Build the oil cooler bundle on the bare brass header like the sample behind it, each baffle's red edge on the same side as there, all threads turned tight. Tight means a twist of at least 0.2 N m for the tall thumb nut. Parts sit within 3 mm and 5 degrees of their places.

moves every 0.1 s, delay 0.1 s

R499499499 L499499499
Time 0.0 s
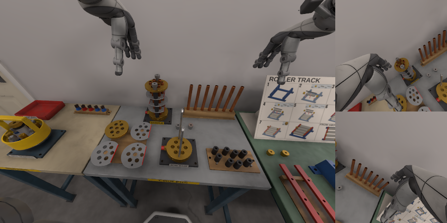C543 R580539342500600500510500599104t509490633i525612635m507613635r489613631e641532277 L472529335500600500490500401104t509510633i525388635m506387635r489387631e385500306

R499497499 L499497499
R500491499e500493501 L499491499e500493501
R500483499e500484501 L500483498e500484501
R499476498e499478502 L500476498e501478501
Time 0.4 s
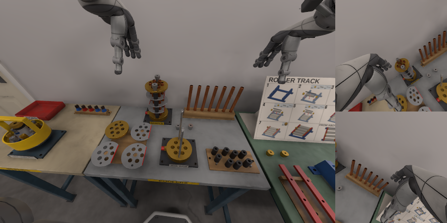C543 R580538342500600500510500599104t509490633i525612635m507613635r489613631e640533277 L472528335500600500490500401104t509510633i525388635m506387635r489387631e385501306

R499472498e498477503 L499472498e502478501
R499474499e498478503 L499475499e501479501
R499477499e499479502 L499478499e501480501
R499480499e500481501 L499480499e500481501
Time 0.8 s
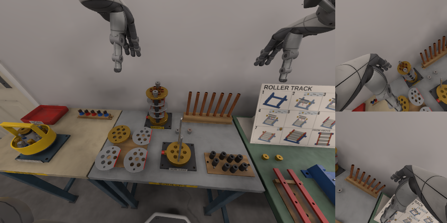C543 R580537342500600500510500599104t509490633i525612635m507613635r489613631e640532278 L472527335500600500490500401104t509510633i525388635m506387635r489387631e386500306

R499480499e500481501 L499480499e500481501
R499479499e500481501 L499479499e500481501
R500479499e500481501 L500480499e500481502
R500484499e501483500 L500485499e499482502
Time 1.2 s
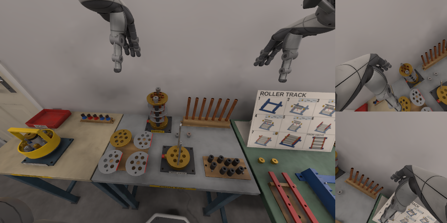C543 R580537342500600500510500599104t509490633i525612635m507613635r489613631e640532277 L472527335500600500490500401104t509510633i525388635m506387635r489387631e386500306

Re501491500 L499493498e499490502
R499498499
L499499499
hold
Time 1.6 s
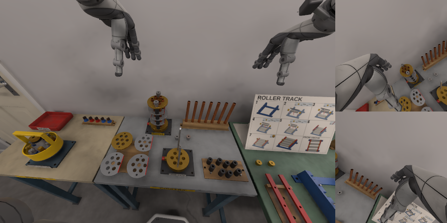C543 R580539342500600500510500599104t509490633i525612635m507613635r489613631e641532277 L472529335500600500490500401104t509510633i525388635m506387635r489387631e385500306

hold
hold
B494498503
B483493509
B470488517
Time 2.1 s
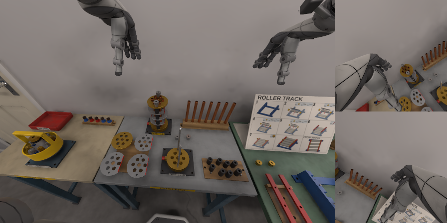C543 R580539342500600500510500599104t509490633i525612635m507613635r489613631e641532276 L472529335500600500490500401104t509510633i525388635m506387635r489387631e385500306

B458484523
B449480527
B444478530
B443477532
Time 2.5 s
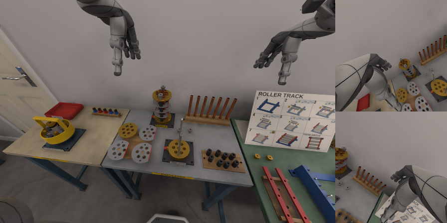C543 R580539341500600500510500599104t509490633i525612635m507613635r489613631e641532275 L472528334500600500490500401104t509510633i525388635m506387635r489387631e385500301

B444477531
B449479528
B456482524
B466487519
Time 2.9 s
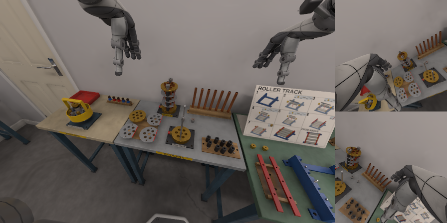C543 R580539342500600500510500599104t509490633i525612635m507613635r489613631e641532277 L472529335500600500490500401104t509510633i525388635m506387635r489387631e385500304

B479492512
hold
hold
hold
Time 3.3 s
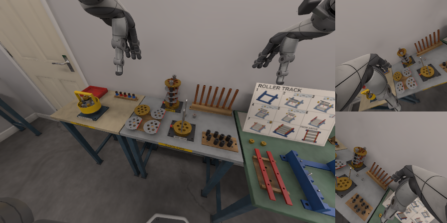C542 R580539343500600500510500599104t509490633i525612635m507613635r489613631e640532279 L472528336500600500490500401104t509510633i525388635m506387635r489387631e385500309

hold
hold
hold
L500499498
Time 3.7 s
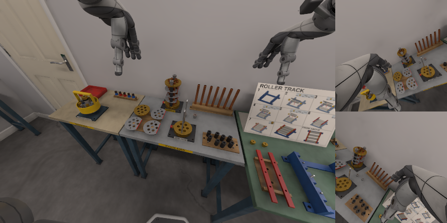C543 R580539342500600500510500599104t509490633i525612635m507613635r489613631e641532276 L472529335500600500490500401104t509510633i525388635m506387635r489387631e385500306

hold
hold
hold
hold
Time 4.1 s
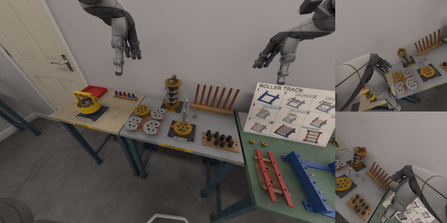C543 R580539342500600500510500599104t509490633i525612635m507613635r489613631e641532277 L472529335500600500490500401104t509510633i525388635m506387635r489387631e385500306

Ri499500500m500498500
Ri497500500m499479498r500489501
Ri494500500m498453484r499455493
Ri493500500m500443458r499437468
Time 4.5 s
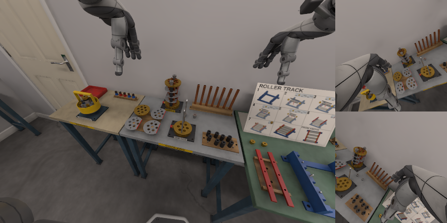C543 R580539342500600500510500599099t509490633i523612635m506598634r489605632e641532277 L472529335500600500490500401104t509510633i525388635m506387635r489387631e385500307

Rm501460454r500448443
Rm502484468r500477451
Rr501496478
Rm500499493r501500493
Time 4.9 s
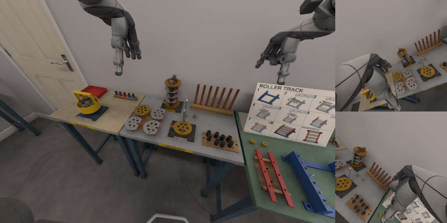C543 R580539342500600500510500599073t509490633i517611635m506547586r488543576e641532277 L472529335500600500490500401104t509510633i525388635m506387635r489387631e385500307

Rr501501497
R499500499m500500497
R496501499500500502500
R491502498499499506500e501504500
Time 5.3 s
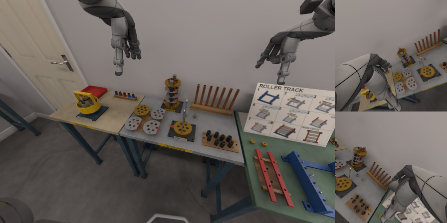C543 R580539342500600500510500599073t509490633i517611635m506547581r489544572e641532277 L472529335500600500490500401104t509510633i525388635m506387635r489387631e385500307

R485503496499498509500e502503498
R480505495498498513500e503504496
R474505493497499518500e503506496
R470504492496499523500e504508494
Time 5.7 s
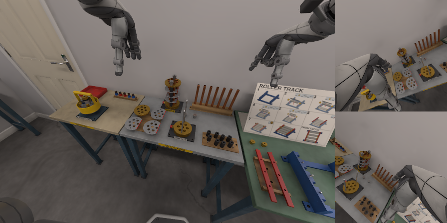C543 R572541341484599497508504600073t509490633i517611635m507547580r489544572e642533275 L472529335500600500490500401104t509510633i525388635m506387635r489387631e385500307

R466501490494500527500e505509493
R463496487491502532500e505509492
R461490486487504536500e507510490
R462482487484506541500e507512489
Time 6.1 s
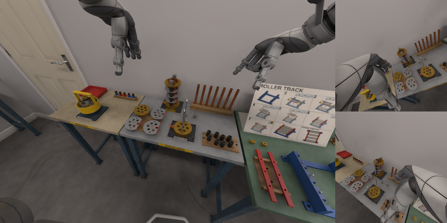C543 R556541336446583488505517598073t509490633i517610635m507547580r489544572e644536272 L472529335500600500490500401104t509510633i525388635m506387635r489387631e385500307

R466473490480509545500e507512488
R474465496476512548500e507512487
R485459504471515551500e508514485
R498456513465517554500e507515485
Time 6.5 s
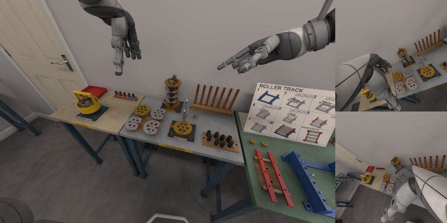C543 R541526333406528482498548588073t509490633i517610635m507547580r489544572e647541266 L472529335500600500490500401104t509510633i525388635m506387635r489387631e385500307

R512459524461519555500e507515484
R526468534457519553500e506515486
R536484541455518551500e505517488
R542502544454517549500e505518488
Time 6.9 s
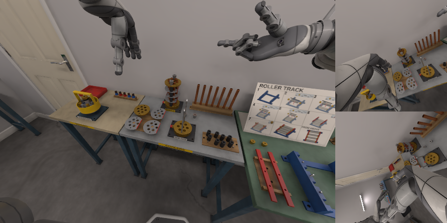C543 R546509343409459509472576559073t509490633i517610635m507547580r489544572e649544261 L472528335500600500490500401104t509510633i525388635m506387635r489387631e385500307

R545521545452516547500e504518489
R546537544451516544500e503519492
R546551541451516542500e502520494
R546562538451517542500e501520496
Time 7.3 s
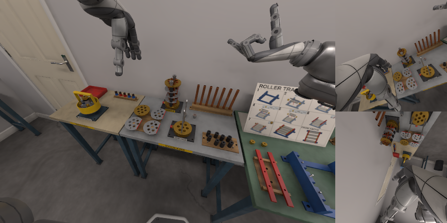C543 R567516365457438565429568517073t509490633i517610635m507547580r489544572e651551256 L472529335500600500490500401104t509510633i525388635m506387635r489387631e385500307

R547570534450519542500e500520497
R547576528448521543500e499519500
R543580518447522542500e498520502
R537578508448524542500e497522504
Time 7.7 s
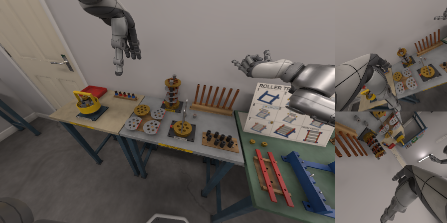C543 R589546381504489599402520506073t509490633i517610635m507547580r489544572e651558254 L472529335500600500490500401104t509510633i525388635m506387635r489387631e385500307

R527575497449523541500e496521506
R517569488451522539500e495520508
R505561479453519536500e495518508
R495550472455517532500e494518510
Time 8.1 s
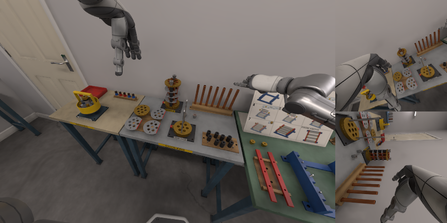C543 R602585379514573567414475545073t509490633i517610635m507547580r489544572e649569256 L472529335500600500490500401104t509510633i525388635m506387635r489387631e385500307

R489540468458514529500e494516509
R485529467462511525500e495513507
R483521467465508522500e495513507
R482513469469505519500e495512507
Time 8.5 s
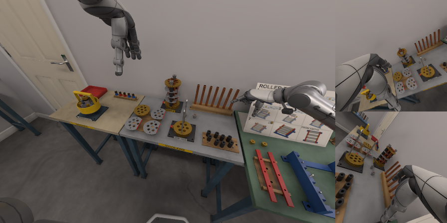C543 R597602366489597520434477572073t509490633i517610635m507547580r489544572e648573257 L472529335500600500490500401104t509510633i525388635m506387635r489387631e385500307

R484507472474504516500e495510507
R486503476479502512500e496509505
R489501480483501509500e496507506
R492499486487500506500e497505505
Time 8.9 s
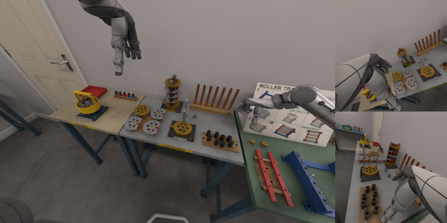C543 R589606351463591481443495582073t509490633i517610635m507547580r489544572e646578258 L472529335500600500490500401104t509510633i525388635m506387635r489387631e385500307

R495498491492500504500e497504505
Re498503503
hold
R499499499500500500500
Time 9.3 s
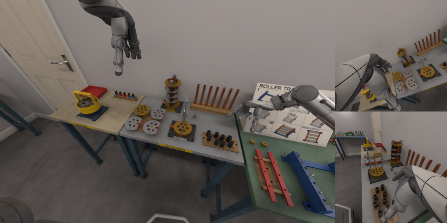C543 R587606348459587472444500583073t509490633i517610635m507547580r489544572e646579259 L472529335500600500490500401104t509510633i525388635m506387635r489387631e385500307

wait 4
R498498498
hold
hold
hold
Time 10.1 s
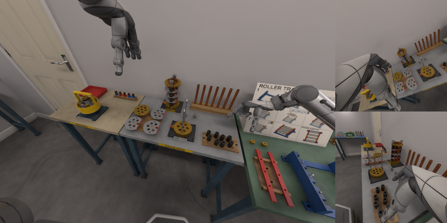C543 R587605348459587472444500583073t509490633i517610635m507547580r489544572e646579259 L472529335500600500490500401104t509510633i525388635m506387635r489387631e385500307

Lt500502500i500498499m500499500
Lt499509497i500488495m500493497r500497499
Lt498519490i500479487m500484490r500492495
Lt497524485i500475480m500477483r500482488
Lt498519487i500482483m500479483r500475482
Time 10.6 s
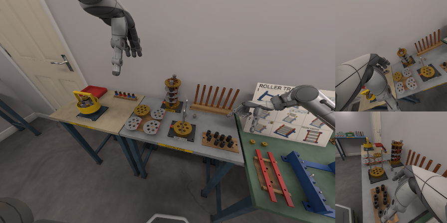C543 R587605348459587472444500583073t509490633i517610635m507547580r489544572e646579259 L472529335500600500490500401104t507524627i525372627m507376629r489381628e385500307

Lt499511491i500490489m500489489r500483486
Lm500493493
Lr500495494
hold
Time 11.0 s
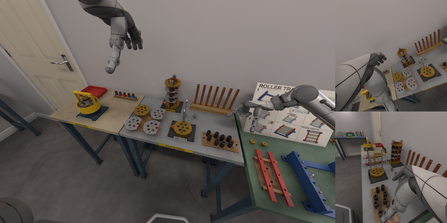C543 R587605348459587472444500583073t509490633i517610635m507547580r489544572e646579259 L472529335500600500490500401104t506539615i525358612m507359613r489361612e385500307

L499500499
L502502497499501498500
L506505494496503496500
L511508491494504494500e499506503
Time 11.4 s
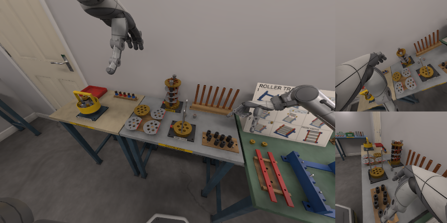C543 R587605348459587472444500583073t509490633i517610635m507547580r489544572e646579259 L473529335502600499489499401104t506539615i525358612m507357612r489357608e385500307

L515510488491506492500e498507503
L520511483488507488500e497510504
L524510479486507485500e496513506
L527509476483507482500e495516506
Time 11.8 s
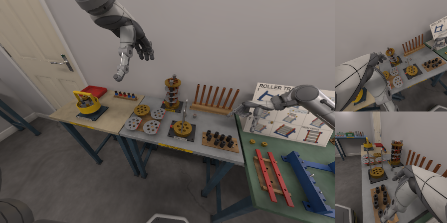C543 R587605348459587472444500583073t509490633i517610635m507547580r489544572e646579259 L483534327517597481477485404104t506539615i525358612m507357612r489357608e384504309

L530505473480507478500e494518506
L532498471477506475500e493521506
L532489472474503472500e492523506
L532480476470500469500e492524505
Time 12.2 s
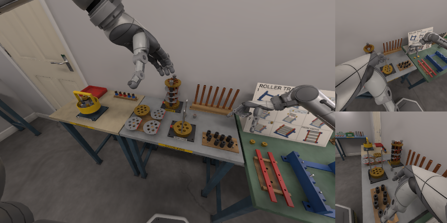C543 R587605348459587472444500583073t509490633i517610635m507547580r489544572e646579259 L498533314543575450461466415104t506539615i525358612m507357612r489357608e382511311

L529470485467496467500e492526505
L524463498465492466500e490529504
L518458514463487465500e490531503
L510457534460481466500e490532502
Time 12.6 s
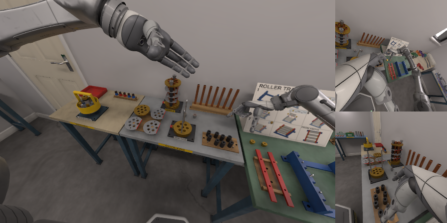C543 R587605348459587472444500583073t509490633i517610635m507547580r489544572e646579259 L509519311569525432449451430104t506539615i525358612m507357612r489357608e380519312

L501463556457476468500e489533501
L490477575455471470500e489533499
L478498592454467473500e488534497
L465523603452463478500
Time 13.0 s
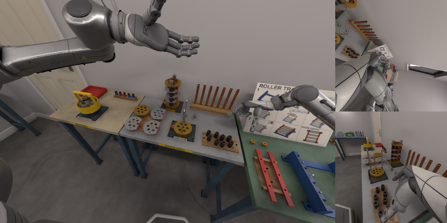C543 R587605348459587472444500583073t509490633i517610635m507547580r489544572e646579259 L510503338584456468446435446104t506539615i525358612m507357612r489357608e375531312

L454553604450460484500e490535495
L443580597449457489500e489532493
L435607581448457494500e490532493
L440614558446461494500e497529498
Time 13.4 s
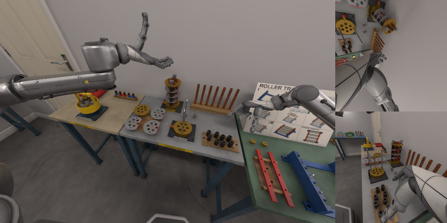C543 R587605348459587472444500583073t509490633i517610635m507547580r489544572e646579259 L486534388563452561456413477104t506539615i525358612m507357612r489357608e369547308

L466598535443469485500e511527512
L500572516443477476500e522526522
L522555501444481473500e530524527
L531549487446483476500e532523526
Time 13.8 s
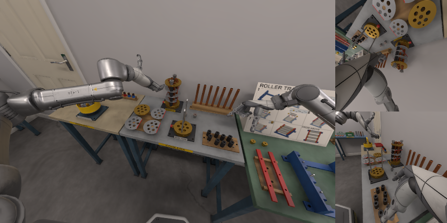C543 R587605348459587472444500583073t509490633i517610635m507547580r489544572e646579259 L478567400531500595436426521104t506539615i525358612m507357612r489357608e373556312

L534545475448485480500e531520523
L535538466450488483500e530519520
L536530459452491486500e529519517
L531524456456493490500e527517514
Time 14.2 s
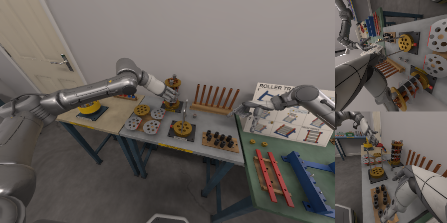C543 R587605347459587472444500583073t509490633i517610635m507547580r489544572e646579259 L492589388521561576414474545104t506539615i525358612m507357612r489357608e385565321

L517521460460493496500e519512509
L493522471464492502500
L469524484469491507500
L455523491475491509500
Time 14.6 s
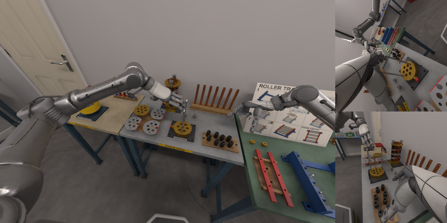C543 R587606347459587472444500583073t509490633i517610635m507547580r489544572e645579259 L496600371517593534408502540104t506539615i525358612m507357612r489357608e392571324

L454519493479492509500
L461513493483494508500
L470508494487495506500e493492497
L479504496491496504500e495493498
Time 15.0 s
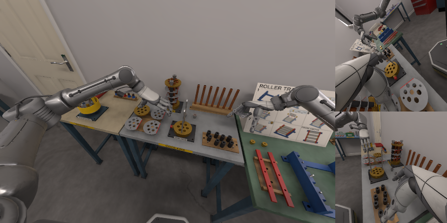C543 R587605347459587472444500583073t509490633i517610635m507547580r489544572e646579258 L478608367503600507405501530104t506539615i525358612m507357612r489357608e386569321

L487501498495498503500e498494500
Le501499501
L498500499
L500500499500500500500
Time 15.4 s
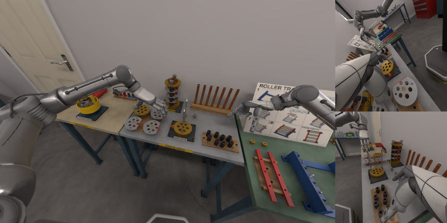C543 R587605347459587472444500583073t509490633i517610635m507547580r489544572e646579259 L474609366500600500404500527104t506539615i525358612m507357612r489357608e384566320

hold
R500502499t501504501i500498501 L499502499i500502502m500502502r500502502
R500516499t501507501i499495501 L499517499t500497501i500505505m500505505r500505505
R499532499t501509500i499492500 L499534498t501493504i500508508m500509508r500508508
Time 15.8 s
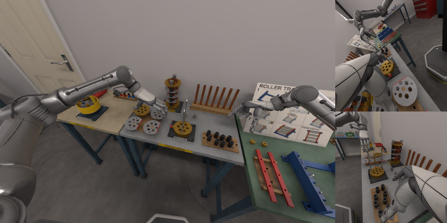C543 R587607348459587472444500583070t509492634i517609635m507547580r489544572e646579259 L474610366500600500404500527104t506539615i525359613m507358613r489358609e384567320

R499542499t502510500i500491500 L499541498t501492508i500510509m500510509r500510509
R499543499t501510500i500490500 L499538499t501489509i500511509m500511509r500511509
R499537498t502510500i500490500 L499531499501500499500t501488507i500511508m500511508r500511509
R499528498t502511500i500490500 L499524498t501489505i500511508m500511508r500511508
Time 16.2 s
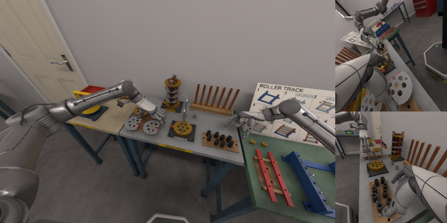C543 R587626347458586471444500583048t511507634i516595636m507547580r489544572e643589256 L474628366500600500404500527104t507525625i525373626m507373626r489372622e385577318

R500516498t502511500i500490500 L499513499i500511507m500511507r500511507
Rt502510500i500490500 L499504499i500505503m500504503r500505503
Rt501509500i500489500 Lt500498500i500504502m500504502r500504503
Rt501508500i500495500 Lt500497501
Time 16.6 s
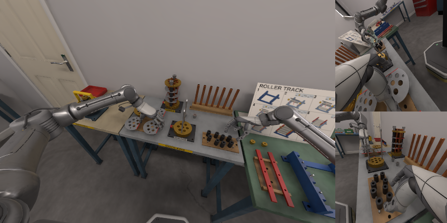C543 R587630347459586472444500583031t513518634i516583636m507547580r489544572e642591256 L474632366501600500404501527104t508518629i525382632m506382632r489381628e385579318

Rt501506500i500494499 Lt499501499i500503501r500502501
Rt500501500i501492499r500500499 Lt499488502i500510503m500506501
Rt500514497i502479495m500500497r500500497 Lt500497502i500500501m500500501
Rt500501500i500499500m500500501r500499500 L499498498t500493502i500501500m500501500e501496502
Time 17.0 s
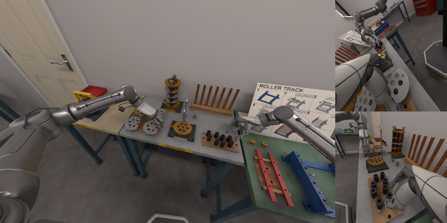C543 R587630347459587472444500583015t515527634i517569634m507547579r489544570e642591256 L474632366501600500404500527104t509510631i525388634m506386634r489383630e385579318

Rt500504499i499500500m500500501 Lt499503500i500496499m500497500
R499499499t499495501i499510502 Li500498499
hold
hold
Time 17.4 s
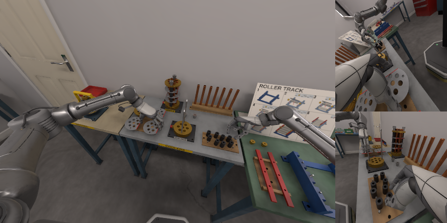C543 R587630347459587472444500583017t515527634i517574635m507547580r489543571e642591256 L474632366501600500404500527104t508513631i525385633m506384634r489383630e385578318

R499509500
R498518501
R498519501
R499514500
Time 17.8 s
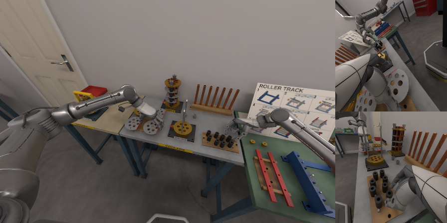C543 R587635348459587472444500583019t515526634i517575635m507547580r489543571e641593256 L474632366501600500404500527104t508514631i525384633m506384634r489383630e385578318

R500507498
R500502498
R499499499
hold
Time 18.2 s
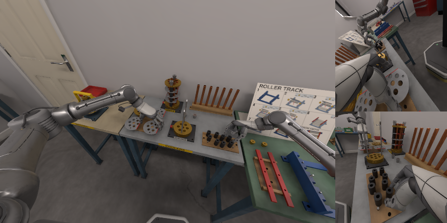C543 R587638348459587472444500583019t515526634i517575635m507547580r489543571e640595256 L474632366501600500404500527104t508514631i525384633m506384634r489383630e385578318

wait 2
Rt500503500i499498500
Rt501506500i500495500
Rt501509500i500492500
Rt502509500i501490500
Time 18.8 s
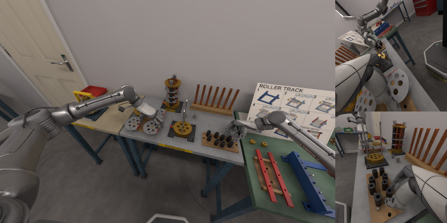C543 R587638348459587472444500583015t515529634i516573635m507547580r489543571e640595256 L474632366501600500404500527104t508514631i525384633m506384634r489383630e385578318

Rt500503499i500497499m500500499
Rt500509497i501491497m500500497r500501497
Rt501516494i502485494m500500496r500500497
Rt501518494i502484494r500500497
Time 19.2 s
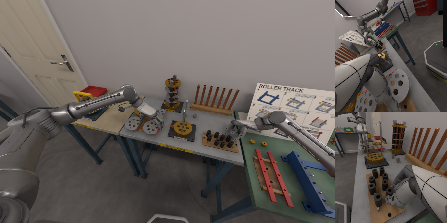C543 R587638348459587472444500583007t516534633i517567635m507547578r489543570e640595256 L474632366501600500404500527104t508514631i525384633m506384634r489383630e385578318

R500490499t501517494i503483494m500500497r500500497
R500473499t501517495m500500497r500500497
R496461501500501500500t501517495m500500497r500500497
R489456504500502500500t501517495m500500497r500501497
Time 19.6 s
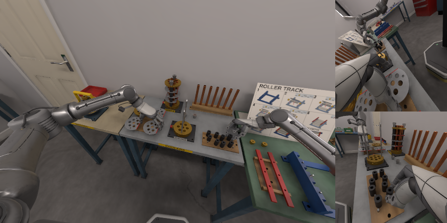C543 R587631348459587472444500583006t516535633i517567634m507547574r489543566e642591257 L474632366501600500404500527104t508514631i525384633m506384634r489383630e385578318

R480458509500503500500t501517495m500500497r500501497
R469462513500504500500t501517494m500500497r500501497
R462465516500505500500t501517494m500500497
R460465518500506501500t501517494m500501497r500501498
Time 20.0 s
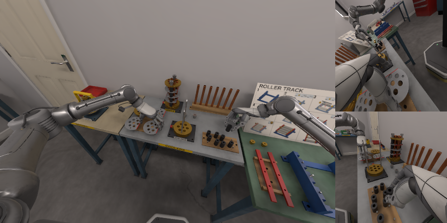C543 R579616352458587473447500585006t516535634i517567634m507547571r489544562e642587262 L474632366500600500404500527104t508514631i525384633m506384634r489383630e385578318

R460465518500506501500t501517494
R460465518501506500500t501517494r500502499
R461466517501506500500t501517494
R461466517500506500500t501517495
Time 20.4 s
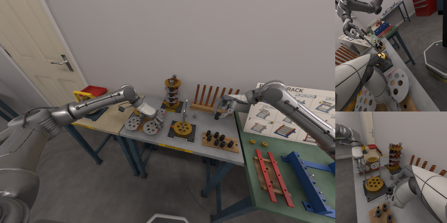C543 R560600361455587478456500590006t516535633i517567634m507548568r489546560e635583278 L474632366500600500404500527104t508514631i525384633m506384634r489383630e385578317

R461466517500507500500t501517495
R459467518501507500500t501517494
R459472518501505501500t501517494
R458479518501504501500t501517494
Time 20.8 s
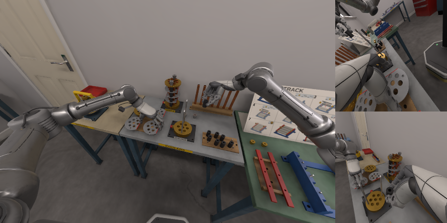C543 R545588368454587481463501593006t516535634i517567634m507548568r489547560e629579290 L474632366500600500404500527104t508514631i525384633m506384634r489383630e385578317

R461488517t501517494
R466496515t501517494
R477501510500501500500t501517494
R489501504t501517494
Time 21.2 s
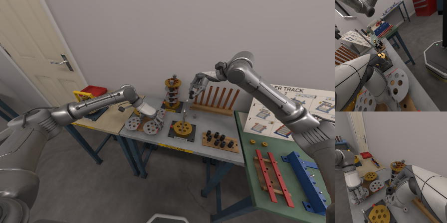C543 R529582376453586483466500594006t516535633i517567634m507548568r489547560e617577302 L474632366501600500404500527104t508514631i525384633m506384634r489383630e385578317

Rt501517494
Rt501517494
Rt501517494
Rt501517494
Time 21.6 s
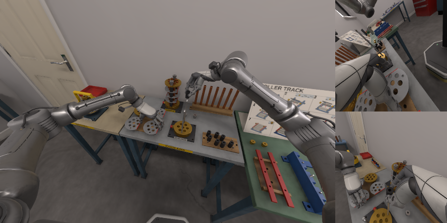C543 R526583378453586483467500594006t516535633i517567634m507548568r489547560e615577304 L474632366501600500404501527104t508514631i525384633m506384634r489383629e385578317

Rt501517494
R502499499t501517495
Rt501517495
Rt501517494
Rt501517494
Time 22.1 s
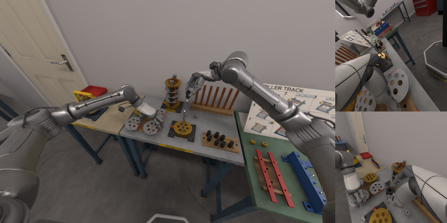C543 R527583378453586483467500594006t516535634i517567634m507548568r489547560e615577304 L474632366501600500404501527104t508514631i525384633m506384634r489383629e385578317

Rt501517494
R500500498t501517494
R499504498t501517494
R499508498500500499500t501517494
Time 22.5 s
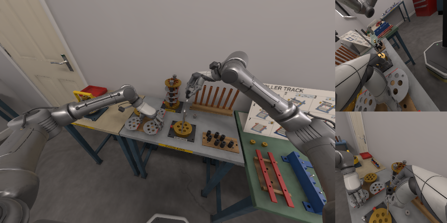C543 R526583377453586483467500594006t516535634i517567634m507548568r489547560e615578303 L474632366501600500404501527104t508514631i525384633m506384634r489383629e385578317

R500510499t501517494
R500511499t501517494
R500517499t501517494
R500524499t501517494
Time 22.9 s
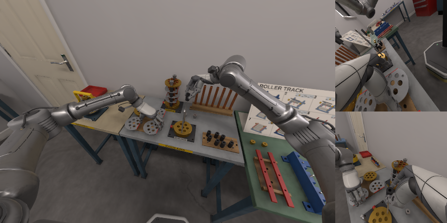C543 R526588377453587483467501594006t516535633i517567634m507548568r489547560e615581302 L474632366501600500404501527104t508514631i525384633m506384634r489383630e385578317

R501534499t501517494
R501542499t501517494
R501545499t501517494
R501545499t501517494
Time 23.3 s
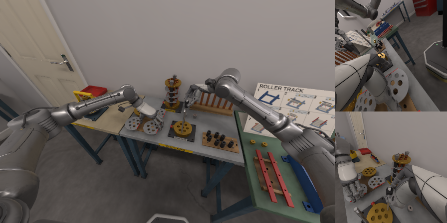C543 R526601378453587483467501594006t516535633i517567634m507548568r489547560e615588300 L474632366501600500404501527104t508514631i525384633m506384634r489383629e385578317

R501546499t501517495
R500544499t501517495
R501537499t501517494
R501528499t501517494i502484495
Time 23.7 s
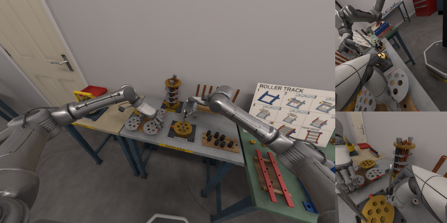C543 R526621378453587483467501594006t516535634i517567634m507548568r489547560e613598295 L474632366501600500404501527104t508514631i525384633m506384634r489383630e385578317

R500520499t501517494
R500514498t501517494
R501507499t501517494
Rt501516494i503483494
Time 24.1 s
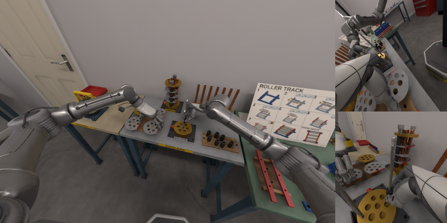C543 R526631378453587483467501594006t516536633i517567635m507548568r489547560e612603292 L474632366501600500404501527104t508514631i525384633m506384634r489383629e385578317

Rt501517494
Rt501517494
Rt500513496i502487496 L500500500
R501499499t500504499i500496499 L500506500
R500498499t500499500i500501500 L500513500
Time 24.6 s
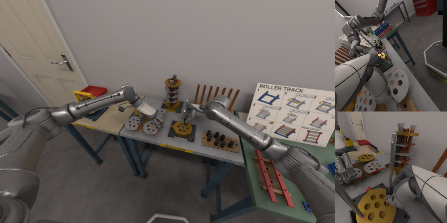C543 R526631378453587483467501594006t516535633i517567635m507548568r489547560e612603292 L474632366501600500404501527104t508514631i525384633m506384634r489383629e386578317

L500514499
R502496499i500501500 L500512499
R509485501t500499500 L500511499
R518473502t500497500i500503500 L500511499
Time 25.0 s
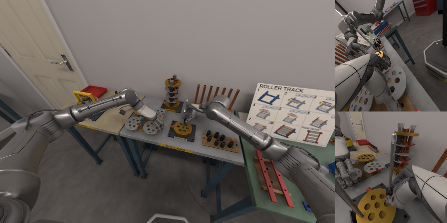C543 R527631378453587483467501594009t516533634i517569635m507548568r489547560e612603292 L473637366501600500404501527104t508514631i525384633m506384634r489383629e386581317

R529474492500502500500t499494500i500505500m500499503r500499503e523483492 L501506499
R538482481500504500500t499494500m500499507r500499506e531489478
R543492471500505501500m500498508r500499506e535494466
R543498467500505501500m500500507r500499506
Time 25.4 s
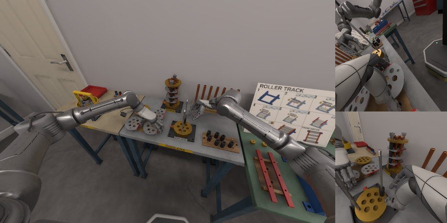C543 R538622375453587485470500596016t515528634i517574635m507547571r489546563e621597287 L474641366501600500404501527104t508514631i525384633m506384634r489383629e387582316

R543501465500506500500t500499501m500500505r500498505
R543501466500506500500t500499501
R544501466499505500500i500501500r500499502
R544501466499505500500m500500501
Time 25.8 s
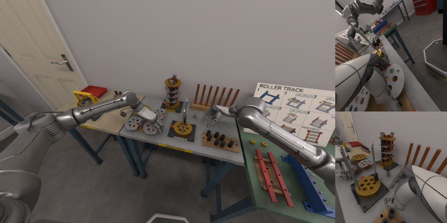C543 R556621361451587490479499598018t515526634i517575635m507547579r489544570e635595268 L473640366501600500404501527104t508514631i525384633m506384634r489383629e386582317

R544501465499506500500
R542502465500506500500
R541504467500506501500
R537508470500505501500
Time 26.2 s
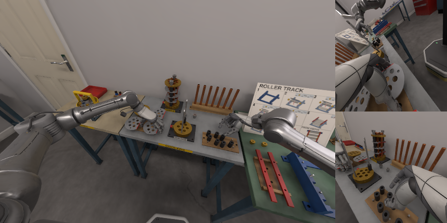C543 R575622347451587494488500599019t514526634i517576635m507547580r489543571e646587247 L473640366501600500404501527104t508514631i525384633m506384634r489383629e386582317

R525516480499503500500 L499500499
R511522490
R503516497
hold
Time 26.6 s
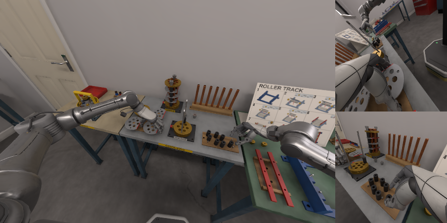C543 R586629338450586496493500600019t514526634i517576635m507547580r489543571e649583233 L473640366501600500404500527104t508514631i525384633m506384634r489383629e386583317

hold
R499499498
hold
hold
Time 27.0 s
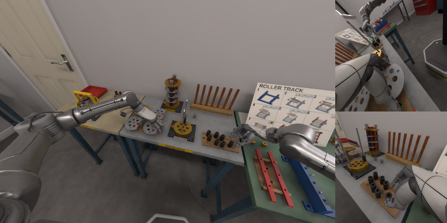C543 R586630338450586496493500600019t514526634i517576635m507547580r489543571e649583233 L473640366501600500404500527104t508514631i525384633m506384634r489383629e386583317

hold
hold
R498499499
hold
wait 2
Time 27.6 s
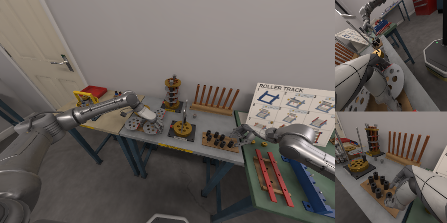C543 R586630338450586496493500600019t514526634i517576635m507547580r489543571e649584233 L473640366501600500404500527104t508514631i525384633m506384634r489383629e386583317

R499508500 Lt500496502i500503502m500504502r500503502
R499518501 Lt501493503i500506503m500508502r500507502
R499519501 Lt501490502i500510502m500510501r500510501
R499514499 Lt501494501i500511501m500511500r500511500
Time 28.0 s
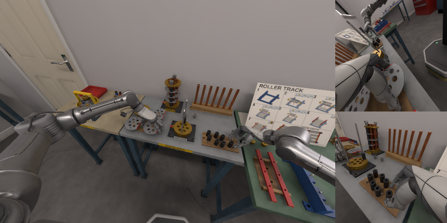C543 R586635339450586496492500600019t514526634i517576635m507547580r489543571e648586233 L473640366501600500404500527104t509510633i525389635m506389635r489389631e386583317

R499507499 Lt500503499i500498500m500510500r500510500
Lt499507498m500511500r500510500
R499499499 Lm500511500r500510500
Li500499500m500511500r500505500
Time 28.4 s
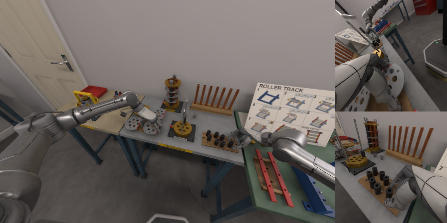C543 R586638339450586496493500600019t514526634i517576635m507547580r489543571e647589233 L473640366501600500404500527098t509512632i525390636m506405635r489403631e386583317

Lt500497501m500506500r500498500
Rt500503500 Lt501474504i500509502r500497500
Rt501506500i499496500 Lt502455502i499522504m500506499r500501500
Rt501509500i499493500 Lt503447496i499528503m500512497r500508500
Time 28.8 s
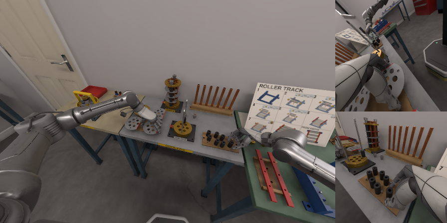C543 R586638339450586496493500600016t515529634i517575635m507547580r489543571e647589233 L473640366500600500404500527085t510502634i525393636m506409635r489402631e386583317

Rt501505500i500490500 L500499499t502453496m500515497r500510500
Rt501505500i501490500 Lt502454495i498526502m500516497r500510500
Rt500502500i500501500 Lt501454496r500510500
Rt501508497i501495498m499500499r500500499 Lt501454496
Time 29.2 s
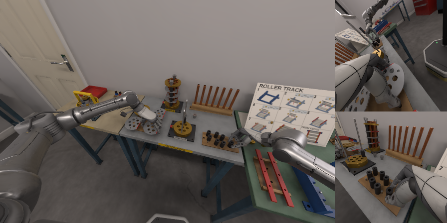C543 R586638339450586496493500600008t516533635i516568636m507547580r489543571e647589233 L473640366500600500404500527081t510501634i525397637m507411634r489405631e386583317

Rt502516495i502488496m500500497r500500497 Lt501454496i499522502r500507500
R499496499t502520493i503481493m500500496 Lt501453496r500505500
R499482499t501518494i503481493r500500497 Lt501453496
R499466500t501518494i503481493m500500497r500500497 Lt500454496r500506500
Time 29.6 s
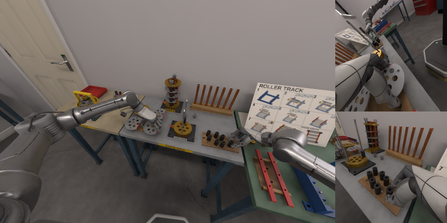C543 R585635339450586496493500600005t516536634i517568635m507547576r489543568e648587233 L473640366500600500404500527081t510501634i525396637m507411634r489405631e386583317

R493458501t502519494m500500497r500500497 Lt500454496r500507500
R484456503t502519494i503482494m500500497r500500497 Lt500454496
R472460507t502519494m500500497r500501497 Lt500454496r500506500
R462463510t502519494m500500497r500501497 Lt500454495
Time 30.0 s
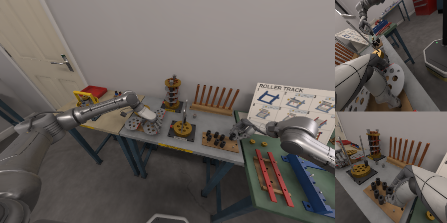C543 R581620340450587496493500600005t516536634i517567635m507547573r489544564e650581236 L473640366500600500404500527081t510501634i525396637m507411634r489405631e386583317

R458466511t502519494m500500497r500501497 Lt499454495
R457466511t501518494m500500497r500501498 Lt499454495m499513498
R457465511t501518494m500501498 Lt499454496
R457465510t501518494m500501498r500502499 Lt499455496
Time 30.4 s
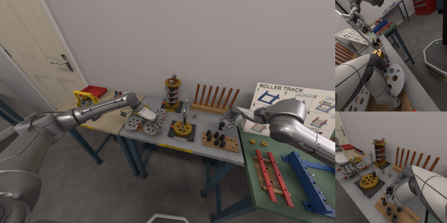C543 R562604346450587496493501600005t516536634i517568635m507547569r489545561e645584256 L473640366500600500404500527080t510500633i525396637m506411634r489405631e386583317

R457465510t501518494m500501499 Lt499455496r501506500
R458466511t501518494 Lt498454496
R457466511t501518494 Lt498454496
R456468511t501518494 Lt498454496
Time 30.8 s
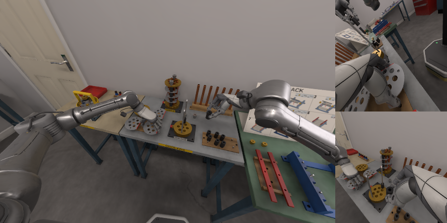C543 R546591350450587496493501600006t516536634i517568635m507548568r489547560e639583272 L473640366500600500404500527080t510500634i525396637m506411634r489405631e386582317

R455475511t501518494 Lt498454496
R456484511501500501500t501518494 Lt498455496m500513499
R461493509t501518494 Lt497455496
R468498507t501518494 Lt497455496
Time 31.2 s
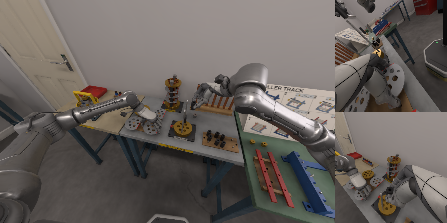C543 R527582355450586496492500600006t516536634i517568635m507548568r489547560e627581292 L474640366501600500404501527080t510500633i525396637m506411635r489405631e387582317

R482500503t501518494 Lt497455496
R494500500t501518494 Lt497455496i498521502
Rt501518494 Lt497455496
Rt501518494 Lt496455496
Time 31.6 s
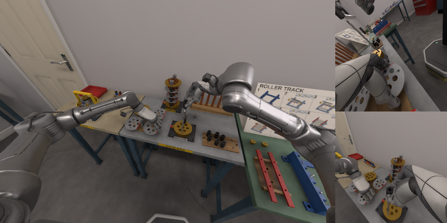C543 R520583357449586496493500600006t516536634i517568635m507548568r489547560e620582299 L474640366501600500404501527080t510500633i525396637m506411635r489405631e387582317

Rt501518494 Lt496455496
Rt501518494 Lt496455496
R501499499t501518494 Lt496455495
Rt501518494 Lt496455495i499521502
Rt501518494 Lt496455495
Rt501518494 Lt495455496
Rt501518494 Lt495455496
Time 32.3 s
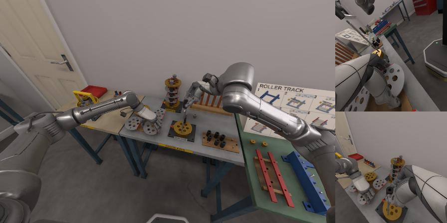C543 R521583357449586496493500600006t516536634i517568635m507548568r489547560e620582298 L474640366501600500404501527080t510500633i526396637m506411635r489405631e387582317

Rt501518494 Lt495455496
R501501498t501518494 Lt495455495
R500506497501500499500t501518494 Lt495455495
R500509497502500499500t501518494 Lt494455495
R500511497t501518494 Lt494456495m500514498
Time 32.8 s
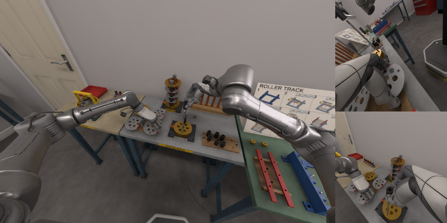C543 R521585356450587498493499600006t516536634i517568635m507548568r489547560e620584297 L474640366501600500404501527080t510500633i526396637m506411635r489405631e387582317

R500513498t501518494 Lt494456495
R500518499t501518494 Lt494456495
R500526499t501518494 Lt494456495
R501537499t501518494 Lt494456495
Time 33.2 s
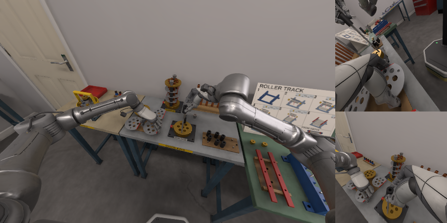C543 R521591356450587498492498600006t516536634i517568635m507548568r489547560e620587296 L474640366501600500404501527080t510500633i526396636m507411635r489405631e387582317

R501544499t501518494 Lt493456495
R501547499t501518494 Lt493456495
R501548499t501518494 Lt493456495
R501548499t501518494 Lt493456495
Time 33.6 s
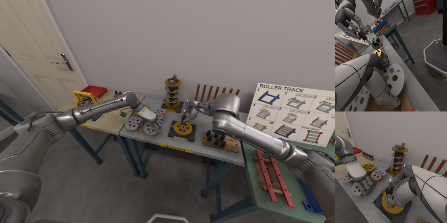C543 R521613357450587498492498600006t516536634i517568635m507548568r489547560e619602287 L474640366501600500404501527080t510500633i526396636m507411635r490405631e387582317

R501543498t501518494 Lt493456495
R501536499t501518494 Lt493456495
R501527499t501518493i503481493 Lt493456495
R501518499t501518493 Lt492456495
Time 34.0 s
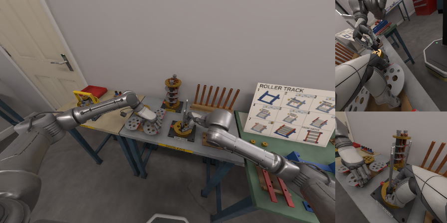C543 R521628356450587498492498600006t516536634i517568635m507548568r489547560e617609281 L474640366501600500404501527080t510500633i526396636m507411635r490405631e387582317

R501510499t501518494 Lt492456495
Rt501518494 Lt492456495
Rt501518494i503481494 Lt492456495
R501501499t501518494 Lt492456495
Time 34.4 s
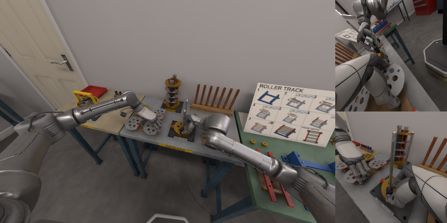C543 R521632357450587498492498600006t516536634i516568635m507548568r489547560e616612279 L474640366501600500404501527080t510500633i526396636m507411635r490405631e387583317

Rt501518494 Lt492456495
Rt501509497i502490497 L501493499t491456495
R501500499t500499500i500499500 L501482499t491456495m500513499
Ri500501500 L504470500t491456495
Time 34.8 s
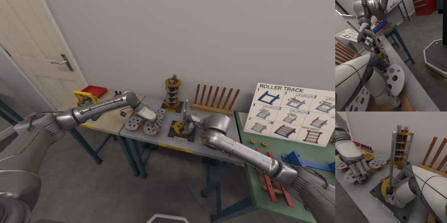C543 R521632356450587498493498600007t516535634i517569635m507548568r489547560e616612279 L474638366501600500404501527080t510500633i526396636m507411635r490405631e386581317

R501499499 L509460499499500500500t491456495i498521502
R505491499t500499500i500500499 L514454499498500501500t491456495m500514498
R513478499i500501500e514482504 L517449499t491456495e511475515
R524473499t499495500i500504500m500500501 L520449499498500501500t491456495r500506501e514475516
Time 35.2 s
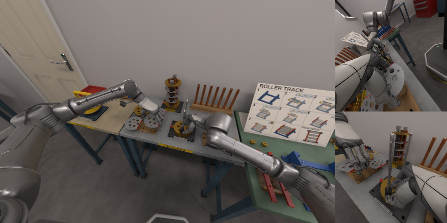C543 R523628356450587498493498600009t516534634i517570635m507548568r489547560e619609279 L479619366500600499404500527080t510500633i526396636m507411635r490405631e388573321

R536477497500499500500t499493500i500506500m500499506r500498505 L522450498t490456495e516476516
R544486494499498500500t499493500i500504500 L524451498498500500500t490456495i499520502r500508500e519478516
R550494492499498500500m499500507r500499506 L525451499t490456495r500509500e521477516
R551498492500497500500m499500506r500499506 L528454499498500500500t490456495
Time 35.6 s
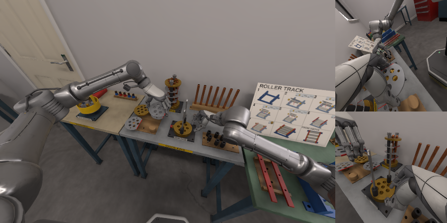C543 R538622355450587497491499600018t515527634i516575635m507547574r489545565e629600274 L487601366499600496404500527080t510500633i526396636m507411635r490405631e393565326

R552500492500497500500m500500502r500499505 L533459499t490456495r500507500
R551500492499498500500m500500502r500499504 L539468499498500501500t490456495
R551501492499498500500m500500502 L546481498t490456495
R549502492499497500500 L548492498499500500500t490456495
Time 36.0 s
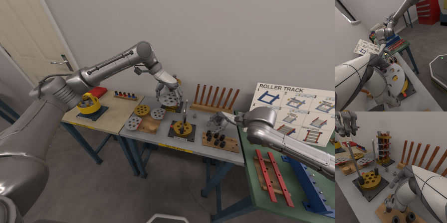C543 R560622352450587494487499599019t515526634i517576635m507547578r489544571e642588260 L502586366498600493404500527080t510500633i526396636m507411635r490405631e405556333

R547506492499497500500m500500502 L544498499499500500500t490456495
R536511494 L531503499t489456495
R520519496 L516507498t489456494e514501503
R506518498 L505508499t489456494i498520502r501507500
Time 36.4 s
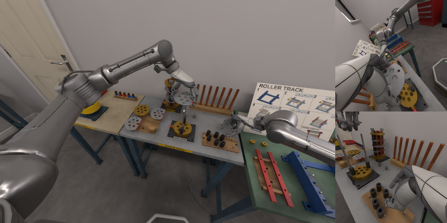C543 R577626349450586492484500599019t515526634i517576635m507547580r489544571e648576250 L518586365497600491404500527080t510500633i526396636m507411635r490405631e421555338

L500508499t489456494
R499501499 L499509499500500499500t489457494
L499509499t489457494r500508500
L499506499t489457494
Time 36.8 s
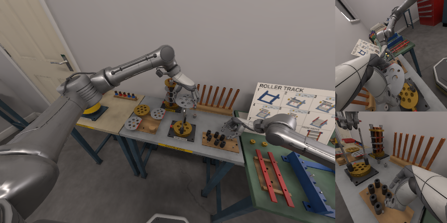C543 R579630349450586492484500599019t515526634i517576635m507547580r489544571e649577249 L520590365498600491404500527080t511499633i526395636m507410635r490405631e422556338

Lt489457494
Lt489457494
Lt489457494
Lt488457494
Lt488457494
Lt488457494
R497498499 Lt488457494
Lt488457494
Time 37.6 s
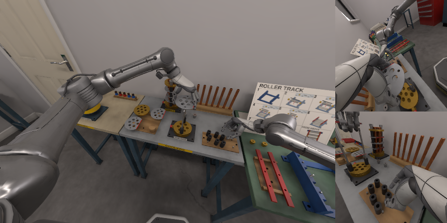C543 R578630349450586492484500599019t515526634i517576635m507547580r489544571e649577249 L520592365498600491404501527080t511499633i526395636m507410635r490405631e422558338

Lt488457494
Lt488457494
Lt488457494
L499499499t488457494
L498500499499500500500t487457494
L497502500t487457494
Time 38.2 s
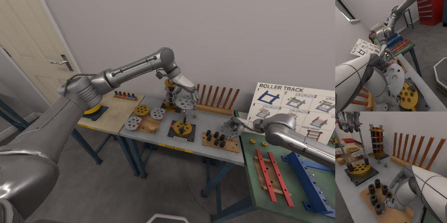C543 R578630349450586492484500599019t515526634i517576635m507547580r489544571e649577249 L520592365498600491404501527080t511499633i526395636m507410635r490405631e422558338

L498503500499500500500t487457494
L499504500t487457494
L499504499t487457494
L498503499t487457494
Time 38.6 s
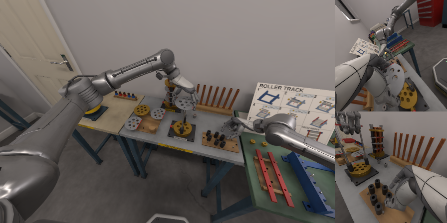C543 R578630349450586492484500599019t515526634i517576635m507547580r489544571e649577249 L519594366498599490404501527080t511499633i526395636m507410635r490405631e422559338

L498503499t487457494
L499503499t487457494
L499502498t487457494
Lt487457494
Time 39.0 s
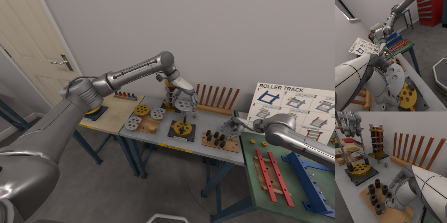C543 R578630349450586492484500599019t515526634i517576635m507547580r489544571e649577249 L519596366498599490404501527080t511499633i526395636m507410635r490405631e422560338

Lt487457494
L499498499t487457494
R499500499 L499499499t487457494
R498509500 L499503499t487457494
R497517500 L499508499t487457494
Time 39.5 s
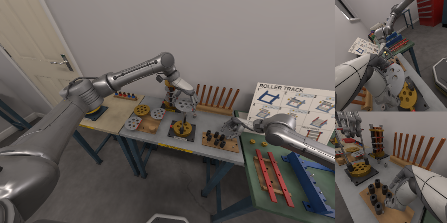C543 R578631349450586492484500599019t515526634i517576635m507547580r489544571e648579249 L519597366498599490404501527080t511499633i526395636m507410635r490405631e422561338

R498518500 L499510499t487457494
R498514499 L499510499t487457494
R499507499 L498510498t487457494
L498510498t487457494
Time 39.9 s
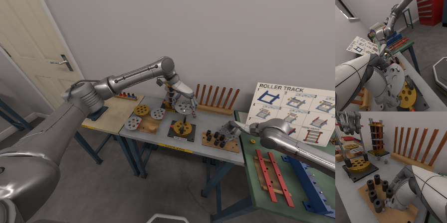C543 R577638349450586492484500599019t515526634i517576635m507547580r489544571e647583249 L519602365498599490404501527080t511499633i526395636m507410635r490405631e422564337

R499499499 L499510499t487457494m500514499
L499510499t487457494
L499510499t487457494i499520502
L499510499t487457494m500515498
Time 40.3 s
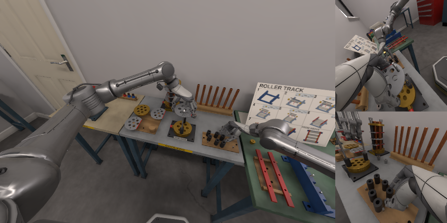C543 R578638349450586492484500599019t515526634i517576635m507547580r489544571e647583249 L519607366498599490404501527080t511499633i526395636m508409636r490405631e422567337

L499510499t487457494
L499510499t487457494
L499510499t487457494
L499510498t487457494
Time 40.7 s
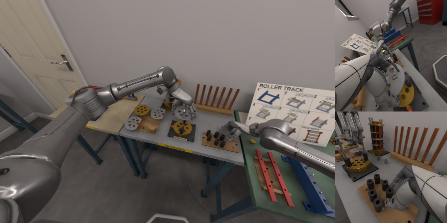C543 R578638349450586492484500599019t515526634i517576635m507547580r489544571e647583249 L519611366498599490404501527080t511499633i527395636m508409636r490405631e422569336

L499510498t487457494
L499510499t487457494
L499511499t487457494
L498513499t487457494r501506501e502505499
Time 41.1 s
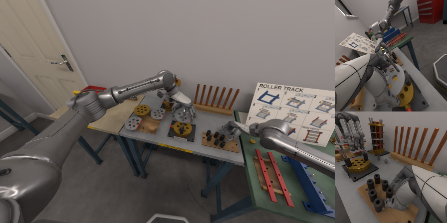C543 R578638349450586492484500599019t515526634i517576635m507547580r489544571e647583250 L519616366498600492404501527080t511499633i526396636m508410636r490405631e422572336

L499515499t487457494r501505501e503505499
L499513499t487457494r501508500
L499512499t487457494
L499511499t487457494
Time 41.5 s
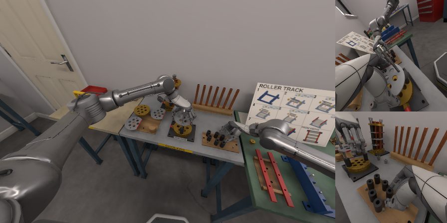C543 R578638349450586492484500599019t515526634i517576635m507547580r489544571e647583250 L519621366499600492404501527080t511498633i526395636m508410636r491405631e421574335

L499511499t487457494r500507501
L499512499t487457494r500506501
L499512499t487457494r500508500
L499511499t487457494
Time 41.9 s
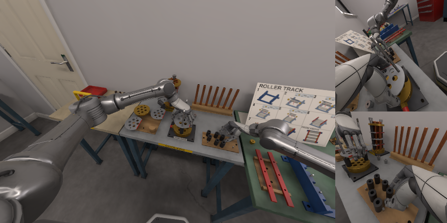C543 R578638349450586492484500599019t515526634i517576635m507547580r489544571e647583250 L519627366499600492404501527080t511498633i526395636m508410636r491405632e422577335

L499511499t487457494
L499511499t487457494r500506501
L499507499t487457494
Lt487457494r500508500
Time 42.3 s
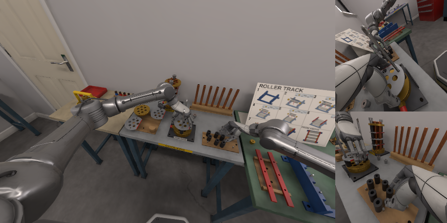C543 R578638349450586492484500599019t515526634i517576635m507547580r489544571e647583250 L519631366499600492404501527080t511498633i526395636m508410636r490405632e422579334

Lt487457494
Lt487457494
L499499499500500500500t487457494
Lt487457494
Lt487457494
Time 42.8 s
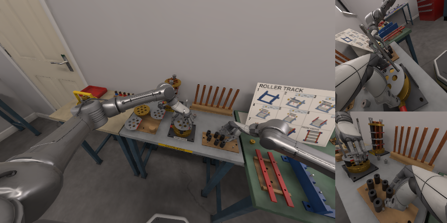C543 R578638349450586492484500599019t515526634i517576635m507547580r489544571e647583250 L519631366499600492404501527080t511498633i526395636m508410636r490405631e422580334

Lt487457494
L499498499500500500500t487457494
Lt487457494
Lt487457494
Lt487457494
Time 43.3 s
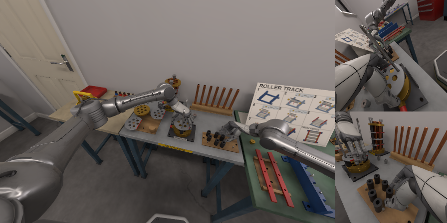C543 R578638349450586492484500599019t515526634i517576635m507547580r489544571e647583249 L519631366499600492404501527080t511498633i526395636m508410636r490405631e422580334

Rt500499500i500501500 Lt491459495i499519502m500514498
Rt501503500i500497500 L499500499t493481500i499509502m500507500r500504500
Rt501506500i500493500 Lt500501500i500500501m500501500r500500501
Rt501509500i500490500 Li500500501m500499500r500499500
Rt501507500i500492500 L499499499i500502500
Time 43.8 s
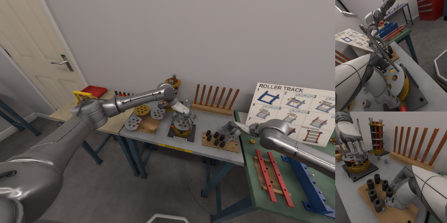C543 R578638349450586492484500599011t515531634i517570635m507547580r489544571e647583250 L519631366499600492404501527086t510502633i526390636m508408636r490403632e422580334

Rt500504499i500495499m500500499r500500499 Lt500499500i500503501r500499500
Rt501511497i502489496m500500497r500500497 Lt500499500i500502501m500499500r500499500
Rt501518494i503483493m500500496 Lt499503500i500497499m500495500r500495500
Rt502518494r500500497 Lt499506500i499494497m499487499r499487499
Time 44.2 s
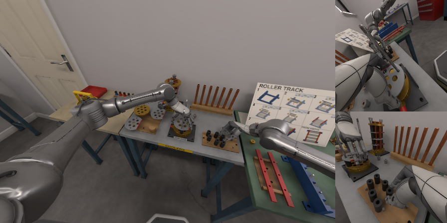C543 R578638349450586492484500599007t516533634i517566635m507547577r489544569e647583250 L519631366499600492404501527090t510504633i526389635m508406636r490401632e422580334

Rt501519494i502484494m500500497r500500497 Lt499508499i499486493m499482499r499487499
Rt501519494m500500497r500500497 Lt499510497i499483489m499483498r499488498
Rt502518494m500500497r500500497 Lt499506498i499486490m500489498r499493498
Rt502519494m500500497r500501497 Lt500502499i500496496
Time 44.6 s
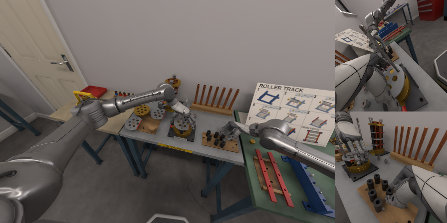C543 R578638349450586492484500599006t516534634i517566634m507547574r489544566e647583250 L519631366499600492404501527104t508513631i525376629m507387634r489386630e422580334

Rt502519494m500500497r500501497 Li500502501
Rt501518494m500500497r500501497 Li500505503
Rt501518494m500500497 Li500504503
Rt501518494m500501497r500501498 Li500503502
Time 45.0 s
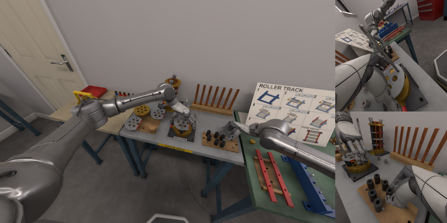C543 R578638349450586492484500599006t516534634i517566634m507547570r489545562e647583250 L519631366499600492404501527104t508514631i525377628m507384633r489383629e422580334

Rt501519494 Li500503502
Rt501519494r500501499 Li500503502
Rt501519494 Li500503502
Rt501518494 Li500503502
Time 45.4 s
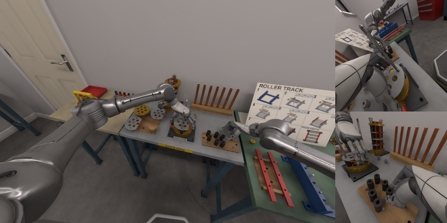C543 R578638349450586492484500599007t516534634i517566634m507548568r489546560e647583250 L519631366499600492404501527104t508514631i525380631m507384633r489383629e422580334

R499489499t501518494 L499490500498500500500i500503502
R499474499t501518494 L499477500497500501500i500503501
R497462501t501519494 L491470502
R492458503500499500500t501519494 L479470506
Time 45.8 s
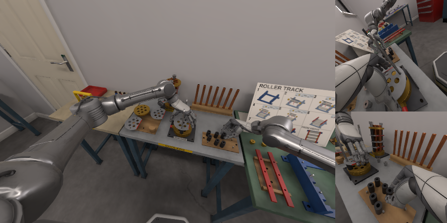C543 R577631349450586492484500599007t516534634i517566634m507548568r489546560e648580250 L519626365498600491404501527104t508514631i525384633m507384633r489383629e422578334

R483459508500498500500t501519494 L465478510
R473462513500496500500t501519494 L453485513
R467463517500496500500t501518494 L450491512499497500500
R466464518500496500500t501518494 L454493509500494500500e468493490
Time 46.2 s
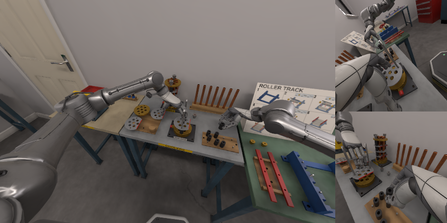C543 R570615354451586490481500598007t516534634i517566634m507548568r489546560e648574256 L503618370498600490404501527104t508514631i525384633m507384633r489383629e413573333

R465464517500496500500t501518494 L463495506500490500500e470494489
R466464517500495500500t501519494 L472497503500485501500
R466464517500496500500t501519494 L477498502501481501500
R466464517501496500500t501519494 L478498502501481501500
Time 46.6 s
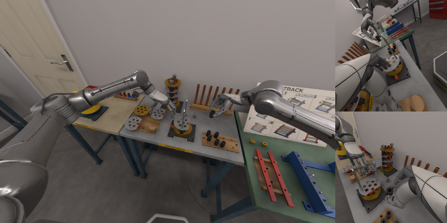C543 R556600361452587487474500597007t516534634i517566634m507548568r489546560e642573272 L489616373499600491400500509104t508514631i525384633m507384633r489383629e399571328

R466465517501496501500t501518494 L477499501501481501500
R465466518500496501500t501518494 L477500501501481501500
R464472519500497500500t501519494 L478500501502481501500
R462481519501498500500t501519494 L478499502502481500500
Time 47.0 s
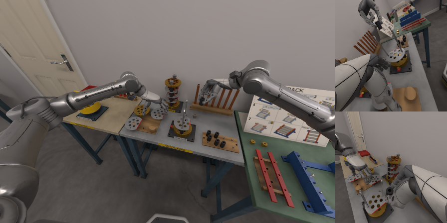C543 R541585369452586484469500595007t516534634i517566634m507548568r489546560e633569288 L480616374500600492402499480104t508514631i525384633m507384633r489383629e387570322

R465490518501499500500t501519494 L478500502501481500500
R470497515t501518494 L478499501501481501500
R481500509t501518494 L478499501501481501500
R492500503t501519494 L479499501502481501500
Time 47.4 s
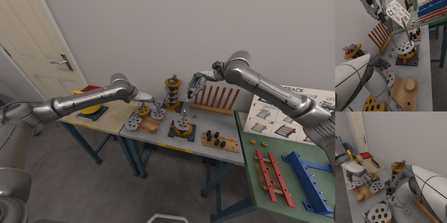C543 R527582377453586483467500594007t516534634i517566634m507548568r489546560e621568302 L470616375502600494413498450104t508514631i525384633m507384633r489383629e377569313

Rt501519494 L480499501502482501500
Rt501519494 L479499501501482501500
Rt501519494 L479500501501481501500
Rt501519494 L478500501501481501500
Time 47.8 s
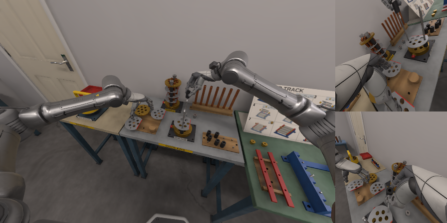C543 R526582378452586484467500595007t516534634i517566634m507548568r489546560e620568303 L461616377502600496428499431104t508514631i525384633m507384633r489383629e372569308

Rt501519494 L479500501502481501500
Rt501519494 L479499501502481502500
Rt501519494 L479499501501481501500
Rt501519494 L479499502501481501500e495500494
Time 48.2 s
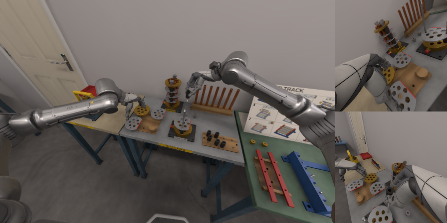C543 R526582378452586484467500595007t516534634i517566634m507548568r489546560e620568303 L452616378501600499451500413104t508514631i525384633m507384633r489383629e368571303

Rt501519494 L481500501501483501500
Rt501519494 L485499501501487501500
Rt500519494 L491499500501492501500
Rt500519494
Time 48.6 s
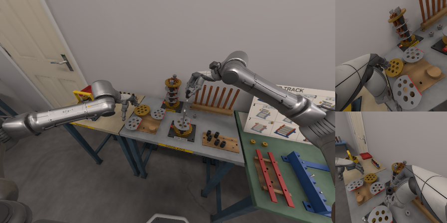C543 R526582378452586484467500595007t516534634i517566634m507548568r489546560e620568303 L444616379500600501472501404104t508514631i525384633m507384633r489383629e365571300

Rt500519494
Rt500519494
Rt500519494
Rt500519494
Rt500519493i503484495
R502499498t500519493 L501499499
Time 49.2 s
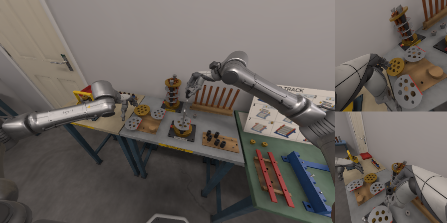C543 R526582378452586484467500595007t516534634i517566634m507548568r489546560e620568303 L444616379500600501473501404104t508514631i525384633m507384633r489383629e365571300

Rt500519493
Rt500517494i503482494 L501499498
Rt500517494
Rt500517494 Lm499500500
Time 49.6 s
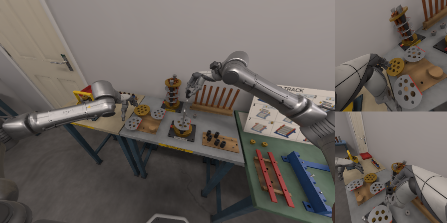C543 R527582377452586484467500595006t516536633i518568635m507548568r489546560e620568303 L444616379500600501473501404104t508514631i525384633m507384633r489383629e365571300

R500500499t500517494
R500504498501500499500t500517494
R501508498502500499500t500517494
R501510498t500517494
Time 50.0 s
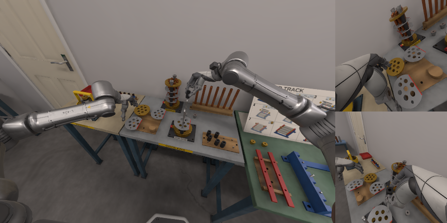C543 R527584377453587485467499595006t516536633i518567635m507548568r489546560e621569302 L444616378500600501473501404104t508514631i525384633m506384633r489383629e366571300

R501512498t500517494 L501499499
R500516499t500517494
R500523499t500517494
R501533499t500517494e500515495
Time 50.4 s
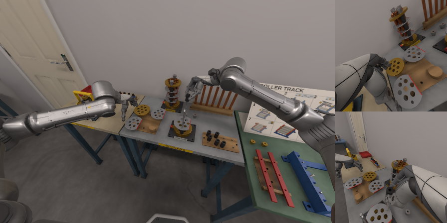C543 R527589377453587485467498594006t516536633i518568635m507548568r489546560e621572301 L444616379500600501473501404104t508514631i525384633m506384633r489383629e366571300

R501542498t500517494e498521494
R501545499t500517494
R501545499t500517494
R501539498t500517494
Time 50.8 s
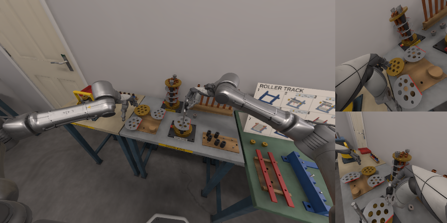C543 R527608377453587485467499594006t516536633i518568635m507548568r489546560e620583297 L444616379500600501473501404104t508514631i525384633m506384633r489383629e366571300

R501530498t501517494
R501521498t501517494
R501514498t501516494
R501506499t501516494
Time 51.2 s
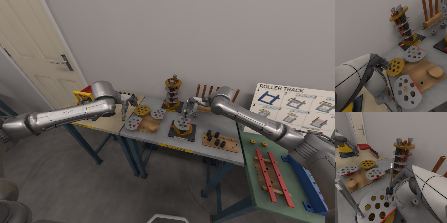C543 R527620377453587485467499594006t516536633i518568635m507548568r489546560e619588296 L445616378500600501473501404104t508514631i525384633m506384633r489383629e366571300

Rt501516494
Rt501516495
Rt501516495
Rt501511497i501486496 L501499500500498500500
Rt500503499i500496499 L501500499500493500500
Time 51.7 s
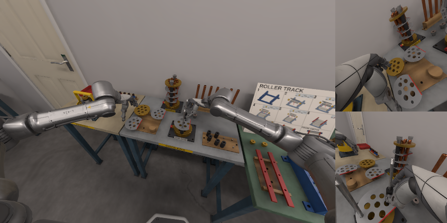C543 R527621378453587485467498594006t516536633i518568635m507548568r489546560e619589295 L444616379500600501473501404104t508514631i525384633m506384633r489383629e366571300

R501499499t500500499i500501500 L500501499500488500500
Rt500499500 L500502499500484500500
R503496499i500501500 L501503499500482500500
R509485501t500499500 L501503499500481501500
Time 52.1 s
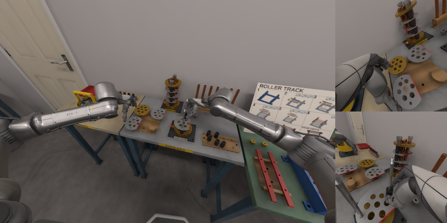C543 R527621377453587485467498595009t516534633i518570636m507548568r489546560e619589295 L444617379500600500488501401104t508514631i525384633m506384633r489383629e368574302

R517475501t499497500i500503500 L501502499500481501500
R527478494500501500500t499494500i500505499m500499504r500499504 L501502498500482501500
R535487486500503500500t499494501i499505500m500499506r500499506 L501503498500482500500
R540500478499504500500t499495501m500500506r500499506 L501502499500481500500
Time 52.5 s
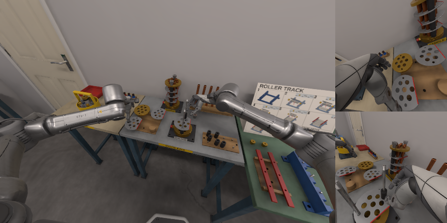C543 R533614377453587486468498595013t515531633i518573635m507548569r489546561e624584293 L444619378500600500516500401104t508514631i525384633m506384633r488383629e373579305

R541508474499505500500i499501500m500500507r500499506 L501502499500481501500
R541511473499505501500i499500500m500500506r500499505 L501503499500482501500e517507513
R540511474499505501500 L501503499500482501500
R540511473499505500500r500499502e524490462 L500502499500482501500
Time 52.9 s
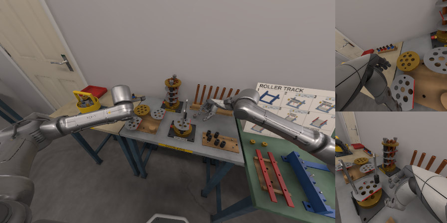C543 R550616367452587489475499597019t515526634i517576635m507547578r489544569e636583278 L444620378500600500543500410104t508514631i525384633m506384633r488383629e379583310

R539512473499505500500 L500503499500482500500e516501513
R536515476499504500500m499500501 L500503499500482500500e513493514
R529519480499503500500 L500503499500482500500e513491514
R518522487500502500500m500500501 L500502500500481500500e514491514
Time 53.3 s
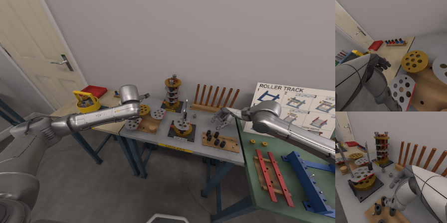C543 R568622356451587492483500599019t515526634i516576636m507547580r489543571e646578258 L444622379500600500568500427104t508514631i525384633m506384633r488383629e386583316

R507522494 L499503500499481500500e513487514
R502513498 L499503500499482500500e511477516
R500504499 L499503499500482501500e509471516
L499502499500482500500e510472515
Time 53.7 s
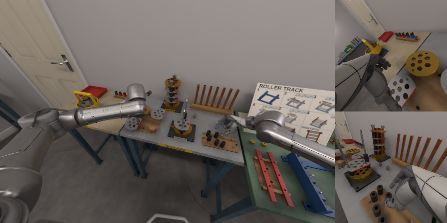C543 R572630354450586492484500599019t515526634i516576636m507547580r489543571e646581256 L444624379500600500584500446104t508514631i525384633m506384633r488383629e389578320

L499502499500482500500e511477513
L500504499500485500500e511486510
L500508499500490500500e508494506
L499514499500495500500e507496505
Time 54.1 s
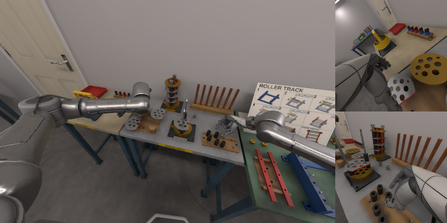C543 R572630354450586492484500599019t515526634i516576636m507547580r489543571e646581256 L444625379499600500595501469104t508514631i525384633m506384633r488383629e393568326

L499518499e505495504
L499511499
hold
hold
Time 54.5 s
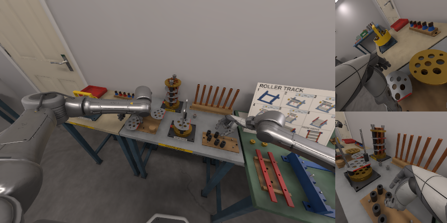C543 R572630353450586492484500599019t515526634i516576636m507547580r489543571e646580255 L444631379499600500596501473104t508514631i525384633m506384633r489383629e394566327

hold
R499499499
hold
R498499500 L498500500
hold
R498499499
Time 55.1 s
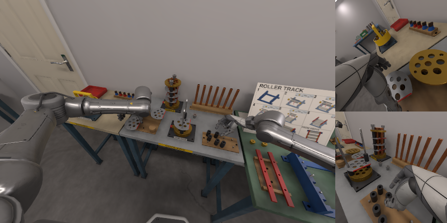C543 R572630354450586492484500599019t515526634i516576636m507547580r489543571e646581256 L444631379499600500596501473104t508514631i525384633m506384633r489383629e394566327

hold
hold
R499509500
R498518500
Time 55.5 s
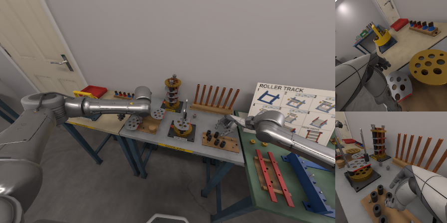C543 R571630354450587492484500599019t515526634i516576636m507547580r489543571e646581256 L444631379499600500596501473104t508514631i525384633m506384633r489383629e394566327

R499519500
R499514500 L500499499
R499507499
hold
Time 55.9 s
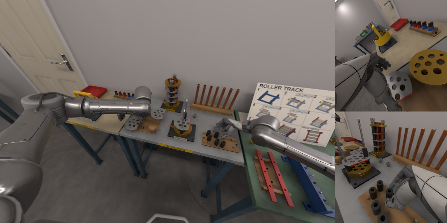C543 R571638354450586492484500599019t515526634i516576636m507547580r489543571e644586256 L444631379499600500596501473104t508514631i525384633m506384633r488383629e394566327

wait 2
Rt501503500i500496500
Rt501507500i500493500
Rt501510500i500490500
Rt500502500i500498500
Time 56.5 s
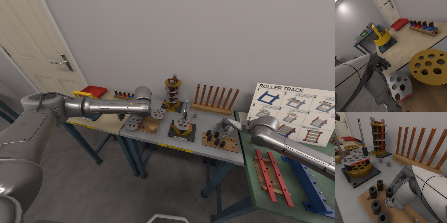C543 R571638354450586492484500599015t515529634i517572636m507547580r489543571e644586256 L444631379499600500596501473104t508514631i525384633m506384633r489383629e394566327

Rt500505499i501493498m500500499r500500499
Rt501512496i502486495m500500496r500500497
Rt502519493i503481493
Rt502519494m500500496r500500497
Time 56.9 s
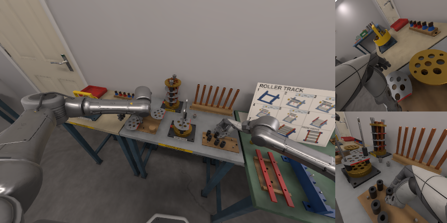C543 R571638354450586492484500599008t516533634i517567635m507547579r489543570e644586256 L444631379499600500596501473104t508514631i525384633m506384633r489383629e394566327

R499490499t501518494m500500497r500500497 L499503499e502500501
R499474499t501518494i503482494m500500497r500500497 L499510499e504495503
R497461499t502518494m500500497r500500497 L498514499e504496503
R491456499t501518494m500500497r500501497 L499513499e504501502
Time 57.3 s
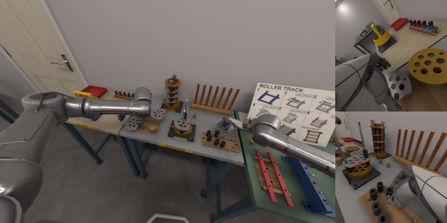C543 R571631354450587492484500599006t516534633i517566635m507547574r489543566e646581256 L444634379499600500596501473104t508514631i525384633m506384633r489383629e395565327

R482455500500501500500t501518495m500500497r500501497 L499512499
R471457501500502500500t501518495m500500497r500501497 L499511499
R464458501500502500500t501518494m500500497r500501498 L499509499
R462459501500502500500t501518494m500501497
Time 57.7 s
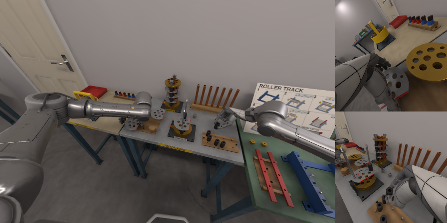C543 R562613355450587493486500599006t516534634i517566635m507548570r489544562e645577263 L444640379499600500596501473104t508514631i525384633m506384633r489383629e396567327

R463458501500502500500t501518494r500502499
R463458500500502501500t501518494
R463459500500502501500t501518494
R462460500500502500500t501518494
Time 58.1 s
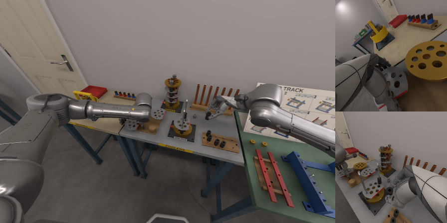C543 R549598355450586495489500599007t516535634i517566635m507549568r489546561e641576273 L444640379499600500596501473104t508514631i525384633m506384633r488383629e396568327

R460465501500502500500t501518494
R457474501500502500500t501518494
R458484501t502518494
R463494501t502518494
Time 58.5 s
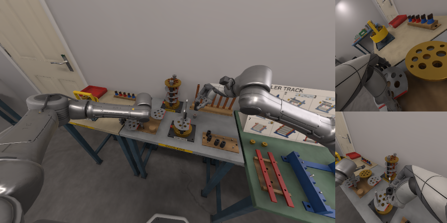C543 R532584356450586496492500600007t516535634i517567635m507549568r489547560e631572290 L444640379499600500596501473104t508514631i525384633m506384633r488383629e396568327

R474499500t502518494
R488500499t502518494
Rt502518494
Rt502518494
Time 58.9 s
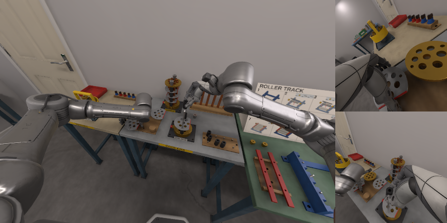C543 R520582357450586496493500600007t516535634i517567635m507549568r489547560e623574298 L444640379499600500596501473104t508514631i525384633m506384633r488383629e396568327

Rt502518494
Rt502518494
R500500499t502518494
R501500499t502518494
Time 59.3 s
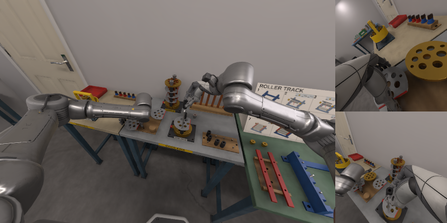C543 R520582357450586496492500600007t516535634i517567635m507549568r489547560e623574298 L444640379499600500596501473104t508514631i525384633m506384633r489383629e396568327

Rt502518494
Rt502518494
Rt502518494
Rt502518494
R500500499t502518494 Lt500499501m500502501r500500501
R500504499500500499500t502518494 Lt501495502i500503502m500505502r500504502
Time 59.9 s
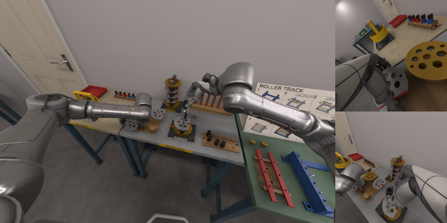C543 R521583357450586496492500600007t516535634i517567635m507549568r489547560e623574298 L444640379499600500596501473104t508514631i525384633m506384634r489383629e396568327

R500508499500500498500t502518494 Lt501492503i500506503m500509502r500507502
R500510499t502518494 Lt501490502i500510502m500510501r500510501
R499511499t502518494 Lt501492501i500511501m500511500r500510500
R499515499t502518494 Lt499505499i500509500m500511500r500511500
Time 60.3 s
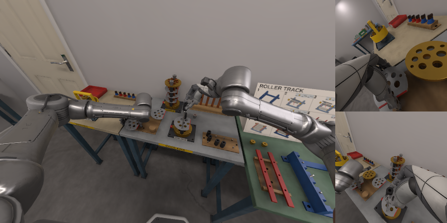C543 R521586357451587496492500600007t516535634i517567635m507549568r489547560e623575298 L444640379499600500596500473095t510505634i524393636m506394636r489392631e396568327

R500521499e500512495 Lt499509498i500508500m500511500r500511500
R500532498 Li500499500m501510500r500511500
R501540499 Lm501510500r500510500
R501546499 Lt500492502i500505500m500501499r500501500
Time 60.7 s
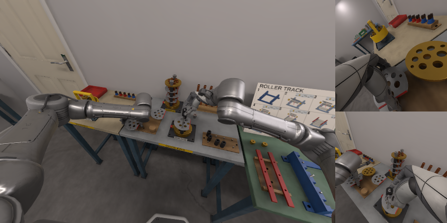C543 R521598357451587496492500600007t516535634i517567635m507549568r489547560e623581295 L444640379500600500596500473092t509512632i525399635m507408635r489406631e396568327

R501545499 Lt501470505i499520500m500506499r500504500
R500539499 Lt502452503i499529498m500510498r500506500
R500531498 Lt501451500i499526497m500514497r500509500
R501522499 Lt501453500
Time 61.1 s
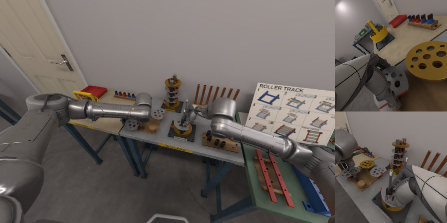C543 R521617357451587496492500600007t516535634i517567635m507549568r489547560e622595288 L444640379500600500596500473079t510504634i525407635m507411634r488409631e396568327

R500514499 Lt501453499r501509499
R500507499 Lt501453500m499512499
Lt500453500r501509499
R501501499 Lt500454500
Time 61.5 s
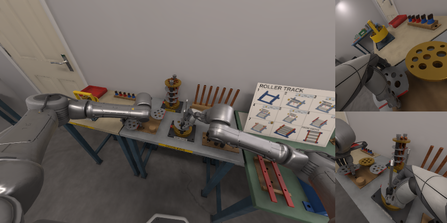C543 R521621357451587496492500600007t516535634i517567635m507549568r489547560e621598287 L444640379500600500596500473078t510504634i526408635m506412634r488411631e396568327

Lt500453500
Rt502513496i502486496 L500498499t500453500
Rt500505499i500495499 L501489499t500453500i497522499
R501500499t500499500i500501500 L502479499500502500500t500453500r500506500
L505475499500508500500t500453499
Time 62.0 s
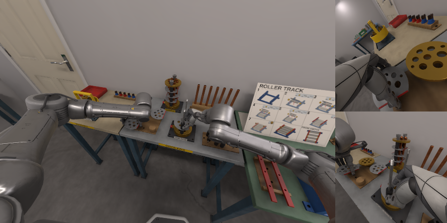C543 R521621357451587496492500600008t516534634i517567636m507549568r489547560e621598287 L444638379500600500596500473078t510505634i525407635m506412634r488412631e395566327

R501497499t500499500 L508477498500514501500t499454499i498524498m501511498
R508485500i500501500e508486502 L509479497500518501500t499454499r501506500
R517474500500499500500t500498500i500503500 L510480497499519500500t499455499r501507500
R525477500500495500500t499494500i500506500m500499504r500499503 L510479497499519500500t498455499
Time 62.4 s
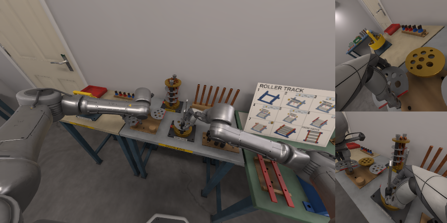C543 R523617357451587496492500600010t516533634i517569635m507549568r489547560e625593286 L447629378499600500588501453078t510504634i526407635m507412634r488411631e392560326

R530487500500490500500i499505500m500499506r500499506 L511479497500519500500t498455499e494483498
R533500501500485500500m500500506r500499506 L512480497500519500500t498455499r501506499
R535507501500483501500t500498500i499502500m499500507r500499506 L512480497499519500500t498455499m500511499
R535511500499482501500m500500502r500498505 L512481497499519500500t498455499
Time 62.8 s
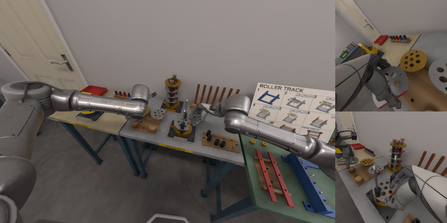C543 R534614357453587490479500598018t515527634i517574635m507548573r489545566e633584282 L451622377499600500574501432078t510504634i526407635m507412634r488412631e390555326

R535511500499482501500m500500502 L512482497500519500500t498455499
R535510501500482500500m500500502 L513483497500519500500t497456499
R534511500500482500500r500500501 L514483496499519499500t497456499
R529513500500483501500m500500502 L515484496499519499500t497456499e495488497
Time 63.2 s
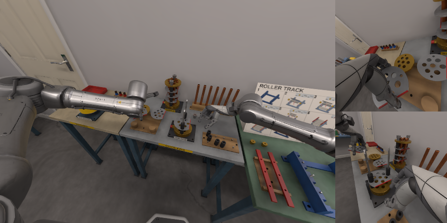C543 R549619357456587477454500589019t515526634i516576636m507547577r489543571e639573277 L457614376498600499552501414078t510504634i526407635m507412635r489412631e388550324

R523516500500485501500m500500502 L516485496499519499500t497456499i497524498e498490498
R515521499500490500500 L516485497500519500500t497456499e497490498
R508522498 L516486496500519500500t497456499
R503515498 L517487495499519499500t497456499
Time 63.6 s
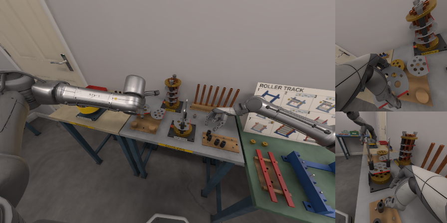C543 R560625357460586469437499578019t515526634i516576636m507547579r489544571e639574277 L464608375498600499525500403078t510504634i525407635m507412635r489412631e386545323

L517486496499519499500t496456499r501506500
L517487496499519499500t496456499
L517487496499519500500t496456499
L517486496500519500500t496457499r501507500
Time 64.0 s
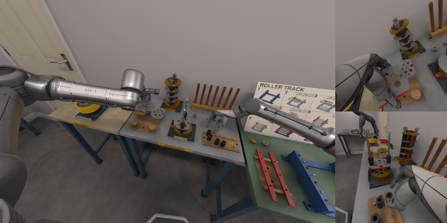C543 R561629357461586468437500577019t515526634i516576636m507547580r489544571e639576277 L472602374498600498493498400078t510504634i525407635m507412635r489411631e386541322

L518486496500519499500t496457499e502491501
R500499498 L517487495499519499500t496457499
L517487495499519499500t495457499r501506500
L517488496499519499500t495457499
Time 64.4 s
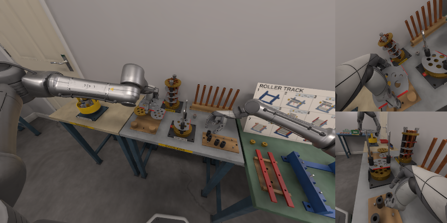C543 R561630357461586468437500577019t515526634i516576636m507547580r489544571e638576277 L479599372497600498468497405078t510504634i525408635m507412635r489412631e386539322

L518486497499519500500t495457499
L518487496500519500500t495457499r501507499
L517486495500519499500t495457499
R499499499 L517487495499519499500t495457500
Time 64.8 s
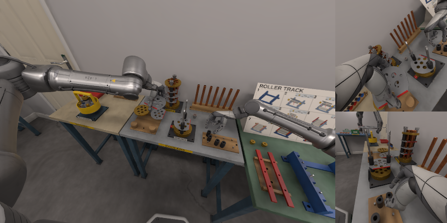C543 R561630357461586468437500577019t515526634i516576636m507547580r489544571e638576277 L488593371496600498440496420078t510504634i525408635m507412635r489412631e389535324

L517487496499519500500t495457500r501505500
L518488496499519500500t494457499
L518489496499519499500t494457499e515492507
L519490495500519499500t494457499r501506500e515493507
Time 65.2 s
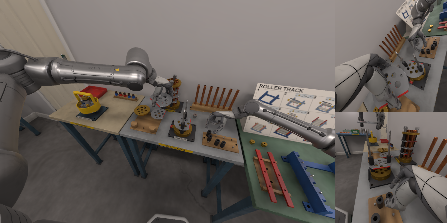C543 R561630357461586468437500577019t515526634i516576636m507547580r489544571e638577277 L494589369496600497422495438078t510504634i525408635m507412635r489412631e392533325

L519491495500519499500t494457499
L519493495499519500500t494457499
L519495496499519500500t494458499
L519496496499519499500t494458499
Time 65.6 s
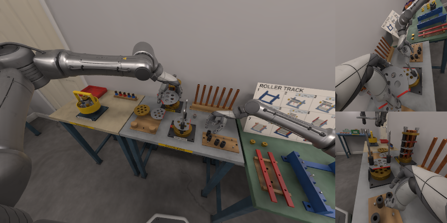C543 R561630357461586468437500577019t515526634i516576636m507547580r489544571e638576277 L503586368496600497407495462077t510504634i525408635m507412635r489411631e399530329

L520496495499519499500t493458499m501510499
L520497495499519500500t493458499
L520499495499519500500t493458499
L520500495499519499500t493458499
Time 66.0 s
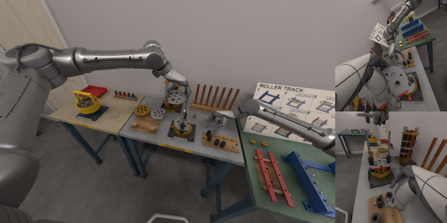C543 R561630357461586468437500577019t515526634i516576636m507547580r489544571e638576277 L513585366495600497400495494077t510504634i525408635m507412635r489411631e410533334

L520500495499519499500t493458499
L519500495499518500500t493458499
L516500495499516500500t493458499e527507507
L511503497500510500500t493458499e520506505
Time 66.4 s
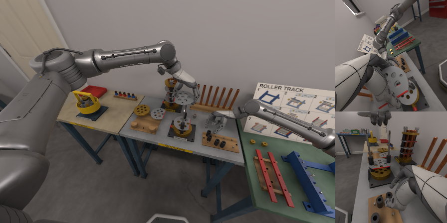C543 R561630357461586468437500577019t515526634i516576636m507547580r489544571e638576277 L520585365495600496402496518077t510504634i525408635m507412635r489411631e419537337

L505505498500505500500t493458499e512505503
L501507498t493458499
L499508499t493458499
L499509499501500499500t493458499
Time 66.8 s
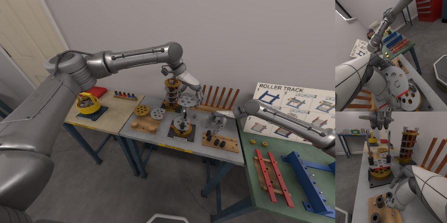C543 R560630357461586468437500577019t515526634i516576636m507547580r489544571e638576277 L524589364495600496404496528077t510504634i525408635m507412635r489411631e424539338

L499508499t493458499
L499504498t494458499
L499500498500500500500t494458499
Lt494458499
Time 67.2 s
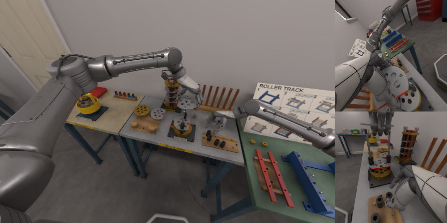C543 R560630357461586468437500577019t515526634i516576636m507547580r489544571e638576277 L524592364495600497404497529077t510504634i525408635m507412635r489411631e424541338

Lt494458499r501506499
Lt494458499
Lt494458499
Lt494458499r501505500
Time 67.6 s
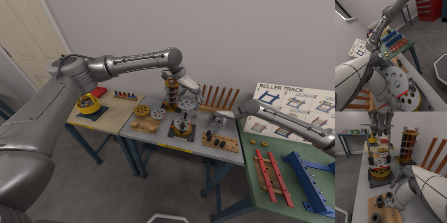C543 R560630357461586468437500577019t515526634i516576636m507547580r489544571e638576277 L524592364495600496404496529077t510504634i525408635m508412635r489412631e424541338

R498498499 Lt494458499
Lt494458499
Lt494458499r501506500
Lt494458499
Lt494458499
L498500500t494458499
L498501501499500500500t494458499
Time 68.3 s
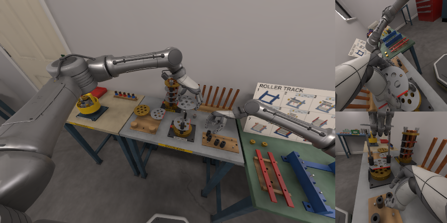C543 R560630357461586468437500577019t515526634i516576636m507547580r489544571e638576277 L524592364495600496404496529077t510504634i525408635m508412635r489411631e424541338

L498503501498500500500t494458499
L499503500t494458499m500510499
L499504499t494458499
L499504498t494458499
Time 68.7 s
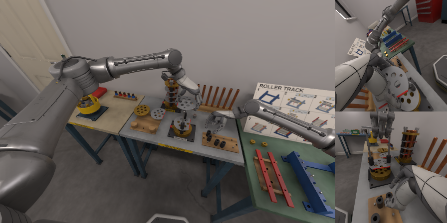C543 R560630357461586468437500577019t515526634i516576636m507547580r489544571e638576277 L524594365495600495404497529077t510504634i525408635m508412635r489411631e424543339

L498504498t494458499
L498503499t494458499
L499502499t494458499
Lt494458499
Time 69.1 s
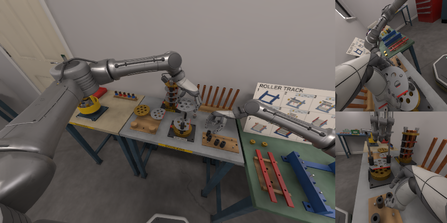C543 R560630357461586468437500577019t515526634i516576636m507547580r489544571e638576277 L524596364495600495404497529077t510504634i525408635m508412635r489411631e424544339

L499499499t494458499
Lt494458499
Lt494458499
Lt494458499r501506499
R499501499 L499499499t494458499
R498509500 L499503499t494458499
R498517500 L499508499t494458499r501505500
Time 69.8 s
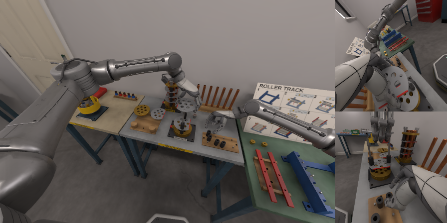C543 R560630357461586468437500577019t515526634i516576636m507547580r489544571e638577277 L524596364495600495404497529077t510504634i525408635m508412635r489412631e424544339

R498518500 L498510499t494458499
R498514499 L498510499t495458499
R499507498 L499510499t495458499r501506500e504504502
R499502498 L499510499t495458499
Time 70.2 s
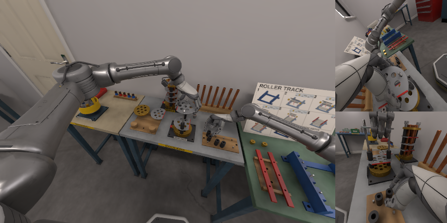C543 R560638357461586468437500577019t515526634i516576636m507547580r489544571e636581277 L524601364495600495404497529077t510503634i525408635m508412635r489411631e424547339

R499499499 L499510499t495458499
L499511499t495458499
L499510499t495458499
L499510499t495458499
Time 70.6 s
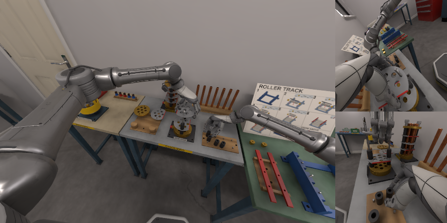C543 R560639357461586468437500577019t515526634i516576636m507547580r489544571e636581277 L524607364495600495404497529077t510503634i525408635m508412635r489412631e424550339

L499510499t495458499
L499510499t495458500i497523499
L499510499t495458500
L499510499t495458499
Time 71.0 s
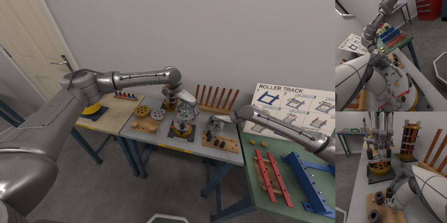C543 R560639357461586468437500577019t515526634i516576636m507547580r489544571e636581277 L524612364495600495404497529078t510504634i525408635m508412635r489412631e425554339

L499510499t495457500i497524498
L499510499t495457500r501505499
L499510499t495457500
L499510499t495457500
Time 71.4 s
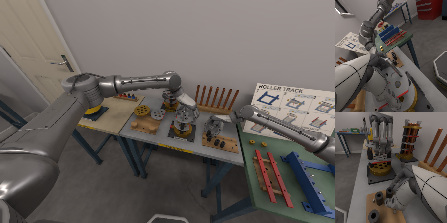C543 R560639357461586468437500577019t515526634i516576636m507547580r489544571e636581277 L524617364495600495404497529078t510504634i525408635m508412635r489412631e425556339

L499510499t495457500r501504500
L499510499t495457500e502503500
Lt495457500m500509499e504502501
Lt495457500r501506500
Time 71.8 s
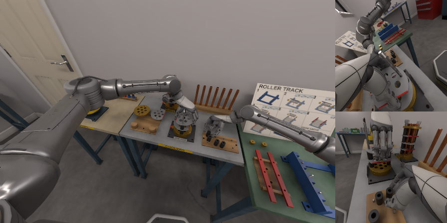C543 R560638357461586468437500578019t515526634i516576636m507547580r489544571e636581277 L524621364495600495404497528078t510504634i525408635m508412635r489412631e425558339

L499501499t495457499
Lt495457500r501505500
L499498499t495457500
L499498499t495457499
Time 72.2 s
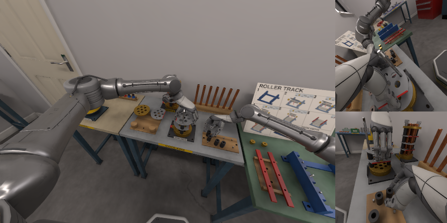C543 R560638357461586468437500578019t515526634i516576636m507547580r489544571e637581278 L524621365495600495404497529078t510504634i525408635m508412635r489412631e425557339

Lt495457499
Lt495457499
Lt495457499
Lt495457499
Lt495457499
Lt495457499
Lt495460500i497522498
Rt501503500i500496500 L499499499t497481502i498511500m500504500r500503500
Rt501506500i500492500 Lt500500501i500500501m500501500r500500501
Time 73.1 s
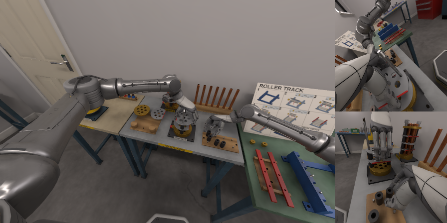C543 R560638357461586468437500577019t515526634i516576636m507547580r489544571e636581277 L524621364495600495404497529078t510504634i525408635m508412635r489412631e425557339

Rt501509500i500490500 Lt500500501m500499500r500499500
Rt500502500i500496499 Lt500498501i500501500
Rt500505499i501494498m500500499r500500499 Lt500497501i500501500m500499500r500499499
Rt501512497i502487496m500500497r500500497 Li499500500m500499500r500498500
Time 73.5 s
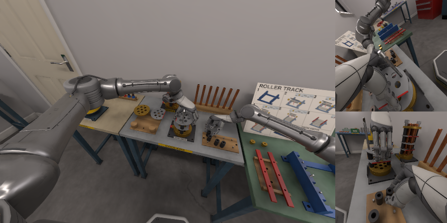C543 R560638357461586468437500578010t515532634i516568635m507547580r489544571e636581277 L524621365495600495404497529086t509510633i526405635m508410635r489410631e425557339

Rt502520494i503482494 Lt500499500i499496500m500494500r500494500
Rt502519494m500500497r500500497 Lt499505497i499488500m499486500r500486500
Rt502520493i503483494m500500497r500500497 Lt499510494i499481498m499481500r500482500
Rt502519494m500500497r500500497 Lt498514492i500484497m499480498r500484498
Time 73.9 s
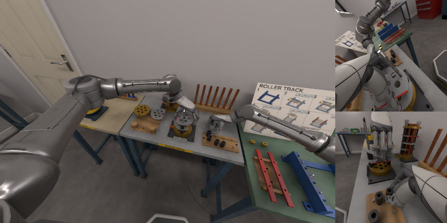C543 R560638357461586468437500577006t516534634i517566635m507547576r489544567e636581277 L524621364495600495404497529104t508514631i525391635m507396636r489396632e425557339

Rt502518494m500500497r500500497 Lt499508496i500493498r500488498
Rt501518494m500500497r500501497 Lt500502499
R499489499t501518494m500500497r500501497 L499491499t500499501i500499499
R499475499t501518494m500500497r500501497 L499479499t500497501
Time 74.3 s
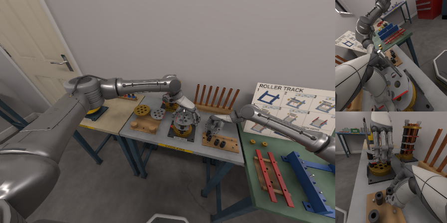C543 R560637357461586468437500578006t516534634i517566635m507548572r489545563e637580277 L524620364495600495404497529104t508521627i525387634m507384633r489384630e425557339

R498463500t502518494m500500497 L493472501t500497501
R495458501500501500500t502518494m500501497r500501498 L484472503t500497501
R489456505500504500500t502518494 L472478507t500498502
R482456509500508500500t502518494r499502499 L459486511t500498502e474492494
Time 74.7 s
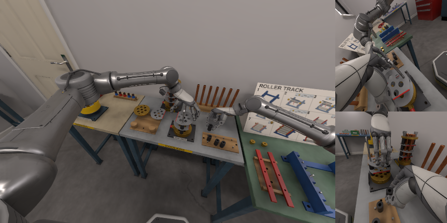C543 R558622358460586469438500578007t516534634i517566635m507548568r489545561e638575278 L519610366495600495404497529104t508518628i524389635m507384633r489384630e422553339

R478456511500510500500t502518494 L452495514t500497502
R476457511500510500500t502518494 L451500517
R476458512500510500500t502518494 L456510519501499500500t500498501
R477457512500510501500t502518494 L461520522502499499500
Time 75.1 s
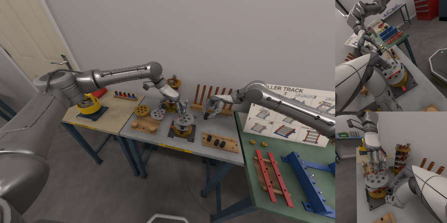C543 R550605363457587475449500586007t516534634i517566635m507549568r488547560e638567282 L500609373496600495404497528104t508514631i524389635m506384633r489384630e410551335

R476457512500510501500t502518494 L465527524503499498500e489516495
R475459513500510500500t502518494e487482521 L468530524503499497500e492516496
R471465515500509500500t502518494 L473530521503500498500e497518497
R467475517501506500500t502518494 L479527516502500499500
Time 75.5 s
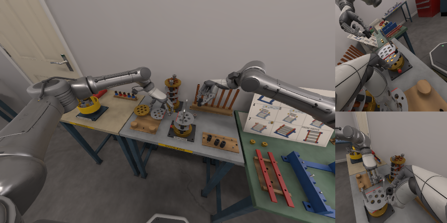C543 R540587370453586481463500593007t516534634i517566635m507549568r488547560e634559290 L486620383499600499404500527104t508514631i524389635m506384633r489384630e403557332

R468486517501504500500t502519494 L488524509
R473495515t502519494 L495522503501500500500
R482500509t502518494 L499515500
R492500503t502518494
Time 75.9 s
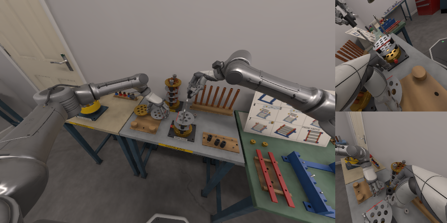C543 R527582377453586483467500594007t516534634i517566635m507549568r488547560e624557301 L482631387500600500404500527104t508514631i524389635m506384633r489384630e404564331

Rt502519494
hold
hold
hold
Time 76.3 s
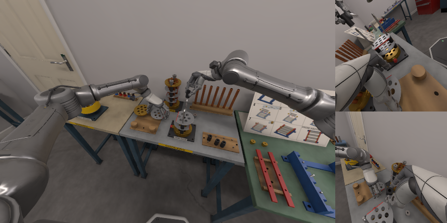C543 R526582377452586484467500595007t516534634i517566635m507549568r488547560e623558302 L482631387500600500404500527104t508514631i524389635m506384633r489384630e403564331

hold
R501500499
hold
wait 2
R499503499499500499500
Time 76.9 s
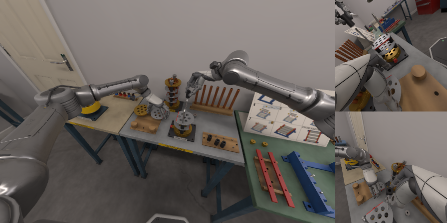C543 R526582377452586484467500595007t516534634i517566635m507549568r488547560e623558301 L482631387500600500404500527104t508514631i524389635m506384633r489384630e403564331

R499508499499500498500
R499510499
R500512499
R500515499
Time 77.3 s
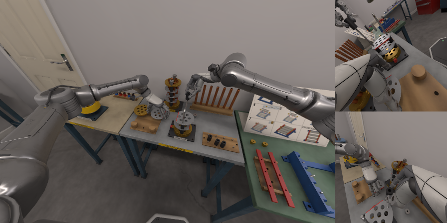C543 R526586377454587483467501594007t516534634i517566635m507549568r488547560e623559302 L482631387500600500404500527104t508514631i524389635m506384633r489384630e404564331

R500521499
R500531499
R501539499
R501537499
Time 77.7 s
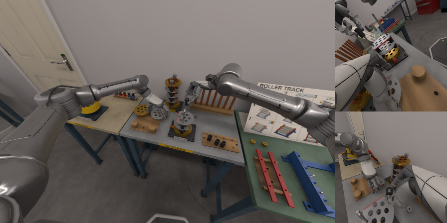C543 R526599378454587483467501594007t516535634i517566635m507549568r488547560e623567301 L482631387500600500404500527104t508514631i524389635m506384633r489384630e404564331

R500531499
R500522499e497511499
R501515498
R501507498
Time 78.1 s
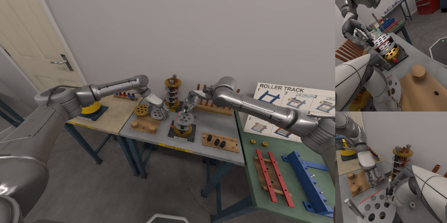C543 R526609378454587483467501594007t516535634i517566635m507549568r488547560e622573300 L482631387500600500404500527104t508514631i524389635m506384633r489384630e404565331

hold
hold
Rt502514496i501487496 L500508499
R500500499t501505499i500495499 L500517499
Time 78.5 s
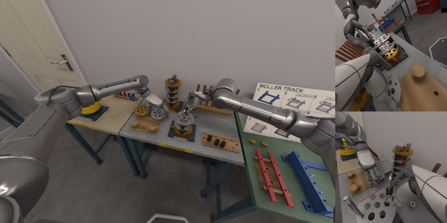C543 R526610378454587483467501594007t516535634i517567635m507549568r488547560e622573299 L482632387500600500404500527104t508514631i524389635m506383633r489384630e404565331

Rt500499500i501500500 L500519499
R502498500i501500500 L500516499
R508487501t500499500i500501500 L503510500
R515476501 L506505501
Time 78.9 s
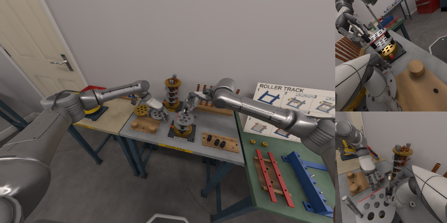C543 R527610378454587483467501594009t516533634i518568636m507549568r488547560e622573299 L482640387500600500404500527104t508514631i524389635m506384633r489384630e405569331

R522480493500505500500t500497500i500503500m500500501 L509501501
R527493482500509500500t499494500i500506500m500499505r500498505 L510499500
R530508473500513500500t499494500i499506500m500499506r501497507 L509499501
R530518468500515501500m499500506r501497507 L507499501
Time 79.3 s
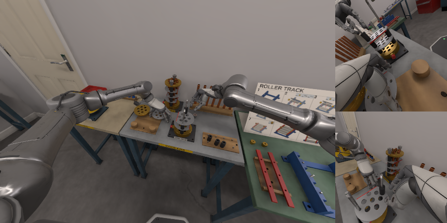C543 R537604374453587488476501597015t515529634i517573635m507548571r489546563e629569294 L486641388500600500404500527104t508514631i524389635m506383633r489384630e408570332

R529523465500515501500m499500506r500499506 Lt500499500
R528523465500515500500t500499500m500500502
R528523465500515500500m500500502r500500503 L497499502
R527523466500515500500m500500502 L495499506
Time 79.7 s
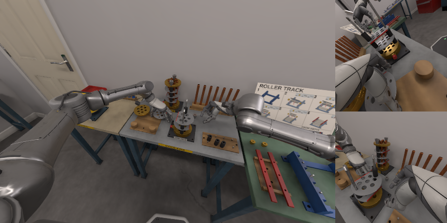C543 R551615359450587501502500600019t515526634i516576636m507547577r489544571e641578271 L486641389500600500404500527104t508513631i524389635m506384633r489384630e410571333

R524526469500514500500m500500503 L496499511e512500503
R520527475500512501500 L498499514e518499506
R513527484500507500500m500500502 L500499515e521500506
R505524492 L501500513e521501506
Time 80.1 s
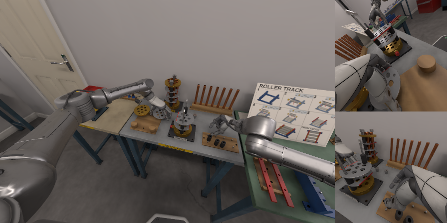C543 R560626349451586510519500598019t515526634i516576636m507547580r489544571e644586256 L486641395500600500404500527104t508513631i524389635m506384633r489384630e415570335

R500515497 L501499508
hold
R499499499500500500500
L499499498
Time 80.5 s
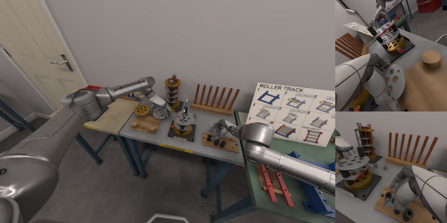C543 R560630348451587510519500598019t515526634i516576636m507547580r489544571e643588255 L486640397500600500404500527104t508513631i524389635m506384633r489384630e418570335

hold
hold
R499499500
hold
hold
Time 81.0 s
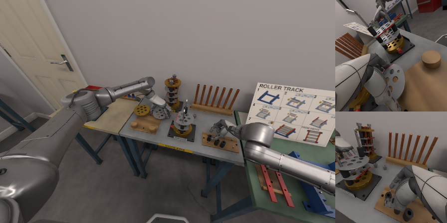C543 R560630348451586510519500598019t515526634i516576636m507547580r489544571e644588255 L486640397500600500404500527104t508513631i524389635m506384633r489384630e418570335

hold
R498509500 Lt500497502i500502500m500504502r500503502
R497518501 Lt501494503i500506500m500507502r500506502
R498519500 Lt501491502i500506500m500510501r500509501
R499515499 Lt500499500i501496499m500510500r500511500
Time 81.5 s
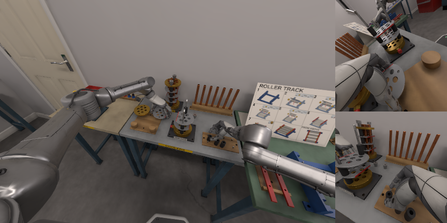C543 R559635349451586509519500598019t515526634i516576636m507547580r489544571e642593255 L486640397500600500404500527104t509512632i524394636m506389635r489388631e418570335

R499507499 Lm500511500r500511500
Lm500511500r500510500
Li500499500m500511501r499510500
Lm500510500r499510500
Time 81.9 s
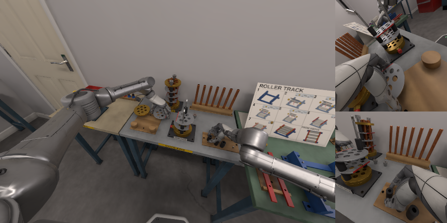C543 R559638349451586510519500598019t515526634i516576636m507547580r489544571e641594254 L486640397500600500404500527100t509511632i525388635m506401635r489401631e418570335

Lm500510500r500501500
Rt500501500i500498500 Lt501483503i499507502m500501499r500496500
Rt501504500i500495500 Lt502464503i499517504m500503499
Rt501507500i500491500 Lt503449499i499526504m500508498
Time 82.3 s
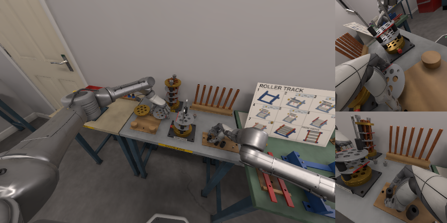C543 R559638349451586510519500598019t515526634i517575636m507547580r489544571e641594254 L486641397500600500404500527093t509509633i525389635m506412635r489405631e418570335

Rt501510501i500489500 Lt502453497i499529503m500514497r500507500
Rt501508501i500494500 Lt502453496i498530503m500516497r500509500
Rt500499500 Lt501454495i498528502r500509500
R499500499t500506497i501490497m500500498r500500499 Lt501454496m499515498r500509500
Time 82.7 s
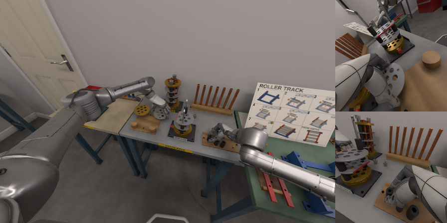C543 R559638349451586510519500598008t516533635i516568636m507547580r489544571e641594254 L486640397500600500404500527082t510501634i525395636m507411634r488405631e418570335

Rt501513495i503484494m500500496r500500497 Lt501454496r500507500
R499497499t501519494i503482493 Lt501454496i499523502r501504500
R499484499t502520493i503483493m500500497r500500497e504487506 Lt500453496r501503500
R499469499t502521493i503482493m500500497r500500497 Lt500453496
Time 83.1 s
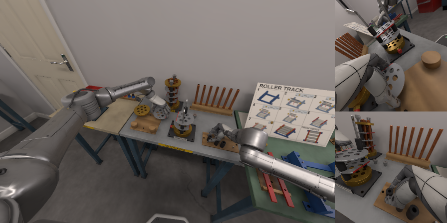C543 R559637349451586509519500598007t516532634i517564635m507547577r489544569e642592255 L486641397500600500404500527081t510501634i525396636m506412634r489406631e418570335

R497460500500499500500t502521493m500500497r500500497 Lt500454496r500505500
R493457500500498500500t502520494m500500497r500500497 Lt500454496r500506500
R485456502500496500500t502520494m500500497r500501497 Lt499454496
R478456505500494500500t502520493m500500497r500501497 Lt499454496r500505500
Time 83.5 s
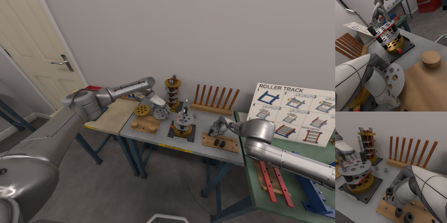C543 R557621349450586509517500599007t516533634i517565635m507548573r489544565e644582260 L486641397500600500404500527081t510501634i525396636m506412634r489406631e418570335

R474456506500493500500t502520493m500500497r500501497 Lt499454496r500504500
R473456505500492500500t502520493m500500497 L499499499t499454496
R472457505500492500500t502520494m500501497r500501498e491475533 Lt498454496
R472457505500492500500t502520494 Lt498454496
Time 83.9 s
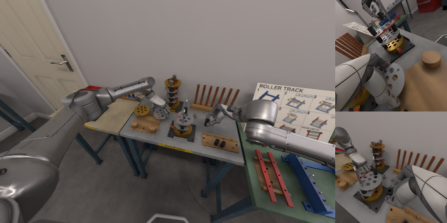C543 R548605351450586504508500600007t516533634i517565635m507548570r489545561e642576270 L486641397500600500404500527081t510501634i525396636m506412634r489406631e418570335

R472457505500492500500t502520494r500502499 Lt498454496m500513498
R470459506500492500500t502520493 Lt498454496
R466469506500494500500t502520493 Lt498454496
R462479507500496500500t502520493 Lt497454496
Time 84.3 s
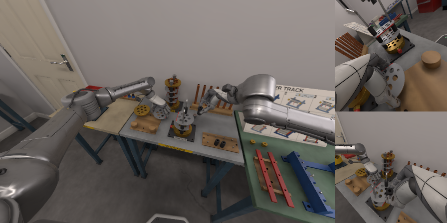C543 R536587354450587498496500600007t516533634i517565635m507549568r489547560e637565283 L486641397500600500404500527081t510501634i525396636m507412634r489406631e418570335

R465490506t502520493 Lt497454496
R471497505t502520493 Lt497454496
R483500502t501520493i503481493 Lt497454496
Rt501520494 Lt497454496
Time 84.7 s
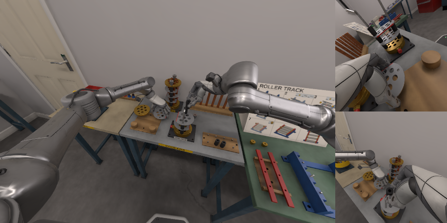C543 R522582356450587496493500600007t516534634i517565635m507549568r489547560e627565296 L486641397500600500404500527081t510501634i525396636m507412634r489406631e418570335

Rt501520494 Lt496454496i498522502m500513499r501505500
Rt502520494 Lt496454496
Rt502520493 Lt496454496
Rt502520493 Lt496454496
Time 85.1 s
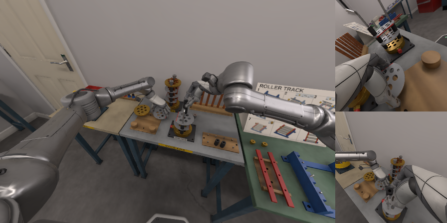C543 R520582357450587496493500600007t516533634i517565635m507549568r489547560e626565297 L486641397500600500404500527081t510501634i525396636m507412635r489406631e418570335

R499502499t502520493 Lt496454496i499522502
R499506499501500500500t501520493 Lt495455496
R499509499t501520494 Lt495455496
R500510499t501520494 Lt495455496
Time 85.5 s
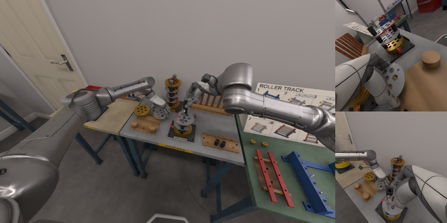C543 R520584357450587497493500600007t516534634i517565635m507549568r489547560e626566297 L486641397500600500404500527081t510501634i526396636m507412635r489406631e418570335

R500514499t501520493 Lt495454496
R500518499t501520493 Lt495455496
R500526499t501520493 Lt495455496
R500536499t501520493e499523493 Lt495455496
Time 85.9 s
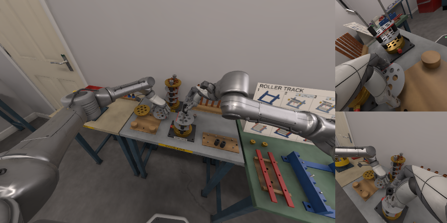C543 R520590357450587497493499600007t516534634i517565635m507549568r489547560e626571296 L486641397500600500404500527081t510501633i526396636m507412635r489406631e418570335

R500539499t501520493 Lt494455496
R500534499t501520493 Lt494455496
R500526499t501520493 Lt494455496
R500518499t501520493 Lt494455496
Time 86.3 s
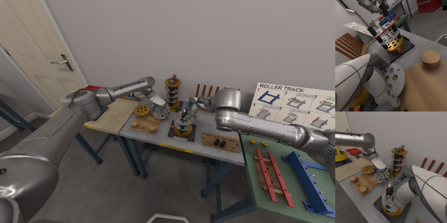C543 R520605357450587497493499600007t516534634i517565635m507549568r489547560e625581293 L486640397500600500404500527081t510501633i526396636m507412635r489406631e418570335

R500510499t501520493 Lt494455496
R500504499t501520493 Lt494455496
Rt501520494 Lt494455496
Rt501519494 Lt494455495
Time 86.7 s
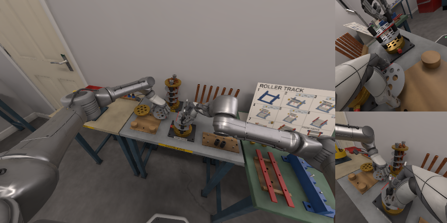C543 R520610357450586497493499600007t516534634i517565635m507549568r489547560e625585291 L486640397500600500404500527081t510501633i526396636m507412635r489406631e418570335

Rt501519494 Lt493455495
R500500499500500499500t501510497i502490497 L500493499t493455496
Rt500501500i500501500 L500482499t493456496
R500499499t500499500 L503470497t493456496r500502500
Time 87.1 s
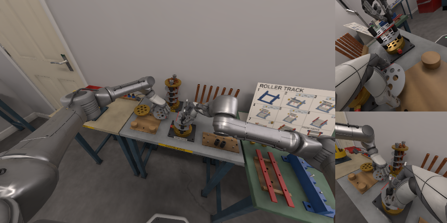C543 R520610357450587497493499600008t516533634i517565635m507549568r489547560e625585291 L486639397500600500404500527081t510501633i526396636m507411635r489407631e418570335

L506460493t493456496r500500501
R505491498i500501500 L510453489500501500500t493456496r500501500e496476503
R514478498t500500499 L512449487499501500500t493456496r500506500e498472503
R526476495t499496500i499505500m500500501 L514449486t492456495r500508500e499474502
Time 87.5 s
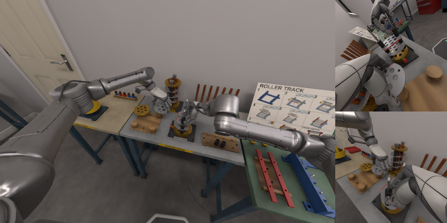C543 R522608357451587497493499600010t515532634i517568636m507549568r489547560e626584291 L490622394500600500404500528081t510501633i526396636m507411635r489406631e414562335

R538489490500499500500t499493500i499508500m500501504r500498505 L515449484499501500500t492456495r500503500e501475502
R545504485500498501500t499495501m500499507 L517451483t492456495r500499500e503476502
R548514483500497501500m500496506r500499506 L518451483499501500500t492456495r500500501e507476503
R548520481499497500500m500499506r500499506 L521454480t492457495i498522502r500505500e508477502
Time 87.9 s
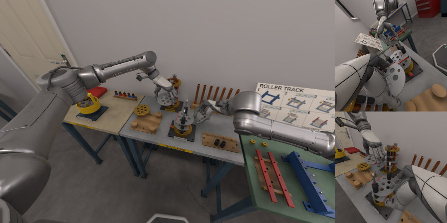C543 R541606352450587496490499600019t514526634i516575636m507547574r489545565e640574275 L497599387500600499404500529080t510500633i526396636m507411635r489405632e413547336

R547521481499497500500m499500505r500499505 L524458477499501500500t492457495r500508500
R546520481r500499504 L528468472t492457495
R547521481500498500500m500500502r500499502 L533481467498501500500t491457495m500515498r500503500
R545522482500497500500m500500502e513473466 L534492466t491457495r500502500
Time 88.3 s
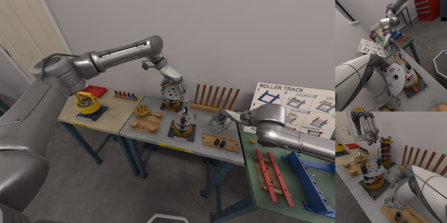C543 R558614345450586494487499599020t514526635i516576636m506547579r489544571e648568260 L507586378499600498405500530080t510500633i526396636m507411635r489406632e415541336

R542524483 L531499469t491457495r500503500
R531526487499498499500 L522503477t491457495r500505500
R517528492499499499500 L512506486t491457495
R505521497 L504508495500501499500t491457495
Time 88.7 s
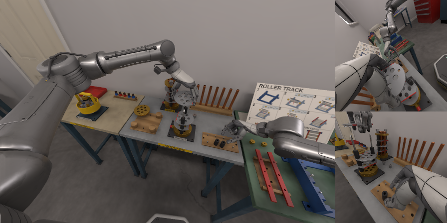C543 R574626339450586492484500599020t514526635i516576636m507547580r489543571e652559247 L519587366499600497405500530080t510500633i526396636m507411635r489406631e419540338

R500510499 L500509498t491457495r500504500e503504501
R499502499 L499508499t490457495
R499499498 L498508498t490457495
L498506498t490457495
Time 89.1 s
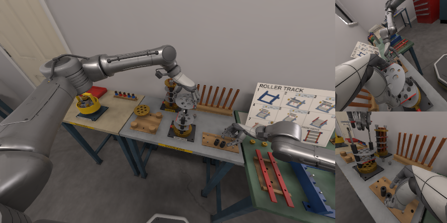C543 R575630338450586492484500599020t514526635i516576636m507547580r489543571e652562246 L520591366499600497405500531080t510500633i526396636m507411635r489406631e420541338

Lt490457495
L499499500t490457495
Lt490457495
Lt490457495
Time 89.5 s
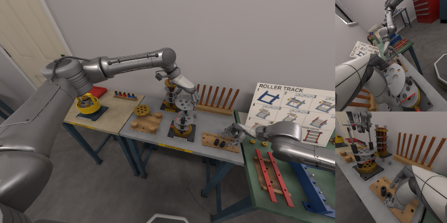C543 R575630338451587492484500599020t514526635i516576636m507547580r489543571e652562246 L520592366499600497405500531080t510500633i526396636m507411635r489406631e420543338

Lt489457495
Lt489457495
L498498498t489457495
R498499498 Lt489457495
Lt489457495
Lt489457495
L499498499t489457495r501504500
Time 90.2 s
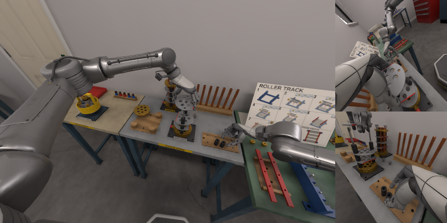C543 R575630338451587492484500599020t514526635i516576636m507547580r489543571e652562246 L520592366499600497405500531080t510500633i526396636m507411635r489406631e419543338

L499498499499500500500t489457495i499522502
L499499500495499501500t489457495
L498500502492499502500t489457495
L499502502494500502500t489457495
L499503501497500501500t489457495
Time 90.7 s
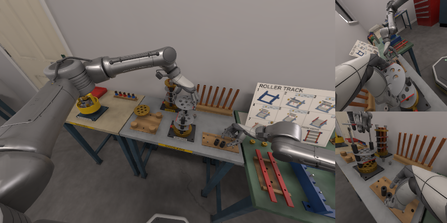C543 R575630338451587492484500599020t514526635i516576636m507547580r489543571e652562246 L519593366497599489405501530080t510500633i527396636m508411635r490406631e423544339

R499498499 L498504499t489457495
L498504498t489457495
L499504498t489457495
L499504499t489457495
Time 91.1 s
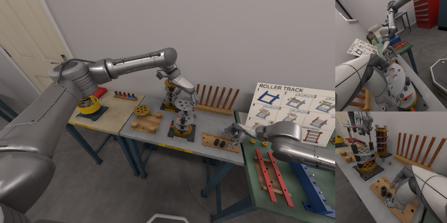C543 R575630338451587492484500599020t514526635i516576636m507547580r489543571e652562246 L519595366497599487405501530080t510500633i527396636m508411635r490406631e423545339

Lt489457495
L499500499t490457495
Lt490457495
Lt490457495
R499501499 L499499499t490457495m499514498
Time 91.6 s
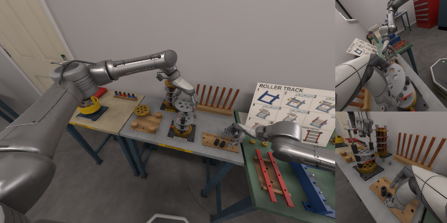C543 R575630338451587492484500599020t514526635i516576636m507547580r489543571e652562246 L519596366497599487405501530080t510500633i527396636m508411635r490406631e423546339

R498509499 L499503499t490457495
R498517500 L499507499t490457495
R498518500 L499509499t490457495
R498514499 L499509499t490457495
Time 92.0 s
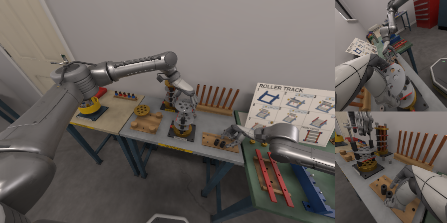C543 R575635339450586492484500599020t514526635i516576636m507547580r489543571e651566247 L519599366497599487405501530080t510500633i527396636m507411635r490406631e423548339

R498507499 L498510499t490457495e502504501
R499502499 L498510499t490457495
L499509499t490457495
L499510498t490457495
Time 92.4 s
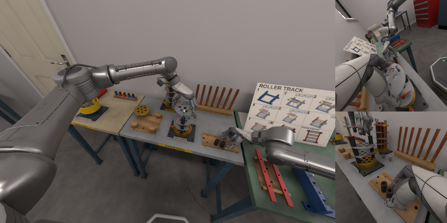C543 R575638338451587492484500599020t514526635i516576636m507547580r489543571e651568247 L519604366497599487405501530080t510500633i527396636m507411635r490406631e423550339

L499510499t490457495
L499509499t490457495i498521502
L499509499t490457495
L499509499t490457495
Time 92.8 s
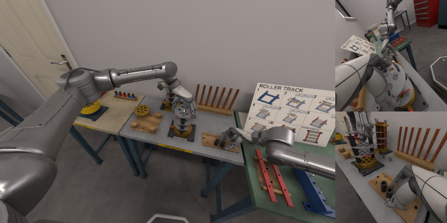C543 R575638338451587492484500599020t514526635i516576636m507547580r489543571e651568247 L519608366497599487405501530080t510500633i527396636m507411635r490406631e423553339

L499505499t490457495
Lt490457495
Lt490457495
Lt490457495r499504501
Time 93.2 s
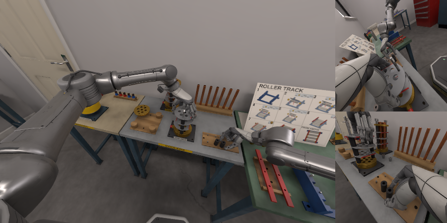C543 R575638338451587492484500599020t514526635i516576636m507547580r489543571e651568247 L519610366497599487405501530080t510499633i527395636m507411635r490406631e423554339

Rt500503500i500497500 L499500499t494468498i498516502m500511499r500503500
Rt501507500i500494500 Lt497489500i499505501m500504500r500501500
Rt502509500i501491500 Lt500501500i500500501m500501500r501500500
Rt501506500i500494500 Li500500501m500501500r500499500
Rt501505500i500494500 Lt500501500i500502501m500501500
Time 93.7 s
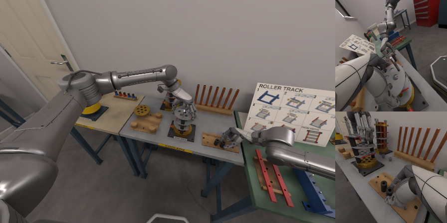C543 R575638339451587492484500599009t516533635i517569636m507547580r489543571e651568247 L519610366497599488405501530086t510502633i527390636m507409636r490405631e423554339

Rt500504499i500495499 Li500503501m500499500r500499500
Rt501511496i502488496m500500497r500500498 Lt500501500i500502501m500497500r500497500
Rt502518493i503482493r500500497 Lt499504500i499497498m500491499r500492500
Rt502521493i503481493m500500496r500500497 Lt499507500i498489495m499485500r499486500
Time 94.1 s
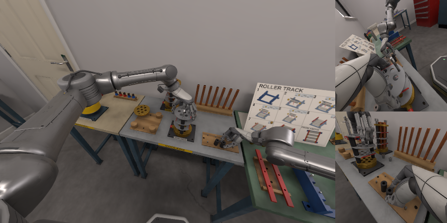C543 R575638339451587492484500599007t516534634i517567635m507547579r489543570e651568247 L520610366497599487405501530090t510504633i527388635m507407636r490402632e423554339

Rt502521493m500500497r500500497 Lt499509499i497486492m499482500r499485499
Rt502520493m500500497r500500497 L498500499t499511496i497488489m499483497r499487497
Rt502520493m500500497r500500497 Lt499513493i499488489m500486495r499489495
Rt501520493m500500497r500500497 Lt499509494i501489491m500488493r500490494
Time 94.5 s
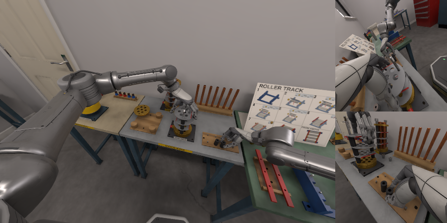C543 R575638338451587492484500599006t516535634i517566635m507547575r489543566e651568247 L519611366497599487405501530104t508517630i524376627m506385634r489384630e423554339

Rt501520493m500500497r500501497 Lt499505497m500491494r500491494
Rt501520493i503481493m500500497r500501497 Li501497499
Rt501520493m500500497 Li500500501
Rt501520493m500500497r500501498 Lt500500499i500502502r500499500
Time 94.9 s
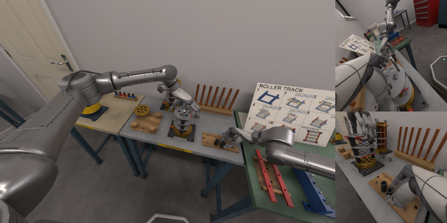C543 R575638338451587492484500599006t516535634i517566635m507547571r489544562e651568247 L519611366497599487405501530104t507524627i525366620m507374627r489374623e423554339

Rt501520493m500501497 Lt500499500i500503502
Rt501520493r500501499 Li500503502
Rt501520493m500501499r500502499 Li500503502
R499496499t501520493 L499497499i500503502
R499482500t501520493 L499485499i500503502
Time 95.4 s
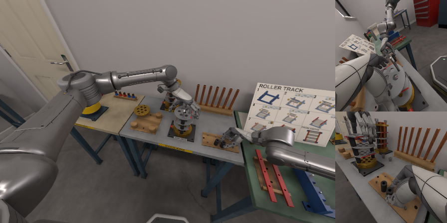C543 R575638338451587492484500599006t516535634i517566635m507548568r489546560e651568247 L519611366497599487405501530104t507523626i525370623m507374627r489373623e423554339

R498467500t501520493 L497472499i500503502
R494459502t501520493 L487469502i500502502e494483500
R489458506500499500500t501520493 L475474506
R479460515500497500500t501520493 L462481511
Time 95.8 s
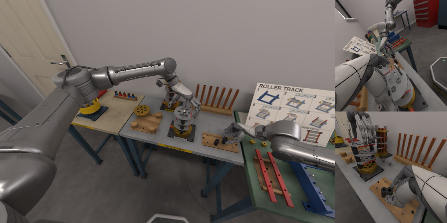C543 R574627339451587492484500599007t516535634i517566635m507549568r489547560e652561247 L517602367497599488405501530104t507523626i525374626m506374627r489373623e421549339

R471463522500496500500t501520493 L452490515
R467465524500496500500t501520493 L448498519500498500500
R468465524500496500500t501520493 L450504521501497499500
R468464524500496500500t501520493 L454513522502495498500
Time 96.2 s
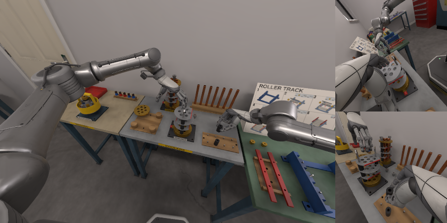C543 R564611347451587490479500598007t516535634i517566635m507549568r489547560e650559258 L499597373497599488404501529104t507523626i525374626m506374627r489373623e410547335

R468464524500496500500t501520493 L456520524503493497500e478508491
R468465524500496500500t501520493e481494541 L457524526503492497500e481509492
R467464524501496500500t501520493 L459525526503492497500e486514493
R467465525501496500500t501520493 L460525526503492497500e488516493
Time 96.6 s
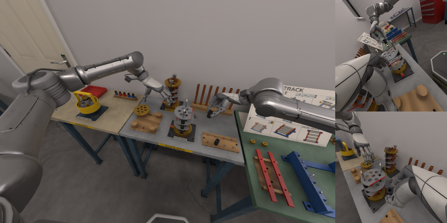C543 R551596358452586486473501596007t516535634i517566635m507549568r489547560e643557275 L481604384503600491402504520104t507523626i525374626m506374627r489373623e399551331

R467468525500496500500t501520493 L459525526503492496500e490518493
R466475525500497500500t501520493 L460525525503492496500e493519494
R465484525501498500500t501520493 L461525525504492497500e496516495
R469494522t501520493 L467525521504493498500
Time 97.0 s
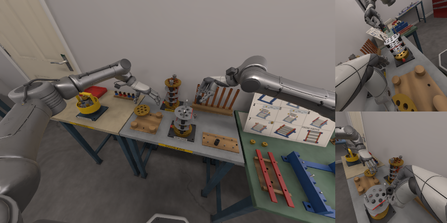C543 R537583369453587483468501595007t516535634i517566635m507549568r489547560e633553291 L464616396509599495401510509104t507523626i525374626m506374627r489373623e394558327

R476499518t501520493 L475523516503494498500
R487501510t501520493 L486523508
Rt500520493 L495520502
Rt500520493 L500511499
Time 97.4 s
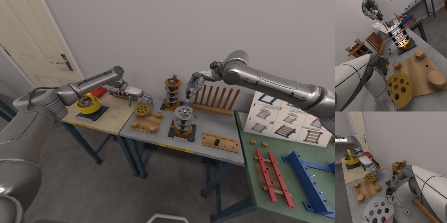C543 R526583377453587483467501594007t516535634i517566635m507549568r489547560e624554301 L453627403513599500401513501104t507523626i525374626m506374627r489373623e394565326

Rt500520493
Rt500520493
Rt500520493
R500499499t500520493
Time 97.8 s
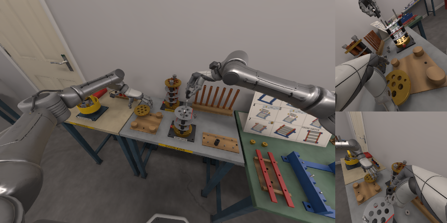C543 R526582377453587484467500594007t516535634i517566635m507549568r489547560e624555301 L453630404513599500401513501104t507523626i525374626m506374627r489373623e394566326

Rt500520493
R501499499t500520493 L502499499
R502499498t500520493
Rt500520493 L502499498
Rt500520493
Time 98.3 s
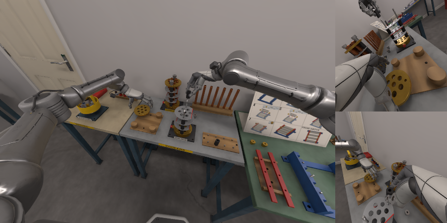C543 R527582377453587484467500594007t516535634i517566635m507549568r489547560e624555301 L453630404513599500401513501104t507523626i525374626m506374627r489373623e395566326

R500499499t500520493
Rt500520493
R500501499t500520493
R499505500501500500500t500520493
R498509500502500500500t500520493
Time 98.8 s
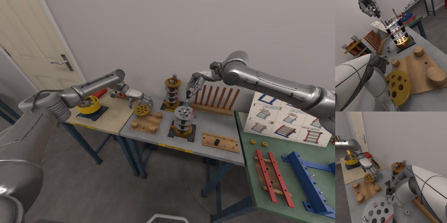C543 R527584377453587484467500594007t516535634i517566635m507549568r489547560e624555301 L454630404513599500401513501104t507523626i525374626m506374627r489373623e394566326

R499510499t500520493
R500513499t500520494
R501517499t500520494
R501521498t500520493
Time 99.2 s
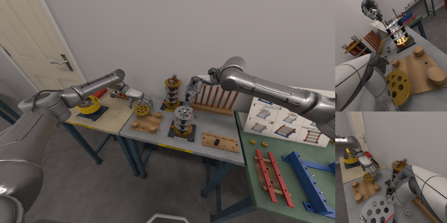C543 R526590378453587485467499594007t516535634i517566635m507549568r489547560e624559301 L454630404513599500401513501104t507523626i525374626m506374627r489373623e394566326

R501523498t500520493
R501522499t500520493
R501517499t500520493
R501510499t500520493
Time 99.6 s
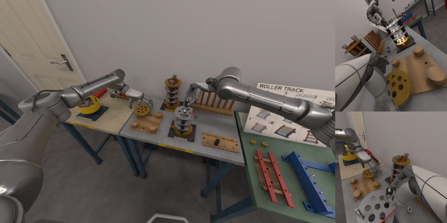C543 R526599377453587485467499594006t516535634i517566635m507549568r489547560e624565300 L454630404513599500401513501104t507523626i525374626m506374627r489373623e395566326

Rt500520493
Rt500520493
Rt500520493
Rt500519493
Rt500510497i502490497 L500503499
Rt500501500i500500501 L500512500
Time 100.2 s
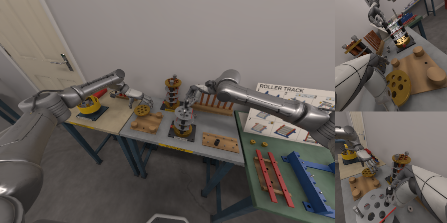C543 R526600378453587485467499594007t516535634i517566635m507549568r489547560e624565300 L454630404513599500401513501104t507523626i525374626m506374627r489373623e395567326

Rt500499500i500501500 L500518499
R501499499 L500518499
R504491500t500499500i500500499 L499516499
R511478501i500501500e504484499 L500515499e510506504
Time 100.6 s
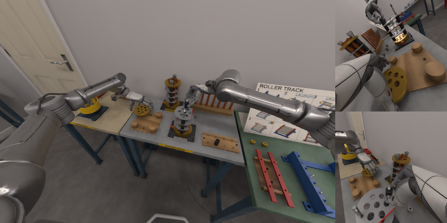C543 R527600377453587485467499594010t516533634i517569636m507549568r489547560e624565300 L453637404513599500401513501104t507523626i525374626m506374627r489373623e397571327

R521478496500501500500t499495500i499505500m500500501e512483491 L500510499
R529492485500503500500t499493500i500507500m500500502r500498505e520492480
R533508475500505500500i500505500m500499507e525502471
R533519470500506501500m500500506r500499506e526507466 L501499498
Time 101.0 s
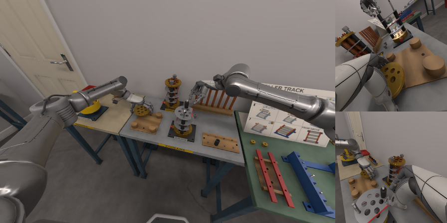C543 R536594374453587487470498595018t515527634i516574635m507548569r489546563e633561291 L453641404513599500401513501104t507523626i525374626m506374627r489373623e398572327

R531525468499506501500m500500507r500499506
R530527468499506500500m500501504r500499505
R529527468499506500500m500500502r500499504
R529527468499506500500m500500502r500499502
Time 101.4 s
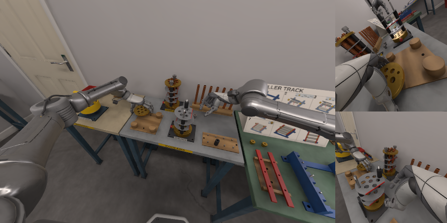C543 R548604363451587490478499598020t514526634i517575636m507548577r489544569e641563278 L453642404513599500401513501104t507523626i525374626m506374627r489373623e398572327

R530527467499506500500
R530527467499506500500
R528527470499505500500m500499501
R524529473500505500500
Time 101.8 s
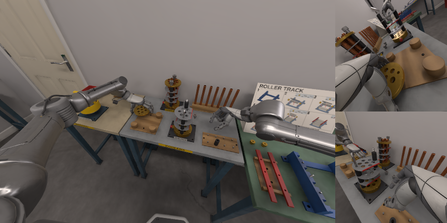C543 R560615350450586494487499599020t514526634i517575636m507548579r489543571e648565260 L453642404513599500401513501104t507523626i525374626m506374627r489373623e398572327

R517529480500504500500m500499501
R509528489
R503520496
R500510498
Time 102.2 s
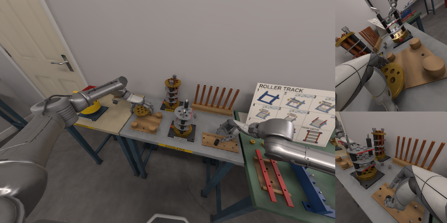C543 R568627342450586497493499600019t514526634i517575636m507547580r489543571e651569249 L453641405513599500401513501104t507523626i525374626m506374627r489373623e398572328

hold
hold
hold
hold
L499499498
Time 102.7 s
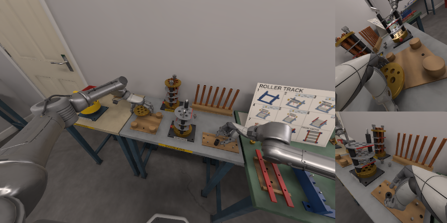C543 R568630341450586497493500600019t514526634i517575636m507547580r489543571e650571249 L453642405512599500401512501104t507523626i525374626m506374627r489373623e398572328

R499499500
L498499499
hold
hold
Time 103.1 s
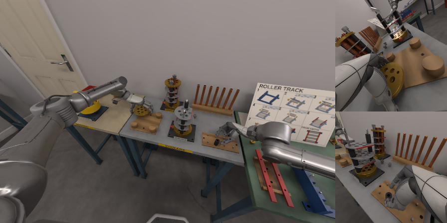C543 R568630342450586497493500600019t514526634i517575636m507547580r489543571e650571249 L453642404512599500401512501104t507523626i525374626m506374627r489373623e398572327

hold
R498509500 L500499498t500496501i500503502m500503502r500504503
R497518500 Lt501493504i500507505m500507505r500507505
R498519500 Lt501490505i500510506m500510506r500510506
R499514499 Lt501491505i500511506m500511506r500511505
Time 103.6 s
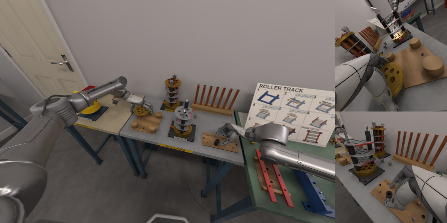C543 R568635342450586497493500600019t514526634i517575636m507547580r489543571e649576249 L453642404512599500401512501104t508519629i525378630m506379630r489379627e398572327

R499507498 Lt500496502i500501500m500511504r500511503
R499502499 L499500499t499512494i500500499m500511502r500511502
Lt498503498i499509503m500500499r500503501
Lt499482505i499518506m500502500r500499500
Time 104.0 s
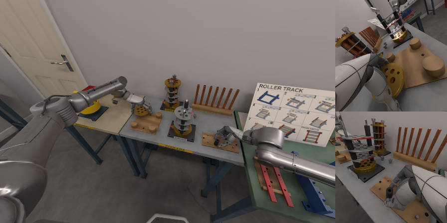C543 R568638342450586497493500600019t514526634i517575636m507547580r489543571e649578249 L453641404513599500401513501104t507522628i525380630m506389635r489390631e398572328

Rt500502500i499498500 Lt499463508i499526506m500508500r500499500
Rt501506500i500495500 Lt498462507i499527505m500511501r500504501
Rt501509500i500491500 Lt498464504i498536505m500519501r500508502
R500499499t501510500i500494500 Lt499460501i497537505m500520501
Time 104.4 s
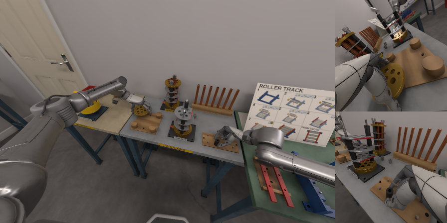C543 R568638342450586497493500600016t515528634i516573636m507547580r489543571e649578249 L453641405513599500401513501104t509512632i526385633m506390634r489389631e398572328

Rt501504500i501494500 Lt499460501
Rt500502499i501495499 Lt498462500i497536504
Rt501509497i502487496m500500498r500500498 Lt497466500i497535505r501507501
Rt502517494i503482493m500500496r500500497 Lt497468499m501522499
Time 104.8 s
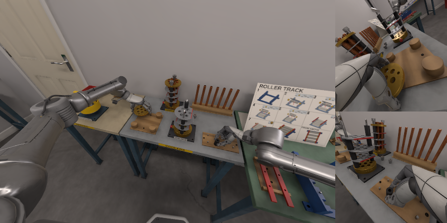C543 R568638342450586497493500600008t516533634i517567636m507547580r489543571e649578249 L453641405513599500401513501101t510504633i527384632m506388635r488388631e398572328

R500497499t502520493i503481493r500500497 Lt496468499
R500483499t502521493i503481493m500500497r500500497 Lt496469499r502509502
R499467500t502520493m500500497r500500497 Lt495470499m501524500
R494457501t502520493m500500497r500500497e504471509 Lt495471499i495540505r502509502
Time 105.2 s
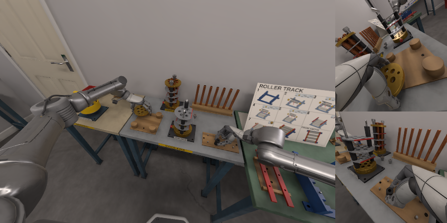C543 R568636342450586497493500600006t516534634i517566635m507547576r489543568e649576249 L453641404513599500401513501099t510501633i527384632m506388635r488388631e398572328

R488455503t502520493m500500497r500500497 Lt494472499
R479456506t502519494m500500497r500501497 Lt494471499
R470458508t502519494m500500497r500501497 Lt493471499i495539505m502524500r503509502
R466459509t502520493m500500497 Lt493471498i495538505
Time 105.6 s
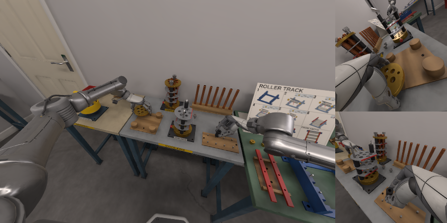C543 R563617344450587497493499600006t516534634i517566635m507547572r489544564e650566254 L453641405513599500401513501100t510502633i527384632m506387635r488388631e398572328

R465458510t502520493m500501497r500501498 Lt492471498i495537505
R465458510t502520493 Lt492471498
R465458509t502520493m500501499r500501499 Lt492471498
R465459509t502520494r499502499e482489540 Lt491470498i495539506
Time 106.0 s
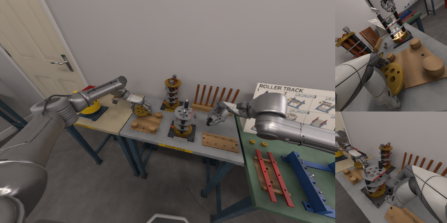C543 R549600348450587497493500600006t516534634i517566635m507548568r489545561e646564268 L453641404513599500401513501103t510503633i527382632m506386635r489386631e398572328

R464461510t502520494e478488542 Lt491470498
R461469511t502520493e474494543 Lt491470498m502526500r503511502
R459479512t502520493e471500542 Lt490470498i495540506
R463490511t503520493e472504536 Lt490471498
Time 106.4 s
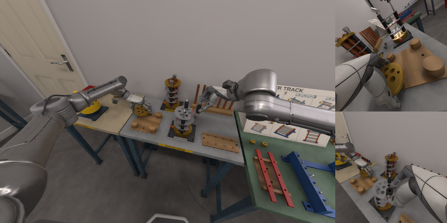C543 R531583353450587496493500600007t516534634i517566635m507548568r488547560e634560290 L453641404513599500401513501104t510504633i527382632m506386635r489386631e398572328

R470497509t503520493 Lt489471498
R482500504501500501500t503520493 Lt489471498i494541506
Rt503520493 Lt489471498
Rt503519493 Lt490471498m502526500r503512502
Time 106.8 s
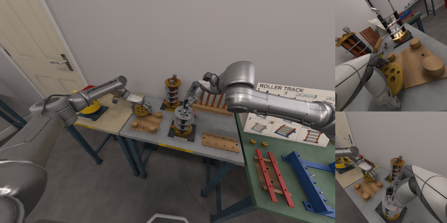C543 R520582357450586497493499600006t516534634i517566635m507548568r488547560e628561297 L453641404513599500401513501104t510504633i527382632m507386635r489386631e398572327

Rt503519493 Lt490471498
Rt503520493 Lt490471498
Rt503520494 Lt490471498
R500500499t503520494 Lt490471498
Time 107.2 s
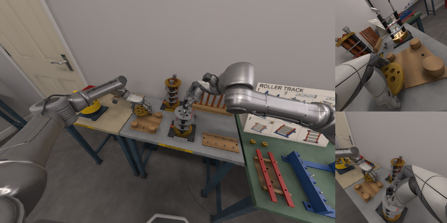C543 R520582357449586497493499600007t516534634i517566635m507548568r488547560e628561297 L453641404513599500401513501104t510504633i527382632m507386635r489386631e398572327

R501500499t503520494 Lt490471498i494542506
Lt490471498
Lt490471498r504512502
Lt490471498
Lt490471498
R500502499500500499500 Lt490471498
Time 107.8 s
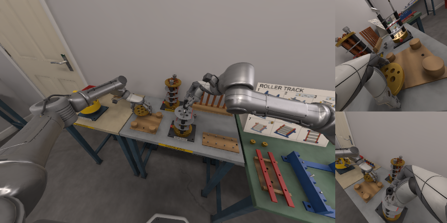C543 R521582357449586497493499600007t516534634i517566635m507548568r488547560e628562297 L453641404513599500401513501104t510504633i527382632m507386635r489386631e398572327

R499506500500500498500 Lt490471498m503526500
R499509500500500498500 Lt490471498i493543506
R500510499 Lt491471498
R500513499 Lt491471498
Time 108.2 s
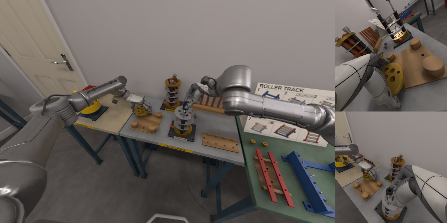C543 R521586357451587497492499600007t516534634i517566635m507548568r488547560e627563297 L453641404513599500401513501104t510503633i527381632m507385635r490386631e398572327

R500517499 Lt491471498
R501521499 Lt491471498i493544505
R501524499 Lt491471498
R501523499 Lt491471498
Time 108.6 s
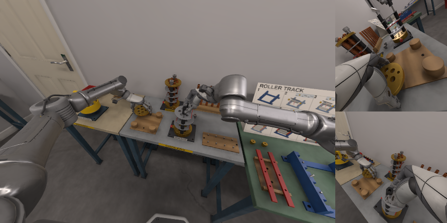C543 R521594357451587497492499600007t516534634i517566635m507548568r488547560e627570296 L453641404513599500401513501103t510503633i527382632m507385635r490386631e398572327

R501518499 Lt491471498
R501510499 Lt491471498
R500504499 Lt491471498
Lt491470498r504513503
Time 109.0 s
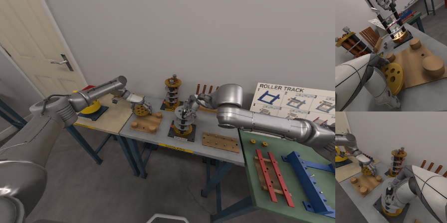C543 R521599357451587497493499600006t516534634i517566635m507548568r488547560e627574295 L453641404513599500401513501103t510503633i527382632m507385635r490386631e398572328

R501501499 Lt491470498
Lt491470498
Rt502510497i501490497 L501495499t491470498
R501500499t500500499i500499500 L501485498t491470498
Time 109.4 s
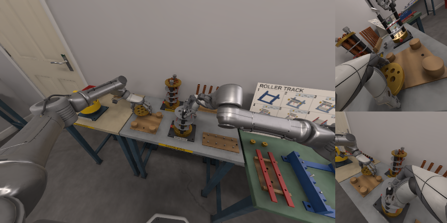C543 R521600357451587497493499600007t516534634i517566635m507548568r488547560e627574295 L453640404513599500401513501103t510504633i527383632m507385635r490386631e398572327

Rt500499500i500501500 L506471496t491470498
L512458492t492470498i492543505
R505491498t500501500i500501500 L519451488500500500500t492470498
R513477500t500499500i500501500 L523449486t492470498e495476502
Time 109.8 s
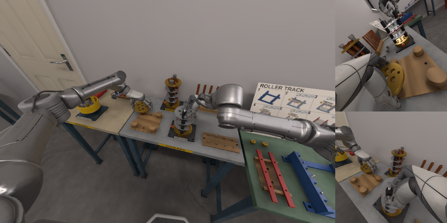C543 R521600356451587497493500600010t515532634i517568636m507548568r488547560e627574294 L456629402512599500401512501103t510504633i527383632m507385635r490386631e394567326

R519470510500499498500t500496500i500505500m500500501 L527453484499500499500t492470498i493544505e497476501
R521474525501497494500t499494500i499507500m500498504r500498505 L530457482t492470498e499480501
R521482539502495491500t499496500i499505500m500498508r501497507 L533461480t492470498m503526500e501482502
R520488546502495489500m499499508r501497507 L535464479t492470498e504483504
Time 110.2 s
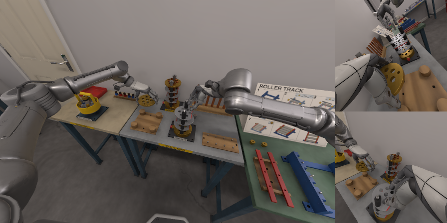C543 R529590364456590496490499599016t515528634i517573636m507547571r489546563e629564294 L468612395513599499401513501103t510504633i527383632m507385635r490385631e391558326

R518491548503495489500m499500507r500499506 L537467477499500499500t492470498e505484504
R517492549503494489500m500500502 L538466477t492470498e509483506
R518493549503494488500m500500502r500500503 L539466476t492470498e511486507
R518493549504495488500m500501502 L538467476500500498500t492470498e511486506
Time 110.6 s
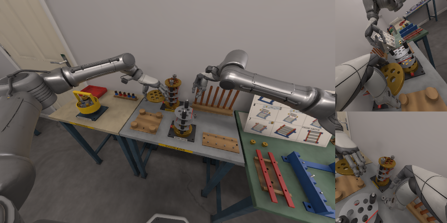C543 R537586385472596495481499598017t515527634i516575636m507546578r489544570e624554301 L484598386513599498401513500103t510504633i527383632m508385635r490385631e392549326

R518493549504495488500 L539470476499500498500t492470498r503513502e515485508
R517493549504495488500 L540474476t492470498e518487509
R517494549504494488500 L543480474t492470498e522490511
R516497547503494488500 L544488473t492470498e522492510
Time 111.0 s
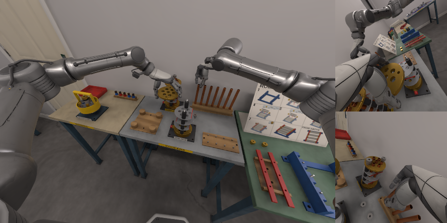C543 R547584410490599498471499596018t515527634i516575636m507547580r489544571e609547313 L503586375514599497401514500103t510504633i527383632m508385635r490386631e399541330

R513505536503496490500 L543494474500501499500t492470498e523495510
R508514521 L538498477t492470498e523499510
R504517508502500497500 L528501481500500499500t492470498e517501507
R501510501 L516504488t492470498e509505504
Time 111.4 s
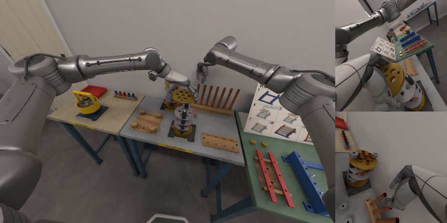C543 R551587421499600499467501594018t515527634i516575636m507547580r489544571e600546318 L518586366514599496401514501103t510504633i527383632m508385635r490386631e406539332

L505506495500500499500t492470498e506505503
L500507498t492470498
L499507499t492470498
L499507499t492470498
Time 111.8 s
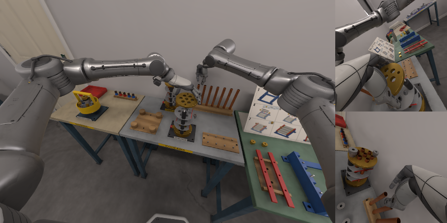C543 R551589421500600500467500595018t515527634i516575636m507547580r489544571e600548318 L521590364515599496401515500103t510504633i527383632m508385635r490386631e408540334

L500505498t492470498
L500501498t492470498
Lt492470498
L499497499t492470498
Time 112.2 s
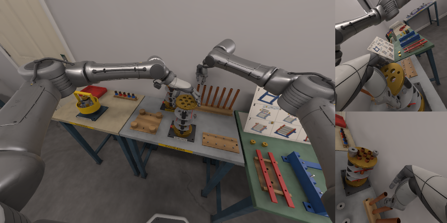C543 R551589421500600500467500595018t515527634i516575636m507547580r489544571e600548318 L521592364515599496401515501103t510504633i527383632m508385635r490386631e408542334

Lt492470498
Lt492470498
Lt492470498
R499498498 Lt492470498
Lt492470498
Lt492470498
Lt492470498
Lt492470498
Lt492470498
L499499499500500499500t492470498
L499500499499500499500t492470498
L500501499t492470498
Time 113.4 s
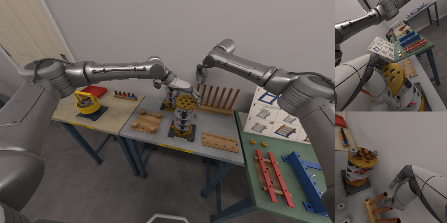C543 R551589421500600500467500595018t515527634i516575636m507547580r489544571e600548318 L521593364515599495401515500103t510504633i527383632m508385635r490386631e408543334

L500501499t492470498
L500502498t492470498
L500502498t492470498
L499501498t492470498
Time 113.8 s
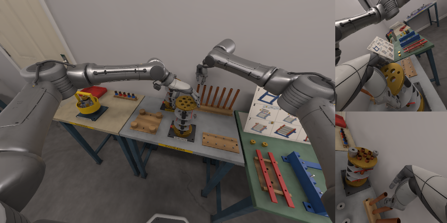C543 R551589421500600500467500595018t515527634i516575636m507547580r489544571e600548318 L521594364516599495401516500103t510504633i527383632m508385635r490386631e408544334

L499501498t492470498
Lt492470498r503513503
L500499498500500500500t492470498
Lt492470498
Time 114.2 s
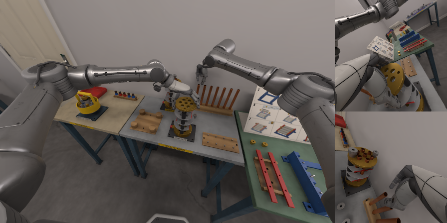C543 R551589421500600500467500595018t515527634i516575636m507547580r489544571e600548318 L521596364516599495401516500103t510504633i527383632m508385635r490386631e408544334

Lt492470498
Lt492470498
Lt492470498i494544505
Lt492470498
L499496497t492470498
Lt492470498
Lt492470498
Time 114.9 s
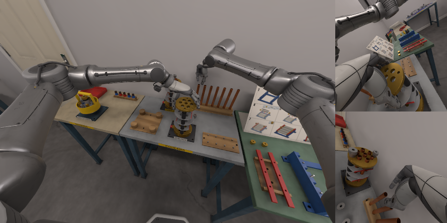C543 R551589421500600500467500595018t515527634i516575636m507547580r489544571e600548318 L521596364515599494401515500103t510504633i527383632m508385635r490385631e408544334

Lt492470498
Lt492470498
R499503497 L500499497t492470498
R498511497 L500503497t492470498
R498516498 L499506497t492470498
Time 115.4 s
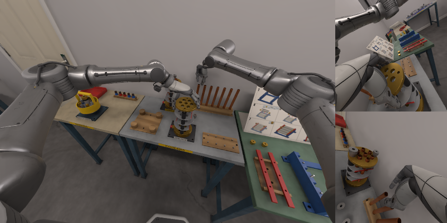C543 R551591421500600500467500595018t515527634i516575636m507547580r489544571e600548318 L521596364515599494401516500103t510504633i527383632m508385635r490385631e408545334

R499515498 L499508497t492470498m502527500
R500510498 L499506497t492470498
Lt492470498
Lt492470498
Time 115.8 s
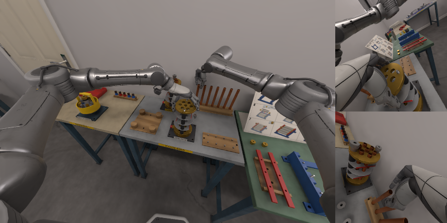C543 R550596421500600500467500595018t515527634i516575636m507547580r489544571e600552317 L521600364515599494401515500103t510504633i527383632m508385635r490385631e408547334

Lt492470498
Lt492470498
Lt492470498
L499497498t492470498
Lt492470498
Lt492470498
Lt492470498
R499499498t500501500i500498500 L500499498t492474500i495531506m501521501r502511502
Rt501505500i500495500 Lt497489501i497515504m501510501r501504501
Ri500494500 Lt500501500i500499500m500499500r500499500
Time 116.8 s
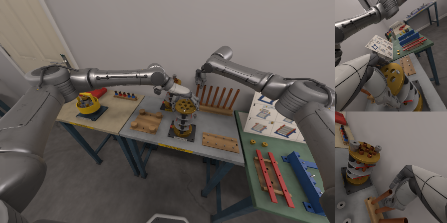C543 R550596421500600500467500595017t515527634i516574636m507547580r489544571e600552318 L521600364516599494401516500102t510503633i527383632m508386635r489386631e408547334

Rt501504500i500494500
Rt500504500i500494500 Lt500499501i500499499m500498499r500498499
Ri501494500 Lt500499501i500501500
Rt501504500i501494500 Lt500500501i500499499m500498499r501498498
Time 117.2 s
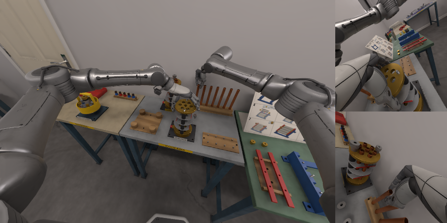C543 R550596421500600500467500595007t516533634i517566636m507547580r489544571e600552318 L521600365516599495401516500104t509508633i527380631m508383635r489383631e408547334

Rt501504500i501494500 Lt499504500i499495496m500495496r501495496
Rt500503499i500496498 Lt499510496i498491493m499492493r500491494
Rt501511496i502488495m500500498r500500498 Lt498514493i498489491m499491491r499490493
Rt502520493i503481492m500500496r500500497 Lt498515492i499491493m499492493r499492494
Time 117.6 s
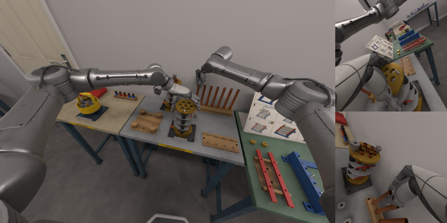C543 R550596421500600500467500595005t516534634i517563636m507547580r489544571e600552318 L521600365516599495401516500104t508516631i526373625m507376629r490376625e408547334

Rt502523492i504479491r500500497 Lt499507496i499497497m500497498r499497498
Rt502522492i504479491m500500497r500500497 Lt500500499i500501501m500501502r500501500
Rt502522492m500500497r500500497 Lm500503503r500502502
Rt502521492m500500497r500500497 Li500502503r500502501
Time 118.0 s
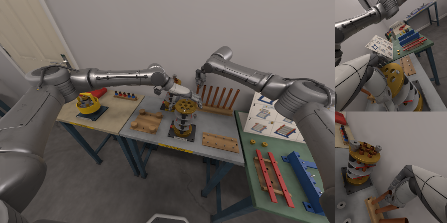C543 R550596421500600500467500595002t516536634i519562635m507547576r489544568e600552318 L521600365516599495401516500104t507524626i525368621m507371625r489372622e408547334

Rt502521493m500500497r500501497 Lt500501500i500503503r500501501
R500497498t502521493m500500497r500501497 L499498498m500501500
R500486498t502521493m500500497r500501497 L500488498i500503502
R499471498t502521492m500500497r500501497 L500476498i500503502
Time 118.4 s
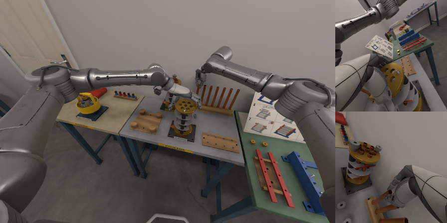C543 R550596421500600500467500595002t516536634i520562635m507547572r489545564e600552318 L521600364516599495401516500104t507523626i525371625m507374627r489373623e408547334

R499459498t503521492m500501497 L492470498
R498456496 L482472498
R493455489t503521492r500501499 L468480498
R486457481e501477498 L456487499e469493484
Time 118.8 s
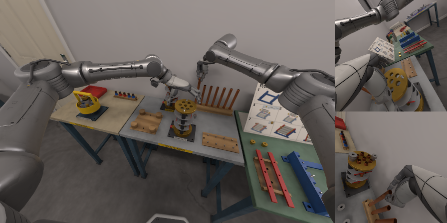C543 R550580420500600500467500595003t516536634i520562635m507548568r489546561e599543318 L516588364516599495401516500104t507524626i525374627m507374627r489373623e401541331

R483457475 L449493500
R482456472 L448496502
R482457472 L449502505499500501500
R483458472 L450507508
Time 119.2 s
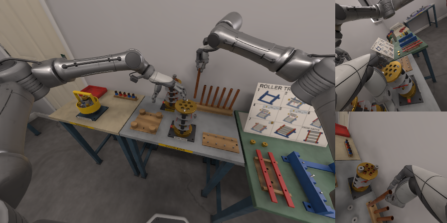C543 R544564412500600501467499595003t516536634i520562635m507548568r489546560e602535316 L498586365516599495401516500104t507524626i525374627m507374627r489373623e390540325

R482459472 L451511510e478507484
R481460471 L451513511e480505484
R479465467 L452513511
R477470463e498481495 L453513510
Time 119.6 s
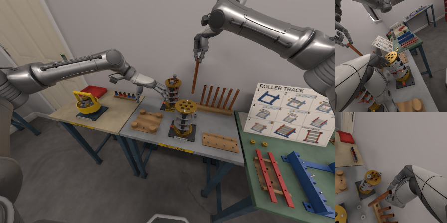C543 R535545398500600501468499595003t516536634i520562635m507548568r489546560e602524313 L474591370516599495401516500104t507524626i525374627m507374627r489373623e377543315

R475479460e499484495 L459511509
R473487457e499489497 L468508507
R473494457e498493499 L482504504
R474498459e497495500
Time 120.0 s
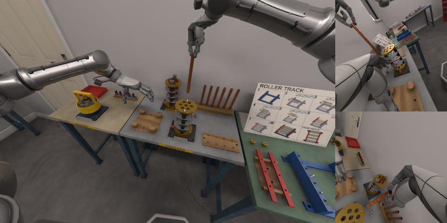C543 R524537382500600501468499595003t516536634i520562635m507548568r489546560e603518311 L458595374516599494401516500104t507524626i525374627m507374627r489373623e372545311

R480502468t505521493e497498501
R488505479t505521493e498501501
R494508489t506521492 L501499499
R498509495t506521492
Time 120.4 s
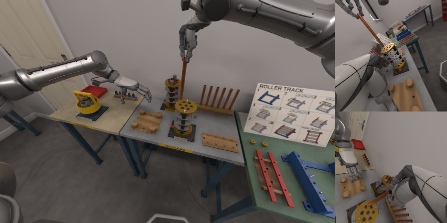C543 R516539370500600501467499595003t516536634i520562635m507548568r489546560e603517311 L457595374515599494401515500104t507524626i525374627m507374627r489373623e372545311

R500506497t506521492
R501502498t506521492
Rt506521492
Rt506521493
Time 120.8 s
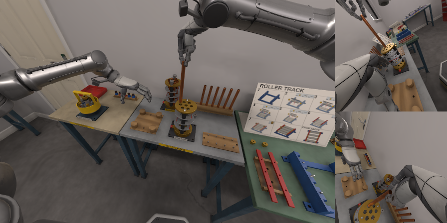C543 R516541370500600500467500595003t516536634i520562635m507548568r489546560e603518311 L457595374515599494401515500104t507524626i525374627m507374627r489373623e372545311

Rt507521493
Rt507521492
Rt507521492
R503500499t507521492 L502499499
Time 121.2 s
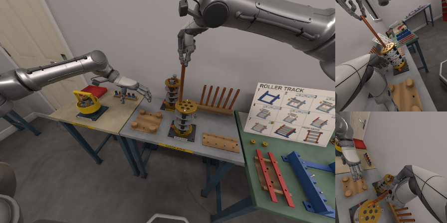C543 R516541370500600500467500595003t516536634i520562635m507548568r489546560e603518311 L457595374515599494401515500104t507524626i525374627m507374627r489373623e372545311

Rt507521492
R502499499t507521492
Rt508521492 L501499499
Rt508521492 L501499499
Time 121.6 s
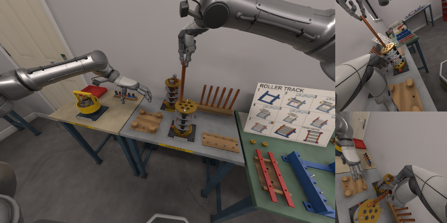C543 R516541370500600500467500595003t516536634i520562635m507548568r489546560e603518311 L457595374515599494401515500104t507524626i525374627m507374627r489373623e372545311

Rt508521492
R501501499t508521492
R501503500t508521492
R501505500t508521492
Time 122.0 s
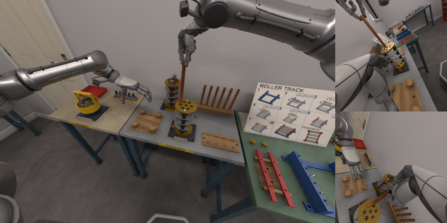C543 R516541370500600500467500595002t516536634i520562635m507548568r489546560e603518311 L457595375515599494401515500104t507524626i525374627m507374627r489373623e373545311

R501505499t509521492
R501504498t509521492
R501504498t509521492
R501504499t509521492
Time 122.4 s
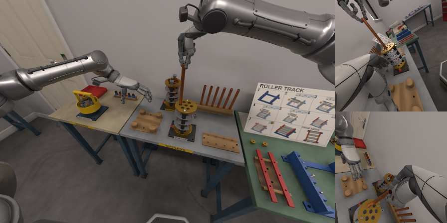C543 R516544370500600500467500595002t516536633i520562635m507548568r489546560e603520312 L457595375515599494401515500104t507524626i525374627m507374627r489373623e373545311

R501504499t509521492
R501504499t509521492
R501503498t509521492
R501501498t510521492
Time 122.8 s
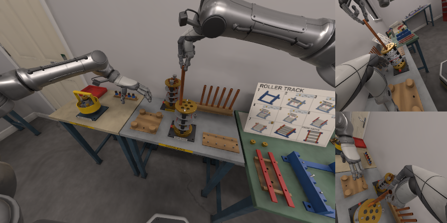C543 R516546370500600500467500595002t516536633i520562635m507548568r489546560e604521312 L457595375515599494401515500104t507524626i525374627m507374627r489373623e373545311

Rt510521492
Rt510521492
Rt510521492
R501503498t510521492
R502514496t510521492
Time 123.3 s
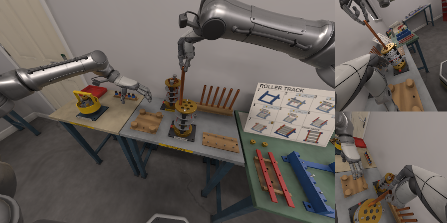C543 R516547370500600500467500595002t516537633i520562635m507548568r489546560e604522312 L457595375515599494401515500104t507524626i525374627m507374627r489373623e373545311

R502526494t511521492
R502534496t511521492
R502537498t511522492
R501538498t511522492
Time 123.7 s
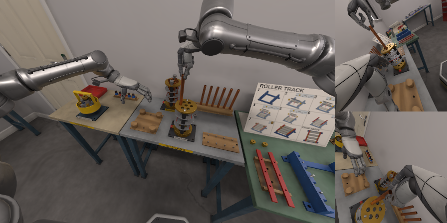C543 R516556369500600500467500595002t516536633i520562635m507548568r489546560e606527312 L457595375515599494401515500104t507524626i525374627m507374627r489373623e373545311

R501536498t511522492e504522502
R501531498t511522492e504518501
R501523498t511522492e502515501
R501518499t511522492e501512501
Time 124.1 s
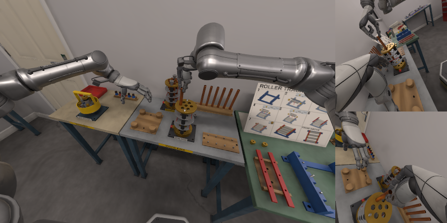C543 R516574369500600500467500595003t516536634i520562635m507548568r489546560e608538313 L457596375515599494401515500104t507524626i525374627m507374627r489373623e373546311

R501515499t511522492
R501514499t511522492
R501516498t511522492
R501518499t511522492
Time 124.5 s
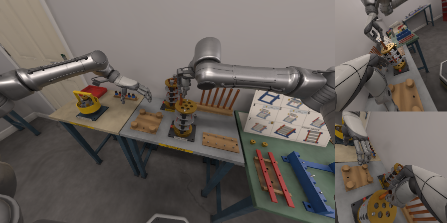C543 R516580369500600500467500594003t516536634i520562635m507548568r489546560e609542313 L457595375515599494401515500104t507524626i525374627m507374627r489373623e373545311

R501520499t511522492
R501520499t511522492
R501517498t511522492
R500508498t511522492
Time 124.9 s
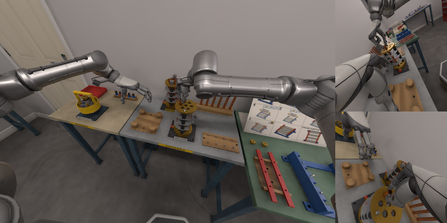C543 R516588369500600500467500595003t516536634i520562635m507548568r489546560e609547313 L457595375515599494401515500104t507524626i525374627m507374627r489373623e373545311

Rt511521492
Rt511521492
R501500499t511521492
Rt511522492
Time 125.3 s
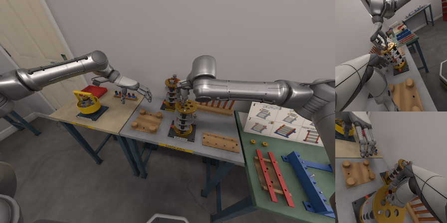C543 R516591369500600500467500595003t516536633i520562635m507548568r489546560e609548313 L457596375515599494401515500104t507524626i525374627m507374627r489373623e373545311

Rt507513496i500487495
R501498499t501502499i500498499
Rt500499500i501500500
R501498499i501500500
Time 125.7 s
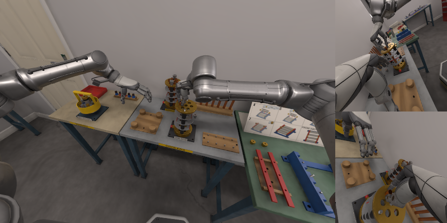C543 R516591369500600500467500595004t516535634i519563636m507548568r489546560e609548313 L457595375515599494401515500104t507524626i525374627m507374627r489373623e373545311

R501493499t500499500i500501500
R502480499
R506473504t500497500i500504500
R516478516t499496500i498507500m500499505r500498504
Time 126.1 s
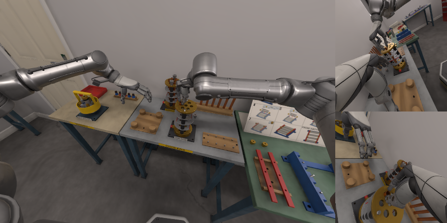C543 R517585369500600500467500594006t516534634i520564636m507548568r489546560e609544313 L457595375515599494401515500104t507524626i525374627m507374627r489373623e373545311

R527487528m500500506r500497507
R534495535i498503500m500500506r500497507e509498494
R536500538i498501500m500500506r500499506e509499494
R537501538m500500502r500500504
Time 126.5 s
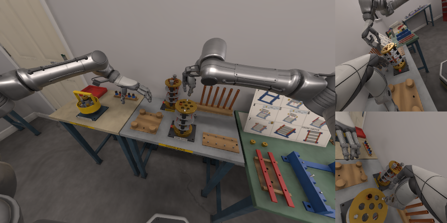C543 R526581380500600500467500594013t515530634i518571636m507548574r489543566e612543311 L457596375515599494401515500104t507524626i525374627m507374627r489373623e373546311

R536501538m500500502r500501503
R536500538m500500502
R536501538501500500500r500500501
R536501539m500500502
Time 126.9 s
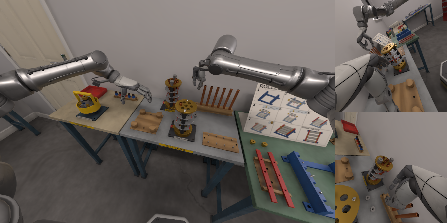C543 R543582399500600499467501594013t515530634i516571636m507547578r489544571e613543311 L457595375515599494401515500104t507524626i525374627m507374627r489373623e372545311

R535502538m500500502
R533503536
R528508529
R517515517
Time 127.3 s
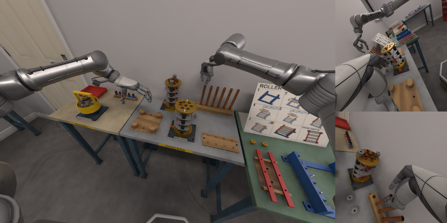C543 R558583415499600499467501594013t515530634i516571636m507547580r489543571e608545314 L457596374515599494401515500104t507524626i525374627m507374627r489373623e372545311

R508518507e493508505
R502511501
hold
hold
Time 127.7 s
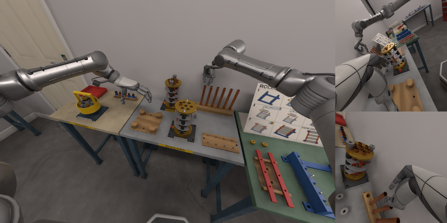C543 R561590419500600500467500594013t515530634i516571636m507547580r489543571e607547314 L457596374515599494401515500104t507524626i525374627m507374627r489373623e372546311

hold
hold
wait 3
R499508499
R498516499
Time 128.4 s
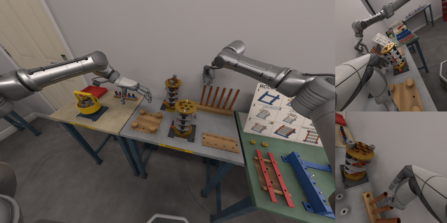C543 R561590419500600500467500594013t515530634i516571636m507547580r489543571e607547314 L457596374515599494401515500104t507524626i525374627m507374627r489373623e372546311

R499517499
R500512499
R500506498
hold
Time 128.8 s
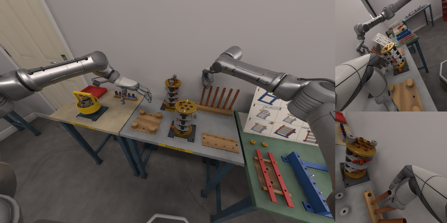C543 R560597419500600500467500594013t515530634i516571636m507547580r489543571e607551314 L457596374515599494401515500104t507524626i525374627m507374627r489373623e372546311

hold
hold
Ri500497500
Rt500503501i500494500
Ri500494500
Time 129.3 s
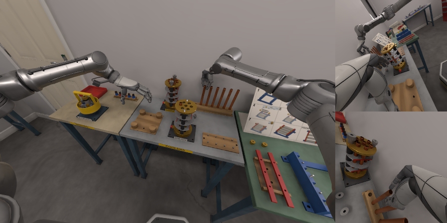C543 R560597419500600500467500594012t515530634i516570636m507547580r489543571e607551314 L457596374515599494401515500104t507524626i525374627m507374627r489373623e372546311

Rt501504501i501493500
Rt501505500i501494500
Rt501506500i501493500
Rt501506498i501494498
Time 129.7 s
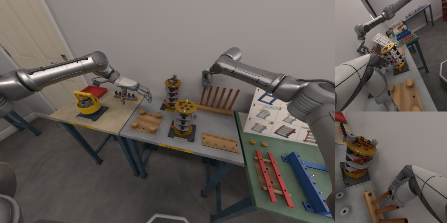C543 R560597419500600500467500594005t516534635i517563636m507547580r489543571e607551314 L457596374515599494401515500104t507524626i525374627m507374627r489373623e372546311

Rt501514495i502486494m500500497r500500498
Rt502522491i504479490r500500497
Rt502524491i504477490m500500496r500500497
R500496499t502523492m500500497r500500497
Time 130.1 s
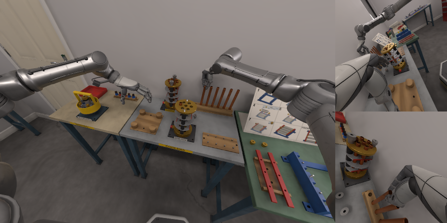C543 R560597419500600500467500594003t516535634i518562636m507547578r489543569e607551314 L457596374515599494401515500104t507524626i525374627m507374627r489373623e372546311

R500481499t502523492m500500497r500500497
R500465498t503523492m500500497r500500497
R499455496t503523492m500500497r500501497
R497452492e495475502
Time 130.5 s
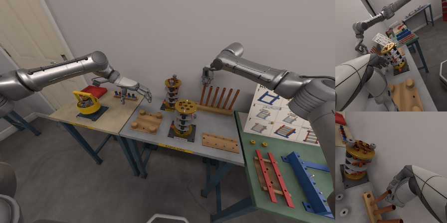C543 R560588419500600500467500594002t516536634i522561636m507548573r489544565e607546314 L457596374515599494401515500104t507524626i525374627m507374627r489373623e372546311

R492451483t503523492m500500497r500501497e500474498
R487452474e504475495
R484452470m500500497r500501498e505476493
R483453469e502476495
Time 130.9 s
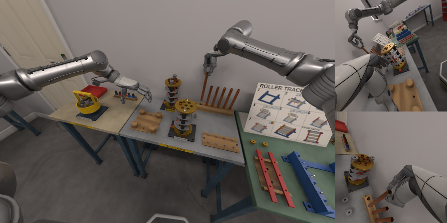C543 R557569413500600501467500594002t516536634i522561636m507548570r489545562e609536312 L457595374515599494401515500104t507524626i525374627m507374627r489373623e372545311

R483454469m500501498r500501499e501476494
R482453468
R481456465
R479462462t506522492r500501499
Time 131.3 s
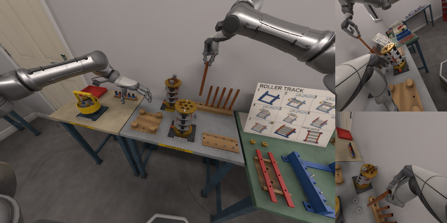C543 R548548398500600501467499594002t516536634i522561636m507548568r489546561e611523308 L457596374515599494401515500104t507524626i525374627m507374627r489373623e372545311

R476472457t506522492
R473481453t506523492
R473490451t507523492e503488493
R474496452t507523491i500477489e503491494
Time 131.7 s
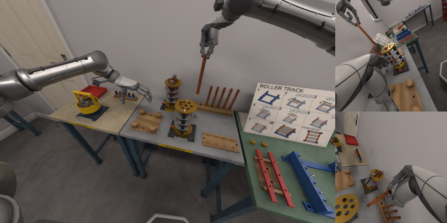C543 R539538383500600501467499594002t516536634i522561636m507549568r489547560e613519305 L457596375515599494401515500104t507524626i525374627m507374627r489373623e372545311

R479502462t508522491e501495497
R486505474t508523491i502478490
R493509486t508523492i504479491
R498510494t508523492
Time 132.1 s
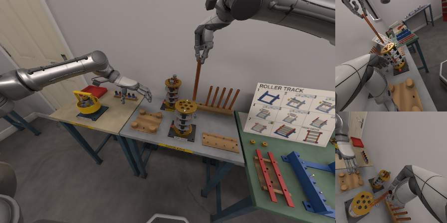C543 R530538367500600501467499595003t516536634i517562635m507548568r489547560e614515303 L457595375515599494401515500104t507524626i525374627m507374627r489373623e373546311

R500506498t508523492i504478491
Rt508523492
Rt508523492
Rt507522492
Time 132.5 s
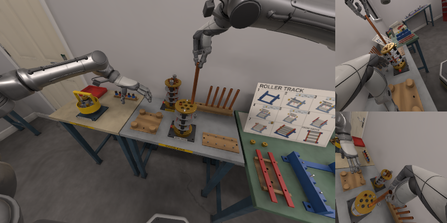C543 R529541366500600500467500594003t516536634i517562636m507548568r489547560e614517303 L457596375515599494401515500104t507524626i525374627m507374627r489373623e372545311

Rt507522492
R501502499t507522492
R501504499t507522492
R501504499t507522492
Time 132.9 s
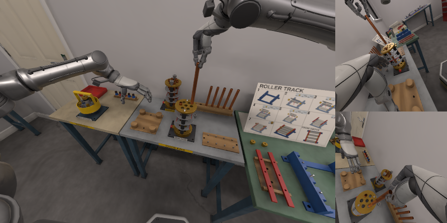C543 R529542366500600500467500594003t516536634i517562636m507548568r489547560e615517303 L457596375515599494401515500104t507524626i525374627m507374627r489373623e373545311

R501504499t507522492
R501505499t507522492
R501505499t507522492
R501504499t507522492
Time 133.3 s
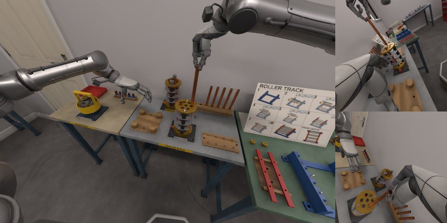C543 R529544366500600500467500594003t516536634i517562636m507548568r489547560e615519303 L457596375515599494401515500104t507524626i525374627m507374627r489373623e373545311

R501504498t507522492i504477490
R501504498t507522492
R501504499t507522492
Rt507522492
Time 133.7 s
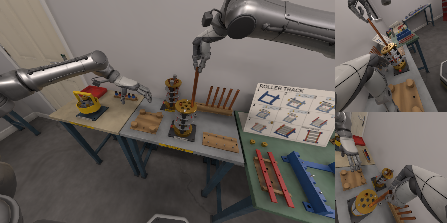C543 R529546366500600500467500594003t516536634i517562636m507548568r489547560e616520303 L457596375515599494401515500104t507524626i525374627m507374627r489373623e373545311

Rt507522492
Rt507522492
R500501498t507522492
Rt507522492
R501497498t507522492
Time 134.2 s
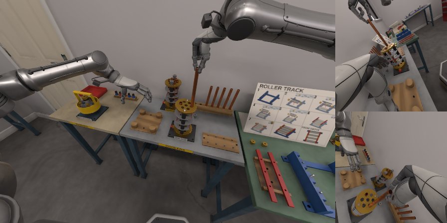C543 R529546366500600500467500594003t516536634i517562636m507548568r489547560e616520303 L457596375515599494401515500104t507524626i525374627m507374627r489373623e373546311

R501493499t507522492
R501490499t507522492
R500490498t507522492
R501493498t507522492
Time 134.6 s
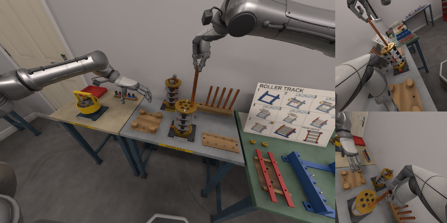C543 R529544366500600500467500594003t516536634i517562636m507548568r489547560e615518303 L457596375515599494401515500104t507524626i525374627m507374627r489373623e373545311

R501496498t507522492
Rt507522492
Rt507522492
R500500499t507522492
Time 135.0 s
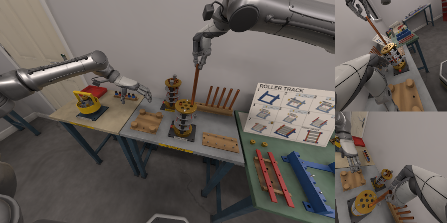C543 R529543366500600500467500594003t516536634i517562636m507548568r489547560e615518303 L457596375515599494401515500104t507524626i525374627m507374627r489373623e373545311

R500502499t507522492
R500503499t507522492
R500504499t507522492
R500504499t507522492
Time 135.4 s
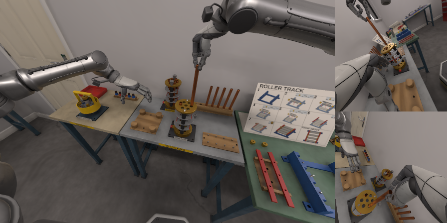C543 R529544366500600500467500594003t516536634i517562636m507548568r489547560e615518303 L457596375515599494401515500104t507524626i525374627m507374627r489373623e373545311

R500505498t507522492
R501504498t507522492
R501504499t507522492
R501504499t507522492
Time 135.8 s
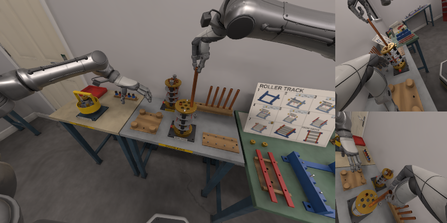C543 R529546366500600500467500594003t516536634i517562636m507548568r489547560e615520304 L457596375515599494401515500104t507524626i525374627m507374627r489373623e373545311

Rt507522492
Rt507522492
R500499498t507522492
Rt507522492
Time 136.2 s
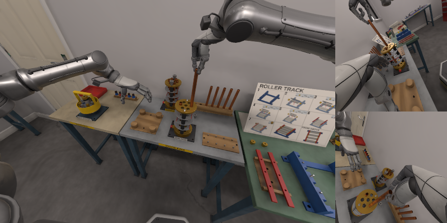C543 R529547366500600500467500594003t516536634i517562636m507548568r489547560e615520304 L457596375515599494401515500104t507524626i525374627m507374627r489373623e373545311

R501501498t507522492
R502511496t507522492
R503523495t507522492
R503531496t507522492
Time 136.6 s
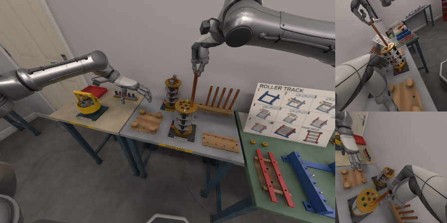C543 R529551366500600500467500594003t516536634i517562636m507548568r489547560e616522304 L457596375515599494401515500104t507524626i525374627m507374627r489373623e373545311

R502536497t507522492e506519501
R501538498t507522492e506520501
R501536499t507522492
R501531499t507522492
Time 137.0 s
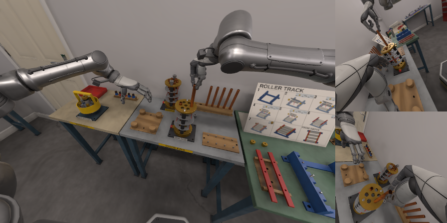C543 R529566365500600500467500594003t516536634i517562636m507548568r489547560e619529304 L457595375515599494401515500104t507524626i525374627m507374627r489373623e373545311

R501525498t507522492
R500519498t507522492
R500515499t507522492
R501514499t507522492
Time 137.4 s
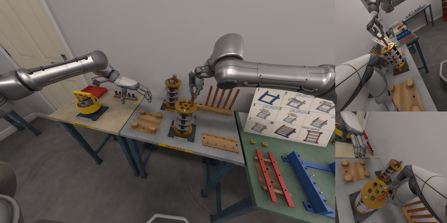C543 R529578365500600500467500594003t516536634i517562636m507548568r489547560e620537304 L457595375515599494401515500104t507524626i525374627m507374627r489373623e372545311

R501515498t507522492
R501517498t507522492
R501519499t507521492
R501520499t507521492
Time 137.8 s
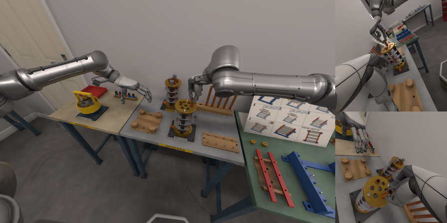C543 R529585365500600500467500594003t516536634i517562636m507548568r489547560e620542305 L457595375515599494401515500104t507524626i525374627m507374627r489373623e373545311

R500519498t507522492
R500511498t507522492
Rt507522492
Rt507522492
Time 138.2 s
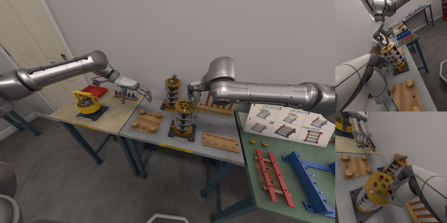C543 R529591365500600500467500594003t516536634i517562636m507548568r489547560e620546305 L457596375515599494401515500104t507524626i525374627m507374627r489373623e372545311

Rt507522492
Rt507521492
Rt507521492
Rt504511497i502488496
Rt500501500i500500501
R501498499t500499500i500501500
hold
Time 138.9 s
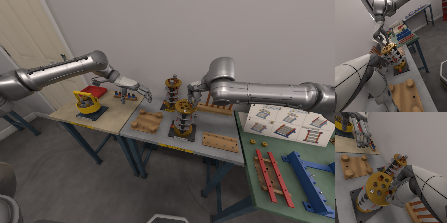C543 R529590365500600500467500594005t516535634i517564637m507548568r489547560e620546305 L457595375515599494401515500104t507524626i525374627m507374627r489373623e373545311

R501491499t500499500i500500499
R501478500e499484500
R507474507t499496500i499505500m500500501r500500501
R516480519500499500500t499495500i499508500m500500502r500498505
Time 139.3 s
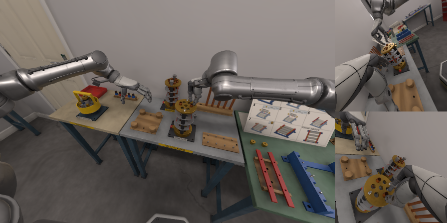C543 R530585366500600500467500594006t516534634i517564636m507549568r489547560e620543305 L457596375515599494401515500104t507524626i525374627m507374627r489373623e372545311

R526489530500498500500t499497500i499506500m500499507r500499505
R532496537500498500500m500499505r500499506
R534500539500498500500m500499507r500499506
R533501539m499500506
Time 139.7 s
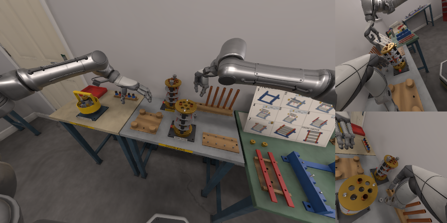C543 R543581381500600499464501593013t515530634i516571636m507547575r489545568e622540303 L457596375515599494401515500104t507524626i525374627m507374627r489373623e372545311

R533501539501498500500m499500505r500499503
R533501539501498500500r500499502
R533501540501498500500e489501510
R533501540501498500500m500500501
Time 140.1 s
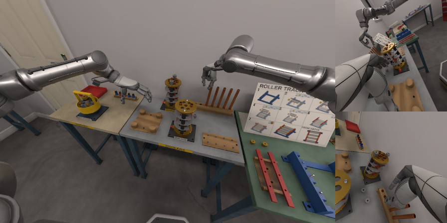C543 R555582397500600499462501592013t515530634i516571636m506547579r489544571e621541304 L457595375515599494401515500104t507524626i525374627m507374627r489373623e372545311

R532502539
R530505536501499500500
R523510528
R514517515501499499500
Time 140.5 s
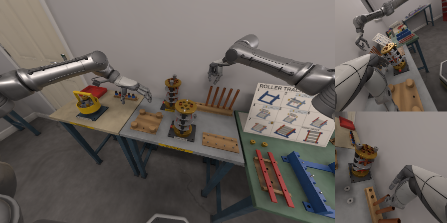C543 R568584413499600499460501591013t515530634i516571636m507547580r489543571e615542309 L457596374515599494401515500104t507524626i525374627m507374627r489373623e372545311

R506517505
R502509500
hold
hold
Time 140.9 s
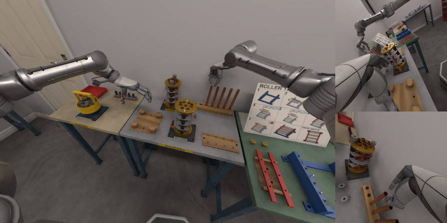C543 R571589416500600500459500591013t515530634i516571636m507547580r489543571e613546310 L457596374515599494401515500104t507524626i525374627m507374627r489373623e372545311

hold
R499508499
R498516500
R498517499
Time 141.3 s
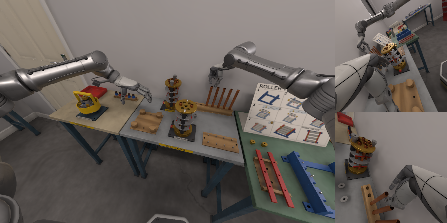C543 R570592416500600500459500591013t515530634i516571636m507547580r489543571e613546311 L457596374515599494401515500104t507524626i525374627m507374627r489373623e372545311

R500513499
R500507498
hold
hold
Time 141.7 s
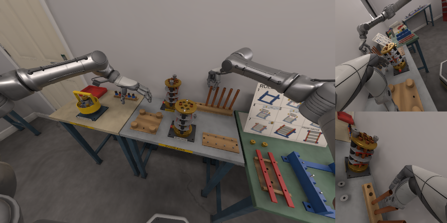C543 R570597416500600500459500591013t515530634i516571636m507547580r489543571e613550311 L457596374515599494401515500104t507524626i525374627m507374627r489373623e372545311

hold
R501499498t501504500i500495500
R502499498t501505500i500494500
Rt501505500i501493500
Rt501505500i501493500
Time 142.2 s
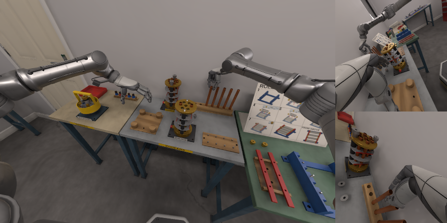C543 R570596416500600500459500591008t516533634i517568636m507547580r489543571e613550310 L457596374515599494401515500104t507524626i525374627m507374627r489373623e372545311

Rt501504500i501493500
Rt500505499i500494498
Rt501513495i502486494m500500497r500500497
Rt502522491i504479490
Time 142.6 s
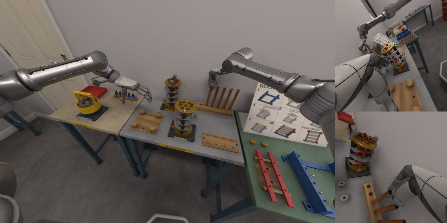C543 R570596416500600500459500591004t516535635i517563637m506547580r489543571e613550311 L457596374515599494401515500104t507524626i525374627m507374627r489373623e372545311

Rt502523491i504478491m500500496r500500497
Rt503523492m500500497r500500497
Rt502523492m500500497r500500497
R500495499t502523492i504478491m500500497r500500497
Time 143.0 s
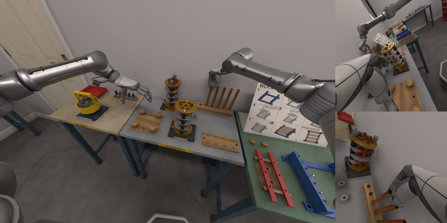C543 R570597416500600500459500591002t516536634i517562635m507547576r489543567e613550310 L457596374515599494401515500104t507524626i525374627m507374627r489373623e372545311

R500481499t502523492m500500497r500501497e495490503
R499466498t502523492m500500497r500501497e494481504
R498456496t502523492m500500497r500501497e494478503
R494454493500498500500t502522492m500500497e494479502
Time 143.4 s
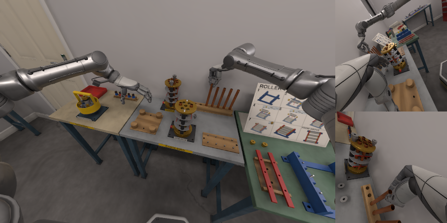C543 R570590416500600500459500591002t516537634i517562636m507548572r489544563e613545310 L457596374515599494401515500104t507524626i525374627m507374627r489373623e372545311

R485454484500495500500t502522491m500500497r500501498e498479499
R476459475500491500500t502522491m500501497e500481498
R472460470500490500500t502522492r500502499e502483495
R471461469500489501500t502522492e500483497
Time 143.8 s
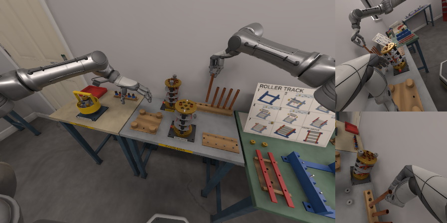C543 R564571410500600500453500588002t516537634i517562636m507548569r489545561e614536309 L457596374515599494401515500104t507524626i525374627m507374627r489373623e372545311

R471461469499489501500t502522492
R471461469499489500500t502522492
R471461469499489500500t502522492
R470461468499489500500t502522492
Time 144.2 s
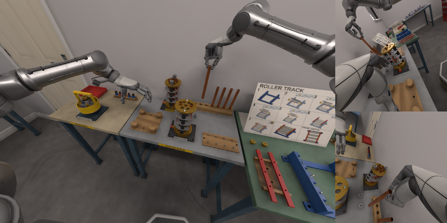C543 R552555398500600501439500580003t516537634i517562636m507549568r489547560e614528307 L457595374515599494401515500104t507524626i525374627m507374627r489373623e372545311

R468465466499489501500t502522492
R466471464500489501500t502522492e493485500
R464479462500489500500t502522492e493487501
R463486460499489500500t502522492e492491503
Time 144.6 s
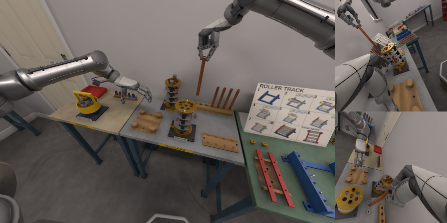C543 R538541384500600501428499569003t516537634i517562636m507549568r489547560e613521306 L457595375515599494401515500104t507524626i525374627m507374627r489373623e372545311

R462493460499489501500t502522492e492495504
R463498462499490501500t502522492
R471502470499492500500t502522492
R481505479499494500500t502522492
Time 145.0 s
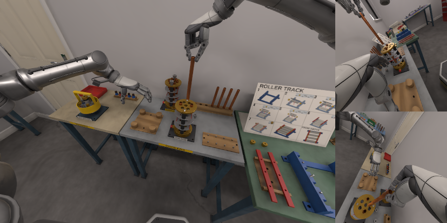C543 R520537367500600500417500556003t516537634i517562636m507549568r489547560e610517307 L457595375515599494401515500104t507524626i525374627m507374627r489373623e373545311

R491508488t502522492
R497509495t502522492
R501506498500500501500t502522492
R501502498t502522492
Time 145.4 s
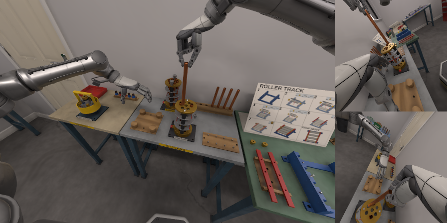C543 R517540363500600500415500553003t516537634i517562636m507549568r489547560e610519307 L457595375515599494401515500104t507524626i525374627m507374627r489373623e373545311

Rt502522492
Rt502522492
Rt502522492
R501501499t502522492
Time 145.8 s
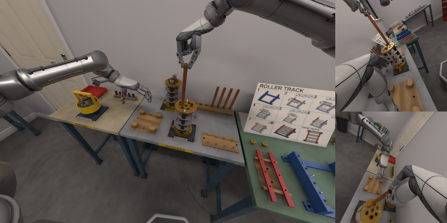C543 R516541363500600500415500553003t516537634i517562636m507549568r489547560e610519307 L457595375515599494401515500104t507524626i525374627m507374627r489373623e373545311

R502503499t502522492
R502504498t502522492
R502504498t502522492
R501505498t502522492
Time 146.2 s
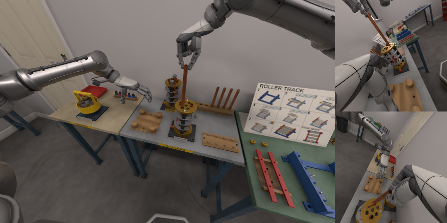C543 R517542363500600500415500553003t516537634i517562636m507549568r489547560e610520307 L457596375515599494401515500104t507524626i525374627m507374627r489373623e373545311

R500505499t502522492
R500504499t502522492
R501504498t502522492
R501504498t502522492
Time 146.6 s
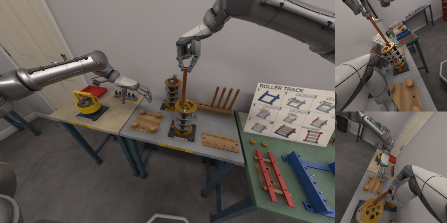C543 R517545363500600500415500553003t516537634i517562636m507549568r489547560e611522307 L457596375515599494401515500104t507524626i525374627m507374627r489373623e373545311

R501504498t502522492
Rt502522492
R501500499t502522492
Rt502522492
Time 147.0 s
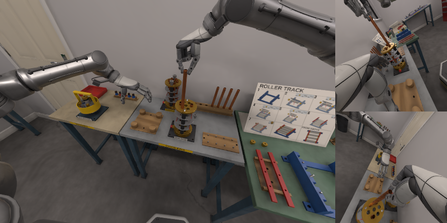C543 R517547363500600500415500553003t516537634i517562636m507549568r489547560e611522307 L457595375515599494401515500104t507524626i525374627m507374627r489373623e373545311

Rt502522492
R501501498t502522492
R503511498t502522492
R504523497t502522492
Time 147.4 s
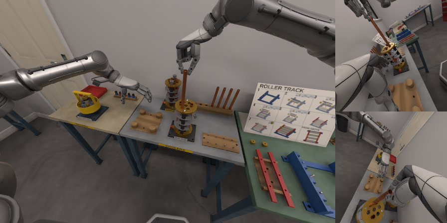C543 R517548363500600500415500553003t516537634i517562636m507549568r489547560e612523307 L457595375515599494401515500104t507524626i525374627m507374627r489373623e373545311

R503531498t502522492
R502535498t502522492e505517501
R501538498t502522492
R501537498t502522492
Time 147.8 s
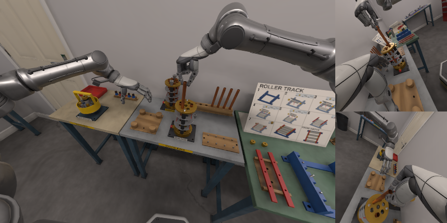C543 R518564362500600500415500553003t516537634i517562636m507549568r489547560e615531307 L457596375515599494401515500104t507524626i525374627m507374627r489373623e373545311

R501532499t502522492
R501525499t502522492
R501520498t502522492
R500515498t502522492
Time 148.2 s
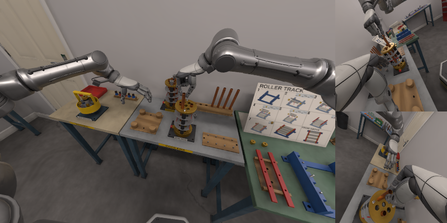C543 R518576362500600500415500553003t516537634i517562636m507549568r489547560e616538307 L457596375515599494401515500104t507524626i525374627m507374627r489373623e372545311

R500514498t502522492
R501515499t502522492
R501518499t502522492
R501519499t502522492
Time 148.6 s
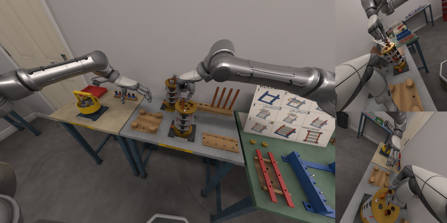C543 R518582362500600500415500553003t516537634i517562636m507549568r489547560e617541307 L457596375515599494401515500104t507524626i525374627m507374627r489373623e373545311

R501520498t502522492
R501519498t502522492
R500511499t502522492
Rt502522492
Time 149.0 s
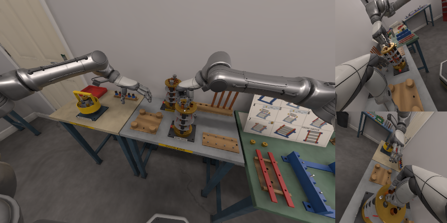C543 R518590362500600500415500553003t516537634i517562636m507549568r489547560e617547307 L457596375515599494401515500104t507524626i525374627m507374627r489373623e373545311

Rt502522492
R501498498t502522492
R501499498t502517494i503483493
Rt501506498i501494498
R501498499t500499500i500501500
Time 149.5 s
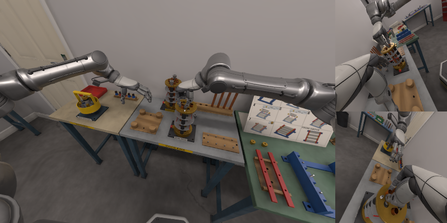C543 R518591362500600500415500553003t516536634i517563636m507549568r489547560e617547307 L457596375515599494401515500104t507524626i525374627m507374627r489373623e373545311

hold
R501495499
R501484499t500499500i500500499
R504473502500501500500t500497500i500502500e499483500
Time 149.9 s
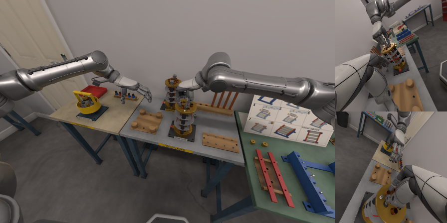C543 R518589362500600500415500553006t516535634i517564636m507549568r489547560e617547307 L457596375515599494401515500104t507524626i525374627m507374627r489373623e373545311

R516476511500504500500t499494500i499508500m500499503r500499503e502483497
R529485521500508500500t499496500i499507500m500499505r500497506
R538494529500510500500m500499508r500497507
R542498533500511500500m500499506r500498507
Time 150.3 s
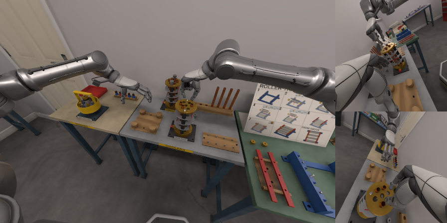C543 R528581371500600500421500561013t515530634i517571635m507547573r489544566e620541305 L457595375515599494401515500104t507524626i525374627m507374627r489373623e373545311

R543501534500512500500m500501504
R543501533500512500500m500500502r500500503
R542501533501512500500m500500502
R542501533501512499500m500500503
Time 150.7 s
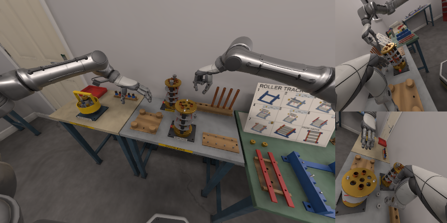C543 R544581384499600499431500572014t515530634i517572635m507547577r489543571e622541303 L457595375515599494401515500104t507524626i525374627m507374627r489373623e372545311

R542501533501511499500e497499503
R542501533501511499500m500500502
R543500534501512500500
R542501534501512500500
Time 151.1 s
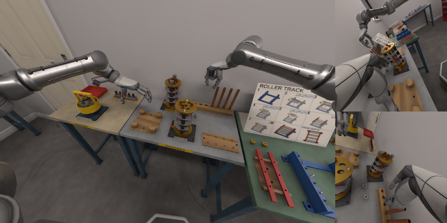C543 R562582398499600499444500583013t515530634i517572635m507547580r489544571e623541302 L457595375515599494401515500104t507524626i525374627m507374627r489373623e372545311

R540502532501512499500
R536505529501511499500
R524513519501507499500
R512519509501503499500
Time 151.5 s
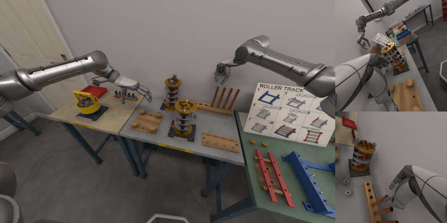C543 R578584412499600499458500591013t515530634i517572635m507547580r489544571e619543306 L457595374515599494401515500104t507524626i525374627m507374627r489373623e372545311

R504514502
hold
hold
hold
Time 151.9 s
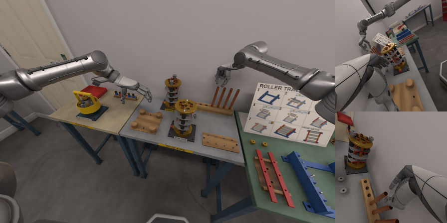C543 R580589413500600500459500591013t515530634i517572635m507547580r489544571e618546306 L457595374515599494401515500104t507524626i525374627m507374627r489373623e372545311

hold
hold
R499499499
hold
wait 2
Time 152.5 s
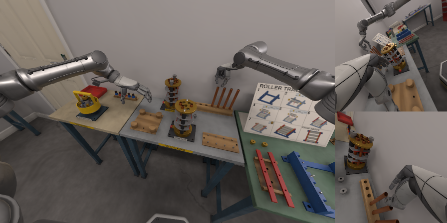C543 R580589413500600500459500591013t515530634i517572635m507547580r489544571e618546306 L457595374515599494401515500104t507524626i525374627m507374627r489373623e372545311

R500508499
R499516500
R499517499e497507502
R500512499
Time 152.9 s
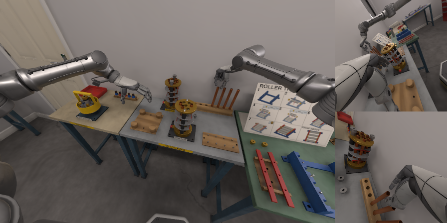C543 R579595413500600500459500591013t515530634i517572635m507547580r489544571e618548307 L457596374515599494401515500104t507524626i525374627m507374627r489373623e372545311

R500506498
R500502498
hold
hold
Rt500501500i500499500
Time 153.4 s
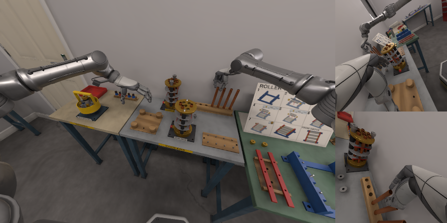C543 R579596414500600500459500591013t515530634i517572635m507547580r489544571e618549307 L457596374515599494401515500104t507524626i525374627m507374627r489373623e372545311

Rt501504500i500495500
hold
Rt501504500i500495500
Rt500503500i500495500
Rt500503500i500495500
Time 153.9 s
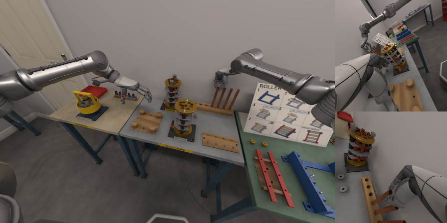C543 R579596414500600500459500591006t516535634i517566636m507547580r489544571e618549307 L457596374515599494401515500104t507524626i525374627m507374627r489373623e372545311

Rt501503500i501494500
Rt500504499i501495498
Rt501513496i502487495m500500497r500500498
Rt502521492i503480491r500500497
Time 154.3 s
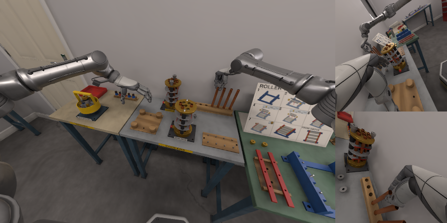C543 R580596414500600500459500591003t516535634i517563635m507547579r489544570e618549307 L457596374515599494401515500104t507524626i525374627m507374627r489373623e372545311

R500496498t502522492m500500496r500500497
R500483498t502522492i504479491m500500497r500500497
R500467498t502522492m500500497r500500497
R499457498t502522492m500500497r500500497
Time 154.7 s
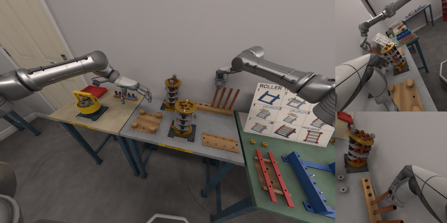C543 R580592413500600500459500591002t516536634i517562635m507547575r489544567e618548306 L457596374515599494401515500104t507524626i525374627m507374627r489373623e372545311

R495455496500499500500t502522492m500500497r500501497
R487456489500495500500t502522492m500500497r500501497
R478457482500492500500t502522492m500500497r500501497e497478499
R474458478500490500500t502522492m500500497
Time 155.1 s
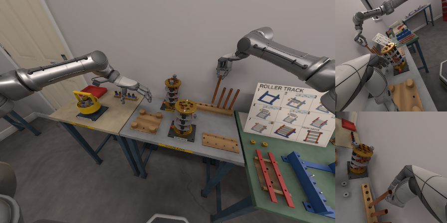C543 R574572410500600501453499588002t516536634i518562635m507547571r489545562e618537306 L457596374515599494401515500104t507524626i525374627m507374627r489373623e372545311

R472458476499489500500t503522492m500501497r500501498
R472458476499489500500t503522492
R472459476499489500500t503522492r500502499
R471460476500489501500t503522492
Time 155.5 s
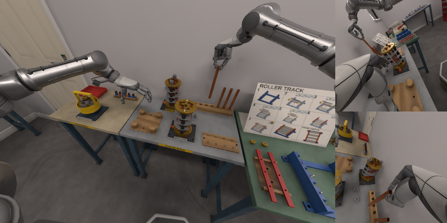C543 R564557401500600500442500581003t516536634i518562635m507548568r489546560e617531305 L457595374515599494401515500104t507524626i525374627m507374627r489373623e372545311

R470461476500489501500t503522492
R468465473499489500500t503522492e489482503
R464471471499488500500t503522492e489484503
R461480469500488500500t503522492e491490503
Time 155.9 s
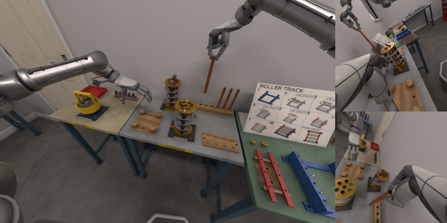C543 R549540390500600500428500569003t516537634i518562635m507548568r489547560e614522305 L457596375515599494401515500104t507524626i525374627m507374627r489373623e372546311

R460488467500488501500e492495504
R461494467499489501500
R463499469499490500500
R471503476499493500500
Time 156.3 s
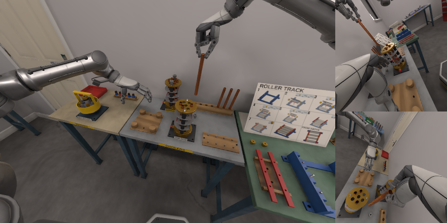C543 R532537377500600500417500556003t516537634i518562635m507548568r489547560e611519306 L457595375515599494401515500104t507524626i525374627m507374627r489373623e372545311

R482505484500496501500
R492507492500498501500
R498508496
R500506498
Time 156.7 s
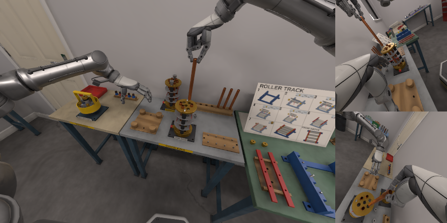C543 R527540373500600500415500553003t516537634i518562635m507548568r489547560e611520307 L457595375515599494401515500104t507524626i525374627m507374627r489373623e373545311

hold
hold
hold
hold
hold
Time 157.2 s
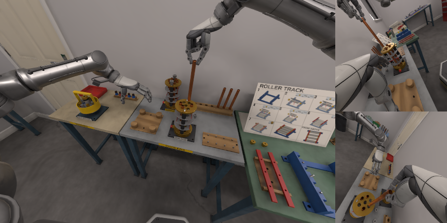C543 R526541372500600500415500553003t516537634i518562635m507548568r489547560e611521307 L457595375515599494401515500104t507524626i525374627m507374627r489373623e373545311

R502499499
R502499498
R502499498
hold
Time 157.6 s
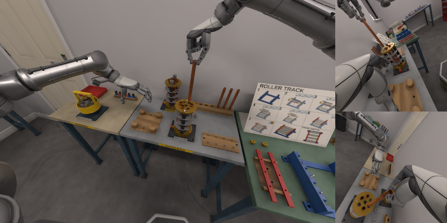C543 R527541372500600500415500553003t516537634i518562635m507548568r489547560e612521307 L457595375515599494401515500104t507524626i525374627m507374627r489373623e373545311

hold
hold
R501500499
R502502500
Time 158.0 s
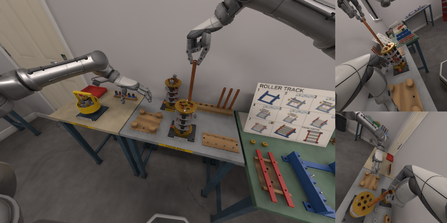C543 R527541372500600500415500553003t516537634i518562635m507548568r489547560e612521307 L457595375515599494401515500104t507524626i525374627m507374627r489373623e373545311

R503504500
R502505499
R501504498
R501504498
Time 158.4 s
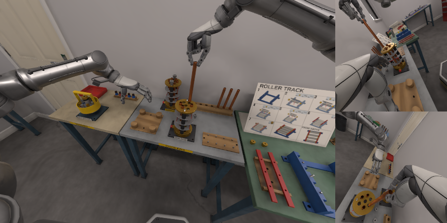C543 R527543373500600500415500553003t516537634i518562635m507548568r489547560e612523307 L457595375515599494401515500104t507524626i525374627m507374627r489373623e372545311

R501504499
R501505499
R500505499t505522492
R501504498
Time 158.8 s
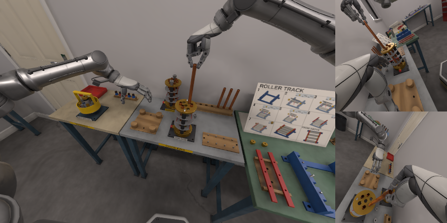C543 R527545373500600500415500553003t516537634i518562635m507548568r489547560e613524307 L457595375515599494401515500104t507524626i525374627m507374627r489373623e373545311

R501499498
hold
Rt506522492i503480492
Rt506522492
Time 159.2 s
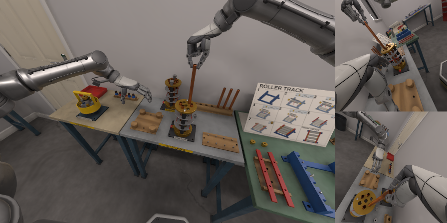C543 R527545373500600500415500553003t516537634i518562635m507548568r489547560e613524307 L457595375515599494401515500104t507524626i525374627m507374627r489373623e373545311

Rt506522492
Rt506522492i501479491
R501497498t506522492
R501495499t506522492
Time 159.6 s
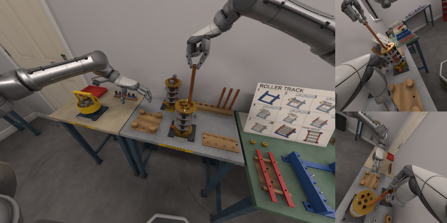C543 R527545373500600500415500553002t516537634i521563636m507548568r489547560e613524307 L457595375515599494401515500104t507524626i525374627m507374627r489373623e373545311

R501493499t506522492
R500493499t507522492i500478491
R500494498t507522492
Rt508522492i502479491
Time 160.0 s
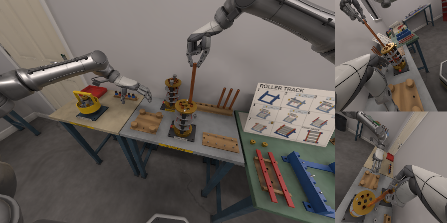C543 R527543373500600500415500553002t516537634i517563635m507548568r489547560e612523307 L457595375515599494401515500104t507524626i525374627m507374627r489373623e373545311

R501498499t508522492i504479492
Rt507521492
Rt507521492i501478491
Rt508521492
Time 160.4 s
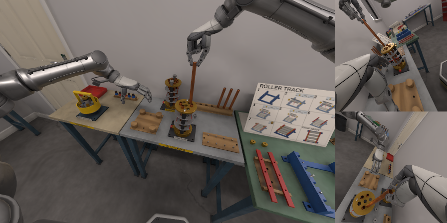C543 R527543373500600500415500553002t516538634i519563636m507548568r489547560e612523307 L457595375515599494401515500104t507524626i525374627m507374627r489373623e372545311

R499501500t508521492i504479491
R499503502t508521492
R499504502t508521492
R499504501t508521492
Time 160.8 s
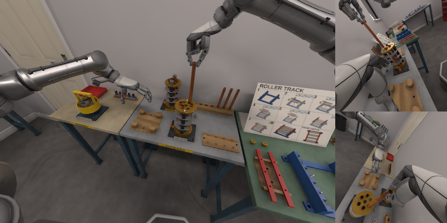C543 R527544374500600500415500553002t516538634i517563636m507548568r489547560e611523308 L457595375515599494401515500104t507524626i525374627m507374627r489373623e373545311

R500504499t508521492
R501504498t508521492
R501504498t508521492
R501499499t508521492
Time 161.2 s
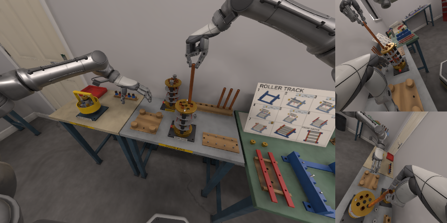C543 R527545374500600500415500553002t516538634i517563635m507548568r489547560e612524308 L457595375515599494401515500104t507524626i525374627m507374627r489373623e373545311

Rt508521492
Rt507521492
Rt507521492
Rt507521492
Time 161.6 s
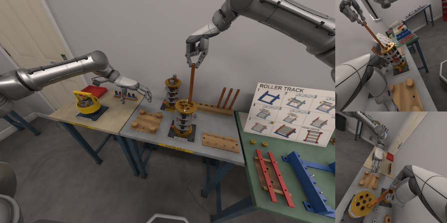C543 R527545374500600500415500553002t517538634i517564635m507548568r489547560e611524308 L457596375515599494401515500104t507524626i525374627m507374627r489373623e373545311

Rt507521492
R501497498t507521492
R501494498t507521492
R501493498t507521492
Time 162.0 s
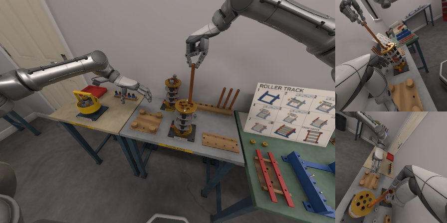C543 R527545374500600500415500553002t517538634i517564635m507548568r489547560e611524308 L457595375515599494401515500104t507524626i525374627m507374627r489373623e373545311

Rt507521492
Rt507521492
Rt507521492
Rt507521492
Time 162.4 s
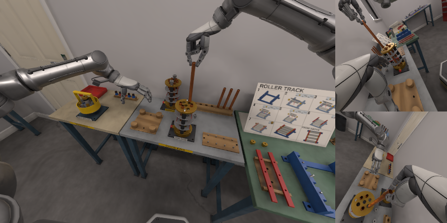C543 R527544374500600500415500553002t517538634i517564635m507548568r489547560e611523308 L457595375515599494401515500104t507524626i525374627m507374627r489373623e373545311

R500499498t507521492
R499500497t507521492
R499502496t507520492
R499503496t507520492
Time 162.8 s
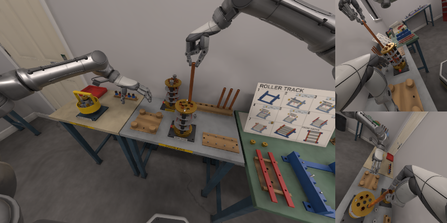C543 R526544374500600500415500553002t517538634i517564635m507548568r489547560e611523308 L457595375515599494401515500104t507524626i525374627m507374627r489373623e373545311

R500503497t507521492
R500503498t507521492
R501503498t507521492
R501503498t507521492
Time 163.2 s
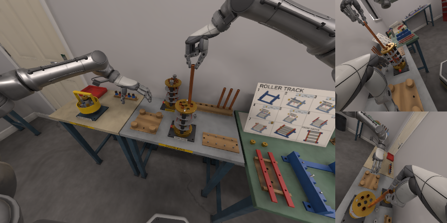C543 R526546373500600500415500553002t516538633i517564635m507548568r489547560e612524308 L457595375515599494401515500104t507524626i525374627m507374627r489373623e372545311

R501503499t507521492
Rt507521492
Rt507521492i504478491
Rt507521492
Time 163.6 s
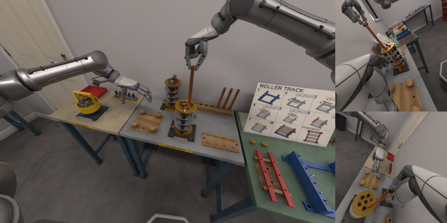C543 R526547373500600500415500553002t516538633i517563635m507548568r489547560e612525308 L457595375515599494401515500104t507524626i525374627m507374627r489373623e373545311

Rt507521492
R502504497t507521492
R506515495t507521492
R507526494t507521492
R505533496t507521492
R503537498t507521492
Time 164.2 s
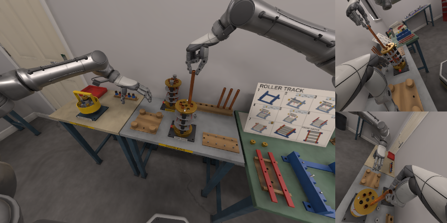C543 R527553372500600500415500553002t516538634i517563635m507548568r489547560e615529307 L457595375515599494401515500104t507524626i525374627m507374627r489373623e373545311

R501538498t507521492e505519500
R500535498t507521492
R500528498t507521492
R501523498t507521492
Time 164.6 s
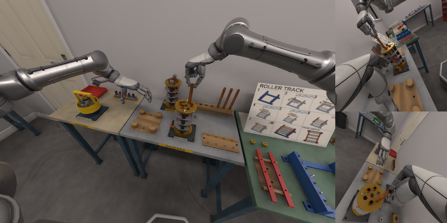C543 R528569372500600500415500553002t516538634i517563635m507548568r489547560e618536306 L457595375515599494401515500104t507524626i525374627m507374627r489373623e372545311

R501517499t507521492
R501515499t507521492
R500514499t507521492
R501516498t507521492
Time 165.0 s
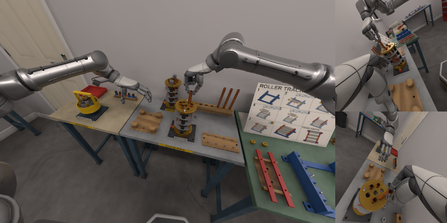C543 R528579372500600500415500553002t516538634i517563635m507548568r489547560e619542306 L457595375515599494401515500104t507524626i525374627m507374627r489373623e372545311

R501518498t507521492
R501520499t507521492
R500521499t507521492
R500516499t507521492
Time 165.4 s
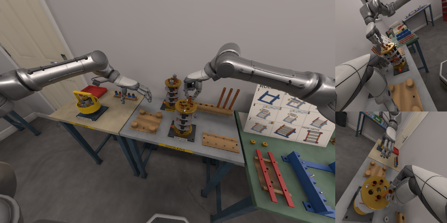C543 R528587372500600500415500553002t516538634i517563635m507548568r489547560e619548306 L457595375515599494401515500104t507524626i525374627m507374627r489373623e372545311

R500508498t507521492
Rt507521492
Rt507521492
Rt507521492
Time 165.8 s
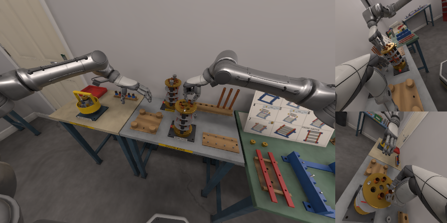C543 R528591372500600500415500553002t516538634i517563635m507548568r489547560e619549306 L457595375515599494401515500104t507524626i525374627m507374627r489373623e372545311

Rt504512497i502488496
R501498499t500501500i500499500
Rt500499500i500501500
hold
R501492499t500500499i500500499
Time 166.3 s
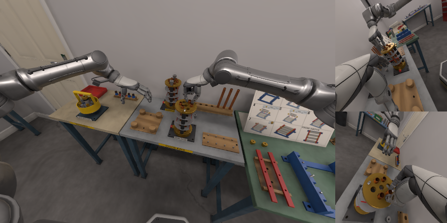C543 R528590372500600500415500553005t516535634i517565636m507548568r489547560e619549306 L457595375515599494401515500104t507524626i525374627m507374627r489373623e372545311

R501479499i500501500
R507473502500502500500t499496500i499504500e498483501
R519479510500506500500t499495500i499506500m500500502r500498505e504487496
R531488518500511500500t499495501m500499508r500497507e507494494
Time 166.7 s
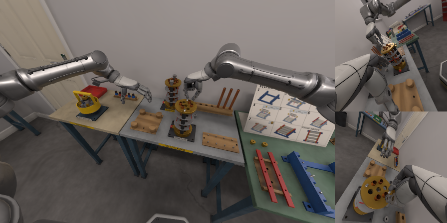C543 R530583373500600500416500555008t516534634i517568636m507548568r489547560e620543305 L457596375515599494401515500104t507524626i525374627m507374627r489373623e373545311

R539496523500514500500m500499505r500497507e508499493
R543500525500515500500r500499506e508498492
R544501525500515500500m500499504
R544500526500515500500
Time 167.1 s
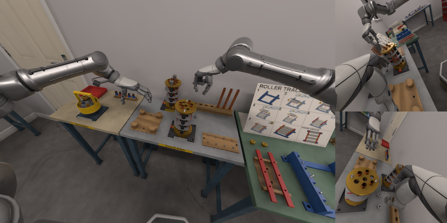C543 R546580383500600500429500570013t515530634i516571635m507547574r489544569e624541301 L457595375515599494401515500104t507524626i525374627m507374627r489373623e372545311

R544499526501516500500r500500501
R544501525501516499500m499500502
R544501525501515499500m499501502
R543501526500515499500
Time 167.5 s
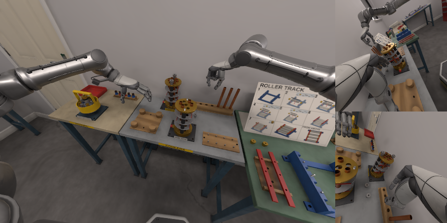C543 R562580393499600500445500583013t515530634i516572635m507546578r489544571e626542299 L457594375515599494401515500104t507524626i525374627m507374627r489373623e372545311

R543501526500516499500m500501502
R541502525501516499500e495500505
R538504523501515499500
R530510518501512499500
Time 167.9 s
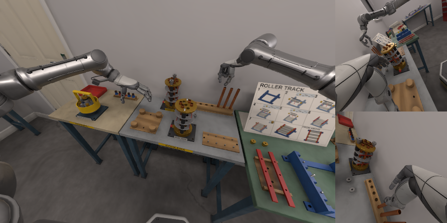C543 R583583406499600499467501595013t515530634i516572635m507547580r489544571e624543301 L457596375515599494401515500104t507524626i525374627m507374627r489373623e372545311

R518518510
R508517504
R502509500
hold
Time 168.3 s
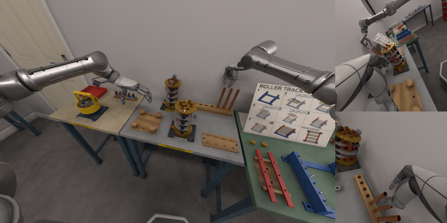C543 R590589410500600499475501597013t515530634i516572635m507547580r489544571e624546301 L457596374515599494401515500104t507524626i525374627m507374627r489373623e372546311

hold
hold
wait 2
R499499499
R498499499
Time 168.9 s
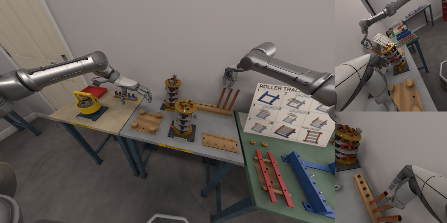C543 R590590410500600500475500597013t515530634i516572635m507547580r489544571e624546301 L457596375515599494401515500104t507524626i525374627m507374627r489373623e372546311

hold
hold
hold
R500508500
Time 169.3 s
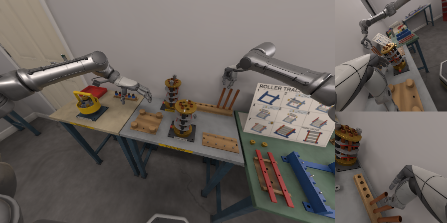C543 R589590410500600500475500597013t515530634i516572635m507547580r489544571e624547302 L457596374515599494401515500104t507524626i525374627m507374627r489373623e372546311

R499516500
R499518500
R499513499
R500506498
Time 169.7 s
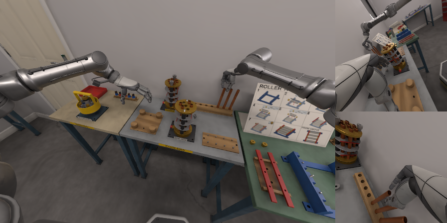C543 R589596411500600500475500597013t515530634i516572635m507547580r489544571e623550302 L457596374515599494401515500104t507524626i525374627m507374627r489373623e372546311

R500501498
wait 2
Rt500502500i500498500
Rt501505500i500495500
Rt501505500
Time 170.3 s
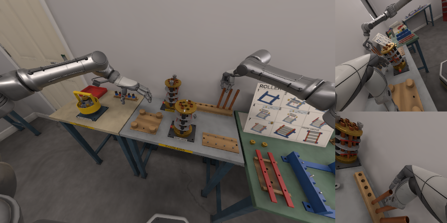C543 R589597411500600500475500597013t515530634i516571635m507547580r489544571e624550302 L457596375515599494401515500104t507524626i525374627m507374627r489373623e372546311

Rt501505500i501495500
Rt501505500i501495500
Rt501504500i501495500
Rt500504499i500496499
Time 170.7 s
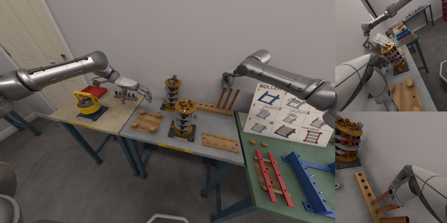C543 R589597411500600500475500597004t516536635i517565636m507547580r489544571e624550302 L457596374515599494401515500104t507524626i525374627m507374627r489373623e372546311

Rt501512496i501488496m500500497r500500498
Rt502520492i503481492r500500497
Rt502522491i504479491m500500496r500500497
R500496499t502523492i504478491m500500497r500500497
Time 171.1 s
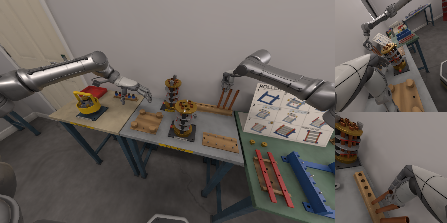C543 R589597411500600500475500597002t516537634i517564635m507547578r489544569e623550302 L457596374515599494401515500104t507524626i525374627m507374627r489373623e372546311

R500481499t502523492m500500497r500500497
R500465498t502523492m500500497r500500497
R497455496t502523491m500500497r500501497e495476503
R492453494t502522491m500500497r500501497
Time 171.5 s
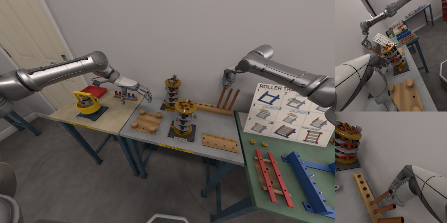C543 R589590411500600500475500597001t516538634i517564635m507547574r489544565e623547302 L457596374515599494401515500104t507524626i525374627m507374627r489373623e372546311

R480455489t502522491i504478491m500500497r500501497
R469458483t502522492m500500497
R463461478t502522492m500500497r500501498
R462461478t502522492m500501497
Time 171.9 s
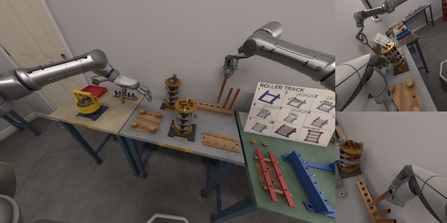C543 R580568406500600500475500597002t516538634i518564635m507548570r489545561e622534301 L457595374515599494401515500104t507524626i525374627m507374627r489373623e372545311

R462461478t502522492r500501499
R462461479t502522492
R462462479t502522492
R461462478t502522492e485477506
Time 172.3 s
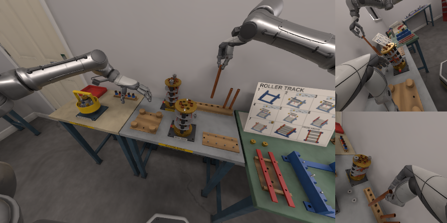C543 R563552397501600500475500597002t516538634i518564635m507549568r489546560e619526303 L457595375515599494401515500104t507524626i525374627m507374627r489373623e372545311

R460465476t502522492
R458470475t502522492
R455479474t502522492
R452485474t502522492
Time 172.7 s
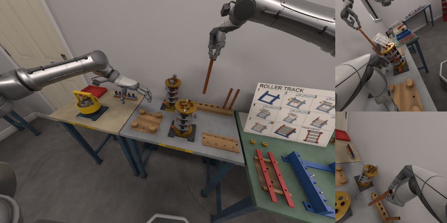C543 R545539387500600500475500597002t516538634i518564635m507549568r489546560e612518305 L457595375515599494401515500104t507524626i525374627m507374627r489373623e372545311

R452493473t502522492
R454497473t502522492e480491510
R465502479t502522492e484494508
R477504485t502522492
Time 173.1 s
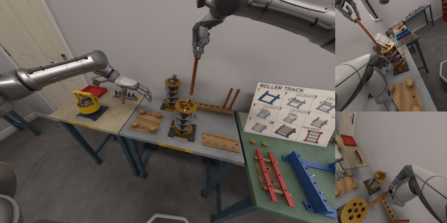C543 R526537377501600500475500597002t516538634i518564635m507549568r489546560e605514309 L457595375515599494401515500104t507524626i525374627m507374627r489373623e373545311

R489508492t502522492
R497509496500500501500t502522492
R500506498t502522492
Rt502522492
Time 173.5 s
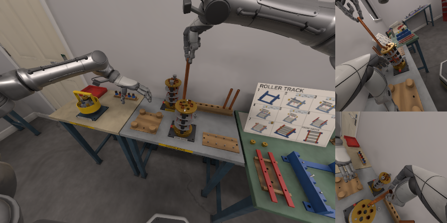C543 R521541374500600500475500597002t516538634i518564635m507549568r489546560e604516310 L457595375515599494401515500104t507524626i525374627m507374627r489373623e373545311

Rt502522492
Rt502522492
Rt502522492
Rt502522492
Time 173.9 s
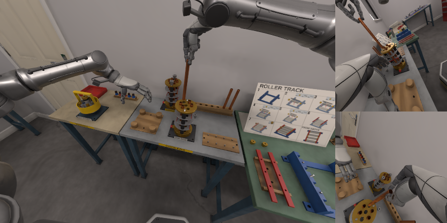C543 R521541374500600500475500597002t516538634i518564635m507549568r489546560e604516310 L457595375515599494401515500104t507524626i525374627m507374627r489373623e373545311

R503499499t502522492
Rt502522492
Rt502522492
Rt502522492
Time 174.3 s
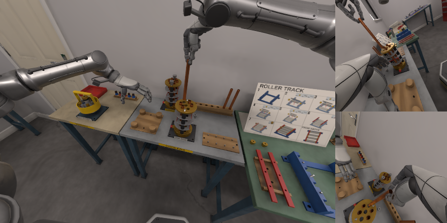C543 R521541374500600500475500597002t516538634i518564635m507549568r489546560e604516309 L457595375515599494401515500104t507524626i525374627m507374627r489373623e373545311

Rt502522492
Rt502522492
R502500498t502522492
R503502499t502522492
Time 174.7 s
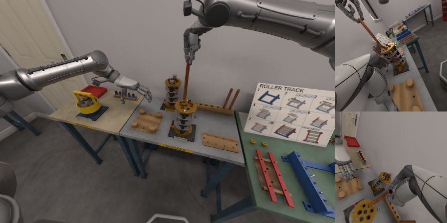C543 R521541374500600500475500597002t516538634i518564635m507549568r489546560e605516309 L457595375515599494401515500104t507524626i525374627m507374627r489373623e373545311

R503504499t502522492
R502504499t502522492
R501504498t502522492
R501504498t502522492
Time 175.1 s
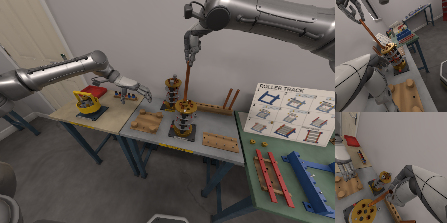C543 R522543374500600500475500597002t516538634i518564635m507549568r489546560e605517309 L457595375515599494401515500104t507524626i525374627m507374627r489373623e373545311

R501505499t502522492
R501505499t502522492
R501505498t502522492
R501504498t502522492
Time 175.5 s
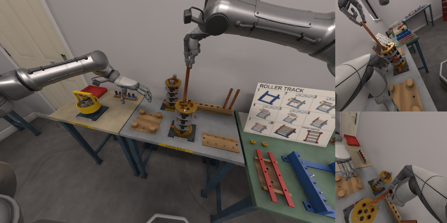C543 R522545374500600500475500597002t516538634i518564635m507549568r489546560e606518310 L457595375515599494401515500104t507524626i525374627m507374627r489373623e373545311

R501499499t502522492
Rt502522492
R501499499t502522492
Rt502522492
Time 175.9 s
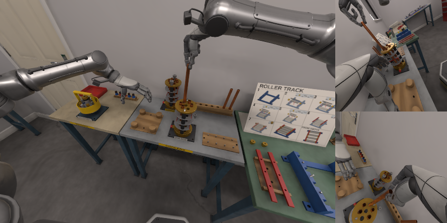C543 R522545375500600500475500597002t516538634i518564635m507549568r489546560e606518310 L457595375515599494401515500104t507524626i525374627m507374627r489373623e373545311

Rt502522492
Rt502522492
Rt502522492
R501496499t502522492
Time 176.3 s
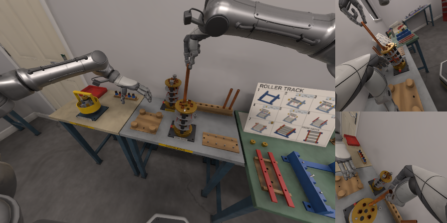C543 R522545374500600500475500597002t516538634i518564635m507549568r489546560e606518310 L457595375515599494401515500104t507524626i525374627m507374627r489373623e373545311

R501492499t502522492
R501492498t502522492
Rt502522492
Rt502522492
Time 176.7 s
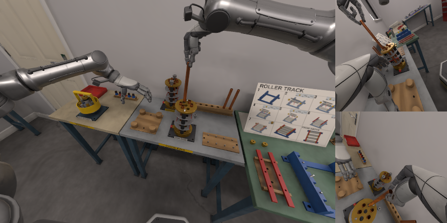C543 R522543374500600500475500597002t516538634i518564635m507549568r489546560e605517310 L457595375515599494401515500104t507524626i525374627m507374627r489373623e373545311

Rt502522492
Rt502522492
R501501499t502522492
R500502499t502522492
R500503499t502522492
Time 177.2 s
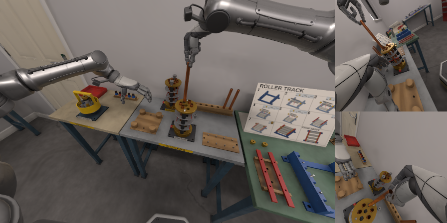C543 R521544374500600500475500597002t516538634i518564635m507549568r489546560e605518310 L457595375515599494401515500104t507524626i525374627m507374627r489373623e373545311

R500504498t502522492
R501504498t502522492
R501503498t502522492
R501503499t502522492
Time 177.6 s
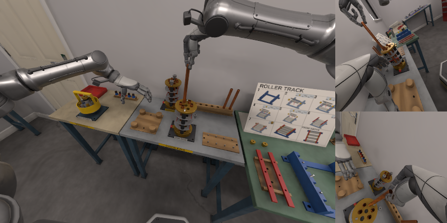C543 R521546374500600500475500597002t516538634i518564635m507549568r489546560e606519310 L457595375515599494401515500104t507524626i525374627m507374627r489373623e373545311

R501503499t503522492
Rt503522492
R501500498t503522492
Rt503522492
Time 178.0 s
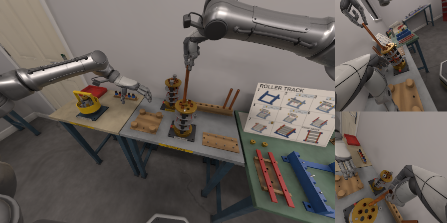C543 R521547374500600500475500597002t516538634i518564635m507549568r489546560e606519310 L457595375515599494401515500104t507524626i525374627m507374627r489373623e373545311

Rt503522492
R501500499t503522492
R500509498t503522492
R500522496t503522492
R501531497t503522492
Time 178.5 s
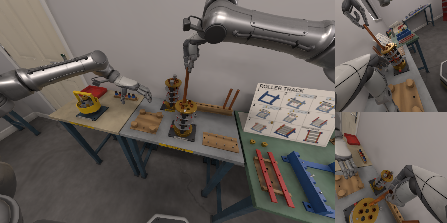C543 R521550374500600500475500597002t516538634i518564635m507549568r489546560e606520310 L457595375515599494401515500104t507524626i525374627m507374627r489373623e373545311

R501535498t503522492
R501538498t503522492
R501537498t503522492e503521503
R501531498t503522492e502516502
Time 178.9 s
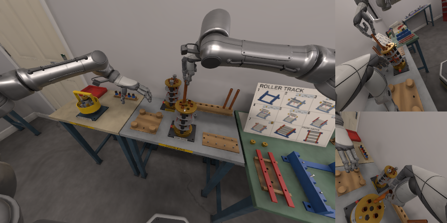C543 R521566374500600500475500597002t516538634i518564635m507549568r489546560e608529311 L457595375515599494401515500104t507524626i525374627m507374627r489373623e373545311

R501525498t503522492
R501520498t503522492
R501515499t503522492
R501514499t503522492
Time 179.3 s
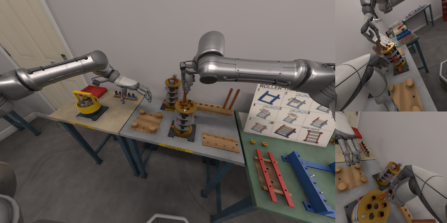C543 R521577374500600500475500597002t516538634i518564635m507549568r489546560e610536312 L457595375515599494401515500104t507524626i525374627m507374627r489373623e373545311

R501514499t503522492
R501517499t503522492
R501519499t503522492
R501520498t503522492
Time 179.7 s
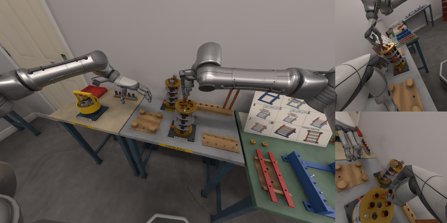C543 R521584374500600500475500597002t516538634i518564635m507549568r489546560e610540312 L457595375515599494401515500104t507524626i525374627m507374627r489373623e373545311

R501519498t503522492
R500511499t503522492
R500504499t503522492
Rt503522492
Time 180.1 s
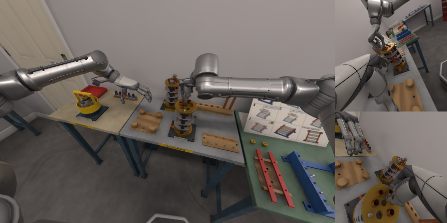C543 R521590374500600500475500597002t516538634i518564635m507549568r489546560e610545312 L457595375515599494401515500104t507524626i525374627m507374627r489373623e372545311

Rt503522492
Rt503522492
Rt503522492
Rt502512496i502487496
R501498499t500501500i500499500
R501497498t500499500i500501500
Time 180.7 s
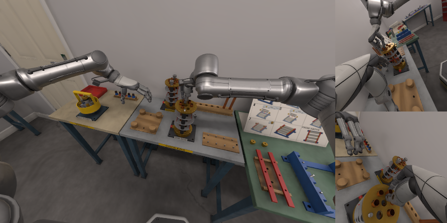C543 R521591374500600500475500597003t516538634i518564636m507549568r489546560e610545312 L457595375515599494401515500104t507524626i525374627m507374627r489373623e373545311

hold
R501492499t500500499i500500499
R502480499t500499500i500501500
R509474502t499496500i499504500
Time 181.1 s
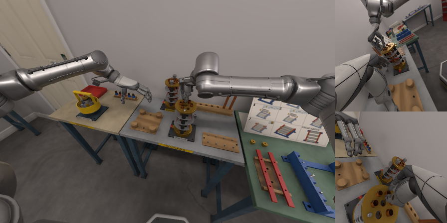C543 R521588374500600500475500597005t516536634i518565635m507549568r489546560e610544312 L457595375515599494401515500104t507524626i525374627m507374627r489373623e373545311

R522479508t499494500i499505500m500499505r500498505e510487492
R535487514i499504500m500499504r500497507e517491487
R543496517m500499508r500497507e521497484
R547500519m500500505r500499506
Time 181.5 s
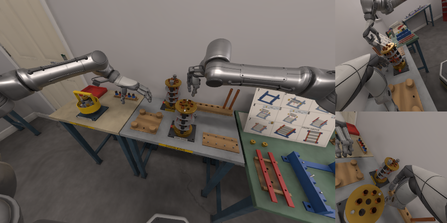C543 R532581378500600500475500597012t515530634i517571636m507547572r489544566e615539309 L457595375515599494401515500104t507524626i525374627m507374627r489373623e373545311

R548501520m500501504
R548500519m500500502
R548500519m500500502
R547500519m500500502r500500501
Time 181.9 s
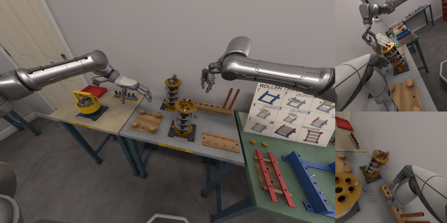C543 R552581387500600500475500597013t515530634i517571636m507547577r489543571e623539302 L457595375515599494401515500104t507524626i525374627m507374627r489373623e372545311

R547501519m499500502
R547501519m499500502e506500494
R547500520m500500502e504500496
R547499519e502501498
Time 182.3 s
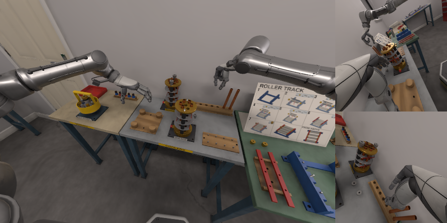C543 R572582396500600500475500597013t515530634i517571636m506547579r489543571e627540297 L457595375515599494401515500104t507524626i525374627m507374627r489373623e372545311

R547500519e499503502
R546502519e497504504
R543504518
R534509513
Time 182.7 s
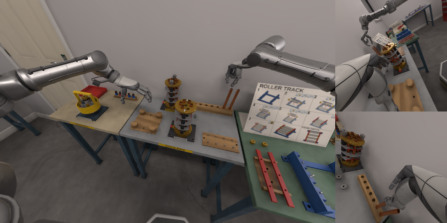C543 R594583405499600500475500597013t515530634i517571636m507547580r489543571e628541297 L457595375515599494401515500104t507524626i525374627m507374627r489373623e372545311

R520516507
R508517502
R502509500
hold
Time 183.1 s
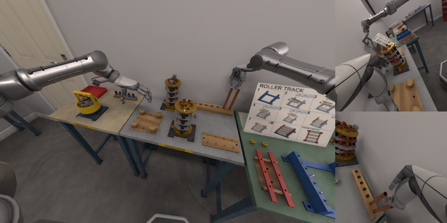C543 R600589408500600500475500597013t515530634i517571636m507547580r489543571e628543297 L457595374515599494401515500104t507524626i525374627m507374627r489373623e372545311

hold
hold
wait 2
R498498498
hold
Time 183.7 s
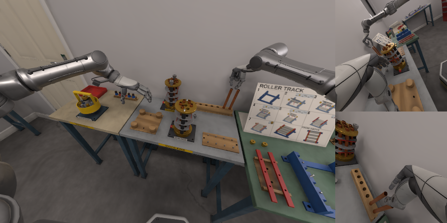C543 R599589408500600500475500597013t515530634i517571636m507547580r489543571e628544297 L457595375515599494401515500104t507524626i525374627m507374627r489373623e372545311

hold
R500499499
hold
R500503499
R499512500
R499517500
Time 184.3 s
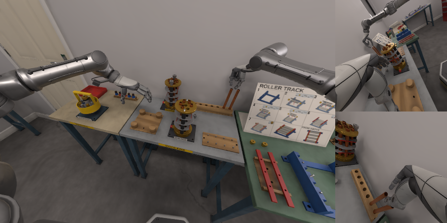C543 R599590408500600500475500597013t515530634i517571636m507547580r489543571e628544297 L457595375515599494401515500104t507524626i525374627m507374627r489373623e372545311

R499515500
R499510499
R499504498
hold
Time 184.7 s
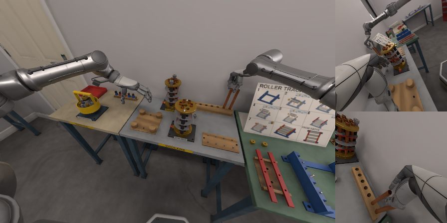C543 R599596408500600500475500597013t515530634i517571636m507547580r489543571e628548297 L457595374515599494401515500104t507524626i525374627m507374627r489373623e372545311

hold
R500499499
Rt500502500i500496500
Rt501504500i500495500
Ri500494500
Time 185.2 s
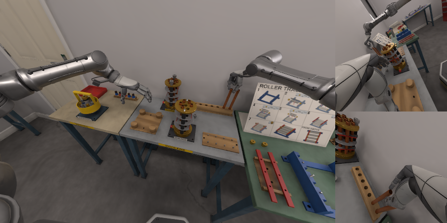C543 R599596408500600500475500597011t515531634i517569636m507547580r489543571e628548298 L457595375515599494401515500104t507524626i525374627m507374627r489373623e372545311

Rt500503501i500494500
Rt501503501i501494500
Rt501504500i501494500
Rt501505498i501495498
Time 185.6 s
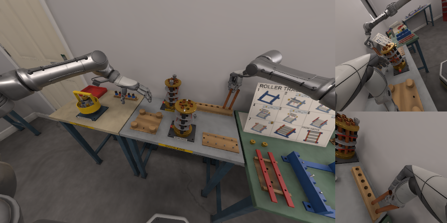C543 R599596408500600500475500597005t516534635i517563636m507547580r489543571e628548298 L457595375515599494401515500104t507524626i525374627m507374627r489373623e372545311

Rt501513496i502487495m500500497r500501498
Rt502522492i503480491r500500497
Rt502523491i504478490m500500496r500500497
R500491498t502524492i504478491m500500497r500500497
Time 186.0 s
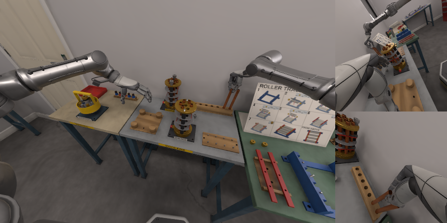C543 R599596408500600500475500597003t516536634i517562635m507547578r489543569e628548297 L457595375515599494401515500104t507524626i525374627m507374627r489373623e372545311

R500475498t502523492m500500497r500500497
R498461498t502523492m500500497r500500497e495482504
R496455497t502522491i504477490m500500497r500500497e494476503
R489456492t502522491m500500497r500501497e495478503
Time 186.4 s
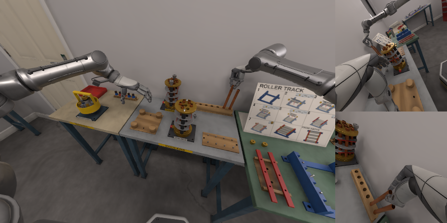C543 R598586408500600501475499597003t516536634i517562636m507548574r489543565e627541297 L457596374515599494401515500104t507524626i525374627m507374627r489373623e372545311

R476460483t502522492m500500497r500501497
R466464477t502522492m500500497
R462466474t502522492m500500497r500501498
R462466474t502522492m500501497
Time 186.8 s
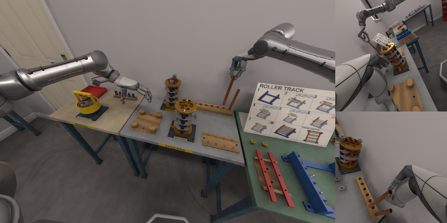C543 R590571402500600501475499597002t516536634i518562636m507548571r489544562e628535295 L457595374515599494401515500104t507524626i525374627m507374627r489373623e372545311

R461466474t502522492r500501499
R461467475t502522492r500502499
R462467475t502522492
R462467474t502522492e489480505
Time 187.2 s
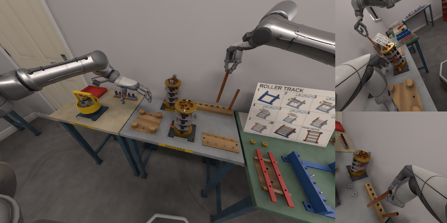C543 R573557392500600501475499597003t516536634i518562636m507549568r489546561e628528294 L457595375515599494401515500104t507524626i525374627m507374627r489373623e372545311

R461467474t503522492e488480505
R460469474t503522492e486481507
R459473473t503522492e485482507
R457478471t503522492
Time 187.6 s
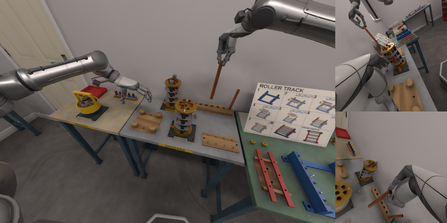C543 R557544382500600501475499597003t516536634i518562636m507549568r489547560e624519295 L457595375515599494401515500104t507524626i525374627m507374627r489373623e372545311

R456485470t503522492
R455491470t503522492
R456496470t503522492
R460500473
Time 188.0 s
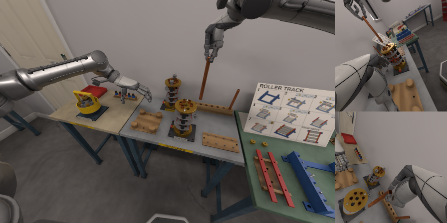C543 R538537370500600501475499597003t516536634i518562636m507549568r489547560e617513299 L457595375515599494401515500104t507524626i525374627m507374627r489373623e373545311

R472503480
R484506488
R494509494
R499508497
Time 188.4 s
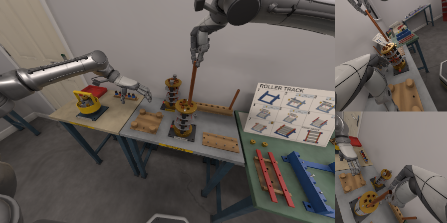C543 R524539361500600500475500597003t516536634i518562636m507549568r489547560e612511303 L457595375515599494401515500104t507524626i525374627m507374627r489373623e373545311

hold
hold
hold
hold
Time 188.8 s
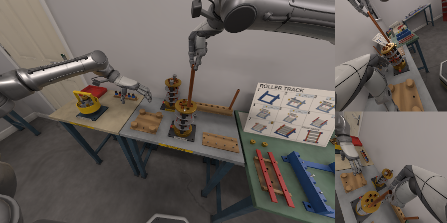C543 R524541361500600500475500597003t516536634i518562636m507549568r489547560e612512303 L457595375515599494401515500104t507524626i525374627m507374627r489373623e373545311

hold
R503499499
hold
hold
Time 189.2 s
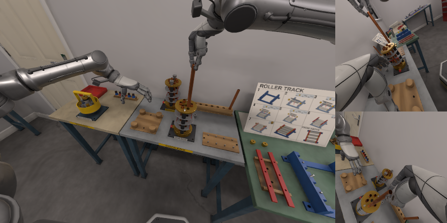C543 R524541361500600500475500597003t516536634i518562636m507549568r489547560e612512303 L457595375515599494401515500104t507524626i525374627m507374627r489373623e373545311

hold
R500500499
R500502500
R500503501
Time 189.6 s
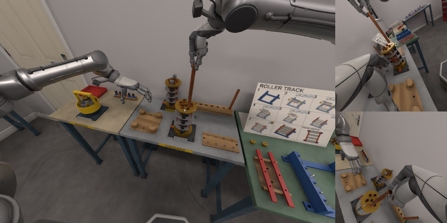C543 R524541361500600500475500597003t516536634i518562636m507549568r489547560e612512303 L457595375515599494401515500104t507524626i525374627m507374627r489373623e373545311

R500504501
R500504500
R500504499
R500504498
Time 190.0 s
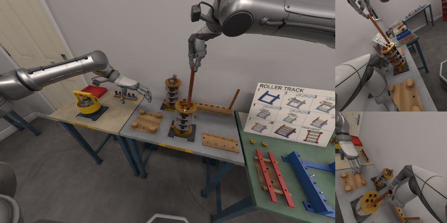C543 R524543362500600500475500597003t516536634i518562636m507549568r489547560e612513303 L457595375515599494401515500104t507524626i525374627m507374627r489373623e373545311

R501505498
R501505499
R501505499
R501504499e500500500
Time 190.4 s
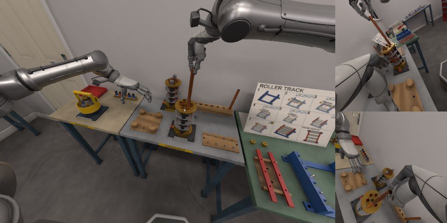C543 R524546362500600500475500597003t516536634i518562636m507549568r489547560e612514304 L457595375515599494401515500104t507524626i525374627m507374627r489373623e373545311

R501499499e499501501
hold
hold
R501499498
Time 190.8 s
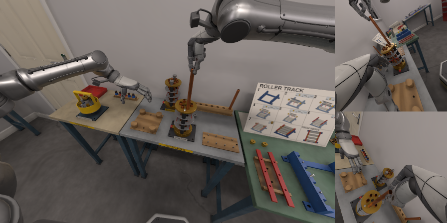C543 R524545362500600500475500597003t516536634i518562636m507549568r489547560e612514304 L457595375515599494401515500104t507524626i525374627m507374627r489373623e373545311

hold
hold
R501495499
R501491499
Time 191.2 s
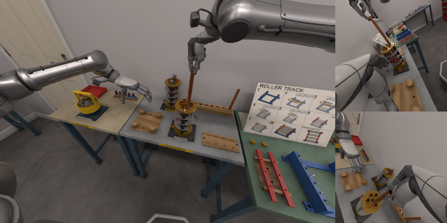C543 R524545362500600500475500597003t516536634i518562636m507549568r489547560e612514304 L457595375515599494401515500104t507524626i525374627m507374627r489373623e373545311

hold
R500496498
hold
hold
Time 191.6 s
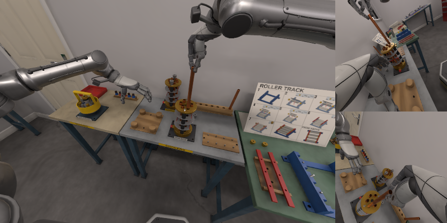C543 R524543362500600500475500597003t516536634i518562636m507549568r489547560e612513303 L457595375515599494401515500104t507524626i525374627m507374627r489373623e373545311

hold
R502501499
R502502500
R502503500t505522492
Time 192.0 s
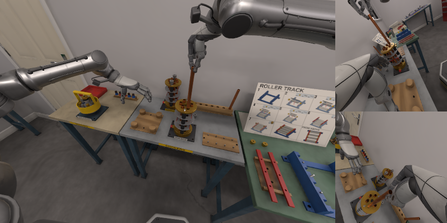C543 R524544362500600500475500597003t516536634i518562636m507549568r489547560e612514303 L457595375515599494401515500104t507524626i525374627m507374627r489373623e373545311

R502503500
R502504499t505522492
R501504499t506522492
R501503498t506522492
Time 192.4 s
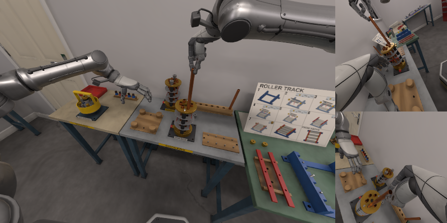C543 R524546363500600500475500597003t516536634i518562636m507549568r489547560e612515304 L457595375515599494401515500104t507524626i525374627m507374627r489373623e373545311

R500503498t506522492
Rt506522492
R501500499t506522492
Rt506522492
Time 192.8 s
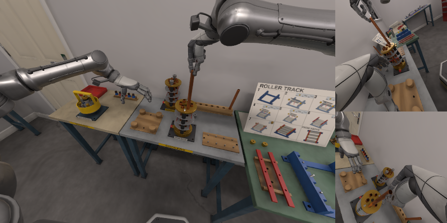C543 R524547362500600500475500597003t516536634i518562636m507549568r489547560e613515304 L457595375515599494401515500104t507524626i525374627m507374627r489373623e373545311

Rt506522492
R501500498t506522492
R502510496t506522492
R502522494t506522492
R502531494t506522492
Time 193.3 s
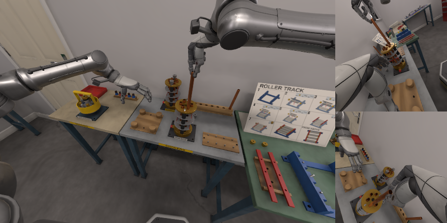C543 R525550362500600500475500597003t516536634i518562636m507549568r489547560e613516304 L457595375515599494401515500104t507524626i525374627m507374627r489373623e373545311

R502535497t506522492
R501537498t506522492
R500537498t506522492
R500533498t506522492
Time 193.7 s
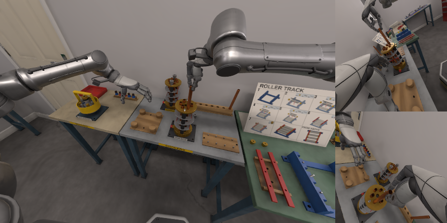C543 R525567361500600500475500597003t516536634i518562636m507549568r489547560e616527306 L457595375515599494401515500104t507524626i525374627m507374627r489373623e373545311

R501527499t506522492e501515503
R501520499t507522492
R501516498t507522492
R500514498t507522492
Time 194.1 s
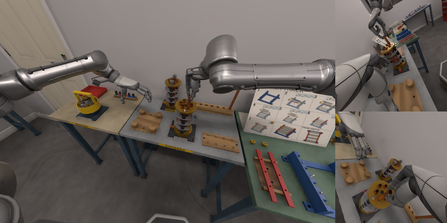C543 R525577361500600500475500597003t516536634i518562636m507549568r489547560e616531306 L457595375515599494401515500104t507524626i525374627m507374627r489373623e373545311

R501514499t507522492
R501517499t507522492
R501519499t507522492
R501520499t507522492
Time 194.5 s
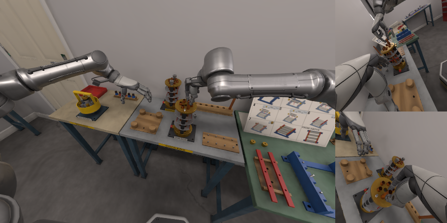C543 R525585361500600500475500597003t516536634i518562636m507549568r489547560e617538307 L457595375515599494401515500104t507524626i525374627m507374627r489373623e373545311

R501518499t507522492
R501511498t507522492
R501504498t507522492
Rt507522492
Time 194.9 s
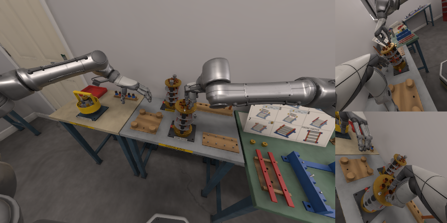C543 R525589361500600501475499597003t516536634i518562636m507549568r489547560e617541308 L457595375515599494401515500104t507524626i525374627m507374627r489373623e373545312

Rt507522492
R501499499500500500500t507522492
R501499499t507522492
Rt507522492
Rt508522492
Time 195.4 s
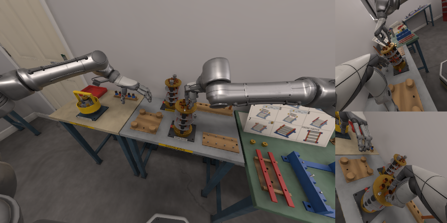C543 R525589361500600501475499597003t516536634i518562635m507549568r489547560e617541307 L457595375515599494401515500104t507524626i525374627m507374627r489373623e373545311

R501499499t508522492
Rt508522492
Rt508522492
Rt508522492
Rt508521493i503479491
Rt504510497i501490496
Rt500499500i501500500
Ri500501500
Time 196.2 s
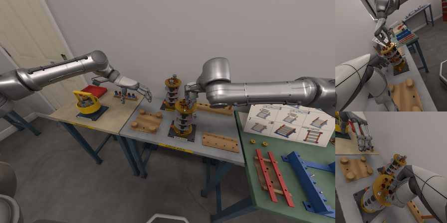C543 R525589361500600501475499597003t516536634i518562636m507549568r489547560e617541307 L457595375515599494401515500104t507524626i525374627m507374627r489373623e373545311

hold
Rt500500499i500501500
Rt500499500i500501500
Rt499495500i499506500m500500501r500499501
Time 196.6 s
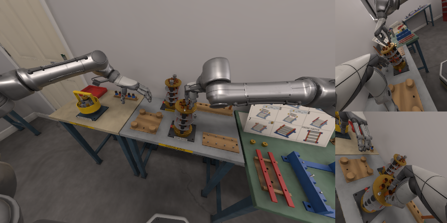C543 R525589361500600501475499597007t516534634i518564636m507549568r489547560e617541307 L457595375515599494401515500104t507524626i525374627m507374627r489373623e373545311

Rt499494500i499507499m500499505r500498505
Rt500496500i499506500m500499504r500497507
Rt500500501i499503500m500499507r500497507
Rt500502500m500501505r500499506
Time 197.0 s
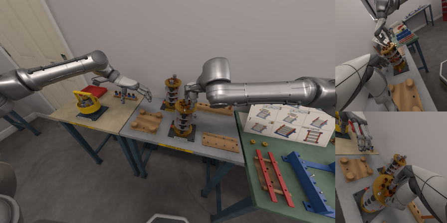C543 R525589361500600501475499597015t515528634i517571635m507548572r489544566e617541307 L457595375515599494401515500104t507524626i525374627m507374627r489373623e373545311

Rm499501504
Rm499500502
Rm500500502r500500501
Rm500500502
R500498497m500500502
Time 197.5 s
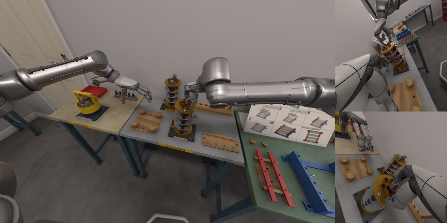C543 R525589361500600501475499597013t515530634i517572636m507548578r489544571e617541307 L457595375515599494401515500104t507524626i525374627m507374627r489373623e373545311

R499496496
R500496496m500499501
R500497497499500500500m500499501
hold
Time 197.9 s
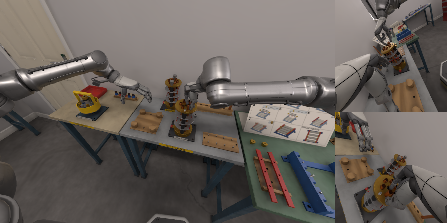C543 R525588360500600500475500597013t515530634i517572636m507547579r489544571e617540307 L457595375515599494401515500104t507524626i525374627m507374627r489373623e373545311

Rm500500501
hold
R501492499
R501482499
R500482499
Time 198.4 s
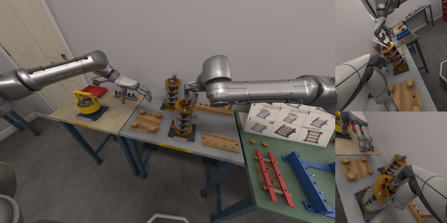C543 R525586360500600500475500597013t515530634i517572636m507547580r489544571e617538307 L457595375515599494401515500104t507524626i525374627m507374627r489373623e373545311

R500490498
R501497499
hold
hold
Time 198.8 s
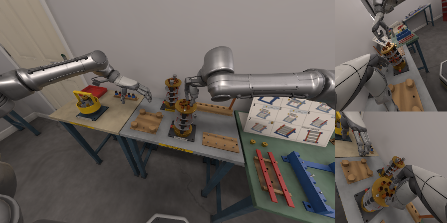C543 R524582360500600500475500597013t515530634i517572636m507547580r489544571e617536307 L457595375515599494401515500104t507524626i525374627m507374627r489373623e373545311

hold
R501505499
R502510500
R502512501
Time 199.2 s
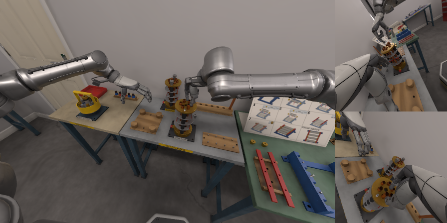C543 R525584360500600500475500597013t515530634i517572636m507547580r489544571e617538307 L457595375515599494401515500104t507524626i525374627m507374627r489373623e373545311

R501512500
R500511499
R500509498
R501506498
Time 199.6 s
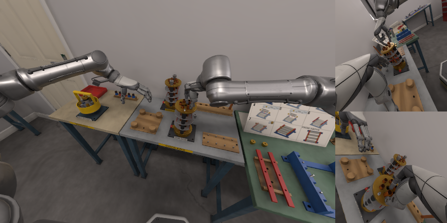C543 R525589361500600500475500597013t515530634i517572636m507547580r489544571e617542307 L457595375515599494401515500104t507524626i525374627m507374627r489373623e373545311

hold
hold
hold
R500497499
R500494499
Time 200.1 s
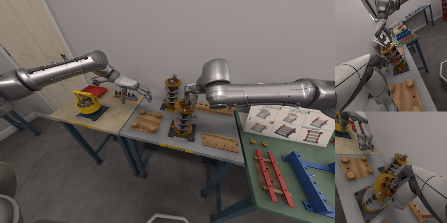C543 R525590361500600500475500597013t515530634i517572636m507547580r489544571e617542307 L457595375515599494401515500104t507524626i525374627m507374627r489373623e373545311

hold
hold
hold
Rt500502500i500496500
Rt501504500i500495500
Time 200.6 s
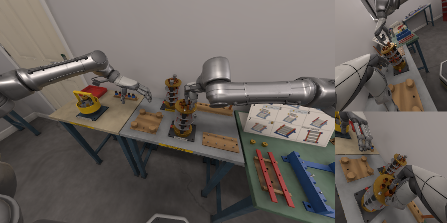C543 R525589361500600500475500597013t515530634i517572636m507547580r489544571e617541307 L457595375515599494401515500104t507524626i525374627m507374627r489373623e373545311

Ri500495500
Rt500503501i500494500
Rt500503501i500494500
Rt501504500i501494500
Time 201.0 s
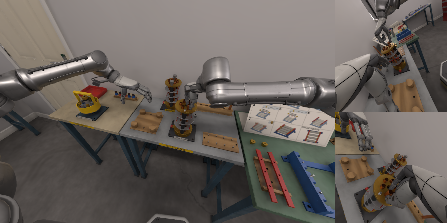C543 R525589361500600500475500597006t516534635i517565636m507547580r489544571e617541307 L457595375515599494401515500104t507524626i525374627m507374627r489373623e373545311

Ri501495499
Rt500508497i501493497m500500498r500500499
R501498498t501509498i501491497m500500497r500500497
R500495497t501509498m500500497
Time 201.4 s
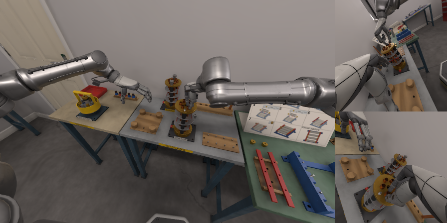C543 R525589361500600500475500597002t516536634i517562636m507547580r489544571e617541307 L457595375515599494401515500104t507524626i525374627m507374627r489373623e373545311

R500495497t500507498m500500497r500501498
R501497498t500503499r500501499
Rt500502499r500500499
Rt499497502i499504502m500500504r500499504
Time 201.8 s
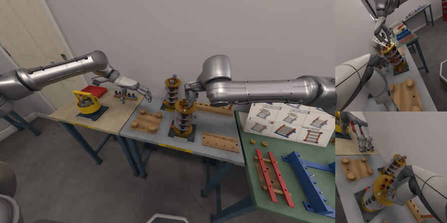C543 R525587360500600500475500597000t517542633i518556634m507547576r489544568e617540307 L457595375515599494401515500104t507524626i525374627m507374627r489373623e373545311

Rt500500502i500500502r500499504
Rt500502501i500498501
Rt501505500
Rt501507498i501492498
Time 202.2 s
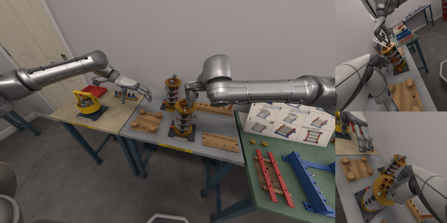C543 R525587360500600500475500597000t517542635i518557636m507547580r489543571e617540307 L457595375515599494401515500104t507524626i525374627m507374627r489373623e373545311

R504491501t500504498i501496498
R510479504t499495499i499505500
R523479511500499500500t498488500i498514500
R538490518500497500500t498487500i498515500
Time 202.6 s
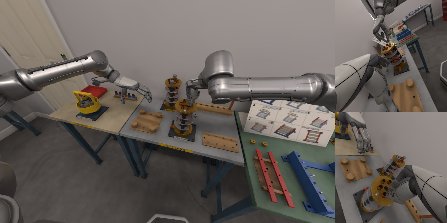C543 R528582362500600500475500597000t517541634i518558635m507547580r489543571e620537304 L457595375515599494401515500104t507524626i525374627m507374627r489373623e373545311

R547498523500497500500i499510500
R549500524500498500500
R548500524501498500500t500499500e518500481
R547500524501497500500e515499483
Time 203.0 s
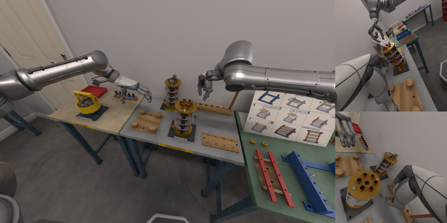C543 R547581372500600499471501596013t515530634i516570635m507547580r489543571e629537295 L457595375515599494401515500104t507524626i525374627m507374627r489373623e372545311

R548500524501497500500
R548500525500497500500
R548500525500498500500
R548500525501498500500
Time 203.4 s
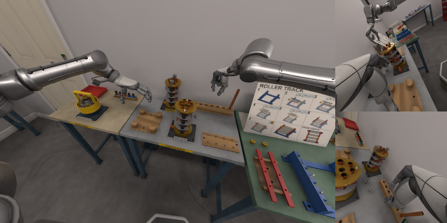C543 R564581381500600499467500594013t515530634i516571635m507547580r489543571e633537291 L457595375515599494401515500104t507524626i525374627m507374627r489373623e372545311

R547500524501497500500
R547500523501497499500
R546500524501498499500e495501507
R546500524500498499500
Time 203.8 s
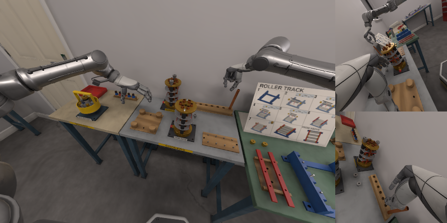C543 R585582392499600500463500593013t515530634i516571635m507547580r489543571e634538289 L457595375515599494401515500104t507524626i525374627m507374627r489373623e372545311

R545501523500497500500
R543504522501497500500
R532511516
R517518508
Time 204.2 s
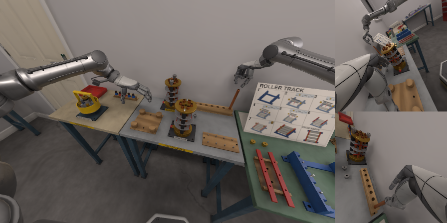C543 R604583403499600499459500591013t515530634i516571635m507547580r489543571e631540294 L457595375515599494401515500104t507524626i525374627m507374627r489373623e372545311

R506515502
R501506499
hold
hold
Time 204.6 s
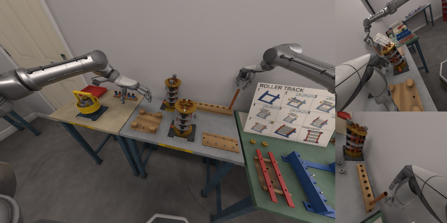C543 R609589405499600500459500591013t515530634i516571635m507547580r489543571e630543295 L457595374515599494401515500104t507524626i525374627m507374627r489373623e372545311

R500499499
hold
R499501499
R498509499
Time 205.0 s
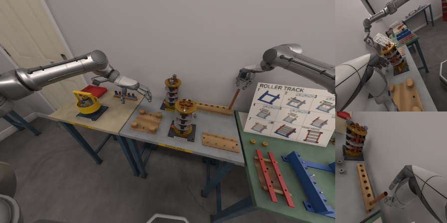C543 R609589405500600500459500591013t515530634i516571635m507547580r489543571e630543295 L457595375515599494401515500104t507524626i525374627m507374627r489373623e372545311

R498516499
R498516499
R499512499
hold
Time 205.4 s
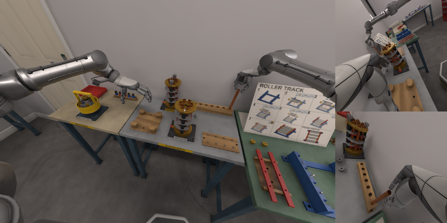C543 R608596405500600500459500591013t515530634i516571635m507547580r489543571e630546295 L457595375515599494401515500104t507524626i525374627m507374627r489373623e372545311

hold
hold
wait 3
R499499499
R498499499
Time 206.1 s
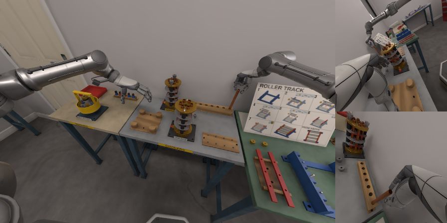C543 R608596406500600500459500591013t515530634i516571635m507547580r489543571e630546295 L457595375515599494401515500104t507524626i525374627m507374627r489373623e372545311

hold
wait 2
R500499498t500502500i500497500
R501499498t501505500i500495500
Ri501495500
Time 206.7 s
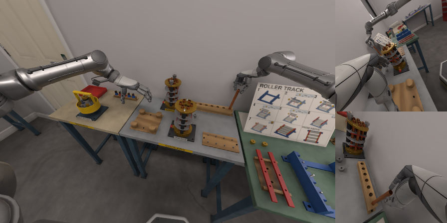C543 R608596406500600500459500591012t515530634i516570636m507547580r489543571e630546295 L457595375515599494401515500104t507524626i525374627m507374627r489373623e372545311

Rt501504500i501494500
Rt501504500i501495500
Rt500501500i500496500
Rt501507498i501492497m500500499r500500499
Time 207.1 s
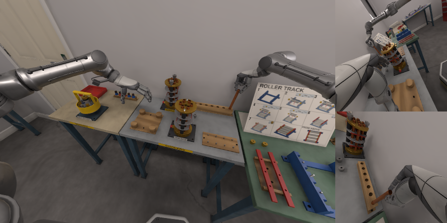C543 R608596405500600500459500591005t516535634i517564636m507547580r489543571e630546295 L457595375515599494401515500104t507524626i525374627m507374627r489373623e372545311

Rt501516495i502484494m500500496r500500497
Rt502523491i503479490
Rt502522492i504480491m500500497r500500497
Rt502523492i504479491m500500497r500500497
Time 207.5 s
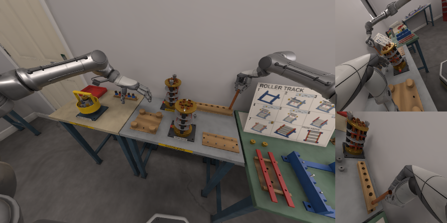C543 R608596405500600500459500591002t516536634i517562635m507547577r489543569e630547295 L457595375515599494401515500104t507524626i525374627m507374627r489373623e372545311

R500496498t502522492m500500497r500500497
R499483499t502522492m500500497r500500497e496491503
R499468499t502522492m500500497r500501497e495484504
R497458498t502522492m500500497r500501497e494481504
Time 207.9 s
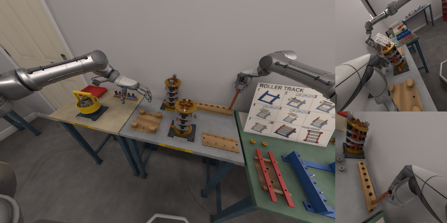C543 R608594405500600500459500591002t516536634i517562635m507548573r489543565e630545295 L457595374515599494401515500104t507524626i525374627m507374627r489373623e372545311

R493457496500499500500t502522492m500500497r500501497
R481460491500497500500t502522492m500500497
R468465485500496500500t502522492m500501497r500501498
R461468482500495500500t502522492
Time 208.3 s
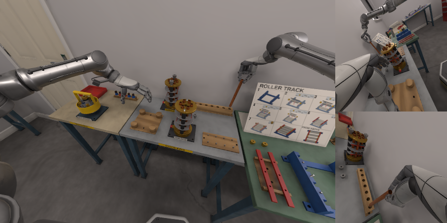C543 R605577404500600500457499590002t516536634i517562635m507548570r489545562e629537295 L457595374515599494401515500104t507524626i525374627m507374627r489373623e372545311

R459469481500495500500t502522492r499502499
R459470481499495500500t502522492
R459471481499495500500t502522492e493484503
R458470481499495500500t502522492
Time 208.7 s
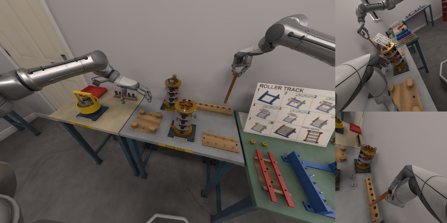C543 R588564397500600501451500587003t516536634i517562635m507549568r489547560e629531293 L457595375515599494401515500104t507524626i525374627m507374627r489373623e372545311

R458469480500495501500t502522492
R458470480500495501500t502522492
R459470481500495500500t502522492
R459471481499494500500t502522492
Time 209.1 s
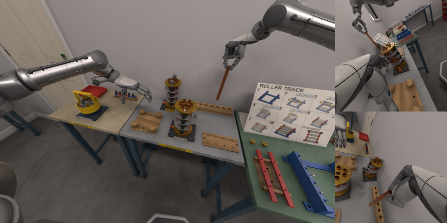C543 R568550388500600501444500583003t516536634i517562635m507549568r488547560e625523295 L457595375515599494401515500104t507524626i525374627m507374627r489373623e372545311

R458472481500494501500t502522492e485484509
R457476480500495501500t502522492
R456481479500495500500t502522492
R453487478500495500500t502522492
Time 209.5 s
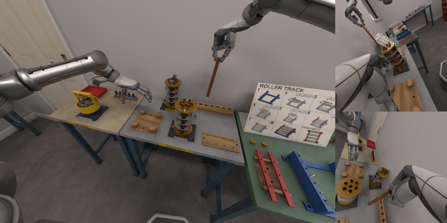C543 R552541381500600500439500579003t516536634i517562635m507549568r488547560e622518297 L457595375515599494401515500104t507524626i525374627m507374627r489373623e372545311

R453492478500495500500t502522492
R453496478499495501500t502522492
R457499479499495501500t502522492e482494512
R468503484500496501500t502522492
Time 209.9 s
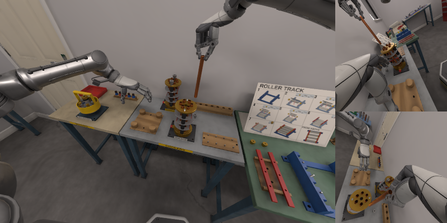C543 R531537373500600500433500574003t516536634i517562635m507549568r488547560e615514302 L457595375515599494401515500104t507524626i525374627m507374627r489373623e373545311

R480505489t502522492
R492507494t502522492
R498508497t502522492
R501506499t502522492
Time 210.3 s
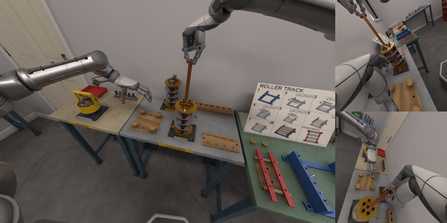C543 R521540368500600500430500572003t516536634i517562635m507549568r488547560e612514304 L457595375515599494401515500104t507524626i525374627m507374627r489373623e373545311

Rt502522492
Rt502522492
Rt502522492
Rt502522492
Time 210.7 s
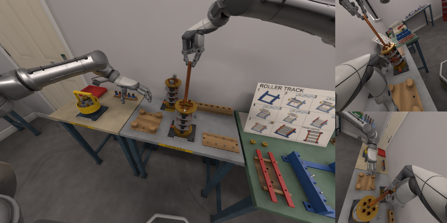C543 R521541368500600500430500572003t516536634i517562635m507549568r488547560e612515304 L457595375515599494401515500104t507524626i525374627m507374627r489373623e373545311

Rt502522492
Rt502522492
R502499498t502522492
Rt502522492
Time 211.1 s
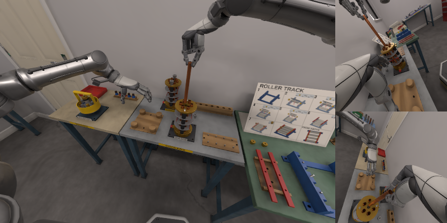C543 R521541368500600500430500572003t516536634i517562635m507549568r488547560e612515304 L457595375515599494401515500104t507524626i525374627m507374627r489373623e373545311

Rt502522492
Rt502522492
Rt502522492
R502499498t502522492
R503501497t502522492
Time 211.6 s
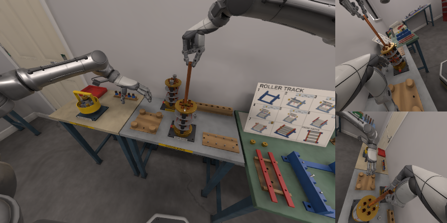C543 R522541368500600500430500572003t516536634i517562635m507549568r488547560e612515304 L457595375515599494401515500104t507524626i525374627m507374627r489373623e373545311

R504502497t502522492
R504503497t501522492
R503504498t501522492
R501505498t501522492
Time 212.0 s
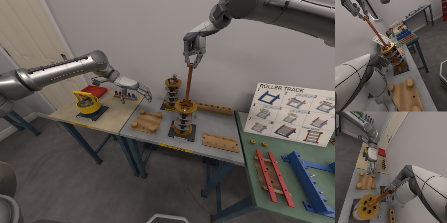C543 R523543367500600500430500572003t516536634i517562635m507549568r488547560e613516303 L457595375515599494401515500104t507524626i525374627m507374627r489373623e373545311

R500505498t501522492
R501504498t501522492
R501504498t501522492
R501504499t501522492
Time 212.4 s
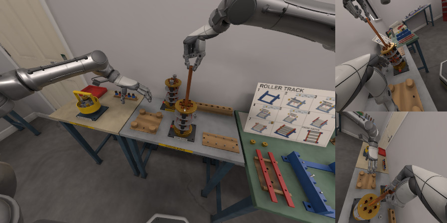C543 R523545367500600500430500572003t516536634i517562635m507549568r488547560e614517303 L457595375515599494401515500104t507524626i525374627m507374627r489373623e373545311

R501503499t501522492
Rt501522492
Rt501522492
Rt501522492
Rt501522492
R500506499t501522492
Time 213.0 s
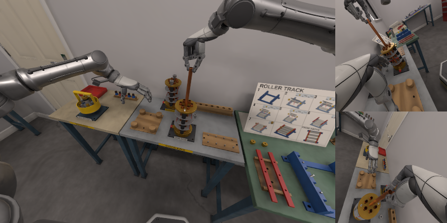C543 R523546367500600500430500572003t516536634i517562635m507549568r488547560e614518304 L457595375515599494401515500104t507524626i525374627m507374627r489373623e373545311

R500518499t501522492
R500528499t501522492
R501533499t501522492
R501536499t501522492e504518503
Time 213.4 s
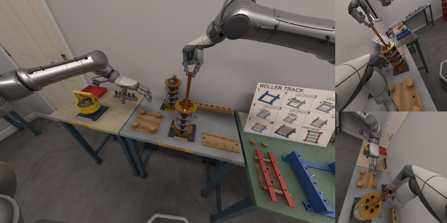C543 R523555368500600500430500572003t516536634i517562635m507549568r488547560e616523304 L457595375515599494401515500104t507524626i525374627m507374627r489373623e373545311

R501537498t501522492e503518503
R501534498t501522492e503519503
R501530498t501522492e502518503
R500523499t501523492
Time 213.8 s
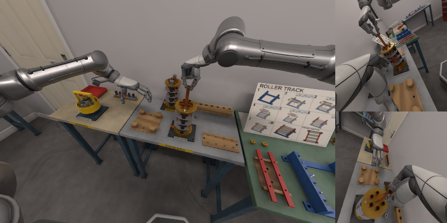C543 R523569368500600500430500572003t516536634i517562635m507549568r488547560e617529305 L457595375515599494401515500104t507524626i525374627m507374627r489373623e373545311

R500518499t501523492
R501515498t501522492
R501513498t501522491
R501515499t501522491
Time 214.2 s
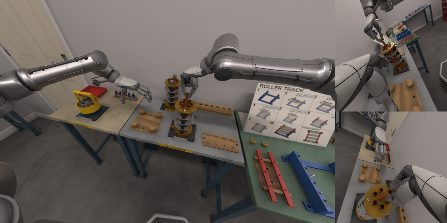C543 R523578367500600500430500572003t516537634i517562635m507549568r488547560e618534305 L457595375515599494401515500104t507524626i525374627m507374627r489373623e373545311

R500518499t501522492
R500519499t501522492
R500520498t501522492
R501515498t501522492
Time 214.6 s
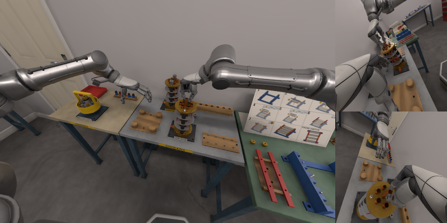C543 R523586368500600500430500572003t516537634i517562635m507549568r488547560e618539306 L457595375515599494401515500104t507524626i525374627m507374627r489373623e373545311

R501507498t501522492
Rt501522492
Rt501522492
Rt501522492
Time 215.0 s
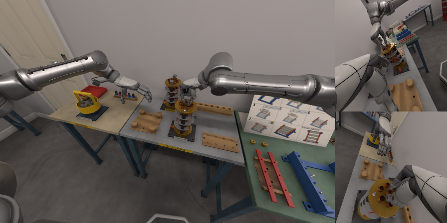C543 R523590367500600500430500572003t516537634i517562635m507549568r488547560e619542306 L457595375515599494401515500104t507524626i525374627m507374627r489373623e373545311

Rt500511496i502489496
R501498499t500501500i500499500
Rt500499500i500501500
hold
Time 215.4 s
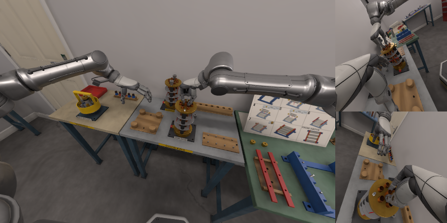C543 R523590367499600500430500572005t516535634i517564636m507549568r488547560e619542306 L457595375515599494401515500104t507524626i525374627m507374627r489373623e373545311

R501493499t500499500i500500499
R501483499i500501500
R500476499t499496500i499505500m500500501
R500477498i499506500m500500502r500498505
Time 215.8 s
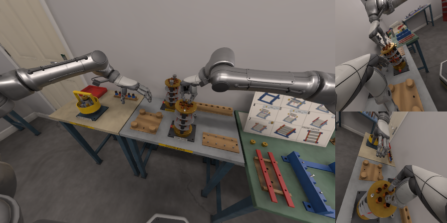C543 R523584368499600500430500572008t516534634i517566635m507549568r488547560e618538306 L457595375515599494401515500104t507524626i525374627m507374627r489373623e372545311

R500483498m500499507r500499505
R501492499m500499505r501499506
Rm499499507r501499506
Rm499500506
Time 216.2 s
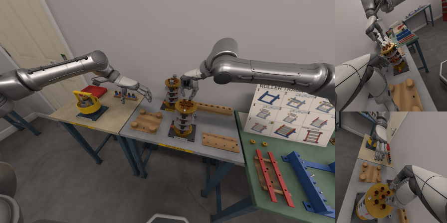C543 R523580368500600500430500572012t515531634i517571635m507547575r489545567e618536306 L457595375515599494401515500104t507524626i525374627m507374627r489373623e373545311

Rm500500505r500499504
R500499498t500498501i500502501m500500504r500499502
Rt498490502i500512502m499500511
Rt496476502i502526502m498515537
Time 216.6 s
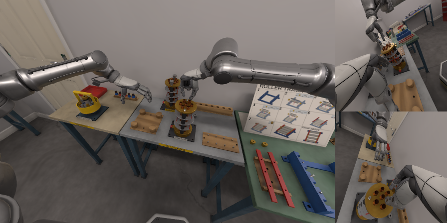C543 R523580367500600500430500572017t515527635i517575636m506546583r489544571e618536306 L457595375515599494401515500104t507524626i525374627m507374627r489373623e373545311

Rt495467500i506533500m498539550
Rt495470497i507526498m499560540
Ri507515497m502545517
Rm502527502
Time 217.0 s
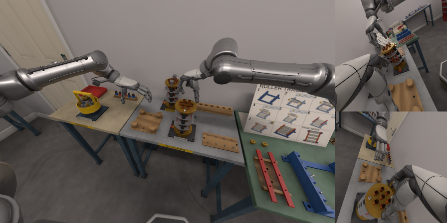C543 R523580367500600500430500572098t509492634i524610636m505602636r489543571e618536306 L457595375515599494401515500104t507524626i525374627m507374627r489373623e373545311

Rm502511499
hold
R507499506t501505501i500499500m500493500
R518499519t501509501i500495500m500488501e502498498
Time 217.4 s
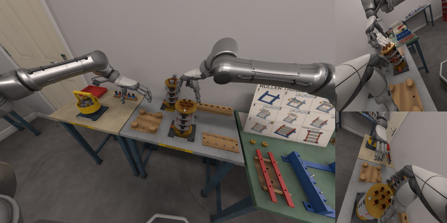C543 R523580368500600500430500572104t509490633i526611635m507612635r489543571e618536306 L457595375515599494401515500104t507524626i525374627m507374627r489373623e373545311

R528500530500501500500t502511501i500492500m500487501
R533500536t502510500i500495499m500489500
R533506537500502500500t502510500i500497498m500490500
R531515535t502509500i500496499m500490500
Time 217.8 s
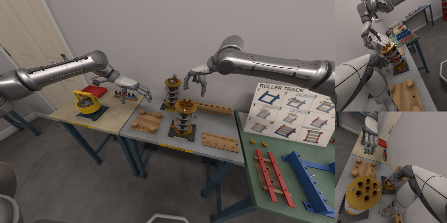C543 R534580381499600500431500572078t511504634i525600636m507595635r489543571e619536305 L457595375515599494401515500104t507524626i525374627m507374627r489373623e372545311

R526528528501502499500t502510500i500493500m500489500
R518540519501502499500t502510500i500491500m500489500
R511548511501502500500t502509500i500490500m500495500e498526504
R507551507501503500500t502509500i500490500m500495500e498527503 Le503503504
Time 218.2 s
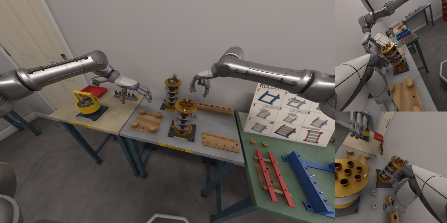C543 R544594392500600499433501574055t513516634i525592636m507582636r489543571e618543306 L457595375515599494401515500104t507524626i525374627m507374627r489373623e372545311

R505551504t500502500i500490500m500496500e497528502
R504553503501502500500t500502500i500495500e496532502
R504548504501502500500t500503500i500495500e494529503
R504546502500502500500t500502499i500498499m500498499e492527504
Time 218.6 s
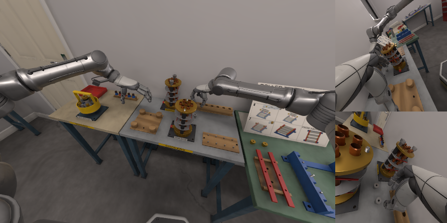C543 R546619395500600500436500576041t514522634i525581636m507577636r489543571e617557307 L457595375515599494401515500104t507524626i525374627m507374627r489373623e372546311

R503538501t501509499i500494499m500495499r500500498
R501531500t500501500i500498500m500501500r499500500
R500521499t500505500i500497500m500499500r500500499
R500509499t499497500i500501500m500503500r500500501
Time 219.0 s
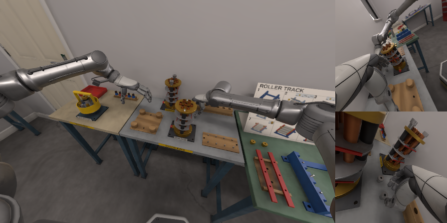C543 R547632396500600499436501577034t515526634i525577635m507576635r489543571e616564307 L457595374515599494401515500104t507524626i525374627m507374627r489373623e372546311

hold
hold
hold
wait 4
R499508499
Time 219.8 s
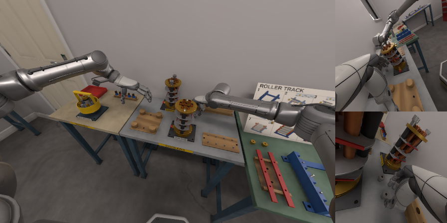C543 R547633396500600500436500577038t514524634i525578635m507578635r489543571e615565307 L457595375515599494401515500104t507524626i525374627m507374627r489373623e372546311

R499517500
R500518500
R500513499
R500507498
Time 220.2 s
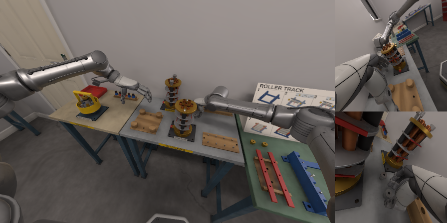C543 R547639397500600500436500577038t514524634i525578635m507578635r489543571e614570307 L457595375515599494401515500104t507524626i525374627m507374627r489373623e372546311

hold
hold
hold
Rt500502500i500498500m500497500
Rt501506500i500494500m500494500
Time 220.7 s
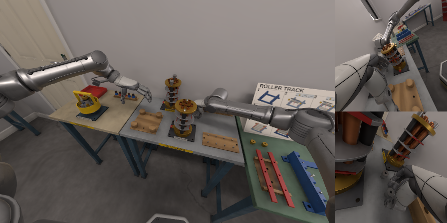C543 R547641396500600500436500577038t514524634i525578635m507577635r489543571e614570307 L457595375515599494401515500104t507524626i525374627m507374627r489373623e372546311

Rt501509500i500491500m500491500
Rt502510500i500489500m500490500
Rt500501500i500499500m500499500
Rt500506498i500499499m500498499r500500498
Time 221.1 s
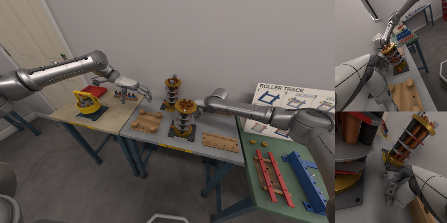C543 R547641396500600500436500577020t515532634i526568636m507568635r489543571e614570307 L457595375515599494401515500104t507524626i525374627m507374627r489373623e372546311

Rt501514495i499496498m500495497r500500497
Rt501517495i499493498m500493497r500500497
R500491499t501515496i499491498m499491497r500500497
R500477499t501514496r500500497
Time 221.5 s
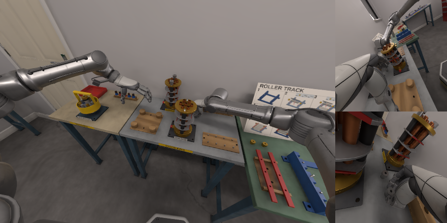C543 R547641396500600500436500577018t516535633i526569635m507569635r489543568e614570307 L457595375515599494401515500104t507524626i525374627m507374627r489373623e372546311

R499465498501496500500t501515496i499490498m499490497r500500497
R498459496500490500500t501516495i498491497r500501497
R498456495500485500500t501517495r500501497e499471506
R497454495500483500500t501517495m500492497r500501497e498471505
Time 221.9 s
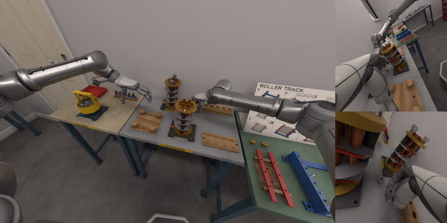C543 R546626396500600500429500571017t516534633i525568635m506567635r489544564e616563307 L457595374515599494401515500104t507524626i525374627m507374627r489373623e372546311

R496452495499482500500t501517495r500501497
R496452494499481500500t501517495
R496452494499481500500t500517495r500501499
R496452494499481501500t500517495r500501499
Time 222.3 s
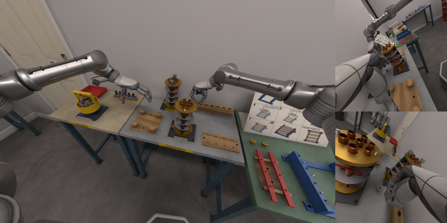C543 R544604394500600500412500547017t516534634i525568635m506567635r489545561e615550309 L457595375515599494401515500104t507524626i525374627m507374627r489373623e372546311

R496453494499481501500t500517494
R495454493500481500500t500517494e484482510
R491460490500482500500t500517494e483483511
R486467486499482500500t500517495e483488509
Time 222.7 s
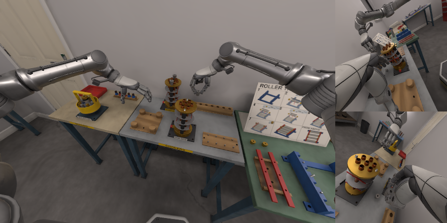C543 R542586391500600501402500521017t516534633i525568635m506567635r489546560e610542312 L457595374515599494401515500104t507524626i525374627m507374627r489373623e372546311

R480478480499481500500t500516495e483493510
R474487475500481500500t500516495e485496509
R472494473500483500500t500517495
R473499475499485500500t499517495
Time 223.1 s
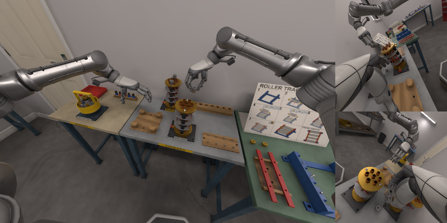C543 R533580383500600501400500497017t516534633i525568635m506567635r489546560e607540314 L457595374515599494401515500104t507524626i525374627m507374627r489373623e372546311

R480503481499489500500t499517495
R490507489499494500500t499517494
R497508494t499517494
Rt499517494
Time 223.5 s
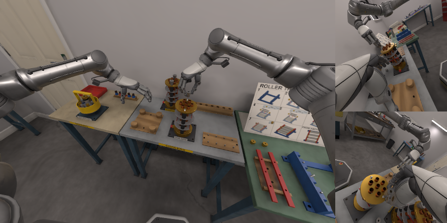C543 R526582377500600500401500484017t516534634i525568635m506567635r489546560e604541316 L457595375515599494401515500104t507524626i525374627m507374627r489373623e373546311

Rt499516494
Rt499516495
Rt499516495
R501500500t499516495
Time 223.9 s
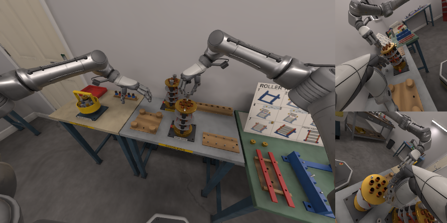C543 R526582376500600500401500484017t516534633i525568635m506567635r489546560e604542316 L457595374515599494401515500104t507524626i525374627m507374627r489373623e372546311

R502502501t498517495
R502504501t498517495
R501504500t498517495
R501504499t498517495
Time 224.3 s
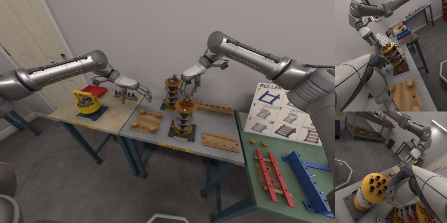C543 R526584377500600499401500484017t516534634i525568635m506567635r489546560e603543316 L457595374515599494401515500104t507524626i525374627m507374627r489373623e372546311

R501504498t498517495
R501504498t498517494
R501504498t498517494
R501504499t498517494
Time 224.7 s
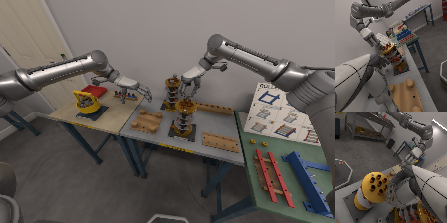C543 R526586377500600500401500484017t516534634i525568635m506567635r489546560e604544316 L457595374515599494401515500104t507524626i525374627m507374627r489373623e372546311

R501502499t497516495
Rt497516495
Rt497516495
Rt497516494
R501498498t497516494
R501495498t497516495
R502492498t497516495
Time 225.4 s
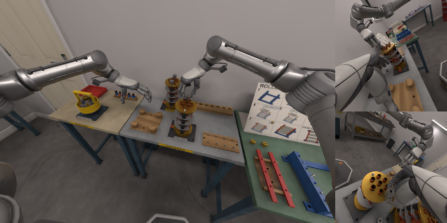C543 R526587377500600500401500484017t516534633i525568635m506567635r489546560e604545316 L457595374515599494401515500104t507524626i525374627m507374627r489373623e373546311

R502490498t497516495
R501489498t496516495m501491496
Rt496515495
Rt496516495m500491496
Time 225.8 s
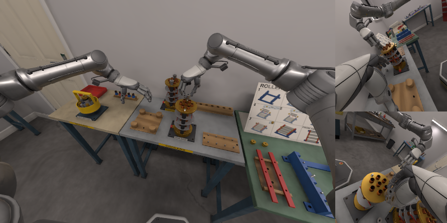C543 R526584377500600500401500484017t516534633i525568635m506567635r489546560e604543316 L457595374515599494401515500104t507524626i525374627m507374627r489373623e372545311

Rt496516495
Rt496516495
Rt496516495i499492498
Rt496516495
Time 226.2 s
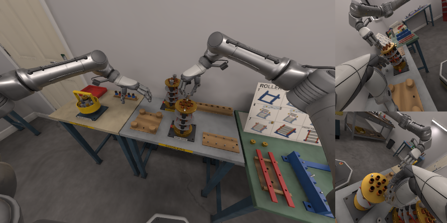C543 R526584377500600499401500484018t516534634i525568635m507567635r489546560e603543316 L457595374515599494401515500104t507524626i525374627m507374627r489373623e373546311

R502500498t496516495
R502502498t496516494
R502503498t496516494
R501503498t496516495
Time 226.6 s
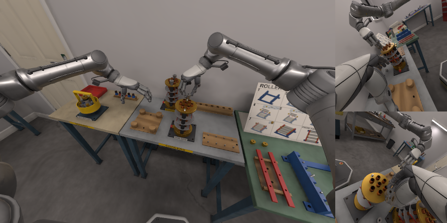C543 R526585377500600500401500484017t516534633i526568635m507567635r489546560e604544316 L457595374515599494401515500104t507524626i525374627m507374627r489373623e372546311

R501503498t496516495
R501504499t496516495e497501502
R501503499t496516495e497500502
Rt496516495
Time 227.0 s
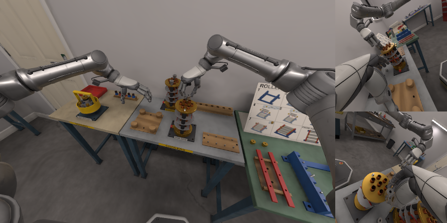C543 R526587377500600500401500484017t516534633i526568635m506568635r489546560e604544316 L457596375515599494401515500104t507524626i525374627m507374627r489373623e373546311

R502498498t495516495
Rt495516495
Rt495515495
Rt495515495
Rt495515495
Rt495515495
R502498497t495515495
R502495497t495515495
R503492498t495515495
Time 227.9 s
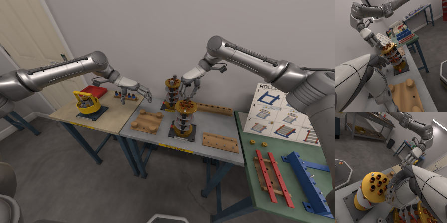C543 R526587377500600500401500484017t516534633i526568635m506568635r489546560e604544316 L457596374515599494401515500104t507524626i525374627m507374627r489373623e373546311

R502490498t495515495
R502488497t495515495i499491497m500490495
Rt495515495
Rt495515495
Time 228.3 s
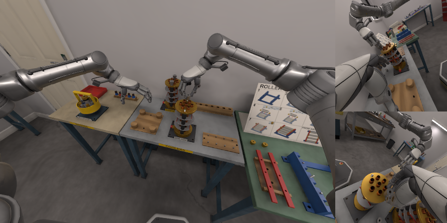C543 R526584377500600500401500484017t516534633i526568635m507568635r489546560e604543316 L457596374515599494401515500104t507524626i525374627m507374627r489373623e372546311

Rt495516495
Rt495516495
Rt495516495
Rt495516495 L501498498
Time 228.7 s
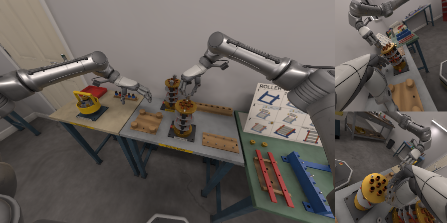C543 R526584377500600499401500484017t516534633i526567635m507567635r489546560e604543316 L457596374515599494401515500104t507524626i525374627m507374627r489373623e373546311

Rt495516495
R501498498t495516495
Rt495516495m500492497
Rt495516495
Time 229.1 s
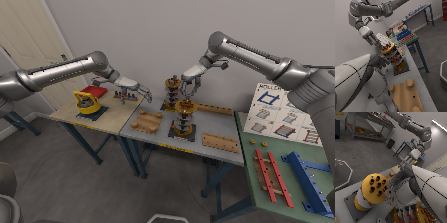C543 R526584377500600500401500484017t516534633i526567635m507567635r489546560e604543316 L457596374515599494401515500104t507524626i525374627m507374627r489373623e372546311

Rt495516495
Rt495516495
R501500498t495516495
R500502499t495516495
R500504499t495516495
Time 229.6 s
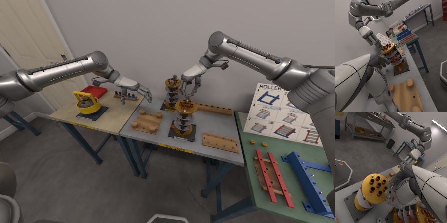C543 R526584377500600500401500484017t516534633i526567635m507567635r489546560e604543316 L457596374515599494401515500104t507524626i525374627m507374627r489373623e372546311

R501504499t495516495
R501504499t495516495
R501503498t495516495
R501503498t495516495
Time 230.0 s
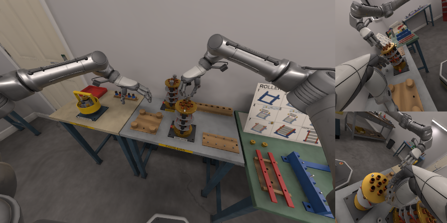C543 R526586377500600500401500484017t516534633i526567635m507567635r489546560e604544316 L457596374515599494401515500104t507524626i525374627m507374627r489373623e372546311

Rt495516495
R501499498t495516495m500490496
Rt495516495
R502499498t495516495
Rt495516495
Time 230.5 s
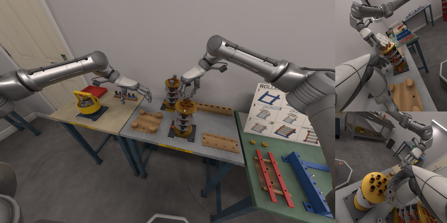C543 R526586377500600500401500484017t516534633i526567635m508568635r489546560e604545316 L458596374515599494401515500104t507524626i525374627m507374627r489373623e373546311

Rt495516495
Rt495516495
Rt495516495
R502496497t495516495
R502493497t495515495
R502491497t495515495m499490495
R502488497t495515495
R502488497t495515495
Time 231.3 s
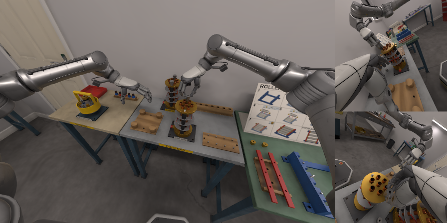C543 R526586377500600499401500484018t516534633i526567635m508568636r489546560e604544316 L458596374515599494401515500104t507524626i525374627m507374627r489373623e373546310

Rt495516495i498493498
Rt495516495
Rt495516495
Rt495516495
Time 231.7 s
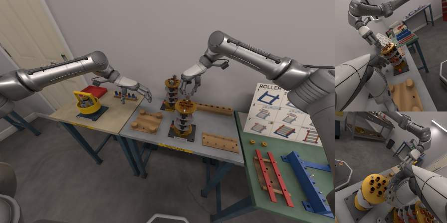C543 R526583377500600500401500484018t516533633i526567635m507567635r489546560e604543316 L457596375515599494401515500104t507524626i525374627m507374627r489373623e372546311

Rt495516495
R501499498t495516495
R501501499t495516495
R501503499t495516495
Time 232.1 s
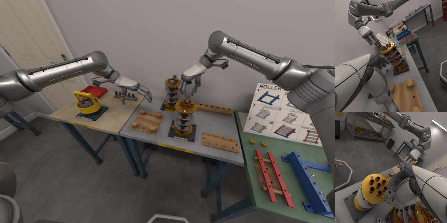C543 R526583377500600500401500484018t516533633i526567635m507567635r489546560e604543316 L457596374515599494401515500104t507524626i525374627m507374627r489373623e372546311

R501504499t495516495
R501504498t495516495
R501504498t495516495
R501504498t495516495
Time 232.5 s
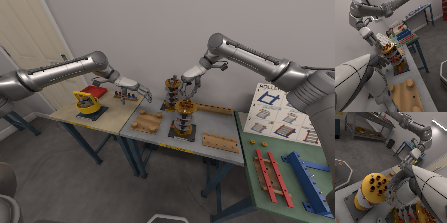C543 R526585377500600500401500484018t516533633i526567635m507567635r489546560e604545316 L457596374515599494401515500104t507524626i525374627m507374627r489373623e372546311

Rt495516495
Rt495516495
R502499498t495516495
Rt495516495
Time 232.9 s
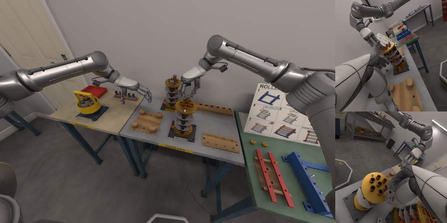C543 R526586377500600500401500484017t516534633i525567635m507568635r489546560e604545316 L458596374515599494401515500104t507524626i525374627m507374627r489373623e373546311

Rt494516495
Rt494516495
Rt494515495
R502499498t494516495
R502498498t494516495
R502495498t494516495
R502492498t494515495
R502489498t494515495
R502488498t494515495
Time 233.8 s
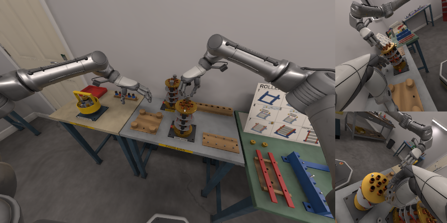C543 R526585377500600499401500484018t516534633i526568635m507569635r489546560e604544316 L458596374515599494401515500104t507524626i525374627m507374627r489373623e373546310

R502491498t494513495i499491497m500489496
Rt499507498m499493498
Rt499505499
Rt498488505i501506503m500507504r500497511
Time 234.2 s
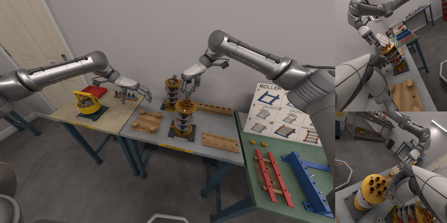C543 R526583377500600500401500484000t519548629i525560633m506558631r489546560e603543317 L457596375515599494401515500104t507524626i525374627m507374627r489373623e372546311

Rt498490504i501506502m501505503
Rt498490504i501504502m501505503
Rt499494501i500502500m500504501r500500503
Rt499493501i500505501m500507501
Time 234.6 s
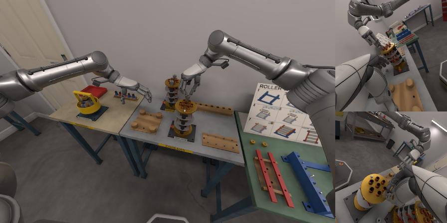C543 R526583377500600499401500484010t517538634i526565635m507563635r489543570e603543316 L457596374515599494401515500104t507524626i525374627m507374627r489373623e373546311

Rt499491500i500508500m500509500
Rt499491500i500509500m500509500
hold
hold
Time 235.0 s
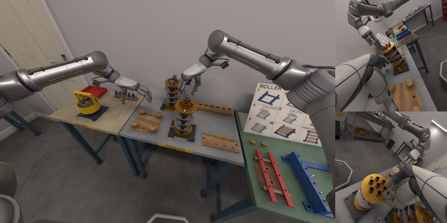C543 R526583377500600500401500484028t515528634i526573635m507573635r489543571e603543316 L457596374515599494401515500104t507524626i525374627m507374627r489373623e372546311

hold
hold
R501500499
R500503499
R498506499
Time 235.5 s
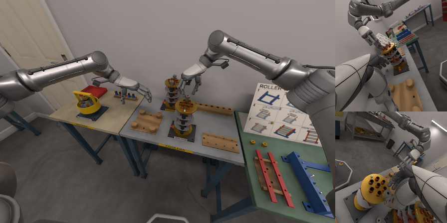C543 R526583377500600500401500484034t514526634i526576635m507576635r489543571e603544316 L457596374515599494401515500104t507524626i525374627m507374627r489373623e372546311

R499509498501500500500
R500510498
R501506498
hold
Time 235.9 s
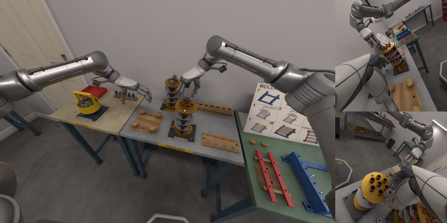C543 R526587377500600500401500484034t514526634i526576635m507576635r489543571e604545316 L457596374515599494401515500104t507524626i525374627m507374627r489373623e373546311

R501499499
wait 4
R501500499
hold
hold
hold
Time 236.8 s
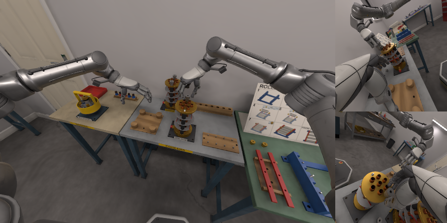C543 R526587377500600500401500484034t514526634i526576635m507576635r489543571e604546316 L457596374515599494401515500104t507524626i525374627m507374627r489373623e372546311

Rt501505500i500497500m500497500
Rt501506500i500494500m500493500
Rt501506500i500491500m500490500
Rt501505500i500495500m500495500
Ri500495500
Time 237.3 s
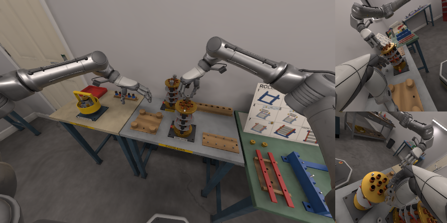C543 R526587377500600500401500484021t515532635i526569636m507568636r489543571e604546316 L457596374515599494401515500104t507524626i525374627m507374627r489373623e373546311

Rt500503499i500498500m500497499
Rt501510497i499495499m500493498r500501497
Rt501514496i499494498m499492497r500500497
Rt501513496r500500497
Rt501514496i499492498m500492497r500500497
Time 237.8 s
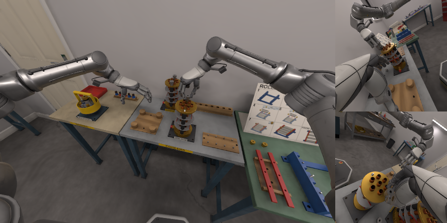C543 R526587377500600500401500484018t516533634i526567635m506567635r489543568e604546316 L457596374515599494401515500104t507524626i525374627m507374627r489373623e373546311

Rt501514496m500492497r500500497
Rt501513496r500500497
Rt501513496r500501497
R501499499500512500500t501514496r500501497
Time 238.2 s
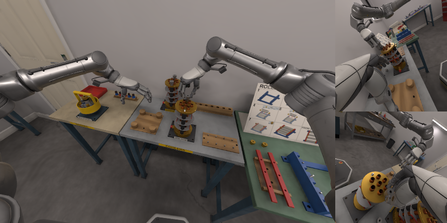C543 R526587377500600500401500484018t516533634i526567636m507567635r489544565e604546316 L457596374515599494401515500104t507524626i525374627m507374627r489373623e373546311

R502499499500534500500t501514496r500501497
R502499498501549500500t501514496r500501497
R502499498501552500500t501515496i498492497e525483482
R501499498501543501500t501517495i498491497m500490497r500501499
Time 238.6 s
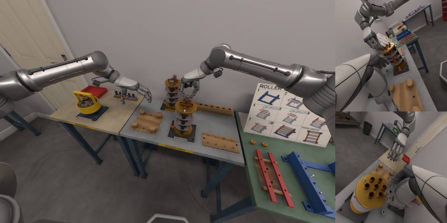C543 R526587377501600500406501534017t516533634i526567636m507567635r489545561e612543311 L457596375515599494401515500104t507524626i525374627m507374627r489373623e373546311

R501499499501524502500t501519494i498490496m500489496r500501499
R501499499501508501500t501519494
Rt501519494
Rt501515496i498492498m499492497
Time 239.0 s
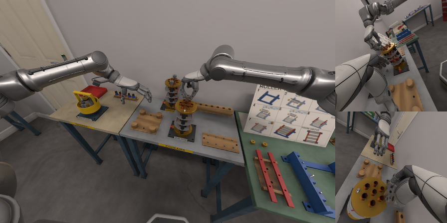C543 R526587377500600500421500561017t516533634i526567635m507567636r489546560e616540308 L457596375515599494401515500104t507524626i525374627m507374627r489373623e372546311

Rt500508498i499496499m499495498
R502499498500499500500t500501500i500499500m500499500
R504499498500497500500t500499500i500500499m501500500
R509499497500497500500i500500499m501500500
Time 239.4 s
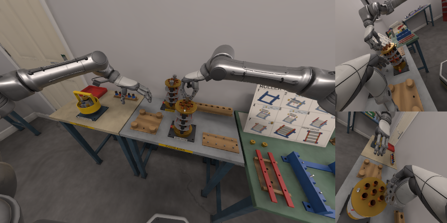C543 R526587377500600501420500560019t516533634i527568636m507568636r489546560e616540308 L457596375515599494401515500104t507524626i525374627m507374627r489373623e373546311

R514500499500497500500i500500499m500500499
R518500507500497500500t500498500m500499499
R513500515500497500500t499496500i498497499m500501499
R496500516499498500500t500497500i497492499e483500513
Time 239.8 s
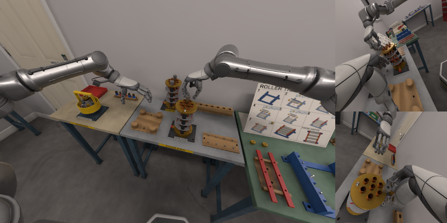C543 R531587380500600501417499556026t515531634i529579636m507569636r489546560e618540307 L458596375515599494401515500104t507524626i525374627m507374627r489373623e373546311

R481500508499497499500i498493498e479499515
R478499492500497499500i499499500m499502500r500498504e487498509
R482499479501497500500i500502500m499501499r500499506
R485498474501497501500t500501500r500499506
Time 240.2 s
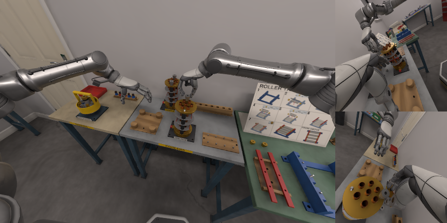C543 R523587379500600500415500553034t514522635i526571635m507573636r489545563e613539310 L457596374515599494401515500104t507524626i525374627m507374627r489373623e373546311

R491499473500497501500t501507499r500499505
R507499477500497500500t502509499
R520500488t501503499r500499503
R522500506500498500500t500501500
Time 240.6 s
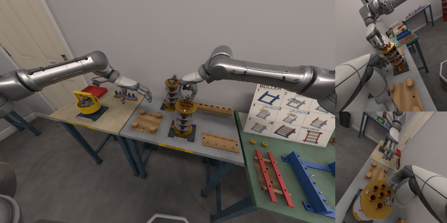C543 R525587371500600501413500549027t515530634i526573635m507573635r489544569e618539306 L458596375515599494401515500104t507524626i525374627m507374627r489373623e373546311

R519499520499497500500t500499500r500500502
R518500529499497500500m499494499
R511501527500497500500i499499500m499490498
R494500519500498500500m500496499
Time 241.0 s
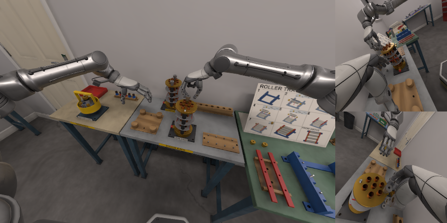C543 R530587381500600500411500545029t515529634i527577636m507573635r489544571e616541309 L458596375515599494401515500104t507524626i525374627m507374627r489373623e373546311

R480499505500498500500i498494499m500499500e480499514
R479499488501497500500i500499500m500501500
R485498477501497500500
R489499472500498500500r500500501
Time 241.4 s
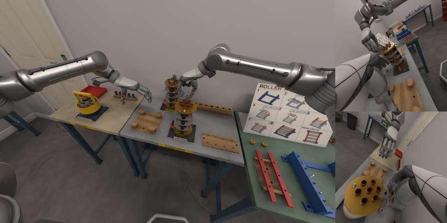C543 R523587379500600500409500541033t514522635i525572635m507572635r489544571e612540311 L457596374515599494401515500104t507524626i525374627m507374627r489373623e373546311

R494499473500497500500t501507499i500501500
R509499479500497500500t501508499
R521499490500497500500t500502500
R521499508500497501500
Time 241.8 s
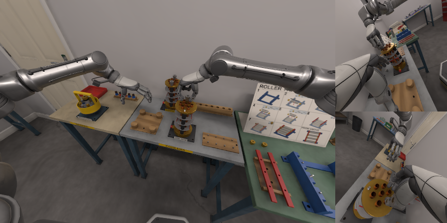C543 R524587371500600501407500538027t515529634i526573635m507572635r489544571e616540308 L457596375515599494401515500104t507524626i525374627m507374627r489373623e373546311

R516500523499497501500t500499500
R514501531499498500500e485503512
R507501528500498499500m499490498
R492500517501498499500i498492499m500496499
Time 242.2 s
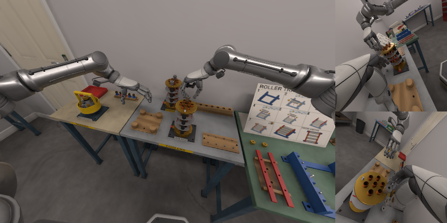C543 R530588382500600500406500533030t515529634i526576636m507573635r489544571e613542310 L458596375515599494401515500104t507524626i525374627m507374627r489373623e373546311

R480499502501498500500m500499500
R480498486501497500500i500499500m500501500
R487498475500497500500
R492498471500497500500t500501500
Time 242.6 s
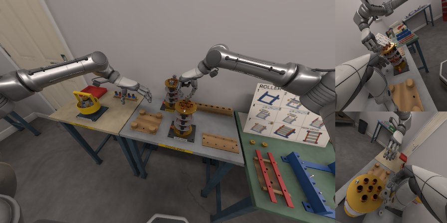C543 R523588380500600501405500530031t514524635i525572635m507572635r489544572e610542312 L457596374515599494401515500104t507524626i525374627m507374627r489373623e373546311

R498499473t501507499i500501500e509498494
R512499480500498500500t501509499e514499490
R522499493499497500500t500503500e512500491
R520500511499497501500t500500501
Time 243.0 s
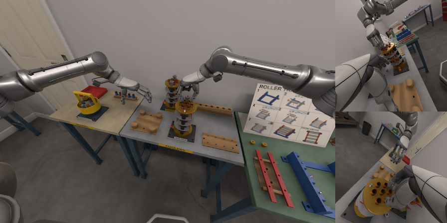C543 R525587371501600501404500526027t515530634i525573635m507572635r489544572e615541309 L457596375515599494401515500104t507524626i525374627m507374627r489373623e373546311

R513499525500497501500t500499500
R510500532500498500500t500499500
R504501528500498499500m499490498
R490500516500498499500i498492499
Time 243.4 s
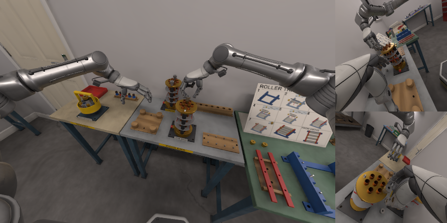C543 R529587382500600500402500521030t515529634i526577636m507573635r489544572e611543312 L458596375515599494401515500104t507524626i525374627m507374627r489373623e373546311

R479499500500497500500i499494499m500499500
R482498483501497500500i500499500m500501500
R490498473501497500500m500502500e507496495
R496499470500497500500e510498494
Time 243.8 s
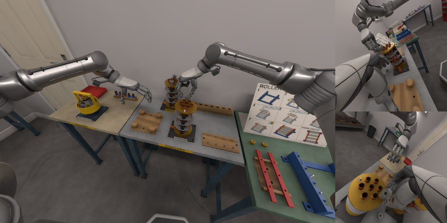C543 R523587379500600500402500518032t514524635i525572635m507572635r489544572e607543314 L457596374515599494401515500104t507524626i525374627m507374627r489373623e373546311

R501499473500497500500t501508499e511500493
R514499482500497500500t501508499e514502491
R523501496t500502499e512503491
R518499514499498501500
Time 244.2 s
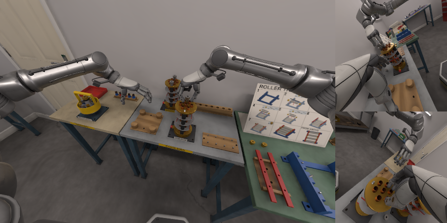C543 R527587371500600501401500513027t515530634i525572635m507573635r489544572e615542309 L457596375515599494401515500104t507524626i525374627m507374627r489373623e373546311

R509499526499497500500t500499500
R506499533500497500500m499494499
R500501528500498500500m499490498
R487500515501498500500
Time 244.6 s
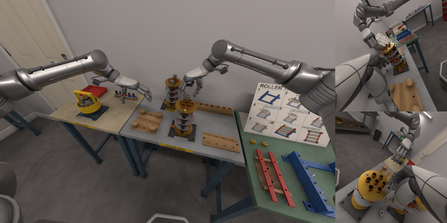C543 R529586381499600500400499509032t515529634i527580637m507574635r489544572e610543313 L458595375515599494401515500104t507524626i525374627m507374627r489373623e373546311

R479499497501497499500i499494499m500499500
R484498481501497499500i500499499m500501500e497497502
R493498472501497500500i500501500e511497493
R499499470500497501500i500501500
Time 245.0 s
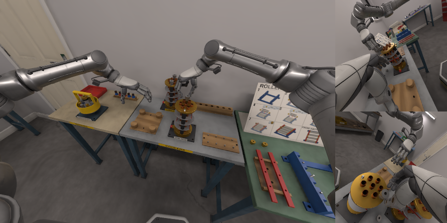C543 R523587378500600501400500504034t514522635i525572635m507572635r489544572e607543314 L457596374515599494401515500104t507524626i525374627m507374627r489373623e373546311

R505499473t501508499
R517498484500498500500t502509499
R523500498500497500500t500503500
R516500515499497500500t500499500
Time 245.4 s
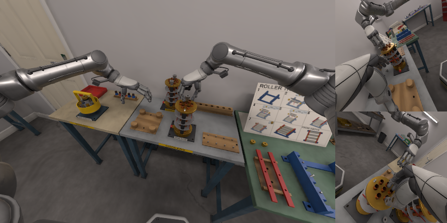C543 R527587371500600501400500501027t515530634i525573635m507573635r489544572e612542311 L457595375515599494401515500104t507524626i525374627m507374627r489373623e373546311

R505500527499497500500
R501500533500497500500t500499500
R501501529i500499500m498490498
R503500516i498492499
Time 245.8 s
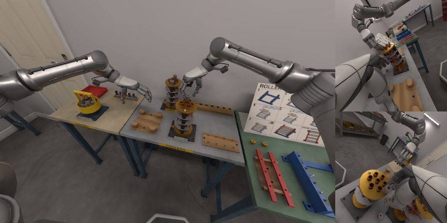C543 R529587383499600500400499496030t515529634i526577636m507573635r489544572e605545316 L458595375515599494401515500104t507524626i525374627m507374627r489373623e373546311

R503499503i499493499m500499500
Ri500498500m500501500
hold
Ri500501500m500501500
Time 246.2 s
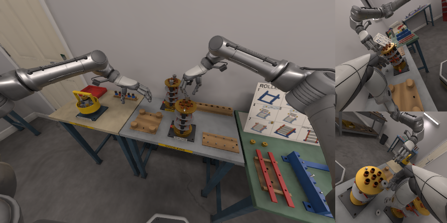C543 R529587384500600500400500497027t515529634i525572635m506572635r489544572e603545316 L457595374515599494401515500104t507524626i525374627m507374627r489373623e372546311

R499499498
R490499496e492497505
R479499493
R481499485
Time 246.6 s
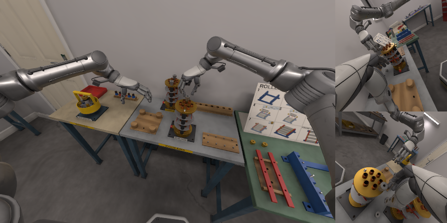C543 R524588383500600500400500497028t515529634i525573635m506573635r489544572e601544317 L457596374515599494401515500104t507524626i525374627m507374627r489373623e372546311

R492500476
R502499472
R503499469
R511498477t502509499e517499489
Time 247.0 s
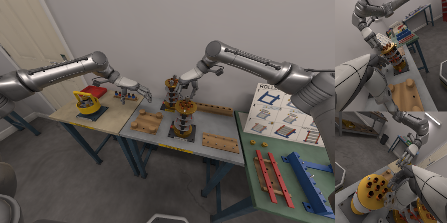C543 R523588374500600501400500496034t514522635i525573635m506573635r489544572e606544314 L457596374515599494401515500104t507524626i525374627m507374627r489373623e372546310

R522499491e515499490
R520500509t500501500
R510500523
R502500531t500499500
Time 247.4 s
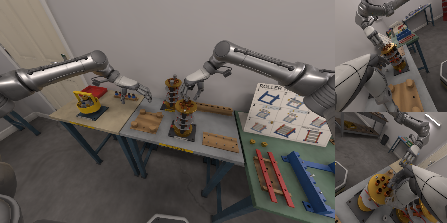C543 R529587373499600500400499496030t515529634i525573635m508578636r489544572e612543312 L457595375515599494401515500104t507524626i525374627m507374627r489373623e372546312

R500500533500500499500m499491498
R492500521i499495499m500492498
R480500503i499491499m500498500
R482498485i500497499m500501500e496497503
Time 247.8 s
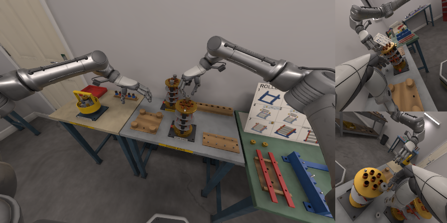C543 R526587383500600499400500496027t515529634i526573635m507571635r489544572e603544316 L458596374515599494401515500104t507524626i525374627m507374627r489373623e373546311

R492497474i500499500e510496495
R501498471i500501500m500501500
R502500470
R511499480t502509499
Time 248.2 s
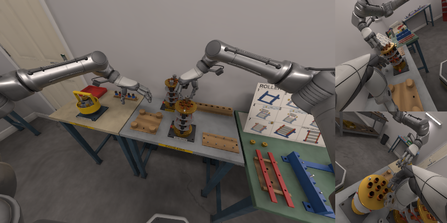C543 R522587373500600500400500496031t514525634i526572635m507573635r489544572e608543314 L457596374515599494401515500104t507524626i525374627m507374627r489373623e372546311

R523500492
R521500508t500501500
R509499522
R501499531t500499500e475500516
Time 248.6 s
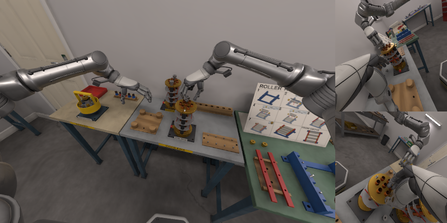C543 R529587373499600500400499496030t515530634i526572635m508578636r489544572e612544312 L457595375515599494401515500104t507524626i525374627m507374627r489373623e372546312

R499501533m498491498e472499517
R492500521m499491498e476499514
R481500503i498492499m500498500e482500510
R482498486m500501500
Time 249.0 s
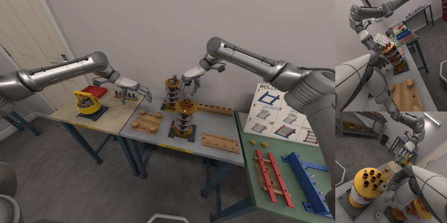C543 R526588383500600499400500496027t515529634i526573635m506571635r489544572e603545316 L458597374515599494401515500104t507524626i525374627m507374627r489373623e373546311

R492498474i500499500
R500498471i500501500
R502500470
R511500479t502509499
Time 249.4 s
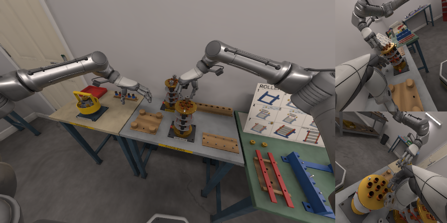C543 R522588374500600500400500496034t514522635i525572635m507573635r489544572e606544315 L457596374515599494401515500104t507524626i525374627m507374627r489373623e372546311

R523499492e516500489
R520499508t500501500
R509499522
R501499531t500499500
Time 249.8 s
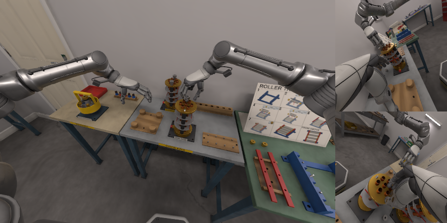C543 R529587375499600500400499496031t515530634i525573635m508581637r489544572e610544313 L457595375515599494401515500104t507524626i525374627m507374627r489373623e372546312

R500501534m499491498
R492501522m499491498
R480500503i499491499m500498500
R481498485i500497499m500501500e496496502
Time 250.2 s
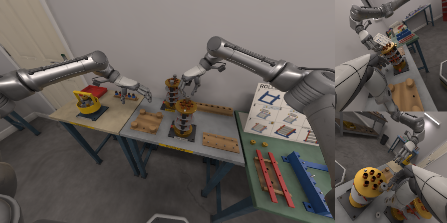C543 R526588383500600499400500496027t515529634i525574635m506571635r489544572e603545316 L458596374515599494401515500104t507524626i525374627m507374627r489373623e373546311

R492497474i500499500
R501498471i500501500
R502500470
R511499479t502509499
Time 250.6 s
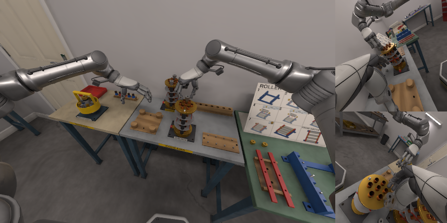C543 R523587374500600500400500496034t514523635i526572635m507573635r489544572e606543315 L457595374515599494401515500104t507524626i525374627m507374627r489373623e372546311

R523499492
R521500509t500501500
R509500523t500499500
R501500531e475500516
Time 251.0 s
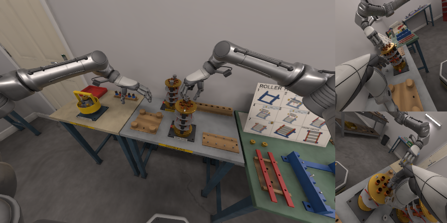C543 R529587373499600500400499495029t515530634i526573635m508578636r489544572e612544312 L457595375515599494401515500104t507524626i525374627m507374627r489373623e372546312

R499500534m498491498
R491500522m499491498
R481500503i498491499m500498500
R483498485i500497500
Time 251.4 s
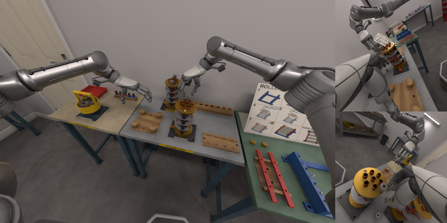C543 R526588383500600499400500496027t515529634i526573635m507571635r489544572e603544316 L458596374515599494401515500104t507524626i525374627m507374627r489373623e373546311

R494497475i500499500
R506496481i500501500m500501500
R511494492
R509494500t501505500
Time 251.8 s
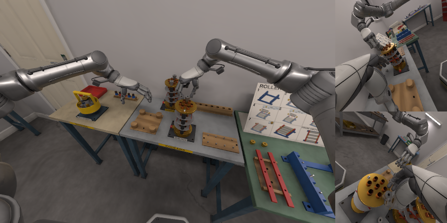C543 R524586377500600500400500496030t515526634i525572635m507572635r489544572e605544315 L457595374515599494401515500104t507524626i525374627m507374627r489373623e372546311

hold
Rt500501500
hold
Rt500501500i500499500m500499500
R502499498t501504500i500496500m500496500
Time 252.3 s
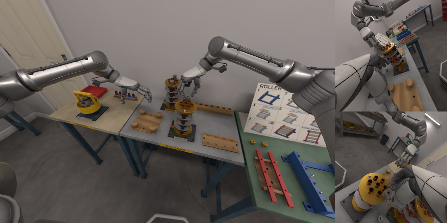C543 R526585377500600500400500496027t515529634i525572635m507573635r489544572e606543315 L457596374515599494401515500104t507524626i525374627m507374627r489373623e373546311

R502499497i500495500m500495500
Rt501504500i500495500m500495500
Rt501504500i500495500m500495500
R501499499t501504500i500499500m500501500
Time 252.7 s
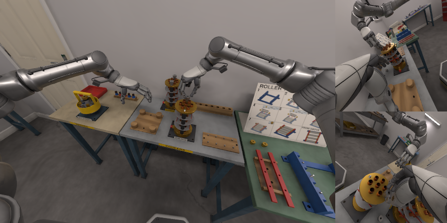C543 R526585377500600500400500496018t516534634i526568636m507568636r489544572e607543314 L457596374515599494401515500104t507524626i525374627m507374627r489373623e373546311

Rt500499500i500499500m500499500
Rt500506498i499496499m500495498r500500499
Rt500506498r500500498
Rt500506498
Rt500504499i500497499r500500498
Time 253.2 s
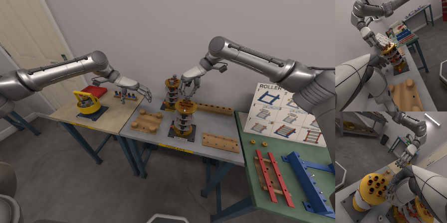C543 R526585377500600500400500496011t517539633i525565635m507567635r489544570e607543315 L457596375515599494401515500104t507524626i525374627m507374627r489373623e373546311

Rt500504499i500497499
Rt500504499i500497499m500495498r500500498
Rt500504499i499497499e498498501
R502506499500506500500t500505499i499496499m500494498
R502514499500515500500t500506498r500500499
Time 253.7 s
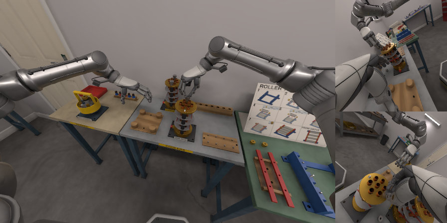C543 R526585377500600500400500497008t517541633i525563635m507567635r489544568e608542314 L457596375515599494401515500104t507524626i525374627m507374627r489373623e373546311

R502516499500529500500t500508497m499493497
R503516499500542499500t500509497i499495498m499492497r500501499
R503516499499549500500t500510497
R503516499499551500500t500511496
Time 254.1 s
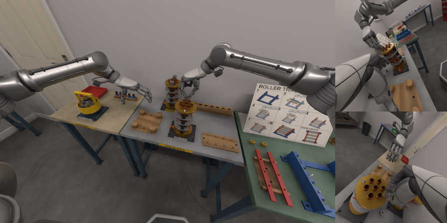C542 R526586379500600501406500534008t517541632i526563634m507566635r489544567e613540311 L458596375515599495401515500104t507524626i525374627m507374627r489373623e373546313

R502516499499552500500t501512496i498494498m499491496r500500499
R502516498499554500500t501513495
R502516498500555500500t501515495i498493498m500491496
R503515499500555499500t501516494r500500499e473505519
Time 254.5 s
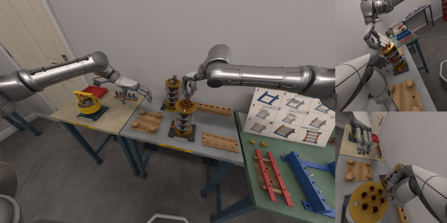C542 R526586378500600500455500589007t517540632i526562634m506566635r489545566e615537310 L458596375515599494401515500104t507524626i525374627m507374627r489373623e373546313

R502515499500541499500t501517494i497492498m500489496e474503517
R502515499499520499500t501518493m499489495
R503515499499507499500t502519493i497492498m499489495
Rt502521492i497492497m499488494r500501499
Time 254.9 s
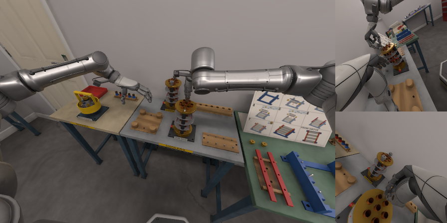C543 R526585378499600501508499600007t517540633i526561634m507566635r489545565e607536315 L458596375515599494401515500104t507524626i525374627m507374627r489373623e373546313

Rt502522491
Rt502523491i497491497m499487494
R503515499498508499500t502524490i497491496r500500499
R503516499498518499500t502525489i497490496m500486493
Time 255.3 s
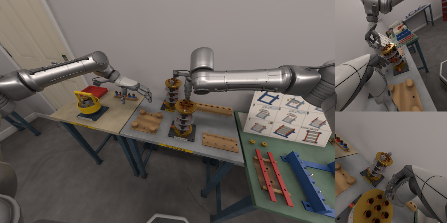C542 R526585378499600502513498599006t517540633i527561634m506565635r489545564e606536316 L458596375515599494401515500104t507524626i525374627m507374627r489373623e373546313

R503515499498518499500t502525489m500486493
R502515499499510499500t503526488i496489496
R502515499499504499500t503527487m498485492r500500499
Rt503528487i496488495m498484492
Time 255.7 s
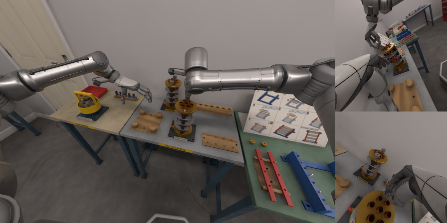C543 R526585378500600502527499596007t517541633i527561634m507565635r489545563e603536317 L458596375515599494401515500104t507524626i525374627m507374627r489373623e373546313

R503515499t503529487
R503506499t502524490i497490496m500488494r500500501
R503492499t500507497i498501499m501498498r500499504
R503483502499499499500t498489501i500512501m501509500r500498507
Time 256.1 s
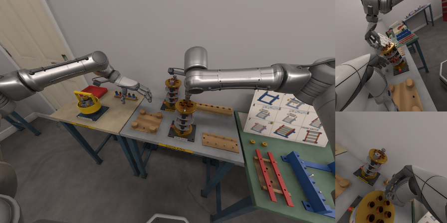C543 R526585378500600500528500596006t517540633i526562634m506565634r489545564e602535317 L458596375515599494401515500104t507524626i525374627m507374627r489373623e373546312

R504478505500494500500t497484502i501516502m501513501r500498507
R503484507500488500500t497482503i500514502r500499505e505492496
R503493510500484500500e509498495
R503499513500482500500
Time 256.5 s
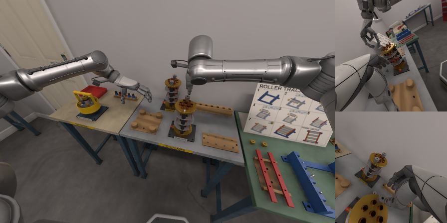C543 R527579381501600500516500599035t514526635i526577636m507577635r489543571e603532315 L457595375515599494401515500104t507524626i525374627m507374627r489373623e373546311

R504502514501481501500
R505502514501481501500
R505501513501481501500
R504501512500481501500
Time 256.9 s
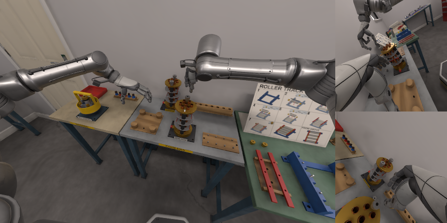C543 R528580387501600500488500599037t514524635i525578636m507577635r489543571e607534313 L457596375515599494401515500104t507524626i525374627m507374627r489373623e373546311

R503502512500481500500
R504505511500481500500
R503506510501481501500
R504507510501482501500
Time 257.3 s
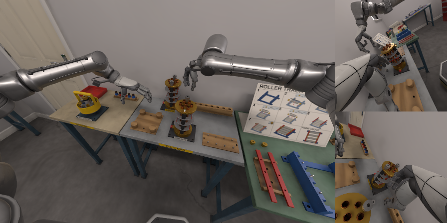C543 R529582393500600500457500590037t514524635i525578636m507577635r489543571e609537312 L457596375515599494401515500104t507524626i525374627m507374627r489373623e373546311

R504509509500482500500e496505503
R503514508500481500500
R502518508501481501500
R502523505500481501500
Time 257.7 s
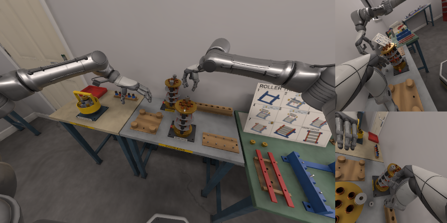C543 R530586397500600500436500577037t514524635i525578636m507577635r489543571e608539313 L457596375515599494401515500104t507524626i525374627m507374627r489373623e373546311

R502527502500481500500
R501528501501481500500
R501528501501481500500
R502529500500482500500
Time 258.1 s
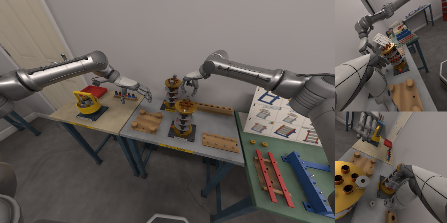C543 R531599399500600500415500553037t514524635i525578636m507577635r489543571e605549315 L457596374515599494401515500104t507524626i525374627m507374627r489373623e372546311

R501529500500482500500
R501528500500483500500
R501527500500485500500
R501527500500490500500e485515505
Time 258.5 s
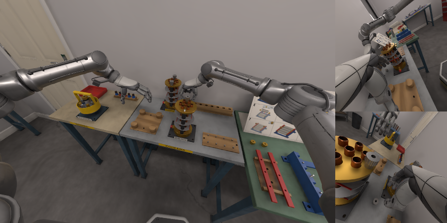C543 R531612399500600500405500531037t514524635i525578636m507577635r489543571e600558318 L457596374515599494401515500104t507524626i525374627m507374627r489373623e372546311

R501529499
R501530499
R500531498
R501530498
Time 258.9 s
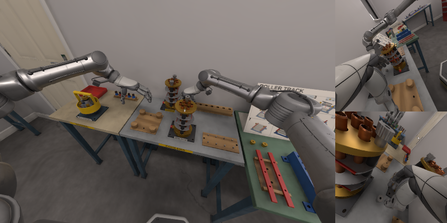C543 R531623399500600500404500527037t514524635i525578636m507577635r489543571e597562318 L457596374515599494401515500104t507524626i525374627m507374627r489373623e372546311

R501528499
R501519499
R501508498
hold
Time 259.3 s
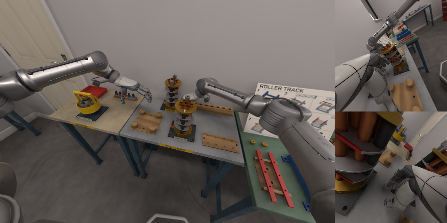C543 R531634399500600500404500528037t514524635i525578636m507577635r489543571e596569318 L457596374515599494401515500104t507524626i525374627m507374627r489373623e372546311

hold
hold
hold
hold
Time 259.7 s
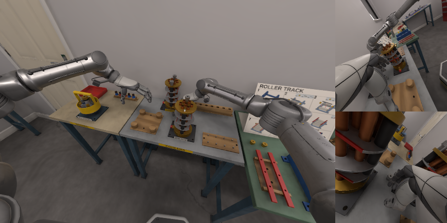C543 R531634399500600500404500528037t514524635i525578636m507577635r489543571e596569318 L457596374515599494401515500104t507524626i525374627m507374627r489373623e372546311

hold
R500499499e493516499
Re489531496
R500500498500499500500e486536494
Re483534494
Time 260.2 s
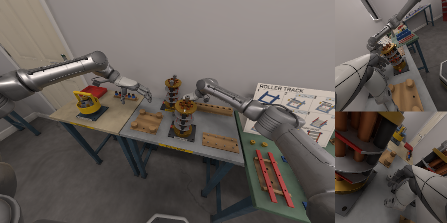C543 R531634399500600500404500527037t514524635i525578636m507577635r489543571e593579316 L457596374515599494401515500104t507524626i525374627m507374627r489373623e372546311

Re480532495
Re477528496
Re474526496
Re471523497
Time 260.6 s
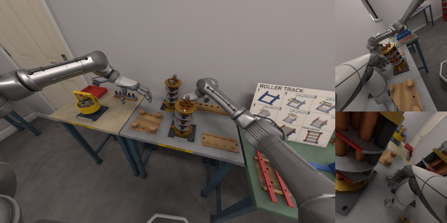C543 R531633399499600500404499527037t514524635i525578636m507577635r489543571e588589314 L457596374515599494401515500104t507524626i525374627m507374627r489373623e373546311

R493500500500496499500
R483499501500490499500
R475498502501485500500
R472498503501483500500
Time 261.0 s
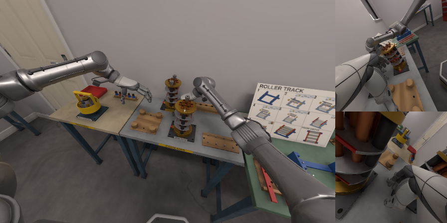C543 R526634400500600500402500518037t514524635i525578636m507577635r489543571e578593315 L457596374515599494401515500104t507524626i525374627m507374627r489373623e372546311

R471498503500483500500
R471498503500483500500
R476498501500485500500
R481498498501488500500e456455511
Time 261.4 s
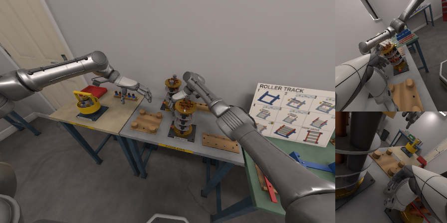C543 R513634402500600499401500490037t514524635i525578636m507577635r489543571e556577324 L458596374515599494401515500104t507524626i525374627m507374627r489373623e373546311

R490497496e475470507
Re490487503
hold
R503499495500500500500
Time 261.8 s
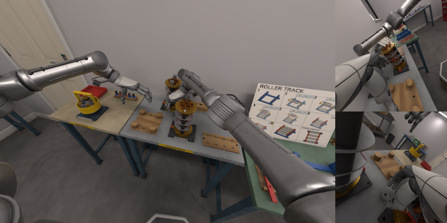C543 R510634403500600500401500484037t514524635i525578636m507577635r489543571e551569326 L458596374515599494401515500104t507524626i525374627m507374627r489373623e373546311

hold
hold
hold
hold
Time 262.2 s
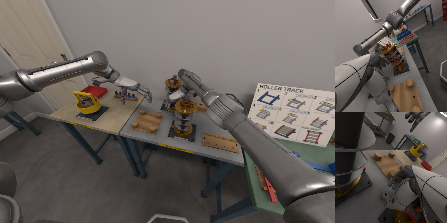C543 R510634403500600500401500484037t514524635i525578636m507577635r489543571e550569326 L458596374515599494401515500104t507524626i525374627m507374627r489373623e373546311

hold
hold
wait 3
R501497495e505504499 L501498499
Re509510500 Le503506503
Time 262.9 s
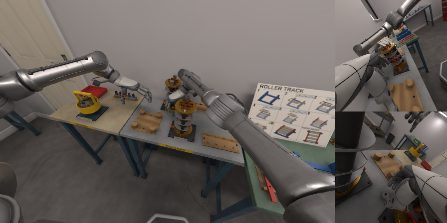C543 R510634403500600500401500484037t514524635i525578636m507577635r489543571e551570326 L458596374515599494401515500104t507524626i525374627m507374627r489373623e373546311

Re509514500 Le503508502
Re507513501 Le503510502
Re505512501 Le503512502
R501498496e503511501 Le503512503
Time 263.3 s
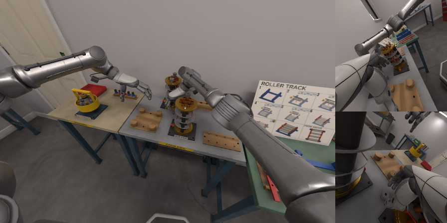C543 R510629402500600500401500484037t514524635i525578636m507577635r489543571e556570326 L458591374515599494401515500104t507524626i525374627m507374627r489373623e373543311

Re500508501 L501499498e503510503
R501499496 Le503507503
R501499497
hold
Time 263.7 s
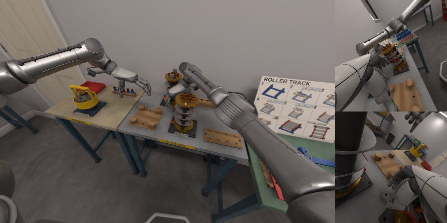C543 R510623402500600500401500484037t514524635i525578636m507577635r489543571e559569326 L458585374515599494401515500104t507524626i525374627m507374627r489373623e373541311

hold
hold
hold
R502502497500501500500
R501504497500502500500 L501499499
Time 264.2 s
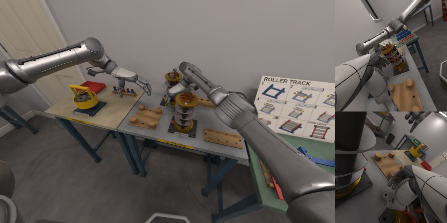C543 R510623402500600500401500484037t514524635i525578636m507577635r489543571e559569326 L458585374515599494401515500104t507524626i525374627m507374627r489373623e373541311

R501505497501503500500
R501504497501503500500
R502505497500502500500
R501504497500502500500
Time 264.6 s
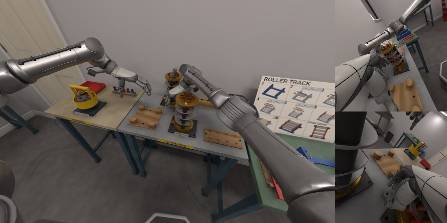C543 R510625402500600501401500488037t514524635i525578636m507577635r489543571e561572325 L458585374515599494401515500104t507524626i525374627m507374627r489373623e373541311

R500505497
R501505498500501500500
R501505498
R501504497
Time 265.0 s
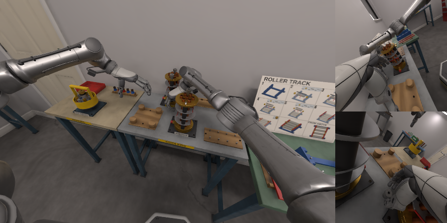C543 R510628402500600500400500490037t514524635i525578636m507577635r489543571e560573325 L458585374515599494401515500104t507524626i525374627m507374627r489373623e373541311

R501504497
R501504497
R501502497
hold
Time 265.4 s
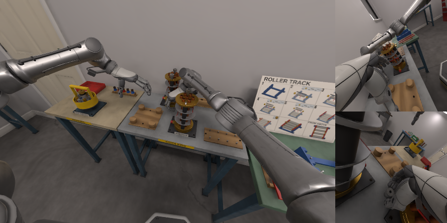C543 R510630402500600500400500490037t514524635i525578636m507577635r489543571e560574325 L458585374515599494401515500104t507524626i525374627m507374627r489373623e373541311

hold
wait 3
R501498496
hold
hold
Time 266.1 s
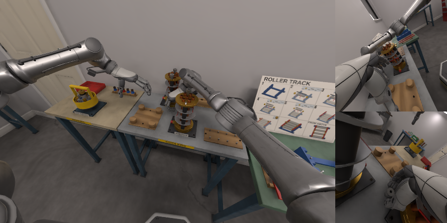C543 R510630402500600500400500490037t514524635i525578636m507577635r489543571e560574325 L458585374515599494401515500104t507524626i525374627m507374627r489373623e373541311

hold
Rt501505500i500496500m500496500
Rt501509500i500492500m500493500
Rt501507500i500490500m500490500
Rt501505500i500494500m500495500
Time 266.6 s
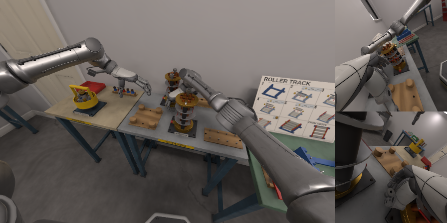C543 R510630402500600500400500490029t515529635i525574636m507574636r489543571e561574325 L458585374515599494401515500104t507524626i525374627m507374627r489373623e373541311

Rt501505500i500494500m500494500
Rt501508498i500497499m500497499r500500499
Rt501515495i499494497m499494497r500500497
Rt502520493i499492497m499492496
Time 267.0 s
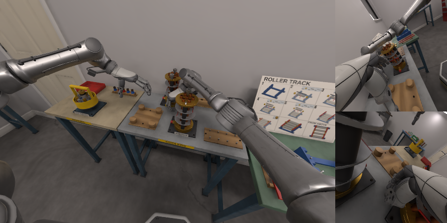C543 R510630402500600500400500490020t515532635i526567636m507568636r489543571e561574325 L458585374515599494401515500104t507524626i525374627m507374627r489373623e373541311

R501492497t502518494r500500497
R501478497t501518494i498491497m500491496r500500497
R502464496t501517495i498490497m500490496r500500497
R502456494t501517494r500500497
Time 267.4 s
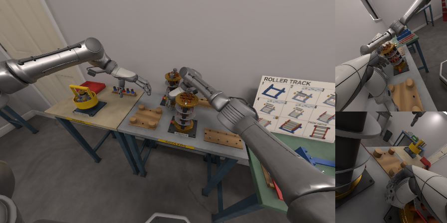C543 R510626402500600500400500490017t516535634i526568635m506569635r489543567e562573325 L458585374515599494401515500104t507524626i525374627m507374627r489373623e373541311

R503451493t501517494r500501497
R503449493500499501500t501518494r500501497
R503448493t501518494i498491497r500501497
R503448493499499500500t501518494r500501498
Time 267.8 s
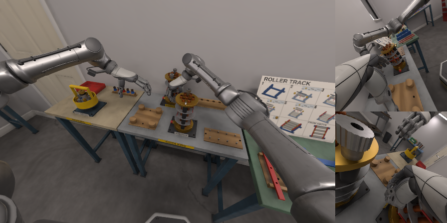C543 R511607400500600501401500490017t516534634i526567635m506568635r489544563e568567326 L458585374515599494401515500104t507524626i525374627m507374627r489373623e373541311

R502447492t501517494e500469504
R502447492500499500500t501517494r500502499e500467504
R504448491500498500500t501517494
R504449488t500518494m500491496
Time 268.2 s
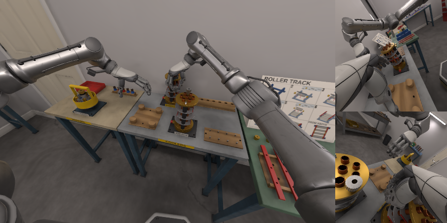C543 R512584398500600501401500488017t516534634i525567635m506568635r489545561e571556327 L458584374515599494401515500104t507524626i525374627m507374627r489373623e373541311

R505456479t500518494
R508467466500499500500t500518494
R512482456t500518494
R513496451499498501500t500518494
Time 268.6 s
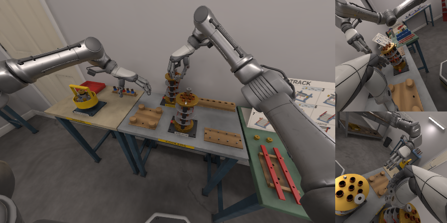C543 R514565387501600501401501486017t516534634i525567635m506568635r489546560e582552325 L458584374515599494401515500104t507524626i525374627m507374627r489373623e373541311

R512505449t500518494
R511509449t500518494
R510509452499499500500t500517494
R509509458t500517494
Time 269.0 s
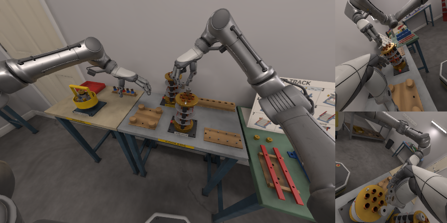C543 R518566369500600502401500485017t516534634i525567635m506568635r489546560e593560321 L457584374515599494401515500104t507524626i525374627m507374627r489373623e373541311

R507510470498499500500t500517494
R504512483t500518494e510510493
R501510493t500518494
Rt499518494
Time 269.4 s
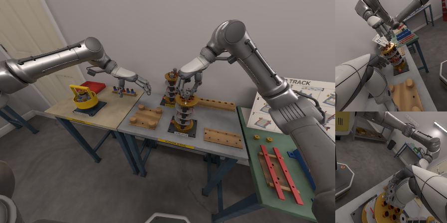C543 R520571356500600501401500484017t516534634i525567635m506568635r489546560e602566316 L457585375515599494401515500104t507524626i525374627m507374627r489373623e373541311

Rt499517494
R501499499t499517495
Rt499517495
Rt499518494
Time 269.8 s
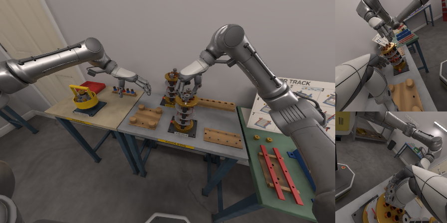C543 R520572355500600500401500484017t516534634i525567635m506568635r489546560e602567316 L457585375515599494401515500104t507524626i525374627m507374627r489373623e373541311

Rt499518494
R501500500t499518494
Rt499518494
Rt499518494
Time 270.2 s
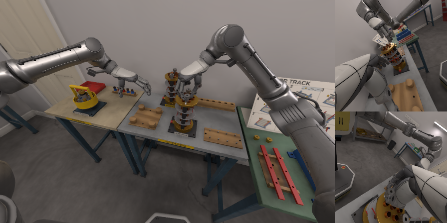C543 R521572356500600500401500484018t516534634i525567635m506568635r489546560e602567316 L457585375515599494401515500104t507524626i525374627m507374627r489373623e373541311

R501499499t499518494
Rt499518494
Rt499518494
R499501500t499518494
R498502501t498518494
R499504501t498518494
R500504500t498518494
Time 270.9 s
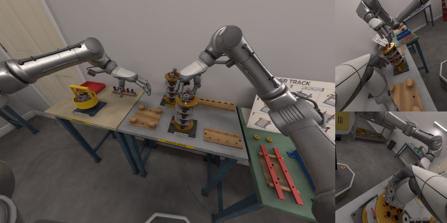C543 R520573357500600500401500484018t516534634i525567635m506568635r489546560e601567316 L457585375515599494401515500104t507524626i525374627m507374627r489373623e373541311

R501505498t498518494
R501505498t498518494
R501505499t498517494
R500504499t498517494
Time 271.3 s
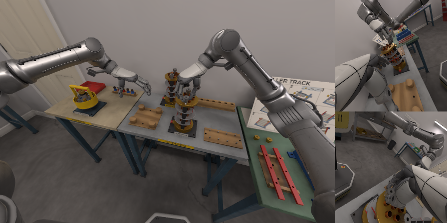C543 R520576357500600500401500484018t516534634i525567635m506568635r489546560e601568316 L457585375515599494401515500104t507524626i525374627m507374627r489373623e373541311

Rt498517494
Rt498518495
Rt498518495
Rt498518495
R501500499500502500500t498518494
R500500499500515500500t498518494
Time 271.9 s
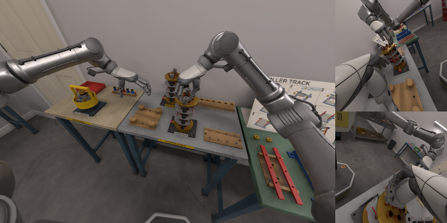C543 R520577357500600500401500484018t516533634i525567635m507567635r489546560e602569315 L457585375515599494401515500104t507524626i525374627m507374627r489373623e373541311

R500500499501529500500t498518494
R501500499501536500500t498519494m500493497
R501500500500537500500t498519494
R501500500500538500500t497518494
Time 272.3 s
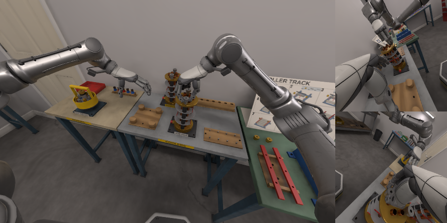C543 R520577357501600500403501525018t516533634i525567635m507568635r489546560e608570312 L457585375515599494401515500104t507524626i525374627m507374627r489373623e373541311

R501500500501535501500t497519494
R501500499501522501500t497519494
Rt497519494
Rt497518494
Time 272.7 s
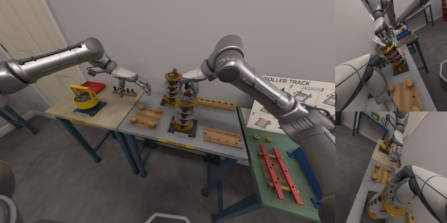C543 R520577357500600500421500561018t516533634i525567635m507568635r489546560e610571311 L457585375515599494401515500104t507524626i525374627m507374627r489373623e373541311

Rt497518494
R501500500t498514496i499494498m500494498
R501500500500499500500t499505499i500498500m500498500
R503499499500498500500t500499500i500501500m500501500
R507499498500497500500
R512500498500496499500t500499500i499500500
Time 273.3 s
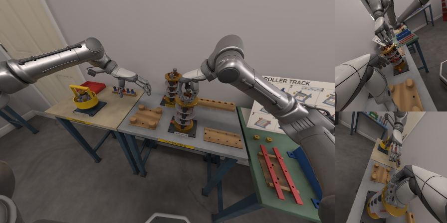C543 R520576357500600500420500560020t516532634i526568635m507569635r489546560e610571310 L458585375515599494401515500104t507524626i525374627m507374627r489373623e373541311

R516500506500497499500t500498500i499499499m500500499
R517500514500497500500t500497500i499497499m500501499
R502500516500497500500i498493498m500501500
R485500513500497500500i497491498
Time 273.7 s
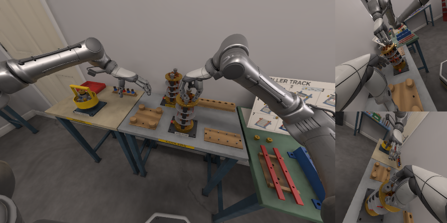C543 R525576359500600500417500556027t515531634i528577636m507570634r489546560e613570309 L458585375515599494401515500104t507524626i525374627m507374627r489373623e373541311

R477499498500497500500i499498499r500499502
R480499482501497500500t500499500i500502500m500501500r500498505
R485499474501497500500r500498505
R488499472500497500500t501508499
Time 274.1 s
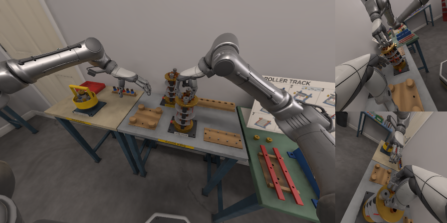C543 R517577358500600500415500552035t513520635i525571635m507572635r489545564e607570312 L457585374515599494401515500104t507524626i525374627m507374627r489373623e373541311

R501498476500497500500t502511499
R517499483500497500500r500500501e515506489
R523500500500497500500t500501500r500500503
R521500517499497500500t500498500i501501500r500499504
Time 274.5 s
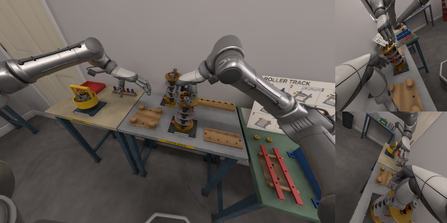C543 R519577351501600501413500549025t515531634i525572635m507572635r489544566e611572309 L458585375515599494401515500104t507524626i525374627m507374627r489373623e373541311

R518499528499497500500i501501501
R515500529500498500500m498491498
R500500522500498500500m499494499
R483500510500498500500i498493499m500499500
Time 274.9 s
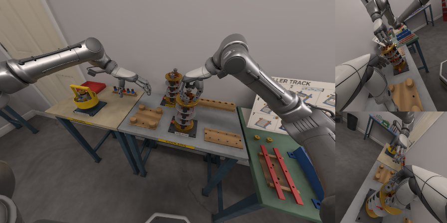C543 R524576360500600500411500545031t515529634i527578636m507573635r489543570e611570310 L458585375515599494401515500104t507524626i525374627m507374627r489373623e373541311

R478500494501497500500m500501500
R483499480501497500500r500500501
R488499473501497500500i500501500
R491499473500498500500t501508500
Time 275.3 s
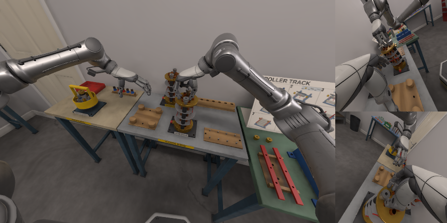C543 R517577359500600500409500541034t514522635i525572635m507572635r489543570e606570312 L457585375515599494401515500104t507524626i525374627m507374627r489373623e373541311

R504499477500498500500t502511499
R519499485500497500500t501505500
R523499503499497501500t500500499
R518500520499497500500t500498500
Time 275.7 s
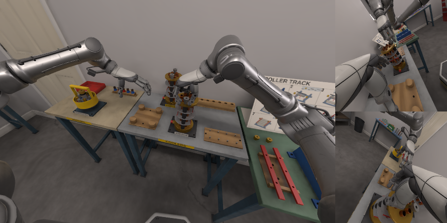C543 R520576350500600501407500537026t515530634i526573636m507573635r489543571e611571309 L458585375515599494401515500104t507524626i525374627m507374627r489373623e373541311

R514500530500497500500m500497500
R511500530500498500500m499491499
R498500521500498500500m499495499
R482500508i499494499m500499500
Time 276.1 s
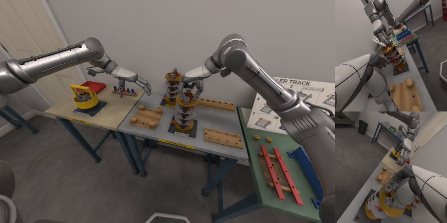C543 R524576360500600500406500533030t515528634i526577636m507573636r489543571e610570310 L458585375515599494401515500104t507524626i525374627m507374627r489373623e373541311

R479499491501498499500m500501500
R485499478501497499500
R490499472501497500500i500501500
R494499471500497501500t501508499
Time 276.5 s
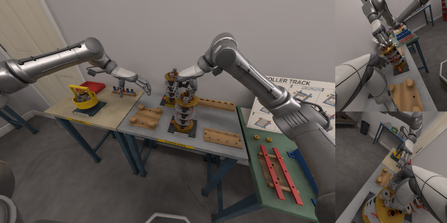C543 R517576359501600500405501530034t514522635i526572635m507572635r489543571e606569313 L457585374515599494401515500104t507524626i525374627m507374627r489373623e373541311

R507499478500497501500t502511499
R521499488499497500500t501506499e515506489
R523500505499497500500t500501500
R515500521499497500500t500498500
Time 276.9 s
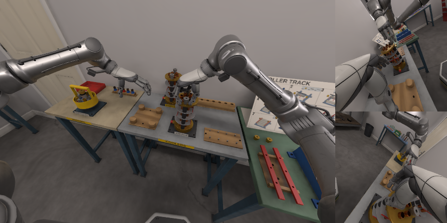C543 R521577351500600501403500525026t515531634i526573635m507573636r489543571e611571310 L457585375515599494401515500104t507524626i525374627m507374627r489373623e373541311

R510499531500498500500
R507500531500498500500m499491498
R494500521501498500500i499495499m499494498
R480500506501498500500i499493499m500499500
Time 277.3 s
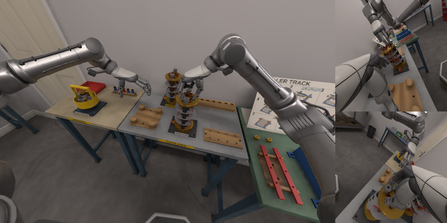C543 R523577362500600500402500521030t515529634i526576636m507573635r489543571e607570313 L458585375515599494401515500104t507524626i525374627m507374627r489373623e373541311

R480499488501498499500
R489498476500497500500i500499500
R494499470500497500500t501506499i500501500m500501500
R498500471500497500500t501508499
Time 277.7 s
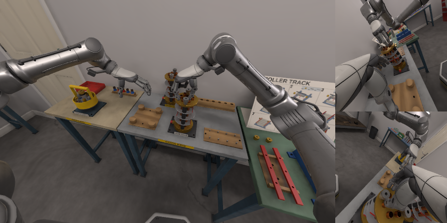C543 R517577357500600500401500517035t514521635i526571635m507572635r489543571e605570313 L457585374515599494401515500104t507524626i525374627m507374627r489373623e373541311

R510499479500497501500t502511499
R522499491500497501500
R521500508499497500500t500501500
R512500523499498500500t500498500
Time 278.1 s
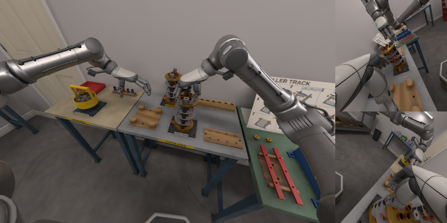C543 R522577351500600501401500512026t515531634i526572635m507574635r489543571e610571310 L457585375515599494401515500104t507524626i525374627m507374627r489373623e373541311

R506499531500498500500m499496499
R503500531500498500500m499491498
R491500520501498499500m499493498
R479500503501497499500i498493499m500499500
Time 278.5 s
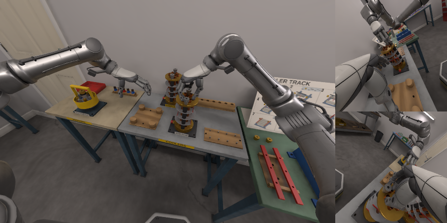C543 R523577361500600500400500509030t515529634i527578636m507573635r489543571e607569313 L458585375515599494401515500104t507524626i525374627m507374627r489373623e373541311

R481498485501497500500i500498500
R491498474501498500500i500500501
R498500469500498500500i500501500m500501500
R502499471500497501500
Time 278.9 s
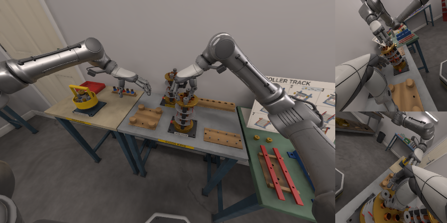C543 R517577356501600501400501505036t514520635i526572636m507572635r489543571e604569314 L457585374515599494401515500104t507524626i525374627m507374627r489373623e373541311

R512499480500497501500t502510499
R523499493499497500500
R520499511499497500500t500501500
R509500525499497500500t500499500
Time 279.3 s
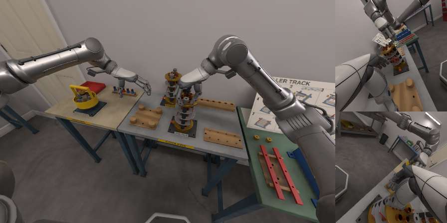C543 R522576351500600501400500500027t515530634i525573635m507573635r489543571e608570311 L457585375515599494401515500104t507524626i525374627m507374627r489373623e373541311

R501500532500498500500
R500500532500498500500m499490498
R503500520i499494499
R503499506i499493499m500499500
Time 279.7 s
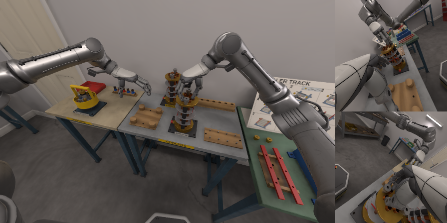C543 R523577362500600500400500496030t515529634i526578636m507573635r489543571e604568315 L458585375515599494401515500104t507524626i525374627m507374627r489373623e373541311

Rm500501500
R500499498i500498500
Ri501500500
hold
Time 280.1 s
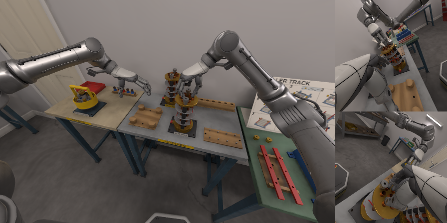C543 R523577364500600500400500496027t515529634i525572635m507572635r489543571e603568315 L457585375515599494401515500104t507524626i525374627m507374627r489373623e373541311

Ri500501500
R500499499
Ri500501500
hold
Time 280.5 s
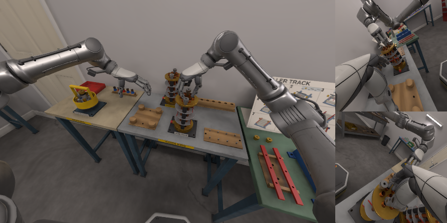C543 R523577364500600500400500496027t515529634i526572635m507573635r489543571e603568315 L457585375515599494401515500104t507524626i525374627m507374627r489373623e373541311

hold
R488499496
R477499491
R482500482
R494499475
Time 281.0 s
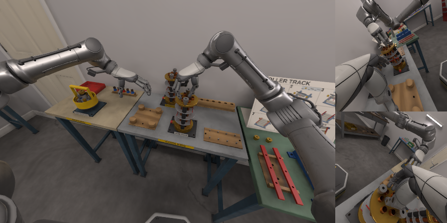C543 R516577361500600500400500496028t515529634i526573635m507573635r489543571e600568316 L457585375515599494401515500104t507524626i525374627m507374627r489373623e373541311

R502499471
R504499469500500500500
R513498480t502512499
R522499494
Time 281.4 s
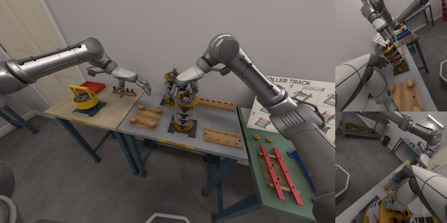C543 R517576351500600501400500496030t515527634i526573635m507573635r489543571e605570313 L457585374515599494401515500104t507524626i525374627m507374627r489373623e372541311

R519500512t500501500
R508500525
R501500532t500498500
R498500530m498491498
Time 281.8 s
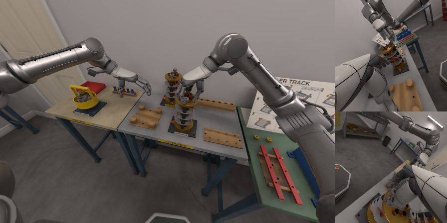C543 R522576357500600500400500495031t515530634i527575636m508579637r489543571e605569314 L457585375515599494401515500104t507524626i525374627m507374627r489373623e373541312

R489500517i498494499m499496499
R479499499i498494499m500499500
R483499483i500499500m500501500
R494498474
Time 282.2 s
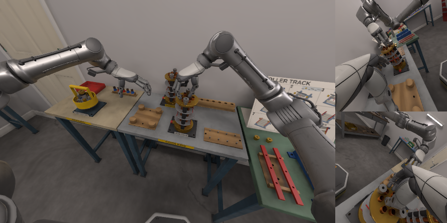C543 R516577362500600500400500496027t515529634i525572635m507572635r489543571e600568316 L457585374515599494401515500104t507524626i525374627m507374627r489373623e373541311

R502499471m500501500
R504499470
R513499480t502511499
R522499494
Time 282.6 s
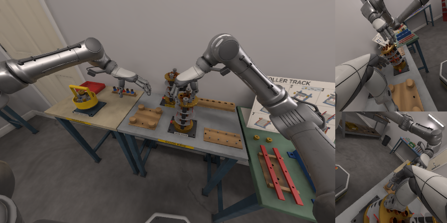C543 R517577352500600501400500496032t514525634i526572635m506573635r489543571e603570314 L457585374515599494401515500104t507524626i525374627m507374627r489373623e372541311

R519500512t500501500
R508500525
R501500532
R498500531t500499500m499491498
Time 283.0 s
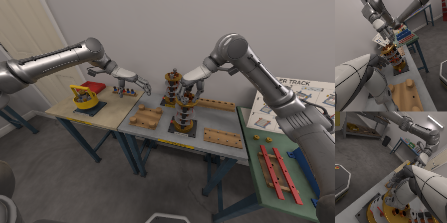C543 R523577357500600500400500495032t515529634i527575636m507579636r489543571e605569314 L457585375515599494401515500104t507524626i525374627m507374627r489373623e373541312

R489500517i498494499
R479499499i498494499m500499500
R483499483i499499500
R494498474
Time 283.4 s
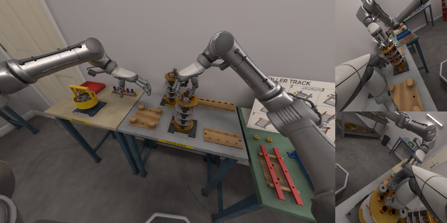C543 R518577362500600500400500496027t515529634i525572635m507572635r489543571e600568316 L457585374515599494401515500104t507524626i525374627m507374627r489373623e373541311

R501499471m500501500
R504499470t501507499i501500500
R513499480t502511499
R523499494
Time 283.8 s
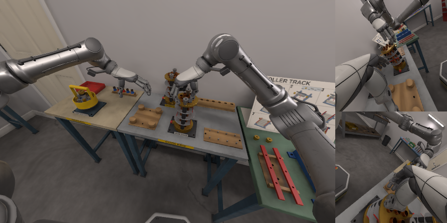C543 R517577352500600501400500496032t514524635i525572635m507573635r489543571e604570314 L457585374515599494401515500104t507524626i525374627m507374627r489373623e372541311

R519500512t500501500
R507500525
R501500532
R498500531t500499500m499491498
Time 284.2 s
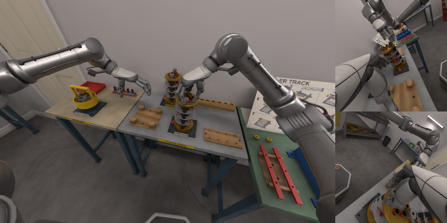C543 R523576356500600500400500495031t515529634i526572635m508580637r489543571e606569313 L457585375515599494401515500104t507524626i525374627m507374627r489373623e373541312

R489500517i497494499
R479499499i498494499m500499500
R483499483i499499500
R494498474
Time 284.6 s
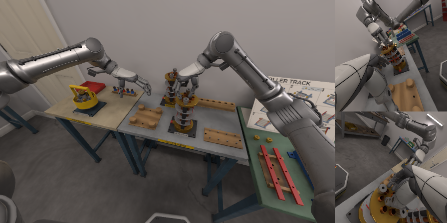C543 R517577361500600500400500496027t515529634i525572635m507572635r489543571e600568316 L457585374515599494401515500104t507524626i525374627m507374627r489373623e373541311

R501499471i501501500m500501500
R504499470t501507499e509511493
R513498480t502512499e513509491
R522499494
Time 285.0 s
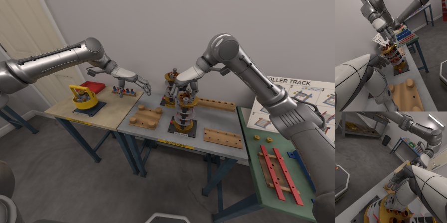C543 R517576351500600501400500496030t515527634i526573635m507573635r489543571e605571313 L457584374515599494401515500104t507524626i525374627m507374627r489373623e372541311

R518500512t500501500
R508500525
R501500532t500498500
R498500530m499491498
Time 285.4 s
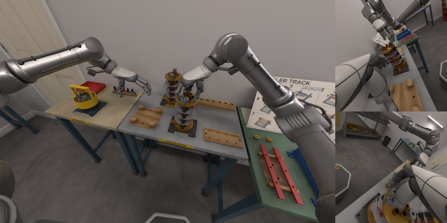C543 R523576357500600500400500495031t515530634i527576636m507579636r489543571e604569314 L457584375515599494401515500104t507524626i525374627m507374627r489373623e373541312

R489500517i498494499
R479499499i498493499m500499500
R484498483i499498500
R496498476
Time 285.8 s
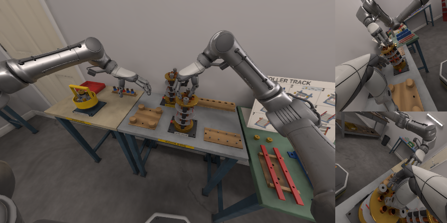C543 R516576362500600500400500496027t515529634i525572635m507572635r489543571e599568316 L457585374515599494401515500104t507524626i525374627m507374627r489373623e373541311

R508496484i500501500m500501500
R512493492t501506499
R509494498t501507499
R503497500
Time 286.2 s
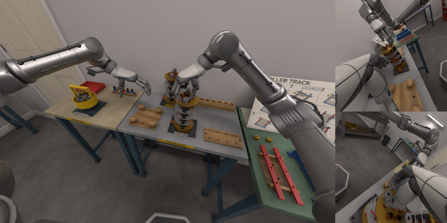C543 R519575357500600501400500496029t515528634i525572635m507573635r489543571e603568315 L457584375515599494401515500104t507524626i525374627m507374627r489373623e373541311

Rt500501500
Rt500499500
hold
hold
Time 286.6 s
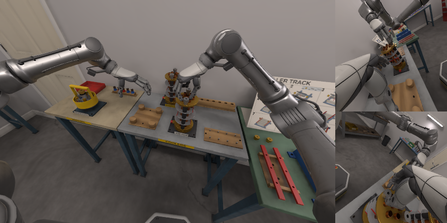C543 R519574357500600500400500496027t515529634i525572635m507573635r489543571e603568315 L457584375515599494401515500104t507524626i525374627m507374627r489373623e373541311

R502499498
R502499498
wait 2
R501499498t500501500i500499500m500499500
R502498498t501504500i500496500m500496500
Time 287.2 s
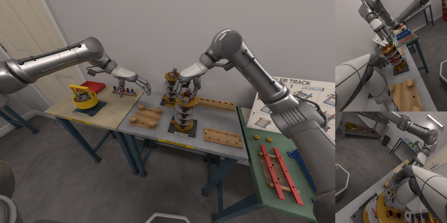C543 R520574357500600500400500496027t515529634i525572635m507573635r489543571e603568315 L457584375515599494401515500104t507524626i525374627m507374627r489373623e373541311

Ri500496500m500496500
Rt501504500i500495500m500495500
Rt500503500i500495500m500495500
Rt500503500i501500500m500495500
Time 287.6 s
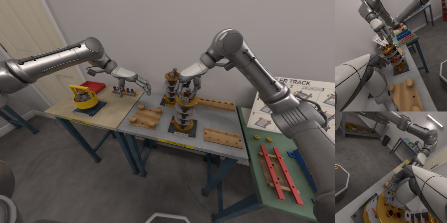C543 R520574357500600500400500496018t516534634i525568636m507568635r489543571e604568315 L457584375515599494401515500104t507524626i525374627m507374627r489373623e373541311

Rt500503501i500501500m500501500
Rt500506498i499495498m500497498
Rt500505498i499494499m500496498r500500499
Rt500506498i499494499m500494498r500501498
Rt500504499m500495499
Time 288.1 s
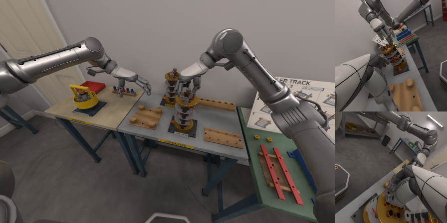C543 R520574357500600500400500496012t517538633i525565635m507567635r489543570e603568315 L457584375515599494401515500104t507524626i525374627m507374627r489373623e373541311

Rt500504499i500496499r500500498
Rt500504499i500496499m500495498r500500498
R502500499t500505499
R502499499t500505499i499497499m499494498
Rt500506498i499496499
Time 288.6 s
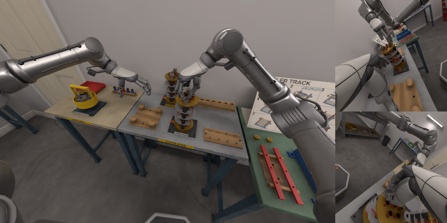C543 R520574357500600500400500496007t517540633i525562635m506566635r489544567e604568315 L458584375515599494401515500104t507524626i525374627m507374627r489373623e373541311

Rt500507497m499493497r500500499
Rt500508497i499495498m500493497
Rt500509497m500492497
Rt500511496i499494498m500492496
Rt501512496m500491496
R502501499500501500500t501513496i499493498r500501499
R502507499500508500500t501514495i499492497m500490496
R502514499500517500500t501515494m500489495
R502515499500532500500t501516493i498492497m499489495r500500499
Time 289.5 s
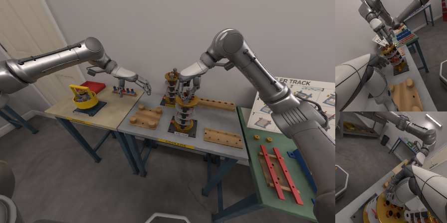C543 R520574357500600500400500500007t517540633i526562635m507566635r489545566e604568314 L458584375515599494401515500104t507524626i525374627m507374627r489373623e373541311

R503515499499546499500t501518493i498492497
R503515499499553500500t501519493i498491497m499488495e507513492
R502515499499554500500t502520492r500500499e498513498
R502515499499554500500t502521491i497490496m499487494e488508505
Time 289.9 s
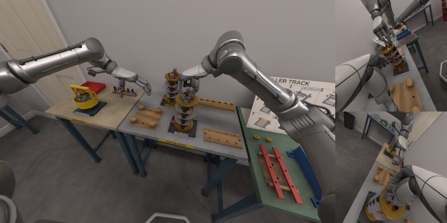C543 R520574358500600501423499564007t517540633i527561634m507565635r489545565e608570312 L458585375515599494401515500104t507524626i525374627m507374627r489373623e373541312

R501515498499554499500t502522491e486493510
R501515498499555499500t502523490i496490496m499486493e488468513
R502514500499552499500t502523490i496490496r500500499e490450513
R504514500500534499500t502524490i496490496m499484493e492465508
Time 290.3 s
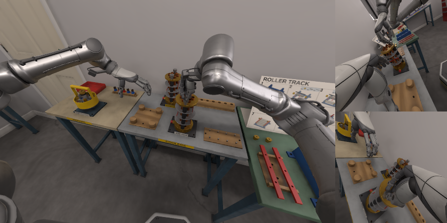C543 R520575358500600500480499598007t517540632i527560634m506566635r489545564e604563316 L458585375515599494401515500104t507524626i525374627m507374627r489373623e374541313

Rt502525489i497489496m499483493r500501499e495491503
Rt503527488i497488495m499483492
Rt503528488i497487495
R503514500499503499500t503529486m499482491r500500499e500502500
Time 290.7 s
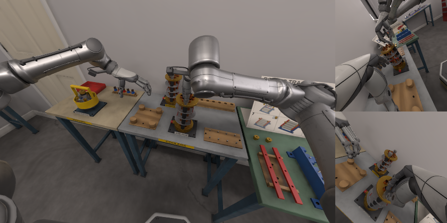C543 R520574358500600501509499600007t517540632i526561634m507566636r489546563e602553318 L458585375515599494401515500104t507524626i525374627m507374627r489373623e374541313

R503514499499512499500t503530486i496487494e495491503
R503514499499520499500t503531485i496486494m499481491e491481505
R503514500499516499500t503531484e493488504
Rt504532484i496486494m497480490
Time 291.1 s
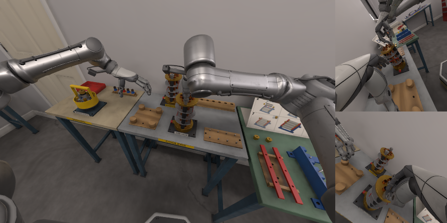C543 R520574358500600502523499597007t517540633i526560634m508567636r489546562e600546319 L458585375515599494401515500104t507524626i525374627m507374627r489373623e374541312

Rt504533483
Rt504534482i495485493m497479489r500501499
R503512499t504533483
R503501499t502524489i497491496m500487493r500499502e502484498
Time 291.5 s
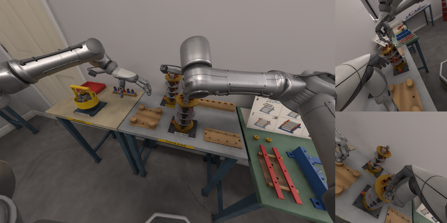C543 R520575358500600502527498596006t517540632i526560634m506565635r489546561e600545320 L458585375515599494401515500104t507524626i525374627m507374627r489373623e374541312

R505488499498501499500t499504499i499503500m501499498r500498507e505464494
R514478498499498499500t498489501i500512501m501508500r500498508e515456486
R525472497500495500500t498487502i500514502m501510501r500498507e526458478
R537481495500490500500r500499504e539478471
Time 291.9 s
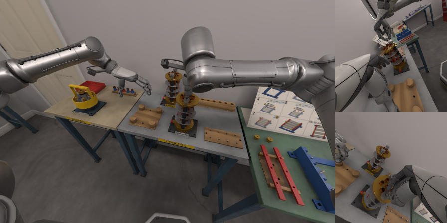C543 R522570357501600500526500597007t517542632i525564634m507565634r489544567e603532315 L458584375515599494401515500104t507524626i525374627m507374627r489373623e374541311

R546489497500487500500i500504501e549496465
R551493499500486501500e549508462
R551493499500485501500e546512460
R551494498500485500500e542511458
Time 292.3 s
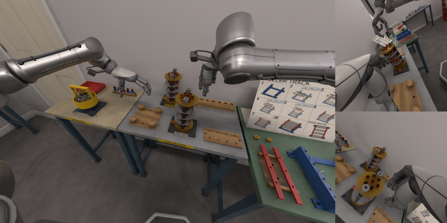C543 R539564356500600500509500600030t515527635i526574636m507574635r489543571e621528301 L457584375515599494401515500104t507524626i525374627m507374627r489373623e373541311

R548494497500486500500e536505457
R541494497500488500500
R531495498500491500500
R518497499500495500500
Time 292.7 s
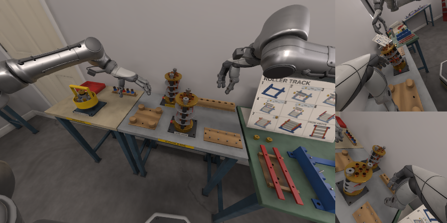C543 R559562356500600500488500599031t515527635i526574636m507574635r489543571e637530283 L457584375515599494401515500104t507524626i525374627m507374627r489373623e373541311

hold
hold
hold
hold
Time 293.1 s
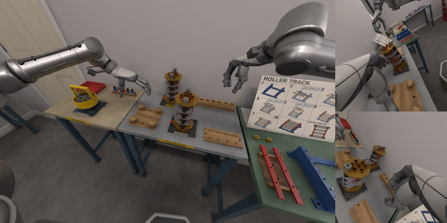C543 R564561356500600500484500599031t515527635i526574636m507574635r489543571e639530279 L457584375515599494401515500104t507524626i525374627m507374627r489373623e373541311

hold
R500500499
R499501499
hold
hold
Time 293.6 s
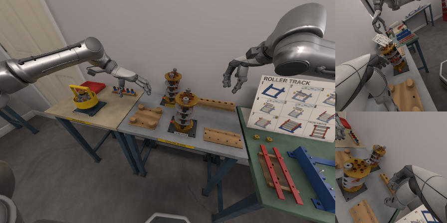C543 R563561356500600500484500599031t515527635i526574636m507574635r489543571e639530279 L457584375515599494401515500104t507524626i525374627m507374627r489373623e373541311

hold
hold
hold
R500499499
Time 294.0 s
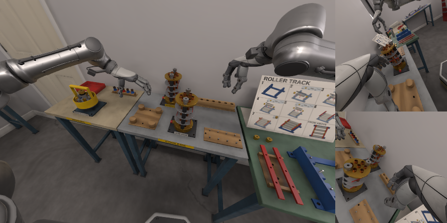C543 R563561356500600500484500599031t515527635i526574636m507574635r489543571e639530279 L457584375515599494401515500104t507524626i525374627m507374627r489373623e373541311

hold
hold
hold
hold
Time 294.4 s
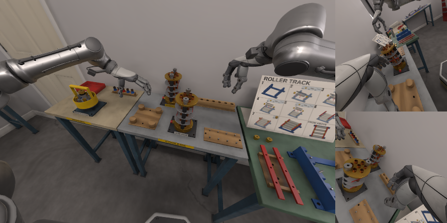C543 R563561356500600500484500599031t515527635i526574636m507574635r489543571e639530279 L457584375515599494401515500104t507524626i525374627m507374627r489373623e373541311

done
